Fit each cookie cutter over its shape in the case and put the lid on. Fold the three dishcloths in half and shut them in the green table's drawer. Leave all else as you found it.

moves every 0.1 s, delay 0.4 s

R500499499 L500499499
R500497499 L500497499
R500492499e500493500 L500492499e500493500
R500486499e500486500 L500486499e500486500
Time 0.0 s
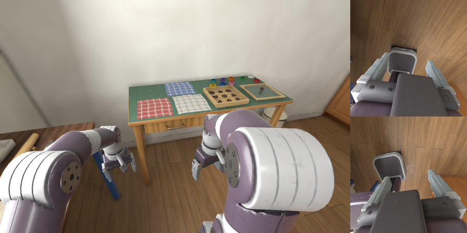C537 R526631341500600501588500547094e524539281 L437653351500600500588500547094e440562290 E472536

R500480499e500480500 L500480499e500480500
R499475498e500479498 L500475498e500478499
R499472498e500478497 L500472499e500476498
R500475498e500478499 L500475499e500478499
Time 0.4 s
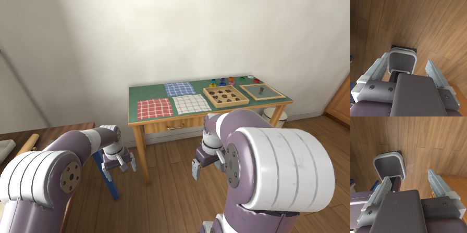C537 R526631341500600501588500547094e524539281 L437652351500600500588500547094e440562290 E472536

R500478499e500478500 L500478499e500479500
R500479499e500479501 L499479499e500479500
R500478499e500479500 L499478499e500478500
R500478499e500479500 L500478498e500479500
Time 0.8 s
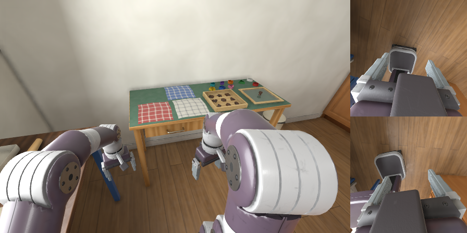C537 R526629341500600501588500547094e524539280 L437651351500600500588500547094e440561290 E472536

R500478499e500479500 L500478498e500479500
R500479499e500479500 L500479499e500479500
R500478499e500479500 L500479499e500479500
R499478499e500479500 L500478499e500479500
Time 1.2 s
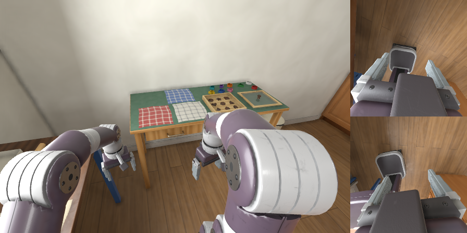C537 R526629341500600501588500547094e524540280 L437651351500600500588500547094e439562290 E472536

R499478498e500478500 L500477499e500479500
R500480498e500478501 L500479499e500479500
R500484499e500479503 L500484499e500481502
R500490499e500486503 L499491499e500488502
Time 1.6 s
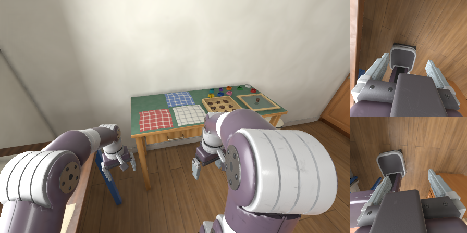C537 R526629341500600501588500547094e524540280 L437651351500600500588500547094e440562290 E472536

hold
hold
hold
L500498498
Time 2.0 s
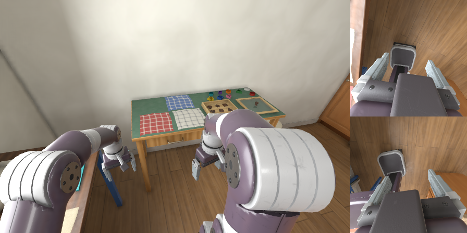C537 R526631341500600501588500547094e524540281 L437652351500600500588500547094e440562290 E472536

hold
B500499500
L500499499 B502496499
B504491498
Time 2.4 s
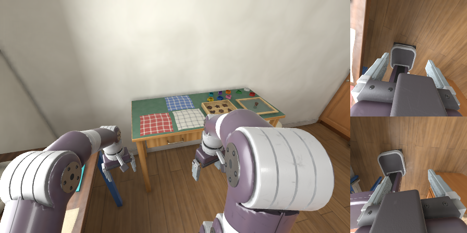C537 R526631341500600501588500547094e524539281 L437653351500600500588500547094e439562290 E472536

B506486498
B508481497
B510476496
B513471495
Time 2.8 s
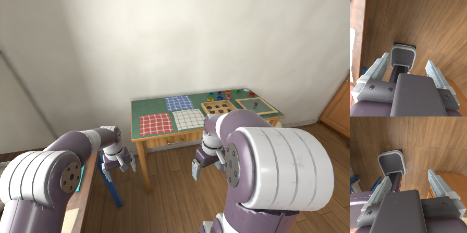C536 R526631341500600501588500547094e525539282 L437653352500600500588500547094e440562291 E472536

B515467494
B516463493
B517459493
B519455492
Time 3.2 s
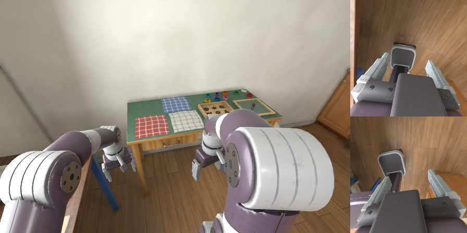C536 R526631341500600501588500547094e525539281 L437653351500600500588500547094e440562291 E472536

B521451491
B523447491
B524444491
B525442490
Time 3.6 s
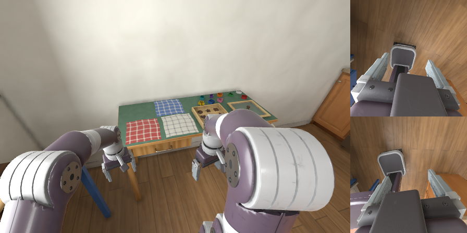C537 R526631341500600501588500547094e523539279 L437653351500600500588500547094e438562289 E472536

B526439489
B527436489
B528434489
B529433488
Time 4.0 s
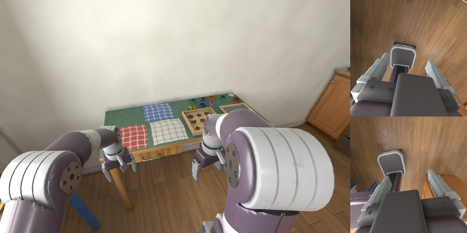C537 R526631341500600501588500547094e524539281 L437653351500600500588500547094e440562290 E472536

B530431487
B530429487
B530429488
B530429488
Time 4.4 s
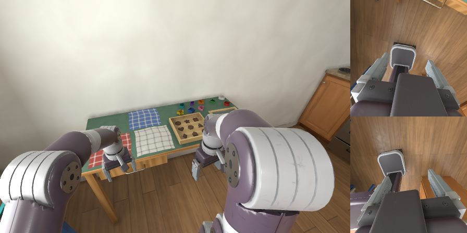C537 R526631341500600501588500547094e524539281 L437653351500600500588501547094e439562290 E472536

B531428487
B530428487
B530429488
B530430488
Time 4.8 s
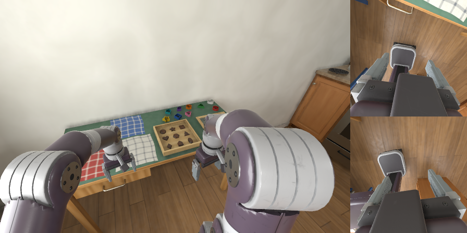C537 R526631341500600501588500547094e521539277 L437653351500600500588501547094e437562287 E472536

B529431488
B528433488
B528435489
R499499498 B527437489
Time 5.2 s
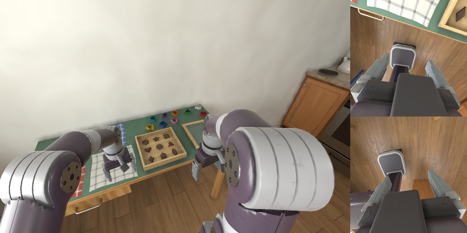C537 R526631341500600500588500547094e521539277 L437653351500600500588501547094e437562287 E472536

B526440490
B524444490
B523446490
B522449491
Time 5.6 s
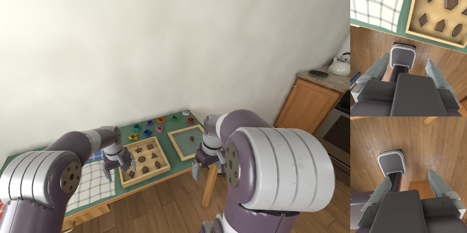C537 R526631341500600501588500547094e522539278 L437653351500600500588501547094e437562287 E472536

B521453492
B518457493
B516461493
B515466494
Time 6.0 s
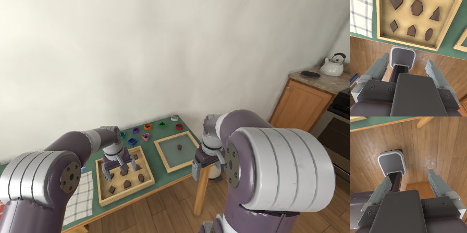C537 R526631341500600501588500547094e524539280 L437653351500600500588501547094e439562290 E472536

B513470495
B511475496
B509479496
B507484497
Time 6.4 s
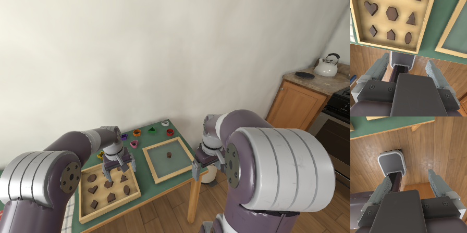C537 R526631340500600500588500547094e522539278 L437653351500600500588501547094e438562288 E472536

B505489498
B503494499
hold
hold
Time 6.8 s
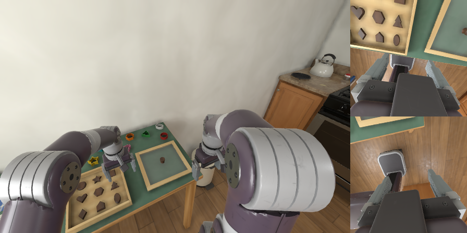C537 R526631340500600501588500547094e524539280 L437653351500600500588501547094e439562290 E472536

hold
hold
hold
E507506
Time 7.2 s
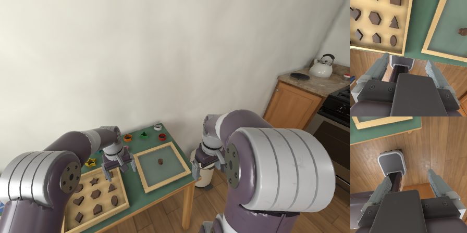C537 R526631341500600501588500547094e524539280 L437653351500600500588501547094e439562290 E472536

E530525
E561552
E587574
E596582
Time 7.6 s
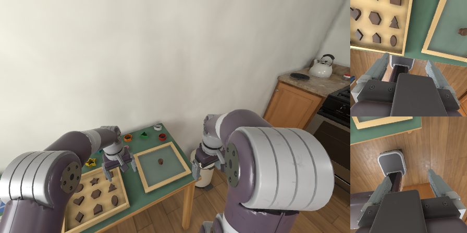C537 R526631341500600501588500547094e524539281 L437653351500600500588501547094e439562290 E472537

E582570
hold
hold
hold
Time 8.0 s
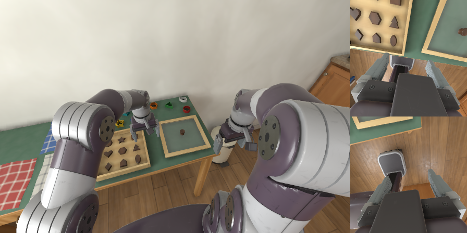C551 R557626330500600501598500519094e538534273 L475648366500600500598500519094e460557307 E490551

hold
hold
hold
hold
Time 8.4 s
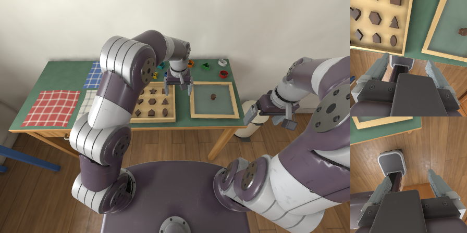C560 R573624320500600501600500501094e544532268 L498646370500600500600500502094e473555315 E500560

L491499498500502500500
L481499496500504500500
L470498495500506500500
L461498494500507500500
L454499493500509500500
L451499492500510500500
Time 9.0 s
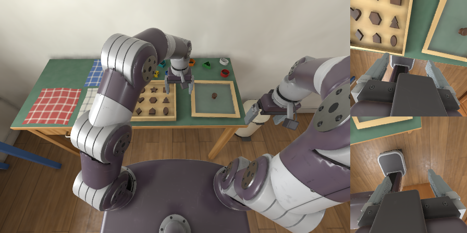C560 R573624320500600501600500501094e544532267 L497646370499600500600501500094e471554314 E500560

L449499491500511500500
L449498489500511500500
L449498487500511501500
L449499485500511501500
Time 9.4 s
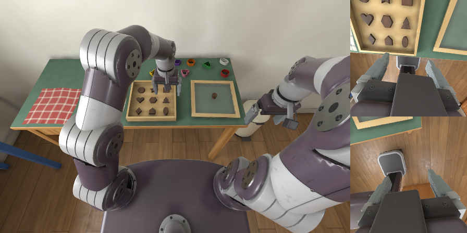C560 R573624320500600501600500501094e544532268 L483646368500600500600500490094e465550312 E500560

L450499482500511501500
L451499480500511501500
L452499478500511501500
L453499476500510501500
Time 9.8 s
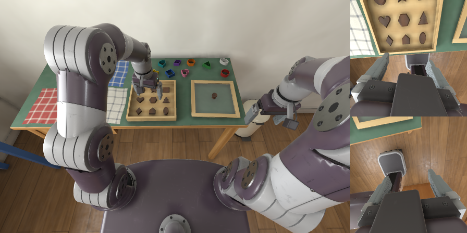C560 R573624320500600501600500501094e544532268 L460645362501600500596499472094e453545307 E500560

L455499473500510501500
L456499471500511501500
L458499469499511501500
L459499467499510502500
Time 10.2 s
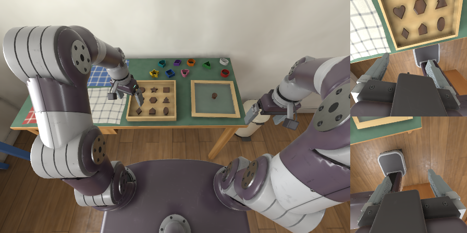C560 R573624320500600501600500501094e544532268 L442645355501600501591499459094e446543302 E500560

L460499465499510502500
L463499465499510501500
L468500468500508501500
L473500473500507501500
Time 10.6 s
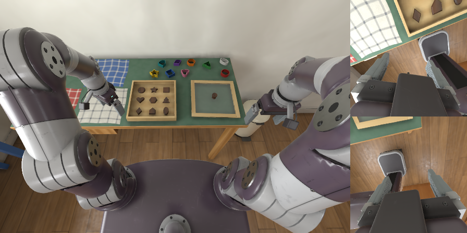C560 R574624320500600501600500501094e544532268 L422645342501600501583499444094e438539293 E500560

L479499479499505501500
L485499486499504501500
L492499492
hold
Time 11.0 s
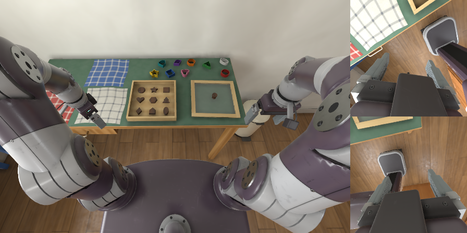C560 R574624320500600501600500501094e544532268 L408645328501600501575500434094e434538286 E500560

hold
L501500500
L501499500
R500494499e500495500 L500495500e499494501
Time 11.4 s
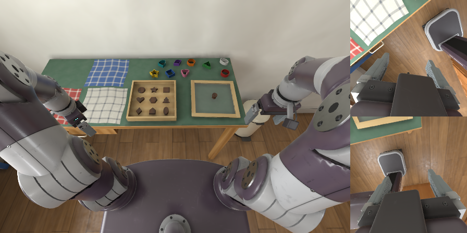C560 R574624320500600501600500501094e544532268 L403645323501600501572500430094e433538285 E500560

R500486499e500487500 L500486500e499486501
R500478500e500479500 L500478499e500479500
R500475500e500477500 L500474499e501476499
R501474499e500477499 L500474499e501476499
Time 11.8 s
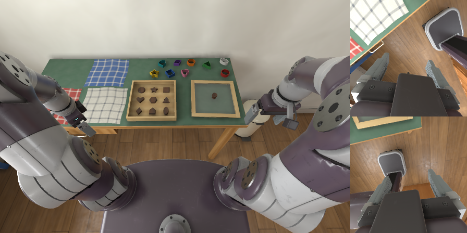C560 R574624320500600501600500501094e544532268 L403645323500600500572500430094e433537285 E500560

R501477499e500477500 L500477500e500477500
R500483500e501479502 L500483500e498481503
hold
hold
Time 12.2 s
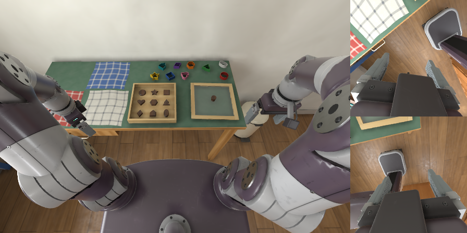C560 R573623320500600501600500501094e544532267 L403644323500600500572500430094e434538285 E500560

hold
hold
hold
B501500501
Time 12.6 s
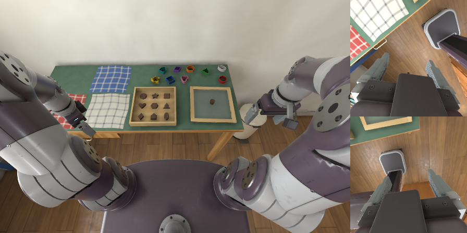C560 R573624320500600501600500501094e545532268 L403646323500600500572500430094e433538285 E500560

B505499508
B513496520
B523494535
B533493549
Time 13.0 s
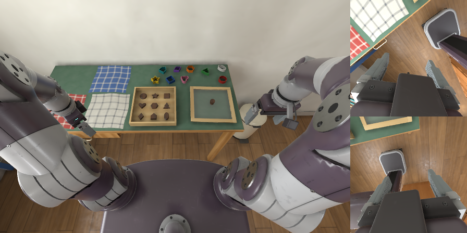C560 R573624320500600501600500501094e544532268 L403645323500600500572500430094e433538285 E500560

B541492560
R500500503 B546490568
B549490573
L500499499 B551490575
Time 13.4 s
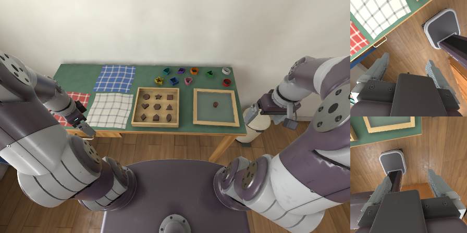C560 R574624321500600501600500501094e545532269 L403645324500600501572500430094e434538287 E500560

B550491574
B547491571
B542492563
R499499498 B535492552
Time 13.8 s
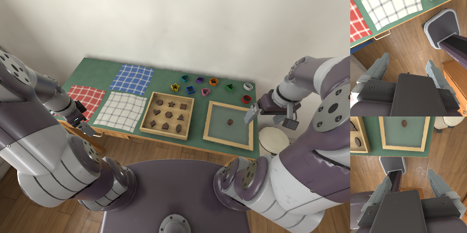C560 R573624320500600501600500501094e544532271 L403645323500600500572500430094e432538286 E500560

B526494538
B516496524
B507499511
hold
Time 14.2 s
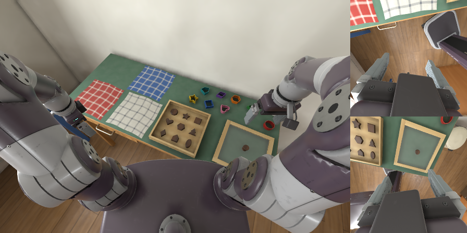C560 R573624320500600500600500501094e544532269 L403645322500600500572500430094e433538285 E500560

hold
hold
hold
hold
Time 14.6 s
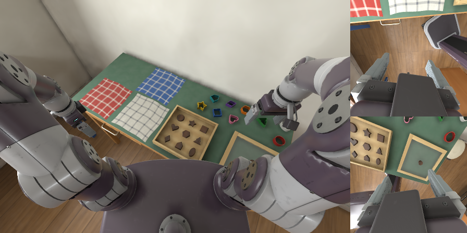C560 R573624319500600500600500501094e544532266 L403645322500600500572500430094e433538283 E500560

hold
hold
hold
E490500
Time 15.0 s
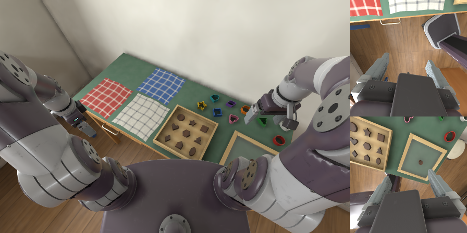C560 R574624320500600501600500501094e544532268 L403645323500600500572500430094e433538285 E500560

E466500
E435500
E414500
E413500
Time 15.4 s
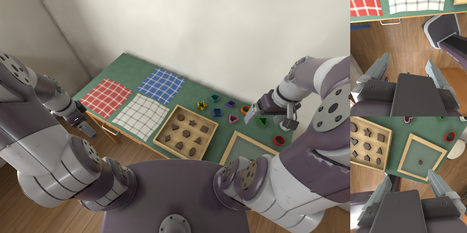C560 R573624320500600501600500501094e544532268 L403645323500600500572500431094e433538285 E500560

E435500
hold
hold
hold
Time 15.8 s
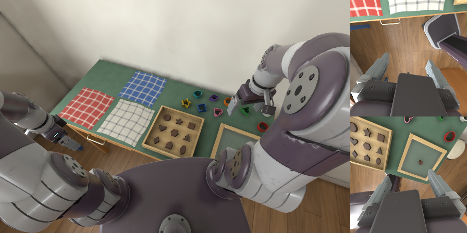C560 R555624334500600501598500521094e537532277 L387645302500600500585500447094e425538271 E488560

hold
hold
hold
R497505504
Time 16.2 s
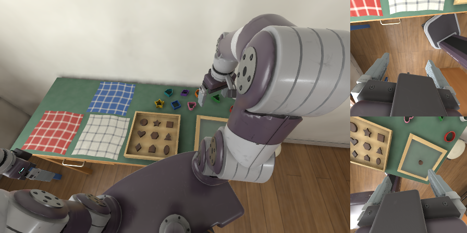C560 R532624344500600501591500542094e527532285 L375645276500600500594500467094e419538254 E475560

R492512510500500500496
R487519517e500499529 Le500501500
R483524522500499500495e498501536
R480529526e496507542
R478532528501499500496e493512544
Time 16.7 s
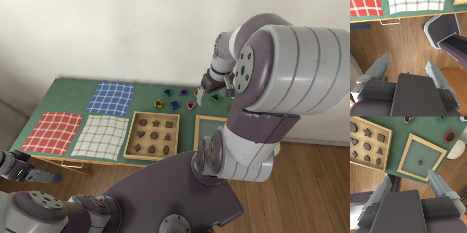C560 R531625345500600501590500543094e527532286 L375645276500600500594500467094e418538254 E475560

R477533529e491515545
R477533529501499501497e489519544
R477534529e487522542
R477534529501499501497e486524540
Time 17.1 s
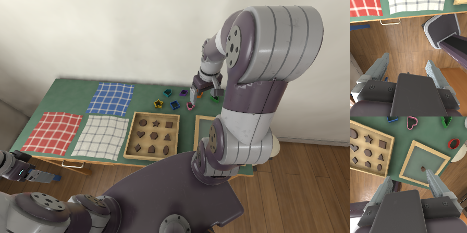C560 R524635354500600500590500543087e526534300 L375646275500600500594500467094e419539254 E475560

R477533529e485526538
R477533529501499500497e484528536
R477534528e484531534
R479536527501499501497e485533531
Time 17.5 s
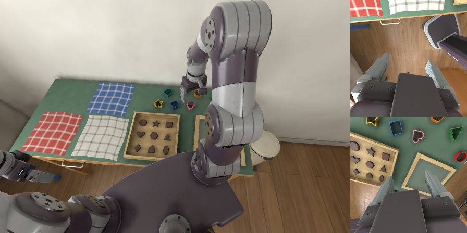C560 R513651367500600499590500544077e519544323 L375646275500600500594500467094e419539254 E475560

R482539524e486535529
R485541521e487536527
R489538515e489533522
R492533510e492528517
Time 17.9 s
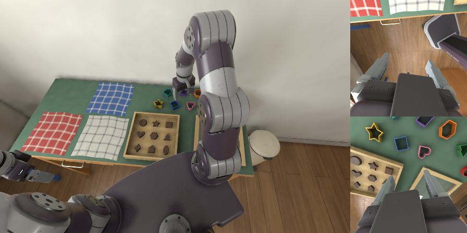C560 R504664378501600499589500545074e514554335 L375646275500600500594500467094e419538253 E475560

R495525506
R498518504
R499509502
R500503500
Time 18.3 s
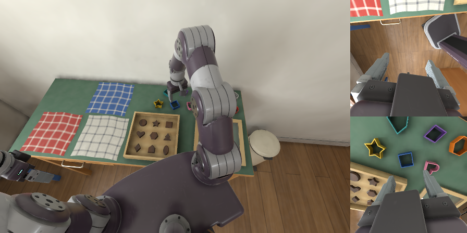C560 R497682387500600499589500546071e508571347 L375645275500600500594500467094e419538253 E475560

hold
hold
hold
hold
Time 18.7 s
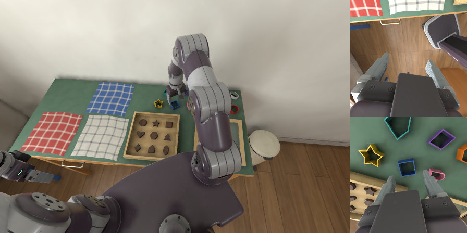C560 R496689389500600500589500546071e507575349 L375645275500600500594500467094e419538253 E475560

hold
R501498499
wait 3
R500504500500500500495
R499509500
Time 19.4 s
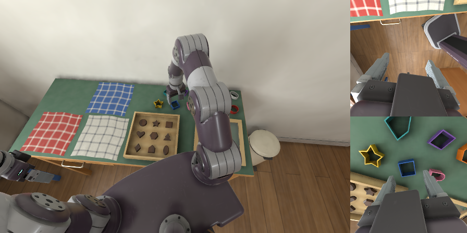C560 R496688389500600500589500546071e507575349 L375645275500600500594500467094e419538253 E475560

R498515500500500500496
R498519500
R499520500501499500500
R500519500
R501514499
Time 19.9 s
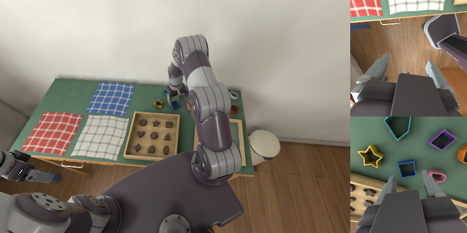C560 R496691389500600500589500546062e507578351 L375645275500600500594500467094e419538253 E475560

R501509499500500500500
R501505499
R500501500
hold
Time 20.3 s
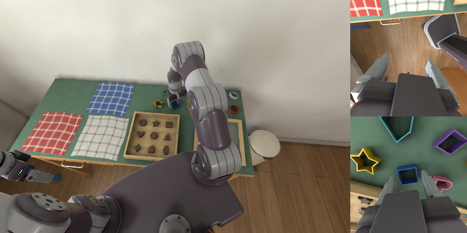C560 R495699389500600500588500547063e506583352 L375645275500600500594500467094e419538253 E475560

R500499500500500500495
hold
R501499499500500500495
R501499499500500500495
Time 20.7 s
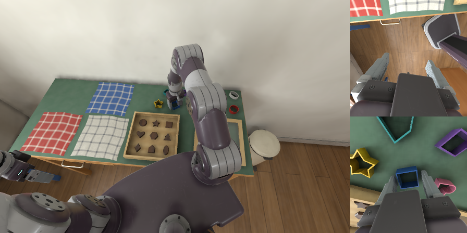C560 R495702389500600500588500547063e506586353 L375645275500600500594500467094e419538253 E475560

R501499499501500500495
R500499499501500500495
R500499499500500500495
R501499499500500500495
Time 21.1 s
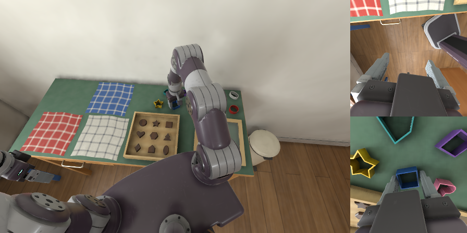C560 R495701389500600500588500547056e506586353 L375645275500600500594500467094e419538253 E475560

R501499500
R500499500500500500495
R500499499
hold
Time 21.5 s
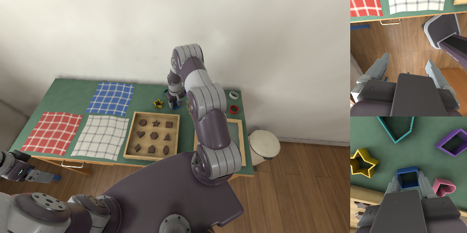C560 R495701389500600500589499547047e506585353 L375645275500600500594500467094e419538253 E475560

hold
hold
R501494499
R501487499500501500500
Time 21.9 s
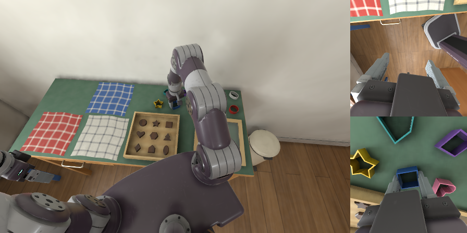C560 R495701389501600500589499547046e506585353 L375645275500600500594500467094e419538253 E475560

R500479498500502500500
R499474495500504501500
R498471489500507501500
R496473481499510500500
R494481473499512500500
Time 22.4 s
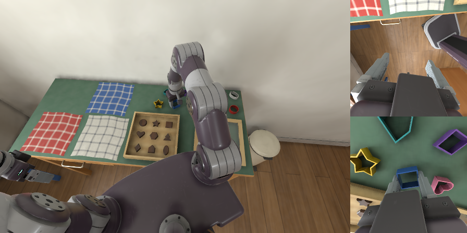C560 R495697389500600500589499545046e506581352 L375645275500600500594500467094e419538253 E475560

R492490468499514500500
R492496465499516500500
R492499464499516500500
R492501464500516500500
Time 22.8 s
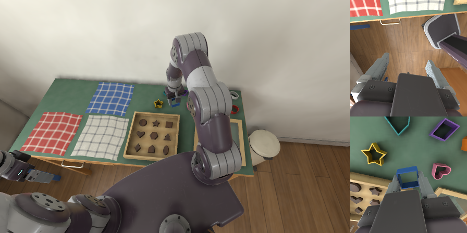C560 R494687384500600501594500535046e506573348 L375645275500600500594500467094e419538253 E475560

R492501465500515500500
R493500468499513500500
R494500474499511500500
R496500481499508501500
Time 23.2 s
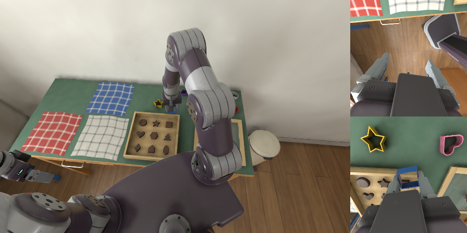C560 R490686369500600500599500514046e503567341 L375645275500600500594500467094e419538253 E475560

R498500486500506501500
R499499492
hold
hold
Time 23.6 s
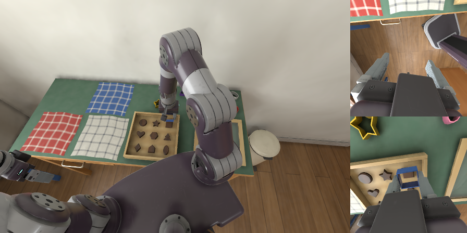C560 R487686357500600500600500494046e499564336 L375645275500600500594500467094e419538254 E475560

R501500500
hold
R501501499
R501502499
R501504499
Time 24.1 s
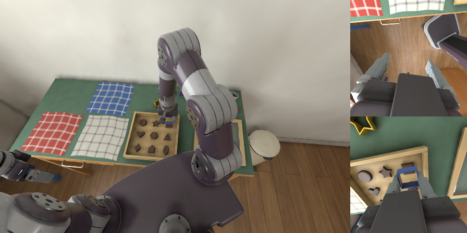C560 R487686355499600500600501492046e498563335 L375645275500600500594500467094e419538254 E475560

R500504499500500499500
R500505499
R500505499500500500500
R501505499
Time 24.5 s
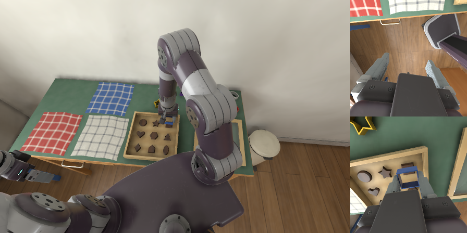C560 R487687355499600500600501492046e498564335 L375645275500600500594500467094e419538253 E475560

R501504499
R501504499
R500505499
R500505500
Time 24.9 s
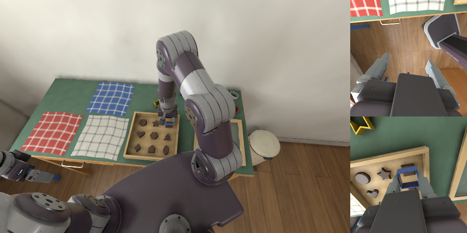C560 R487690355500600500600500492046e497566336 L375645275500600500594500467094e419538253 E475560

R500505499
R501505499
R501505499
R501505499
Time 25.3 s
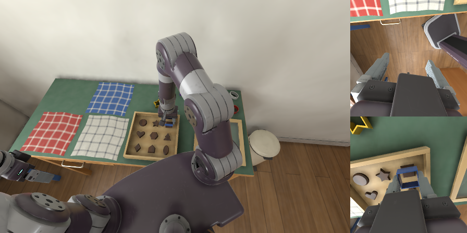C560 R487692354500600500600500492046e496568337 L375645275500600500594500467094e419538253 E475560

R501505499500500499500
R501505499
R500504499500500500500
R500504499
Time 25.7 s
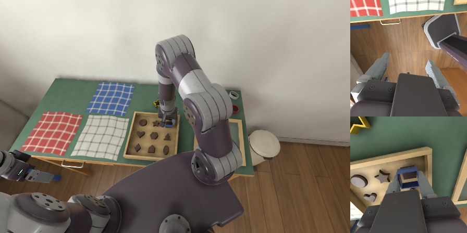C560 R486694355500600500600500492046e496570338 L375645275500600500594500467094e419538253 E475560

R501505500
R501505500
R501505500
R501504499
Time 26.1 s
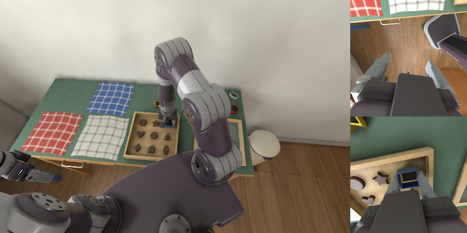C560 R486696354501600500600499492046e495572339 L375645275500600500594500467094e419538253 E475560

R501499499
hold
hold
hold
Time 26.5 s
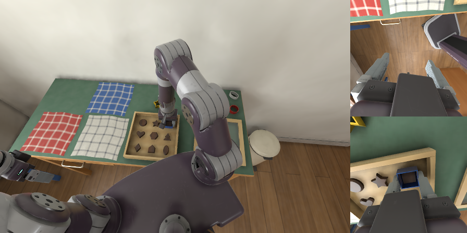C560 R486699354501600500600499492046e494574340 L375645275500600500594500467094e419538253 E475560

hold
hold
R501499500500500500510
R501499500500500500507
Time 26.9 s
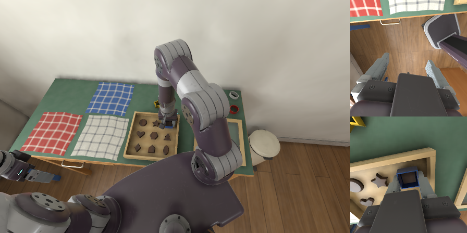C560 R486699354501600500600499492046e494574340 L375645275500600500594500467094e419538253 E475560

hold
hold
hold
hold
R500492499
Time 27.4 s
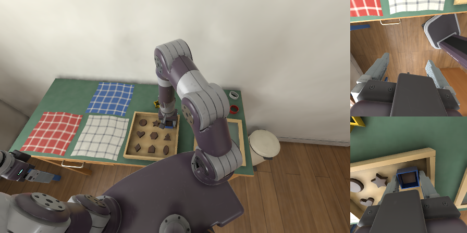C560 R487699354501600500600499492053e494574340 L375645275500600500594500467094e419538253 E475560

R500482500500500501500
R500471501500499501500
R499467505500498501507
R492474519500492500500
R485485535500487500506
R481495544500484500500
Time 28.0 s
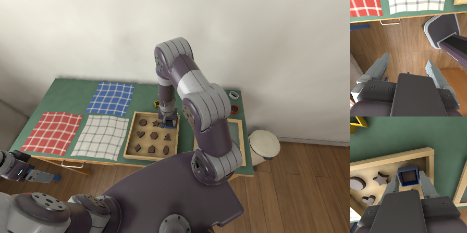C560 R486694355500600500600500492053e496568337 L375645275500600500594500467094e419538253 E475560

R481500546500483500507
R482503546500482500500
R482504544501483500500
R484508537501487501500
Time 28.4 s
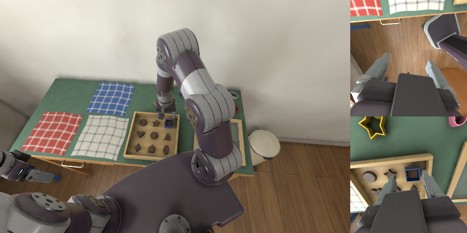C560 R482684365500600500600500505066e497566338 L375645276500600500594500467094e419538254 E475560

R488512529501491501500
R492513520
R496512512501498500503
R498508505
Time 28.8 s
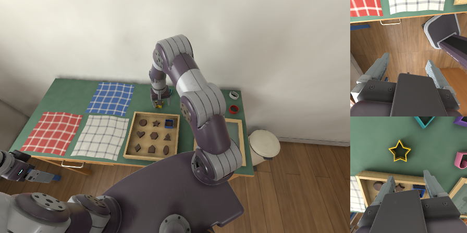C560 R475686381500600499596500527073e495574343 L375645275500600500594500467094e419538253 E475560

R500503501
hold
hold
hold
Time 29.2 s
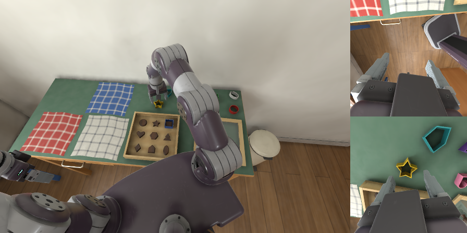C560 R471691390500600499594500535073e493583348 L375645275500600500594500467094e419538253 E475560

hold
R500505499500501500497
R500511498500501500496
R501516498
R501517499
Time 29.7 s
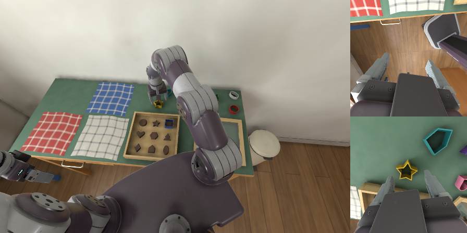C560 R470692391500600500593500536076e493584348 L375645275500600500594500467094e419538253 E475560

R501515499
R500511499
R500505500
hold
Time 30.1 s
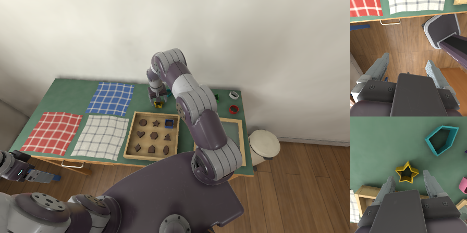C560 R470697391500600500594500535072e492587349 L375645275500600500594500467094e419538253 E475560

R501499500
R501499499500500500495
hold
R501499499500500500495
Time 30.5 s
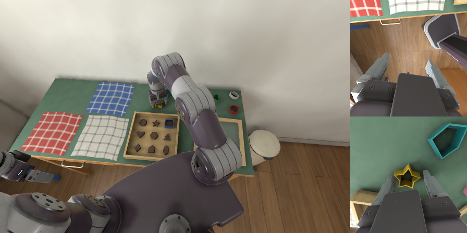C560 R470701391500600500594500535072e491591350 L375645275500600500594500467094e419538253 E475560

hold
R501499500500500501495
hold
R500499499500500500495
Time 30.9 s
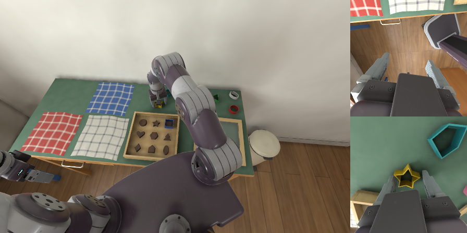C560 R470701391500600500594500535062e491591350 L375645275500600500594500467094e419538253 E475560

R500499499
R501499499500500500495
hold
hold
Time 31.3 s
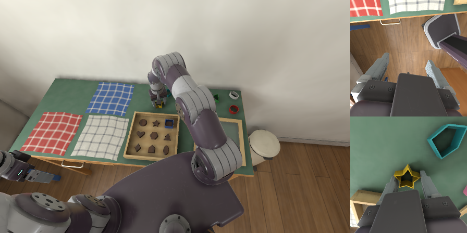C560 R470701391500600500594501535055e492591350 L375645275500600500594500467094e419538253 E475560

R500499500
hold
hold
hold
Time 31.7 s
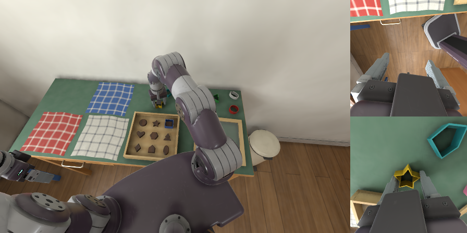C560 R470701390500600500594500535055e492591350 L375645275500600500594500467094e419538253 E475560

R501492499
R501483499
R501472499
R501466496500501500500
R500466485500502500500
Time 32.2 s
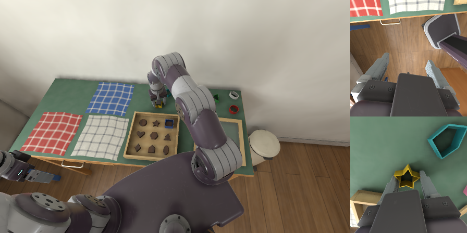C560 R470701391500600499594500535055e492591350 L375645275500600500594500467094e419538253 E475560

R499473471500504500500
R498485460499505499500
R498495454499506499500
R498501452499506500500
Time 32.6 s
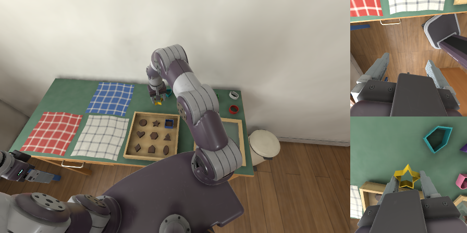C560 R470688388499600500594500533055e493579346 L375645275500600500594500467094e419538253 E475560

R498502452499506500500
R498506459499505500500
R499510467499504500500
R500513478
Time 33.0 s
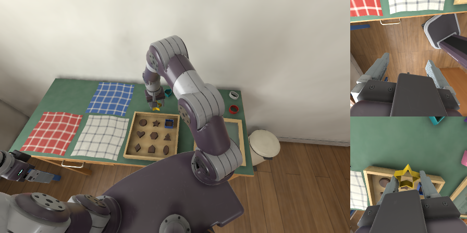C560 R469684371500600501597500526055e491569338 L375645275500600500594500467094e419538253 E475560

R500512487
R501507493
hold
hold
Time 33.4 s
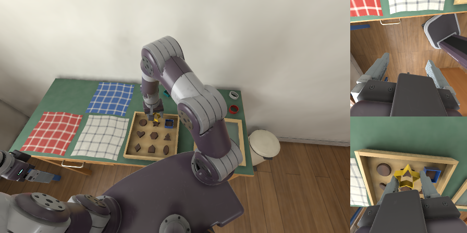C560 R468687358500600500598500520055e488568333 L375645275500600500594500467094e419538254 E475560

hold
hold
R500501500
R501502500
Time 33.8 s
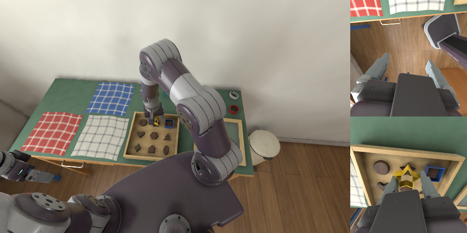C560 R468690356500600500598500520055e487569333 L375645275500600500594500467094e419538253 E475560

R501504500
R501504499
R501504499
R501504500
R501505500
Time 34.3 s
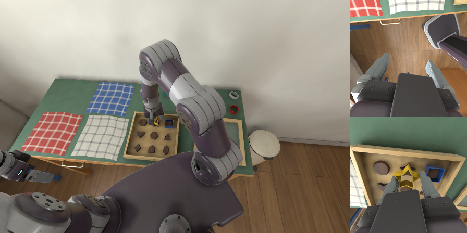C560 R468691356500600500598500520055e487570333 L375645275500600500594500467094e419538253 E475560

R501505500
R501504500
R501504500501500501500
R501504499
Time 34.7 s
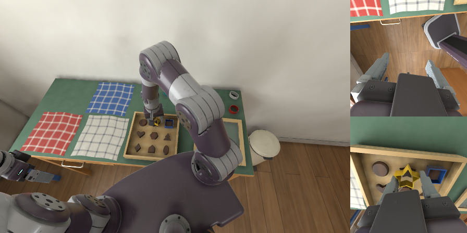C560 R468693356500600500598500520055e486572334 L375645275500600500594500467094e419538253 E475560

R501504499
R501504500
R501505500
R501505499
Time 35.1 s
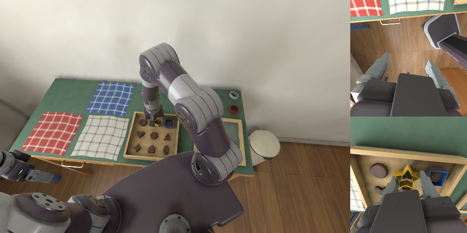C560 R468695356500600500598500520055e485574335 L375645275500600500594500467094e419538253 E475560

R501504499
R501503499
R501499499
hold
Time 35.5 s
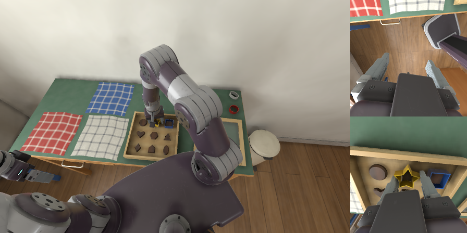C560 R468697356499600500598501520055e485575335 L375645275500600500594500467094e419538253 E475560

hold
hold
hold
hold
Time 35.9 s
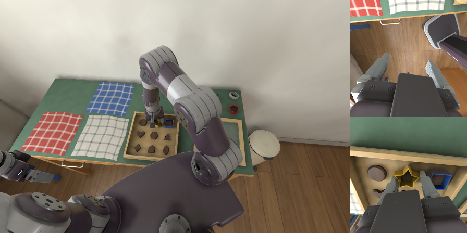C560 R468698356499600500598501520055e485576336 L375645275500600500594500467094e419538254 E475560

R501499500500500500510
R501499500500500500507
hold
hold
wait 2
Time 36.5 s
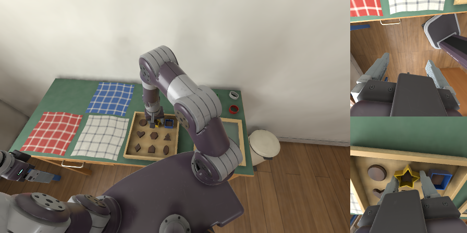C560 R468698356499600500598500520065e485576336 L375645275500600500594500467094e419538253 E475560

R501492499
R501483500
R502473500499501499500
R504468502499502499500
R515474509500508500500
R527484517500514500503
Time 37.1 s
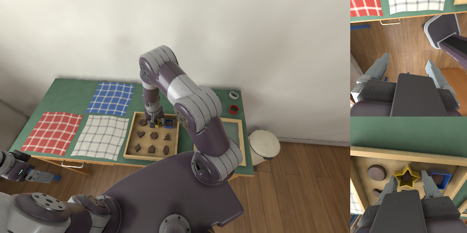C560 R468696356499600500598500520062e486573334 L375645275500600500594500467094e419538253 E475560

R535493521500517500500
R536498522500518500500
R536501522500518499500
R536501522500518499503
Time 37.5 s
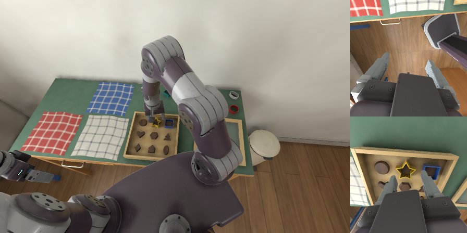C560 R473685359500600500599500512063e492565334 L375645275500600500594500467094e419538254 E475560

R535501522500518499500
R535500522501518499500
R535500522501518499500
R536501522501518500503
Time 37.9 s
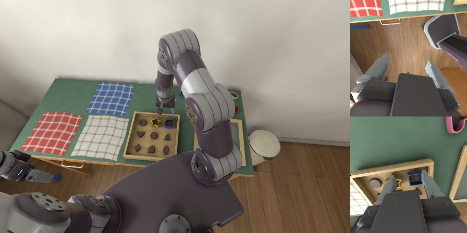C560 R485684367500600499599500490065e499565338 L375645275500600500594500467094e419538253 E475560

R536502522500518500500
R536504523500517499500
R531508520500514499500
R525512516501510499500
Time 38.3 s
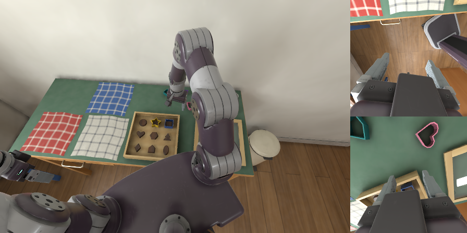C560 R501685377500600499592500462071e512568345 L375645275500600500594500467094e419538253 E475560

R518513510501505499500
R511512506501502500500
R505507503
R502502500
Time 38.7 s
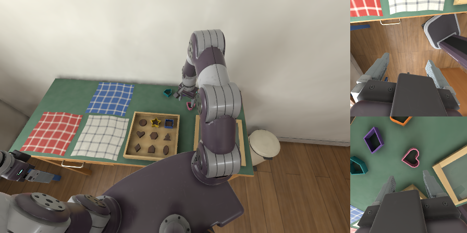C560 R514687386499600499582500442071e520573350 L375645275500600500594500467094e419538253 E475560

hold
hold
R500505499500500499497
R499511500501500499495
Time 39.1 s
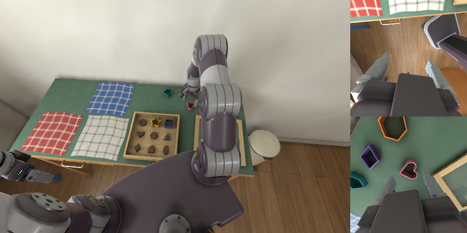C560 R518692389499600499580500440071e522576351 L375645275500600500594500467094e419538253 E475560

R499516500
R500517499
R500514499
R500510500
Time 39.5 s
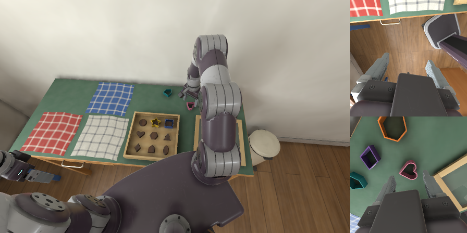C560 R518692389500600499580500440068e521577352 L375645275500600500594500467094e419538253 E475560

R500505500
hold
hold
R500499499500500500495
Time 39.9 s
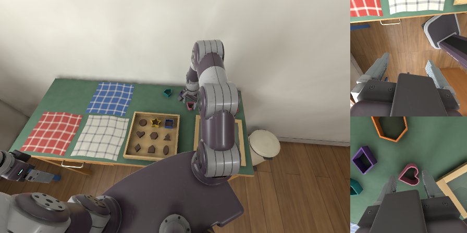C560 R518700389501600500580500440066e521583354 L375645275500600500594500467094e419538253 E475560

hold
R500499499500500500495
R501499499500500500495
R501499499500500500495
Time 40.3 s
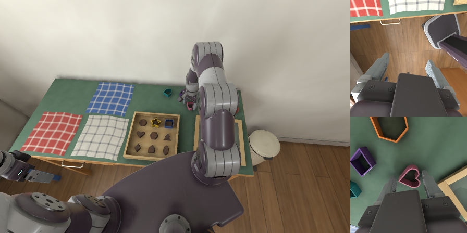C560 R518701389501600500580500440066e521583354 L375645275500600500594500467094e419538253 E475560

R500499499500500500495
R500499499500500500495
R500499499500500500495
hold
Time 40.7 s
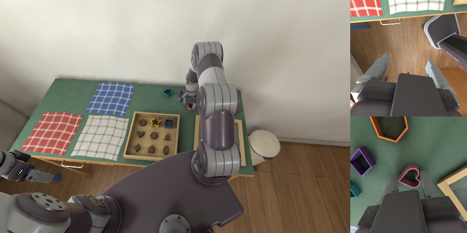C560 R518701389501600500580500440054e521583354 L375645275500600500594500467094e419538253 E475560

R500499500500500500495
hold
hold
R501499499
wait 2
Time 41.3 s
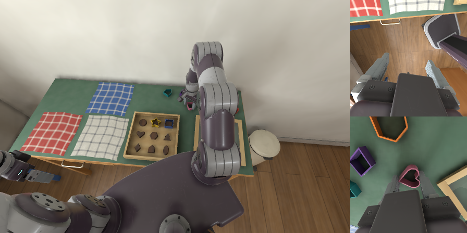C560 R518701389501600500580499440051e521583354 L375645275500600500594500467094e419538253 E475560

R500492499
R500483499
R500473499
R499466498500499500500
R493467494500494500500
R486473489500487500500
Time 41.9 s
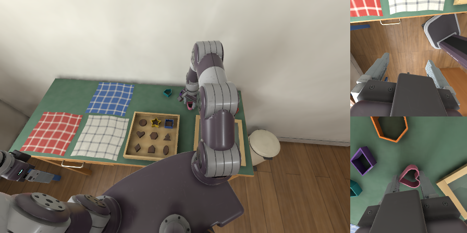C560 R518699389501600500580500440051e521583354 L375645275500600500594500467094e419538253 E475560

R481484486499483500500
R479493485499482500500
R479499484500481501500
R479499484500481501500
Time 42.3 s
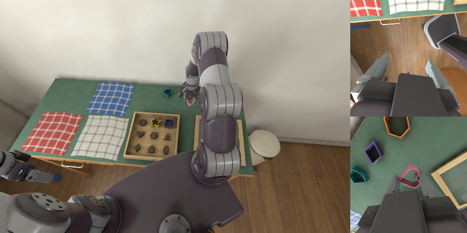C560 R516686388501600501583500445051e520572349 L375645275500600500594500467094e419538253 E475560

R479499484500482500500
R479499484500482500500
R479500485500481500500
R479500485499481501500
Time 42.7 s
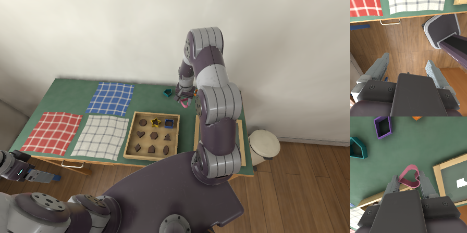C560 R507684381500600501595500469051e515568345 L375645275500600500594500467094e419538253 E475560

R479500485499481501500
R480499484500482500500
R480499484500482500500
R479499484500481501500
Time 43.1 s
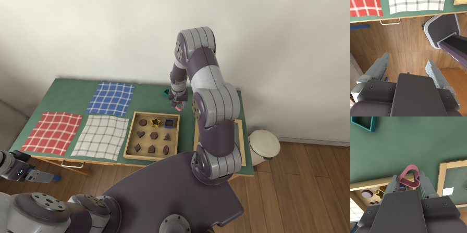C560 R497684374501600501600499499051e508566342 L375645275500600500594500467094e419538253 E475560

R479500485500481501500
R479500485500481500500
R479500484499482500500
R480499484499482500500
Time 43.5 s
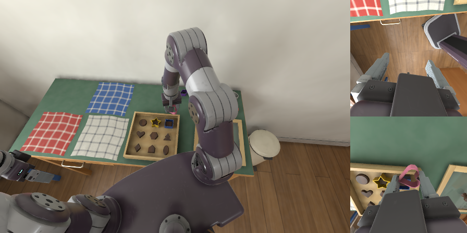C560 R490684369501600501597499522051e503565339 L375645275500600500594500467094e419538253 E475560

R480499485500482501500
R480500485500481501500
R479500485500481501500
R479499485500482500500
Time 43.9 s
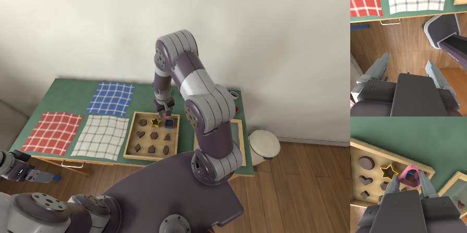C560 R480684362501600501588499548051e497565335 L375645275500600500594500467094e419538253 E475560

R479499485500482500500
R480500484500481500500
R480500484499481501500
R480500485499481501500
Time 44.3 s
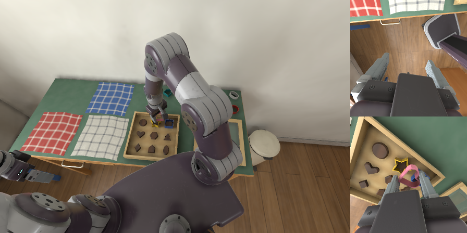C560 R470684355500600501569499572051e489564330 L375645275500600500594500467094e419538253 E475560

R480499485500482501500
R480500485500482500500
R479500485500481500500
R479501485500482500500
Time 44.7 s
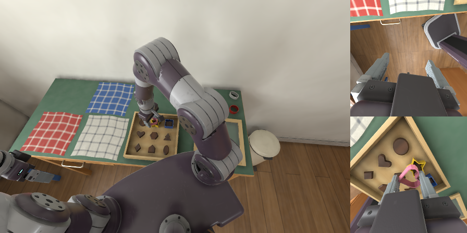C560 R463684350500600501550499587051e485565327 L375645275500600500594500467094e419538254 E475560

R480504486500484501500
R483509487500487501500
R488511490500492501500
R493511493
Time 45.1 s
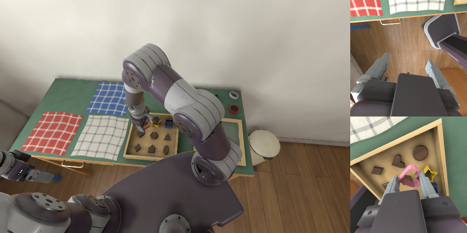C560 R454685343500600502524498597051e480566322 L375645275500600500594500467094e419538254 E475560

R497506497
R500502499
hold
hold
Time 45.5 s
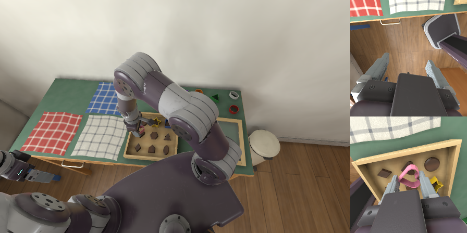C560 R447689339500600501508499600051e475569319 L375645275500600500594500467094e419538254 E475560

hold
R501499500500499500500
hold
hold
hold
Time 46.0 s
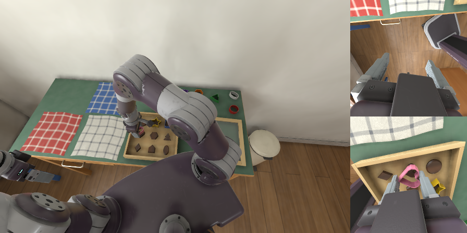C560 R446690338499600501509499600051e473571319 L375645275500600500594500467094e419538254 E475560

R501499499
hold
R501500499
R502501499
R502502499
R503504499499500500500
R503504499
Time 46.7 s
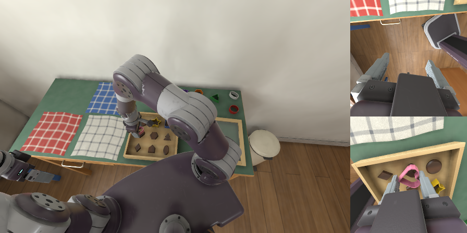C560 R446690338499600501508499600051e473571319 L375645275500600500594500467094e419538254 E475560

R502504500
R502504500
R502505499
R502505499
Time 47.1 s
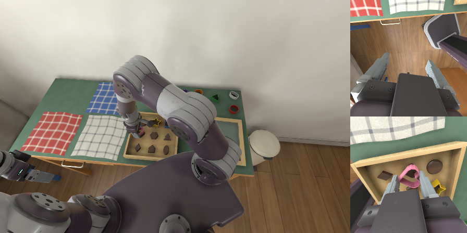C560 R447691338500600501508499600051e473572320 L375645275500600500594500467094e419538254 E475560

R502504499500500500500
R502504500
R501505500
R501505499
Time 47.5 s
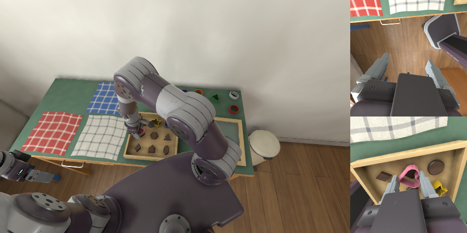C560 R447694338500600500508500600051e472574321 L375645275500600500594500467094e419538254 E475560

R501504499
R501504499
R501504500
R501504500
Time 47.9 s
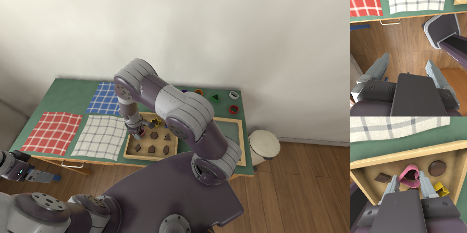C560 R447696338500600500508500600051e471576321 L375645275500600500594500467094e419538254 E475560

R501503500
R501499499
hold
R501499500
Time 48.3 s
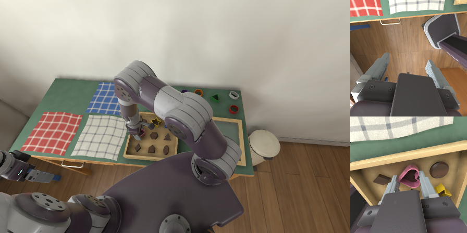C560 R447698338500600500508500600051e471577321 L375645275500600500594500467094e419538254 E475560

hold
hold
hold
R501499500500500500510
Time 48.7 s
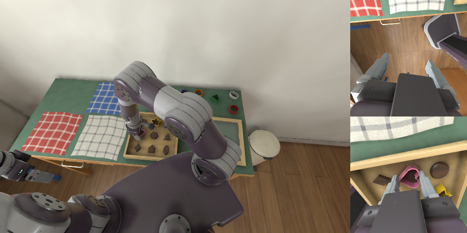C560 R447698338500600500508500600051e471577321 L375645275500600500594500467094e419538254 E475560

R501499500500500500507
hold
hold
hold
hold
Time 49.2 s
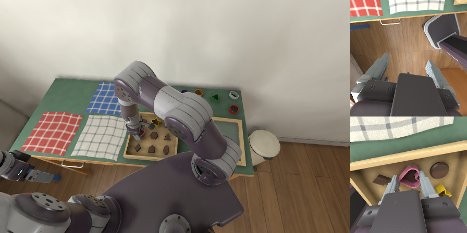C560 R447698338500600500508500600061e471577322 L375645275500600500594500467094e419538254 E475560

hold
R501492499
R501483499
R502473500
R507468501499501500500
R520474506499504500500
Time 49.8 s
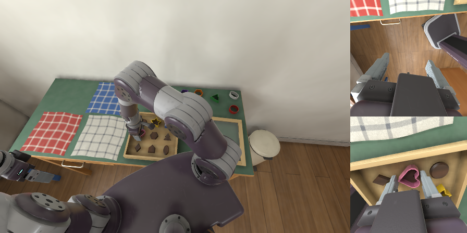C560 R447698338500600500508500600058e471577322 L375645275500600500594500467094e419538254 E475560

R535484510500506500503
R544493512500507499500
R546498513500507499500
R546500513500508499500
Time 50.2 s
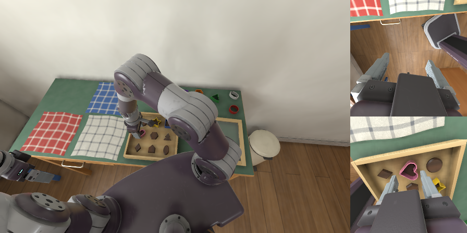C560 R449687338499600500509500600058e477567320 L375645275500600500594500467094e420538254 E475560

R547500513500508500500
R547500513500507500500
R546500513500507499503
R546500513500508499500
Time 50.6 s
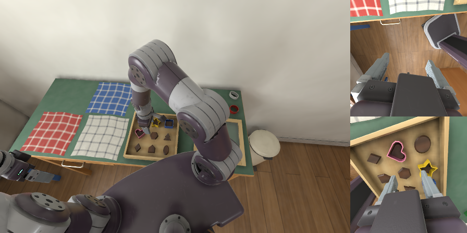C560 R466684344500600500519500598061e487563325 L375645275500600500594500467094e419538254 E475560

R546500513500508499503
R547500513500508499500
R546500513501508499500
R546500513501507499500
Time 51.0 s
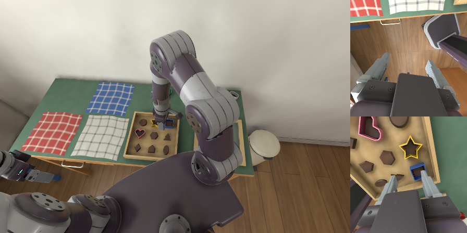C560 R485684350499600499529501596064e499561331 L375645275500600500594500467094e419538254 E475560

R546500513500507499503
R546500513500508499500
R546500514501508499500
R546500513501508499500
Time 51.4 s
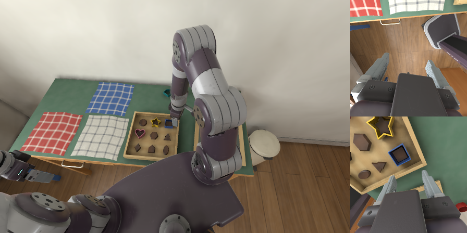C560 R503685356499600500540501592066e512561336 L375645275500600500594500467094e419538253 E475560

R546500513500508499500
R546500513500507499500
R546500514500507499503
R546500514500508499500
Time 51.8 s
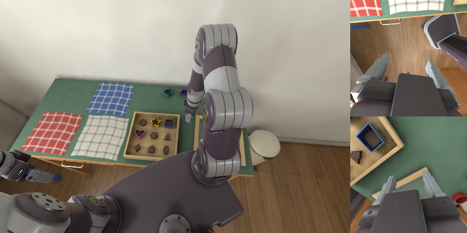C560 R522685362499600500550501587069e526562339 L375645275500600500594500467094e419538253 E475560

R546500513500508499500
R546500513501508499500
R546501513501508499503
R546500514500507499500
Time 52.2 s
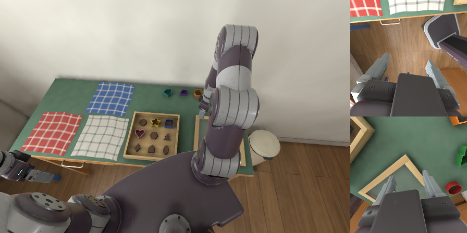C560 R541685368499600499559501581072e538564341 L375645275500600500594500467094e419538253 E475560

R546500514500507499500
R546501514501508499500
R544504513501507499500
R538508510500506499500
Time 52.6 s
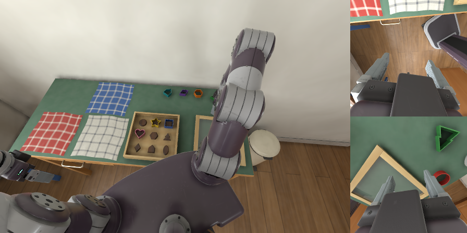C560 R560685374499600500567501574075e550568342 L375645275500600500594500467094e419538253 E475560

R530511508500504499500
R520513506
R513512504
R506507501
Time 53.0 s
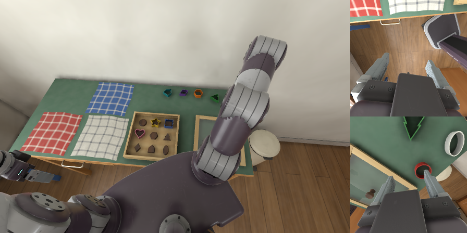C560 R576686379499600500574501567075e557573342 L375645275500600500594500467094e419538253 E475560

hold
hold
hold
hold
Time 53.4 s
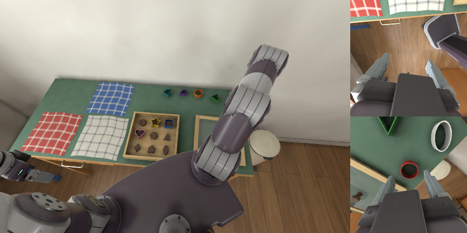C560 R585691382499600499576501565075e563580344 L375645275500600500594500467094e419538253 E475560

hold
hold
R499499499
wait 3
R499505499500501500496
R499511499
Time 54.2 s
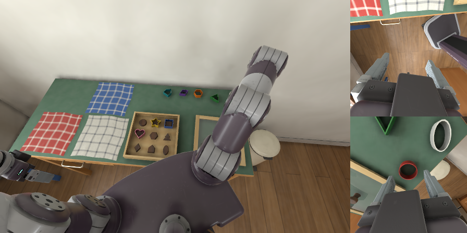C560 R586692382500600500576500565075e563581344 L375645275500600500594500467094e419538253 E475560

R499516499
R500517499
R500515499
R500510499
R500504499501500499497
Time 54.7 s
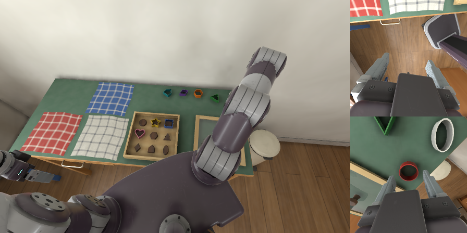C560 R586695382500600500577500564071e564584345 L375645275500600500594500467094e419538253 E475560

hold
R499499499
R499499500500500500495
hold
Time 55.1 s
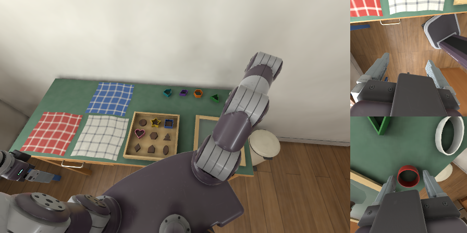C560 R586701382500600500577500564068e564588346 L375645275500600500594500467094e419538253 E475560

R500498499500500500495
hold
R500499499500500500495
hold
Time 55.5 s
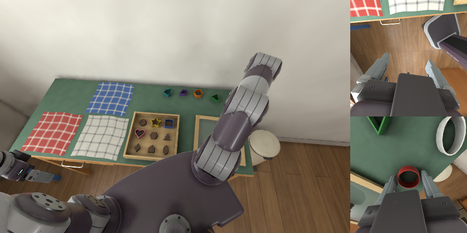C560 R585701382500600500577500564063e564588346 L375645275500600500594500467094e419538253 E475560

R500499499500500500495
hold
hold
hold
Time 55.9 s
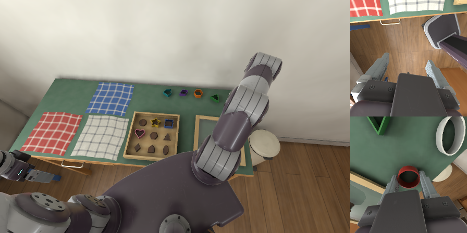C560 R586701382500600500577500564054e564588346 L375645275500600500594500467094e419538253 E475560

R499491499
R500483499
R500472499
R497467498
R487466497
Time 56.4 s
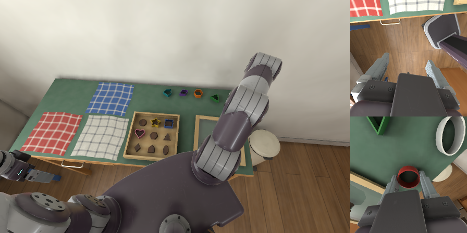C560 R586701382500600500577500564053e564588346 L375645275500600500594500467094e419538253 E475560

R474471494
R463482493
R457493492
R455498491
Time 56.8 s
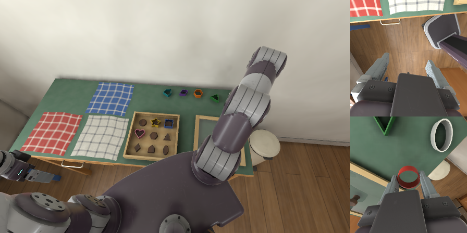C560 R585689382501600500577499564053e561577343 L375645275500600500594500467094e419538253 E475560

R454499491
R454499491
R453500491
R454499491
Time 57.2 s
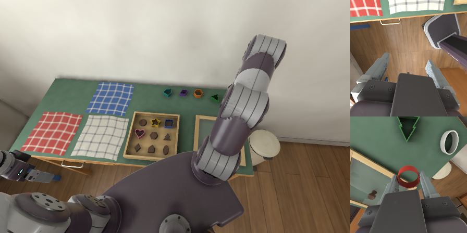C560 R569683379501600500577499564053e551569342 L375645275500600500594500467094e419538253 E475560

R454500491
R454500491
R454500491
R455499491
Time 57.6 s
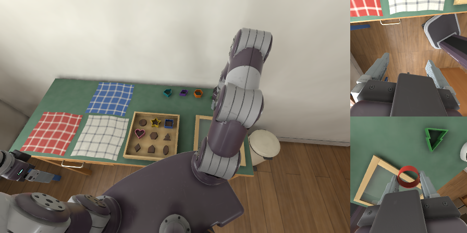C560 R553683376501600500577499564053e543566342 L375645275500600500594500467094e419538253 E475560

R454499491
R455500491
R455500491
R454500492
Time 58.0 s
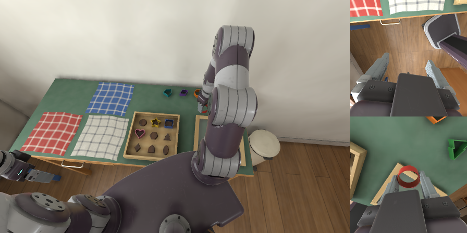C560 R534684372501600500577499564053e531564342 L375645275500600500594500467094e419538253 E475560

R454499492
R454499492
R454500492
R455500492
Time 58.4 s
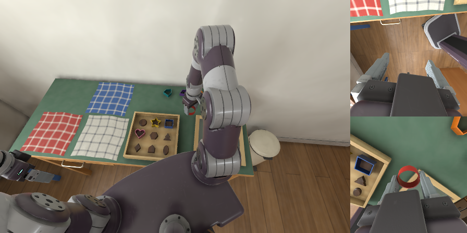C560 R515684369501600500577499564053e518563340 L375645275500600500594500467094e419538253 E475560

R454500491500499500500
R454500491
R454500492
R454500492
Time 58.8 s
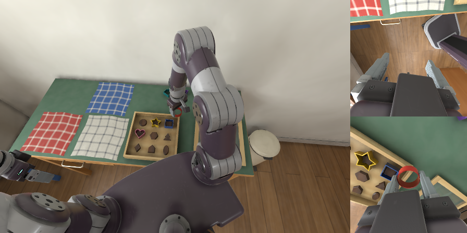C560 R496684365501600500577500564053e506564338 L375645275500600500594500467094e419538253 E475560

R455500492
R455500492
R455501493
R461505493
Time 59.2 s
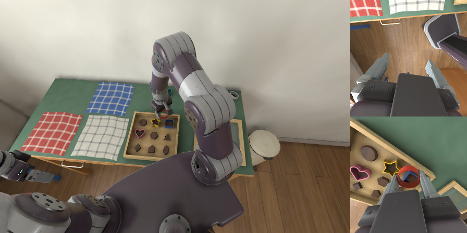C560 R474684361501600500576499565053e491566333 L375645275500600500594500467094e419538253 E475560

R470510495
R481512496
R489512498
R495507499501500501505
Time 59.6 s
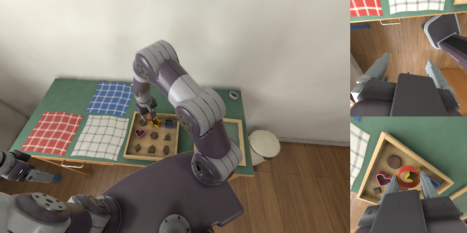C560 R458684358501600500576499565053e483569330 L375645275500600500594500467094e419538253 E475560

hold
hold
hold
hold
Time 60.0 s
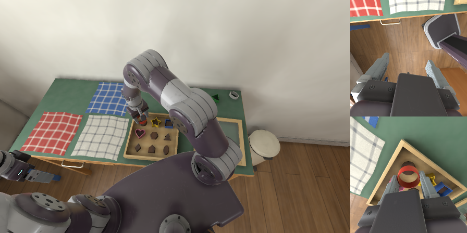C560 R449689357501600499576500565053e478575329 L375645275500600500594500467094e420538253 E475560

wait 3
R503500500
hold
R502499500
hold
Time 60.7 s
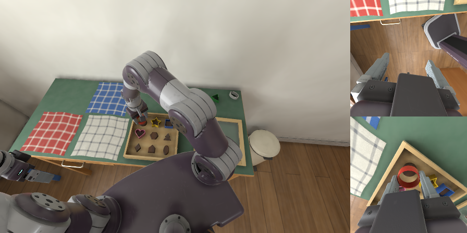C560 R448690357500600500576500565053e477576329 L375645275500600500594500467094e419538253 E475560

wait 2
R501501500
R501502500
R502504500
R502504500
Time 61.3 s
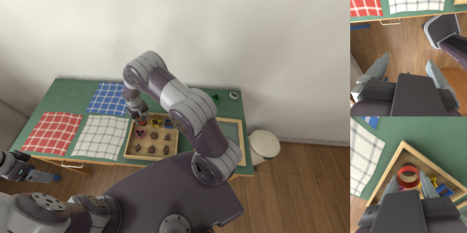C560 R448690357500600500576500565053e477576329 L375645275500600500594500467094e419538253 E475560

R501504500
R501504500
R501505499
R502505499499501501500
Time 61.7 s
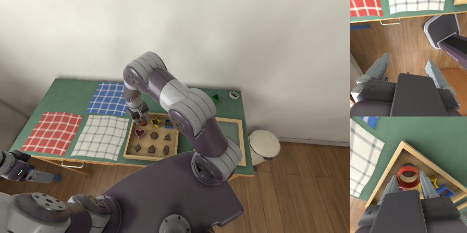C560 R449691357501600500576500565053e477576330 L375645275500600500594500467094e419538253 E475560

R502505500
R502505500500500500500
R501504500
R501504499
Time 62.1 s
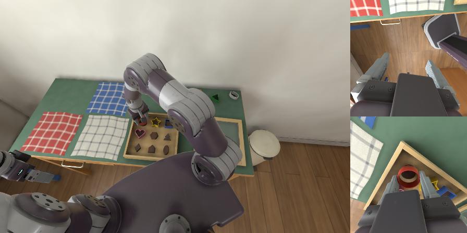C560 R449694357500600500577500564053e477579331 L375645275500600500594500467094e420538253 E475560

R501505499
R501505499
R501504500
R501504500
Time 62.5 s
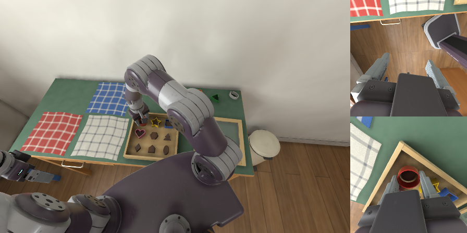C560 R449696357500600500577500564053e476580331 L375645275500600500594500467094e419538253 E475560

R501504500
R501499499
hold
hold
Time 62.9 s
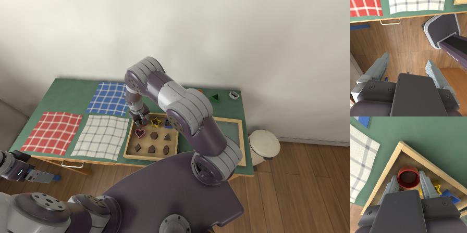C560 R449698357500600500577500564053e476582331 L375645275500600500594500467094e419538253 E475560

hold
hold
hold
R501499500500500500510
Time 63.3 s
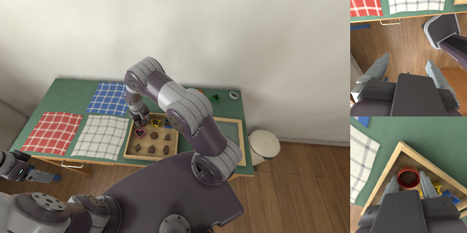C560 R449698357500600500577500564053e476582331 L375645275500600500594500467094e419538253 E475560

R501499500500500500507
hold
hold
hold
hold
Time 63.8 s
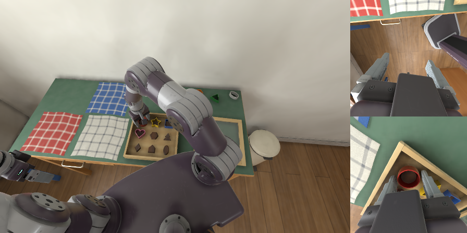C560 R449698357500600500577500564061e476582331 L375645275500600500594500467094e419538253 E475560

R501491499
R502481500
R504471501
R509467502
R524474508
R540486514
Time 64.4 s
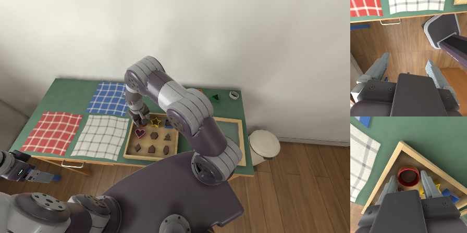C560 R449696357500600500577500564060e476581331 L375645275500600500594500467094e420538253 E475560

R549495517500499500500
R551499517
R550500516
R551500516501499499500
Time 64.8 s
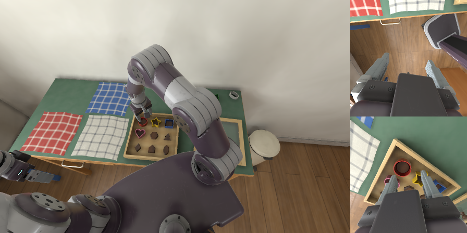C560 R455685360500600500576500564060e482571330 L375645275500600500594500467094e420538254 E475560

R550500517
R550500517
R550500517
R551500517501499499500
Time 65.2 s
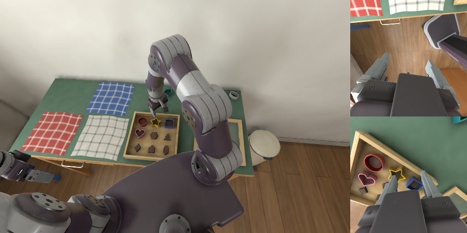C560 R475684367499600500576500565060e493568335 L375645275500600500594500467094e419538253 E475560

R551501517
R551501517
R550500517501499499500
R550500517
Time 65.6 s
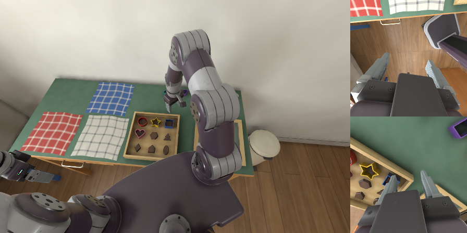C560 R499684375500600501575500566060e509567341 L375645275500600500594500467094e419538253 E475560

R550500517
R550500518
R550500517501499499500
R550501517
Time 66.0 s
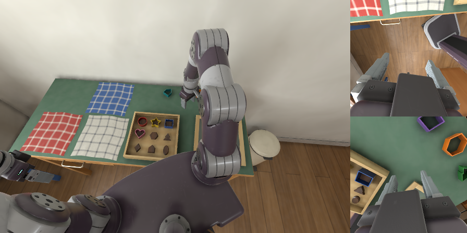C560 R516685382500600502574499567060e519568344 L375645275500600500594500467094e419538253 E475560

R550501517
R550500517501500499500
R551500518502499498500
R551500518
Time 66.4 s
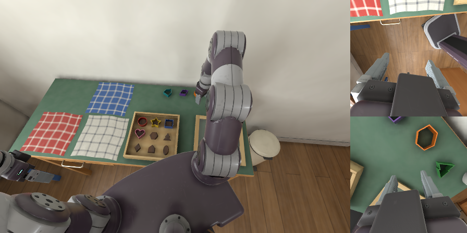C560 R537685389500600502574499568060e531571347 L375645275500600500594500467094e419538253 E475560

R550500517
R550500517501499499500
R550501517
R548503517
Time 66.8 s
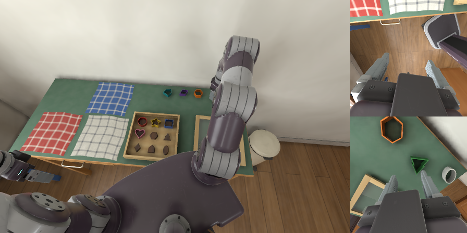C560 R560685398501600503573497568060e546578350 L375645275500600500594500467094e419538253 E475560

R542507515
R533512511
R522514507
R514512504
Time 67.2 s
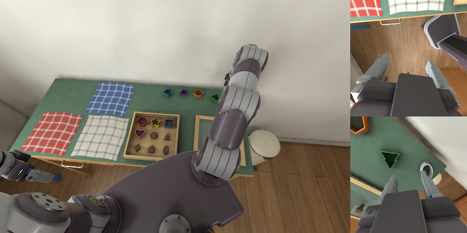C560 R578686405501600503572497569060e554585351 L375645275500600500594500467094e419538253 E475560

R506507502
R502502500
hold
hold
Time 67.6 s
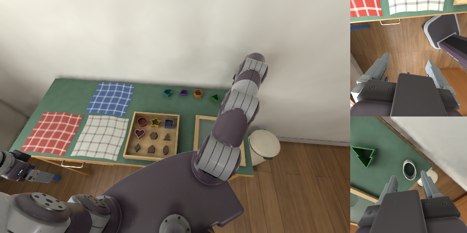C560 R590691409501600503572497569060e561599353 L375645275500600500594500467094e418538253 E475560

hold
hold
R499498499
R498498498
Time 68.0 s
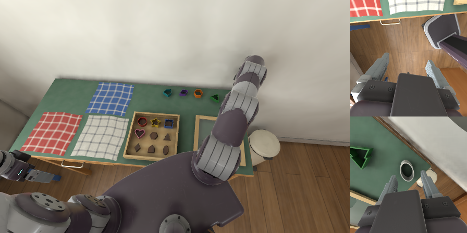C560 R591692409502600504572496569060e562602353 L375645275500600500594500467094e419538253 E475560

hold
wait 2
R500503500501498500496
R499509500501497500494
R499514499
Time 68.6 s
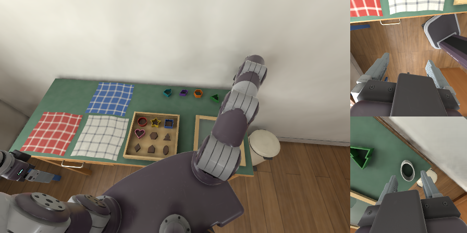C560 R591692409502600504572496569060e562602353 L375645275500600500594500467094e419538253 E475560

R499516499501499500500
R499514499
R500510499
hold
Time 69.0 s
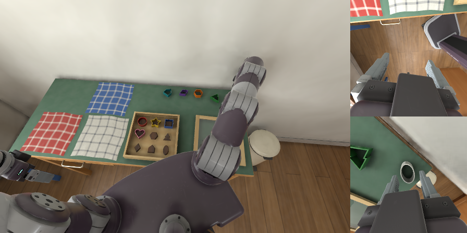C560 R591696409502600504570495571054e562605353 L375645275500600500594500467094e419538253 E475560

R500500499
hold
R499499499500500499495
hold
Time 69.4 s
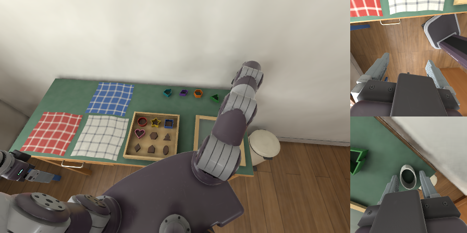C560 R591701409502600505570495571054e562609353 L375645275500600500594500467094e419538253 E475560

R499498499500500500495
R500498499
R500498499500500500495
hold
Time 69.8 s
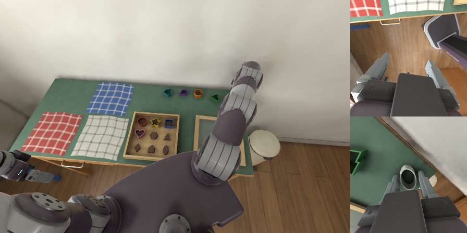C560 R590701410503600505570495571049e562609353 L375645275500600500594500467094e419538253 E475560

R500499499500500500495
hold
hold
hold
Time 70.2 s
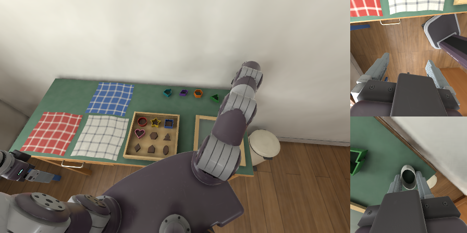C560 R590701410502600505570495571039e562609353 L375645275500600500594500467094e419538253 E475560

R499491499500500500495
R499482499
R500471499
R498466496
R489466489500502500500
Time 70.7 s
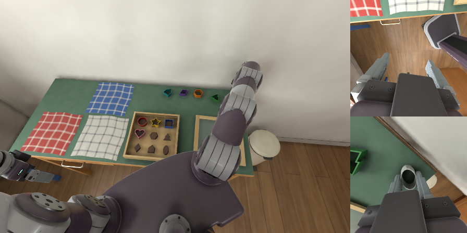C560 R591701410502600505570495571038e562608353 L375645275500600500594500467094e419538253 E475560

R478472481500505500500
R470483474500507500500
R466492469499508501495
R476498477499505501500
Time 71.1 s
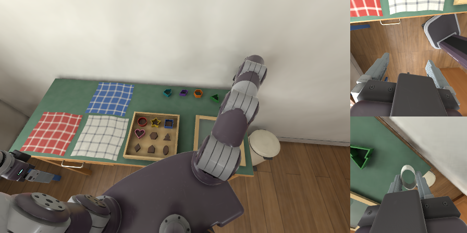C560 R590691409503600505570494571038e562600352 L375645275500600500594500467094e419538253 E475560

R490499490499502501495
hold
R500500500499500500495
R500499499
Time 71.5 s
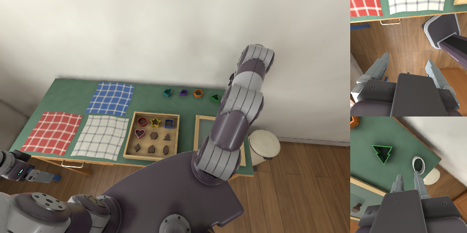C560 R578683399503600506577494564028e555580348 L375645275500600500594500467094e419538253 E475560

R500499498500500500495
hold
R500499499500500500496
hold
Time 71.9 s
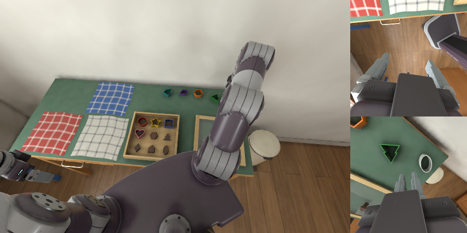C560 R577684398503600505577495563018e555580348 L375645275500600500594500467094e419538253 E475560

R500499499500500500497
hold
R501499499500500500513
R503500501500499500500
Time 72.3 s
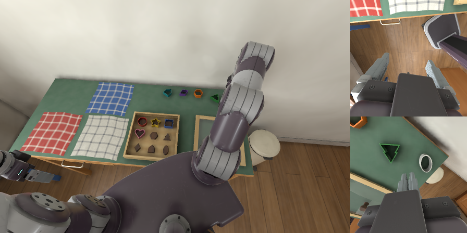C560 R577684398503600505577495563007e555580348 L375645275500600500594500467094e419538253 E475560

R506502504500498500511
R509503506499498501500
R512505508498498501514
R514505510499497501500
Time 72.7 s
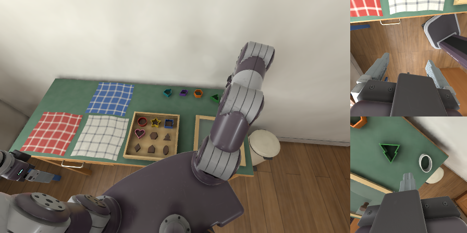C560 R577684398503600504577495563013e555580348 L375645275500600500594500467094e419538253 E475560

R514507510499496501513
R514507511499496501500
R513509510499497501506
R511513508
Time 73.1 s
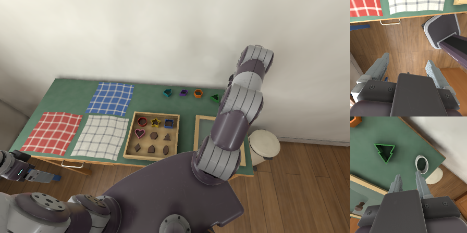C560 R582686401502600502575497566038e558587350 L375645275500600500594500467094e419538253 E475560

R508516506500499500500
R504518504
R501518501
R500516500
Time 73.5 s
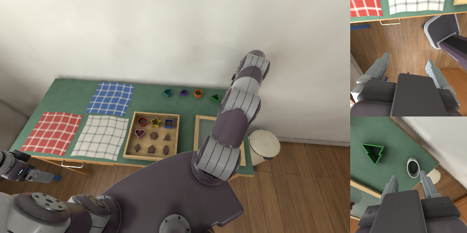C560 R587690406500600500572500570056e561599353 L375645275500600500594500467094e419538253 E475560

R500513499
R499509499
R499506499
hold
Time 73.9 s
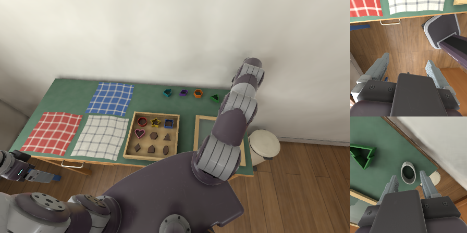C560 R589697407499600500571501570056e562606353 L375645275500600500594500467094e419538253 E475560

hold
R500498499500500500493
hold
hold
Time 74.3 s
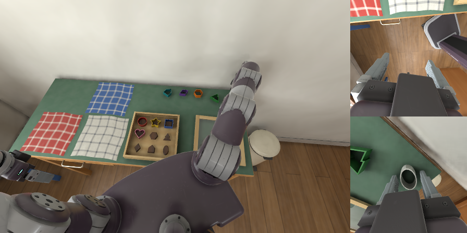C560 R589701408500600500571500570056e562611353 L375645275500600500594500467094e419538253 E475560

R500499499500500500493
hold
R499499498500500500493
hold
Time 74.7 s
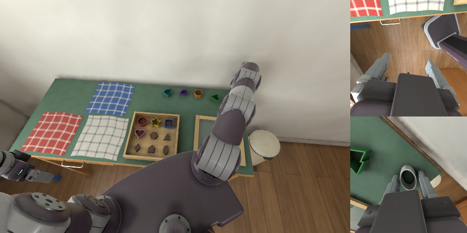C560 R589701408500600500571500570049e562611354 L375645275500600500594500467094e419538253 E475560

R500499499501500500493
R500498499
R500498499500500500493
hold
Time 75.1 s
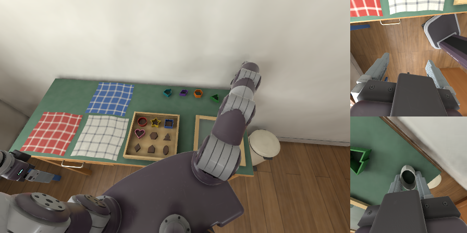C560 R589702408500600500571501570038e562611353 L375645275500600500594500467094e419538253 E475560

hold
hold
hold
R499494498
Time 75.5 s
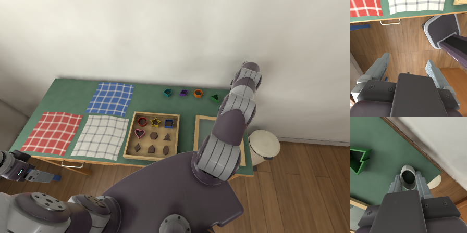C560 R589701408500600500571500570037e562611353 L375645275500600500594500467094e419538253 E475560

R498488497
R496480496
R494475494
R491469492
R487467489500501500500
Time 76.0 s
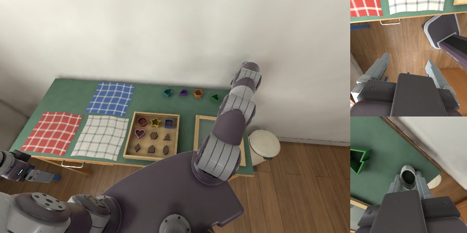C560 R589701408500600500571500570037e562610353 L375645275500600500594500467094e419538253 E475560

R479472481499504500500
R472481474499506500500
R467490470499507500500
R465496469499508501500
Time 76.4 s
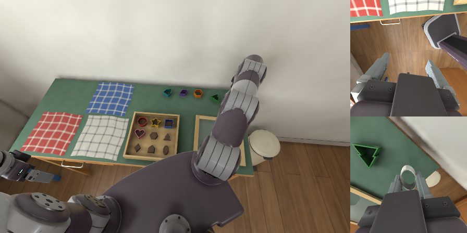C560 R587692406500600501571500570037e561598352 L375645275500600500594500467094e419538253 E475560

R465499469499509501500
R465499469500509501500
R465499469500508500500
R464499469499508500500
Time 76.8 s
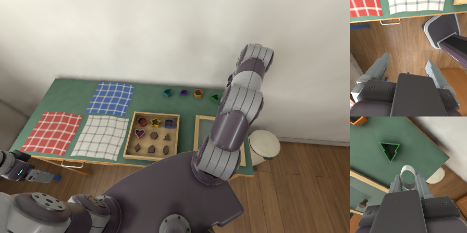C560 R576684397501600501576499565037e555581348 L375645275500600500594500467094e419538253 E475560

R465499469499509501500
R465499469500509501500
R466499469500508501500
R465500469499508500500
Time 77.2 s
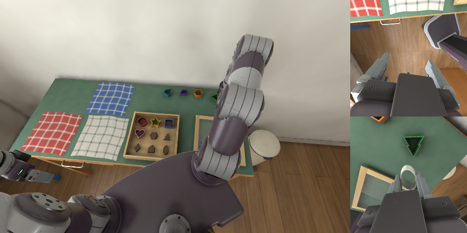C560 R560684383501600501584499554037e546569343 L375645275500600500594500467094e419538253 E475560

R465500470499509500500
R465500470500509501500
R466500469500508501500
R466499469500508501500
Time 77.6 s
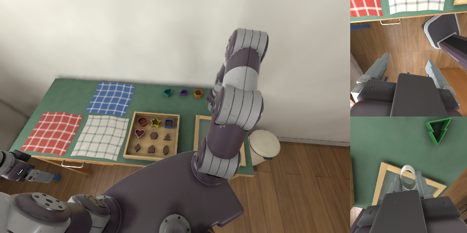C560 R547684372500600501590499544037e540565340 L375645275500600500594500467094e419538253 E475560

R466499470499509501500
R465500469499509501500
R466500470500508500500
R466500470500508500500
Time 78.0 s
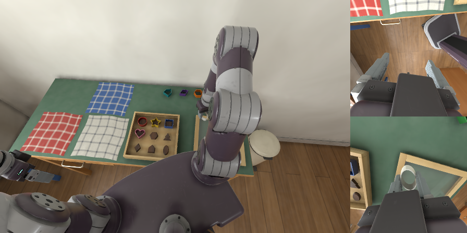C560 R533684359501600501595499533037e531561336 L375645275500600500594500467094e419538253 E475560

R465500470500509500500e473499478 Le500499500
R466500469500509500500e474501474 Le500498500
R466500469500508501500e473500478
R465501469499508501500e472500482 Le499499500
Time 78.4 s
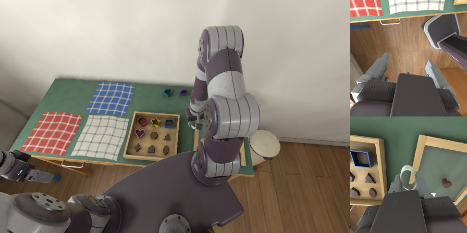C560 R519684347501600501598499521037e520559332 L375645275500600500594500467094e419538253 E475560

R466502469499509501500e472501482
R467501470500509500500e475501477 Le500500500
R470501473500507500500e479503476 Le500499500
R473503477500506500500e482505480 Le499498500
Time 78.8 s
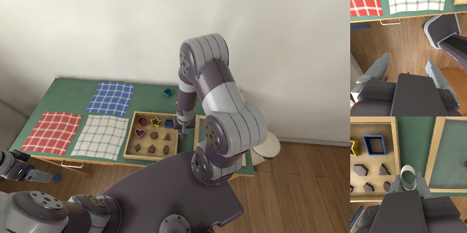C560 R503684333500600501600500507037e507558320 L375645276500600500594500467094e419538254 E475560

R479509481500505501500
R484512487500503501500
R490513492
R495511495
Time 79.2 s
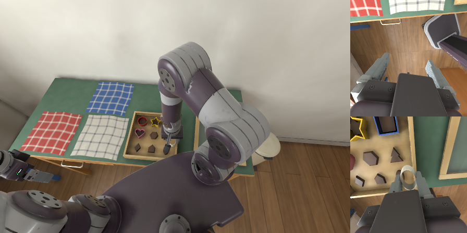C560 R491684322501600501600499497037e500558312 L375644275500600500594500467094e419537254 E475560

R498506497
hold
hold
hold
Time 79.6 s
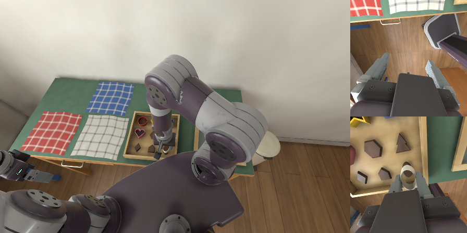C560 R484689316500600500600500492037e493564308 L375645275500600500594500467094e419537254 E475560

hold
hold
R501500501
hold
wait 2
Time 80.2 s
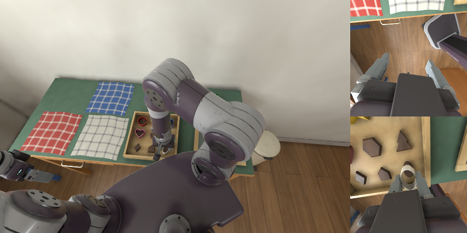C560 R483690316500600500600500492037e493564308 L375645276500600500594500467094e419537254 E475560

R501500500
R501502500
R501504500500501500500
R501504500
R501505501
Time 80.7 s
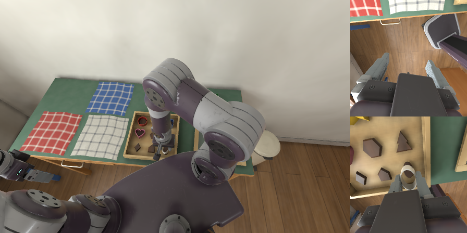C560 R483690316500600501600500492037e493564309 L375645276500600500594500467094e419537254 E475560

R501505501
R501505500
R501505500
R501505499500500501500
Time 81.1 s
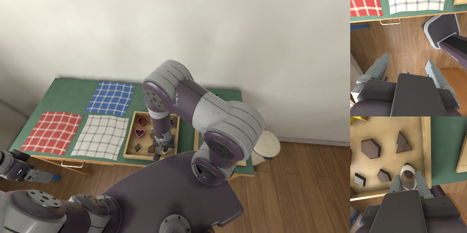C560 R483692316500600500600500491037e492566309 L375645276500600500594500467094e419537254 E475560

R500505500
R500505500
R501505500
R501505499
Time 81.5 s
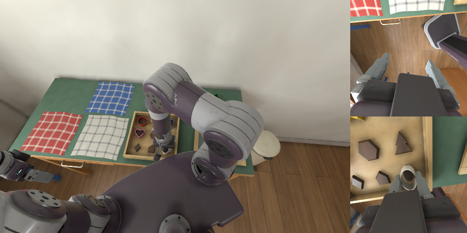C560 R483694317500600500600500491037e492568309 L375645276500600500594500467094e419537254 E475560

R501505499
R501504499
R501503500
hold
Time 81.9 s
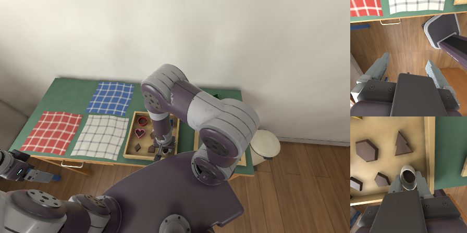C560 R483697316499600500600501491037e491571311 L375645275500600500594500467094e419537254 E475560

R501499500
hold
hold
hold
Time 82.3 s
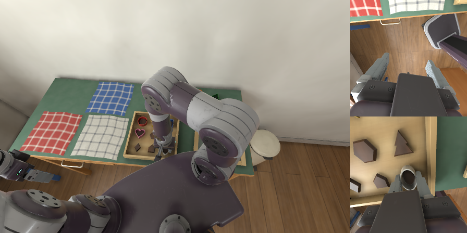C560 R483698317499600501600501491037e490572311 L375645276500600500594500467094e419537254 E475560

hold
hold
R501500500500500500510
R501500500500500500507
hold
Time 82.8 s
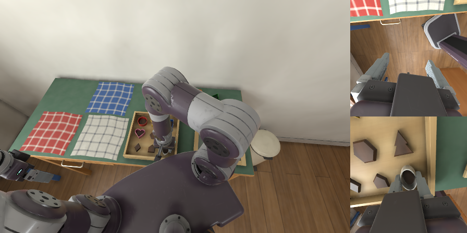C560 R483698316499600500600501491037e491572311 L375645276500600500594500467094e419537254 E475560

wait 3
R501492499
R501483500e500483500 Le500501500
R501473500e498473502 Le500502500
R501468503500501500503e498468505 Le501502500
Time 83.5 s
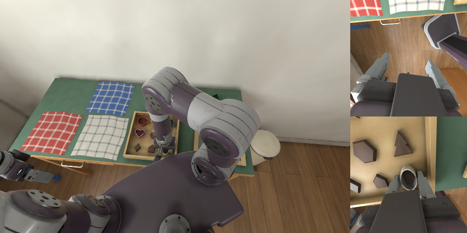C560 R483698317500600500600500491044e491572311 L375645276500600500594500467094e419537254 E475560

R501472518500504500500
R501481533499506499504
R501491541499508499500
R501497542500508500500
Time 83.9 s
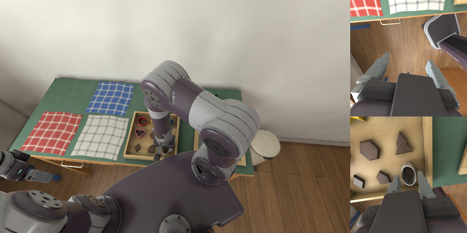C560 R483690317499600501600501491044e491562311 L375645276500600500594500467094e419538254 E475560

R502499536501507500500
R502500528501505500500
R501500523500504500500
R501500522500504500503
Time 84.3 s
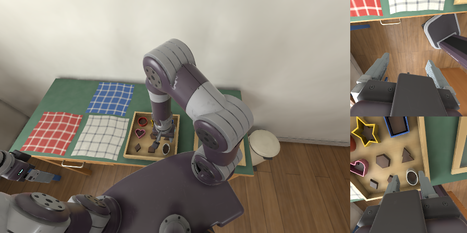C560 R483684328500600500599500484050e494559318 L375646276500600500594500467094e419538254 E475560

R502500525501505500505
R502500534501507500500
R502501542500508500500
R501501547500508500500
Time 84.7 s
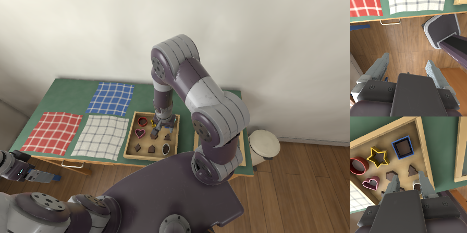C560 R483684340500600500597500476050e496561324 L375645275500600500594500467094e419538254 E475560

R501500548501509499505
R502500547501509499500
R502500547501509500500
R502500547501509500500
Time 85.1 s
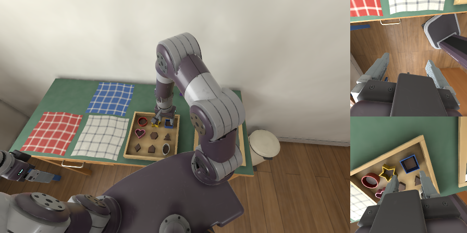C560 R483685354499600499594500467055e498564331 L375645276500600500594500467094e419538254 E475560

R501500548501509500505
R501501547501509500500
R501501547501509500500
R501502547501509500500
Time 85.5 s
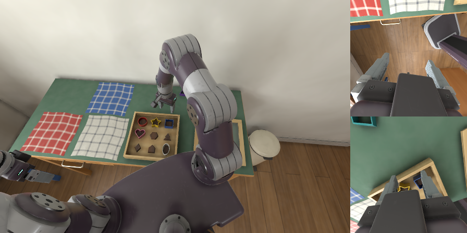C560 R484685374500600499589500455060e500570339 L375645275500600500594500467094e419538253 E475560

R501504545501508500503
R501509538501506500500
R501512528501504500500
R501513519
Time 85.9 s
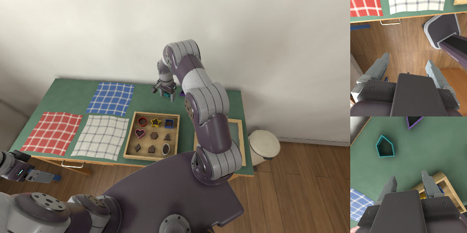C560 R484685394500600499583499444065e502580348 L375645275500600500594500467094e419538253 E475560

R500511511
R500507504
hold
R500499499
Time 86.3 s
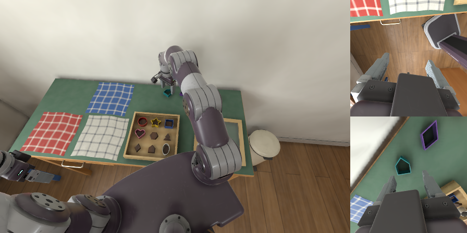C560 R484689411501600499577499436068e503597356 L375645275500600500594500467094e419538253 E475560

hold
R500500499500500500496
R499504499
R497507498501501501495
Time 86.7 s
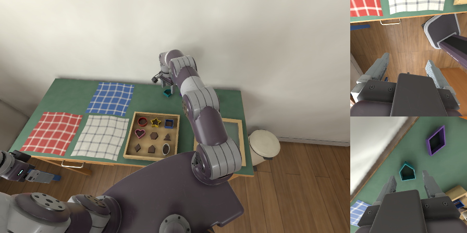C560 R484692413500600500577499436068e503599357 L375645275500600500594500467094e419538253 E475560

R497511498
R497512498
R498513499
R499513500
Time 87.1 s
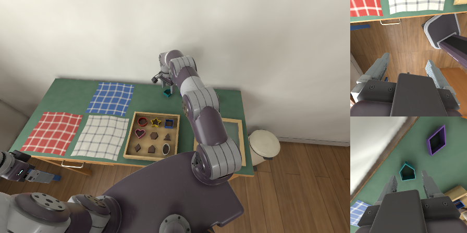C560 R484692413501600499577499436064e502600357 L375645275500600500594500467094e419538253 E475560

R501511499
R501507499
hold
hold
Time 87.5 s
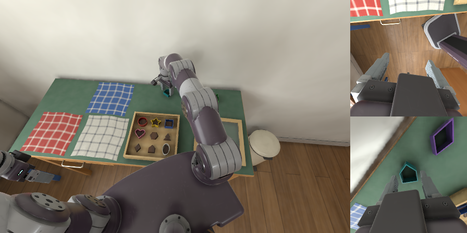C560 R482698413500600500576500435058e502604357 L375645275500600500594500467094e419538253 E475560

R501499499500500500493
hold
R501499499500500500493
R500499499
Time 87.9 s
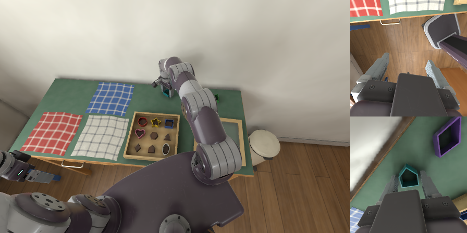C560 R482701413500600500576500435058e501607357 L375645275500600500594500467094e419538253 E475560

R500499499500500500493
hold
R501499499500500500493
hold
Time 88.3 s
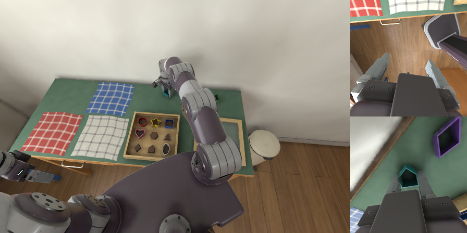C560 R482701413500600500576500435044e502607357 L375645275500600500594500467094e419538253 E475560

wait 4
R500499498
hold
hold
hold
R501493498
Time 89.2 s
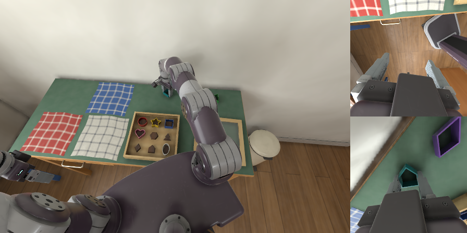C560 R482701413500600500576500435043e501607357 L375645275500600500594500467094e419538253 E475560

R501487497
R500480495
R499475492
R498469487
R497467481500498500500
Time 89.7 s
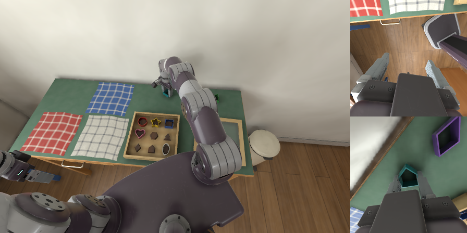C560 R482700412500600500576500435043e501604357 L375645275500600500594500467094e419538253 E475560

R495474469500495500500
R493484459499493500500
R491493454499492500500
R491497452499491500500
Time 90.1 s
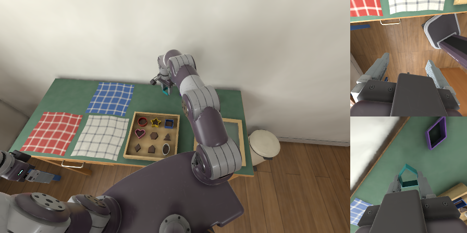C560 R482691409500600501576501435043e501595355 L375645275500600500594500467094e419538253 E475560

R491500452499490500500
R492500452499490500500
R492500452499490500500
R491500452499490500500
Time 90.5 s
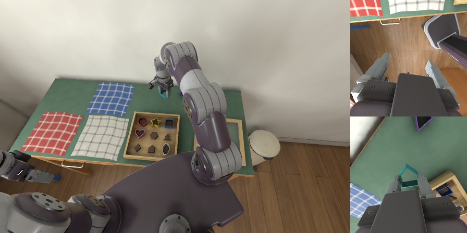C560 R478684392499600501583501444043e499577345 L375645275500600500594500467094e419538253 E475560

R491500452499490500500
R492500452499490500500
R492500452499491500500
R491500452499491500500
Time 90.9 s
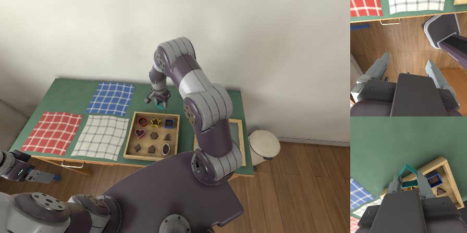C560 R475684373500600501590501456043e495569336 L375645275500600500594500467094e419538253 E475560

R491500452499490500500
R492500452499490500500
R492500452499490500500
R492501453499490500500
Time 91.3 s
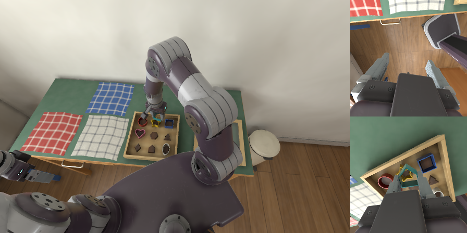C560 R472684356500600501594501467043e492566329 L375645275500600500594500467094e419538254 E475560

R493502457499491500500
R494503463499493501500
R495507470499495501500
R497511478499496500500
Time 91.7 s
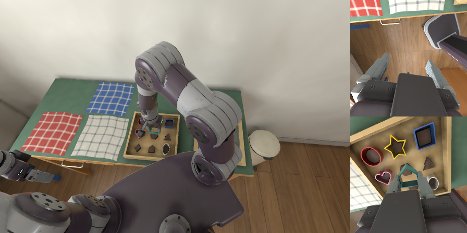C560 R468684336500600501598500480043e487562318 L375646275500600500594500467094e419538254 E475560

R498512486
R499510492
R499506496
hold
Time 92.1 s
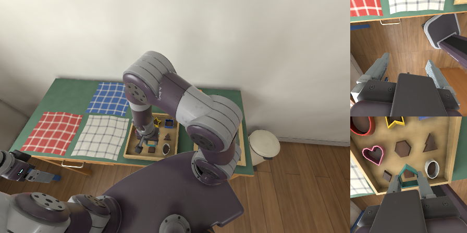C560 R465686321500600501600500491043e483562310 L375645276500600500594500467094e419538254 E475560

hold
R502499500
hold
hold
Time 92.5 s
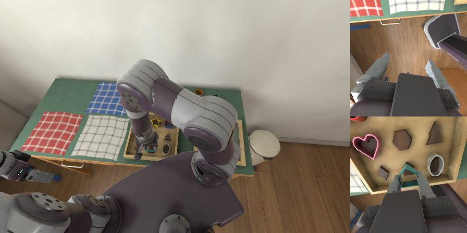C560 R464691316500600500600500492043e479566308 L375646275500600500594500467094e419538254 E475560

hold
R501500500
hold
hold
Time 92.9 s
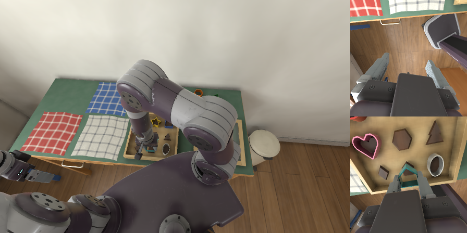C560 R464690316500600500600500492043e479566309 L375646276500600500594500467094e419538254 E475560

R501499500
hold
R501500500
R501502500
R501503500
R501504500
R501505500
R501505499
R501505499
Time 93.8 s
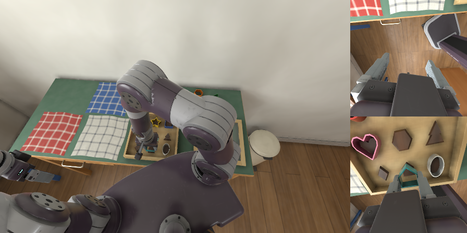C560 R464691317500600500600500492043e479566309 L375646276500600500594500467094e419538254 E475560

R501505499
R501505500
R501505500
R501505500
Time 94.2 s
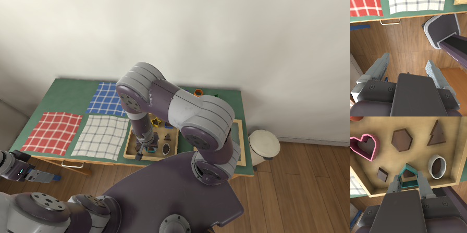C560 R464694317500600500600500492043e477569309 L375646276500600500594500467094e419538254 E475560

R501505500
R501505500
R501505499
R501504499
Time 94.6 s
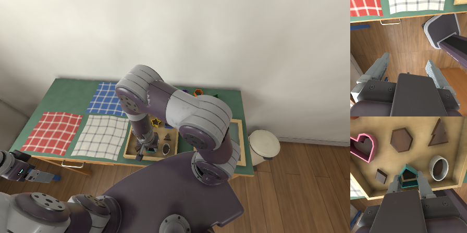C560 R464696317500600500600500492043e477570310 L375646276500600500594500467094e419538254 E475560

R501503500e503504498 Le500499500
R501502500e503503498
R501499499e498499501 Le500500499
hold
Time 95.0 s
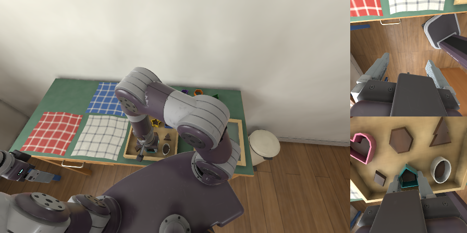C560 R464698316500600500600500492043e476572311 L375646275500600500594500467094e419538254 E475560

R501500500
hold
hold
hold
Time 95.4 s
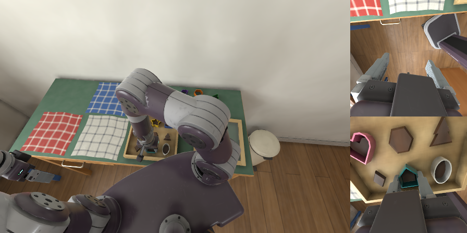C560 R464699316500600500600500492043e475573310 L375646276500600500594500467094e419538254 E475560

R501499500500500500510
R501499500500500500507
hold
hold
hold
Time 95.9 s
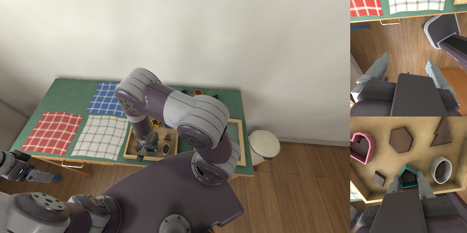C560 R464699316500600500600500492043e475573311 L375646276500600500594500467094e419538254 E475560

hold
R501491500
R501482500
R502471502
R504466506500501500500
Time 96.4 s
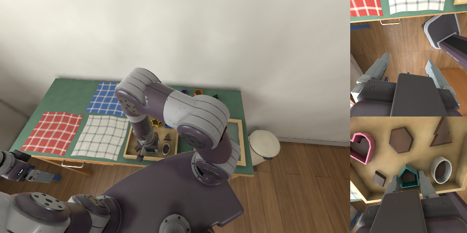C560 R464699317500600500600500492050e475573311 L375646276500600500594500467094e419538254 E475560

R512474520500503500500
R518486535500505500503
R522495545500506500500
R523499547500506500500
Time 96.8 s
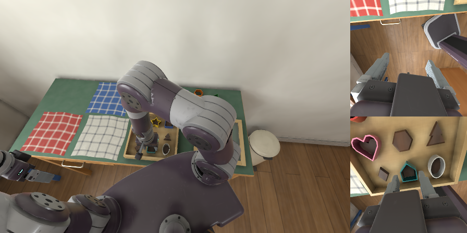C560 R465688318500600500600500492050e481564309 L375646276500600500594500467094e419538254 E475560

R524500547500506499500
R524500546501507499504
R524500547501507499500
R523500547501506500500
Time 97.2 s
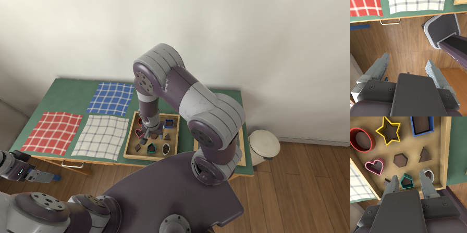C560 R471684332499600500599501485053e488561316 L375646275500600500594500467094e419538254 E475560

R523501548501506500500
R524501547501507499503
R524501547501507499500
R523500547501506499500
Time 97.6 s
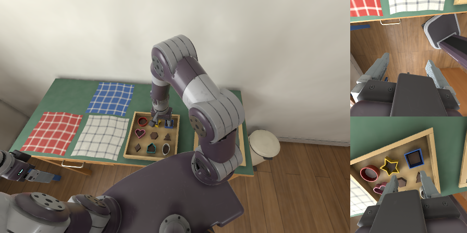C560 R481684354499600499597501475057e498564330 L375646275500600500594500467094e419538254 E475560

R523500547501506500500
R524500547501506500503
R524501547501507500500
R523501547501507499500
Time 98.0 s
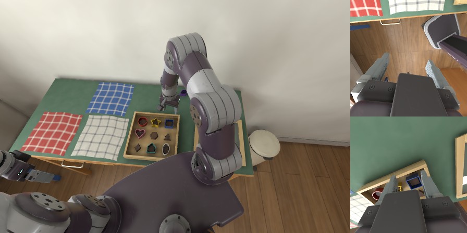C560 R491685374499600499594500466060e505569339 L375645275500600500594500467094e419538253 E475560

R523502548501506499500
R523503546501506499503
R520507539501505500500
R516512531501503500500
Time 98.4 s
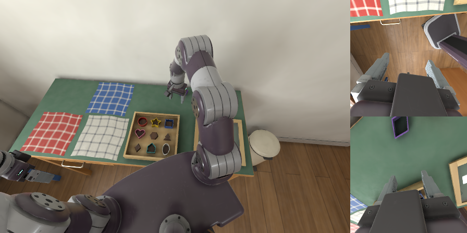C560 R499685391499600499591501458063e510574346 L375645275500600500594500467094e419538253 E475560

R511514521501502500500
R507513513
R503508506
hold
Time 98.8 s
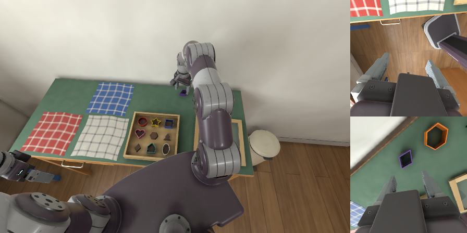C560 R507688410499600499587500451066e516588356 L375645275500600500594500467094e419538253 E475560

hold
hold
hold
hold
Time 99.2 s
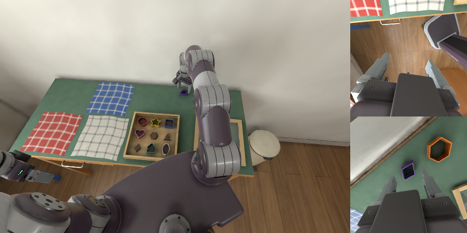C560 R509692413499600499587500450066e517594358 L375645275500600500594500467094e419538253 E475560

R499499499
hold
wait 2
R501503499501500500493
R501507499
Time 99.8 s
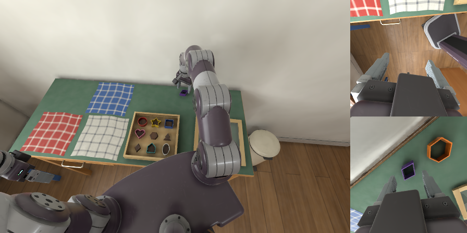C560 R509692413499600500587500450066e517593358 L375645275500600500594500467094e419538253 E475560

R501511499500500499493
R501513500
R501514499
R501513499
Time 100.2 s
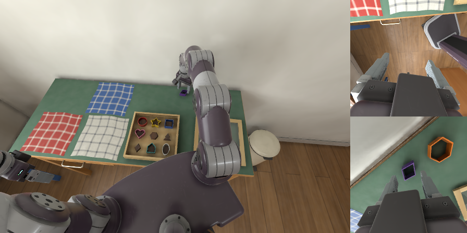C560 R509693413500600501587501450059e517594358 L375645275500600500594500467094e419538253 E475560

R501511499
R500507499
R500503499
hold
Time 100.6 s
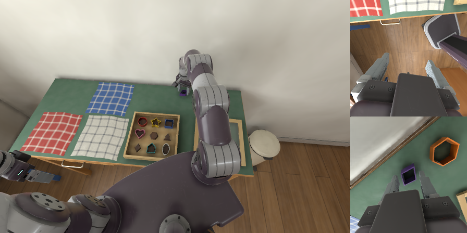C560 R509698413500600500587500450052e516598359 L375645275500600500594500467094e419538253 E475560

hold
R500499499500500500493
hold
R500499499500500500493
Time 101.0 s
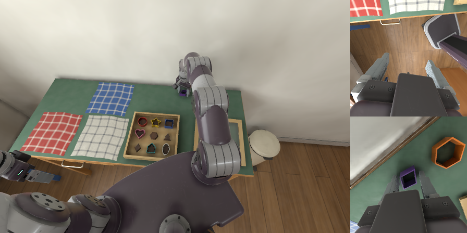C560 R509701413500600500587500450052e516601359 L375645275500600500594500467094e419538253 E475560

hold
R501499499500500500493
hold
R501499500501500500493
hold
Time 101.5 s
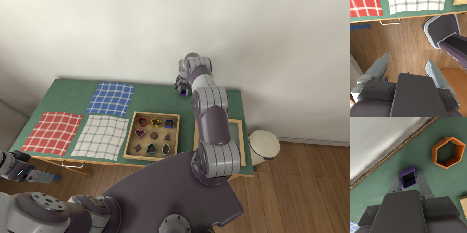C560 R509701413500600500587500450040e516601359 L375645275500600500594500467094e419538253 E475560

R500499499500500500493
hold
hold
hold
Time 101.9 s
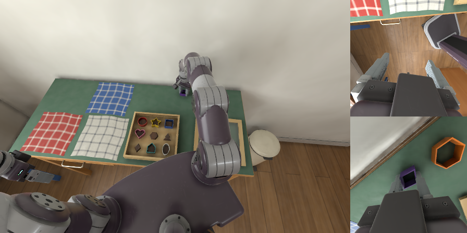C560 R509702413501600500587500450036e516601359 L375645275500600500594500467094e419538253 E475560

R500493498
R499487497
R498480496
R496476493
R494470490500499500500
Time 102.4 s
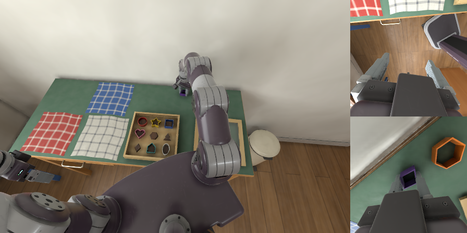C560 R509701413501600500587500450036e516601359 L375645275500600500594500467094e419538253 E475560

R491468485500498500500
R485473476499494500500
R479482467499490500500
R475491462499488500500
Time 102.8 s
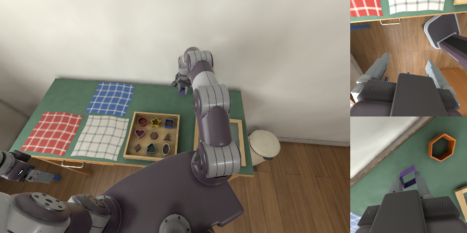C560 R508693411501600501587500450036e516594357 L375645275500600500594500467094e419538253 E475560

R474497461499487501500
R474500461499487501500
R474500461499487500500
R474500461499487500500
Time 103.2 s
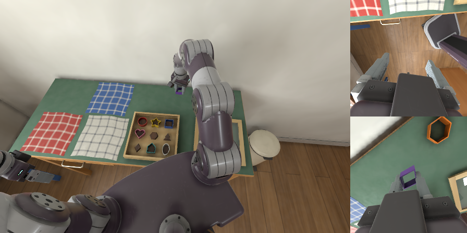C560 R500683399501600501592500461036e511578350 L375645275500600500594500467094e419538253 E475560

R474500460499487500500
R474500461500487501500
R474499461500486501500
R474499461499486500500
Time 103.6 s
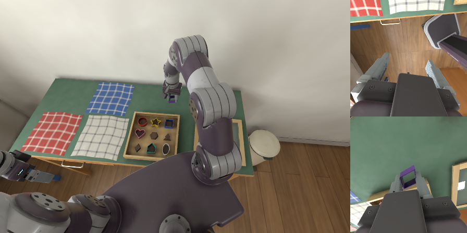C560 R489684383500600501598500479036e504572342 L375645275500600500594500467094e419538253 E475560

R474500460499487500500
R474500461499487501500
R475500461499487501500
R475500461499487500500
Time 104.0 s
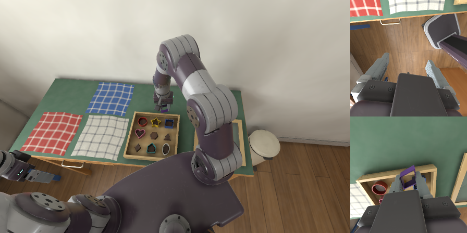C560 R479684369500600501600500496036e499568336 L375645275500600500594500467094e419538253 E475560

R474500461500487500500
R474501461500486501500
R474500462499486501500
R475500461499487500500
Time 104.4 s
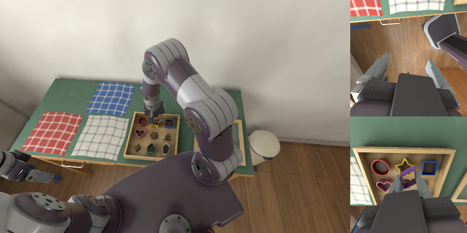C560 R469684353500600501599500515036e491566328 L375646275500600500594500467094e419538254 E475560

R475500462499487500500
R477502465499488501500
R480504470499490501500
R485508476499493501500
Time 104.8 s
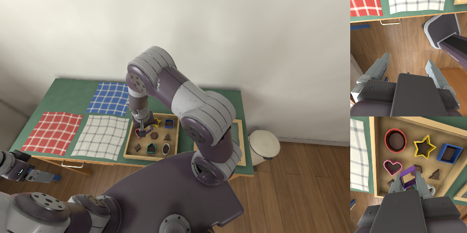C560 R458684337500600501594499534036e483565319 L375646275500600500594500467094e419538254 E475560

R489511482499496501500
R494512489500498501500
R496510494
R499506497500499500500
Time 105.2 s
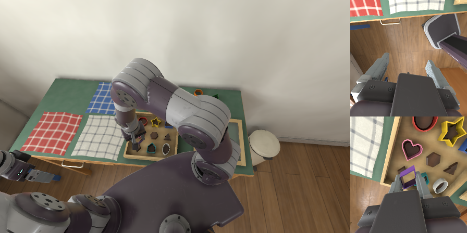C560 R448685324500600501588499548036e477565310 L375646276500600500594500467094e419538254 E475560

hold
R501499499
hold
hold
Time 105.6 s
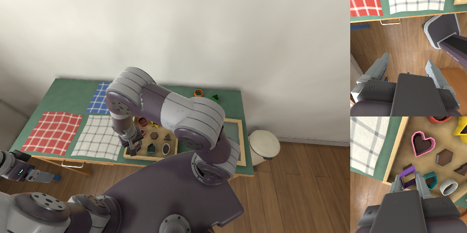C560 R446690319500600501586500551036e472570307 L375646276500600500594500467094e419538254 E475560

hold
R502499500
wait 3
R501500500
R501502500
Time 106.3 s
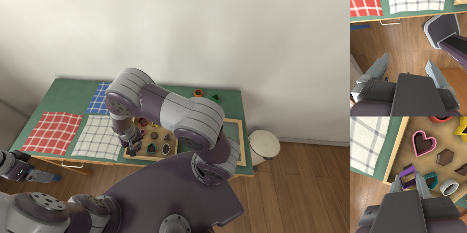C560 R446690319500600501586500551036e472570307 L375646276500600500594500467094e419538254 E475560

R501503500
R501504500
R501505499
R502505499
R502504499
R501504500
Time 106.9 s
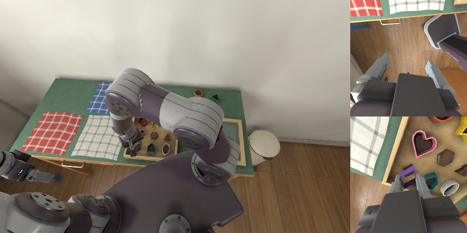C560 R446691319500600501586500551036e472571307 L375646276500600500594500467094e419538254 E475560

R501505500
R501505500
R501504499
R501504499
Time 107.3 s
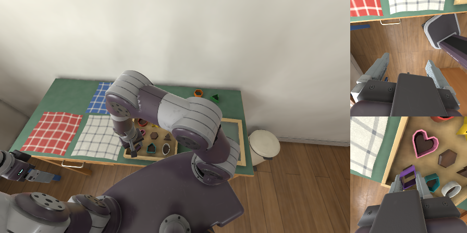C560 R446694319500600501586500551036e471573308 L375646276500600500594500467094e419538254 E475560

R501505500
R501505500
R502505500
R502504499
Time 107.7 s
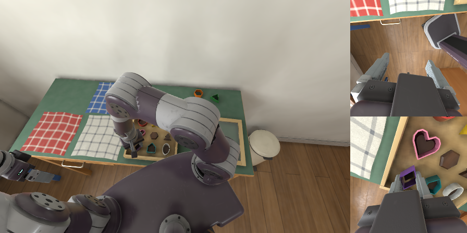C560 R446696319500600501586500551036e470574308 L375646275500600500594500467094e419538254 E475560

R501504499
R501503499
R501499500
hold
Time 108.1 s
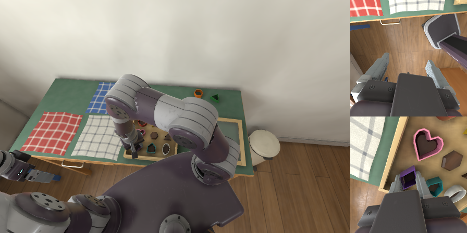C560 R446698319500600501586500551036e469576308 L375646276500600500594500467094e419538254 E475560

hold
hold
hold
hold
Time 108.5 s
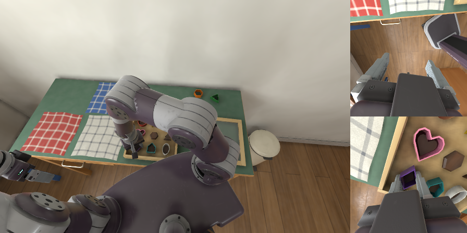C560 R446699319500600501586500551036e469577309 L375646276500600500594500467094e419538254 E475560

R501499499500500500510
R501499499500501500507
hold
hold
hold
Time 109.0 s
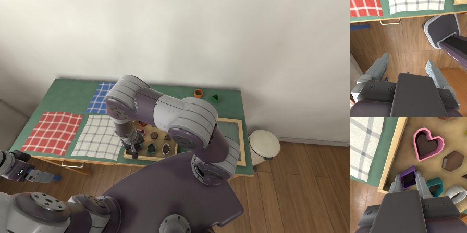C560 R446699319500600501586500551037e469577308 L375646276500600500594500467094e419538254 E475560

hold
R501491500
R501482500
R503471502
R506466505500500500503
R517473516
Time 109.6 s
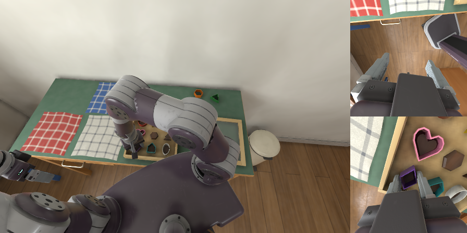C560 R446699319500600501587500550043e469576308 L375646276500600500594500467094e419538254 E475560

R528485528499500500504
R536494536
R537499538500501499500
R537500537500501499500
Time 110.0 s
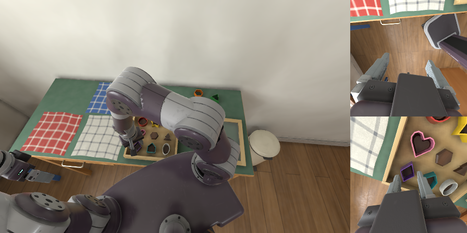C560 R447688320499600501587500550044e474568307 L375646276500600500594500467094e419538254 E475560

R537500536500501499505
R537500537
R537501537
R537501538501501500500
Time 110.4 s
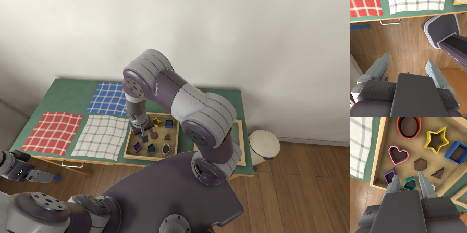C560 R461685335499600500587501550048e485564319 L375646275500600500594500467094e419538254 E475560

R537500538501501500505
R538500537
R537500537501501499503
R537501537
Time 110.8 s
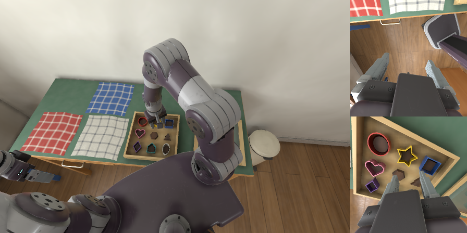C560 R475685351499600499587501549053e495565329 L375646275500600500594500467094e419538254 E475560

R536501537
R537500538
R537500537500501499505
R537501537
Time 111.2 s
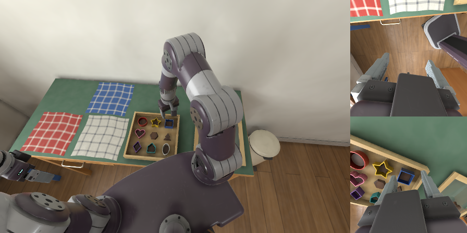C560 R488685365499600499588501548061e503566336 L375645275500600500594500467094e419538253 E475560

R537501537
R537501538
R537501538501501500505
R537501538
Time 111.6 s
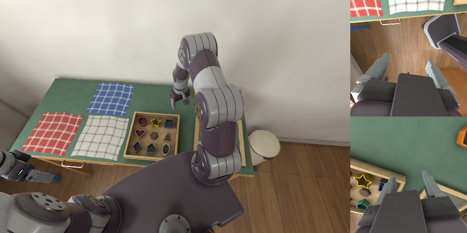C560 R505685382500600499588501547066e515572345 L375645275500600500594500467094e419538253 E475560

R536503537
R532507532
R525512524501501499500
R517514516
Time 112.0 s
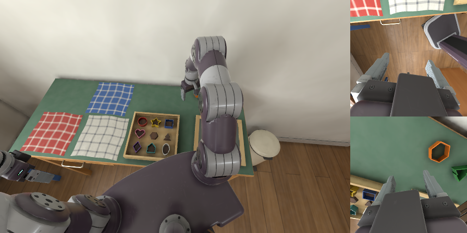C560 R518686396499600499589501546071e522577350 L375645275500600500594500467094e419538253 E475560

R510513510
R505507504
R502502501
hold
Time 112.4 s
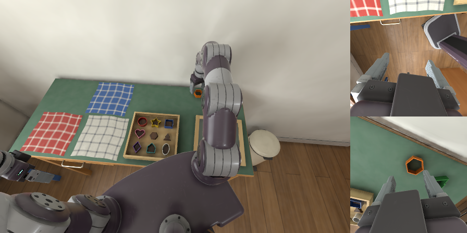C560 R531689410500600499589501545071e530590357 L375645275500600500594500467094e419538253 E475560

hold
hold
hold
R500499498
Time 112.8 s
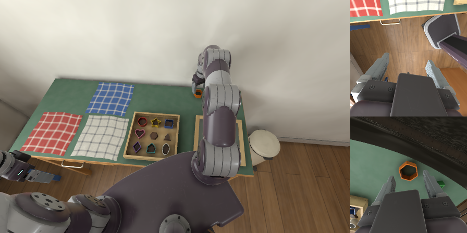C560 R533692413500600499589500545071e530593358 L375645275500600500594500467094e419538253 E475560

R499499498
hold
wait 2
R501504499500500500496
R501510499500500500493
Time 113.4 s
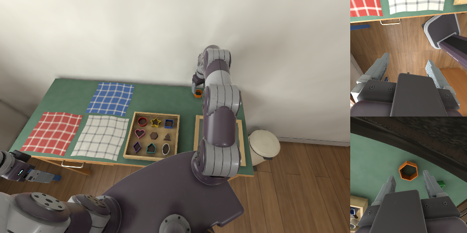C560 R533692412500600499589500545071e530592358 L375645275500600500594500467094e419538253 E475560

R501516499
R501518499501500500500
R501515499
R500510498
R500505499
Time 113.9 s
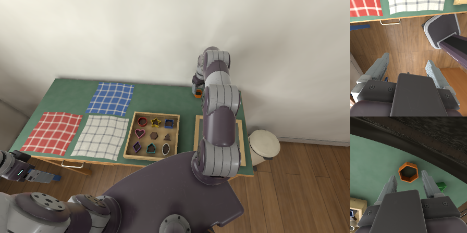C560 R533695412500600499589500545064e530594358 L375645275500600500594500467094e419538253 E475560

hold
hold
R500498499500500500493
hold
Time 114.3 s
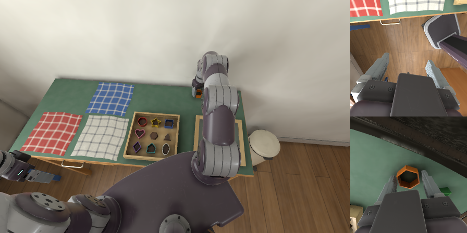C560 R533701412500600500589500545064e530599359 L375645275500600500594500467094e419538253 E475560

R500499499500500500493
hold
R500499499500500500493
hold
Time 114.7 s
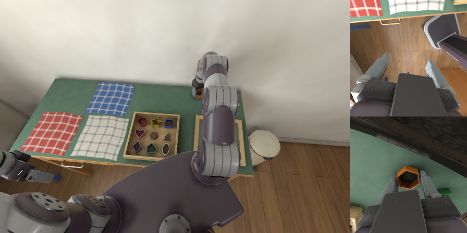C560 R533701412500600500589500545057e530600359 L375645275500600500594500467094e419538253 E475560

R500499499500500500493
hold
hold
R499493499
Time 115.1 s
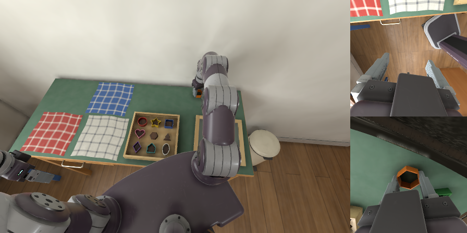C560 R533702412500600500589500545050e530600359 L375645275500600500594500467094e419538253 E475560

R499487498
R497481496
R496477493
R493470491
R489467487
R482473479
R476482471
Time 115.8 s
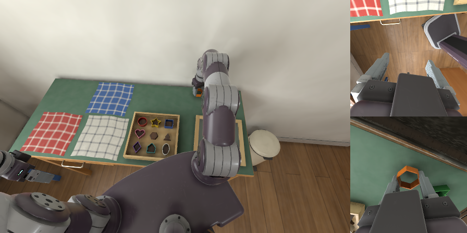C560 R532696411500600500589500545050e530593358 L375645275500600500594500467094e419538253 E475560

R472491467
R469497466
R469500465
R470500465
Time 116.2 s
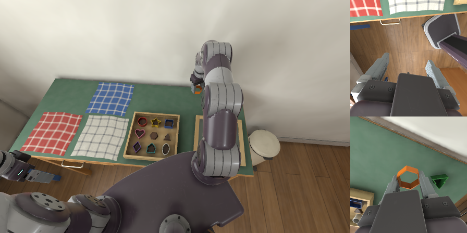C560 R527685405500600500589500545050e526579352 L375645275500600500594500467094e419538253 E475560

R470500464
R470500465500501500500
R470500465
R470499466
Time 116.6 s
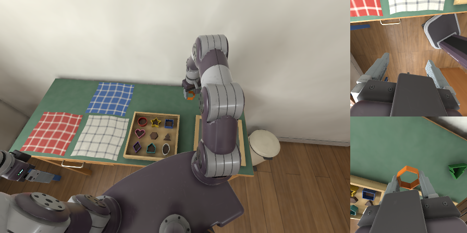C560 R516684393500600500589499545050e520574348 L375645275500600500594500467094e419538253 E475560

R470500465499500501500
R470500465
R470500466
R470500465
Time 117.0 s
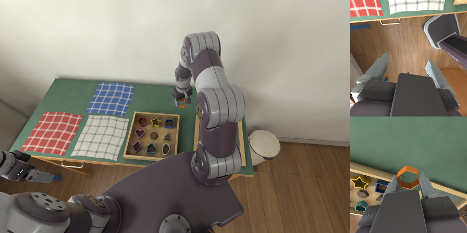C560 R503684379501600501590499544050e512568341 L375645275500600500594500467094e419538253 E475560

R470500465
R470500465499501500500
R470500465
R470500466
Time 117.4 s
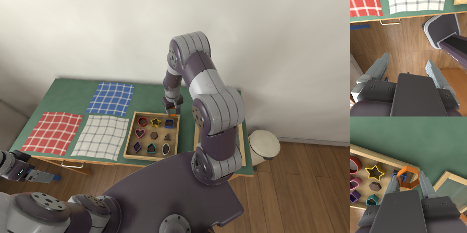C560 R489684363500600500590499544050e501565333 L375645275500600500594500467094e419538253 E475560

R474502469
R478504473
R483508479
R487512485500500501500
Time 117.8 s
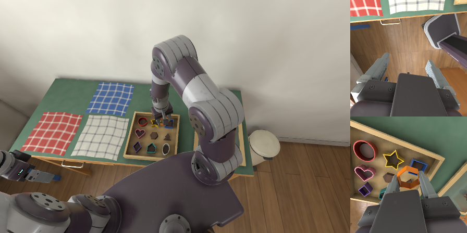C560 R478684350501600500590499543050e495564327 L375646275500600500594500467094e419538254 E475560

R492512490
R495510494
hold
hold
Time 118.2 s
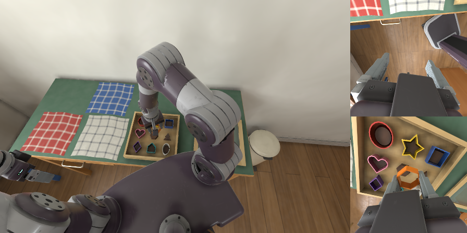C560 R469686339501600500590499543050e487564321 L375646276500600500594500467094e419538254 E475560

hold
hold
R501500499
hold
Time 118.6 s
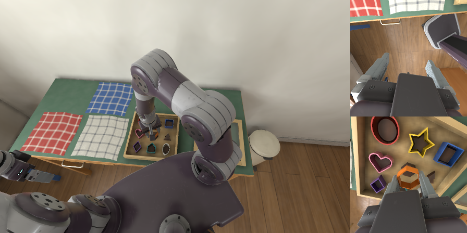C560 R466691336500600500590500543050e484568321 L375646275500600500594500467094e419538254 E475560

R501501500
R501502500
R501503500
R501504499500501500500
R502505499
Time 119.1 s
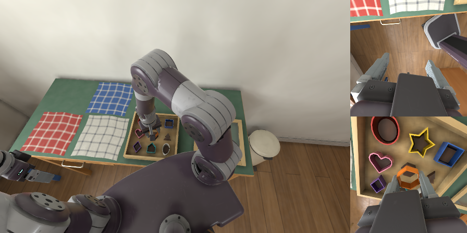C560 R466691336500600500590500543050e484568321 L375646275500600500594500467094e419538254 E475560

R502505500
R501504500
R501504500
R501505499
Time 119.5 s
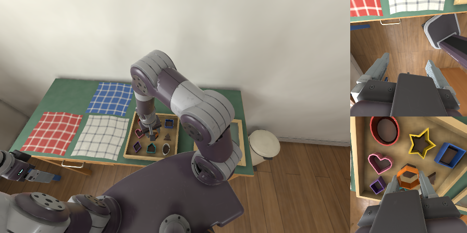C560 R466692337500600500590500543050e483569321 L375646275500600500594500467094e419538254 E475560

R501505500
R501504500
R501504500
R501504499
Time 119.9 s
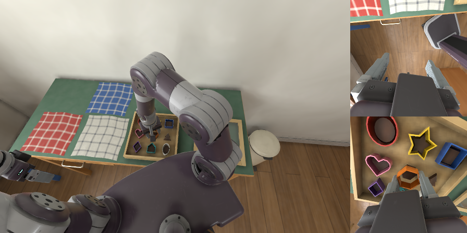C560 R466695337500600500590500543050e482572322 L375646275500600500594500467094e419538254 E475560

R501505499
R501505499
R501504500
R501503500
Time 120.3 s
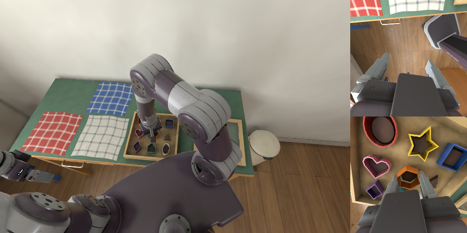C560 R466697337500600500590500543050e482573323 L375646275500600500594500467094e419538254 E475560

hold
R501499500500500500500
hold
hold
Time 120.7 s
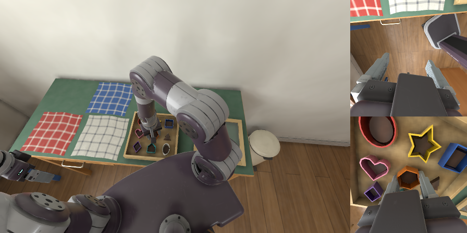C560 R466699337500600500590500543050e481575323 L375646275500600500594500467094e419538254 E475560

hold
hold
hold
R501499499500500500510
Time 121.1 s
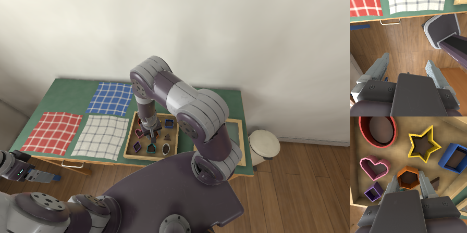C560 R466699337500600500590500543050e481575324 L375646275500600500594500467094e419538254 E475560

R501499499500500500507
hold
hold
hold
hold
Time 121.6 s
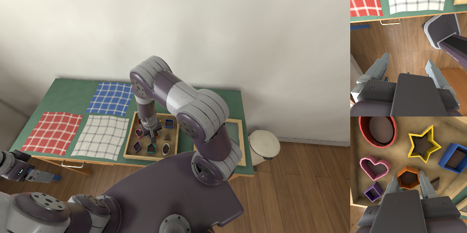C560 R466699337500600500590500543060e481575324 L375646275500600500594500467094e419538254 E475560

hold
hold
R502500500
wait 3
R502491499
R502481500
R502470501
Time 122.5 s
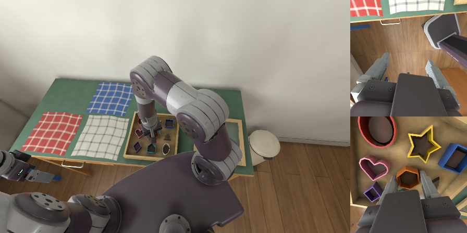C560 R466699337500600500590500543057e481575324 L375646275500600500594500467094e419538254 E475560

R506466503500502500503
R518473510500509500500
R531484519499515500500
R538494524499518500500
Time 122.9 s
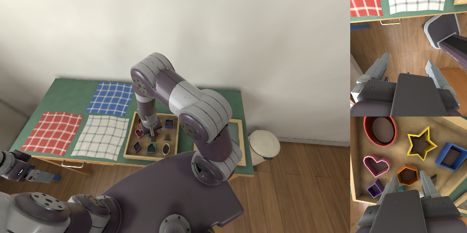C560 R466692337500600500590500543057e484569322 L375646275500600500594500467094e419538254 E475560

R539498526500519499503
R540500525500519499500
R540500524500519499500
R540501524501519499500
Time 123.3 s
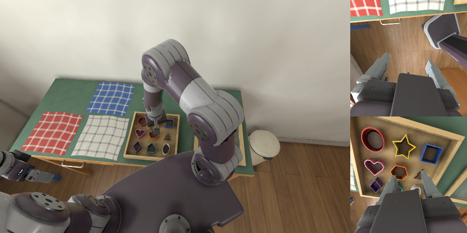C560 R475684343499600499596501530060e491563323 L375646276500600500594500467094e419538254 E475560

R539501525501519499503
R539501525501519499500
R540500525500519499500
R540500525500519499500
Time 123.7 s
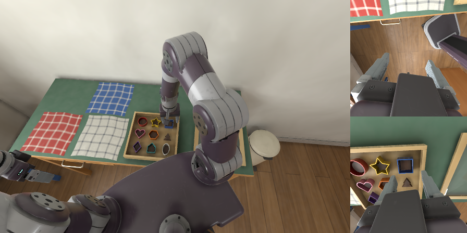C560 R490684353499600499600501503063e502562330 L375646275500600500594500467094e419538254 E475560

R539501525501519499504
R539501525501519499500
R539500524500519499500
R539500525500519499500
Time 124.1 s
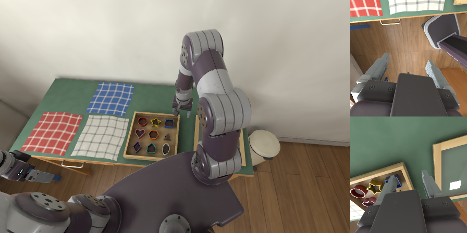C560 R508685365499600499596501472066e515564337 L375645275500600500594500467094e419538253 E475560

R539501525501519499504
R540501525501519499500
R540500524501519499500
R539500525501519499500
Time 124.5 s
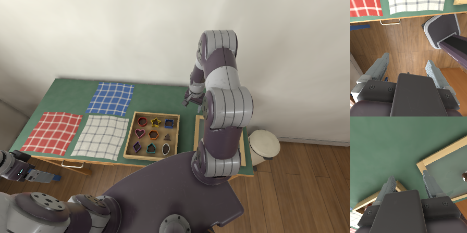C560 R522685375499600499587500451070e523566341 L375645275500600500594500467094e419538253 E475560

R539501525500519499504
R539502525500519499500
R539503525501518499500
R535507522501515500500
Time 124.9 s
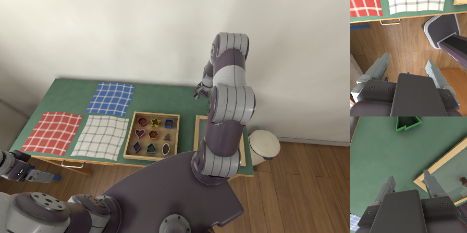C560 R538685385499600500571500429074e533571345 L375645275500600500594500467094e419538253 E475560

R529512518501511500500
R520514512501506499500
R512512507
R505507503
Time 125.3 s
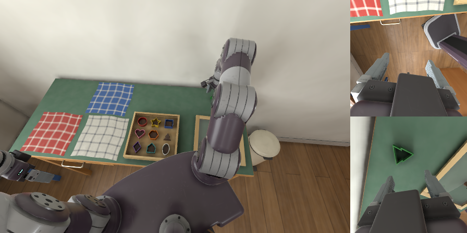C560 R554686396499600500550500413078e542578349 L375645275500600500594500467094e419538253 E475560

hold
R500500499500501500500
hold
hold
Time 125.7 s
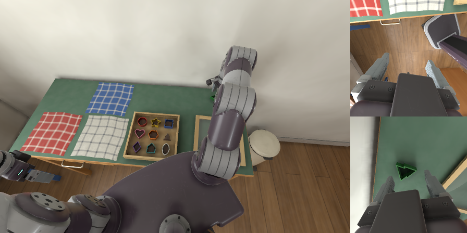C560 R561692401499600500543500410078e547586352 L375645275500600500594500467094e419538253 E475560

hold
hold
hold
R499498498
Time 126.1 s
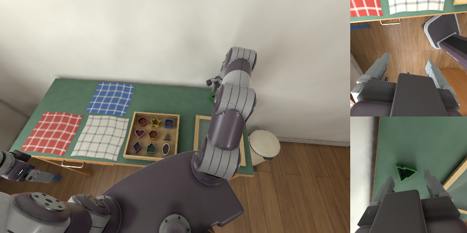C560 R561692401499600500543500410078e547587353 L375645275500600500594500467094e419538253 E475560

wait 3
R499505500501500500495
R499511501501500499493
R499516500
R499517500
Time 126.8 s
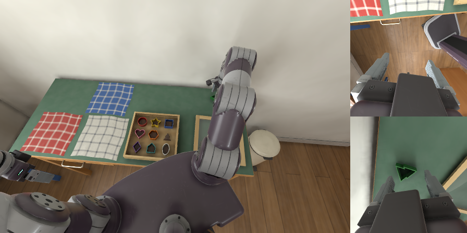C560 R561692401499600500543500410078e547587353 L375645275500600500594500467094e419538253 E475560

R499515499
R500510499
R500505499
hold
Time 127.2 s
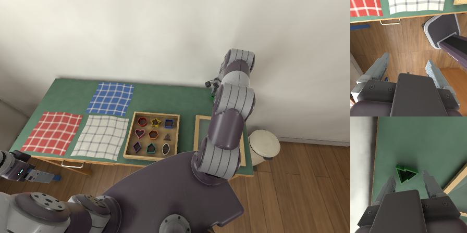C560 R561696401500600500543500410071e547590354 L375645275500600500594500467094e419538253 E475560

R499499499
R499499499500500500493
hold
R500499499500500500493
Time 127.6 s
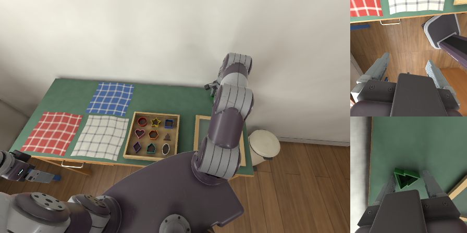C560 R560701401500600500543500410071e547594354 L375645275500600500594500467094e419538253 E475560

hold
R500499499500500500493
hold
R500499499
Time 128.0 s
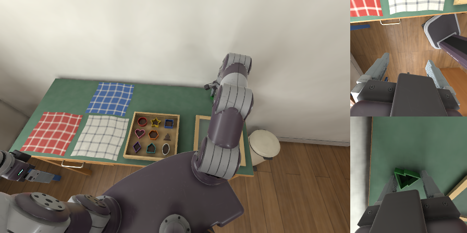C560 R560701401500600500543500410056e547594355 L375645275500600500594500467094e419538253 E475560

hold
R500499499501500500493
hold
hold
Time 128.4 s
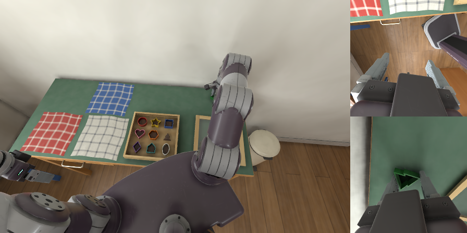C560 R560701401500600500543500410054e547595355 L375645275500600500594500467094e419538253 E475560

R500491499500499500500
R499482498500498500500
R497472497500493500500
R495468495500488500500
R492468492499484500500
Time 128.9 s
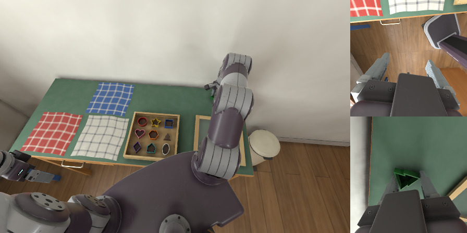C560 R560701401500600501543501410054e547594355 L375645275500600500594500467094e419538253 E475560

R488473489499482500500
R485482487499481500500
R483489484499480501500
R481495483500480501500
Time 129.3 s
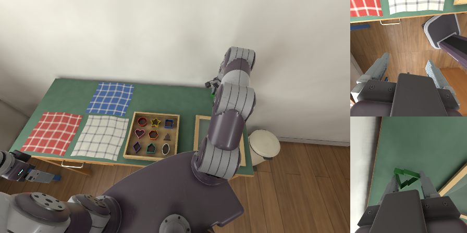C560 R559692401500600501551501414054e546586352 L375645275500600500594500467094e419538253 E475560

R480497482500481501500
R479499481500481500500
R479499481499481500500
R480499481499481500500
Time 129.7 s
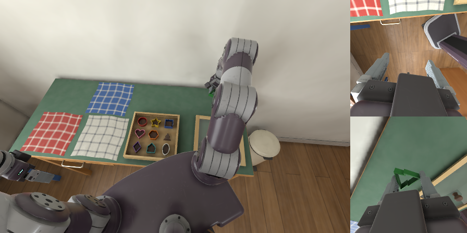C560 R554684396500600500572500431054e542577349 L375645275500600500594500467094e419538253 E475560

R480499481500481501500
R480499481500481501500
R480499482500481500500
R480500482499481500500
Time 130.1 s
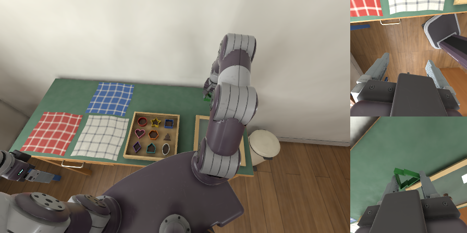C560 R545684388500600501589500454054e537572346 L375645275500600500594500467094e419538253 E475560

R480500482499481501500
R480499481500481501500
R480499481500481501500
R480499481500481500500
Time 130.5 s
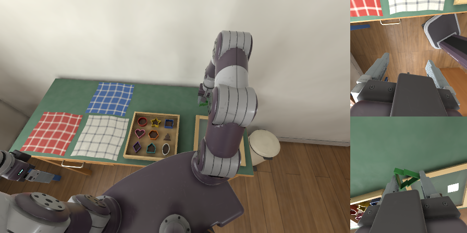C560 R537684381500600501598500480054e533568343 L375645275500600500594500467094e419538253 E475560

R480500481499481500500
R480499482500481500500
R480499482500481501500
R480499482500481501500
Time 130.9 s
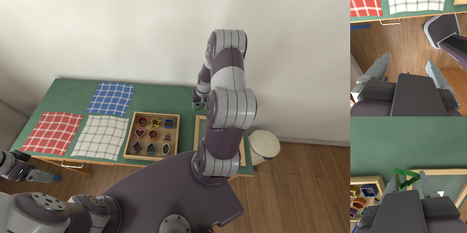C560 R527684372500600500599500512054e526565339 L375645275500600500594500467094e419538253 E475560

R480500482499481501500
R480500482499481500500
R481500481500482500500
R481499482500481501500
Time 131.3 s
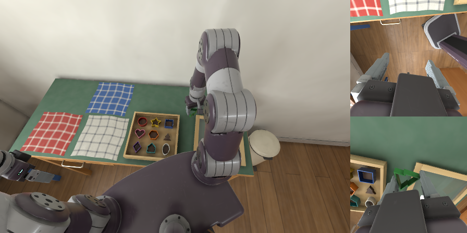C560 R519684365500600501592500539054e521563336 L375645275500600500594500467094e419538253 E475560

R481499482500481501500
R480500482499481501500
R480500482499481501500
R480499482500481500500
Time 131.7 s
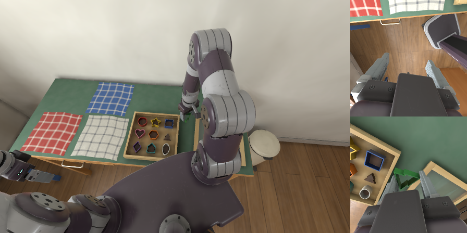C560 R511684358500600500580500560054e516562334 L375645275500600500594500467094e419538253 E475560

R480499482500481500500
R481499482500481501500
R481500482499481501500
R480501482499481501500
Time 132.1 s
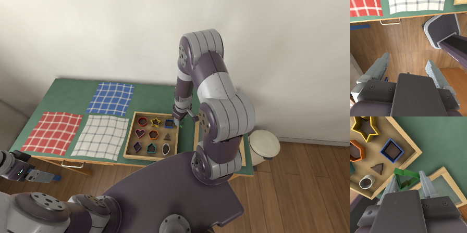C560 R502684350500600500557500582054e508561329 L375645275500600500594500467094e419538254 E475560

R481503482499482501500
R483506484500484501500
R486509487500487500500
R490512490500490500500
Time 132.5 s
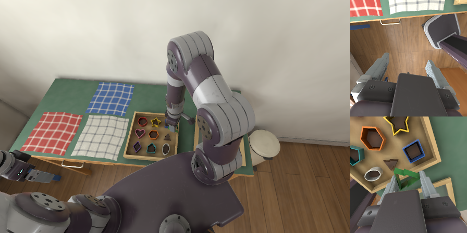C560 R494684344500600500536500593054e503560326 L375645275500600500594500467094e419538254 E475560

R494512493500494501500
R497507497500497501500
hold
hold
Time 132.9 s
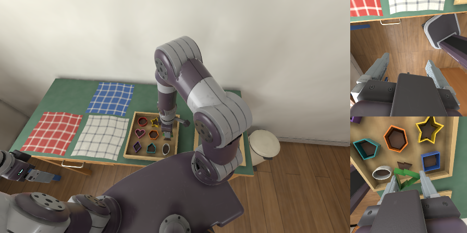C560 R487687337500600500513500599054e497562324 L375645276500600500594500467094e419538254 E475560

hold
hold
hold
R502500500
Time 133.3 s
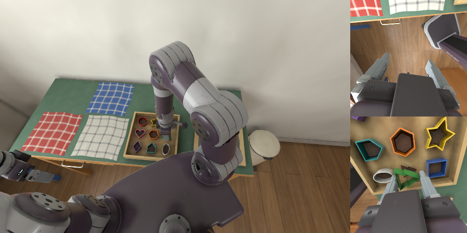C560 R485690335500600500507500600054e494565324 L375646275500600500594500467094e419538254 E475560

hold
hold
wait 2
R501501500
R501503500
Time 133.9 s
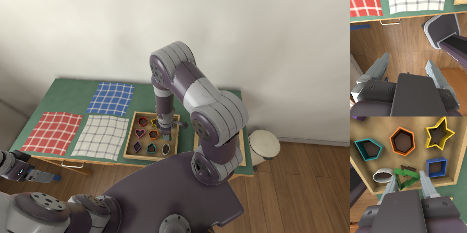C560 R485690336500600500507500600054e494565324 L375646275500600500594500467094e419538254 E475560

R501504500
R501505501
R501505501
R501504501
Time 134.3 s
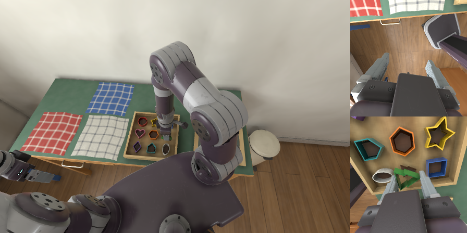C560 R485691336500600500507501600054e494566325 L375646275500600500594500467094e419538254 E475560

R501504500
R501505500
R501505500
R501504500
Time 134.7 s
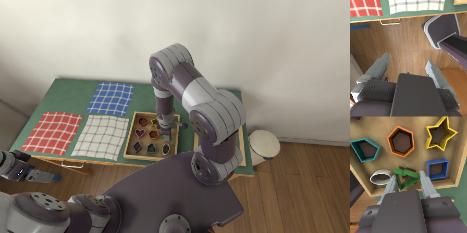C560 R485693336500600499507501600054e494567326 L375646275500600500594500467094e419538254 E475560

R501504499
R501505499
R501505500
R501504500
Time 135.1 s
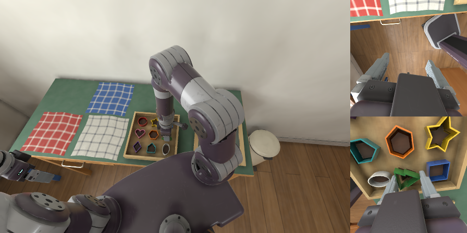C560 R485695337500600500507500600054e493569327 L375646275500600500594500467094e419538254 E475560

R501504499
R501504499
R501503500
R501499499
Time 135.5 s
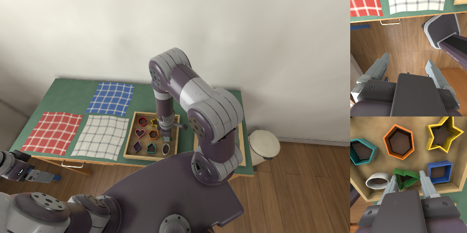C560 R485698337500600499507501600054e493572327 L375646275500600500594500467094e419538254 E475560

R501499500
hold
hold
hold
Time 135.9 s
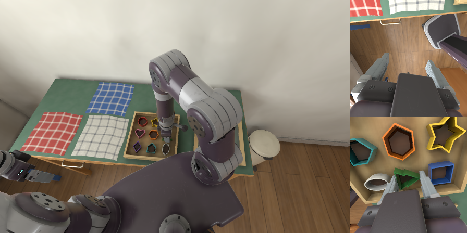C560 R485699337500600500507500600054e493573328 L375646276500600500594500467094e419538254 E475560

hold
R501499499500500500510
R501500499500500500506
hold
R500499500
hold
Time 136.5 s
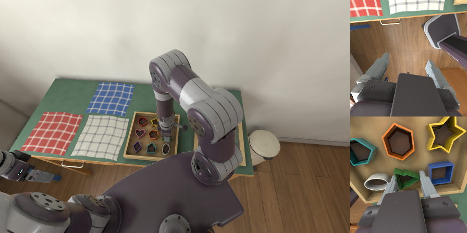C560 R485699337500600500507500600054e493573328 L375645275500600500594500467094e419538254 E475560

hold
hold
R501492499
R501482499
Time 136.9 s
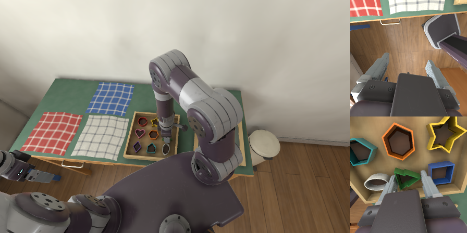C560 R485699337500600499507501600060e493573328 L375646275500600500594500467094e419538254 E475560

R502472500
R506467500
R521472499
R537482498500501500500
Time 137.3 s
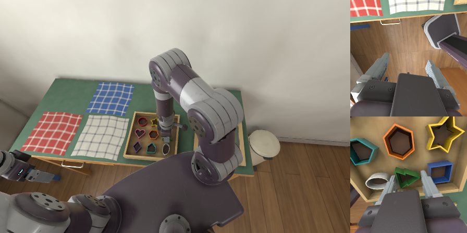C560 R485697336500600500507500600060e493572327 L375646275500600500594500467094e419538254 E475560

R547491497
R550497497499501500497
R551500497499501499497
R551500496500502499500
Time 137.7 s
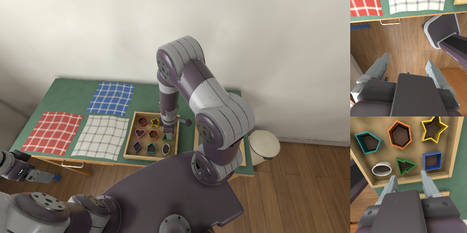C560 R491685337499600500507500600060e499561323 L375646276500600500594500467094e419538254 E475560

R551500496e536500501 Le500499500
R550500497e538501494
R550501497500501500500e538502493 Le502501499
R550500497e536501494
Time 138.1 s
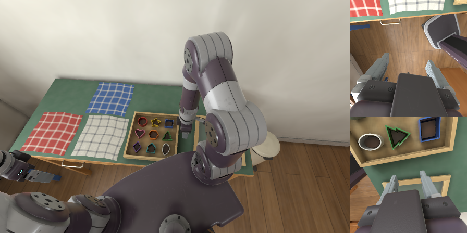C560 R514683336499600500509500600057e517558324 L375645275500600500594500467094e419538254 E475560

R551500498500501499500e536501495 Le500498500
R549501497500501499500e535503497
R544504497e531505497
R535507497500501499500e524508498 Le500499500
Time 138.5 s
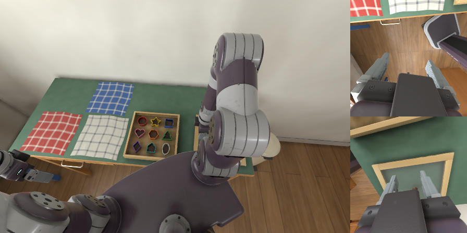C560 R532683335499600500510500599057e529557323 L375644275500600500594500467094e419538253 E475560

R526509498
R517509498
R509507499
hold
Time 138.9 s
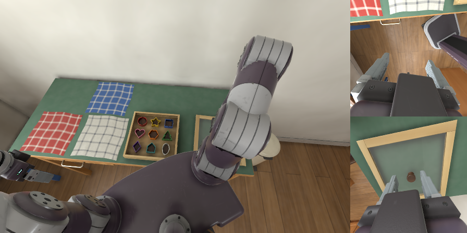C560 R552684335499600500511500599057e545559321 L375645275500600500594500467094e419538254 E475560

hold
hold
hold
hold
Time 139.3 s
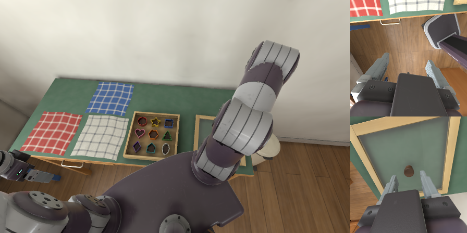C560 R556687335499600500512500599057e549562322 L375645275500600500594500467094e418538254 E475560

R499499499
hold
hold
hold
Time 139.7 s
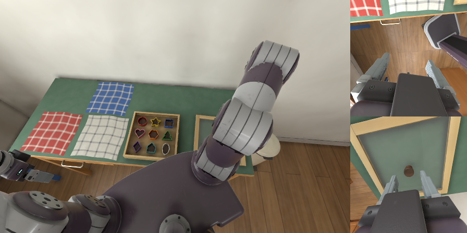C560 R557687335500600500512500599057e549562322 L375645275500600500594500467094e419538254 E475560

R501504500500500500494
R501509500500500500489
R501513500
R501515501e501515502 Le500499500
R501516501e499517498 Le500498500
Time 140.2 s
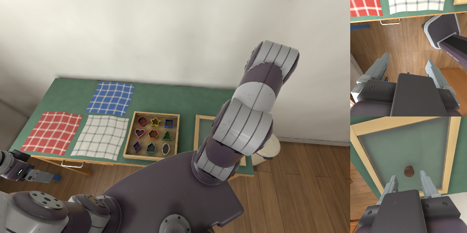C560 R556687335500600500512500599057e549562322 L375645275500600500594500467094e419538254 E475560

R500514500e499516498 Le500498500
R500511499e499512499 Le499498500
R500508499e499509499 Le499498501
R500504500
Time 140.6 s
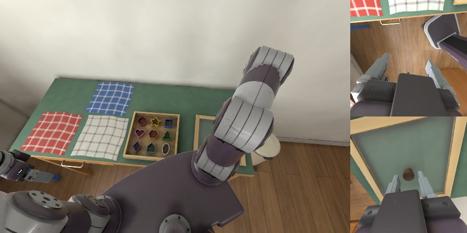C560 R557693335500600500512500599046e550567324 L375645275500600500594500467094e418537254 E475560

R500501500
hold
R500499499500500500460
R500499499500500500460
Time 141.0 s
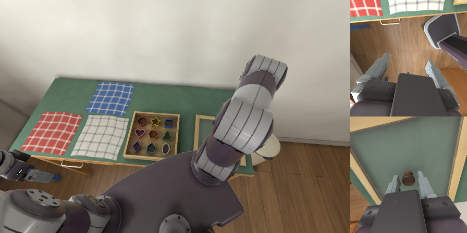C560 R557698335500600500512500599046e550573323 L375645275500600500594500467094e418537254 E475560

R500499500500500500460
R500500500500500500490
R500500500500500500490
R500500500500500500490
hold
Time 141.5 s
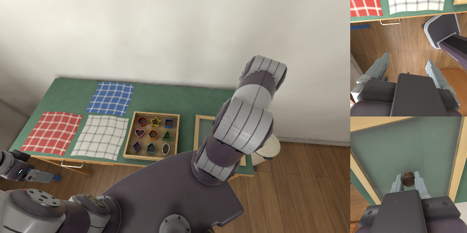C560 R557698335500600500512500599029e550573323 L375645275500600500594500467094e418537254 E475560

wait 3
R500497500
R501494500
R501489500
R500486499
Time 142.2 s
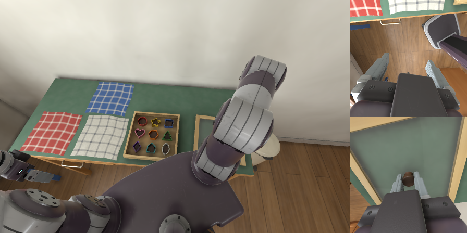C560 R557698335500600500512500599029e550573323 L375645276500600500594500467094e418537254 E475560

R499482499
R499479499
R499476500
R497475500
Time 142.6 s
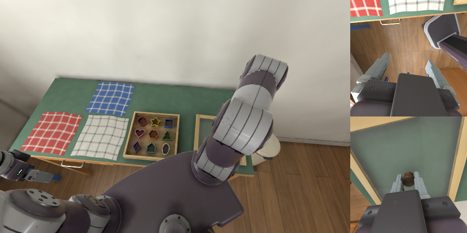C560 R557696335500600500512500599029e549571322 L375645275500600500594500467094e418537254 E475560

R490478500
R482482500
R476489500e485489502 Le500501500
R472495500500499500500
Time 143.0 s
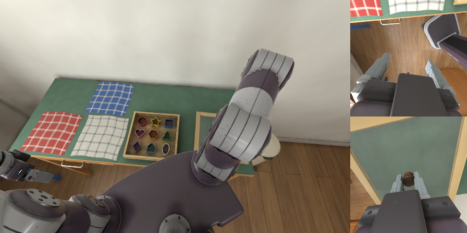C560 R556688335500600500512500599029e547564318 L375645275500600500594500467094e418537254 E475560

R471499501
R471499501
R471499501
R471499500
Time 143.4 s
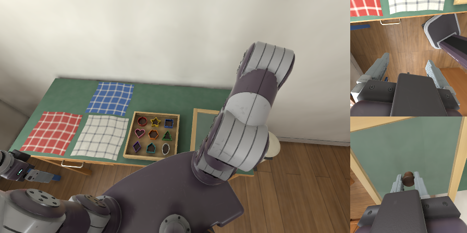C560 R550681335500600500512500599029e541558316 L375645276500600500594500467094e418537254 E475560

R470499500500499501500
R471499500
R471499501500499500500
R471499501
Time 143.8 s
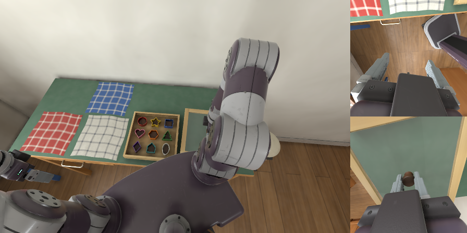C560 R536681335501600500512500599029e532557317 L375645275500600500594500467094e418537254 E475560

R471499501
R471500501501499501500
R470500501
R470499500500499501500
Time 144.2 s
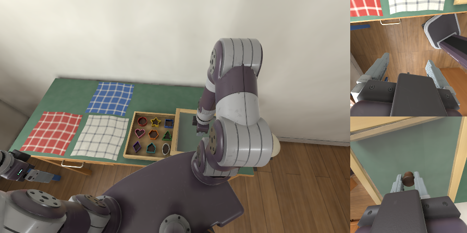C560 R525681335501600500511500599029e526557318 L375645275500600500594500467094e418537254 E475560

R471499501
R471499501
R471499501
R471499501500499500500
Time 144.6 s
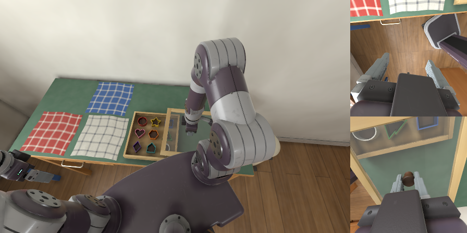C560 R511681336501600500510500600029e515557317 L375645275500600500594500467094e418537254 E475560

R471499501
R471499501
R471499501
R471499501
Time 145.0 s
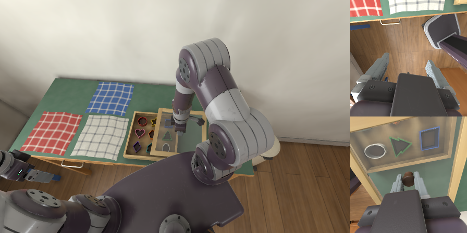C560 R501681336501600500510500600029e510558317 L375645275500600500594500467094e418537254 E475560

R470499501500499501500
R471499501
R473499501
R476500501
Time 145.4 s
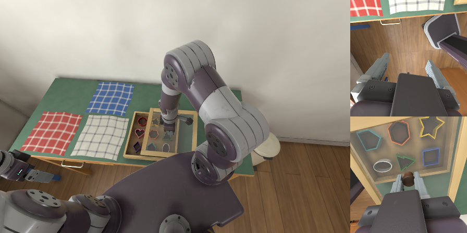C560 R487681337501600500509500600029e501560316 L375645275500600500594500467094e418537254 E475560

R480501500
R483502500
R486503500
R489503501
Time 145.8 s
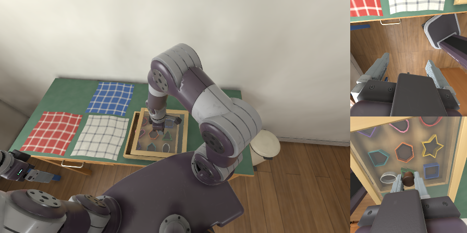C560 R477682337501600500508500600029e496561316 L375645275500600500594500467094e419537254 E475560

R492502500
R495501500
R498500499
hold
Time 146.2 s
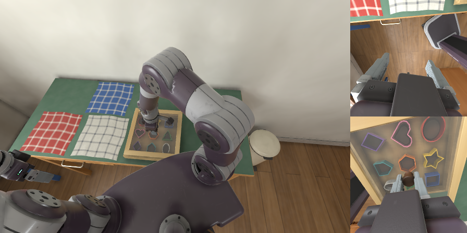C560 R468683337501600500508500600029e491564316 L375645275500600500594500467094e419537254 E475560

hold
hold
hold
hold
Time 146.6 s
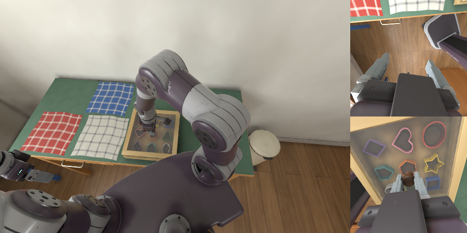C560 R466684337500600500508500600029e490565316 L375645275500600500594500467094e419537254 E475560

R502498500
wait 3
R501499499
R501500499
R501500498
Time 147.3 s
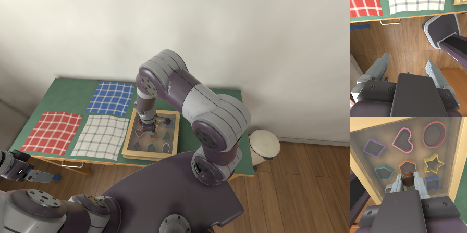C560 R466684337500600500508500600029e490565316 L375645275500600500594500467094e419537254 E475560

R501501498
R501501498501499500500
R501502499
R501501499
R501501499
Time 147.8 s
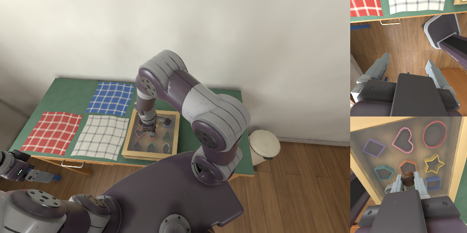C560 R466685337500600500508500600029e489566316 L375645275500600500594500467094e419537254 E475560

R501502499
R501502499
R501501499
R500501499
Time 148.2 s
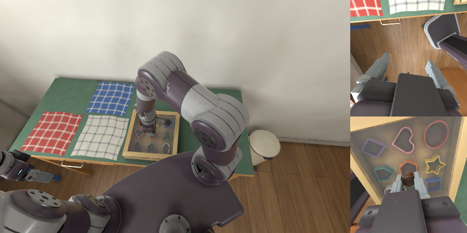C560 R466686337500600501507499600029e489566316 L375645275500600500594500467094e419537254 E475560

R501502499
R501502500
R501501500
R501501499
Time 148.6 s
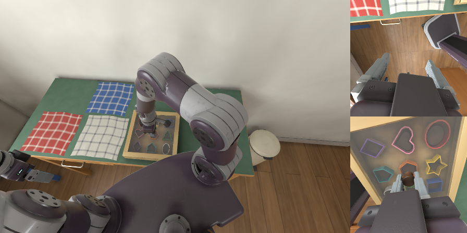C560 R466688337500600501507499600029e488567317 L375645275500600500594500467094e419537254 E475560

R501501499
R502502499
R501502500
R501502500
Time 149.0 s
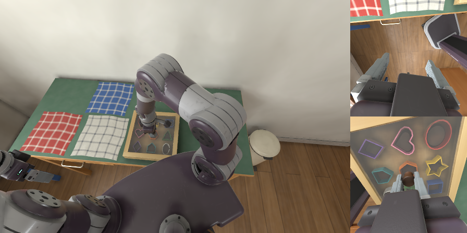C560 R466689337500600501507499600029e488568317 L375645275500600500594500467094e419537254 E475560

R501498499500500500500
hold
hold
hold
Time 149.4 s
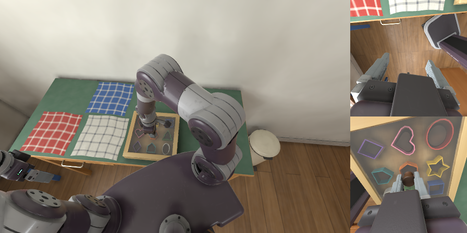C560 R466690337500600500507500600029e487569318 L375645276500600500594500467094e418537254 E475560

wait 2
R501499500
R501501500
R501503500
R501504499501500500500
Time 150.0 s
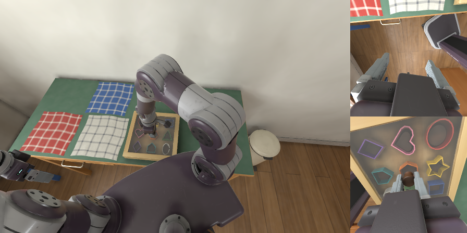C560 R466690337500600500507500600029e487569318 L375645275500600500594500467094e419537254 E475560

hold
hold
R501503499
hold
hold
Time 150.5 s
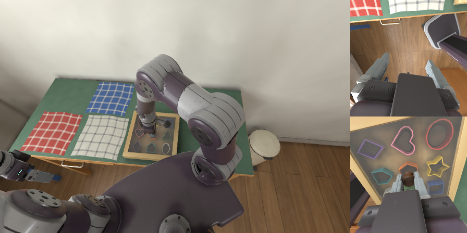C560 R466690337500600500507500600029e487569318 L375645276500600500594500467094e418537254 E475560

hold
hold
hold
R501498500
hold
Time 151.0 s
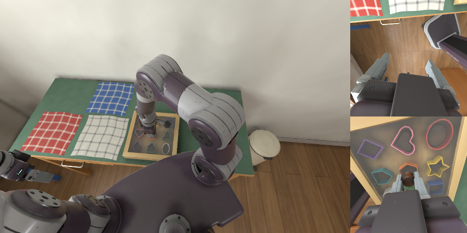C560 R466690337500600501507499600029e487569318 L375645276500600500594500467094e418537254 E475560

hold
hold
hold
hold
R501501499
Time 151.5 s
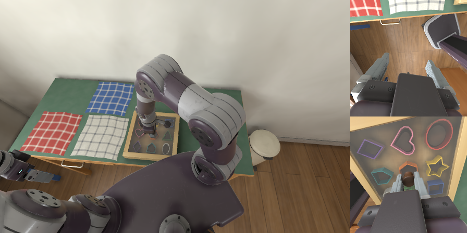C560 R466690337500600501507499600029e487569318 L375645275500600500594500467094e419537254 E475560

R501504499500500501510
hold
R501503499500500500515
R501497500
R501492500
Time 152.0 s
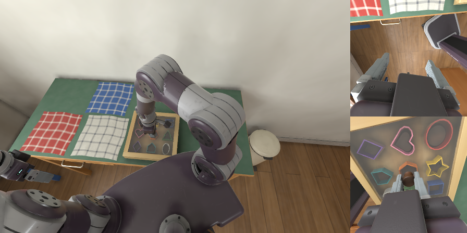C560 R466690337500600501507499600038e487569318 L375645276500600500594500467094e418537254 E475560

R502481500
R503469500
R508462501
R512463502499500500500
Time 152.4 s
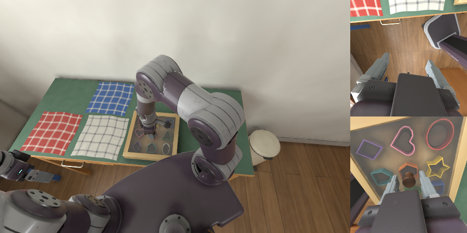C560 R466690337500600501507499600053e487570318 L375645275500600500594500467094e419537254 E475560

R514467503499501500500
R513473503
R511480503
R509486502
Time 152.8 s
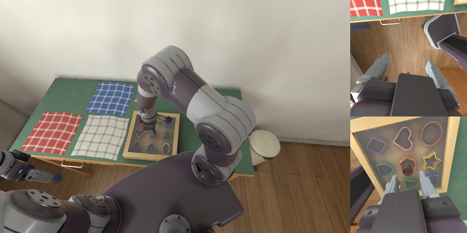C560 R468676338500600501507499600053e494559313 L375645276500600500594500467094e419537254 E475560

R505491501
hold
hold
hold
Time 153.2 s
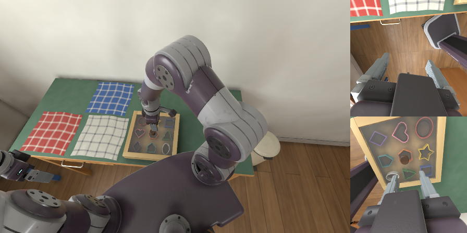C560 R472668339499600500508500600053e499553311 L375645276500600500594500467094e418537254 E475560

L500499499
L495502497499502502500
L486506494497504504500
L473512490496508507500
L461518486494513510500
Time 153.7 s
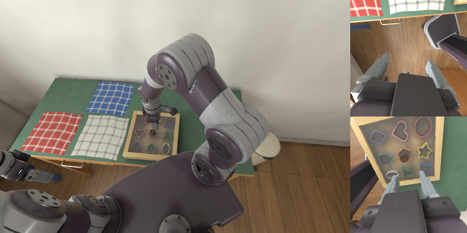C560 R473666339500600500508500600053e501552310 L375645275500600500594500467094e418537254 E475560

L451524485493518513500
L446529487494522514500e464521508
L444535491496527514500e458525507
L447541498499531514500
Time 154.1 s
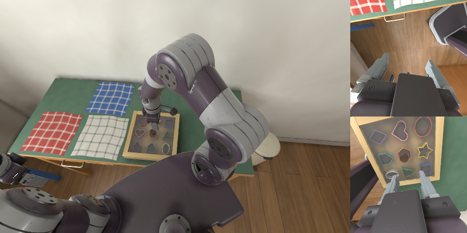C560 R473666339500600500508500600053e501552310 L364650271491600495590506456094e412540256 E475560

L453548508503535512500
L463552517508536509500
L475554524513535505500e453550492
L488553527518532501500
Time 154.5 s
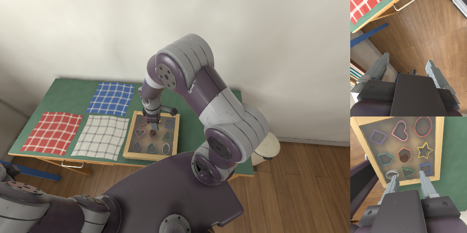C560 R473667339500600500508500600053e501553310 L344663268474596495570515430094e399548258 E475560

R502499499 L504549526520529498500
L515543522521525496500
L525537517520521494500
L530530512518518492500
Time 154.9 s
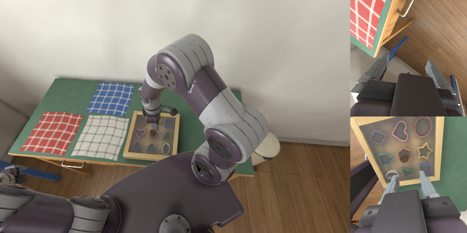C560 R473667339500600500508500600053e501552310 L331686275469593522527531409094e379566257 E475560

L531523507515515492500
L528517503511511493500
L520511501507507495500
L511505500504504497500
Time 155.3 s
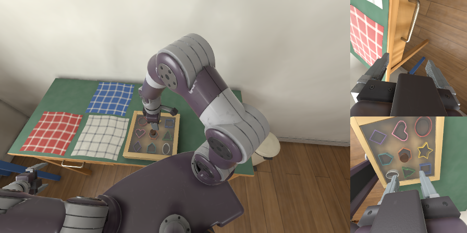C560 R473666339500600500508500600053e501552310 L338704284489583554500555416094e367588251 E475560

hold
hold
hold
hold
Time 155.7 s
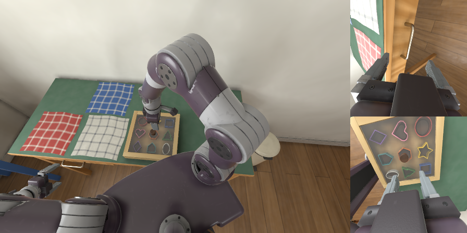C560 R473666339500600500508500600053e501552310 L347711286505575566494566425094e364600247 E475560

hold
L502498500
L502497499
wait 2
L501499500
L501499500500500500493
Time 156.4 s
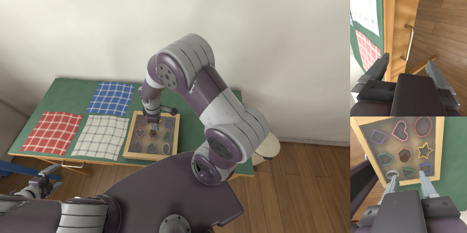C560 R473666339500600500508500600053e501552310 L348711286506574567494567426094e364601246 E475560

L501501502
L502503503500500501485
L502505505
L503507507500500500481
L503509509
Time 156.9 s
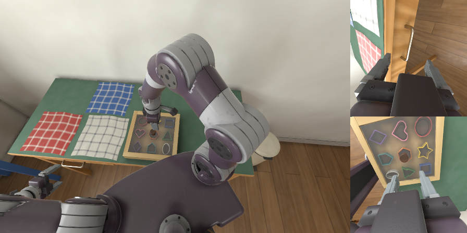C560 R473666339500600500508500600053e501552310 L348710286506574567494567426087e364601246 E475560

L502510510500499500483
L503511510
L503511510501500501492
L502511510
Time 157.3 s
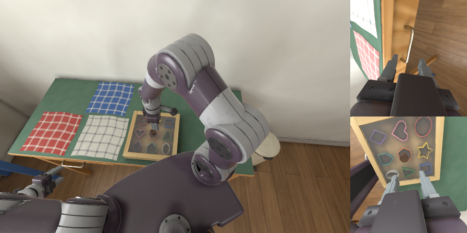C560 R473666339500600500508500600053e501552310 L348714289506574566494567426053e364604249 E475560

L502511510
L502510510
L502510510
L502509509
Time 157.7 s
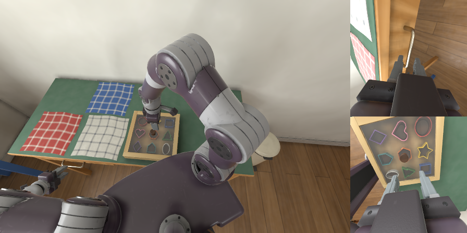C560 R473666339500600500508500600053e501552310 L349719293506574567494567426028e364608252 E475560

L502507507
L502505505
L501504504
hold
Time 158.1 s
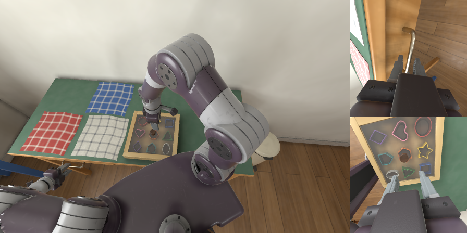C560 R473666339500600500508500600053e501552310 L349724298506574567494567426028e365614256 E475560

hold
L501499500500500500472
hold
hold
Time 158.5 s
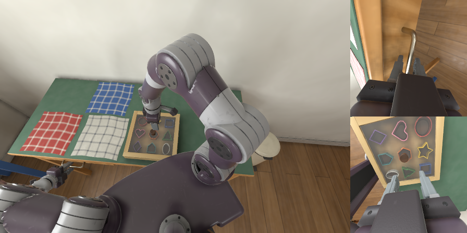C560 R473666339500600500508500600053e501552310 L349726300505574567494567426028e365617257 E475560

hold
hold
hold
L501498499
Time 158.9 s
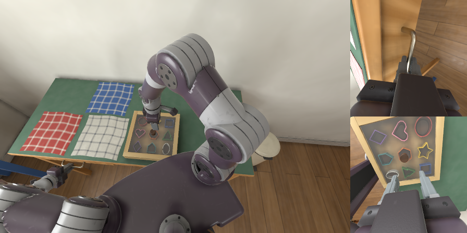C560 R473666339500600500508500600053e501552310 L350727300506574567495567426012e365617257 E475560

L501498497
L501498495
L500498492
L500498488
L500498486
L499498484
L499498482
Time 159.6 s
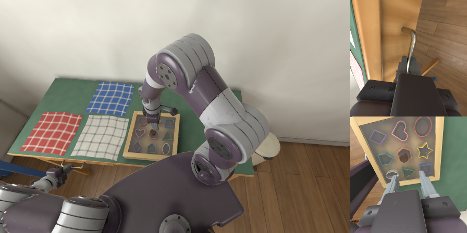C560 R473666339500600500508500600053e501552310 L349727298505574567495567426012e365617256 E475560

L499498480
L498498479
L498498478
L498498478
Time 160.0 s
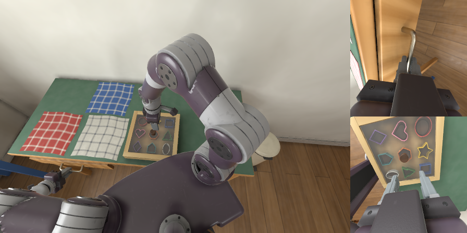C560 R473666339500600500508500600053e501552310 L349727293506574567495567426012e365617252 E475560

L498498478
L498498478
L498498478
L497498479
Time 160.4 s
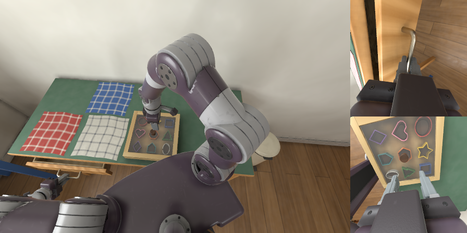C560 R473666339500600500508500600053e501552310 L348727284506574567495567426012e364617246 E475560

L497498479
L497498478
L497498478
L497498478
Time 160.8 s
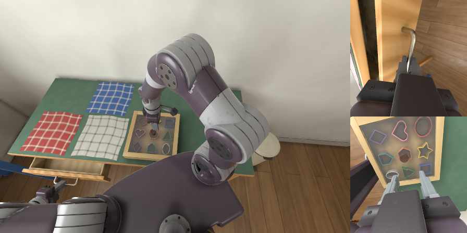C560 R473666339500600500508500600053e501552310 L348727275506574567495567426012e364617239 E475560

L496498478
L496498478
L496498479
L496498480
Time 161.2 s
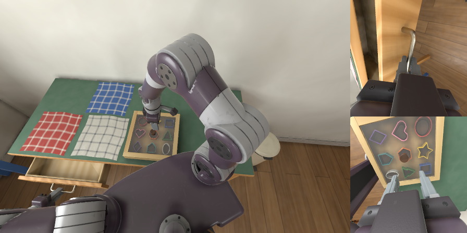C560 R473666339500600500508500600053e501552310 L347727267507574567495568426012e364618232 E475560

L496498482
L496498485
L496498487
L497498489
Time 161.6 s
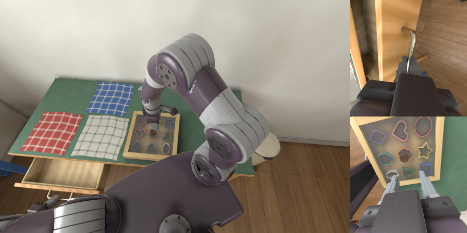C560 R473666339500600500508500600053e501552310 L346727257507574567495568426012e366619224 E475560

L497498491
L497498493
L497498495
hold
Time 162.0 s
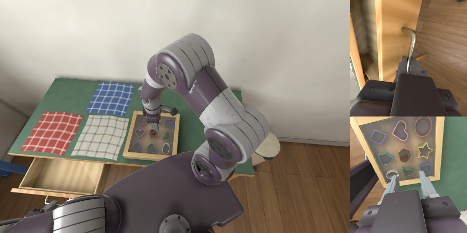C560 R473666339500600500508500600053e501552310 L346727253507574567495568426012e366619221 E475560

hold
hold
L497498499
L497498497
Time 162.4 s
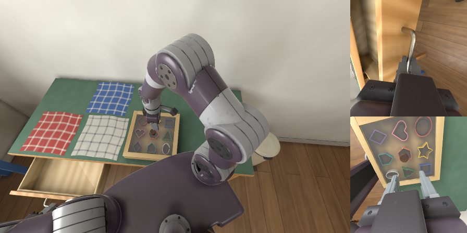C560 R473666339500600500508500600053e501552310 L346726250507574567495568427012e367620219 E475560

L497498495
L497498494
L497498493
L496498493
L496498493
L496498494
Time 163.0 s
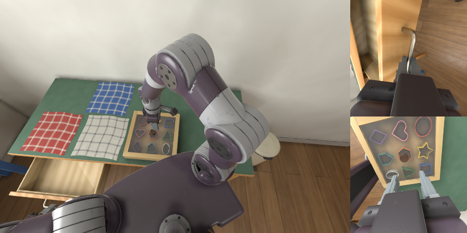C560 R473666339500600500508500600053e501552310 L346726249507574567495568426012e367620218 E475560

L496498494
L496498493
L496498493
L496498493
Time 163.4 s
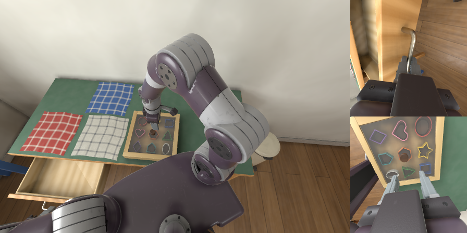C560 R473666339500600500508500600053e501552310 L345726247507574567495568426012e367620217 E475560

L496498493
L496498493
L496498494
L496498494
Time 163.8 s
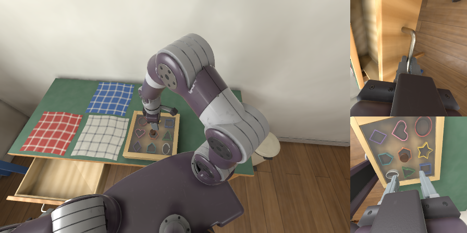C560 R473666339500600500508500600053e501552310 L345726244507574567495568427012e368621215 E475560

L496498493
L495497493
L495497493
L495497494
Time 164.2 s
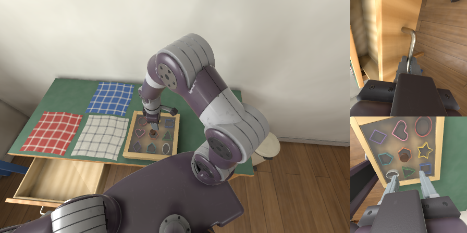C560 R473666339500600500508500600053e501552310 L345726242507574567495568426012e368621214 E475560

L495497493
L495497493
L495497493
L495497493
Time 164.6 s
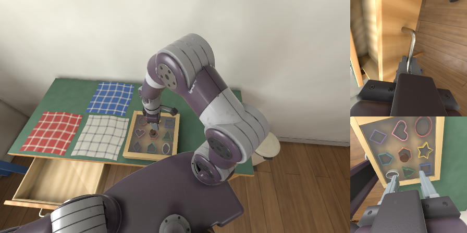C560 R473666339500600500508500600053e501552310 L345726239507574567495568426012e369622213 E475560

L495497493
L495497493
L495497493
L495497493
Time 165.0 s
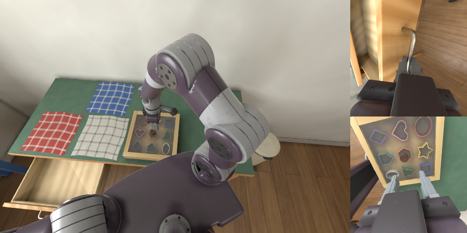C560 R473666339500600500508500600053e501552310 L345726237507574567495568426012e370622211 E475560

L495497494
L495497495
L495497496
hold
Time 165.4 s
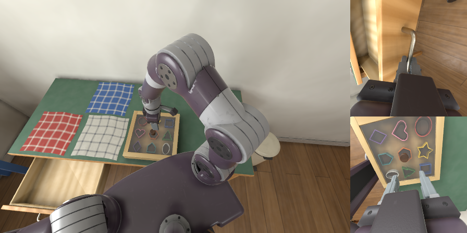C560 R473666339500600500508500600053e501552310 L345726234507574567495568426012e371623210 E475560

hold
hold
L501499500500500500500
hold
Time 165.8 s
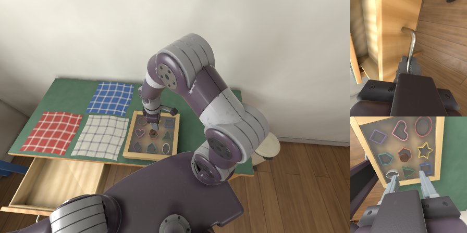C560 R473666339500600500508500600053e501552310 L345726233507574567495568426012e371624209 E475560

hold
hold
L501499500
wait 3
L501499500500500500520
hold
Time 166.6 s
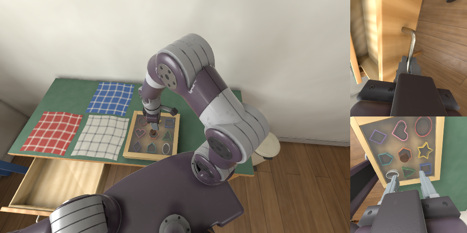C560 R473666339500600500508500600053e501552310 L345726233507574567495568426012e371623209 E475560

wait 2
L500498500
L498495497500500502500
L495491494499500503500
L496486490
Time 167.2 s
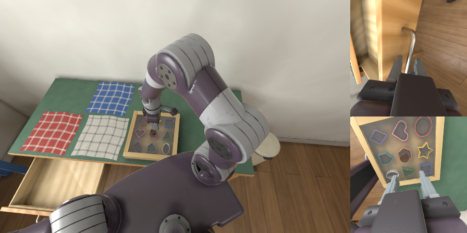C560 R473666339500600500508500600053e501552311 L345727233508574567495568426032e371623209 E475560

L498483488500500501509
L500479488
L501477489500500500513
L500478492
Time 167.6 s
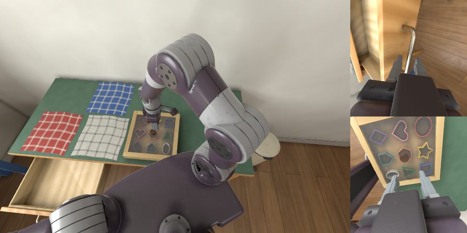C560 R473666339500600500508500600053e501552311 L343723230506574566494567426032e371620208 E475560

L500482494500500500504
L501485496
L501489497
L501494499
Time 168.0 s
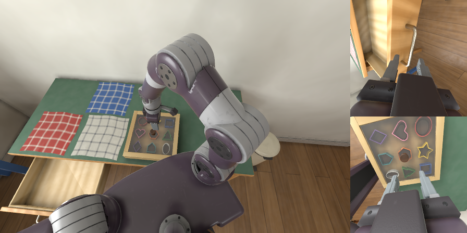C560 R473666339500600500508500600053e501552311 L343716226505574567494567426047e372615205 E475560

hold
L501499500
hold
L501498501
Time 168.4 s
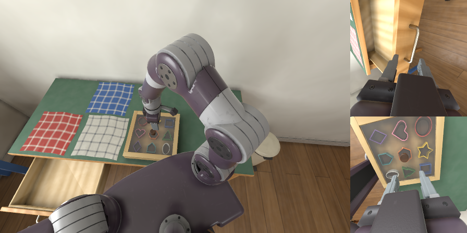C560 R473666339500600500508500600053e501552311 L343711224505574567494567426051e372609204 E475560

L502491503
L503482505
L505471508
L507463512
L509458517500500499500
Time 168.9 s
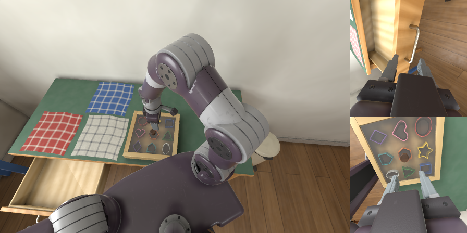C560 R473666339500600500508500600053e501552311 L343709225505574567494567426051e372607204 E475560

L511457523
L513460530500499498500
L516466536499498498500
L518473542498498498500
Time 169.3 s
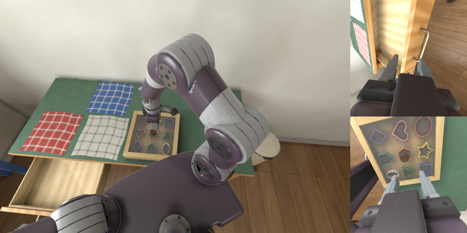C560 R473666339500600500508500600053e501552311 L345698228504575566494566426051e373597206 E475560

L519480545498498497500
L520484545499497497500
L520485546499497497500
L520486546498497497500
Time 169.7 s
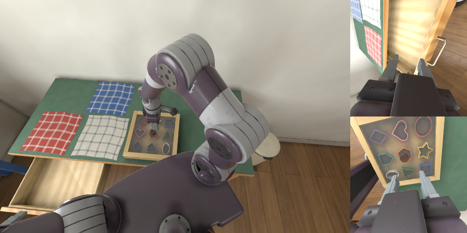C560 R473666339500600500508500600053e501552311 L350683242504576565497565424051e375579214 E475560

L520486546498497497500
L521486546498497497500
L520486545498497498500
L518488541498498498500
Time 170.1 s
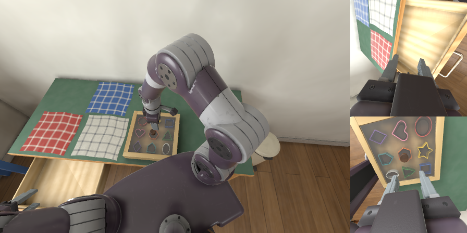C560 R473666339500600500508500600053e501552310 L357676261505578563502563422051e378567227 E475560

L515489534499498498500
L511491525
L508494517500499499500
L504496509
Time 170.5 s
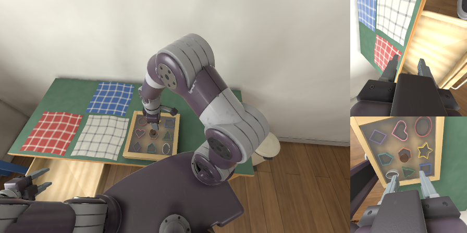C560 R473666339500600500508500600053e501552310 L365671281505580559508559420051e384558245 E475560

hold
hold
hold
L501499501
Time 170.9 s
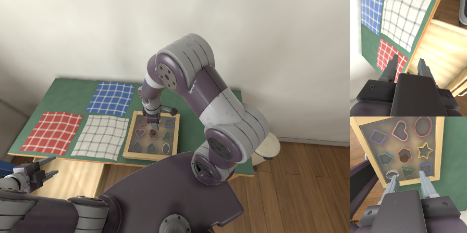C560 R473666339500600500508500600053e501552310 L368668289505581559511558419051e387556252 E475560

L498500505499499502500
L494500512497498505500
L490500520495498508500
L488499528493497511500
L489498534491497513500
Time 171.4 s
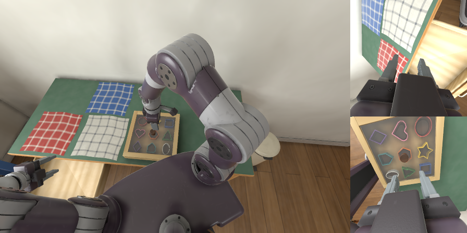C560 R473666339500600500508500600053e501552310 L368669290504581559511558419051e387556252 E475560

L495495540490496513500
L504494542489495512500e529495536
L509494534487493510500e529494533
L507495520485490507500e525496527
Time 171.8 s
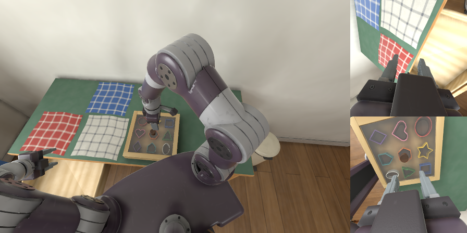C560 R473666339500600500508500600053e501552310 L363669299493585552507552415051e390555259 E475560

L509496508484489502500
L520498503484489496500
L531497504485491492500
L542498507487493488500
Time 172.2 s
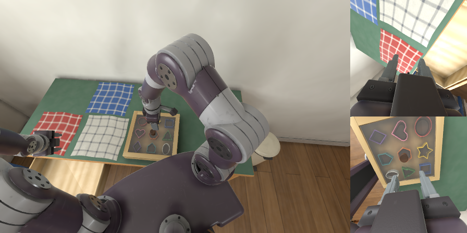C560 R473666339500600500508500600053e501552310 L363668314476591534507537407051e401553273 E475560

L547497509490496485500
L546496509494498485500
L538495508496499487500
L526496506498499491500
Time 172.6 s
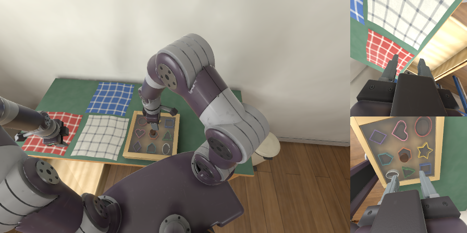C560 R473666339500600500508500600053e501552310 L375667317481598507524512404051e409551284 E475560

L513498503499500495500
L504499500
hold
hold
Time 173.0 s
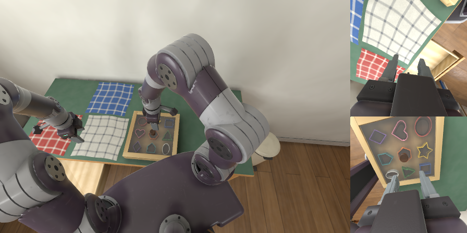C560 R473666339500600500508500600053e501552310 L390665321498600500527500404051e414551287 E475560

hold
hold
hold
L500500499
hold
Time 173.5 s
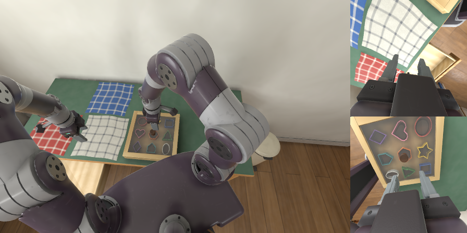C560 R473666339500600500508500600053e501552310 L391665321500600500527500404051e414551287 E475560

L500499499
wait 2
B500501499
B503506494
B509517483
B516529471
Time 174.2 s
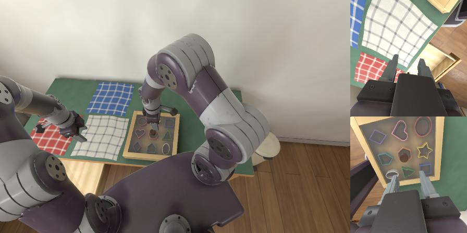C560 R473666339500600500508500600053e501552310 L391665321500600500527500404051e413551287 E475560

B522540460
B527548453
B530554447
B532556444
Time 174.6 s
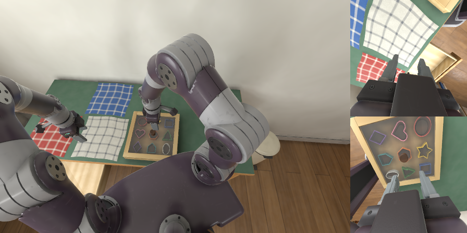C560 R472666339499600500508500600053e499552310 L390664321499600500527500404051e411551287 E475560

B532555443
B530552447
B526546454
B521537463
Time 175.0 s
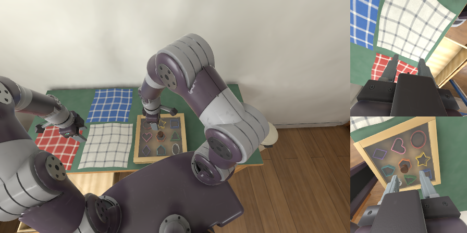C560 R473666339500600500508500600053e499552310 L391665321500600500527500404051e411551289 E475560

B514526474
B507514486
hold
hold
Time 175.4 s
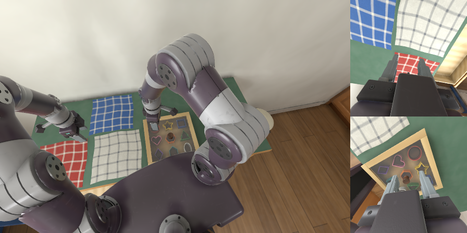C560 R474666339500600500508500600053e501552310 L392665321500600500527500404051e414551288 E475560

hold
hold
hold
E510500
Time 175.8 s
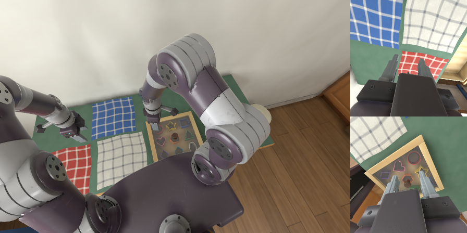C560 R474666338500600500508500600053e502552310 L392665321500600500527500404051e415550287 E475560

E535500
E565500
E587500
E587500
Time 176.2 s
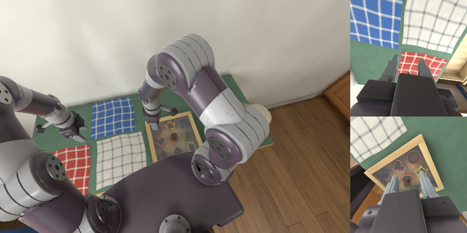C560 R473666339500600500508500600053e501552310 L391665321500600500527500404051e414551287 E475560

E565500
L501499499
hold
hold
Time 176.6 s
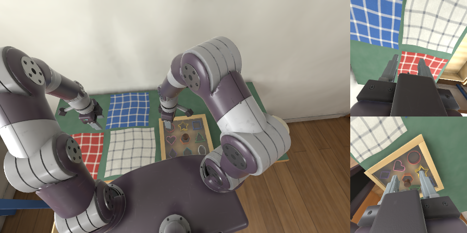C560 R500666341500600500534500594053e520552306 L417665345500600500501500400051e429551307 E490560

hold
hold
hold
R497501505500499500500 L501501504
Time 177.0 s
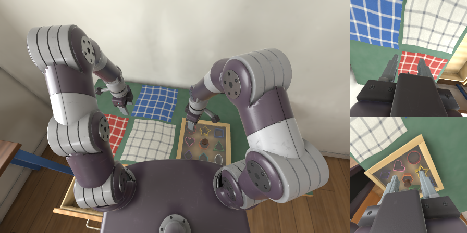C560 R518666339500600500549500587053e531552301 L437665357500600500484500401051e443551317 E500560

R493502512500497500500 L501503509
R489504520500496500500 L502506516
R486505526500495500500 L503507521
R483506531500494500500 L504509525
R481507533501493500500 L504509527
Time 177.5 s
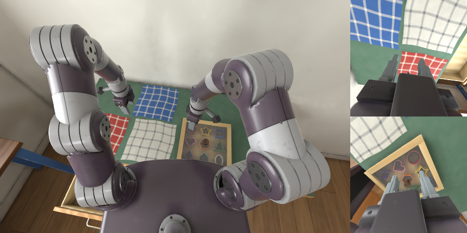C560 R518667341500600500549500587053e531553303 L437665359500600500484500401051e443552319 E500560

R480508534501492501500 L504510527
R479507535501492501500 L504510528
R480507536501493501500 L504510528
R480507536501493500500 L504510529
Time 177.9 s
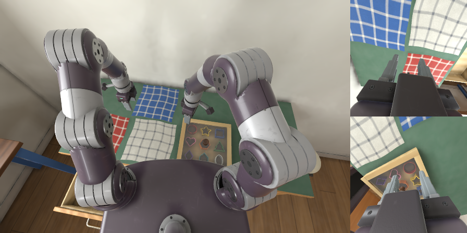C560 R511669352500600499542501591053e526560312 L438669368500600499484499401051e444559325 E500560

R480508535501493500500 L504510528
R479508535501493501497 L504511527
R480510535501493501500 L504514526
R481514534501493500500 L503518524
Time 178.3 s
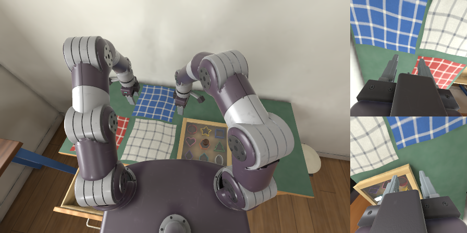C560 R504672365500600499533501595053e522566319 L439673379500600499484499401051e444565330 E500560

R484521530501495500500 L503521521
R487527525501496501500 L502523518
R491529518 L502522512
R494526511 L501519507
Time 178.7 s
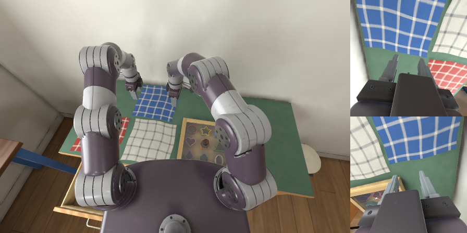C560 R494677381500600499521501598053e516583330 L441680392500600499484499401051e445580338 E500560

R497520506 L501514504
R499514503 L501510502
R500507501e498505504 L501505500e500509502
R500502500
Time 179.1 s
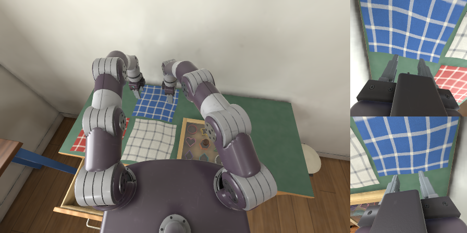C560 R489688391500600499517501599050e513600335 L441689398500600499484499401051e445592342 E500560

hold
hold
hold
R501499499
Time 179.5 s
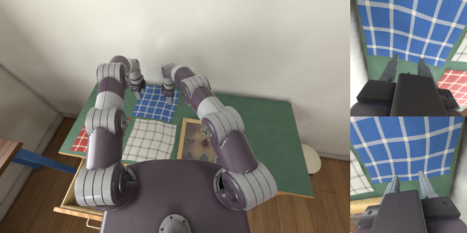C560 R488693392500600499517501599050e512603337 L441693400500600499484499401051e445595343 E500560

L501499499
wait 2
R501503498 L501503499
R501508498500499500500 L501508499
R501512498 L501512498
R501513499 L501512499
R501511498501500500500 L501511499
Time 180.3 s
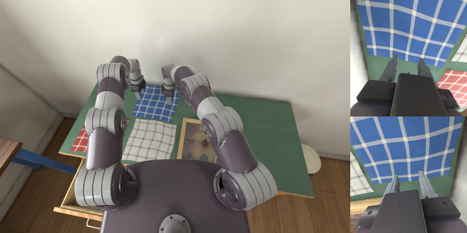C560 R488693393500600500517500599050e512602337 L441693400500600500484500401051e445595343 E500560

R501508498 L501508499
hold
L501501498
hold
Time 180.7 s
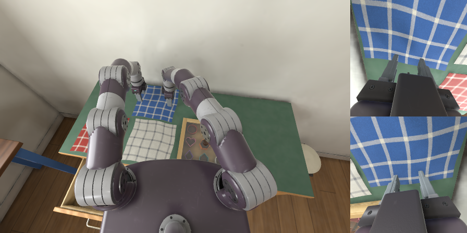C560 R488699392500600500516500599050e512607337 L442699400500600499484499401051e446600343 E500560

R501499499
hold
R501500499 L500500499
R501502499 L500501499
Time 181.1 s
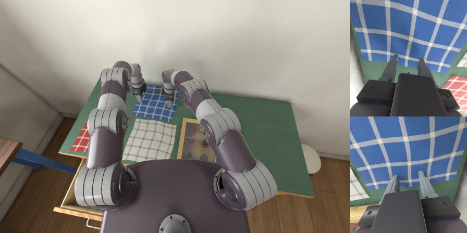C560 R488700392500600500516500599050e512608337 L442701400500600500484500401051e446601344 E500560

R501503499 L500502499
R501502499 L501502499
R501502498 L501502499
R501502498 L501502499
R500503498 L501502499
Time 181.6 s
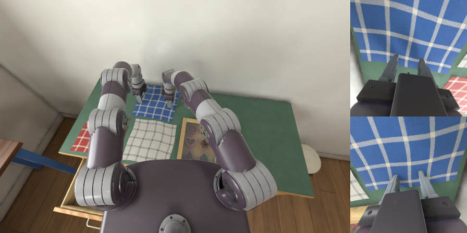C560 R488701392500600500516500599050e512608337 L441701400500600500484500401051e445602344 E500560

R500502499 L501502499
R500503499 L500502499
L500503499
L500503499
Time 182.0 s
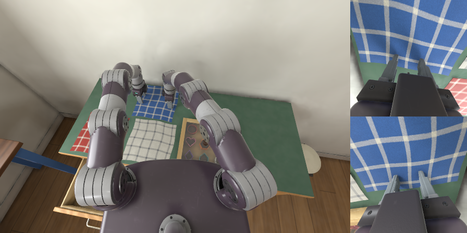C560 R488703392500600500516500599050e512610337 L442703400500600500484500401051e446603344 E500560

R501502499500500500495 L500503499500500500494
hold
hold
hold
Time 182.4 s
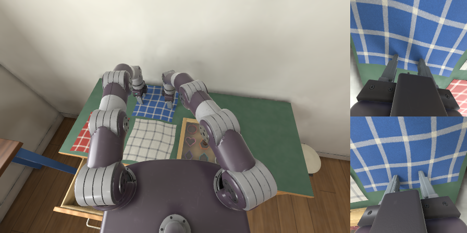C560 R488703393500600500516500599050e512610338 L441704400500600500484500401051e445605345 E500560

R500502499500500500493 L500502499500500500493
hold
R500502499500500500495 L500502499500500499494
hold
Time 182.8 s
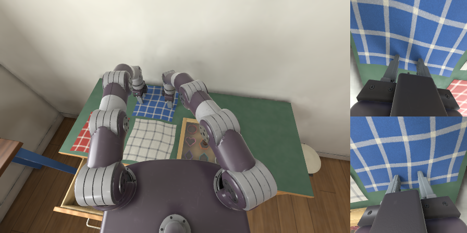C560 R488703393500600501516499599045e512610338 L441704400500600500484500401045e445605345 E500560

R501502498500500500493 L500502499500500500494
hold
R501503498499500500494 L500502498500500500494
hold
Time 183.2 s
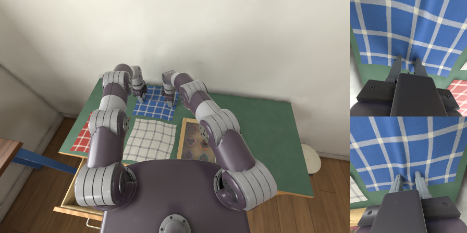C560 R488703393500600501516499599034e512611338 L441704400500600500484500401033e445605345 E500560

R501502499500500500494 L500502498500500500494
hold
R501502498500500500494 L501503499500500500494
R501503498 L501502499
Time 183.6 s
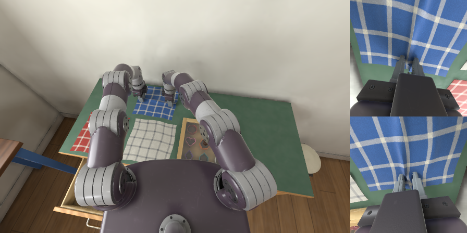C560 R488703393500600500516500599022e512611338 L441704400500600500484500401022e445605345 E500560

R501503498500500500496 L501502499500500500496
hold
R501502498
hold
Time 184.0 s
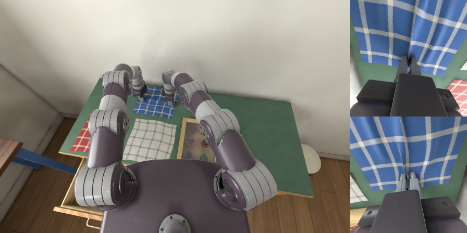C560 R488703393500600501516499599012e512610338 L442704400500600500484500401011e445605345 E500560

hold
R501503498
hold
hold
R501502498
hold
hold
R501503498
hold
hold
hold
R501502498
hold
hold
R501503498
hold
hold
hold
R501502498
hold
hold
R501503498
hold
hold
hold
hold
hold
R501502498
hold
hold
R501503498
hold
hold
hold
hold
R501502498
hold
hold
R501503498
hold
hold
hold
hold
R501502498
hold
hold
R501503498
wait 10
R501500498 L500500499
R501498498 L500497499
R501494498 L500493498
R501489497 L500489498500500500495
R501485497 L500486497
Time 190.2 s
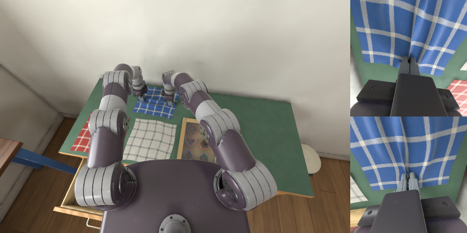C560 R488703393500600501516499599008e512610338 L442704400500600500484500401006e445605345 E500560

R501484497 L500483496
R501483496 L500482496
R500481496 L500481496
R500481495 L500481496
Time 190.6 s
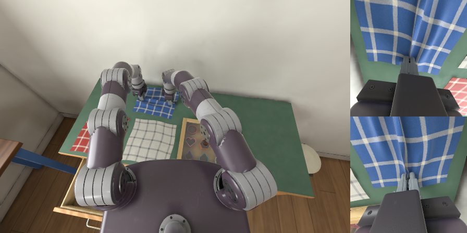C560 R488699392500600501516499599008e512606337 L442700399500600500484500401002e445600343 E500560

R500481495 L499481495
R501481494 L499481494
R501481494 L500481493
R500481494 L500481493
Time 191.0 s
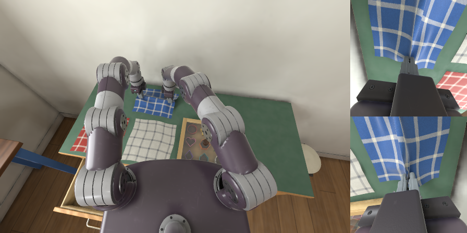C560 R488692391500600501516499599008e512598336 L441693398500600500484500401002e445593342 E500560

R500482493 L499482493
R500482492 L499482493
R500482491 L499482492
R499482490 L499482490
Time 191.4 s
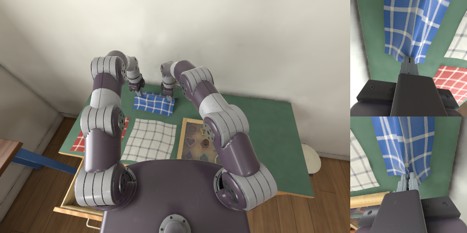C560 R487685389500600501516499599008e512593335 L441686396500600500484500401002e445587341 E500560

R499483490 L498483489
R499484489 L498484489
R499485488 L498485488
R499485487 L498485487
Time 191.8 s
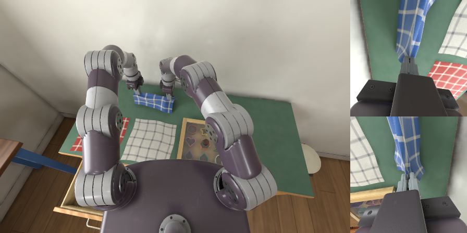C560 R487678386500600501516499599008e513585332 L441679393500600500484500401002e445580338 E500560

R499485487 L498486487
R499487488 L499487488
R500489489 L499488489
R500491491 L499490491
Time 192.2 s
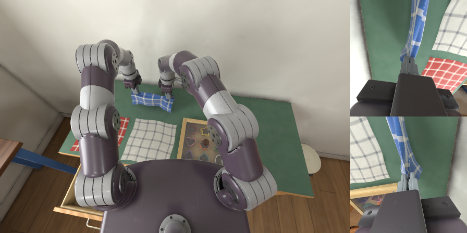C560 R486671381500600501516499599008e513577328 L440672388500600500484500401002e444571334 E500560

R500492492 L499492492
R500493494 L499494494
R500495495 L500496495
L500497497
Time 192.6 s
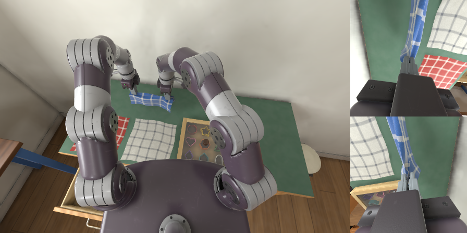C560 R486667378500600501516499599008e513573325 L439668385500600500484500401002e444567331 E500560

R501499498
hold
hold
hold
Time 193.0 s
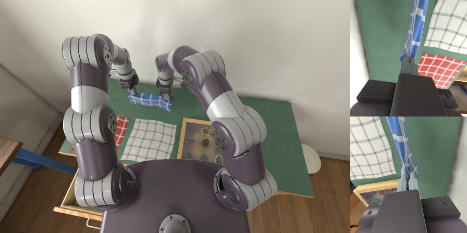C560 R485665376500600501516499599008e513570324 L439666383500600500484500401002e444564329 E500560

hold
hold
hold
hold
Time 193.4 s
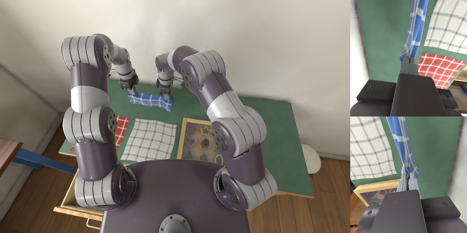C560 R485665375500600501516500599008e513570323 L439666383500600500484500401002e444564329 E500560

hold
hold
hold
hold
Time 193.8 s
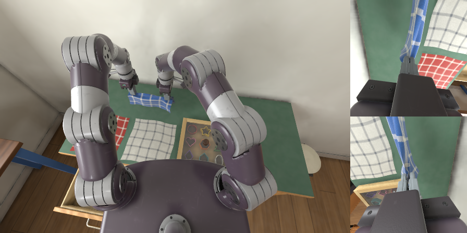C560 R485665375500600501516500599008e513570323 L439666383500600500484500401002e444564329 E500560

hold
B499501499
B495505499
B489510498
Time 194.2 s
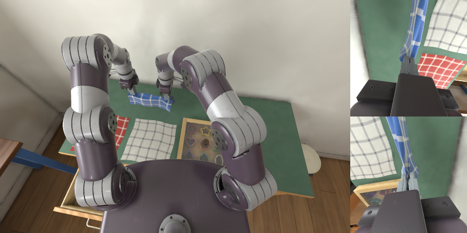C560 R485665375500600501516500599008e513570323 L439666383500600500484500401002e444564329 E500560

B483516496
R499498496500500499500 B478521494
B473526493
R500499499 B468530493
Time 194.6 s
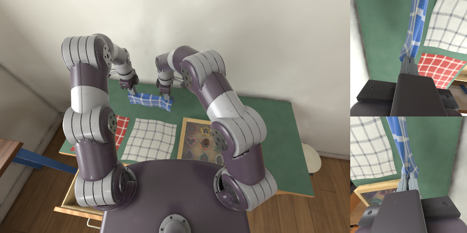C560 R485665375499600500516500599008e512570323 L438666382500600500484500401002e444564328 E500560

B463535492
B459538490
B455542489
B452545489
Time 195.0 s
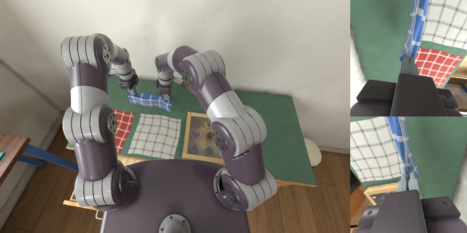C560 R485665375500600500516500599008e512570323 L438666382500600500484500401002e443563328 E500560

B449548488
B448550487
B447551487
B446552487
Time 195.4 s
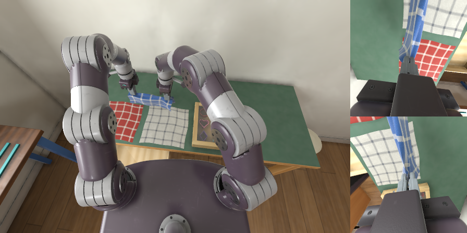C560 R485665375500600500516500599008e514570326 L438666382500600500484500401002e446563331 E500560

B446551488
B446550488
B447550488
B450548488
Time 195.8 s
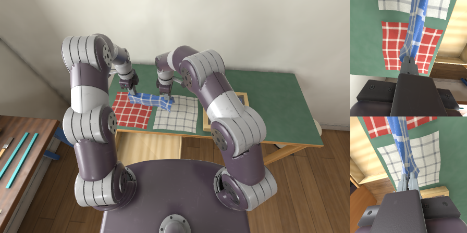C560 R485665375500600500516500599008e515570326 L438666382500600500484500401002e446564331 E500560

B453545488
B456542489
B459538491
B463534492
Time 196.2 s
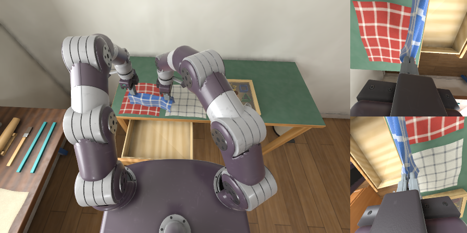C560 R485665376500600500516500599008e515570327 L438666383500600500484500401002e446564332 E500560

B468530492
B473526493
B477521495
B483516496
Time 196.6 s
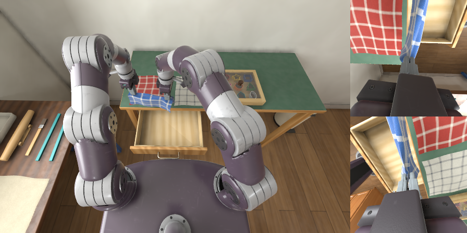C560 R485665376500600500516500599008e515570326 L439666383500600500484500401002e446564331 E500560

B489511497
hold
hold
hold
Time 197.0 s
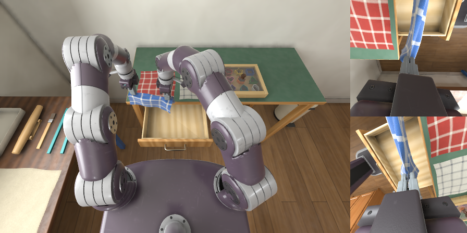C560 R486665376500600500516500599008e514570325 L439666383500600500484500401002e446564331 E500560

hold
hold
hold
hold
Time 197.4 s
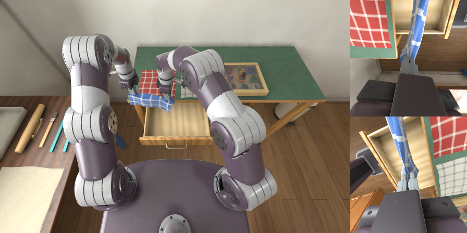C560 R485665376500600500516500599008e513570324 L439666383500600500484500401002e444564329 E500560

hold
hold
L501499499
hold
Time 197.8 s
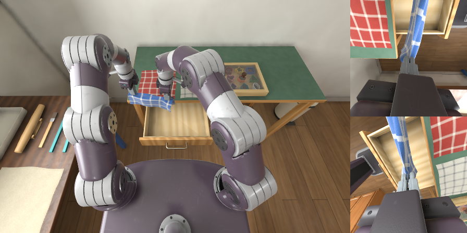C560 R485665375500600500516500599008e513570324 L439666383500600500484500401002e444564329 E500560

hold
hold
hold
hold
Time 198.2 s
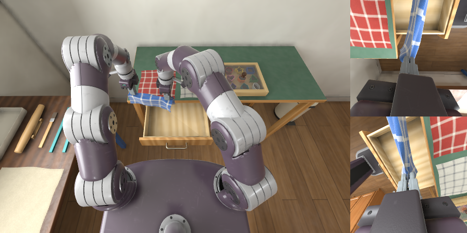C560 R485665375500600500516500599008e513570323 L439666383500600500484500401002e444564329 E500560

hold
hold
hold
hold
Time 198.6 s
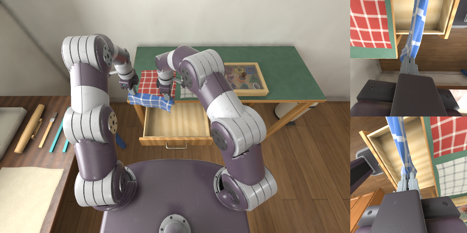C560 R485665375500600500516500599008e513570324 L439666383500600500484500401002e444564329 E500560

hold
hold
hold
hold
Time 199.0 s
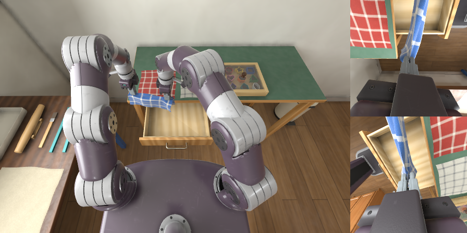C560 R485665375500600500516500599008e513570324 L439666383500600500484500401002e444564329 E500560

hold
hold
hold
R504499500 L503499499
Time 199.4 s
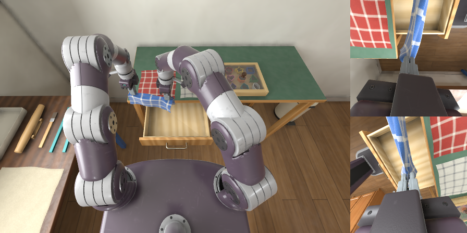C560 R485665375500600500516500599008e513570324 L439666383500600500484500401002e444564329 E500560

R507500501501499500500 L506499500501499500500
R510500502 L510500500
R513500502501498500500 L513500500501498500500
R516501503502497500500 L516501500502498500500
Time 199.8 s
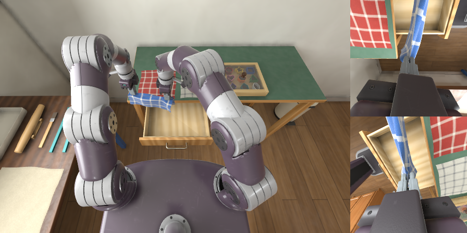C560 R485665375500600500516500599008e513570324 L439666383500600500484500401002e444564329 E500560

R519501504503497500500 L518501500503498500500
R521501505503497499500 L521501500503497500500
R522501505502497499500 L522500500503497500500
R523501505502497500500 L522501500503497499500
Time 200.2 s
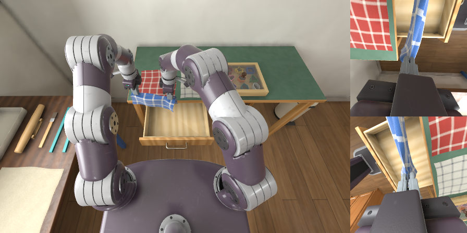C560 R490665377500600502513498599008e515569324 L444666383500600502487502401002e447563329 E500560

R523501506503497500500 L522501501503497499500
R523501506503497499500 L522501501502497499500
R523501505503497499500 L523501501502497500500
R522501506503497500500 L523501500503496500500
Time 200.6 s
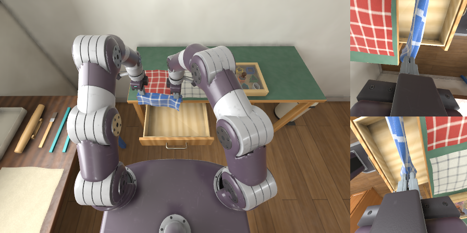C560 R499666380500600505509495599008e520568325 L452667384500600506491506401002e452563328 E500560

R522501505503497500500 L522501500503496500500
R520501505503497499500 L520501500503497499500
R518500504502497499500 L517501500502498499500
R515500503502498500500 L514501500502498500500
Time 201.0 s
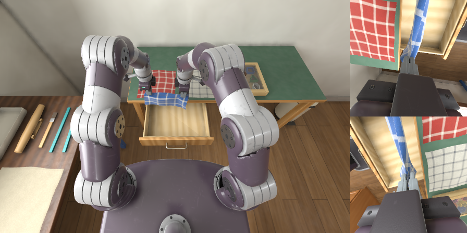C560 R508667383500600510505490599008e525567325 L462668385500600509496509401002e457563328 E500560

R512500503502498500500 L512500500502498500500
R509500502 L509500500
R506500501 L506499499
L503499499
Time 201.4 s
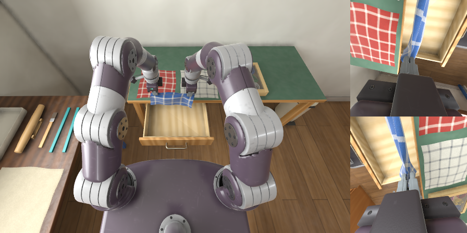C560 R515668385500599512501488599008e528566326 L468669385500599512499512401002e460564328 E500560

R501499499 L501499499501500500500
hold
hold
hold
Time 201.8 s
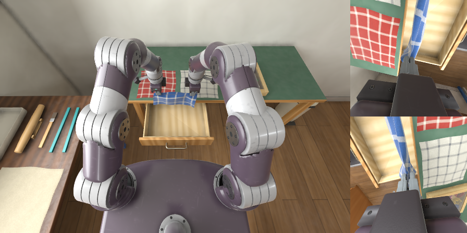C560 R518668386500599514500486599008e530566326 L472669386500599513501513401002e462564328 E500560

hold
L499499499
hold
L499499499
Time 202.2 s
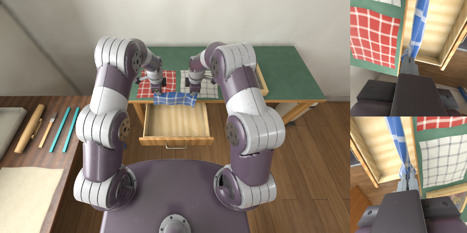C560 R519668386500599514500486599008e530566326 L472669386500599514501514401002e462564328 E500560

hold
hold
hold
hold
R500500499 L500501499
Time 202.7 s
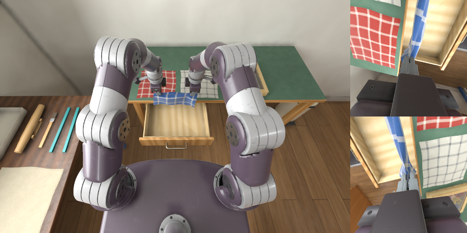C560 R519668386500599514500486599008e530566326 L472669386500599514501514401002e462564327 E500560

R500505499e500507501 L500506499e500508502
R500513499e500515501 L500513499e500515501
R500521499e500522501 L500520499e500522502
R500526499e500525502 L500525500e500525503
R500524499e500524502 L499524499e500524503
R500520499e500521501 L499521499e500522501
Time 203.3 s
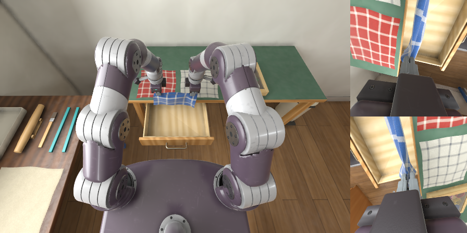C560 R519669386500599514500486599008e530567326 L472670386500599514501514401002e462564328 E500560

R500517499e500520500 L500518499e500521500
R500519499e500521500 L500518499e500522501
R500519499e500522501 L500519499e500521501
R500519499e500521501 L500519499e500521501
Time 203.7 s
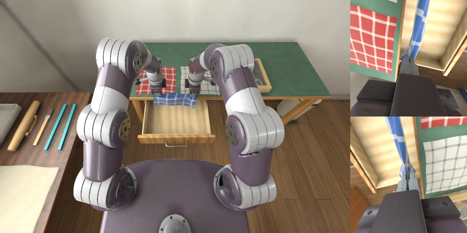C560 R519670386500599514500486599008e530567327 L471671386500599514501514401002e462564328 E500560

R500517499e500519500 L500517499e500520500
R500513499e501517499 L500513499e499518498
Re501510499
hold
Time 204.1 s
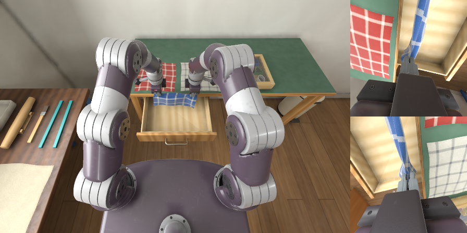C560 R518670386500599514500486599008e530567327 L472671386500599514501514401002e462565328 E500560

hold
hold
hold
hold
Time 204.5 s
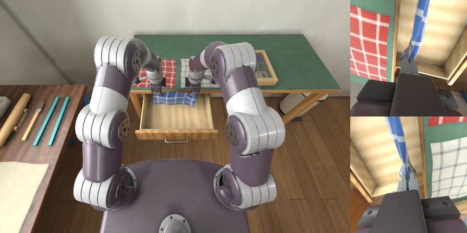C560 R518667386500599514500486599008e530566326 L472669386500599514501514401002e462564327 E500560

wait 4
R500502500501499500500 L500502500
R500504501 L500504501
R501507503501500500500 L500506503501500500500
R501508504502500500500 L500508504502500500500
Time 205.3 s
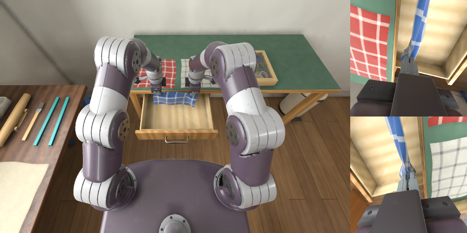C560 R518668386500599514500486599008e530566326 L472669386500599514501514401002e462564328 E500560

R500510504502500500500 L500510504503499500500
R500511505502500500500 L500511504
R500512504502500500500 L500512504502500500500
R501512502502500500500 L500512502502500500500
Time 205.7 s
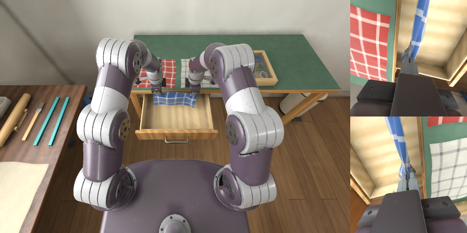C560 R519671387500599515499485599008e530568327 L472672387500599515501515401002e462566329 E500560

R500512499 L500512499
R500511496 L500511496
R500511493 L500511493
R501509491 L500509491
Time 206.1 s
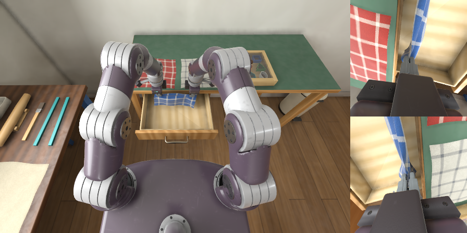C560 R519675389500598517499483598008e530571329 L472677389500599517501517401002e463569331 E500560

R500509489 L500508489
R500507489 L500508488
R500507488499500500500 L500508488499500500500
R500507488 L500507488
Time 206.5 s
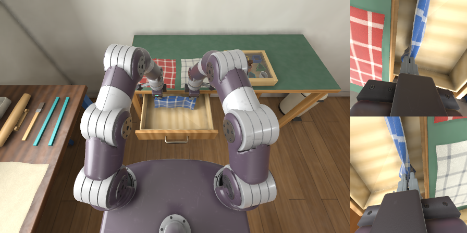C560 R519680388500598518499482598008e529574330 L472682387500598518501518402002e463572332 E500560

R500507488499500500500 L499507488499500500500
R500506487498500500500 L499506487498500500500
R500506487 L500506487
R500506487499500500500 L500506488499500500500
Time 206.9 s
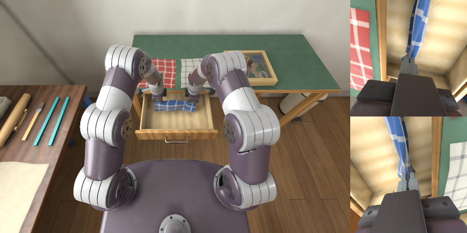C560 R519685383500598517499482598008e529574329 L472686382500599517501517401002e464572332 E500560

R500506486499500500500 L500506487499500500500
R500506487498500500500 L500506487499500500500
R501506487 L500506487498500500500
R501506487498499500500 L500506487
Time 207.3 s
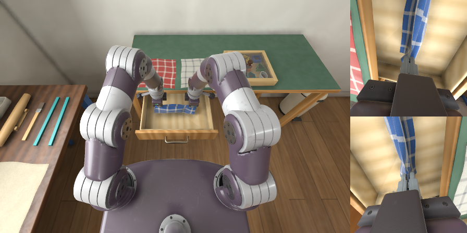C560 R519688378500599516499484599008e528574329 L472689377500599515501515401002e464573332 E500560

R500506487 L500506487498500500500
R500506487498500500500 L499506487
R500506486 L499506486498500500500
R500506487498500500500 L500506487498500500500
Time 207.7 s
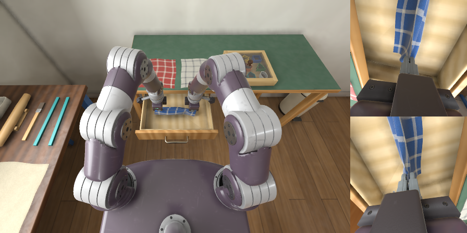C560 R519690373500599514499486599008e528575329 L472691373500599513501513401002e465573331 E500560

R500506487498500500500 L500506487498500500500
R501507486497500500500 L500507487498500501500
R500507487 L500507487498500501500
R500506487498500500500 L499506487498500500500
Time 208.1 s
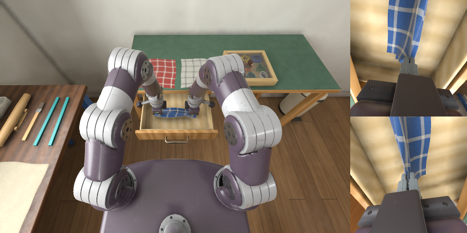C560 R519693368500599511499489599008e528575328 L472694367500599511501511401002e465574331 E500560

R500505489498500500500 L499505488498500500500
R500504491 L499504490
R500503492499500499500 L500503493499500500500
R501501494 L500502495499500500500
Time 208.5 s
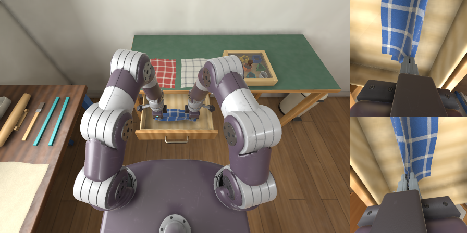C560 R519697362500600508499492600008e527577328 L472698362500600507501507400002e466575332 E500560

R501500496499500500500
L500500498
hold
hold
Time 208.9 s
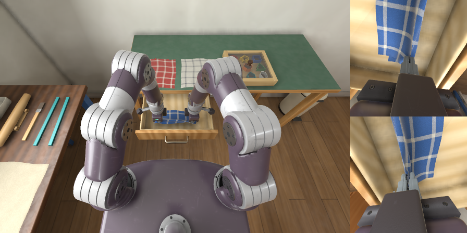C560 R519698359500600506499494600008e526577328 L472699359500600506501506400002e467576332 E500560

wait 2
R500501498 L499500498
R500502497 L499502496499500500500
R500503495499500500500 L500503495
R500503495 L500503495499500500500
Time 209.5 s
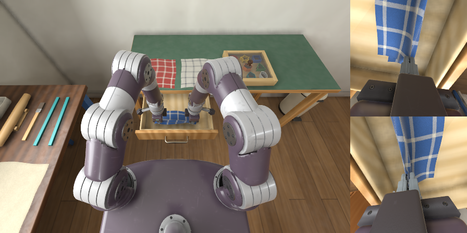C560 R519698359500600505499495600008e527578328 L472699359500600505501505400002e467576332 E500560

R500503495499500500500 L500503495
R500503494 L499503495499500500500
R500503494499500500500 L499503495
R500503495 L499504495499500500500
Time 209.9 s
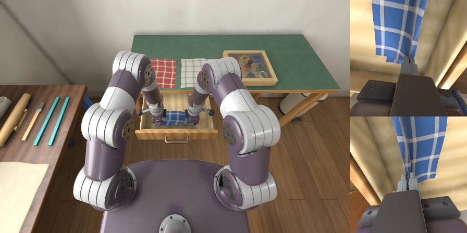C560 R519700358500600504499496600008e526578328 L472701357500600504501504400002e467577332 E500560

R500503495499500500500 L500504494
R500504495 L500503494499500500500
R500503495 L500503494
R500503495499500500500 L500503495499500500500
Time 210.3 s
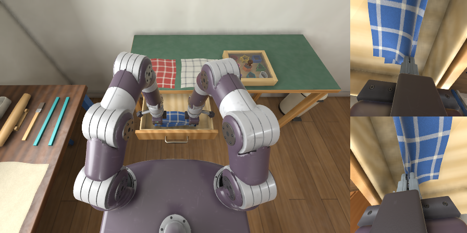C560 R519701356500600503499497600008e526579329 L472702356500600503501503400002e467578332 E500560

R500503495 L500503495
R500503495 L499503495
R500503494 L499504495499500500500
R500503494 L500503495
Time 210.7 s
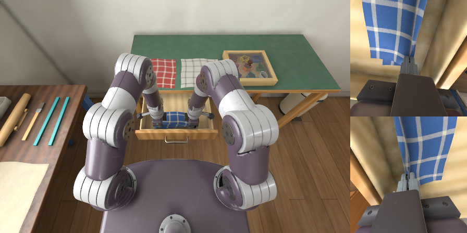C560 R519703354500600502499498600008e526580329 L472704353500600502501502400002e467579333 E500560

R500503495499500499500 L500503495
R500503496 L500502495
R500502496 L500502496
hold
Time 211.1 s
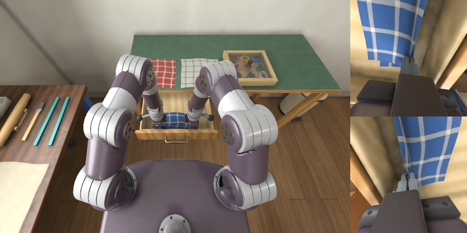C560 R519705352500600501499499600008e525581329 L472706352501600500501500400002e468580333 E500560

hold
hold
hold
R500497500 L499498499
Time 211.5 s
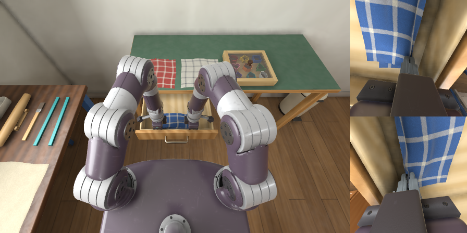C560 R519706351500600500499500600008e525583329 L472707350501600500501500400002e468581333 E500560

R500494499 L499495499
R500490499 L500491499499500501500
R500488499 L500488499
R501485499500501500500 L500486499
R501484499 L500485499
R500484500 L500484499
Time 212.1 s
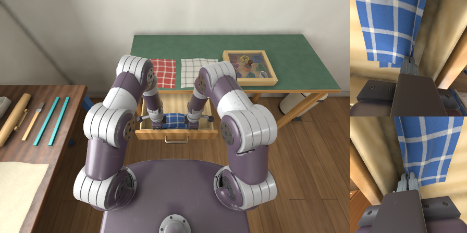C560 R519705351500600500499500600008e525582329 L472706350501600500501500400002e468581333 E500560

R500484500 L499484499
R500484499 L499484499
R501484499 L500484499
R500484499 L500484499
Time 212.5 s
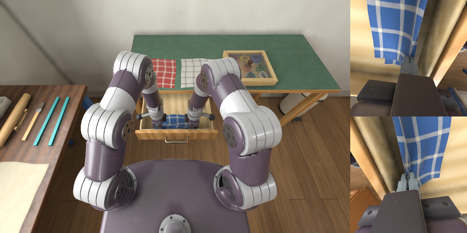C560 R519699351500600500500500600008e526575326 L472700350500600500501500400002e468574330 E500560

R500484499 L500484499
R500484499 L500484499
R500484499 L500485499
R501484498 L500484499
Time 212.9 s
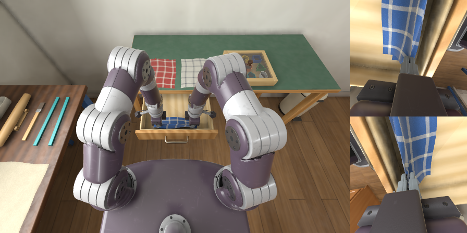C560 R519693351500600500500500600008e526571324 L472694350500600500501500400002e467570328 E500560

R501484498 L500484498
R500484499 L500484499
R500484499 L499485499
R500486500 L499487499
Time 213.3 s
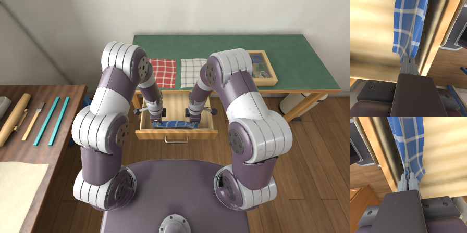C560 R519686351500600501500499600008e527566321 L472688350500600500501500400002e466565325 E500560

R500488499 L500489499
R500492499 L500491499
R500494499 L500493499
R500496499
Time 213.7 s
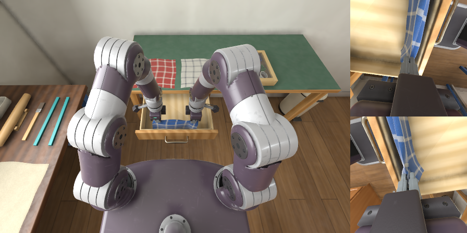C560 R519680350500600500500500600008e528561318 L472681350500600500501500400002e465560322 E500560

hold
hold
hold
hold
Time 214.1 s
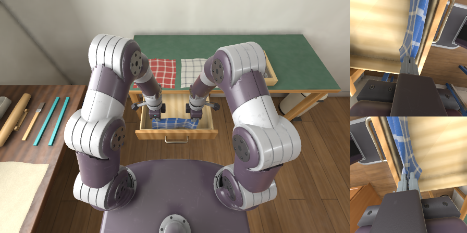C560 R519676350500600500500500600008e529559316 L472678350500600500501500400002e465557320 E500560

hold
hold
hold
hold
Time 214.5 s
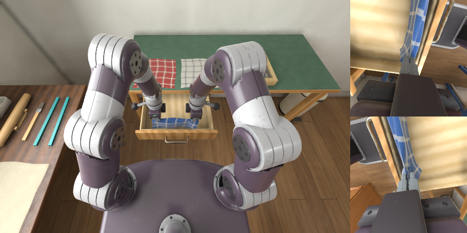C560 R519676350500600500500500600008e529559316 L472677350500600499501499400002e465557320 E500560

hold
hold
hold
hold
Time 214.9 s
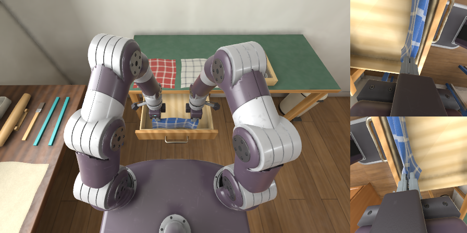C560 R519676350500600500500500600008e529559316 L472677350500600500501500400002e465557320 E500560

hold
hold
hold
hold
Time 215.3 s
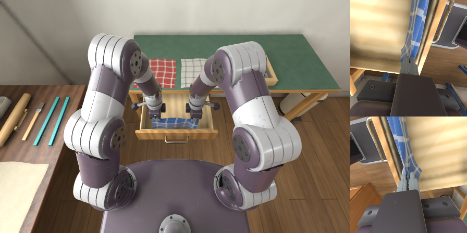C560 R519676350500600500500500600008e529559316 L472677350500600500501500400002e465557320 E500560

R500501500 L500501500
R500504500500500501500 L500503500
R501506501 L499506501
R501508501 L499508502
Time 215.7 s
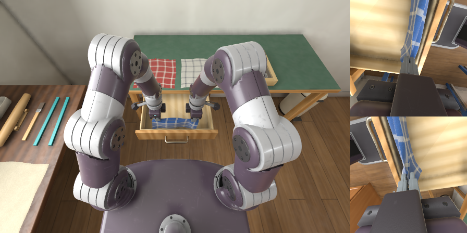C560 R519676350500600500500500600008e529559316 L472677350500600500501500400002e465557320 E500560

R500510503 L500510503
R500510505500499500500 L500510505501499500500
R500509506 L500509507
R500508507 L500508508
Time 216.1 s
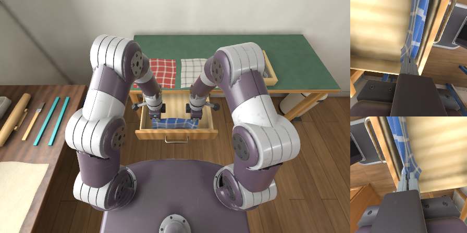C560 R519678351499600500500500600008e529560317 L472679350500600499501499400002e465559321 E500560

R500508508 L500507508
R500507509 L500507509
R500507509 L500507510
R500506510 L500506510501500500500
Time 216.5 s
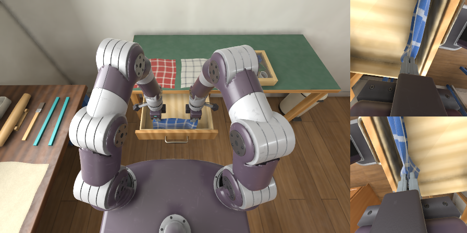C560 R519683354499600500499500600008e528565321 L472684353500600500502500400002e465563325 E500560

R500506510501500500500 L499506509
R500506510 L499505510
R500505510502500500500 L500505510501500500500
R500505510 L500505511502500500500
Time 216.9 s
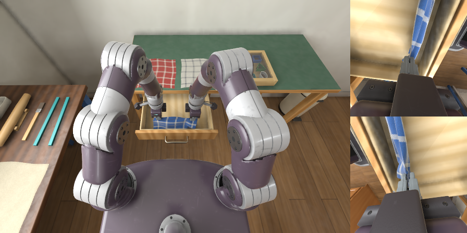C560 R519686357499600500499500600008e528568324 L472687357500600500502500400002e465566327 E500560

R500505511 L500505510
R500506510501500500500 L500505510
R500505511 L500505511501500500500
R500505511502500500500 L500505511502500500500
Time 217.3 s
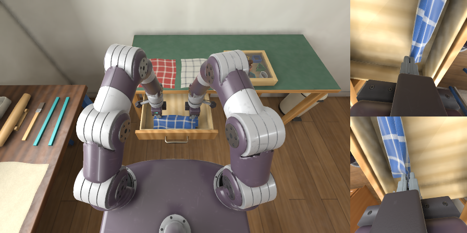C560 R519689362499600501499499600008e528571326 L472690362500600501502501400002e465570329 E500560

R500505511 L500505511
R501506510502500500500 L500505510502500500500
R501506510 L500505510
R500505511502500500500 L500506510502500500500
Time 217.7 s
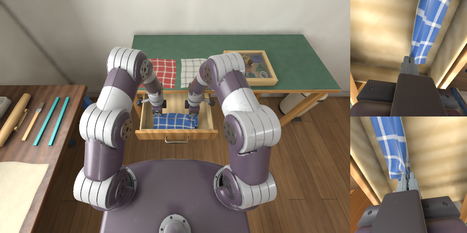C560 R519692367499600502499498600008e528576329 L472693367500600503502503400002e465574332 E500560

R500505510502500500500 L500506511
R500505510502500500500 L500506510502500500500
R500506510502500500500 L500505510502500500500
R500506511502500500500 L500505510502500500500
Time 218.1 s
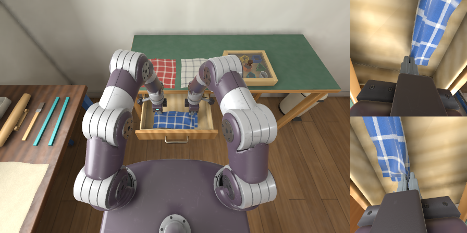C560 R519694372499600504499496600008e528579332 L472695372500600505501505400002e465578334 E500560

R500506510502500500500 L499505511502500500500
R500506510502500500500 L499506510502500500500
R500506510503500500500 L500506510503500500500
R500507510 L500507509
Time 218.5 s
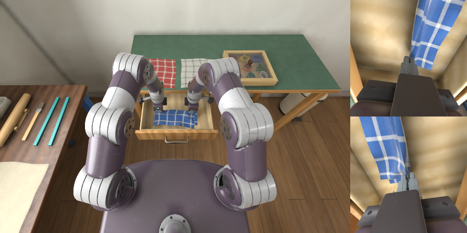C560 R519697376499600506499494600008e528582333 L472698376500600507501507400002e465581335 E500560

R500507510503500500500 L500507510503500500500
R500507509503500500500 L500507509503500500500
R500506508503500500500 L500506508503500500500
R500505506 L500505506
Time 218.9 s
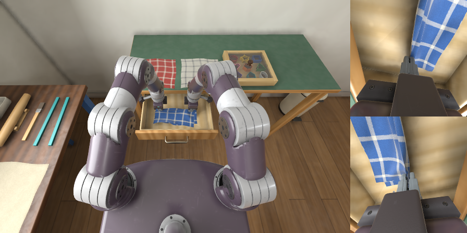C560 R519700380499600509499491600008e528586335 L472701380500600509501509400002e465584337 E500560

R500503505502500500500 L500503505502500500500
R500502503 L500502503
L500501501
hold
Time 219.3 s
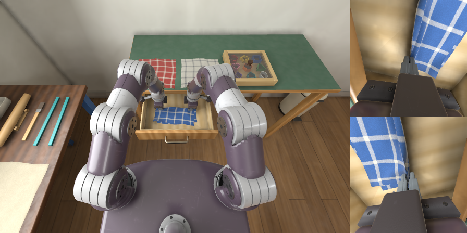C560 R519703384499599512499488599008e528590336 L472704384500599512501512401002e465588338 E500560

hold
hold
hold
hold
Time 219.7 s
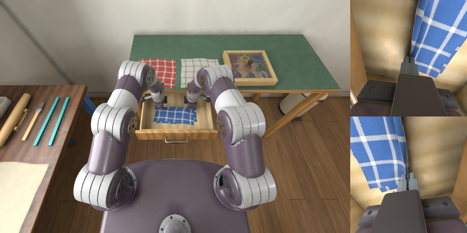C560 R518704386499599513499487599008e528592337 L472705385500599514501514401002e465590339 E500560

R499499500
hold
hold
hold
R500499499500500500522 L500499499500500500528
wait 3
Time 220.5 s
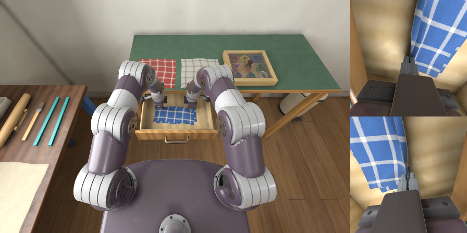C560 R518704386499599514499486599008e528592337 L472705385500599514501514401002e465590339 E500560

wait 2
R500495499 L500495499
R501491499 L500491499
R501487498 L500487499
R501484497500500499500 L500484497
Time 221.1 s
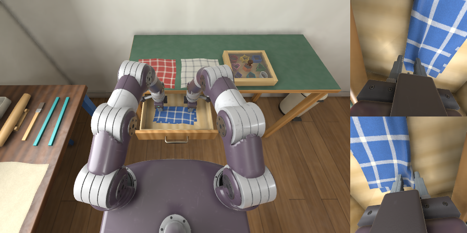C560 R518704386499599513499487599030e528592337 L472705385500599514501514401030e465590339 E500560

R500481495 L501481495
R500480492499500499503 L501480492499500500503
R500481489498500500500 L500481489498500500500
R500483486497500500500 L500483486497500500500
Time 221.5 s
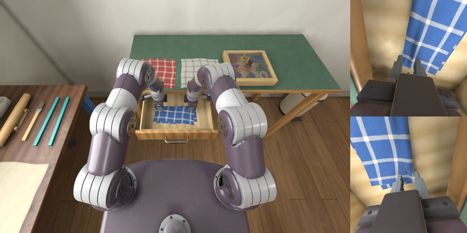C560 R519699386499599514499486599030e528588335 L472701385500599514501514401030e464586337 E500560

R500485484496500500500 L500485484496500500500
R500485483496500500500 L500485483496500500500
R500487485497500500500 L500487485497500500500
R500489487497500500503 L499490486497500501503
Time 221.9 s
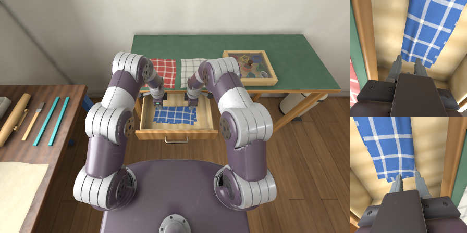C560 R519693382500599512499488599033e528582333 L472694382500599512501512401033e464580335 E500560

R500492490 L499492490
R500494493498500500500 L500494494499500500500
L500497496
R500498498
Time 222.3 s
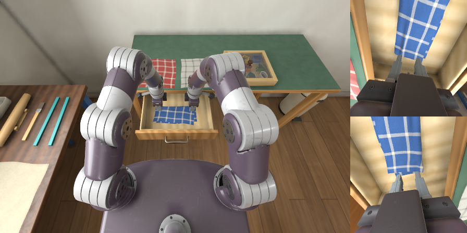C560 R519687376500600507499493600036e529575330 L472688375500600507501507400037e464573332 E500560

hold
hold
hold
hold
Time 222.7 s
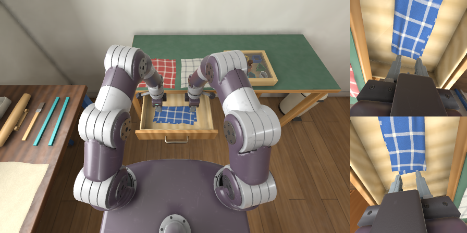C560 R519685374500600505499495600036e529573329 L472686373500600506501506400036e464571331 E500560

R500501497500500500497
R500504493500500500491
R500507490499500500500
R500509487499500500492
R500511484499500500500
R500512483499500500493
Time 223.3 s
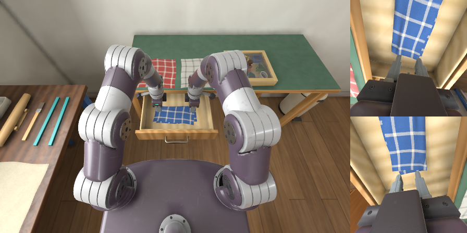C560 R519686373500600505499495600027e528573329 L472686374500600506501506400036e464571331 E500560

R501513483498501500500
R501513483498501500496
R500514484498500500500
R500515486
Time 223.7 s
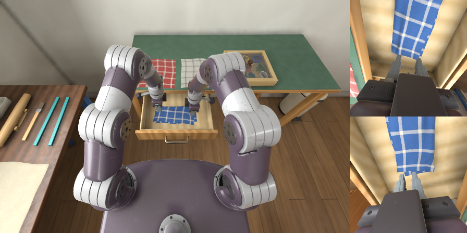C560 R519691367500600504499496600012e528575329 L472686374500600506501506400036e464571331 E500560

R500517489
R500517492
R500516494
R500514496500500500504
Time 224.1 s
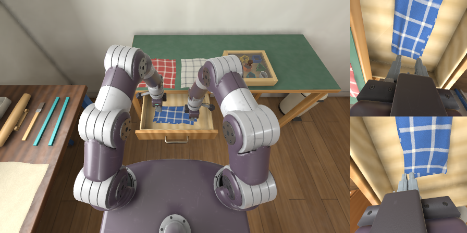C560 R519697361500600501500499600006e527577329 L472686374500600506501506400036e464571331 E500560

R500510498500500500504
R500507499500500500497
R500503499
hold
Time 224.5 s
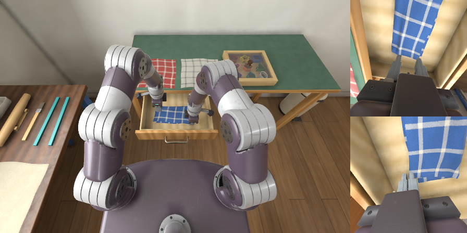C560 R519704359500600501499499600006e526582331 L472686374500600506501506400036e464571331 E500560

hold
hold
hold
hold
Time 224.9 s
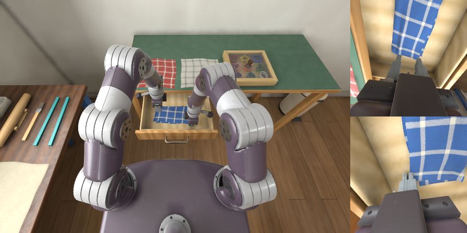C560 R519707358500600500499500600003e526585332 L472686374500600506501506400036e464571331 E500560

R500500499
R500501499
hold
R500500500
R500501500
hold
R500501499
R501500499
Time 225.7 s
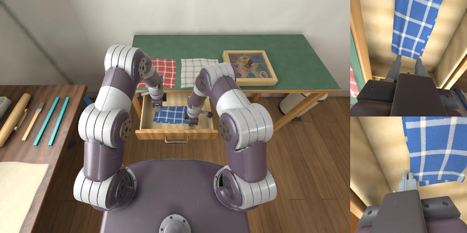C560 R519707358500600500499500600003e526586332 L472686374500600506501506400036e464571331 E500560

R503501500
R504501501
R504501502
R504501502
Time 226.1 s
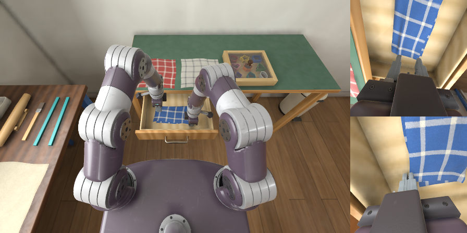C560 R519708358500600500499500600003e526586332 L472686374500600506501506400036e464571331 E500560

R504501502
R505501502
R505501502
R505500502
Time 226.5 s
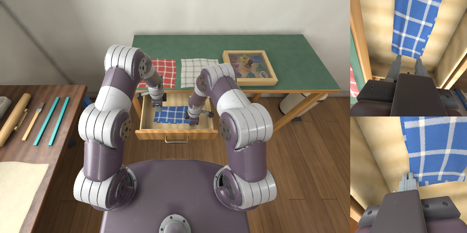C560 R520708359500600501499499600003e527587333 L472686374500600506501506400036e464571331 E500560

R504500502
R504501502
R504500502
R505500502
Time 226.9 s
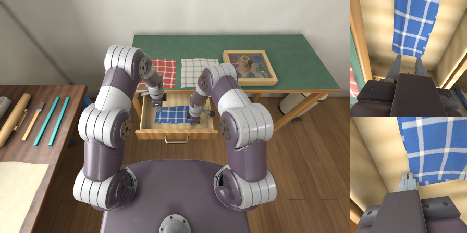C560 R522708360500600501499499600003e528587333 L472686374500600506501506400036e464571331 E500560

R505501502
R503500501
R501500500
hold
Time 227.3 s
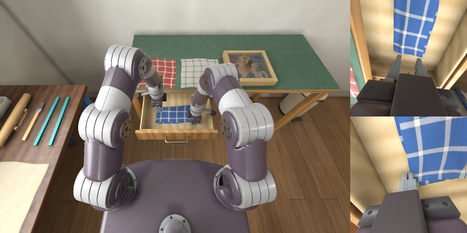C560 R524708362500600500499500600003e529587333 L472686374500600506501506400036e464571331 E500560

hold
R500498499
R500495499500500500505
R500491499500503500500
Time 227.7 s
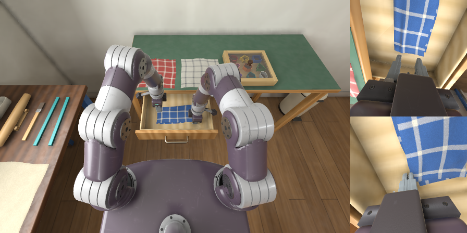C560 R525708362500600500499500600003e530587334 L472686374500600506501506400036e464571331 E500560

R499488499500506500507
R498489499500512500500
R497491499500516500504
R497494499499518500500 L500499499
R498495500499519500503
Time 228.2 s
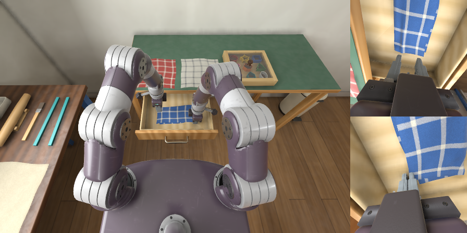C560 R525706362500600500502500600013e530586333 L472686374500600506501506400036e464571331 E500560

R498497500500519500500
R498498499500519500500
R499498499500519500500
R499498499500519500505
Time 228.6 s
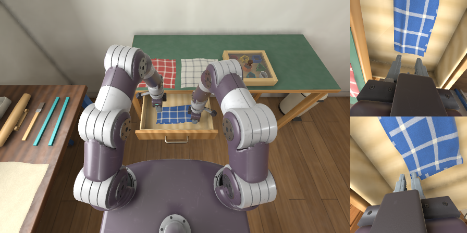C560 R524702362500600500528500596020e530582332 L472686373500600506501506400036e464571331 E500560

R499499499500518499500
R499499500500518499500
R499499500500519500500
R499499499500519500504
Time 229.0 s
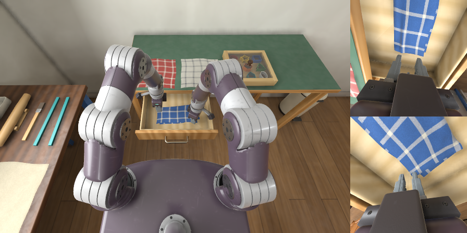C560 R523702362500600500554500584025e530582332 L472686373500600506501506400036e464571331 E500560

R499499499501518500500
R499499499501518500500
R499500499500519500500
R499500500500519500504
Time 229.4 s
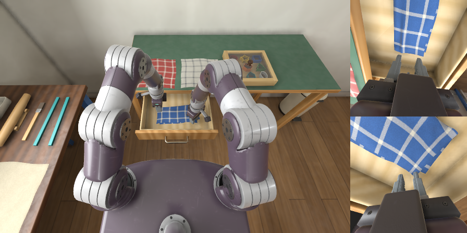C560 R523702362500600499573500569029e529582332 L472686373500600506501506400036e464571331 E500560

R499500500500518500500
R499499499500518500500
R499499499500516500500
R500499499500513500500
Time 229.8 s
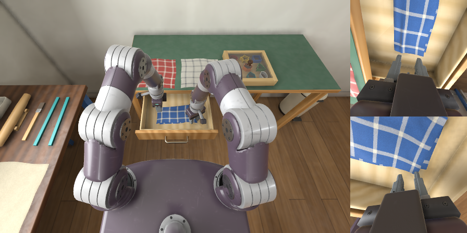C560 R522702362500600500588500547033e529582332 L472686374500600506501506400036e464571331 E500560

R500500499500510500500
R500500499500507500500
R499499500500504500500
hold
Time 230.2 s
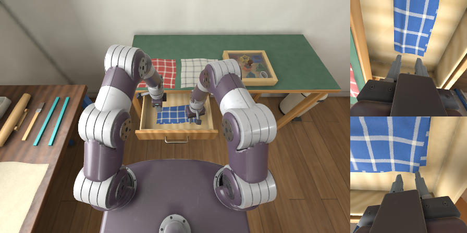C560 R522702362500600500597500524033e529582332 L472686373500600506501506400036e464571331 E500560

R500499499
hold
hold
hold
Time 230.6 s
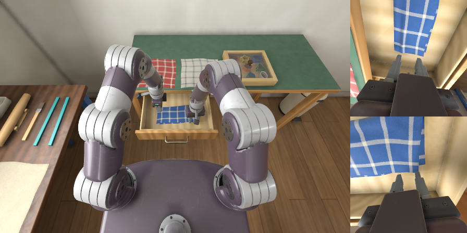C560 R522702362500600500599500515033e529582332 L472686373500600506501506400036e464571331 E500560

R501502500500498500500
R502505500500497500495
R503508500501496500500
R503509500501495500495
R502507500500495500500
R502505499500497500500
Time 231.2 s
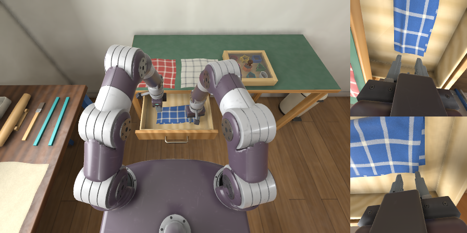C560 R522703363500600499599500516033e529583332 L472686374500600506501506400036e464571331 E500560

hold
hold
hold
R500500500
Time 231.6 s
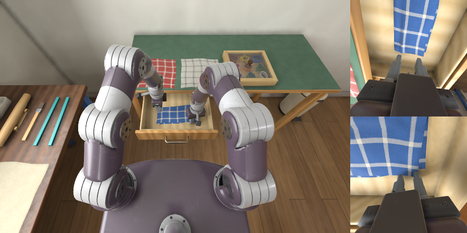C560 R523706363500600500597500523026e529586333 L472686373500600506501506400036e464571331 E500560

R500501500
R500501499
R500501499
R500502499
R500502499
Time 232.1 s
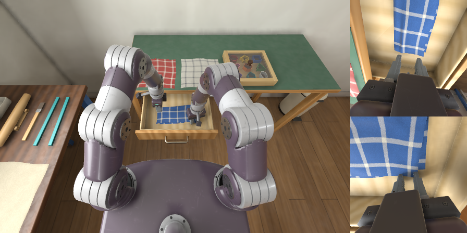C560 R523707363500600500597500523026e529587333 L472686373500600506501506400036e464571331 E500560

R500502499500499500500
hold
hold
hold
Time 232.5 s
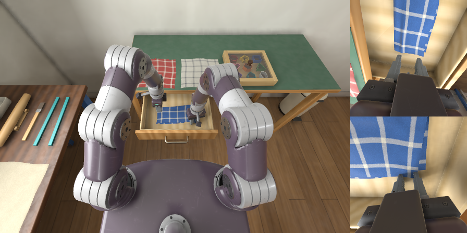C560 R523708363500600500597500523026e529587334 L472686374500600506501506400036e464571331 E500560

R500502499500500500495
hold
hold
hold
R500501498500500499494
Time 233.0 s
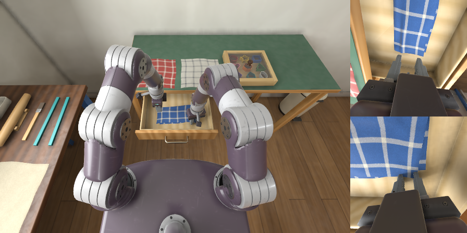C560 R523708363500600501597500524021e529587334 L472686374500600506501506400036e464571331 E500560

hold
R500502498499500500500
hold
R500502498499500500495
hold
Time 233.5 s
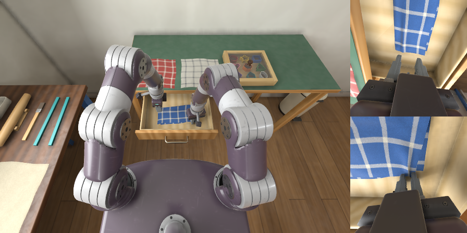C560 R523708363500600501597500524015e529587334 L472686374500600506501506400036e464571331 E500560

R500501499500500500500
hold
R501502499500500500497
hold
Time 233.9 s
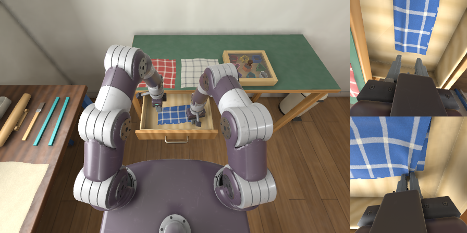C560 R523708363500600500597500524011e529587334 L472686374500600506501506400036e464571331 E500560

hold
hold
R500502498499500500495
hold
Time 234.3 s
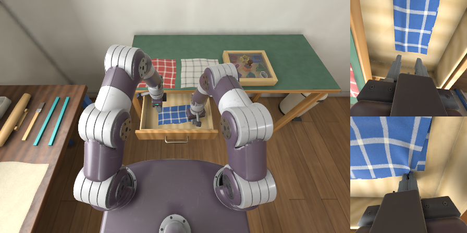C560 R523708363500600501597500524005e529587334 L472686374500600506501506400036e464571331 E500560

hold
hold
R501501498
hold
R500502498
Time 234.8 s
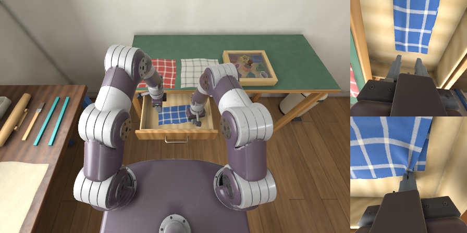C560 R523708363500600500597500524002e529587334 L472686374500600506501506400036e464571331 E500560

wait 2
R500500499
R500498499
R500495500
R500492500
R500489501
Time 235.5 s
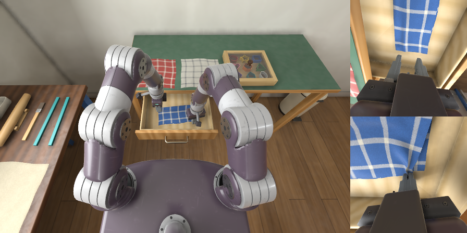C560 R523708363500600500597500524002e529587334 L472686374500600506501506400036e464571331 E500560

R500488502
R501489503
R501489503
R500489504
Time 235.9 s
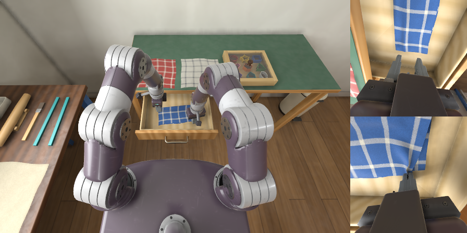C560 R523706363500600500597500524002e529586333 L472686373500600506501506400036e464571331 E500560

R500490504
R500490504
R500490505
R500490506
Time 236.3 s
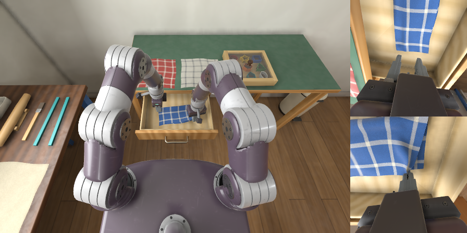C560 R523701365500600500597500524002e530582332 L472686373500600506501506400036e464571331 E500560

R500490506
R501490505
R501490505
R500492504
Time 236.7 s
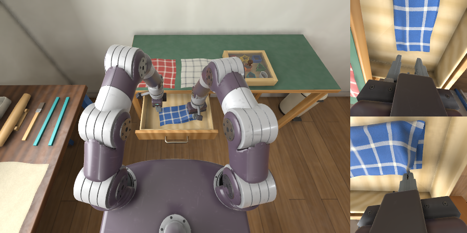C560 R524697367500600500597500524002e531580332 L472686373500600506501506400036e464571331 E500560

R500493503
R500494503
R500496502
R500498500
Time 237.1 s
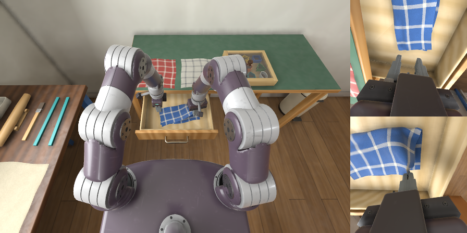C560 R524693370500600500597500524002e531578331 L472686373500600506501506400036e464571331 E500560

hold
R500499499
hold
hold
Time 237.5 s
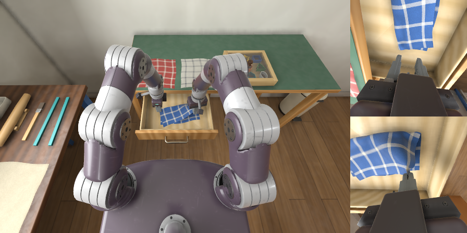C560 R524691371500600500597500524002e531577331 L472686373500600506501506400036e464571331 E500560

R500500498
R501502497
R502505496
R502507495
R502508495
R502508494
R502509494
R502509495
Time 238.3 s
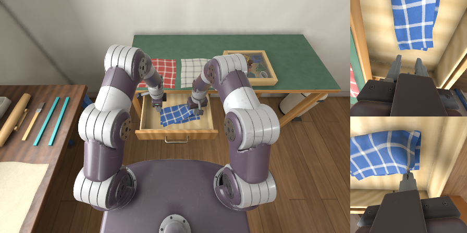C560 R524693370500600500597500524002e531578332 L472686373500600506501506400036e464571331 E500560

R502510495
R501510496
R501510497
R501510497
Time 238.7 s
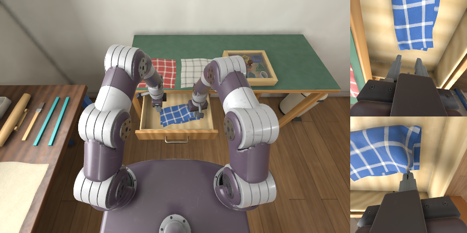C560 R525697368500600500597500524002e531580332 L472686373500600506501506400036e464571331 E500560

R500508498
R500507498
R500505498
R500503498
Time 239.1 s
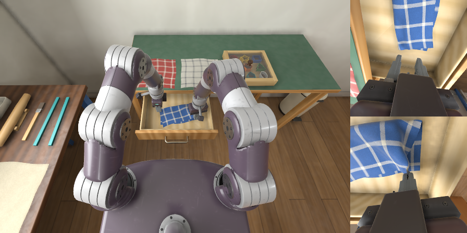C560 R526701367500600499597500524002e531583333 L472686373500600506501506400036e464571331 E500560

R500501499
R500500499
hold
hold
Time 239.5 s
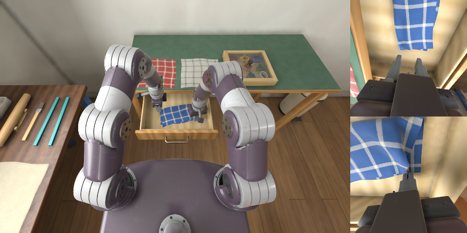C560 R526705366500600500597500524002e531586334 L472686373500600506501506400036e464571331 E500560

R500499499500500499528
hold
hold
hold
hold
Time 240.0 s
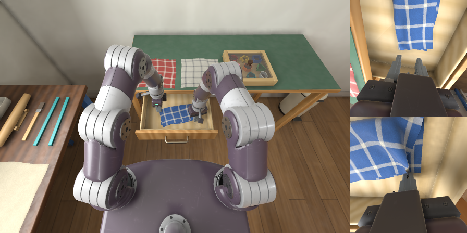C560 R526705366500600500597500524002e531586334 L472686373500600506501506400036e464571331 E500560

hold
R500494499 L500497500
R500487499501500501500 L500495501499500500500
R500478500501499501500 L500492501
R499474501500496501504 L500490501
R498473502500490500500 L500489502
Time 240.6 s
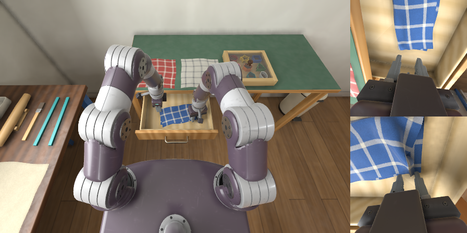C560 R526705366501600500597499524030e531586334 L472686373500600506501506400036e464571331 E500560

R497473504500485500507 L500488502499500500503
R496474505500483500500 L500488502
R495476505500482500500 L500487503499500500500
R496478505500482500500 L500487503
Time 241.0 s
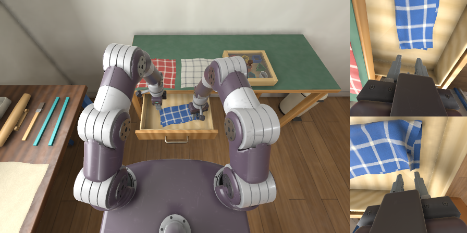C560 R525695366500600501595500530034e532578331 L472683375500600505501505400036e464569330 E500560

R496478505500482500504 L500487503499500500504
R496478505500482500500 L500488503
R496480505499482500500 L499488502
R497480506500482500500 L499487502
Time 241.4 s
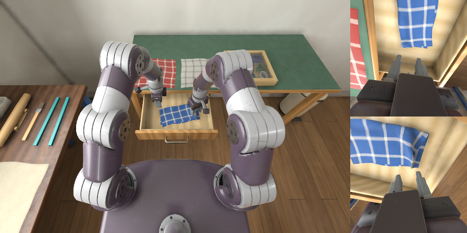C560 R524686368500600501586500551037e532572328 L472678376500600504501504400039e463568329 E500560

R497480507500482500503 L500487503499500500500
R497482507500482500500 L500488503499500500503
R496483507500482500500 L500488503499500500500
R496483508500483500500 L500487503
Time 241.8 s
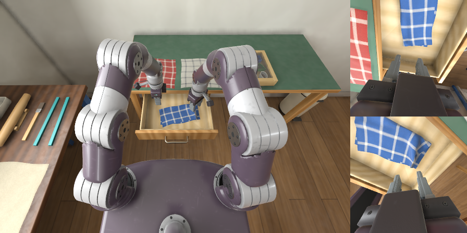C560 R522677371499600500570500571041e531568326 L472673377500600503501503400040e463566328 E500560

R497484508500483500500 L500487502
R497484508500482500500 L500487502499500500500
R497485508500482500500 L500488502
R497485509500482500500 L500488503499500500503
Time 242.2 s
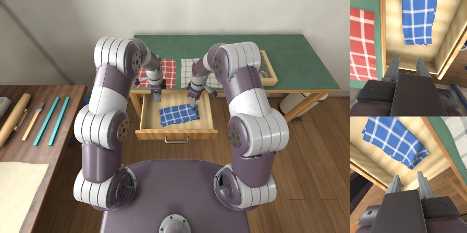C560 R521669374499600501546500589044e531564324 L472668379500600502501502400043e462563327 E500560

R497485508500483500500 L500488503
R498487507500485500500 L500489502
R498488506500487500500 L500491501
R499492504500491500500 L500493501499500500500
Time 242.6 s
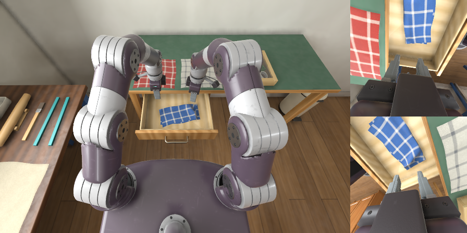C560 R520663378499600500524500597044e531563324 L472663380500600501501501400046e462562326 E500560

R499494503501494500500 L500495501
L500497500
R499498499500499500500
hold
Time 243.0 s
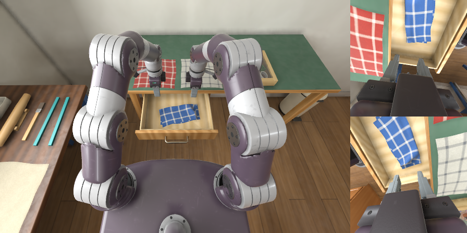C560 R519658381499600500503500600044e531562324 L472659381500600500501500400046e462561326 E500560

R500499499
hold
B505496500
B514490500
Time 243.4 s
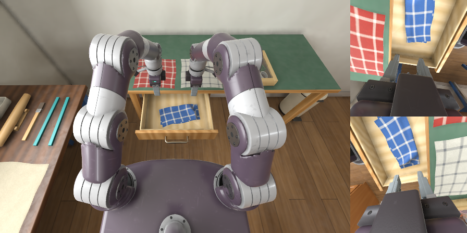C560 R518657382499600500499500600044e531562324 L472659382500600499501499400046e461561326 E500560

B525482501
B535475501
B543469501
B548465501
B552462501
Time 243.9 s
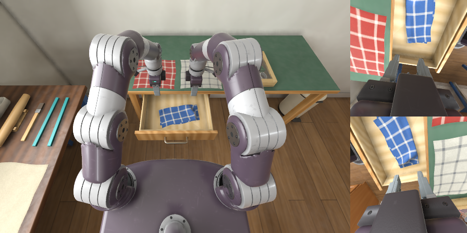C560 R519657383500600501500499600044e533562328 L472658383500600500501500400046e464561329 E500560

B554461501
B554461501
B550464501
B545468500
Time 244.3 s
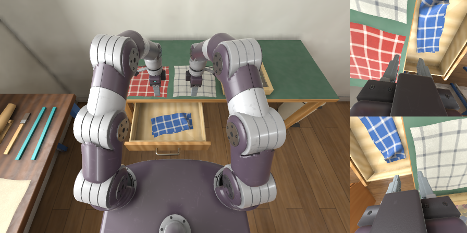C560 R518658382500600500500500600044e533562328 L472659382500600499501499400046e464561329 E500560

L499498497 B538473500
B529478501
B519486501
B509493500
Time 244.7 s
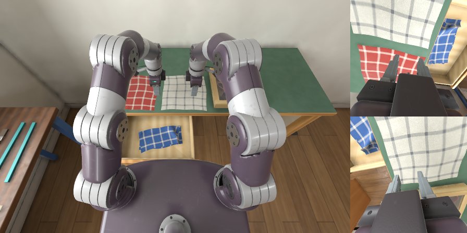C560 R518658381499600500500500600044e530562324 L471659382500600499501499400046e461561325 E500560

hold
hold
hold
hold
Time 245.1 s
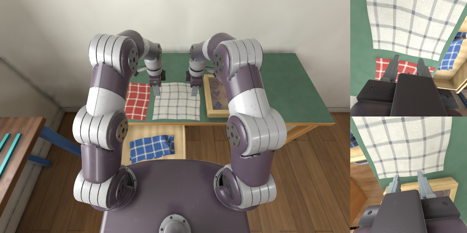C560 R518658381499600500500500600044e530562323 L471659381499600499501499400046e461561324 E500560

hold
hold
hold
R500503499 L500502499
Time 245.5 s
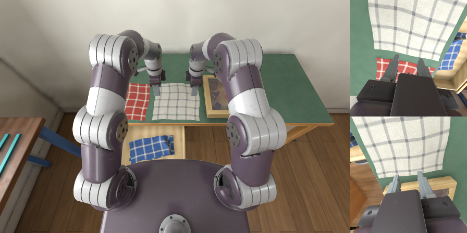C560 R518657382500600501500499600044e531562325 L472658382500600500501500400046e462561326 E500560

R501507500 L500507500
R501511500 L500510500
R501512500 L500511500
R501512500 L501512499
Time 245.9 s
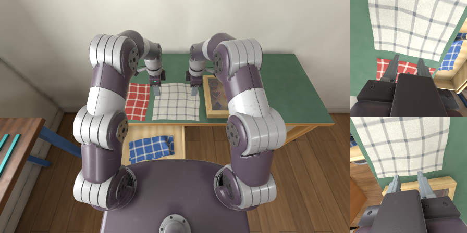C560 R518657382499600500500500600044e531562324 L472658382500600499501499400046e461561326 E500560

R502512500 L501512499
R502513500 L500512500
R501513500 L500512501
R501513500 L500513500501501500500
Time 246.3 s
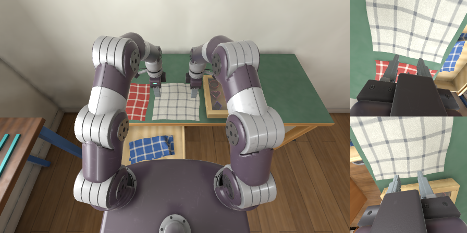C560 R519662382499600500500500600044e531565327 L472663382500600499501499400046e462564328 E500560

R501513500 L501512500
R501513500 L501512499
R501512500 L500511499
R501509500 L500509500
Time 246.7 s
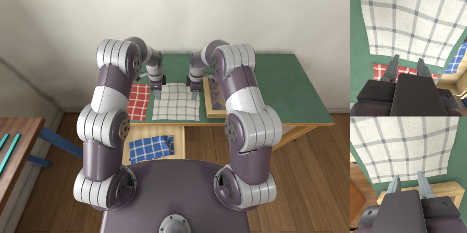C560 R519668382499600500500500600044e531568328 L472668382500600499501499400046e462566329 E500560

R501507500 L500506500
L500503499
hold
hold
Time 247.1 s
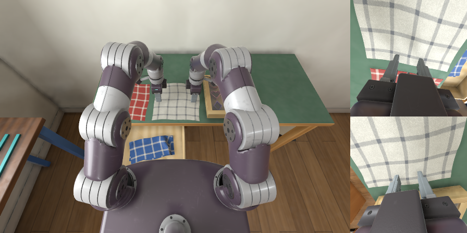C560 R520673383500600500500500600044e530572330 L472673382500600500500500400046e463570331 E500560

hold
hold
R500501499 L500501499
R500503499 L500503499
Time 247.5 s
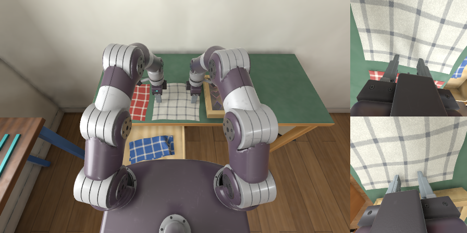C560 R520675383499600500500500600044e531573331 L472675383500600500500500400046e463571332 E500560

R500503499 L500503499
R500503499 L500503500
R500503499 L500503500
R500503499 L500503499
R500503499 L500503499
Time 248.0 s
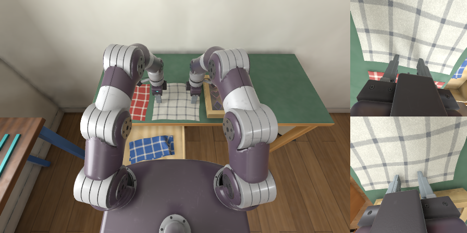C560 R520676383500600500500500600044e530573331 L472676383500600500500500400046e463571332 E500560

R500503499 L500503499
R500504499 L500503499
L500504499
L500505499500500500497
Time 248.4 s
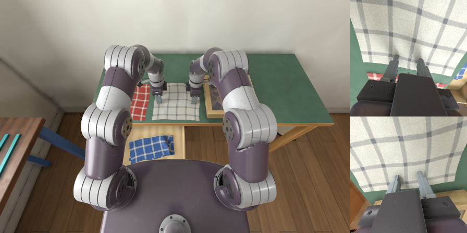C560 R520678383499600500500500600044e530574332 L472678383500600500500500400046e463572332 E500560

R500503499499500500496 L500505499500500500504
L500504500500500499505
hold
R500504498 L500503499500500500490
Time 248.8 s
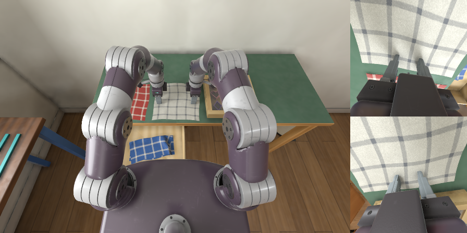C560 R520678384500600501500499600044e530575333 L472679383500600500500500400046e463573334 E500560

R500504498500500500494 L500503499500500500494
R500503498 L500503499500500500504
R500503498499500500494 L500503499500500500496
hold
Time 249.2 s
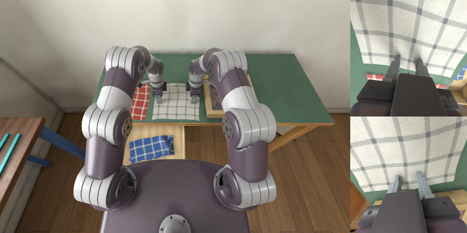C560 R520678384500600501500499600041e530575333 L472679384500600500500500400031e463573334 E500560

hold
hold
R500503498500500500495 L500503499500500499494
hold
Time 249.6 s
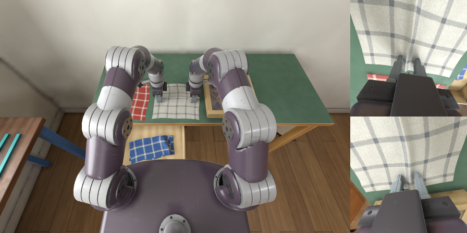C560 R520678384500600500500500600030e530575333 L472679383499600500500500400030e463573334 E500560

R500503498499500500494 L500503499500500500494
hold
R500503499499500500495 L500503499500500500495
hold
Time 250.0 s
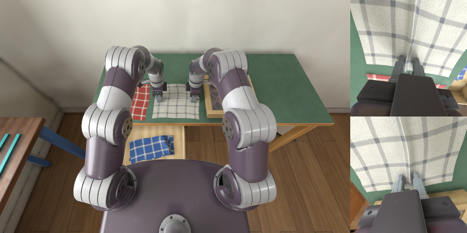C560 R520678384500600501500499600025e530575332 L472679383500600500500500400025e463573334 E500560

R500504498500500500494 L500503499500500500494
hold
R500503498499500500497 L500503498500500499497
hold
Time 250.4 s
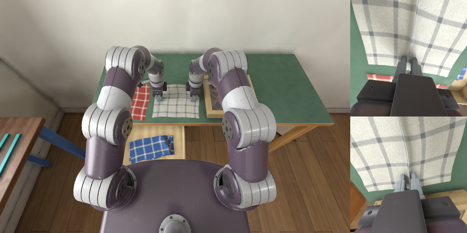C560 R520678384500600500500500600016e530575333 L472679383500600501500501400016e463573334 E500560

L500504498499500500500
R500503497500500500495
L500503498
hold
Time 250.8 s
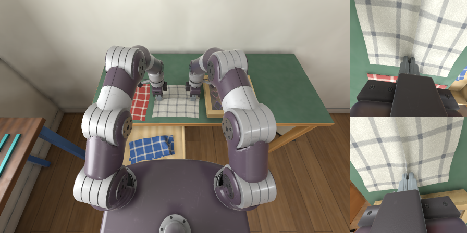C560 R520678384500600500500500600005e530575332 L472679384500600501500501400006e463573333 E500560

R500504497
hold
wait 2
R500503497 L500504498
hold
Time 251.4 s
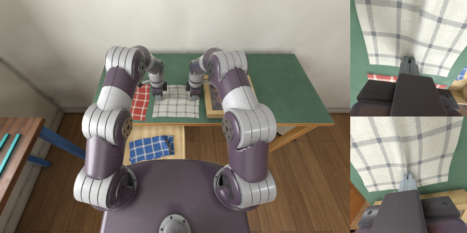C560 R520678384500600501500499600002e530575332 L472679384500600501500501400006e463573333 E500560

R500504497
L500503498
hold
hold
hold
R500503497
hold
R500504497
hold
hold
L500504498
hold
R500503497
L500503498
R500504497
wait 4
L500504498
R500503497
hold
R500504497 L500503497
hold
hold
hold
L500504498
R500503497
hold
R500504497
L500503497
hold
hold
L500504498
R500503497
hold
R500504497
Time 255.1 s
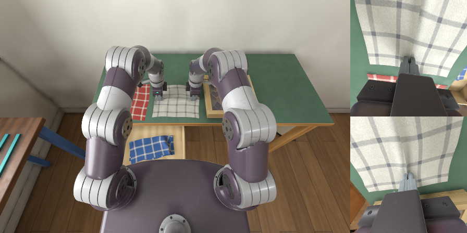C560 R520678384500600501500499600002e530575332 L472679384500600501500501400005e463573333 E500560

L500503497
hold
hold
hold
L500504498
R500503497
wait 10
L500499500500500500500
hold
L500500499500500500495
hold
hold
L500499499
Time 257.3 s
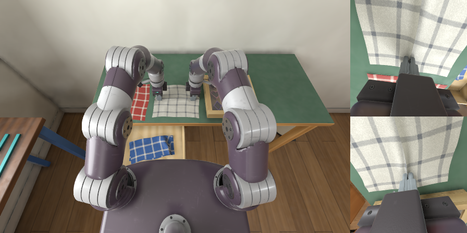C560 R520678384500600501500499600002e530575332 L472679384499600500500500400004e463573333 E500560

hold
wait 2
L500499500500500500510
hold
hold
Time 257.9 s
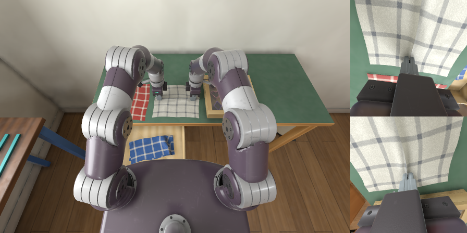C560 R520678384500600501500499600002e530575332 L472679383499600500500500400002e463573333 E500560

L500500499
hold
hold
hold
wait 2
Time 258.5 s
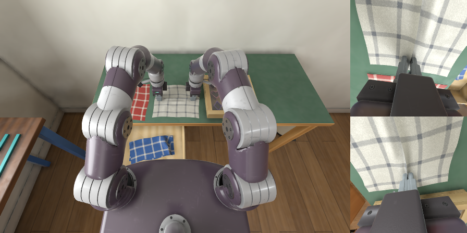C560 R520678384500600501500499600002e530575332 L472679383499600500500500400012e463573333 E500560

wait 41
L500499499500500500494
L500499499500500500494
hold
L500499499500500500495
hold
hold
hold
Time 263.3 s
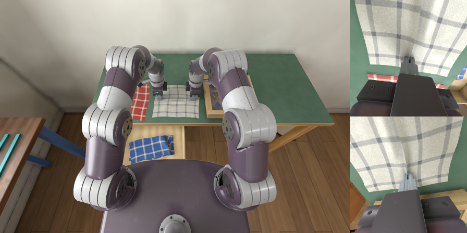C560 R520678384500600501500499600002e530575332 L472679383499600500500500400003e463573333 E500560

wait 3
R500501497 L500500499
R500499497 L499499497500500499500
R500495497 L499495497
R500490497 L500491497
R500486497 L500487497
R500483497 L500484497
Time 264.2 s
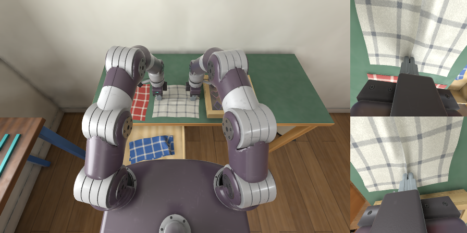C560 R520678383500600500500500600002e530574332 L472679383500600500500500400002e463573333 E500560

R500482497 L500483497
R500481497 L500481496
R500482496 L500481495
R500481495 L500481495
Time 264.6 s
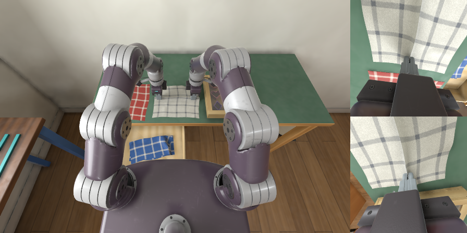C560 R520673382500600500500500600002e530571330 L472674382500600500500500400002e463570331 E500560

R500481495 L499482494
R500481495 L499482494
R500482494 L500482494
R500482493 L500482493
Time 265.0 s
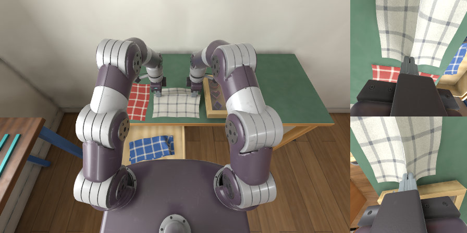C560 R520665381500600500500500600002e531566327 L472666381500600500500500400002e462564328 E500560

R500482492 L500482492
R500482491 L500482491
R500483490 L499483490
R500483490 L499483490
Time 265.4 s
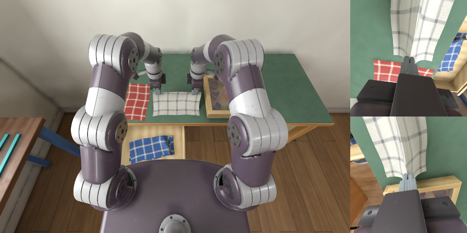C560 R520658379500600500500500600002e532561323 L472659378500600500500500400002e462559324 E500560

R500484489 L499484489
R501485488 L500485488
R501485487 L500485487
R500485488 L500485487
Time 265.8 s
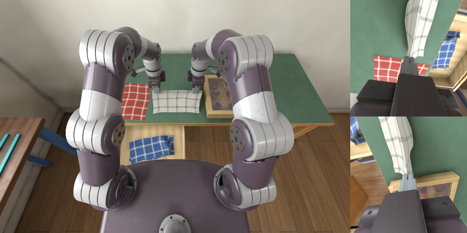C560 R520651375500600501500499600002e532555318 L472652375500600500500500400002e461554319 E500560

R500487488 L499487487
R500489489 L499489488
R500491491 L499491491
R500492492 L500493492
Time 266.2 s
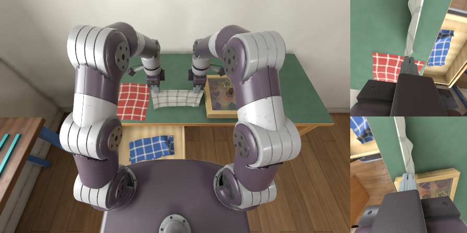C560 R520645371500600501500499600002e533551313 L472646370500600500500500400002e460549314 E500560

R500494494 L500495494
R500495495 L500495496
hold
hold
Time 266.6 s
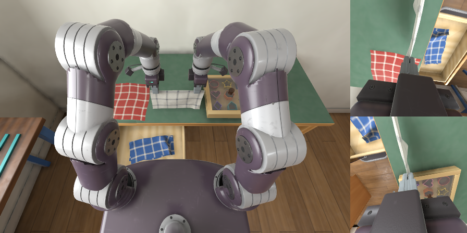C560 R520641368500600500500500600002e533548310 L472642367500600500500500400002e460546311 E500560

hold
hold
hold
L499499498
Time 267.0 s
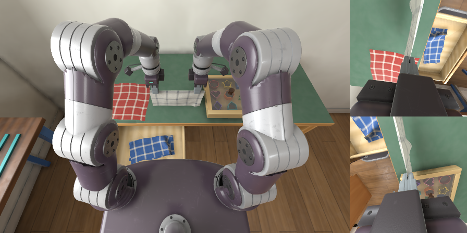C560 R520640366500600500500500600002e534547308 L472641366500600500500500400002e460545309 E500560

hold
hold
hold
hold
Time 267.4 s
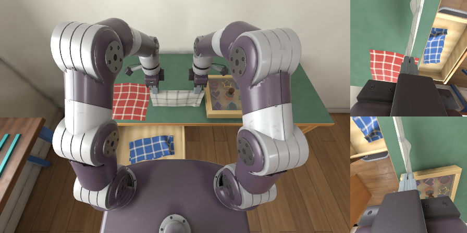C560 R520640366500600500500500600002e534547308 L472641366500600500500500400002e460545309 E500560

hold
hold
hold
hold
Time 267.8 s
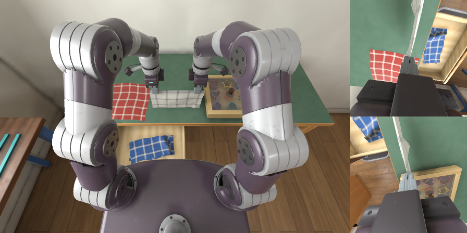C560 R520640366500600500500500600002e534547308 L472641365500600500500500400002e459545309 E500560

hold
hold
hold
B498501500
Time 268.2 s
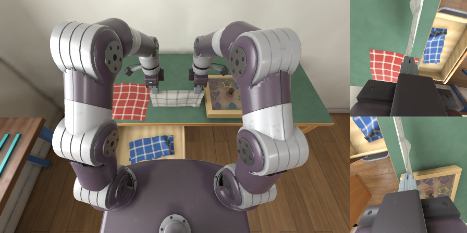C560 R520640366500600500500500600002e534547308 L472641365500600500500500400002e459545309 E500560

B492506500
B483514500
B473522500
B464529500
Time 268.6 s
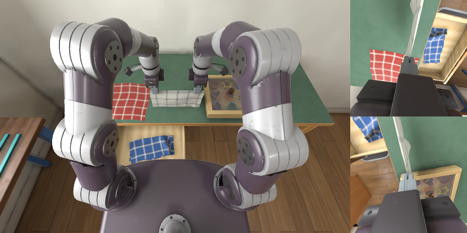C560 R520640366500600500500500600002e534547308 L472641365500600500500500400002e459545309 E500560

B457534500
B451538500
L500500500 B448540499
B447541499
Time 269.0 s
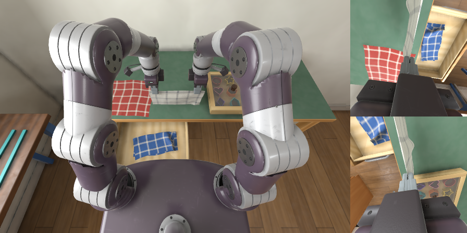C560 R520640365500600500500500600002e533547307 L472641365500600500500500400002e459545307 E500560

B449541500
B452538500
B456534500
B463529500
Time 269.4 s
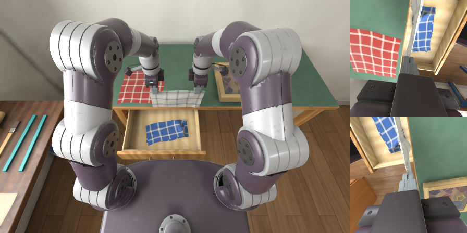C560 R520640366500600500500500600002e534547308 L472641365500600500500500400002e459545309 E500560

B472522500
B482514500
B491507500
hold
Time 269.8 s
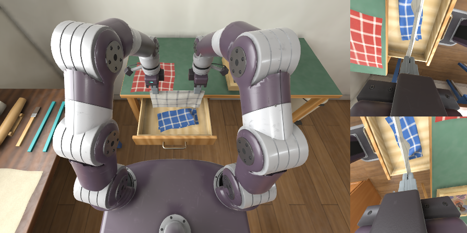C560 R520640366500600500500500600002e536547311 L472641366501600500500500400002e462545312 E500560

hold
hold
hold
hold
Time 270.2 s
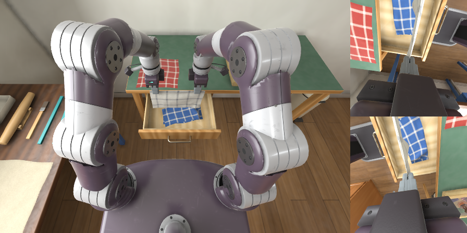C560 R520640366500600500500500600002e534547309 L472641366500600500500500400002e460545309 E500560

hold
hold
hold
hold
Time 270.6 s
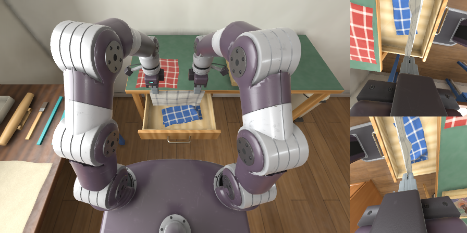C560 R520640366500600500500500600002e534547308 L472641365500600500500500400002e459545309 E500560

hold
hold
hold
hold
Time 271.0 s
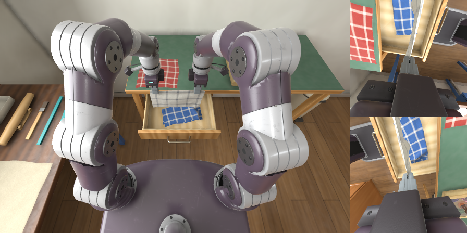C560 R520640366500600500500500600002e534547308 L472641365500600500500500400002e459545309 E500560

hold
hold
hold
hold
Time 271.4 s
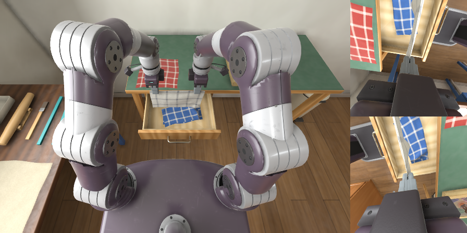C560 R520640366500600500500500600002e534547308 L472641366500600500500500400002e459545309 E500560

hold
hold
hold
hold
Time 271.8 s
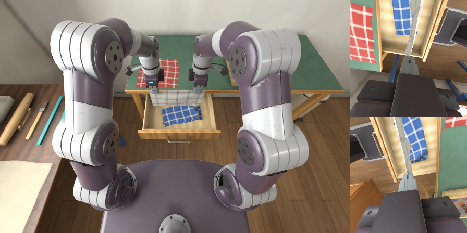C560 R520640366500600500500500600002e534547308 L472641366500600500500500400002e459545309 E500560

hold
hold
hold
R500501501 L500501501
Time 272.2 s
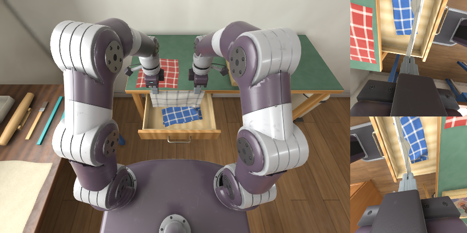C560 R520640366500600500500500600002e534547308 L472641366500600500500500400002e459545309 E500560

R500504503 L500503503
R500506505501500500500 L499506505501500500500
R500508507502500500500 L499508507502500500500
R499510508503500500500 L499510509503500500500
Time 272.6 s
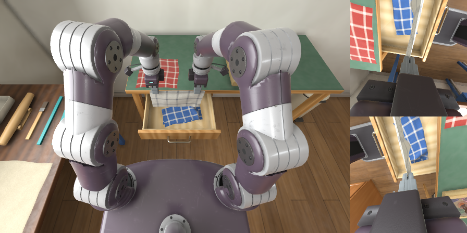C560 R520640366500600500500500600002e534547308 L472641366500600500500500400002e459545309 E500560

R499512510503500500500 L499512511503500500500
R499514511503500500500 L499514512503500500500
R500515513503500500500 L499515513503500500500
R500515513504500500500 L499515514504500500500
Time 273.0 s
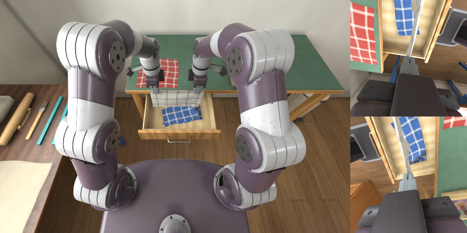C560 R520644369500600502500498600002e533549311 L472645369500600502500502400002e460548312 E500560

R499515513504500500500 L499515514504500500500
R499515513504500499500 L499514513504500500500
R500515513504500499500 L499514513504500500500
R500515513504500500500 L500515513504500500500
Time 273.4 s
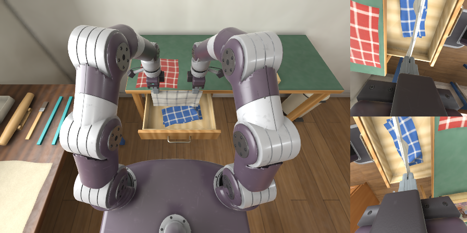C560 R519650374500600505500495600002e532553315 L472651374500600505500505400002e460551316 E500560

R500516513504500500500 L500516514504500500500
R500516513504500500500 L500515514504500500500
R500516513504500500500 L500515513504500500500
R501516512504500500500 L500516512505500500500
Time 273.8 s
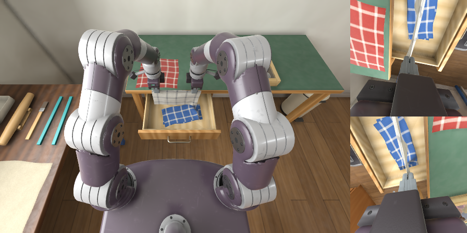C560 R519657381500599510500490599002e531559320 L471658380500600510500510400002e461557321 E500560

R501516511504500500500 L500517510504500500500
R500515509504500500500 L500515508503500500500
R500514506 L500514506503500500500
R500511504502500500500 L500512504
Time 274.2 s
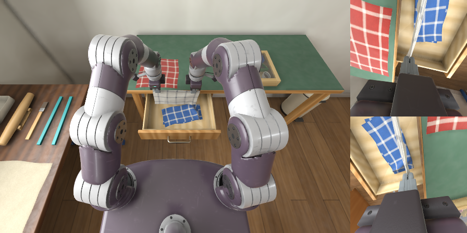C560 R519664386500599515500485599002e530564325 L471665386500599515500515401002e461562326 E500560

R501509502 L500509503
R501507501 L500507501
R500505500501500500500 L500505500501500500500
hold
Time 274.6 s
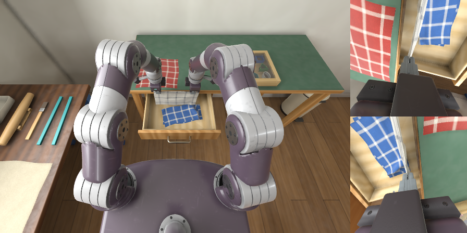C560 R519671390500598518500482598002e530569328 L471672389500598518500518402002e462567329 E500560

R500500499
hold
hold
hold
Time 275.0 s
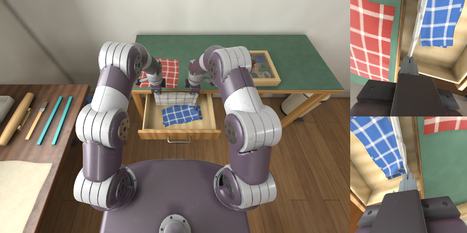C560 R519673390500598519500481598002e530570328 L471674390500598519500519402002e462569330 E500560

R500501498 L500501499
R500503497 L500504497501499501500
R500506495 L500506496
R501508494 L500508494
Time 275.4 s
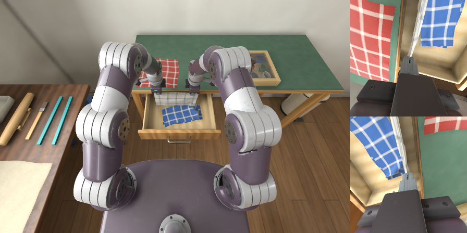C560 R519673390500598519500481598002e530570329 L471674390500598519500519402002e462569330 E500560

R501509492 L500509492499500500500
R500509491 L500510490
R500509490499499500500 L499510490
R500509489 L499509490
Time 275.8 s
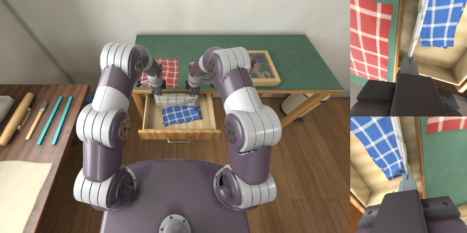C560 R519676389500598519500481598002e530571329 L471677389500598520501520402002e463570330 E500560

R500509488499500500500 L500508488499500500500
R500508488 L500508488
R500507488499500500500 L499508488499500501500
R500507488 L499508488498500501500
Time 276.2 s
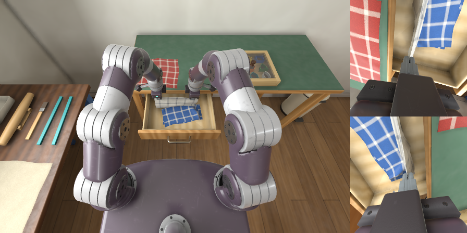C560 R519680386500598518499482598002e529572329 L471681386500598519501519402002e463571330 E500560

R500508488498500500500 L500507488
R500508487 L500507487499500500500
R500507487498500500500 L499507487499500500500
R500506487 L499507488498500500500
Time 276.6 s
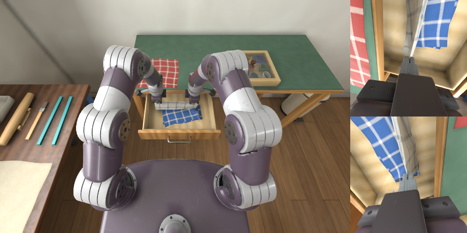C560 R519684380500599517499483599002e529573328 L471685380499599516501516401002e464572330 E500560

R500507487498500500500 L500508487498500500500
R501507488 L500508487498500500500
R501507488498500500500 L500507488498500500500
R500507487498500500500 L500507488498500500500
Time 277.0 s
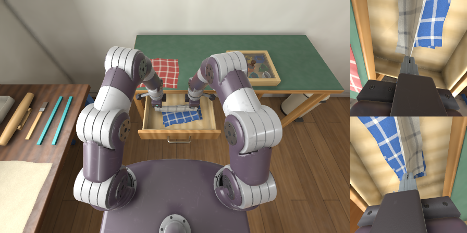C560 R519687376500599514499486599002e529574328 L471688376499599515501515401002e464572330 E500560

R500507486498500500500 L499507487498500500500
R500507487498500500500 L499507487498500500500
R500507487497500500500 L499507487498500500500
R501508487 L500507487498500500500
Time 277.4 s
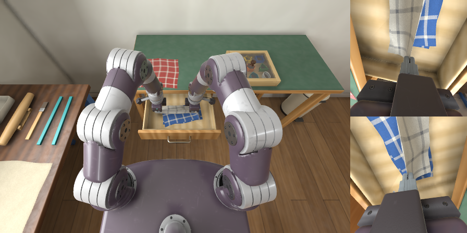C560 R519690371500599512499488599002e528574328 L471692371499599512501512401002e465573331 E500560

R501507488498500499500 L500508487498500500500
R500507488498500499500 L500508487497500500500
R500508487497500500500 L499508488
R500509488 L499508488498500500500
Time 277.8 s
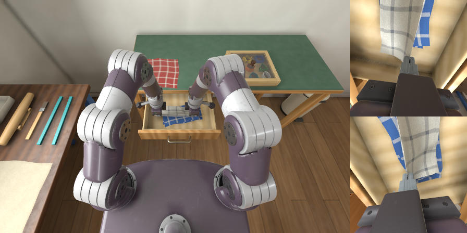C560 R519695365500600508499492600002e528576328 L471696365500600508501508400002e465575331 E500560

R500509489498500500500 L499509489498500501500
R500509488498500500500 L499509489498500501500
R501509488498500500500 L500509489498500500500
R501508489498500500500 L500509489498500500500
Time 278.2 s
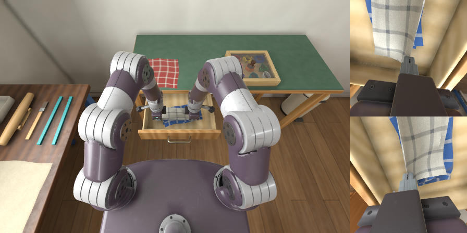C560 R519698361500600505499495600002e527578329 L471699361500600505501505400002e466577331 E500560

R500507491 L499508490
R500506492499500500500 L499506492499500500500
R500505494 L499504494
R501503495 L500503496
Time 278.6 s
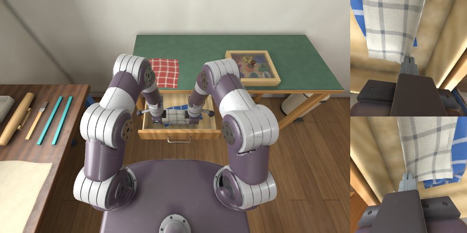C560 R519702357500600502499498600002e526580329 L471703357500600502501502400002e466579332 E500560

hold
hold
L499499499
hold
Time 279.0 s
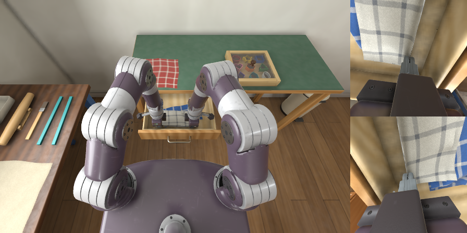C560 R519705354500600501499499600002e526582330 L471706354500600501501501400002e467582333 E500560

R500499500
R500498501 L500498501
R500496503499500499500 L500495504
R501493507 L500493507499500500500
R501491509 L499491508
R500490510 L499490509
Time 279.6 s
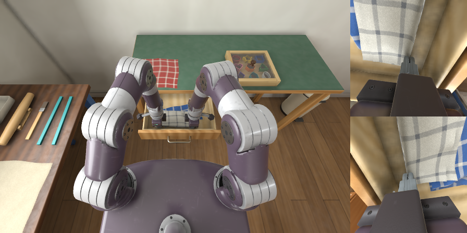C560 R519705354500600501499499600002e526582330 L471706354500600501501501400002e467582333 E500560

R500489511 L499488511
R500489512 L500488512
R500489512 L500488512
R501489511 L500489511
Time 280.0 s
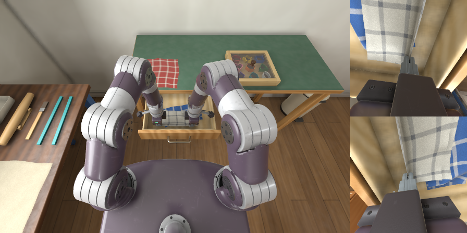C560 R519703356500600500499500600002e526581330 L471704356500600500501500400002e466580333 E500560

R501489512500501500500 L500489511
R500489512 L500489512500500500500
R500489512 L499489512
R500488512 L499489512
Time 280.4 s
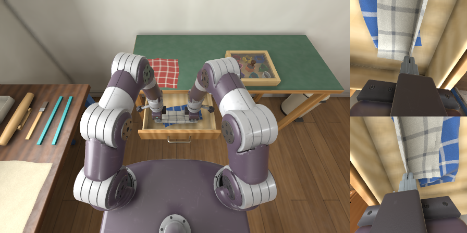C560 R519698361500600500499500600002e527579330 L471699361500600500501500400002e465578332 E500560

R501489512 L500489512
R501489512 L500489511
R500490512 L500489512
R500490512 L500489512
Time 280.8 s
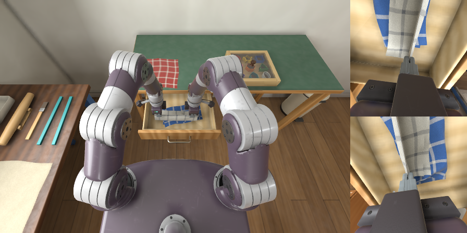C560 R519693367500600500500500600002e528577330 L471694367500600500501500400002e464576332 E500560

R500489512 L500490512
R500489512 L500489512
R501490512 L500489512
R501490513 L500490512
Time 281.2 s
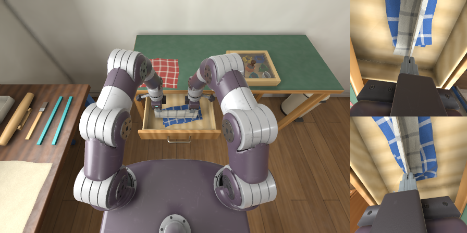C560 R519689373500600500500500600002e529577331 L471690372500600500501500400002e463575333 E500560

R500490512 L500490513
R500491511 L500491511
R500493509 L500492509
R501494507 L500494506
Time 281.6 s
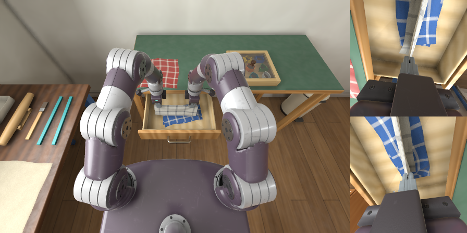C560 R519685378500600500500500600002e529577332 L471686378500600500501500400002e463575333 E500560

R500496504 L499496504
R500497502
hold
L500499499
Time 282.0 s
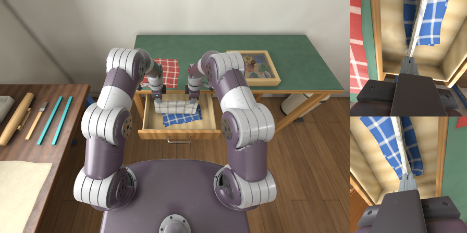C560 R519682382500600500500500600002e529577333 L471683382500600500501500400002e463576334 E500560

hold
hold
R500500497 L500499497
R500500494 L500500495
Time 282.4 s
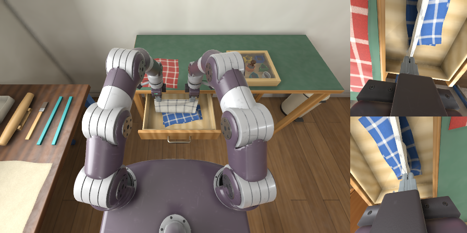C560 R519681384500600500500500600002e529577333 L471682383500600500501500400002e463576334 E500560

R500501491 L500501492
R500502489 L500503490
R501505488500499500500 L500505488
R501506488 L500506488
R500508488 L500507489
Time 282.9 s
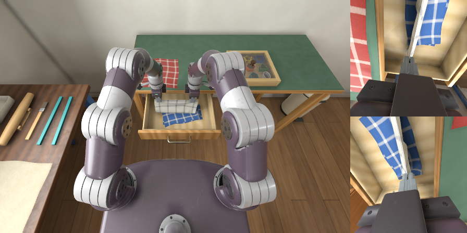C560 R519681383500600500500500600002e529577333 L471682382500600500501500400002e463575334 E500560

R500508489 L500509489
R500508489 L500509489
R500508489 L500509489
R500508489 L499508489
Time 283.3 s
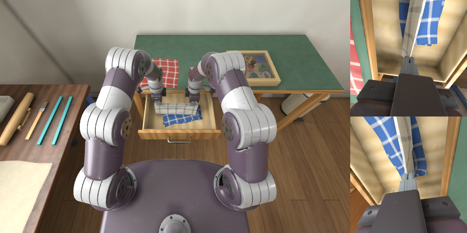C560 R519684378500600500499500600002e529576332 L471685378500600500501500400002e463574333 E500560

R500509489 L499508490
R500509489 L500508490
R500509490 L500509489
R500508490 L500509490
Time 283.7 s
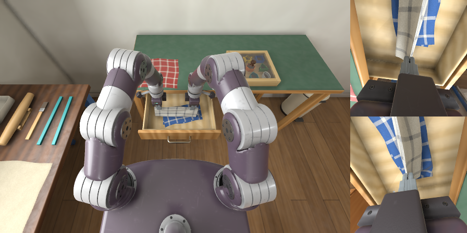C560 R519688373500600500499500600002e529576331 L471690373500600500501500400002e464575333 E500560

R500509489 L499509490
R500509489 L499509490
R501509489 L500509490
R501509490 L500508490
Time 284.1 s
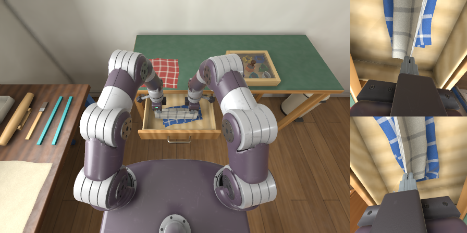C560 R519692370500600500499500600002e528577331 L471693370500600500501500400002e464576333 E500560

R500509490 L500509490
R500509490 L499509490
R500509490 L499509490
R500509490 L500509490
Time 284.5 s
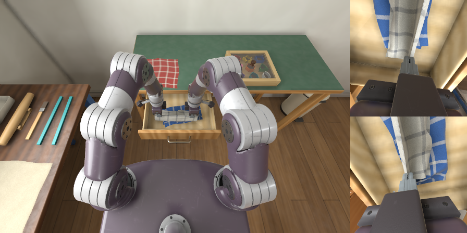C560 R519697365500600500499500600002e528579331 L471698365500600500501500400002e465578333 E500560

R501509490 L500509490
R501508491 L500508491
R500506493 L500507493
R500504495 L499505495
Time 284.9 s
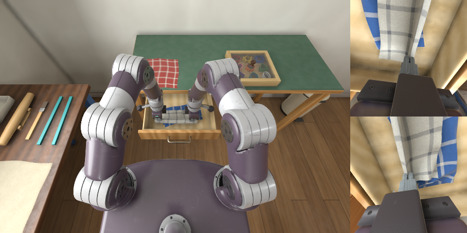C560 R519700362500600500499500600002e527581331 L471701362500600500501500400002e465580333 E500560

R500503496 L499503496
hold
L500500499
hold
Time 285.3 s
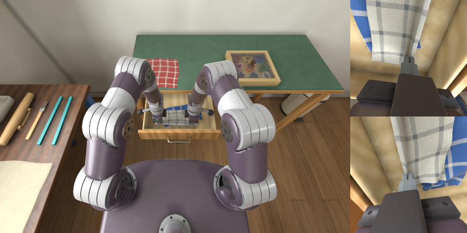C560 R519704359500600500499500600002e526583331 L472705359500600500501500400002e466582334 E500560

hold
R500499497
R500499494
R500499492
R501499491
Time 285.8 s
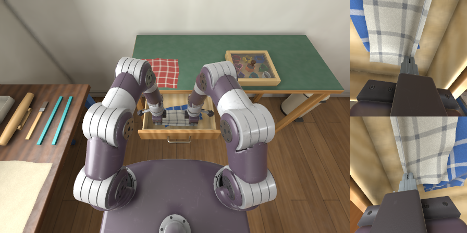C560 R519705358500600500499500600002e526584331 L472706359500600500501500400002e466583334 E500560

R501499492
R500499494
hold
L499499499
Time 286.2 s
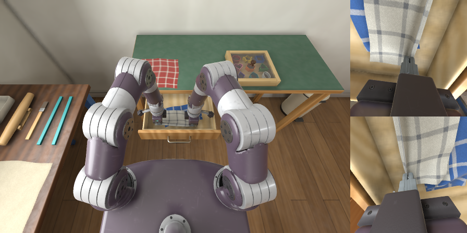C560 R519705357500600500499500600002e526583330 L471706359500600500501500400002e466583334 E500560

R501499499
hold
hold
R501497501 L499497500
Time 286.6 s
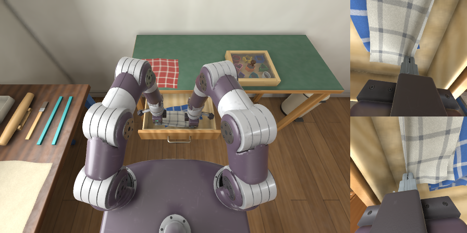C560 R519704354500600500499500600002e526582330 L471706358500600500501500400002e466583334 E500560

R501496503 L499495501
R501494505 L499492502
R501492507 L500490503500501500500
R501490509 L500489504
R501490509 L499488505
R500489510 L499488506
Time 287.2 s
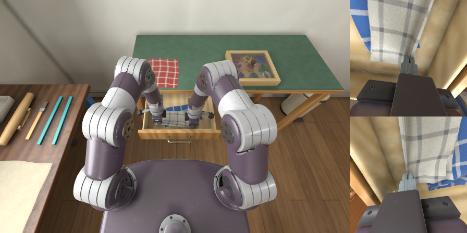C560 R519704355500600500499500600002e526582330 L471705359500600500501500400002e466582334 E500560

R500489511500501500500 L500488508
R501489510 L500490509
R501490510 L500490509
R500489510 L499491509
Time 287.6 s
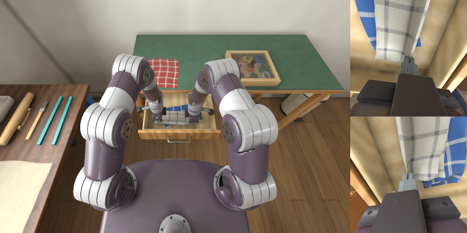C560 R519700359500600500499500600002e527580330 L471701360500600500500500400002e465579333 E500560

R500489510 L499490510501500500500
R500489510 L499491510
R501490510 L499490509
R500490510 L499490508
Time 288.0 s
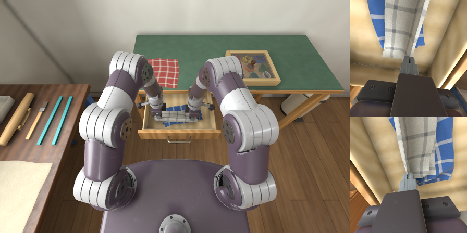C560 R519696363500600500500500600002e528578330 L471697364500600500500500400002e465577332 E500560

R499489510 L498490509
R498488509 L497491509
R498489509 L497491509
R498489509 L497490508
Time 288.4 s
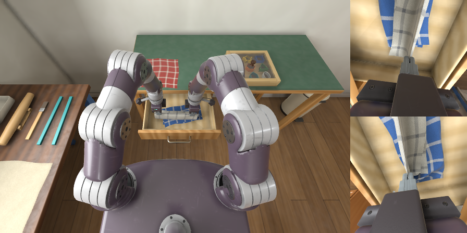C560 R519691368500600500500500600002e528576330 L471692369501600500500500400002e464575332 E500560

R498489509 L497490509
R497489509 L496491508
R495489509 L495491507
R494489508 L493491508
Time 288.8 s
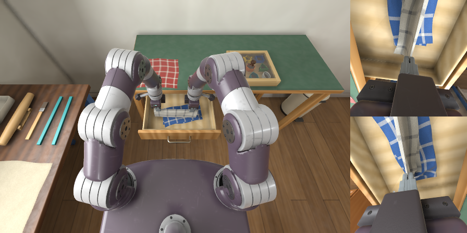C560 R518687373500600500500500600002e528575330 L470689373501600500500500400002e463574332 E500560

R493490507 L492491508
R493490508 L493492507
R493491508 L493493507
R494494508 L494495508
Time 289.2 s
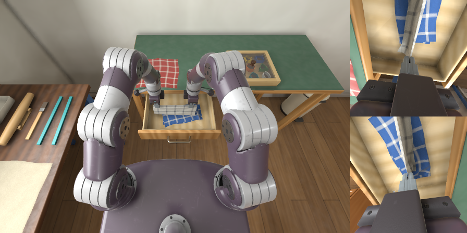C560 R517683376500600500500500600002e528575330 L469686376501600500500500400002e461574332 E500560

R496497508 L496496507
R498499506 L498497506
R499500504 L499498504
R500500502
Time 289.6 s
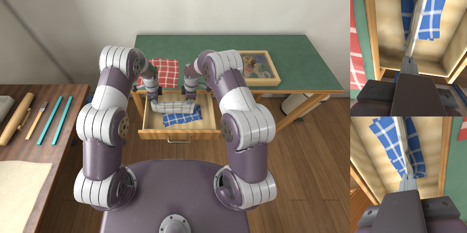C560 R513679380500600500500500600002e526575331 L465682380500600500500500400002e459573333 E500560

hold
hold
hold
hold
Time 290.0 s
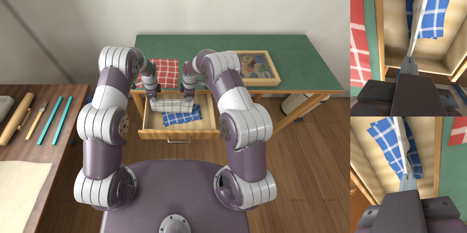C560 R512679383500600500500500600002e526576332 L465682382500600500500500400002e459574333 E500560

hold
hold
hold
hold
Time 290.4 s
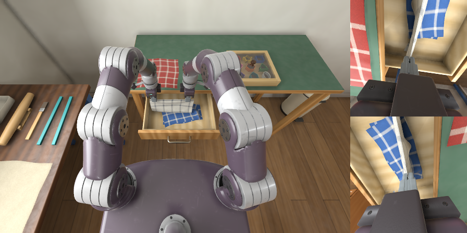C560 R513679383500600500500500600002e526576332 L465682383500600500500500400002e459574333 E500560

hold
R500500498 L500500497
R500501495 L500502495
R500503493 L500504493
R500505491 L500505491
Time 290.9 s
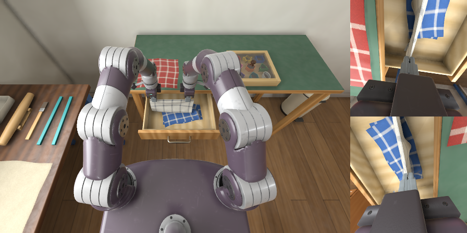C560 R513679383500600500500500600002e526576332 L465682382500600500500500400002e459574333 E500560

R500507490500499499500 L500506490
R500508489 L500506489
R500508489 L499508488
R501508489 L499508489
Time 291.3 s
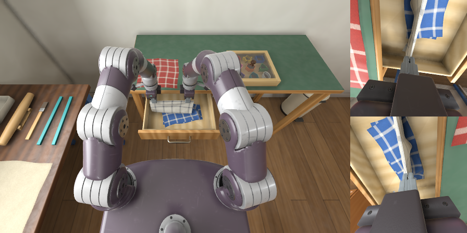C560 R512680381500600500500500600002e526576331 L465683381500600500500500400002e459574333 E500560

R501509489 L500508489499500501500
R500509490 L500508490
R500509489 L500509489
R500508489 L499509489
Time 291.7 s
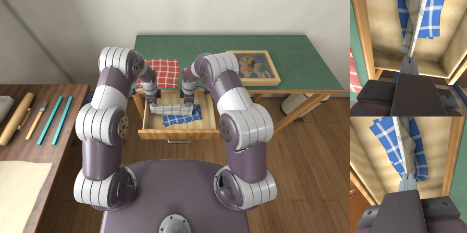C560 R512684377501600500499500600002e525576331 L465686376500600500500500400002e459574333 E500560

R500508489 L499508489
R501509489 L500509490
R501509490 L500509490
R500509490 L500509490
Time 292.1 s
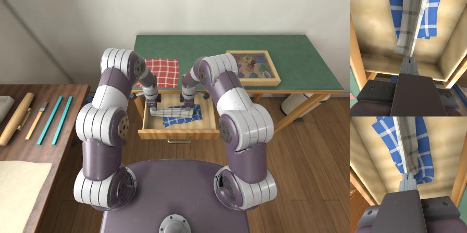C560 R512689372501600500499500600002e524577330 L465691372499600499500499400002e460575333 E500560

R500509489 L499508489
R501509489 L499508489
R501508490 L500509490
R501509490 L500509490
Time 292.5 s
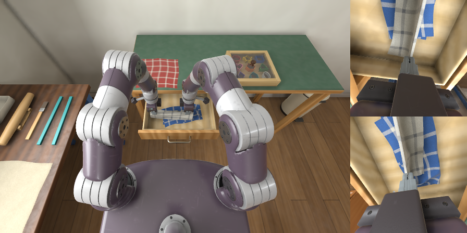C560 R512693368501600500499500600002e524579330 L465695368500600500500500400002e460577333 E500560

R501509489 L500509490
R500509489 L500509490
R500509490 L499509490
R500509490 L499509490
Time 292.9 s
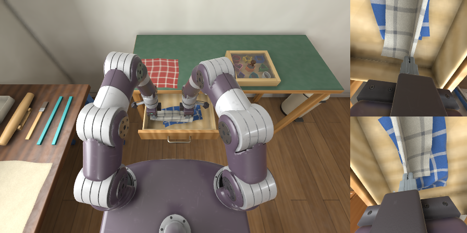C560 R513697365501600500499500600002e523580330 L465699364500600500500500400002e461578333 E500560

R501507491 L500508491
R501506493 L500506493
R501505494 L500504495
R500504495 L500503496
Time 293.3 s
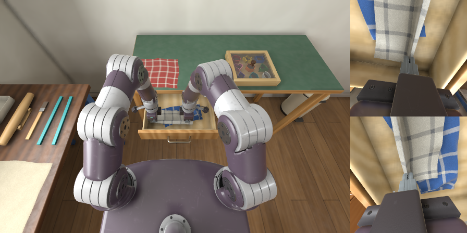C560 R513701360501600500499500600002e522582330 L465703360500600499500499400002e461581334 E500560

hold
L499500499
hold
hold
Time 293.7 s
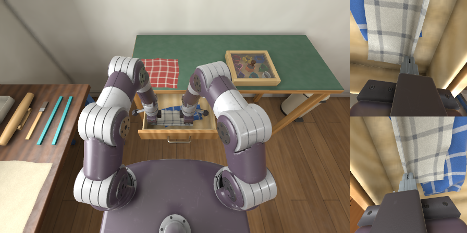C560 R513704358501600500499500600002e522584330 L465706358500600499500499400002e462582334 E500560

R501499500500500500524 L500499500500499500524
hold
hold
R500499499
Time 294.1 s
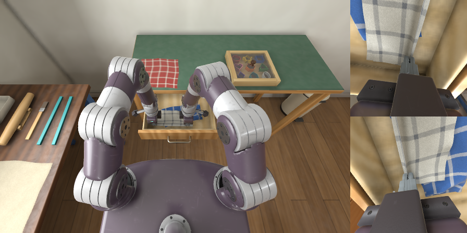C560 R512704358501600500499500600002e522584330 L465706358500600500500500400002e461583334 E500560

hold
hold
R500495499 L500495499
R500489499500500500505 L500489499500500500505
R500483500 L501483499
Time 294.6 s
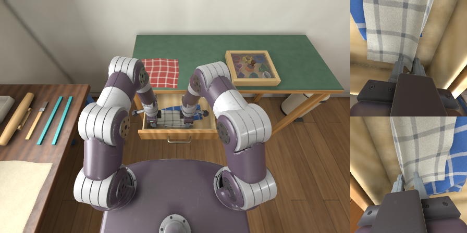C560 R513704358501600500499500600026e522584330 L465706358500600499501499400026e461583334 E500560

R500479501501500500508 L501479500500500500503
R501476502 L502475502
R502473504500500500504 L502473504500501500503
R503473506 L503472506
R503474508 L504473508500500500503
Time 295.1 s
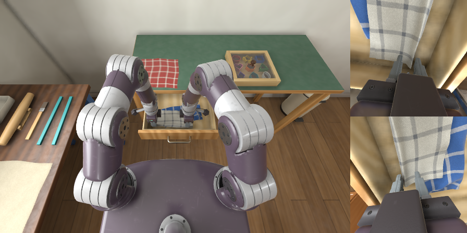C560 R513699358500600500499500600034e522579328 L465701358500600500501500400035e461577332 E500560

R503474510 L505474509
R503474511500501500505 L505474511
R503475512 L505474512
R504476512 L505475512500500500504
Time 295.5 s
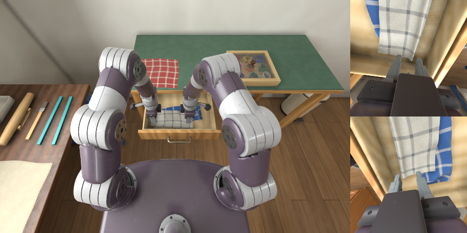C560 R513688360500600501499499600038e525571325 L466690360500600500500500400041e461569328 E500560

R504476514 L506476513
R504476515 L506476514
R505477516 L506477515
R505479516 L505478516
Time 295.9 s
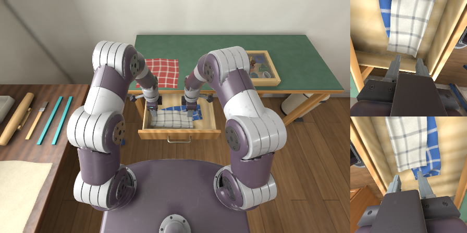C560 R515679364500600501500499600043e526567324 L467681364500600500500500400040e461565326 E500560

R505480516 L505479517
R504480517 L506480517
R504482516 L505482515
R504485513 L504485513
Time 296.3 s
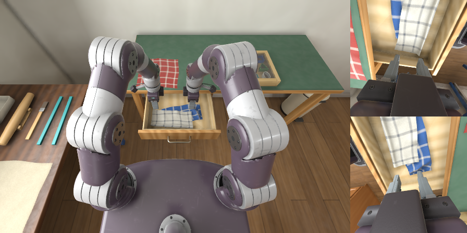C560 R517668372500600501500499600043e529563323 L470670371500600500500500400044e461561324 E500560

R503489509 L503489510
R502492506 L502492506
R501495503 L501495503
hold
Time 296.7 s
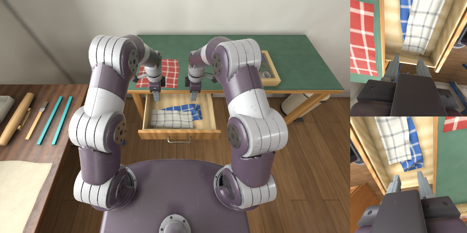C560 R518661378500600500500500600043e530562324 L472663378500600500500500400044e462561324 E500560

L500499499
hold
hold
B506503500
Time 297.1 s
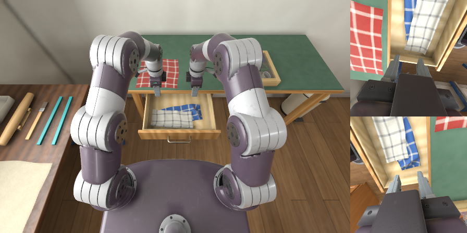C560 R519658381500600500500500600043e531562324 L472659381500600500500500400044e462561325 E500560

B516509500
B528516500
L497502503500500499500 B539522499
B548526499
L499500501 B553529499
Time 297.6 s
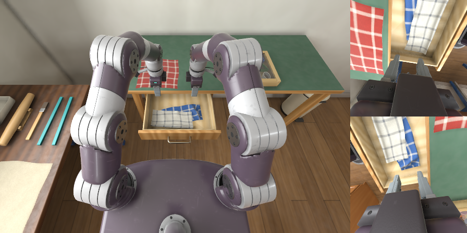C560 R519657382500600501500499600043e531562325 L472659382499600500500500400044e462561326 E500560

B556531500
B557531500
B555530499
B549527499
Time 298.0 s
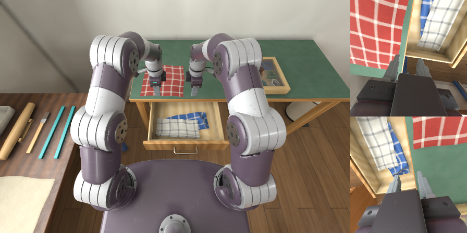C560 R519658382500600501500499600043e531562325 L472659381500600500500500400044e462561325 E500560

B541523500
B532517500
B521511500
hold
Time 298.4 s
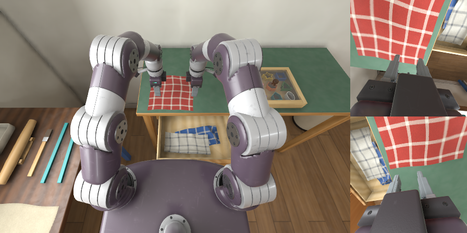C560 R519658381500600500500500600043e533562321 L473659381500600500500500400044e464561322 E500560

hold
hold
hold
hold
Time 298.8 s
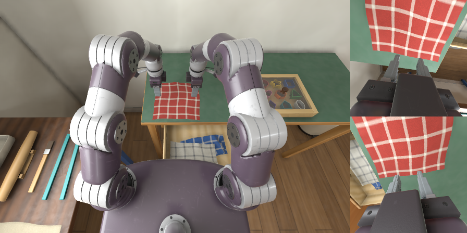C560 R519658380501600500500500600043e532562322 L473659380500600500500500400044e463561323 E500560

hold
hold
hold
R501503499 L500503499
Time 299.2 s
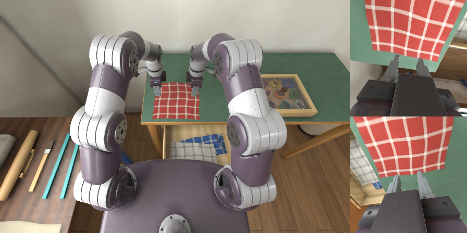C560 R519658381500600501500499600043e531562325 L472659381500600500500500400044e462561325 E500560

R501508499 L500508499
R501513499 L500512500
R501515499 L501513500
R501515499 L500513499
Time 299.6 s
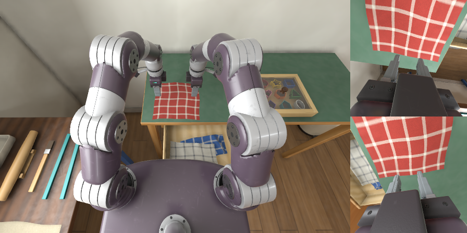C560 R519658381500600501500499600043e531562324 L473659381500600500500500400044e462561325 E500560

R502514499 L500514499
R502515499 L500514499
R501515499 L501514499
R501515499 L501514499
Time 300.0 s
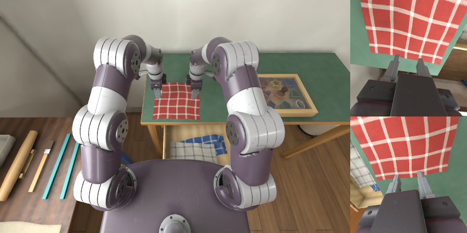C560 R520664381500600500500500600043e531565326 L473664381500600500500500400044e462564327 E500560

R501514499500499500500 L500513499
R501511499 L500510499
R501508499 L500508499
R501504499 L500504499
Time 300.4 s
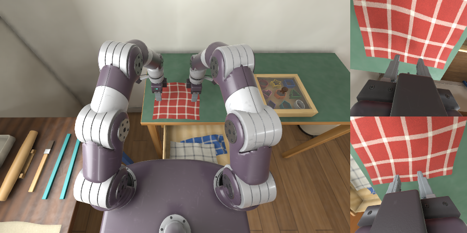C560 R520671381500600500500500600043e531569329 L473672381500600500500500400044e463568329 E500560

R500501499
hold
hold
R500500499 L500500499
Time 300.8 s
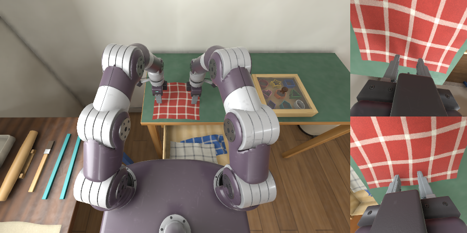C560 R521675381500600500499500600043e531572330 L473675381500600500500500400044e463570330 E500560

R500501499 L500502499
R500502499 L500503499
R500503499 L500503499
R500503499 L500503499
R500503499 L500503499
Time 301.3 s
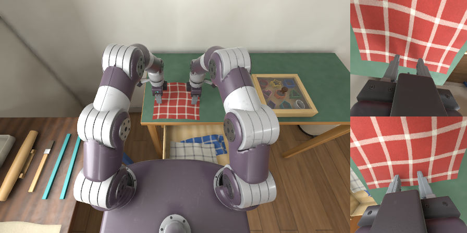C560 R521676381500600500499500600043e531572330 L473676381500600500500500400044e463571331 E500560

R500503499 L500503499
R500504499 L500503499
R500504499500500500503 L500503499
R500504499500500500503 L500503500
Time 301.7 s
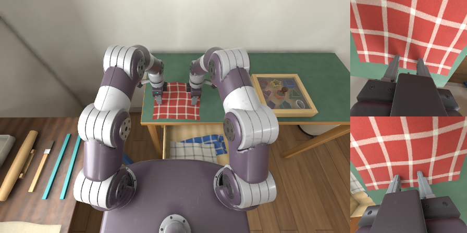C560 R521677381500600500499500600043e530573331 L473677381500600500500500400044e463572331 E500560

R500503499 L500504500
L500505500
R500503499499500500494 L500504500500499500495
hold
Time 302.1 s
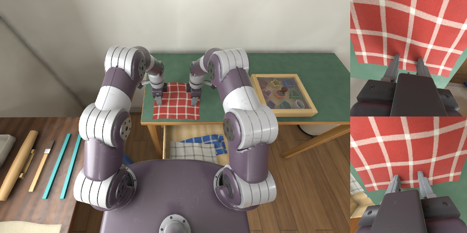C560 R521678382500600501499499600045e530574332 L473679382500600500500500400044e463573332 E500560

L500503500500500500500
hold
R500503499500500500495 L500502499500500500495
hold
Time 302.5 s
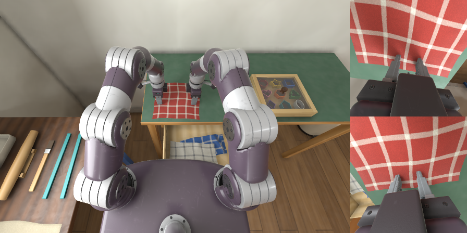C560 R521678382500600500499500600040e530574332 L473679382500600500501500400040e463573333 E500560

L499503499
hold
R500503498499500500494 L500503499500500499494
hold
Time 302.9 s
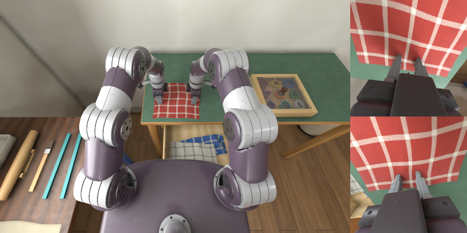C560 R521678382500600501499499600036e530574332 L473679382500600500501500400036e464573333 E500560

L500503499500500500500
hold
R500503498500500500494 L500502499500500500494
hold
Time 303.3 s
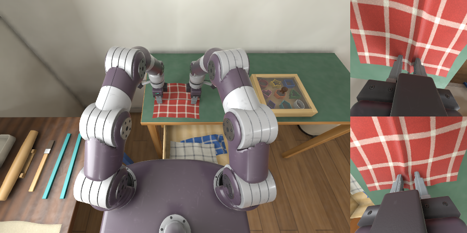C560 R521678382500600500499500600030e530574332 L473679382500600500501500400031e463573333 E500560

L499503499
hold
R500503499499500500495 L500503499500500500494
hold
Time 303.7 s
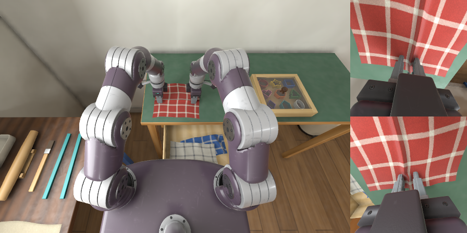C560 R521678382500600501499499600025e530574332 L473679382500600500501500400025e464573332 E500560

hold
hold
R500503498500500500494 L500503499500500500494
hold
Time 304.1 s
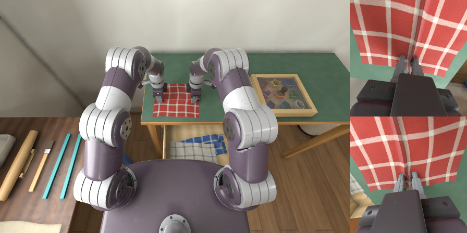C560 R521678382500600500499500600020e530574332 L473679382500600500501500400020e463573333 E500560

hold
hold
R500503498499500500495 L499503499500500499495
hold
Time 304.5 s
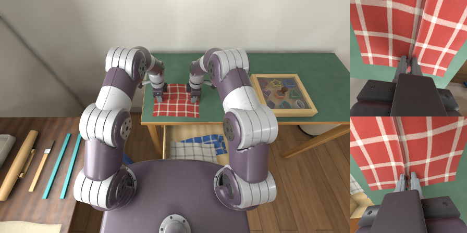C560 R521678382500600501499499600015e530574332 L473679382500600500501500400015e464573333 E500560

hold
hold
R500503499500500500495 L500503499500500500495
R500504499500500500495 L500503499500500500495
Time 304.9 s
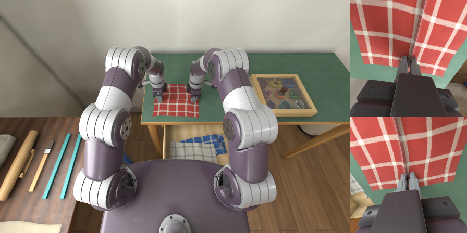C560 R520678382500600500499500600010e530574332 L473679382500600500501500400011e463573333 E500560

hold
R500503499
hold
R500503499499500500490
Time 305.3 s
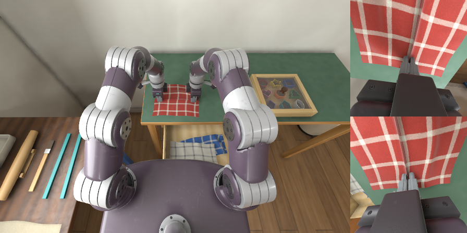C560 R520678382500600501499499600006e530574332 L473679382500600500501500400004e463573333 E500560

hold
hold
L499502500
hold
L500503500
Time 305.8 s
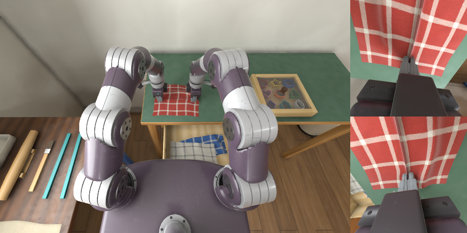C560 R520678382500600500499500600004e530574332 L473679382500600500501500400004e463573333 E500560

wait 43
L500502500500500500508
hold
hold
hold
L500502500500500500494
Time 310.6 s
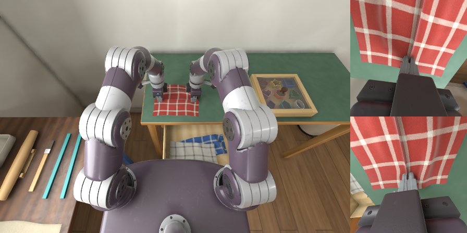C560 R520678382500600500499500600004e530574332 L473679382500600500501500400006e463573333 E500560

L500503500500500500494
L500503500500500500495
hold
L499502499
hold
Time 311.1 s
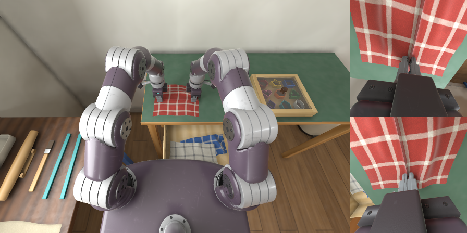C560 R520678382500600500499500600004e530574332 L473679382500600500501500400003e464573333 E500560

hold
L499503500
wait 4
L500502499
hold
hold
L499503500
hold
hold
L499502499
hold
hold
L499503500
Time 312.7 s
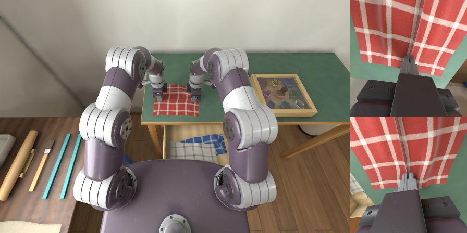C560 R520678382500600500499500600004e530574332 L473679382500600500501500400003e463573333 E500560

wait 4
L499502499
hold
hold
L499503500
hold
hold
hold
L499502499
hold
hold
L499503500
hold
hold
hold
L499502499
hold
hold
L499503500
hold
hold
hold
L499502499
hold
hold
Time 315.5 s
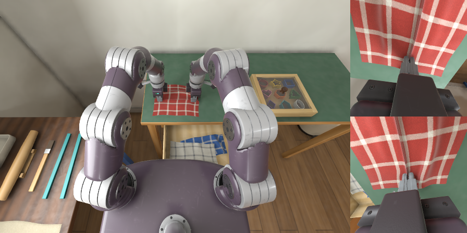C560 R520678382500600500499500600004e530574332 L473679382500600500501500400003e463573333 E500560

L499503500
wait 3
R500501498 L499501499
R500499498 L499498499
R500495498 L499494499
R501491497 L500490498
R501486497 L500486497
R500484497 L500483497
R500482497 L499482496
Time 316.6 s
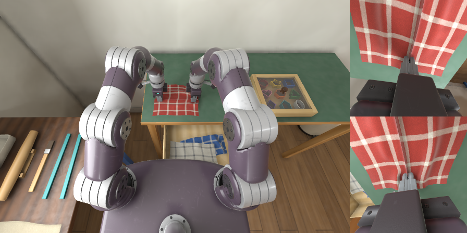C560 R520678382500600500499500600003e530574331 L473679381500600500501500400003e463573332 E500560

R500482496 L499482496
R500481496 L500482495
R500481495 L500481495
R500482494 L500482494
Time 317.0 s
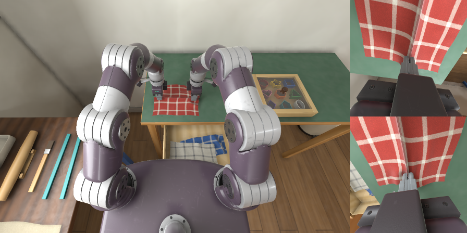C560 R520672381500600500499500600002e531569328 L473673381500600500501500400003e463568329 E500560

R500482494 L500482494
R500482494 L500482494
R500482494 L499482493
R500482492 L499481492
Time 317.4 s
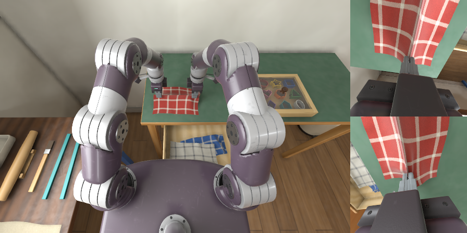C560 R521665379500600500499500600002e531565326 L473666379500600500501500400003e463564326 E500560

R500482491 L499482491
R500482490 L500483490
R501483490 L500484490
R501485489 L500485489
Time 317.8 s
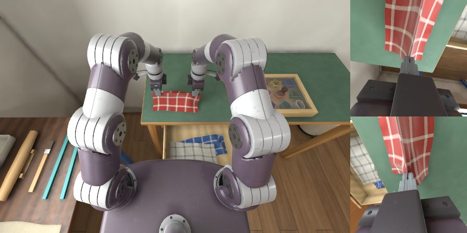C560 R520658377500600500499500600002e532560322 L473659377500600500501500400003e462559322 E500560

R500485489 L500485488
R500485488 L499485487
R500485487 L499485487
R500487487 L500487487
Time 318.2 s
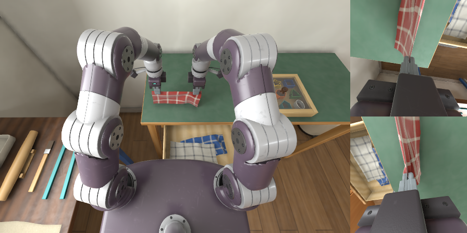C560 R521650373500600500499500600002e533553316 L473651373500600500501500400003e461552316 E500560

R500489489 L500489488
R500491491 L500491491
R500493492 L499493493
R500494494 L499494494
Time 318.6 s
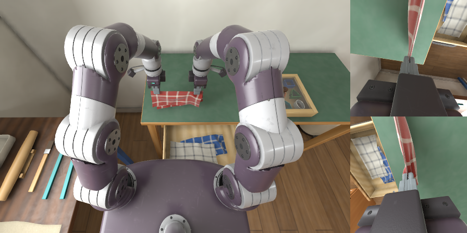C560 R521645369500600500499500600002e533550312 L473646369500600500501500400003e460549312 E500560

R500496495 L500495495
R500497497 L500497497
hold
hold
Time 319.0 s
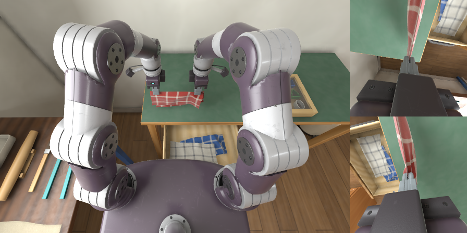C560 R521641365500600500499500600002e534547308 L473642365500600500501500400003e460545308 E500560

hold
hold
hold
hold
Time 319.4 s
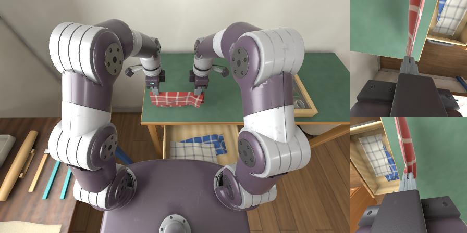C560 R520640364500600500499500600002e534546307 L473641364500600500501500400003e460545307 E500560

hold
hold
B493497500
B482493500
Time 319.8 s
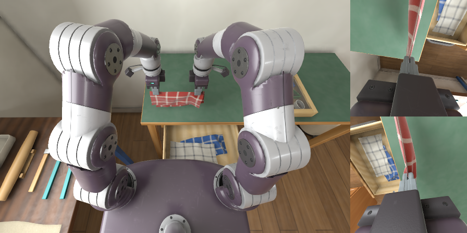C560 R520640364500600500499500600002e534546307 L473641364500600500501500400003e460545307 E500560

B469488500
L502496494501500500500 B458483499
B448479499
B443477499
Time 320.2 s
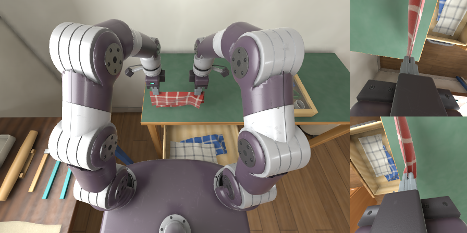C560 R521641363500600499499501600002e535546304 L473642363500600499501499400003e461545304 E500560

B441476500
B442477500
B446478499
L499500500 B453481499
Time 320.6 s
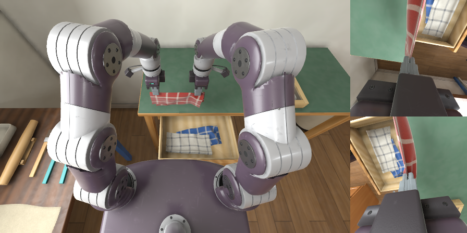C560 R521640363500600500499500600002e534546306 L473641363500600500501500400003e460544306 E500560

B462485499
B474490500
B487495500
hold
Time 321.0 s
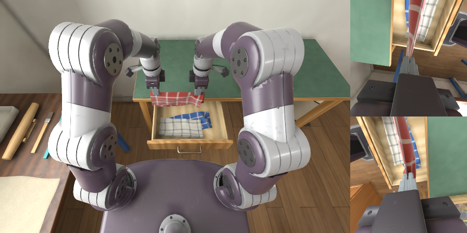C560 R520640365500600500499500600002e535546306 L473641364500600500501500400003e460545306 E500560

hold
hold
hold
hold
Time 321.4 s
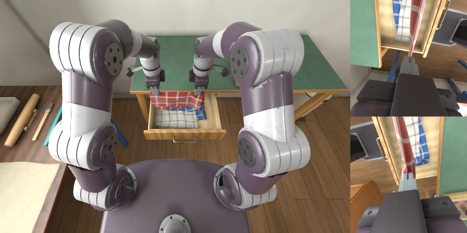C560 R520640365500600500499500600002e533546309 L473641365500600501501501400003e459545309 E500560

hold
hold
hold
hold
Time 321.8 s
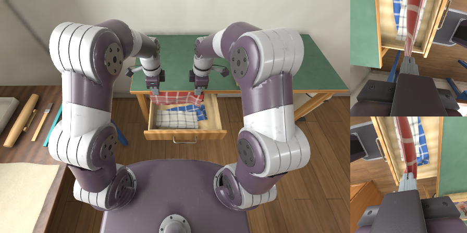C560 R520640364500600500499500600002e534546307 L473641364500600500501500400003e460545307 E500560

L500499499
hold
hold
hold
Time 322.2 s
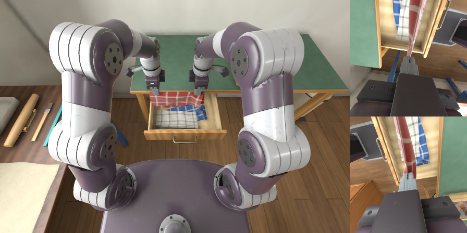C560 R521640364500600500499500600002e534546307 L473641364500600500501500400003e460545307 E500560

hold
hold
hold
hold
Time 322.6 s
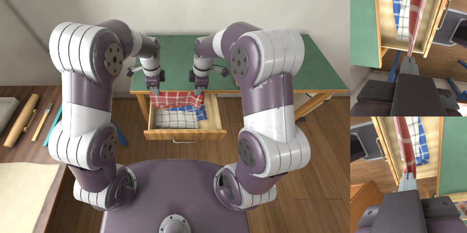C560 R521640364500600500499500600002e534546307 L473641364500600500501500400003e460545307 E500560

hold
hold
hold
hold
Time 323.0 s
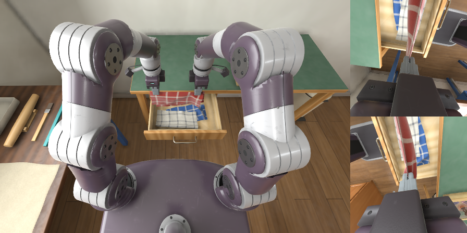C560 R521640364500600500499500600002e534546307 L473641364500600500501500400003e460545307 E500560

hold
hold
hold
hold
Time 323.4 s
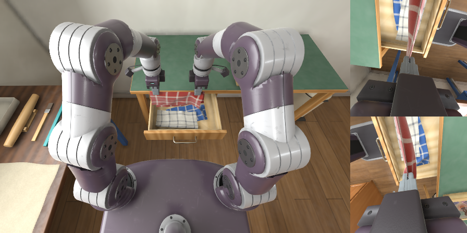C560 R521640364500600500499500600002e534546307 L473641364500600500501500400003e460545307 E500560

hold
hold
hold
hold
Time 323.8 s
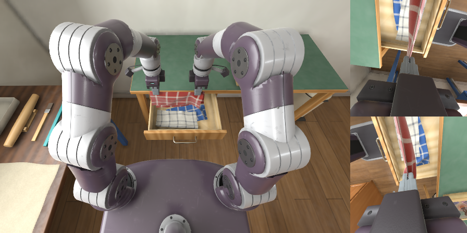C560 R521640364500600500499500600002e534546307 L473641364500600500501500400003e460545307 E500560

hold
hold
hold
hold
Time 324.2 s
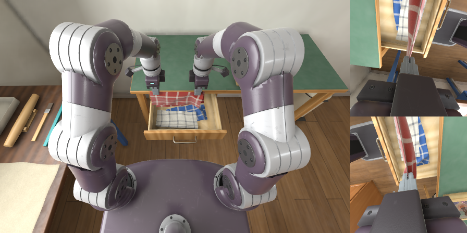C560 R521640364500600500499500600002e534546307 L473641364500600500501500400003e460545307 E500560

hold
R500501500 L500501500
R500502501 L500502501
R500504503 L500504502
R500505504 L500505503
R500507505 L500507505
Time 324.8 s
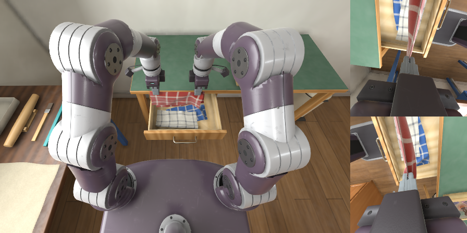C560 R520640364500600500499500600002e534546307 L473641364500600500501500400003e460545308 E500560

R501508506 L500508506
R501509507 L500510507
R501511508 L501512508
R501512509501500500500 L501512509
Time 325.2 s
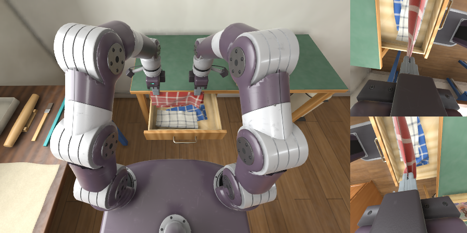C560 R520642366500600499499501600002e534548309 L473643366500600500501500400003e460546309 E500560

R501513509 L501513509
R500513510 L500513510
R500513510 L500514509
R501513509 L501514509
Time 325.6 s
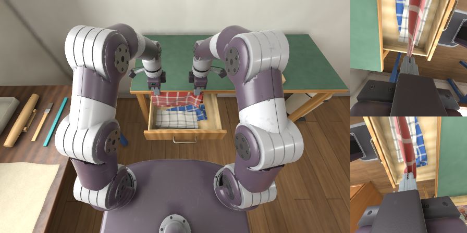C560 R521648370500600500499500600002e533552314 L473649370500600500501500400003e461551314 E500560

R501513509 L501514509
R501514509 L501514509
R500514508 L500515508
R500514508 L500515508
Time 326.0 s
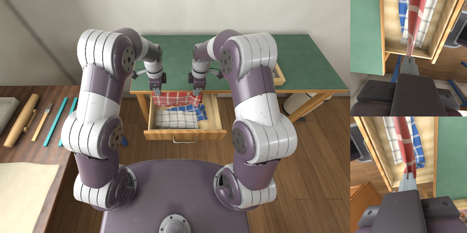C560 R521653374500600500499500600002e533555318 L473654373500600500501500400003e462554318 E500560

R500514508 L500514508
R501515507 L500514507
R501515506 L500515506
R501514505 L501515505
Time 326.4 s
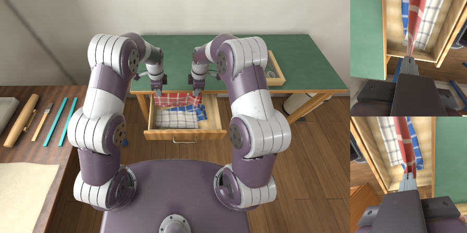C560 R521659378500600500499500600002e532560322 L474661377500600500501500400003e462559323 E500560

R500512504 L500513504
R500511502 L500511502
R500510502 L500510502
R500508501 L500508501
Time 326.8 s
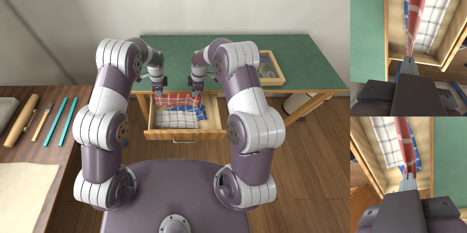C560 R521666381500600500499500600002e532567327 L474668381500600500501500400003e463566328 E500560

R500506500 L500506500
R500504500 L500504500
R500503500 L500503500
hold
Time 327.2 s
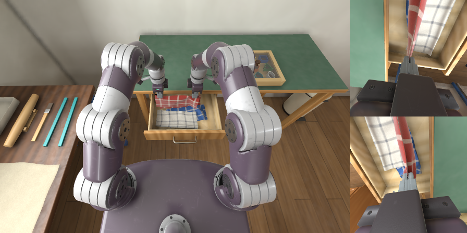C560 R521671383500600500499500600002e531569329 L474672382500600500501500400003e463569330 E500560

L500500499
hold
hold
hold
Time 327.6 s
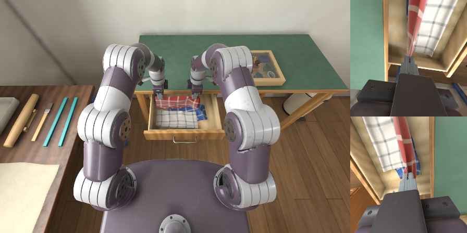C560 R521673383500600500499500600002e531571330 L474675382500600500501500400003e464571330 E500560

hold
R500501499 L500501499
R500502498 L499503498500499500500
R500504498 L499504498
R500505498500499500500 L500505498
R500506498 L500506498
R500505498 L499506497
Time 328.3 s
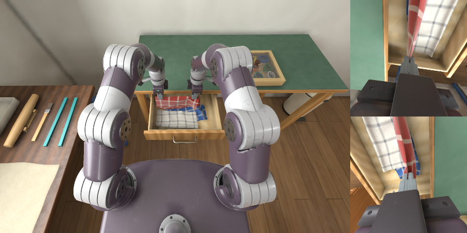C560 R521673383500600500499500600002e531571330 L474675382500600500501500400003e464571331 E500560

R499505497 L499505497
R499505497 L499505496500499500500
R499505497500499500500 L498505496
R499504496 L498505495
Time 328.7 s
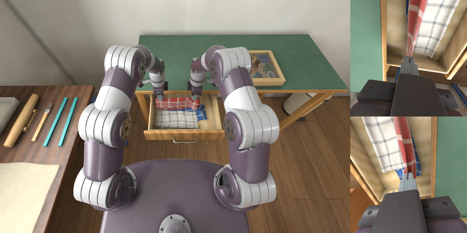C560 R521675383500600500498500600002e531572331 L474677382500600500502500400003e464572331 E500560

R498504496 L498505495501499500500
R497503496501499500500 L498504495
R498502497 L497502496
R498501498 L498501497
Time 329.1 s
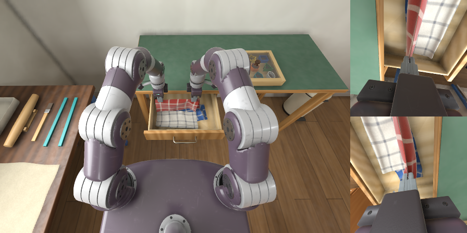C560 R521678382500600500498500600002e531574331 L473680381500600500503500400003e464573332 E500560

R499501498 L499501498
hold
hold
hold
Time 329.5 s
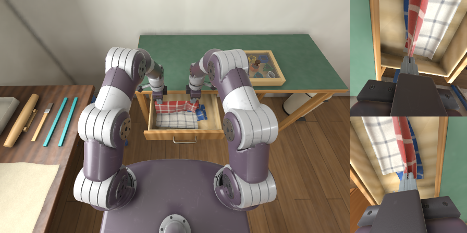C560 R520680381500600501497499600002e530574331 L473682379500600501503501400003e463573332 E500560

hold
hold
R500501499 L499500498499499500500
R499503498499499500500 L499502496
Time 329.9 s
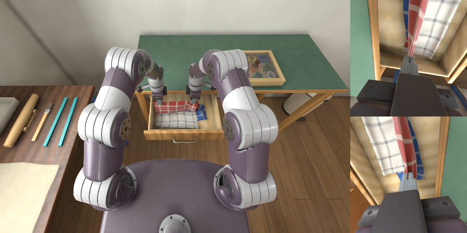C560 R520680380500600500497499600002e530574331 L472682379500600501503501400003e463574331 E500560

R499505496 L498504494500499501500
R499506495500499500500 L498505493500499501500
R499507493500498500500 L499506492500498500500
R499507492 L499507491
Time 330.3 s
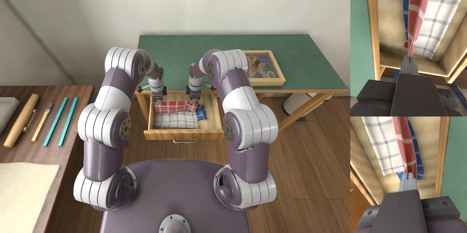C560 R520680380500600500497500600002e530574331 L472683379500600500504500400003e463574332 E500560

R499507491500499500500 L499507490500499500500
R499506492501499500500 L499507489500499500500
R499507491500498500500 L499507489500498500500
R499507491 L499507490
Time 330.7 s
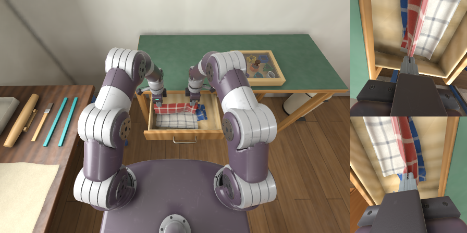C560 R519684378500600499494501600002e529576331 L472685376500600500506500400003e463574332 E500560

R499507491500499500500 L499507490
R500507491 L499507490500499500500
R500507491500499500500 L500506490
R500507491 L500507490
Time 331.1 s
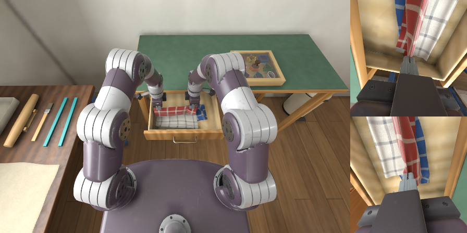C560 R519687375500600499492501600002e529577331 L471689372500600500508500400003e464575331 E500560

R500507491500499500500 L499507490500499500500
R500507491 L499507490
R500507491 L500506490
R500507491500499500500 L500507489500499501500
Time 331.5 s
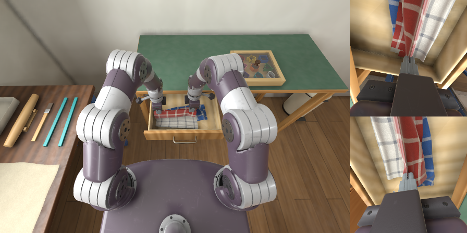C560 R519690372500600499491501600002e528577331 L471692368500600500509500400003e464575331 E500560

R500507491 L500507490
R500506491 L500507490
R500506491 L500506489
R500506490 L499506489
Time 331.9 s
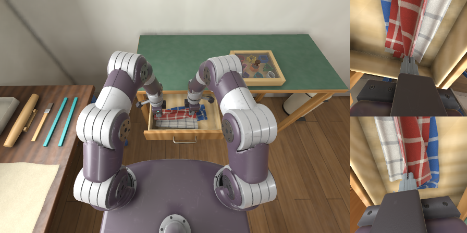C560 R519693369500600499491501600002e528578331 L471695365500600500510500400003e464576331 E500560

R500506490501499500500 L499506490
R500506491 L500507489500499500500
R500506491 L500507489
R500506491 L500506490
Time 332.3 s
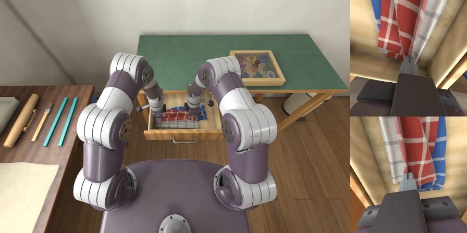C560 R519697365500600499490501599002e527580331 L471698360499600500511500401003e466578331 E500560

R500505492 L500505491
R500505492500499499500 L499504492
R500503494 L499503494
R500502496 L500502495
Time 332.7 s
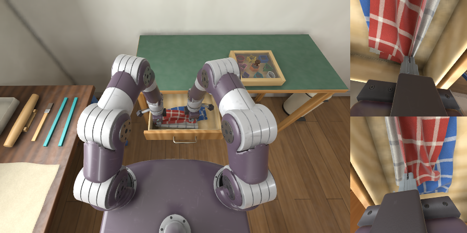C560 R519699362500600500489500599002e527580330 L471701356499600500512500401003e466579331 E500560

hold
hold
hold
hold
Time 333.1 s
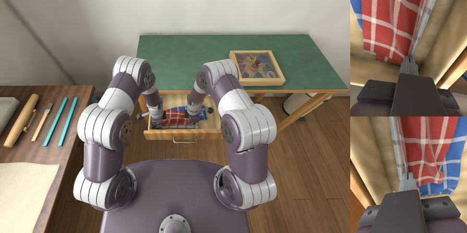C560 R518702359500600500488500599002e526581330 L471703353499600500512500401003e466580331 E500560

R501497500 L500498501
R501496501 L500496502
R500494503500501500500 L499494503
R500493505 L499493505
R500491507500501500500 L499491507500501500500
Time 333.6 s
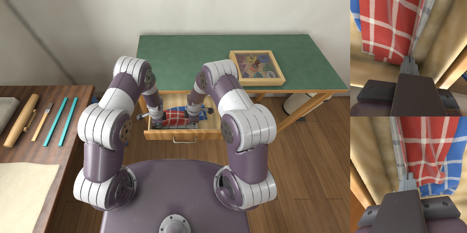C560 R519702359500600500488500599002e526582330 L472704353499600500512500401003e467580331 E500560

R501489507500501500500 L500490508
R501487508500502500500 L500489509500501500500
R501487508 L500488510500502500500
R501487509500502500500 L500487510
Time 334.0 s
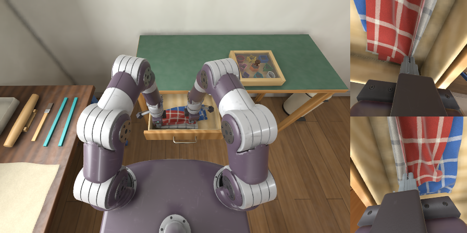C560 R519700360500600500489500599002e526580330 L471701355500600500511500401003e466579331 E500560

R501486508500502500500 L500487510500501500500
R501485508500502500500 L500487511501502500500
R501485507500502500500 L500487510500502500500
R501485506 L500487509500502500500
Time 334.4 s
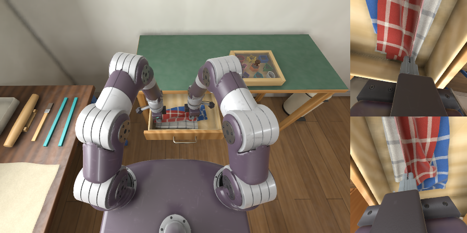C560 R519694364500600500492500600002e528577330 L471696360500600500509500400003e465576330 E500560

R501485504500501500500 L500486508
R502484502500502499500 L500485507500502500500
R502484501500502499500 L500485505
R501484499 L500484504500502500500
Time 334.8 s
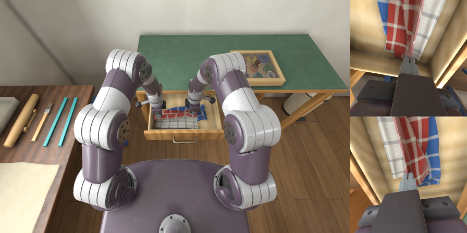C560 R519688368499600500495500600002e529574329 L472691364500600500506500400003e464573329 E500560

R501484497500501500500 L500484502
R501484494500502500500 L500484499500501501500
R501485492 L500484496500501501500
R501486490 L500484493500502500500
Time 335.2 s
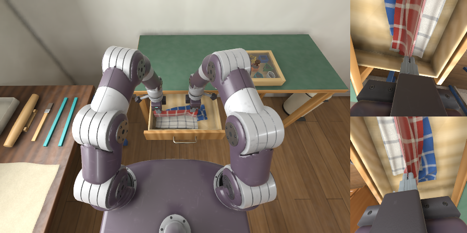C560 R519683369500600500497500600002e529571327 L472686367501600500504500400003e464571329 E500560

R501487489 L500485491
R501488487499501500500 L500487489
R501490486 L500489487500501501500
R501493486500501499500 L500492486
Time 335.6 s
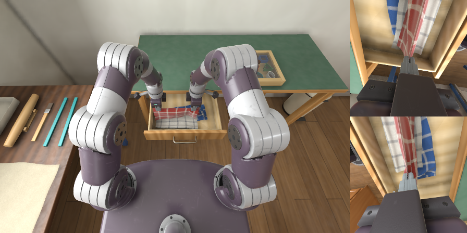C560 R520676367499600500499500600002e530566324 L472679367500600500502500400003e463566326 E500560

R500495487500501499500 L499495487
R500496489 L499497489
R500497491 L499497491499501500500
R501498493 L500498492
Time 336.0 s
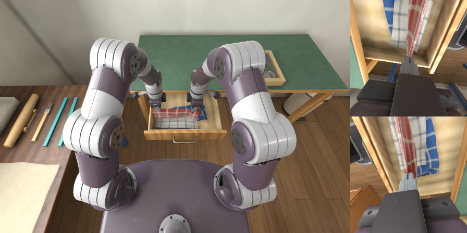C560 R520672362499600500500500600002e531561320 L472674362500600500500500400003e463561322 E500560

R501499494 L500499494500500500500
hold
R500499498 L499499498
hold
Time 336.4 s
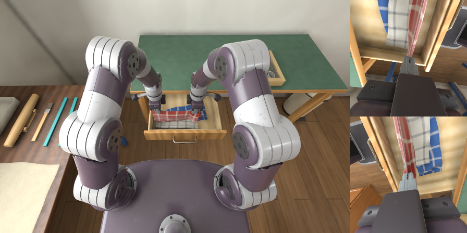C560 R520670358500600500500500600002e530558317 L472673358500600500500500400003e463558319 E500560

hold
hold
hold
hold
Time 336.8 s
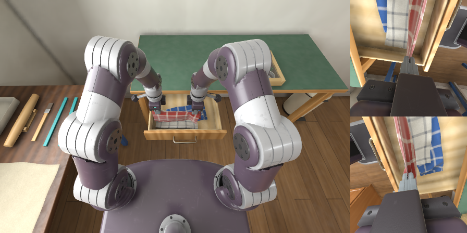C560 R520670357500600500500500600002e531558316 L472673357500600500500500400003e463558319 E500560

hold
hold
hold
hold
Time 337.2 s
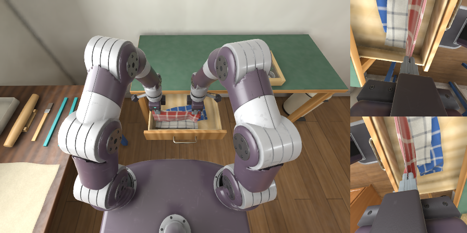C560 R520670357500600500500500600002e531558316 L472673357500600500500500400003e463558319 E500560

hold
hold
hold
hold
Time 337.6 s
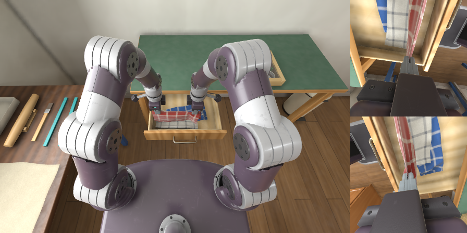C560 R520670357500600500500500600002e531558316 L472673357500600500500500400003e463558319 E500560

hold
R500502499 L499502499
R500504499 L499504499
R500505499 L499505499
R500506499 L499506499
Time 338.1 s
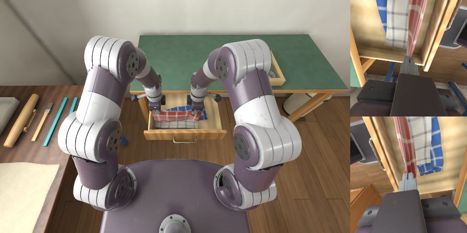C560 R520670357500600500500500600002e531558316 L472673357500600500500500400003e463558319 E500560

R500506499 L499507499500501501500
R500506500 L500507500
R500506501501501500500 L500506501
R501506501 L500506501
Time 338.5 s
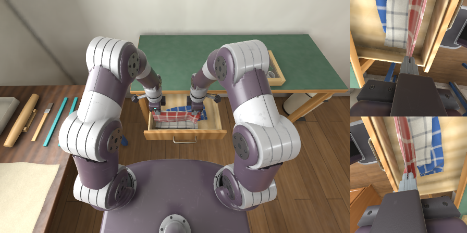C560 R520672357500600499500501600002e530558317 L472674357500600500500500400003e463559319 E500560

R501505501 L500505502
R501505502 L500505502
R501505502 L500505502
R502505502 L501506502
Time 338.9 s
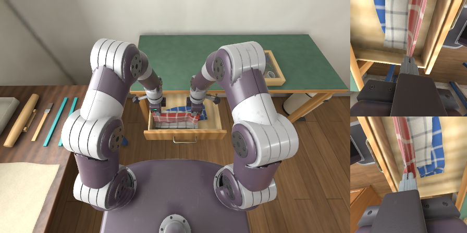C560 R520675358500600500501500600002e530560318 L472677358500600500499500400003e464561321 E500560

R503505501 L502506502
R503505500 L502505500
R502504500 L502504500
R502502499
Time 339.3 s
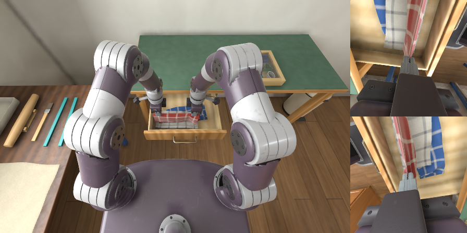C560 R520678359500600500501500600002e530563320 L473680359500600500499500400003e464564323 E500560

L501501499
R501500499
hold
hold
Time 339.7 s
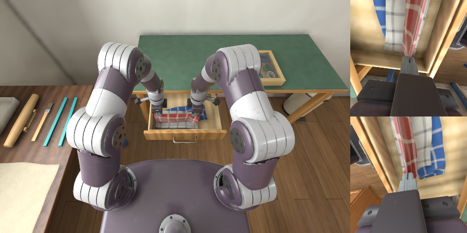C560 R521679359500600500501500600002e530564321 L473682360500600500499500400003e465565324 E500560

hold
hold
hold
hold
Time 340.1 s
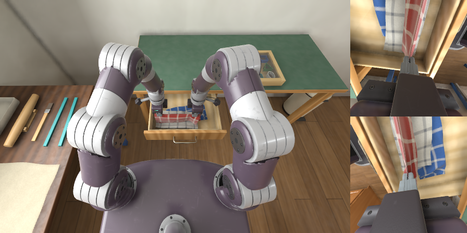C560 R521680359500600500501500600002e530564322 L474683360500600500499500400003e465565324 E500560

hold
hold
hold
hold
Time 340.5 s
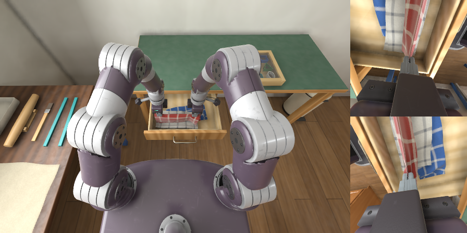C560 R521680359500600500501500600002e530564322 L474683360500600500499500400003e465565324 E500560

R501499501 L500499500
R503499502 L502499502
R504501504 L504499504
R505503505 L504500505
R504505506500499499500 L504502505
R503506506 L503504506
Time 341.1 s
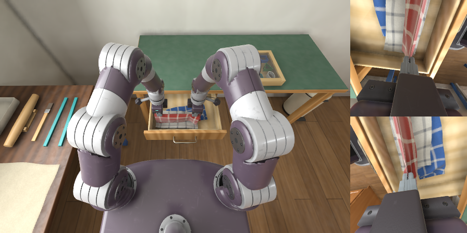C560 R521680360500600500501500600002e530564322 L474683360500600500499500400003e465565324 E500560

R502507507 L501506506501499500500
R502507507501499500500 L501506507
R501507507 L500506506502498500500
R501507508501499500500 L500506506
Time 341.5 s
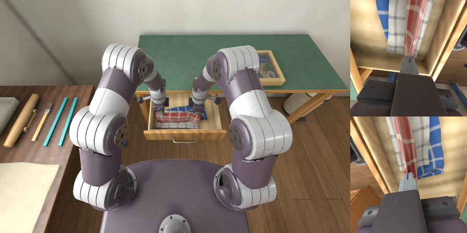C560 R523682362500600500500500600002e531566324 L476683362500600500499500400003e466567325 E500560

R500506508502499500500 L500506507502499500500
R500506508502498500500 L500507507502499500500
R500506508502498500500 L499507507502498500500
R500506509502499500500 L500506507
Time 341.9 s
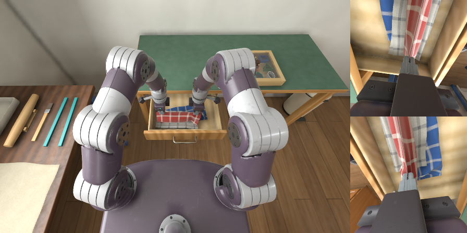C560 R524685366500600500499500600002e531571327 L476687366500600501501501400003e467571328 E500560

R500507508502499500500 L500506506502499500500
R501506508502499500500 L500506507
R501506508502499500500 L500506507502499500500
R500506509502499500500 L500506507502499500500
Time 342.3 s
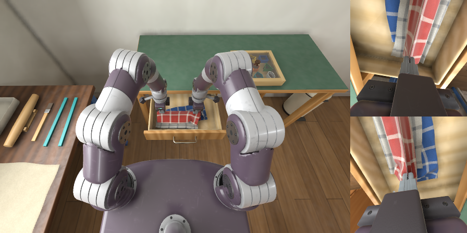C560 R524688369500600502497498600002e531573328 L476690369500600503503503400003e467573329 E500560

R500507509502499499500 L499506507502499500500
R500506509502499500500 L499506506502499501500
R500506508502499500500 L500506506502499501500
R500506509502499500500 L500506507502499500500
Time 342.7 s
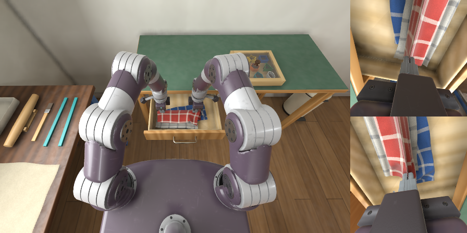C560 R524691373500600505496495600002e531576330 L476692372500600506504506400003e467576331 E500560

R500506508502499500500 L500506507502499500500
R500506508503499500500 L500506507503499500500
R500506508 L500507506
R500506509503499500500 L500506506502499500500
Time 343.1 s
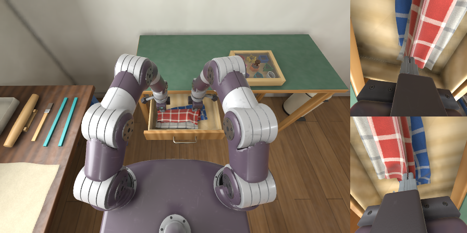C560 R524695377500600507494493600002e531581333 L476696375499600508506508400003e467580333 E500560

R500506509503499500500 L500506507503499500500
R500507508503499500500 L499507507503499500500
R500506509503499500500 L500507507503499500500
R500506508503499500500 L500506506503499500500
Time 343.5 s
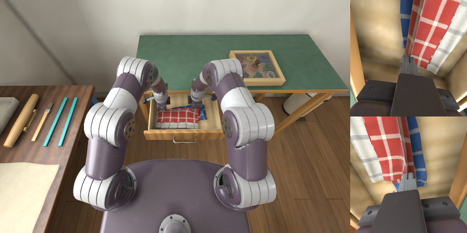C560 R523697381500600510493490599002e531584334 L476699378499599510507510401003e467583334 E500560

R500504508503499500500 L500505505
R500504506503499500500 L500504504502500501500
R500503505 L500503503502500501500
R500502503502500500500 L500502502502499500500
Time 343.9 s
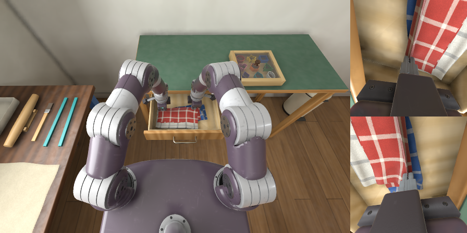C560 R523700385499599513492487599002e531587335 L476702381499599514508514401003e468586335 E500560

hold
hold
L499499499
hold
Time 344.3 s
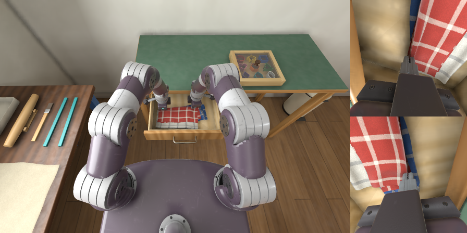C560 R523702388499599517491483598002e531590336 L476704383498599517509517402003e468589335 E500560

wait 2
R500499501501499500500
R500498502503499501500
R500498502504498501500
R500498503505498500500
R500498503505498500500
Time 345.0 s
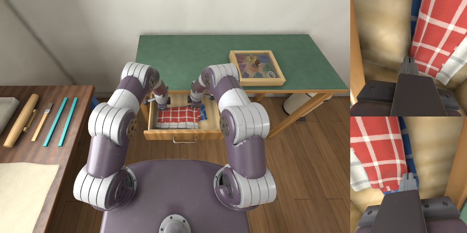C560 R523702388499599517491483598002e531590336 L476704383498598517509517402003e468589335 E500560

R500498503505497501500
R500498502504498501500
R500499502503499500500
hold
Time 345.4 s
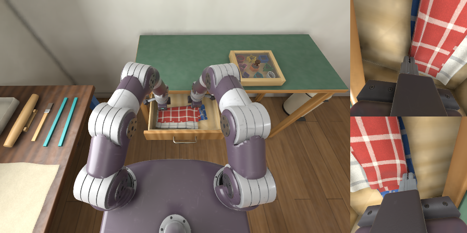C560 R523702389497597523488477597002e531589336 L476704383498598517509517402003e468589335 E500560

R500499500
hold
hold
R500499499500500500524 L500499499500500500524
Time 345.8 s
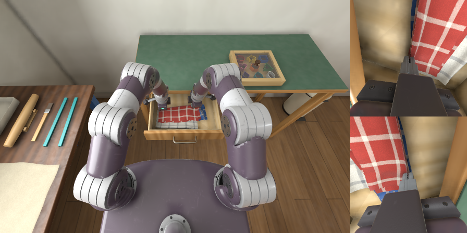C560 R523702390496596527486473595002e532589336 L476704383498598517509517402003e468589335 E500560

hold
hold
hold
hold
hold
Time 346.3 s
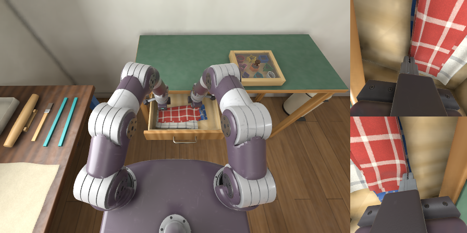C560 R523702390496596527486473595008e532589336 L476704383498599517509517402011e468589335 E500560

R500496498 L500496499
R500493497 L500492498
R500489496 L500488497
R501486495 L500485496500500500504
R501482493 L500481495500501500500
R501480491499501500500 L499478492499501500506
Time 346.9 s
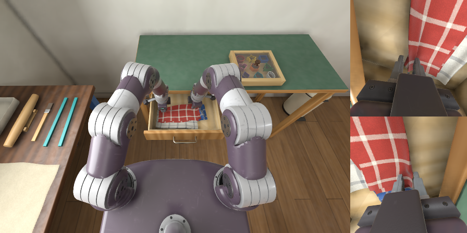C560 R523701390496596527486473595026e532588335 L476703383498599517509517402027e468588335 E500560

R500479489498501500500 L498476489498501500500
R500478486497502500500 L498475487498501500504
R500479483496503500500 L497476486497502500500
R500480482495503500500 L497476484496502500505
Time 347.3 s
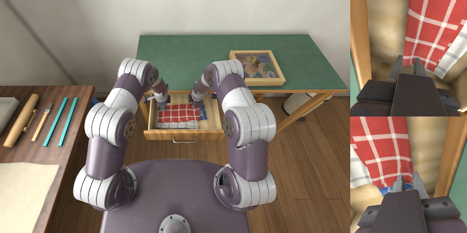C560 R524696388496596527486472595026e532583333 L476698382498598517509517402031e468583333 E500560

R501482480494503499500 L496477482496503500500
R501482479493504499500 L496477481496503500505
R500483478493504499500 L495478481495502500500
R500484478494504500500 L494478482495502500505
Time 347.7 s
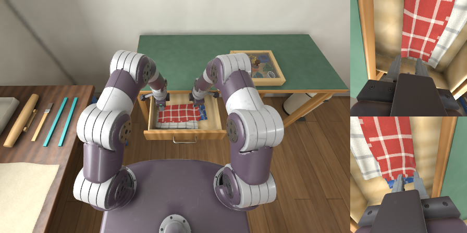C560 R524687383497597524489476596026e533575329 L475688377499599515507515401038e466574329 E500560

R500485477494503500500 L493478482496502500500
R500485476494503500500 L492479481497501500505
R499486476495502499500 L491479481497501500500
R499487476495502499500 L491479481497501500505
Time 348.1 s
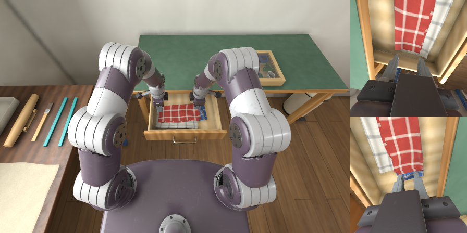C560 R524679374499599515494485599026e532566324 L473677369499600508503508400053e464563323 E500560

R499488475496501500500 L491479482
R499490475496500500500 L490480482498500500503
R499491477496500500500 L490482484498500500500
R499492480497500500500 L492484486498500500500
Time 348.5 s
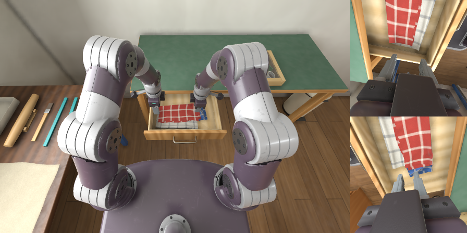C560 R524674365499600509498491600026e532561320 L471670363500600505501505400058e462557318 E500560

R499493483498500500500 L494487488
R499494486498500500500 L495489490498500501504
R499496490498500500500 L496492492
R500497492 L497494494
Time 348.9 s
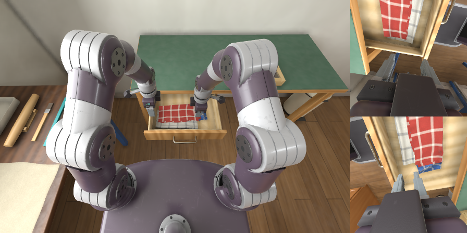C560 R524670356500600504499496600026e533556314 L467662356500600503501503400066e459550311 E500560

L498496497
hold
hold
hold
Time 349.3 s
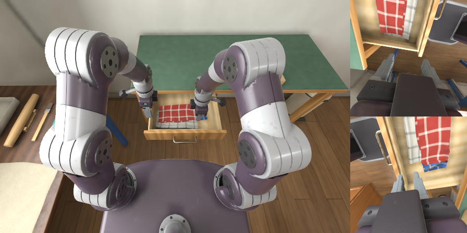C560 R523668350500600501498499600026e533553311 L465657351500600500501500400070e457546306 E500560

R498500495499500500497
R497502490499500500491
R495504484499500500500
R494505480499500500493
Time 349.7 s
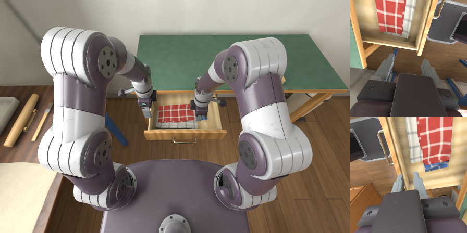C560 R523668349500600500498500600026e533553311 L464656351500600500501500400070e457546306 E500560

R493506476498500500500
R493507474498500500497
R492508474498500500500
R492509474497500500495
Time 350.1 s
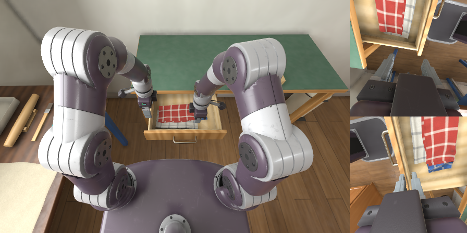C560 R522669345500600499498501600010e532553310 L464656351499600500501500400070e457546306 E500560

R491511476497500500500
R491514477
R490516480498500501500
R490517481497500501500
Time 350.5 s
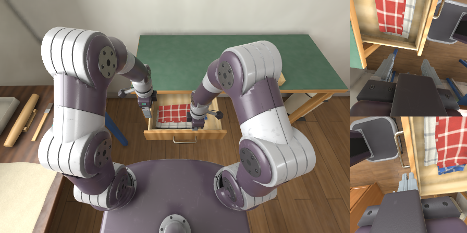C560 R518673333500600496499504600000e528553307 L464656351499600500501500400070e457546306 E500560

R490519483
R490520485498500500500
R491522488
R493524491
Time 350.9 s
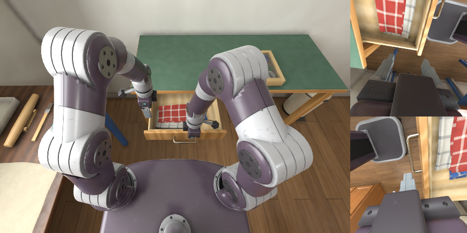C560 R514680325500600492499508600000e524557308 L464656351499600500501500400070e457546306 E500560

R495525495499500501500
R496525498
R497522500
R498518502
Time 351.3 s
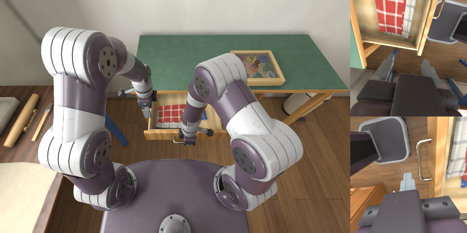C560 R511690319501600490499510599000e518565312 L464656351499600500501500400070e457546306 E500560

R499513502
R500509501
R500505500
hold
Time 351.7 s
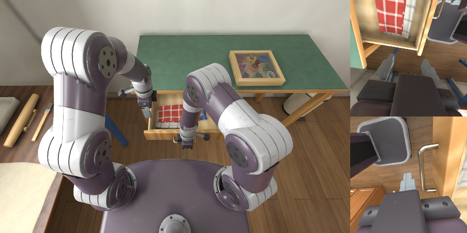C560 R509699319500599489499511599000e516572314 L464656351499600500501500400070e457546306 E500560

hold
hold
R500499501
R500499504
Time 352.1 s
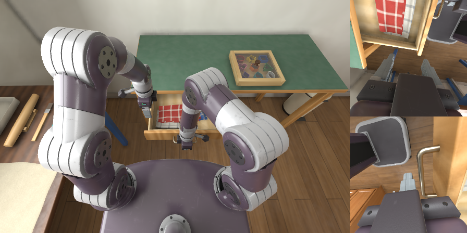C560 R509702320500599489499511599000e515577316 L464656351500600500501500400070e457546306 E500560

R501499507
R501500508
R501500511501501500500
R500499514
R501499516502500499500
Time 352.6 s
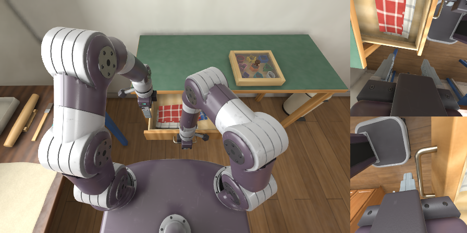C560 R509702322500599489499511599000e515577317 L464656351500600500501500400070e457546306 E500560

R501499518503500499500
R500500518504500500500
R500500518504500501500
R500499518504500500500
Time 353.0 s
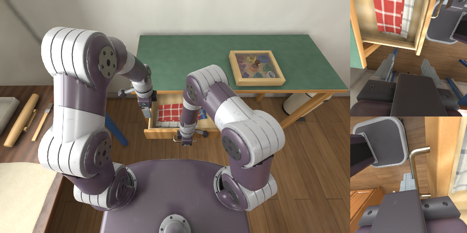C560 R509702326500599490499510599000e516577319 L464656351500600500501500400070e457546306 E500560

R500499519504500500500
R500499519504500500500
R500499518504500500500
R500499518504500500500
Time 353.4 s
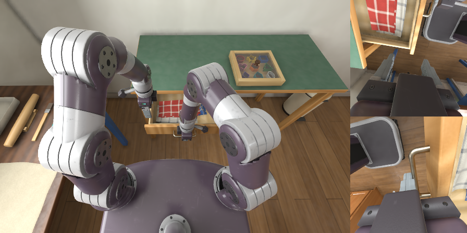C560 R509702335501600495499505600000e517578322 L464656351500600500501500400070e457546306 E500560

R500499519504500501500
R500499518504500501500
R500499518504500500500
R500499518504500500500
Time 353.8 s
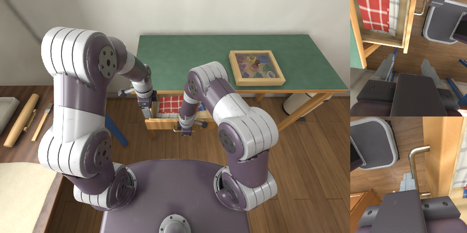C560 R509702342501600499499501600000e517578323 L464656351500600500501500400070e457546306 E500560

R500499519504500500500
R500499518504500500500
R500499518504500500500
R500499518504500501500
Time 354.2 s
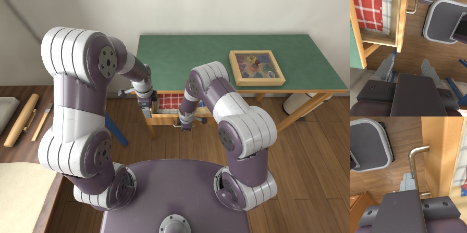C560 R509702349500600504499496600000e518579325 L464656351500600500501500400070e457546306 E500560

R500499518505500501500
R500499519505500500500
R500498518505500500500
R500498518505500500500
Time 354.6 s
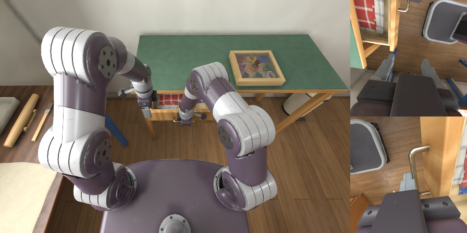C560 R509702358500600510499490600000e519581327 L464656351500600500501500400070e457546306 E500560

R500498519505500500500
R500499519505500500500
R500499519505501501500
R500499518505501501500
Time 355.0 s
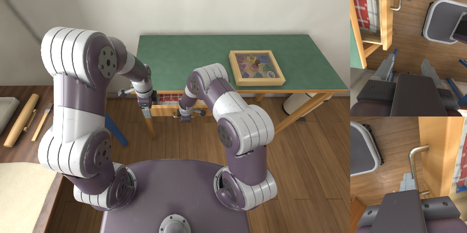C560 R509702365500599516499485599000e520583327 L464656351500600500501500400070e457546306 E500560

R500498518505500500500
R500498518505500500500
R500498518505500500500
R500498517504500500500
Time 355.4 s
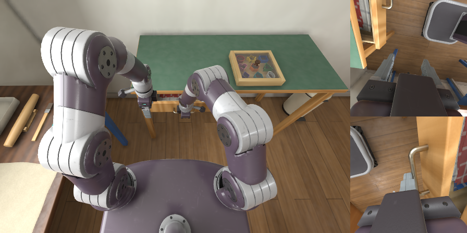C560 R509702373500598522500478598000e521585328 L464656351500600500501500400070e457546306 E500560

R500498514504500500500
R500498512
R501498510503500500500
R501498507
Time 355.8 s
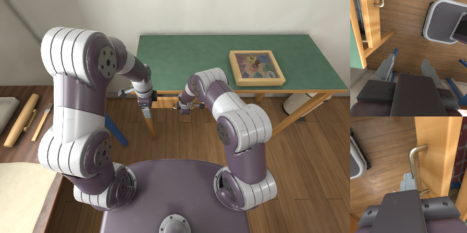C560 R509702380500596528499472596000e521588329 L464656351500600500501500400070e457546306 E500560

R500498505502500501500
hold
R500498501501500500500
hold
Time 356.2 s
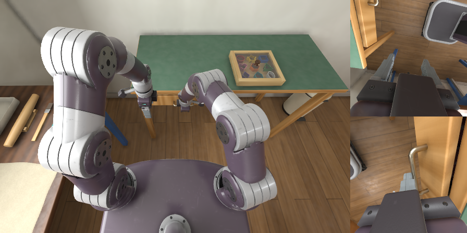C560 R509702385500595531499469595000e521590330 L464656351500600500501500400070e457546306 E500560

hold
hold
R500498501
R500498502501500500500
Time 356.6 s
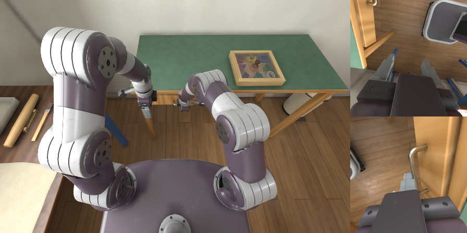C560 R509702386500595532499468595000e522591330 L464656351500600500501500400070e457546306 E500560

R500498503
R500498503
R500498504502500501500
R500498504
R500498503
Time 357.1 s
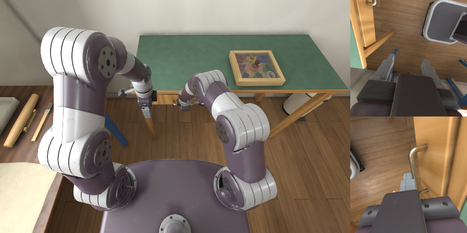C560 R509702387500595533499467595000e522591330 L464656351500600500501500400070e457546306 E500560

R500498503501500500500
R500498503
R500498504502500500500
R500498504
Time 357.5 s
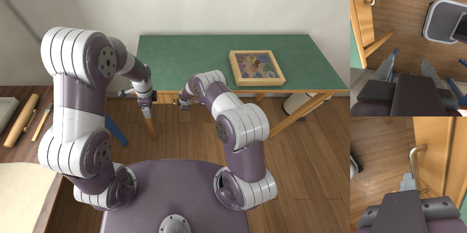C560 R509702388500594534499466594000e522592330 L464656351500600500501500400070e457546306 E500560

R500498504
R500498504
R500498503501500500500
R500498503502500500500
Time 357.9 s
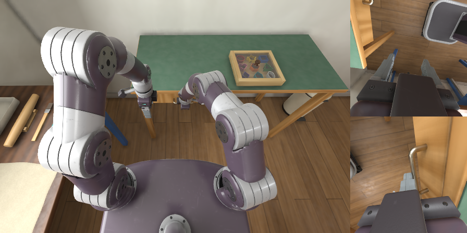C560 R509702390500594535499465594000e522592330 L464656351500600500501500400070e457546306 E500560

R500498503
R500498504
R500498505501500501500
R500498506502500501500
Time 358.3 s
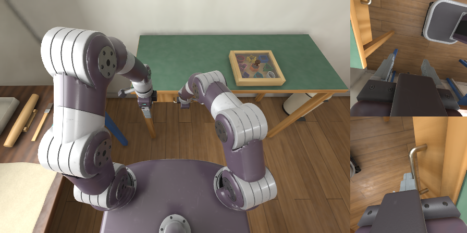C560 R509702391500593536499464593000e522593331 L464656351500600500501500400070e457546306 E500560

R500500500500500500500
R500499500501500500500
hold
hold
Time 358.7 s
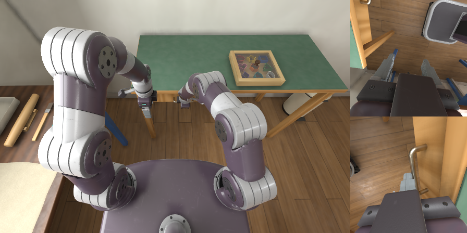C560 R509702392500593536498464593000e522593332 L464656351500600500501500400070e457546306 E500560

hold
hold
R499498497
R499497492500501501500
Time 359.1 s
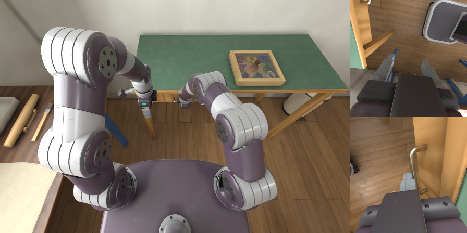C560 R509702392500593537498463593000e522593331 L464656351500600500501500400070e457546306 E500560

R500496486498501500500
R501496481496501500510
R502494476494500500507
R503491473493500500500
R505487472492500500508
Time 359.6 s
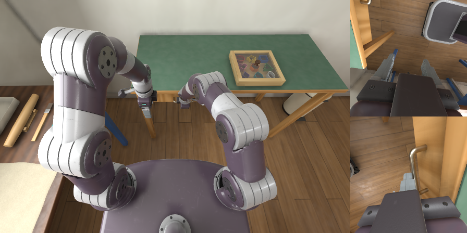C560 R508702391499593537499463593000e522593330 L464656351500600500501500400070e457546305 E500560

R507484472492501500518
R509481474492501500500
R511478475493500500512
R511478477493500500500
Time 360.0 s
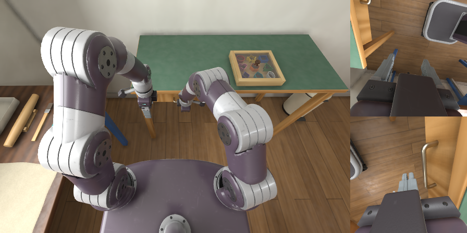C560 R509699381500596529499471596007e522584328 L464656351500600500501500400070e457546306 E500560

R512477478493500500509
R512477480493500500500
R513476480494500500508
R513475482495500500500
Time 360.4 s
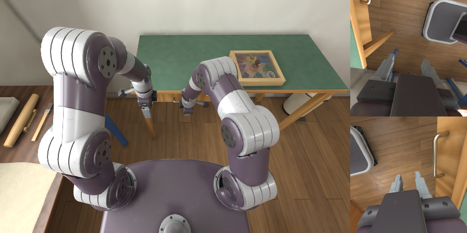C560 R513690370500598519500481598034e525573325 L464656351500600500501500400070e457546306 E500560

R514475483495500500505
R514474485495500500500
R514474486496500500506
R515473487497500500500
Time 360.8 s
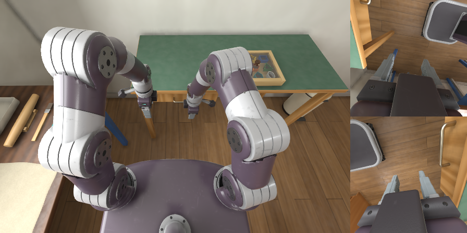C560 R518681363499599512500488599051e529563320 L464656351500600500501500400070e457546306 E500560

R515474487497500499504
R514476489497500499500
R511479490497500500503
R510482492497500500500
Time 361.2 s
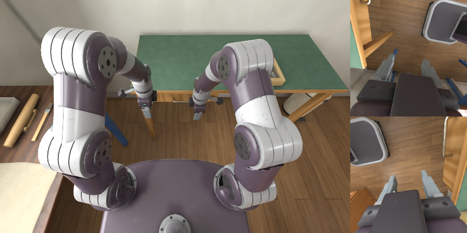C560 R523672358499600507500493600062e532557316 L464656351500600500501500400070e457546306 E500560

R508485493
R506489494
R504492496499500500500
R502496497
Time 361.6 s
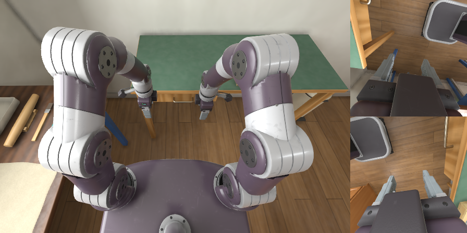C560 R529662353499600504500496600069e536550309 L464656351500600500501500400070e457546306 E500560

hold
R500499499
hold
hold
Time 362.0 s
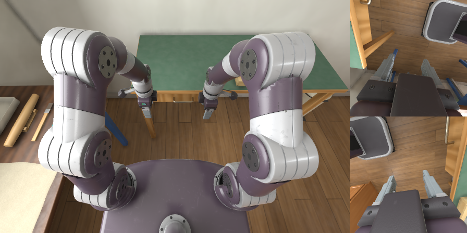C560 R531657351499600502500498600069e538547306 L464656351499600500501500400070e457546306 E500560

hold
hold
hold
hold
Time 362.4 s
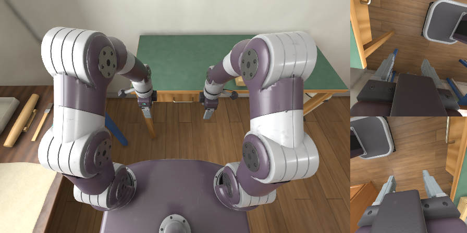C560 R532657351499600501500499600069e538547306 L464656351499600500501500400070e457546306 E500560

hold
hold
hold
hold
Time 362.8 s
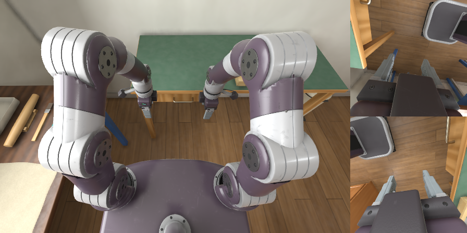C560 R532657351499600501500499600069e538547306 L464656351499600500501500400070e457546306 E500560

done
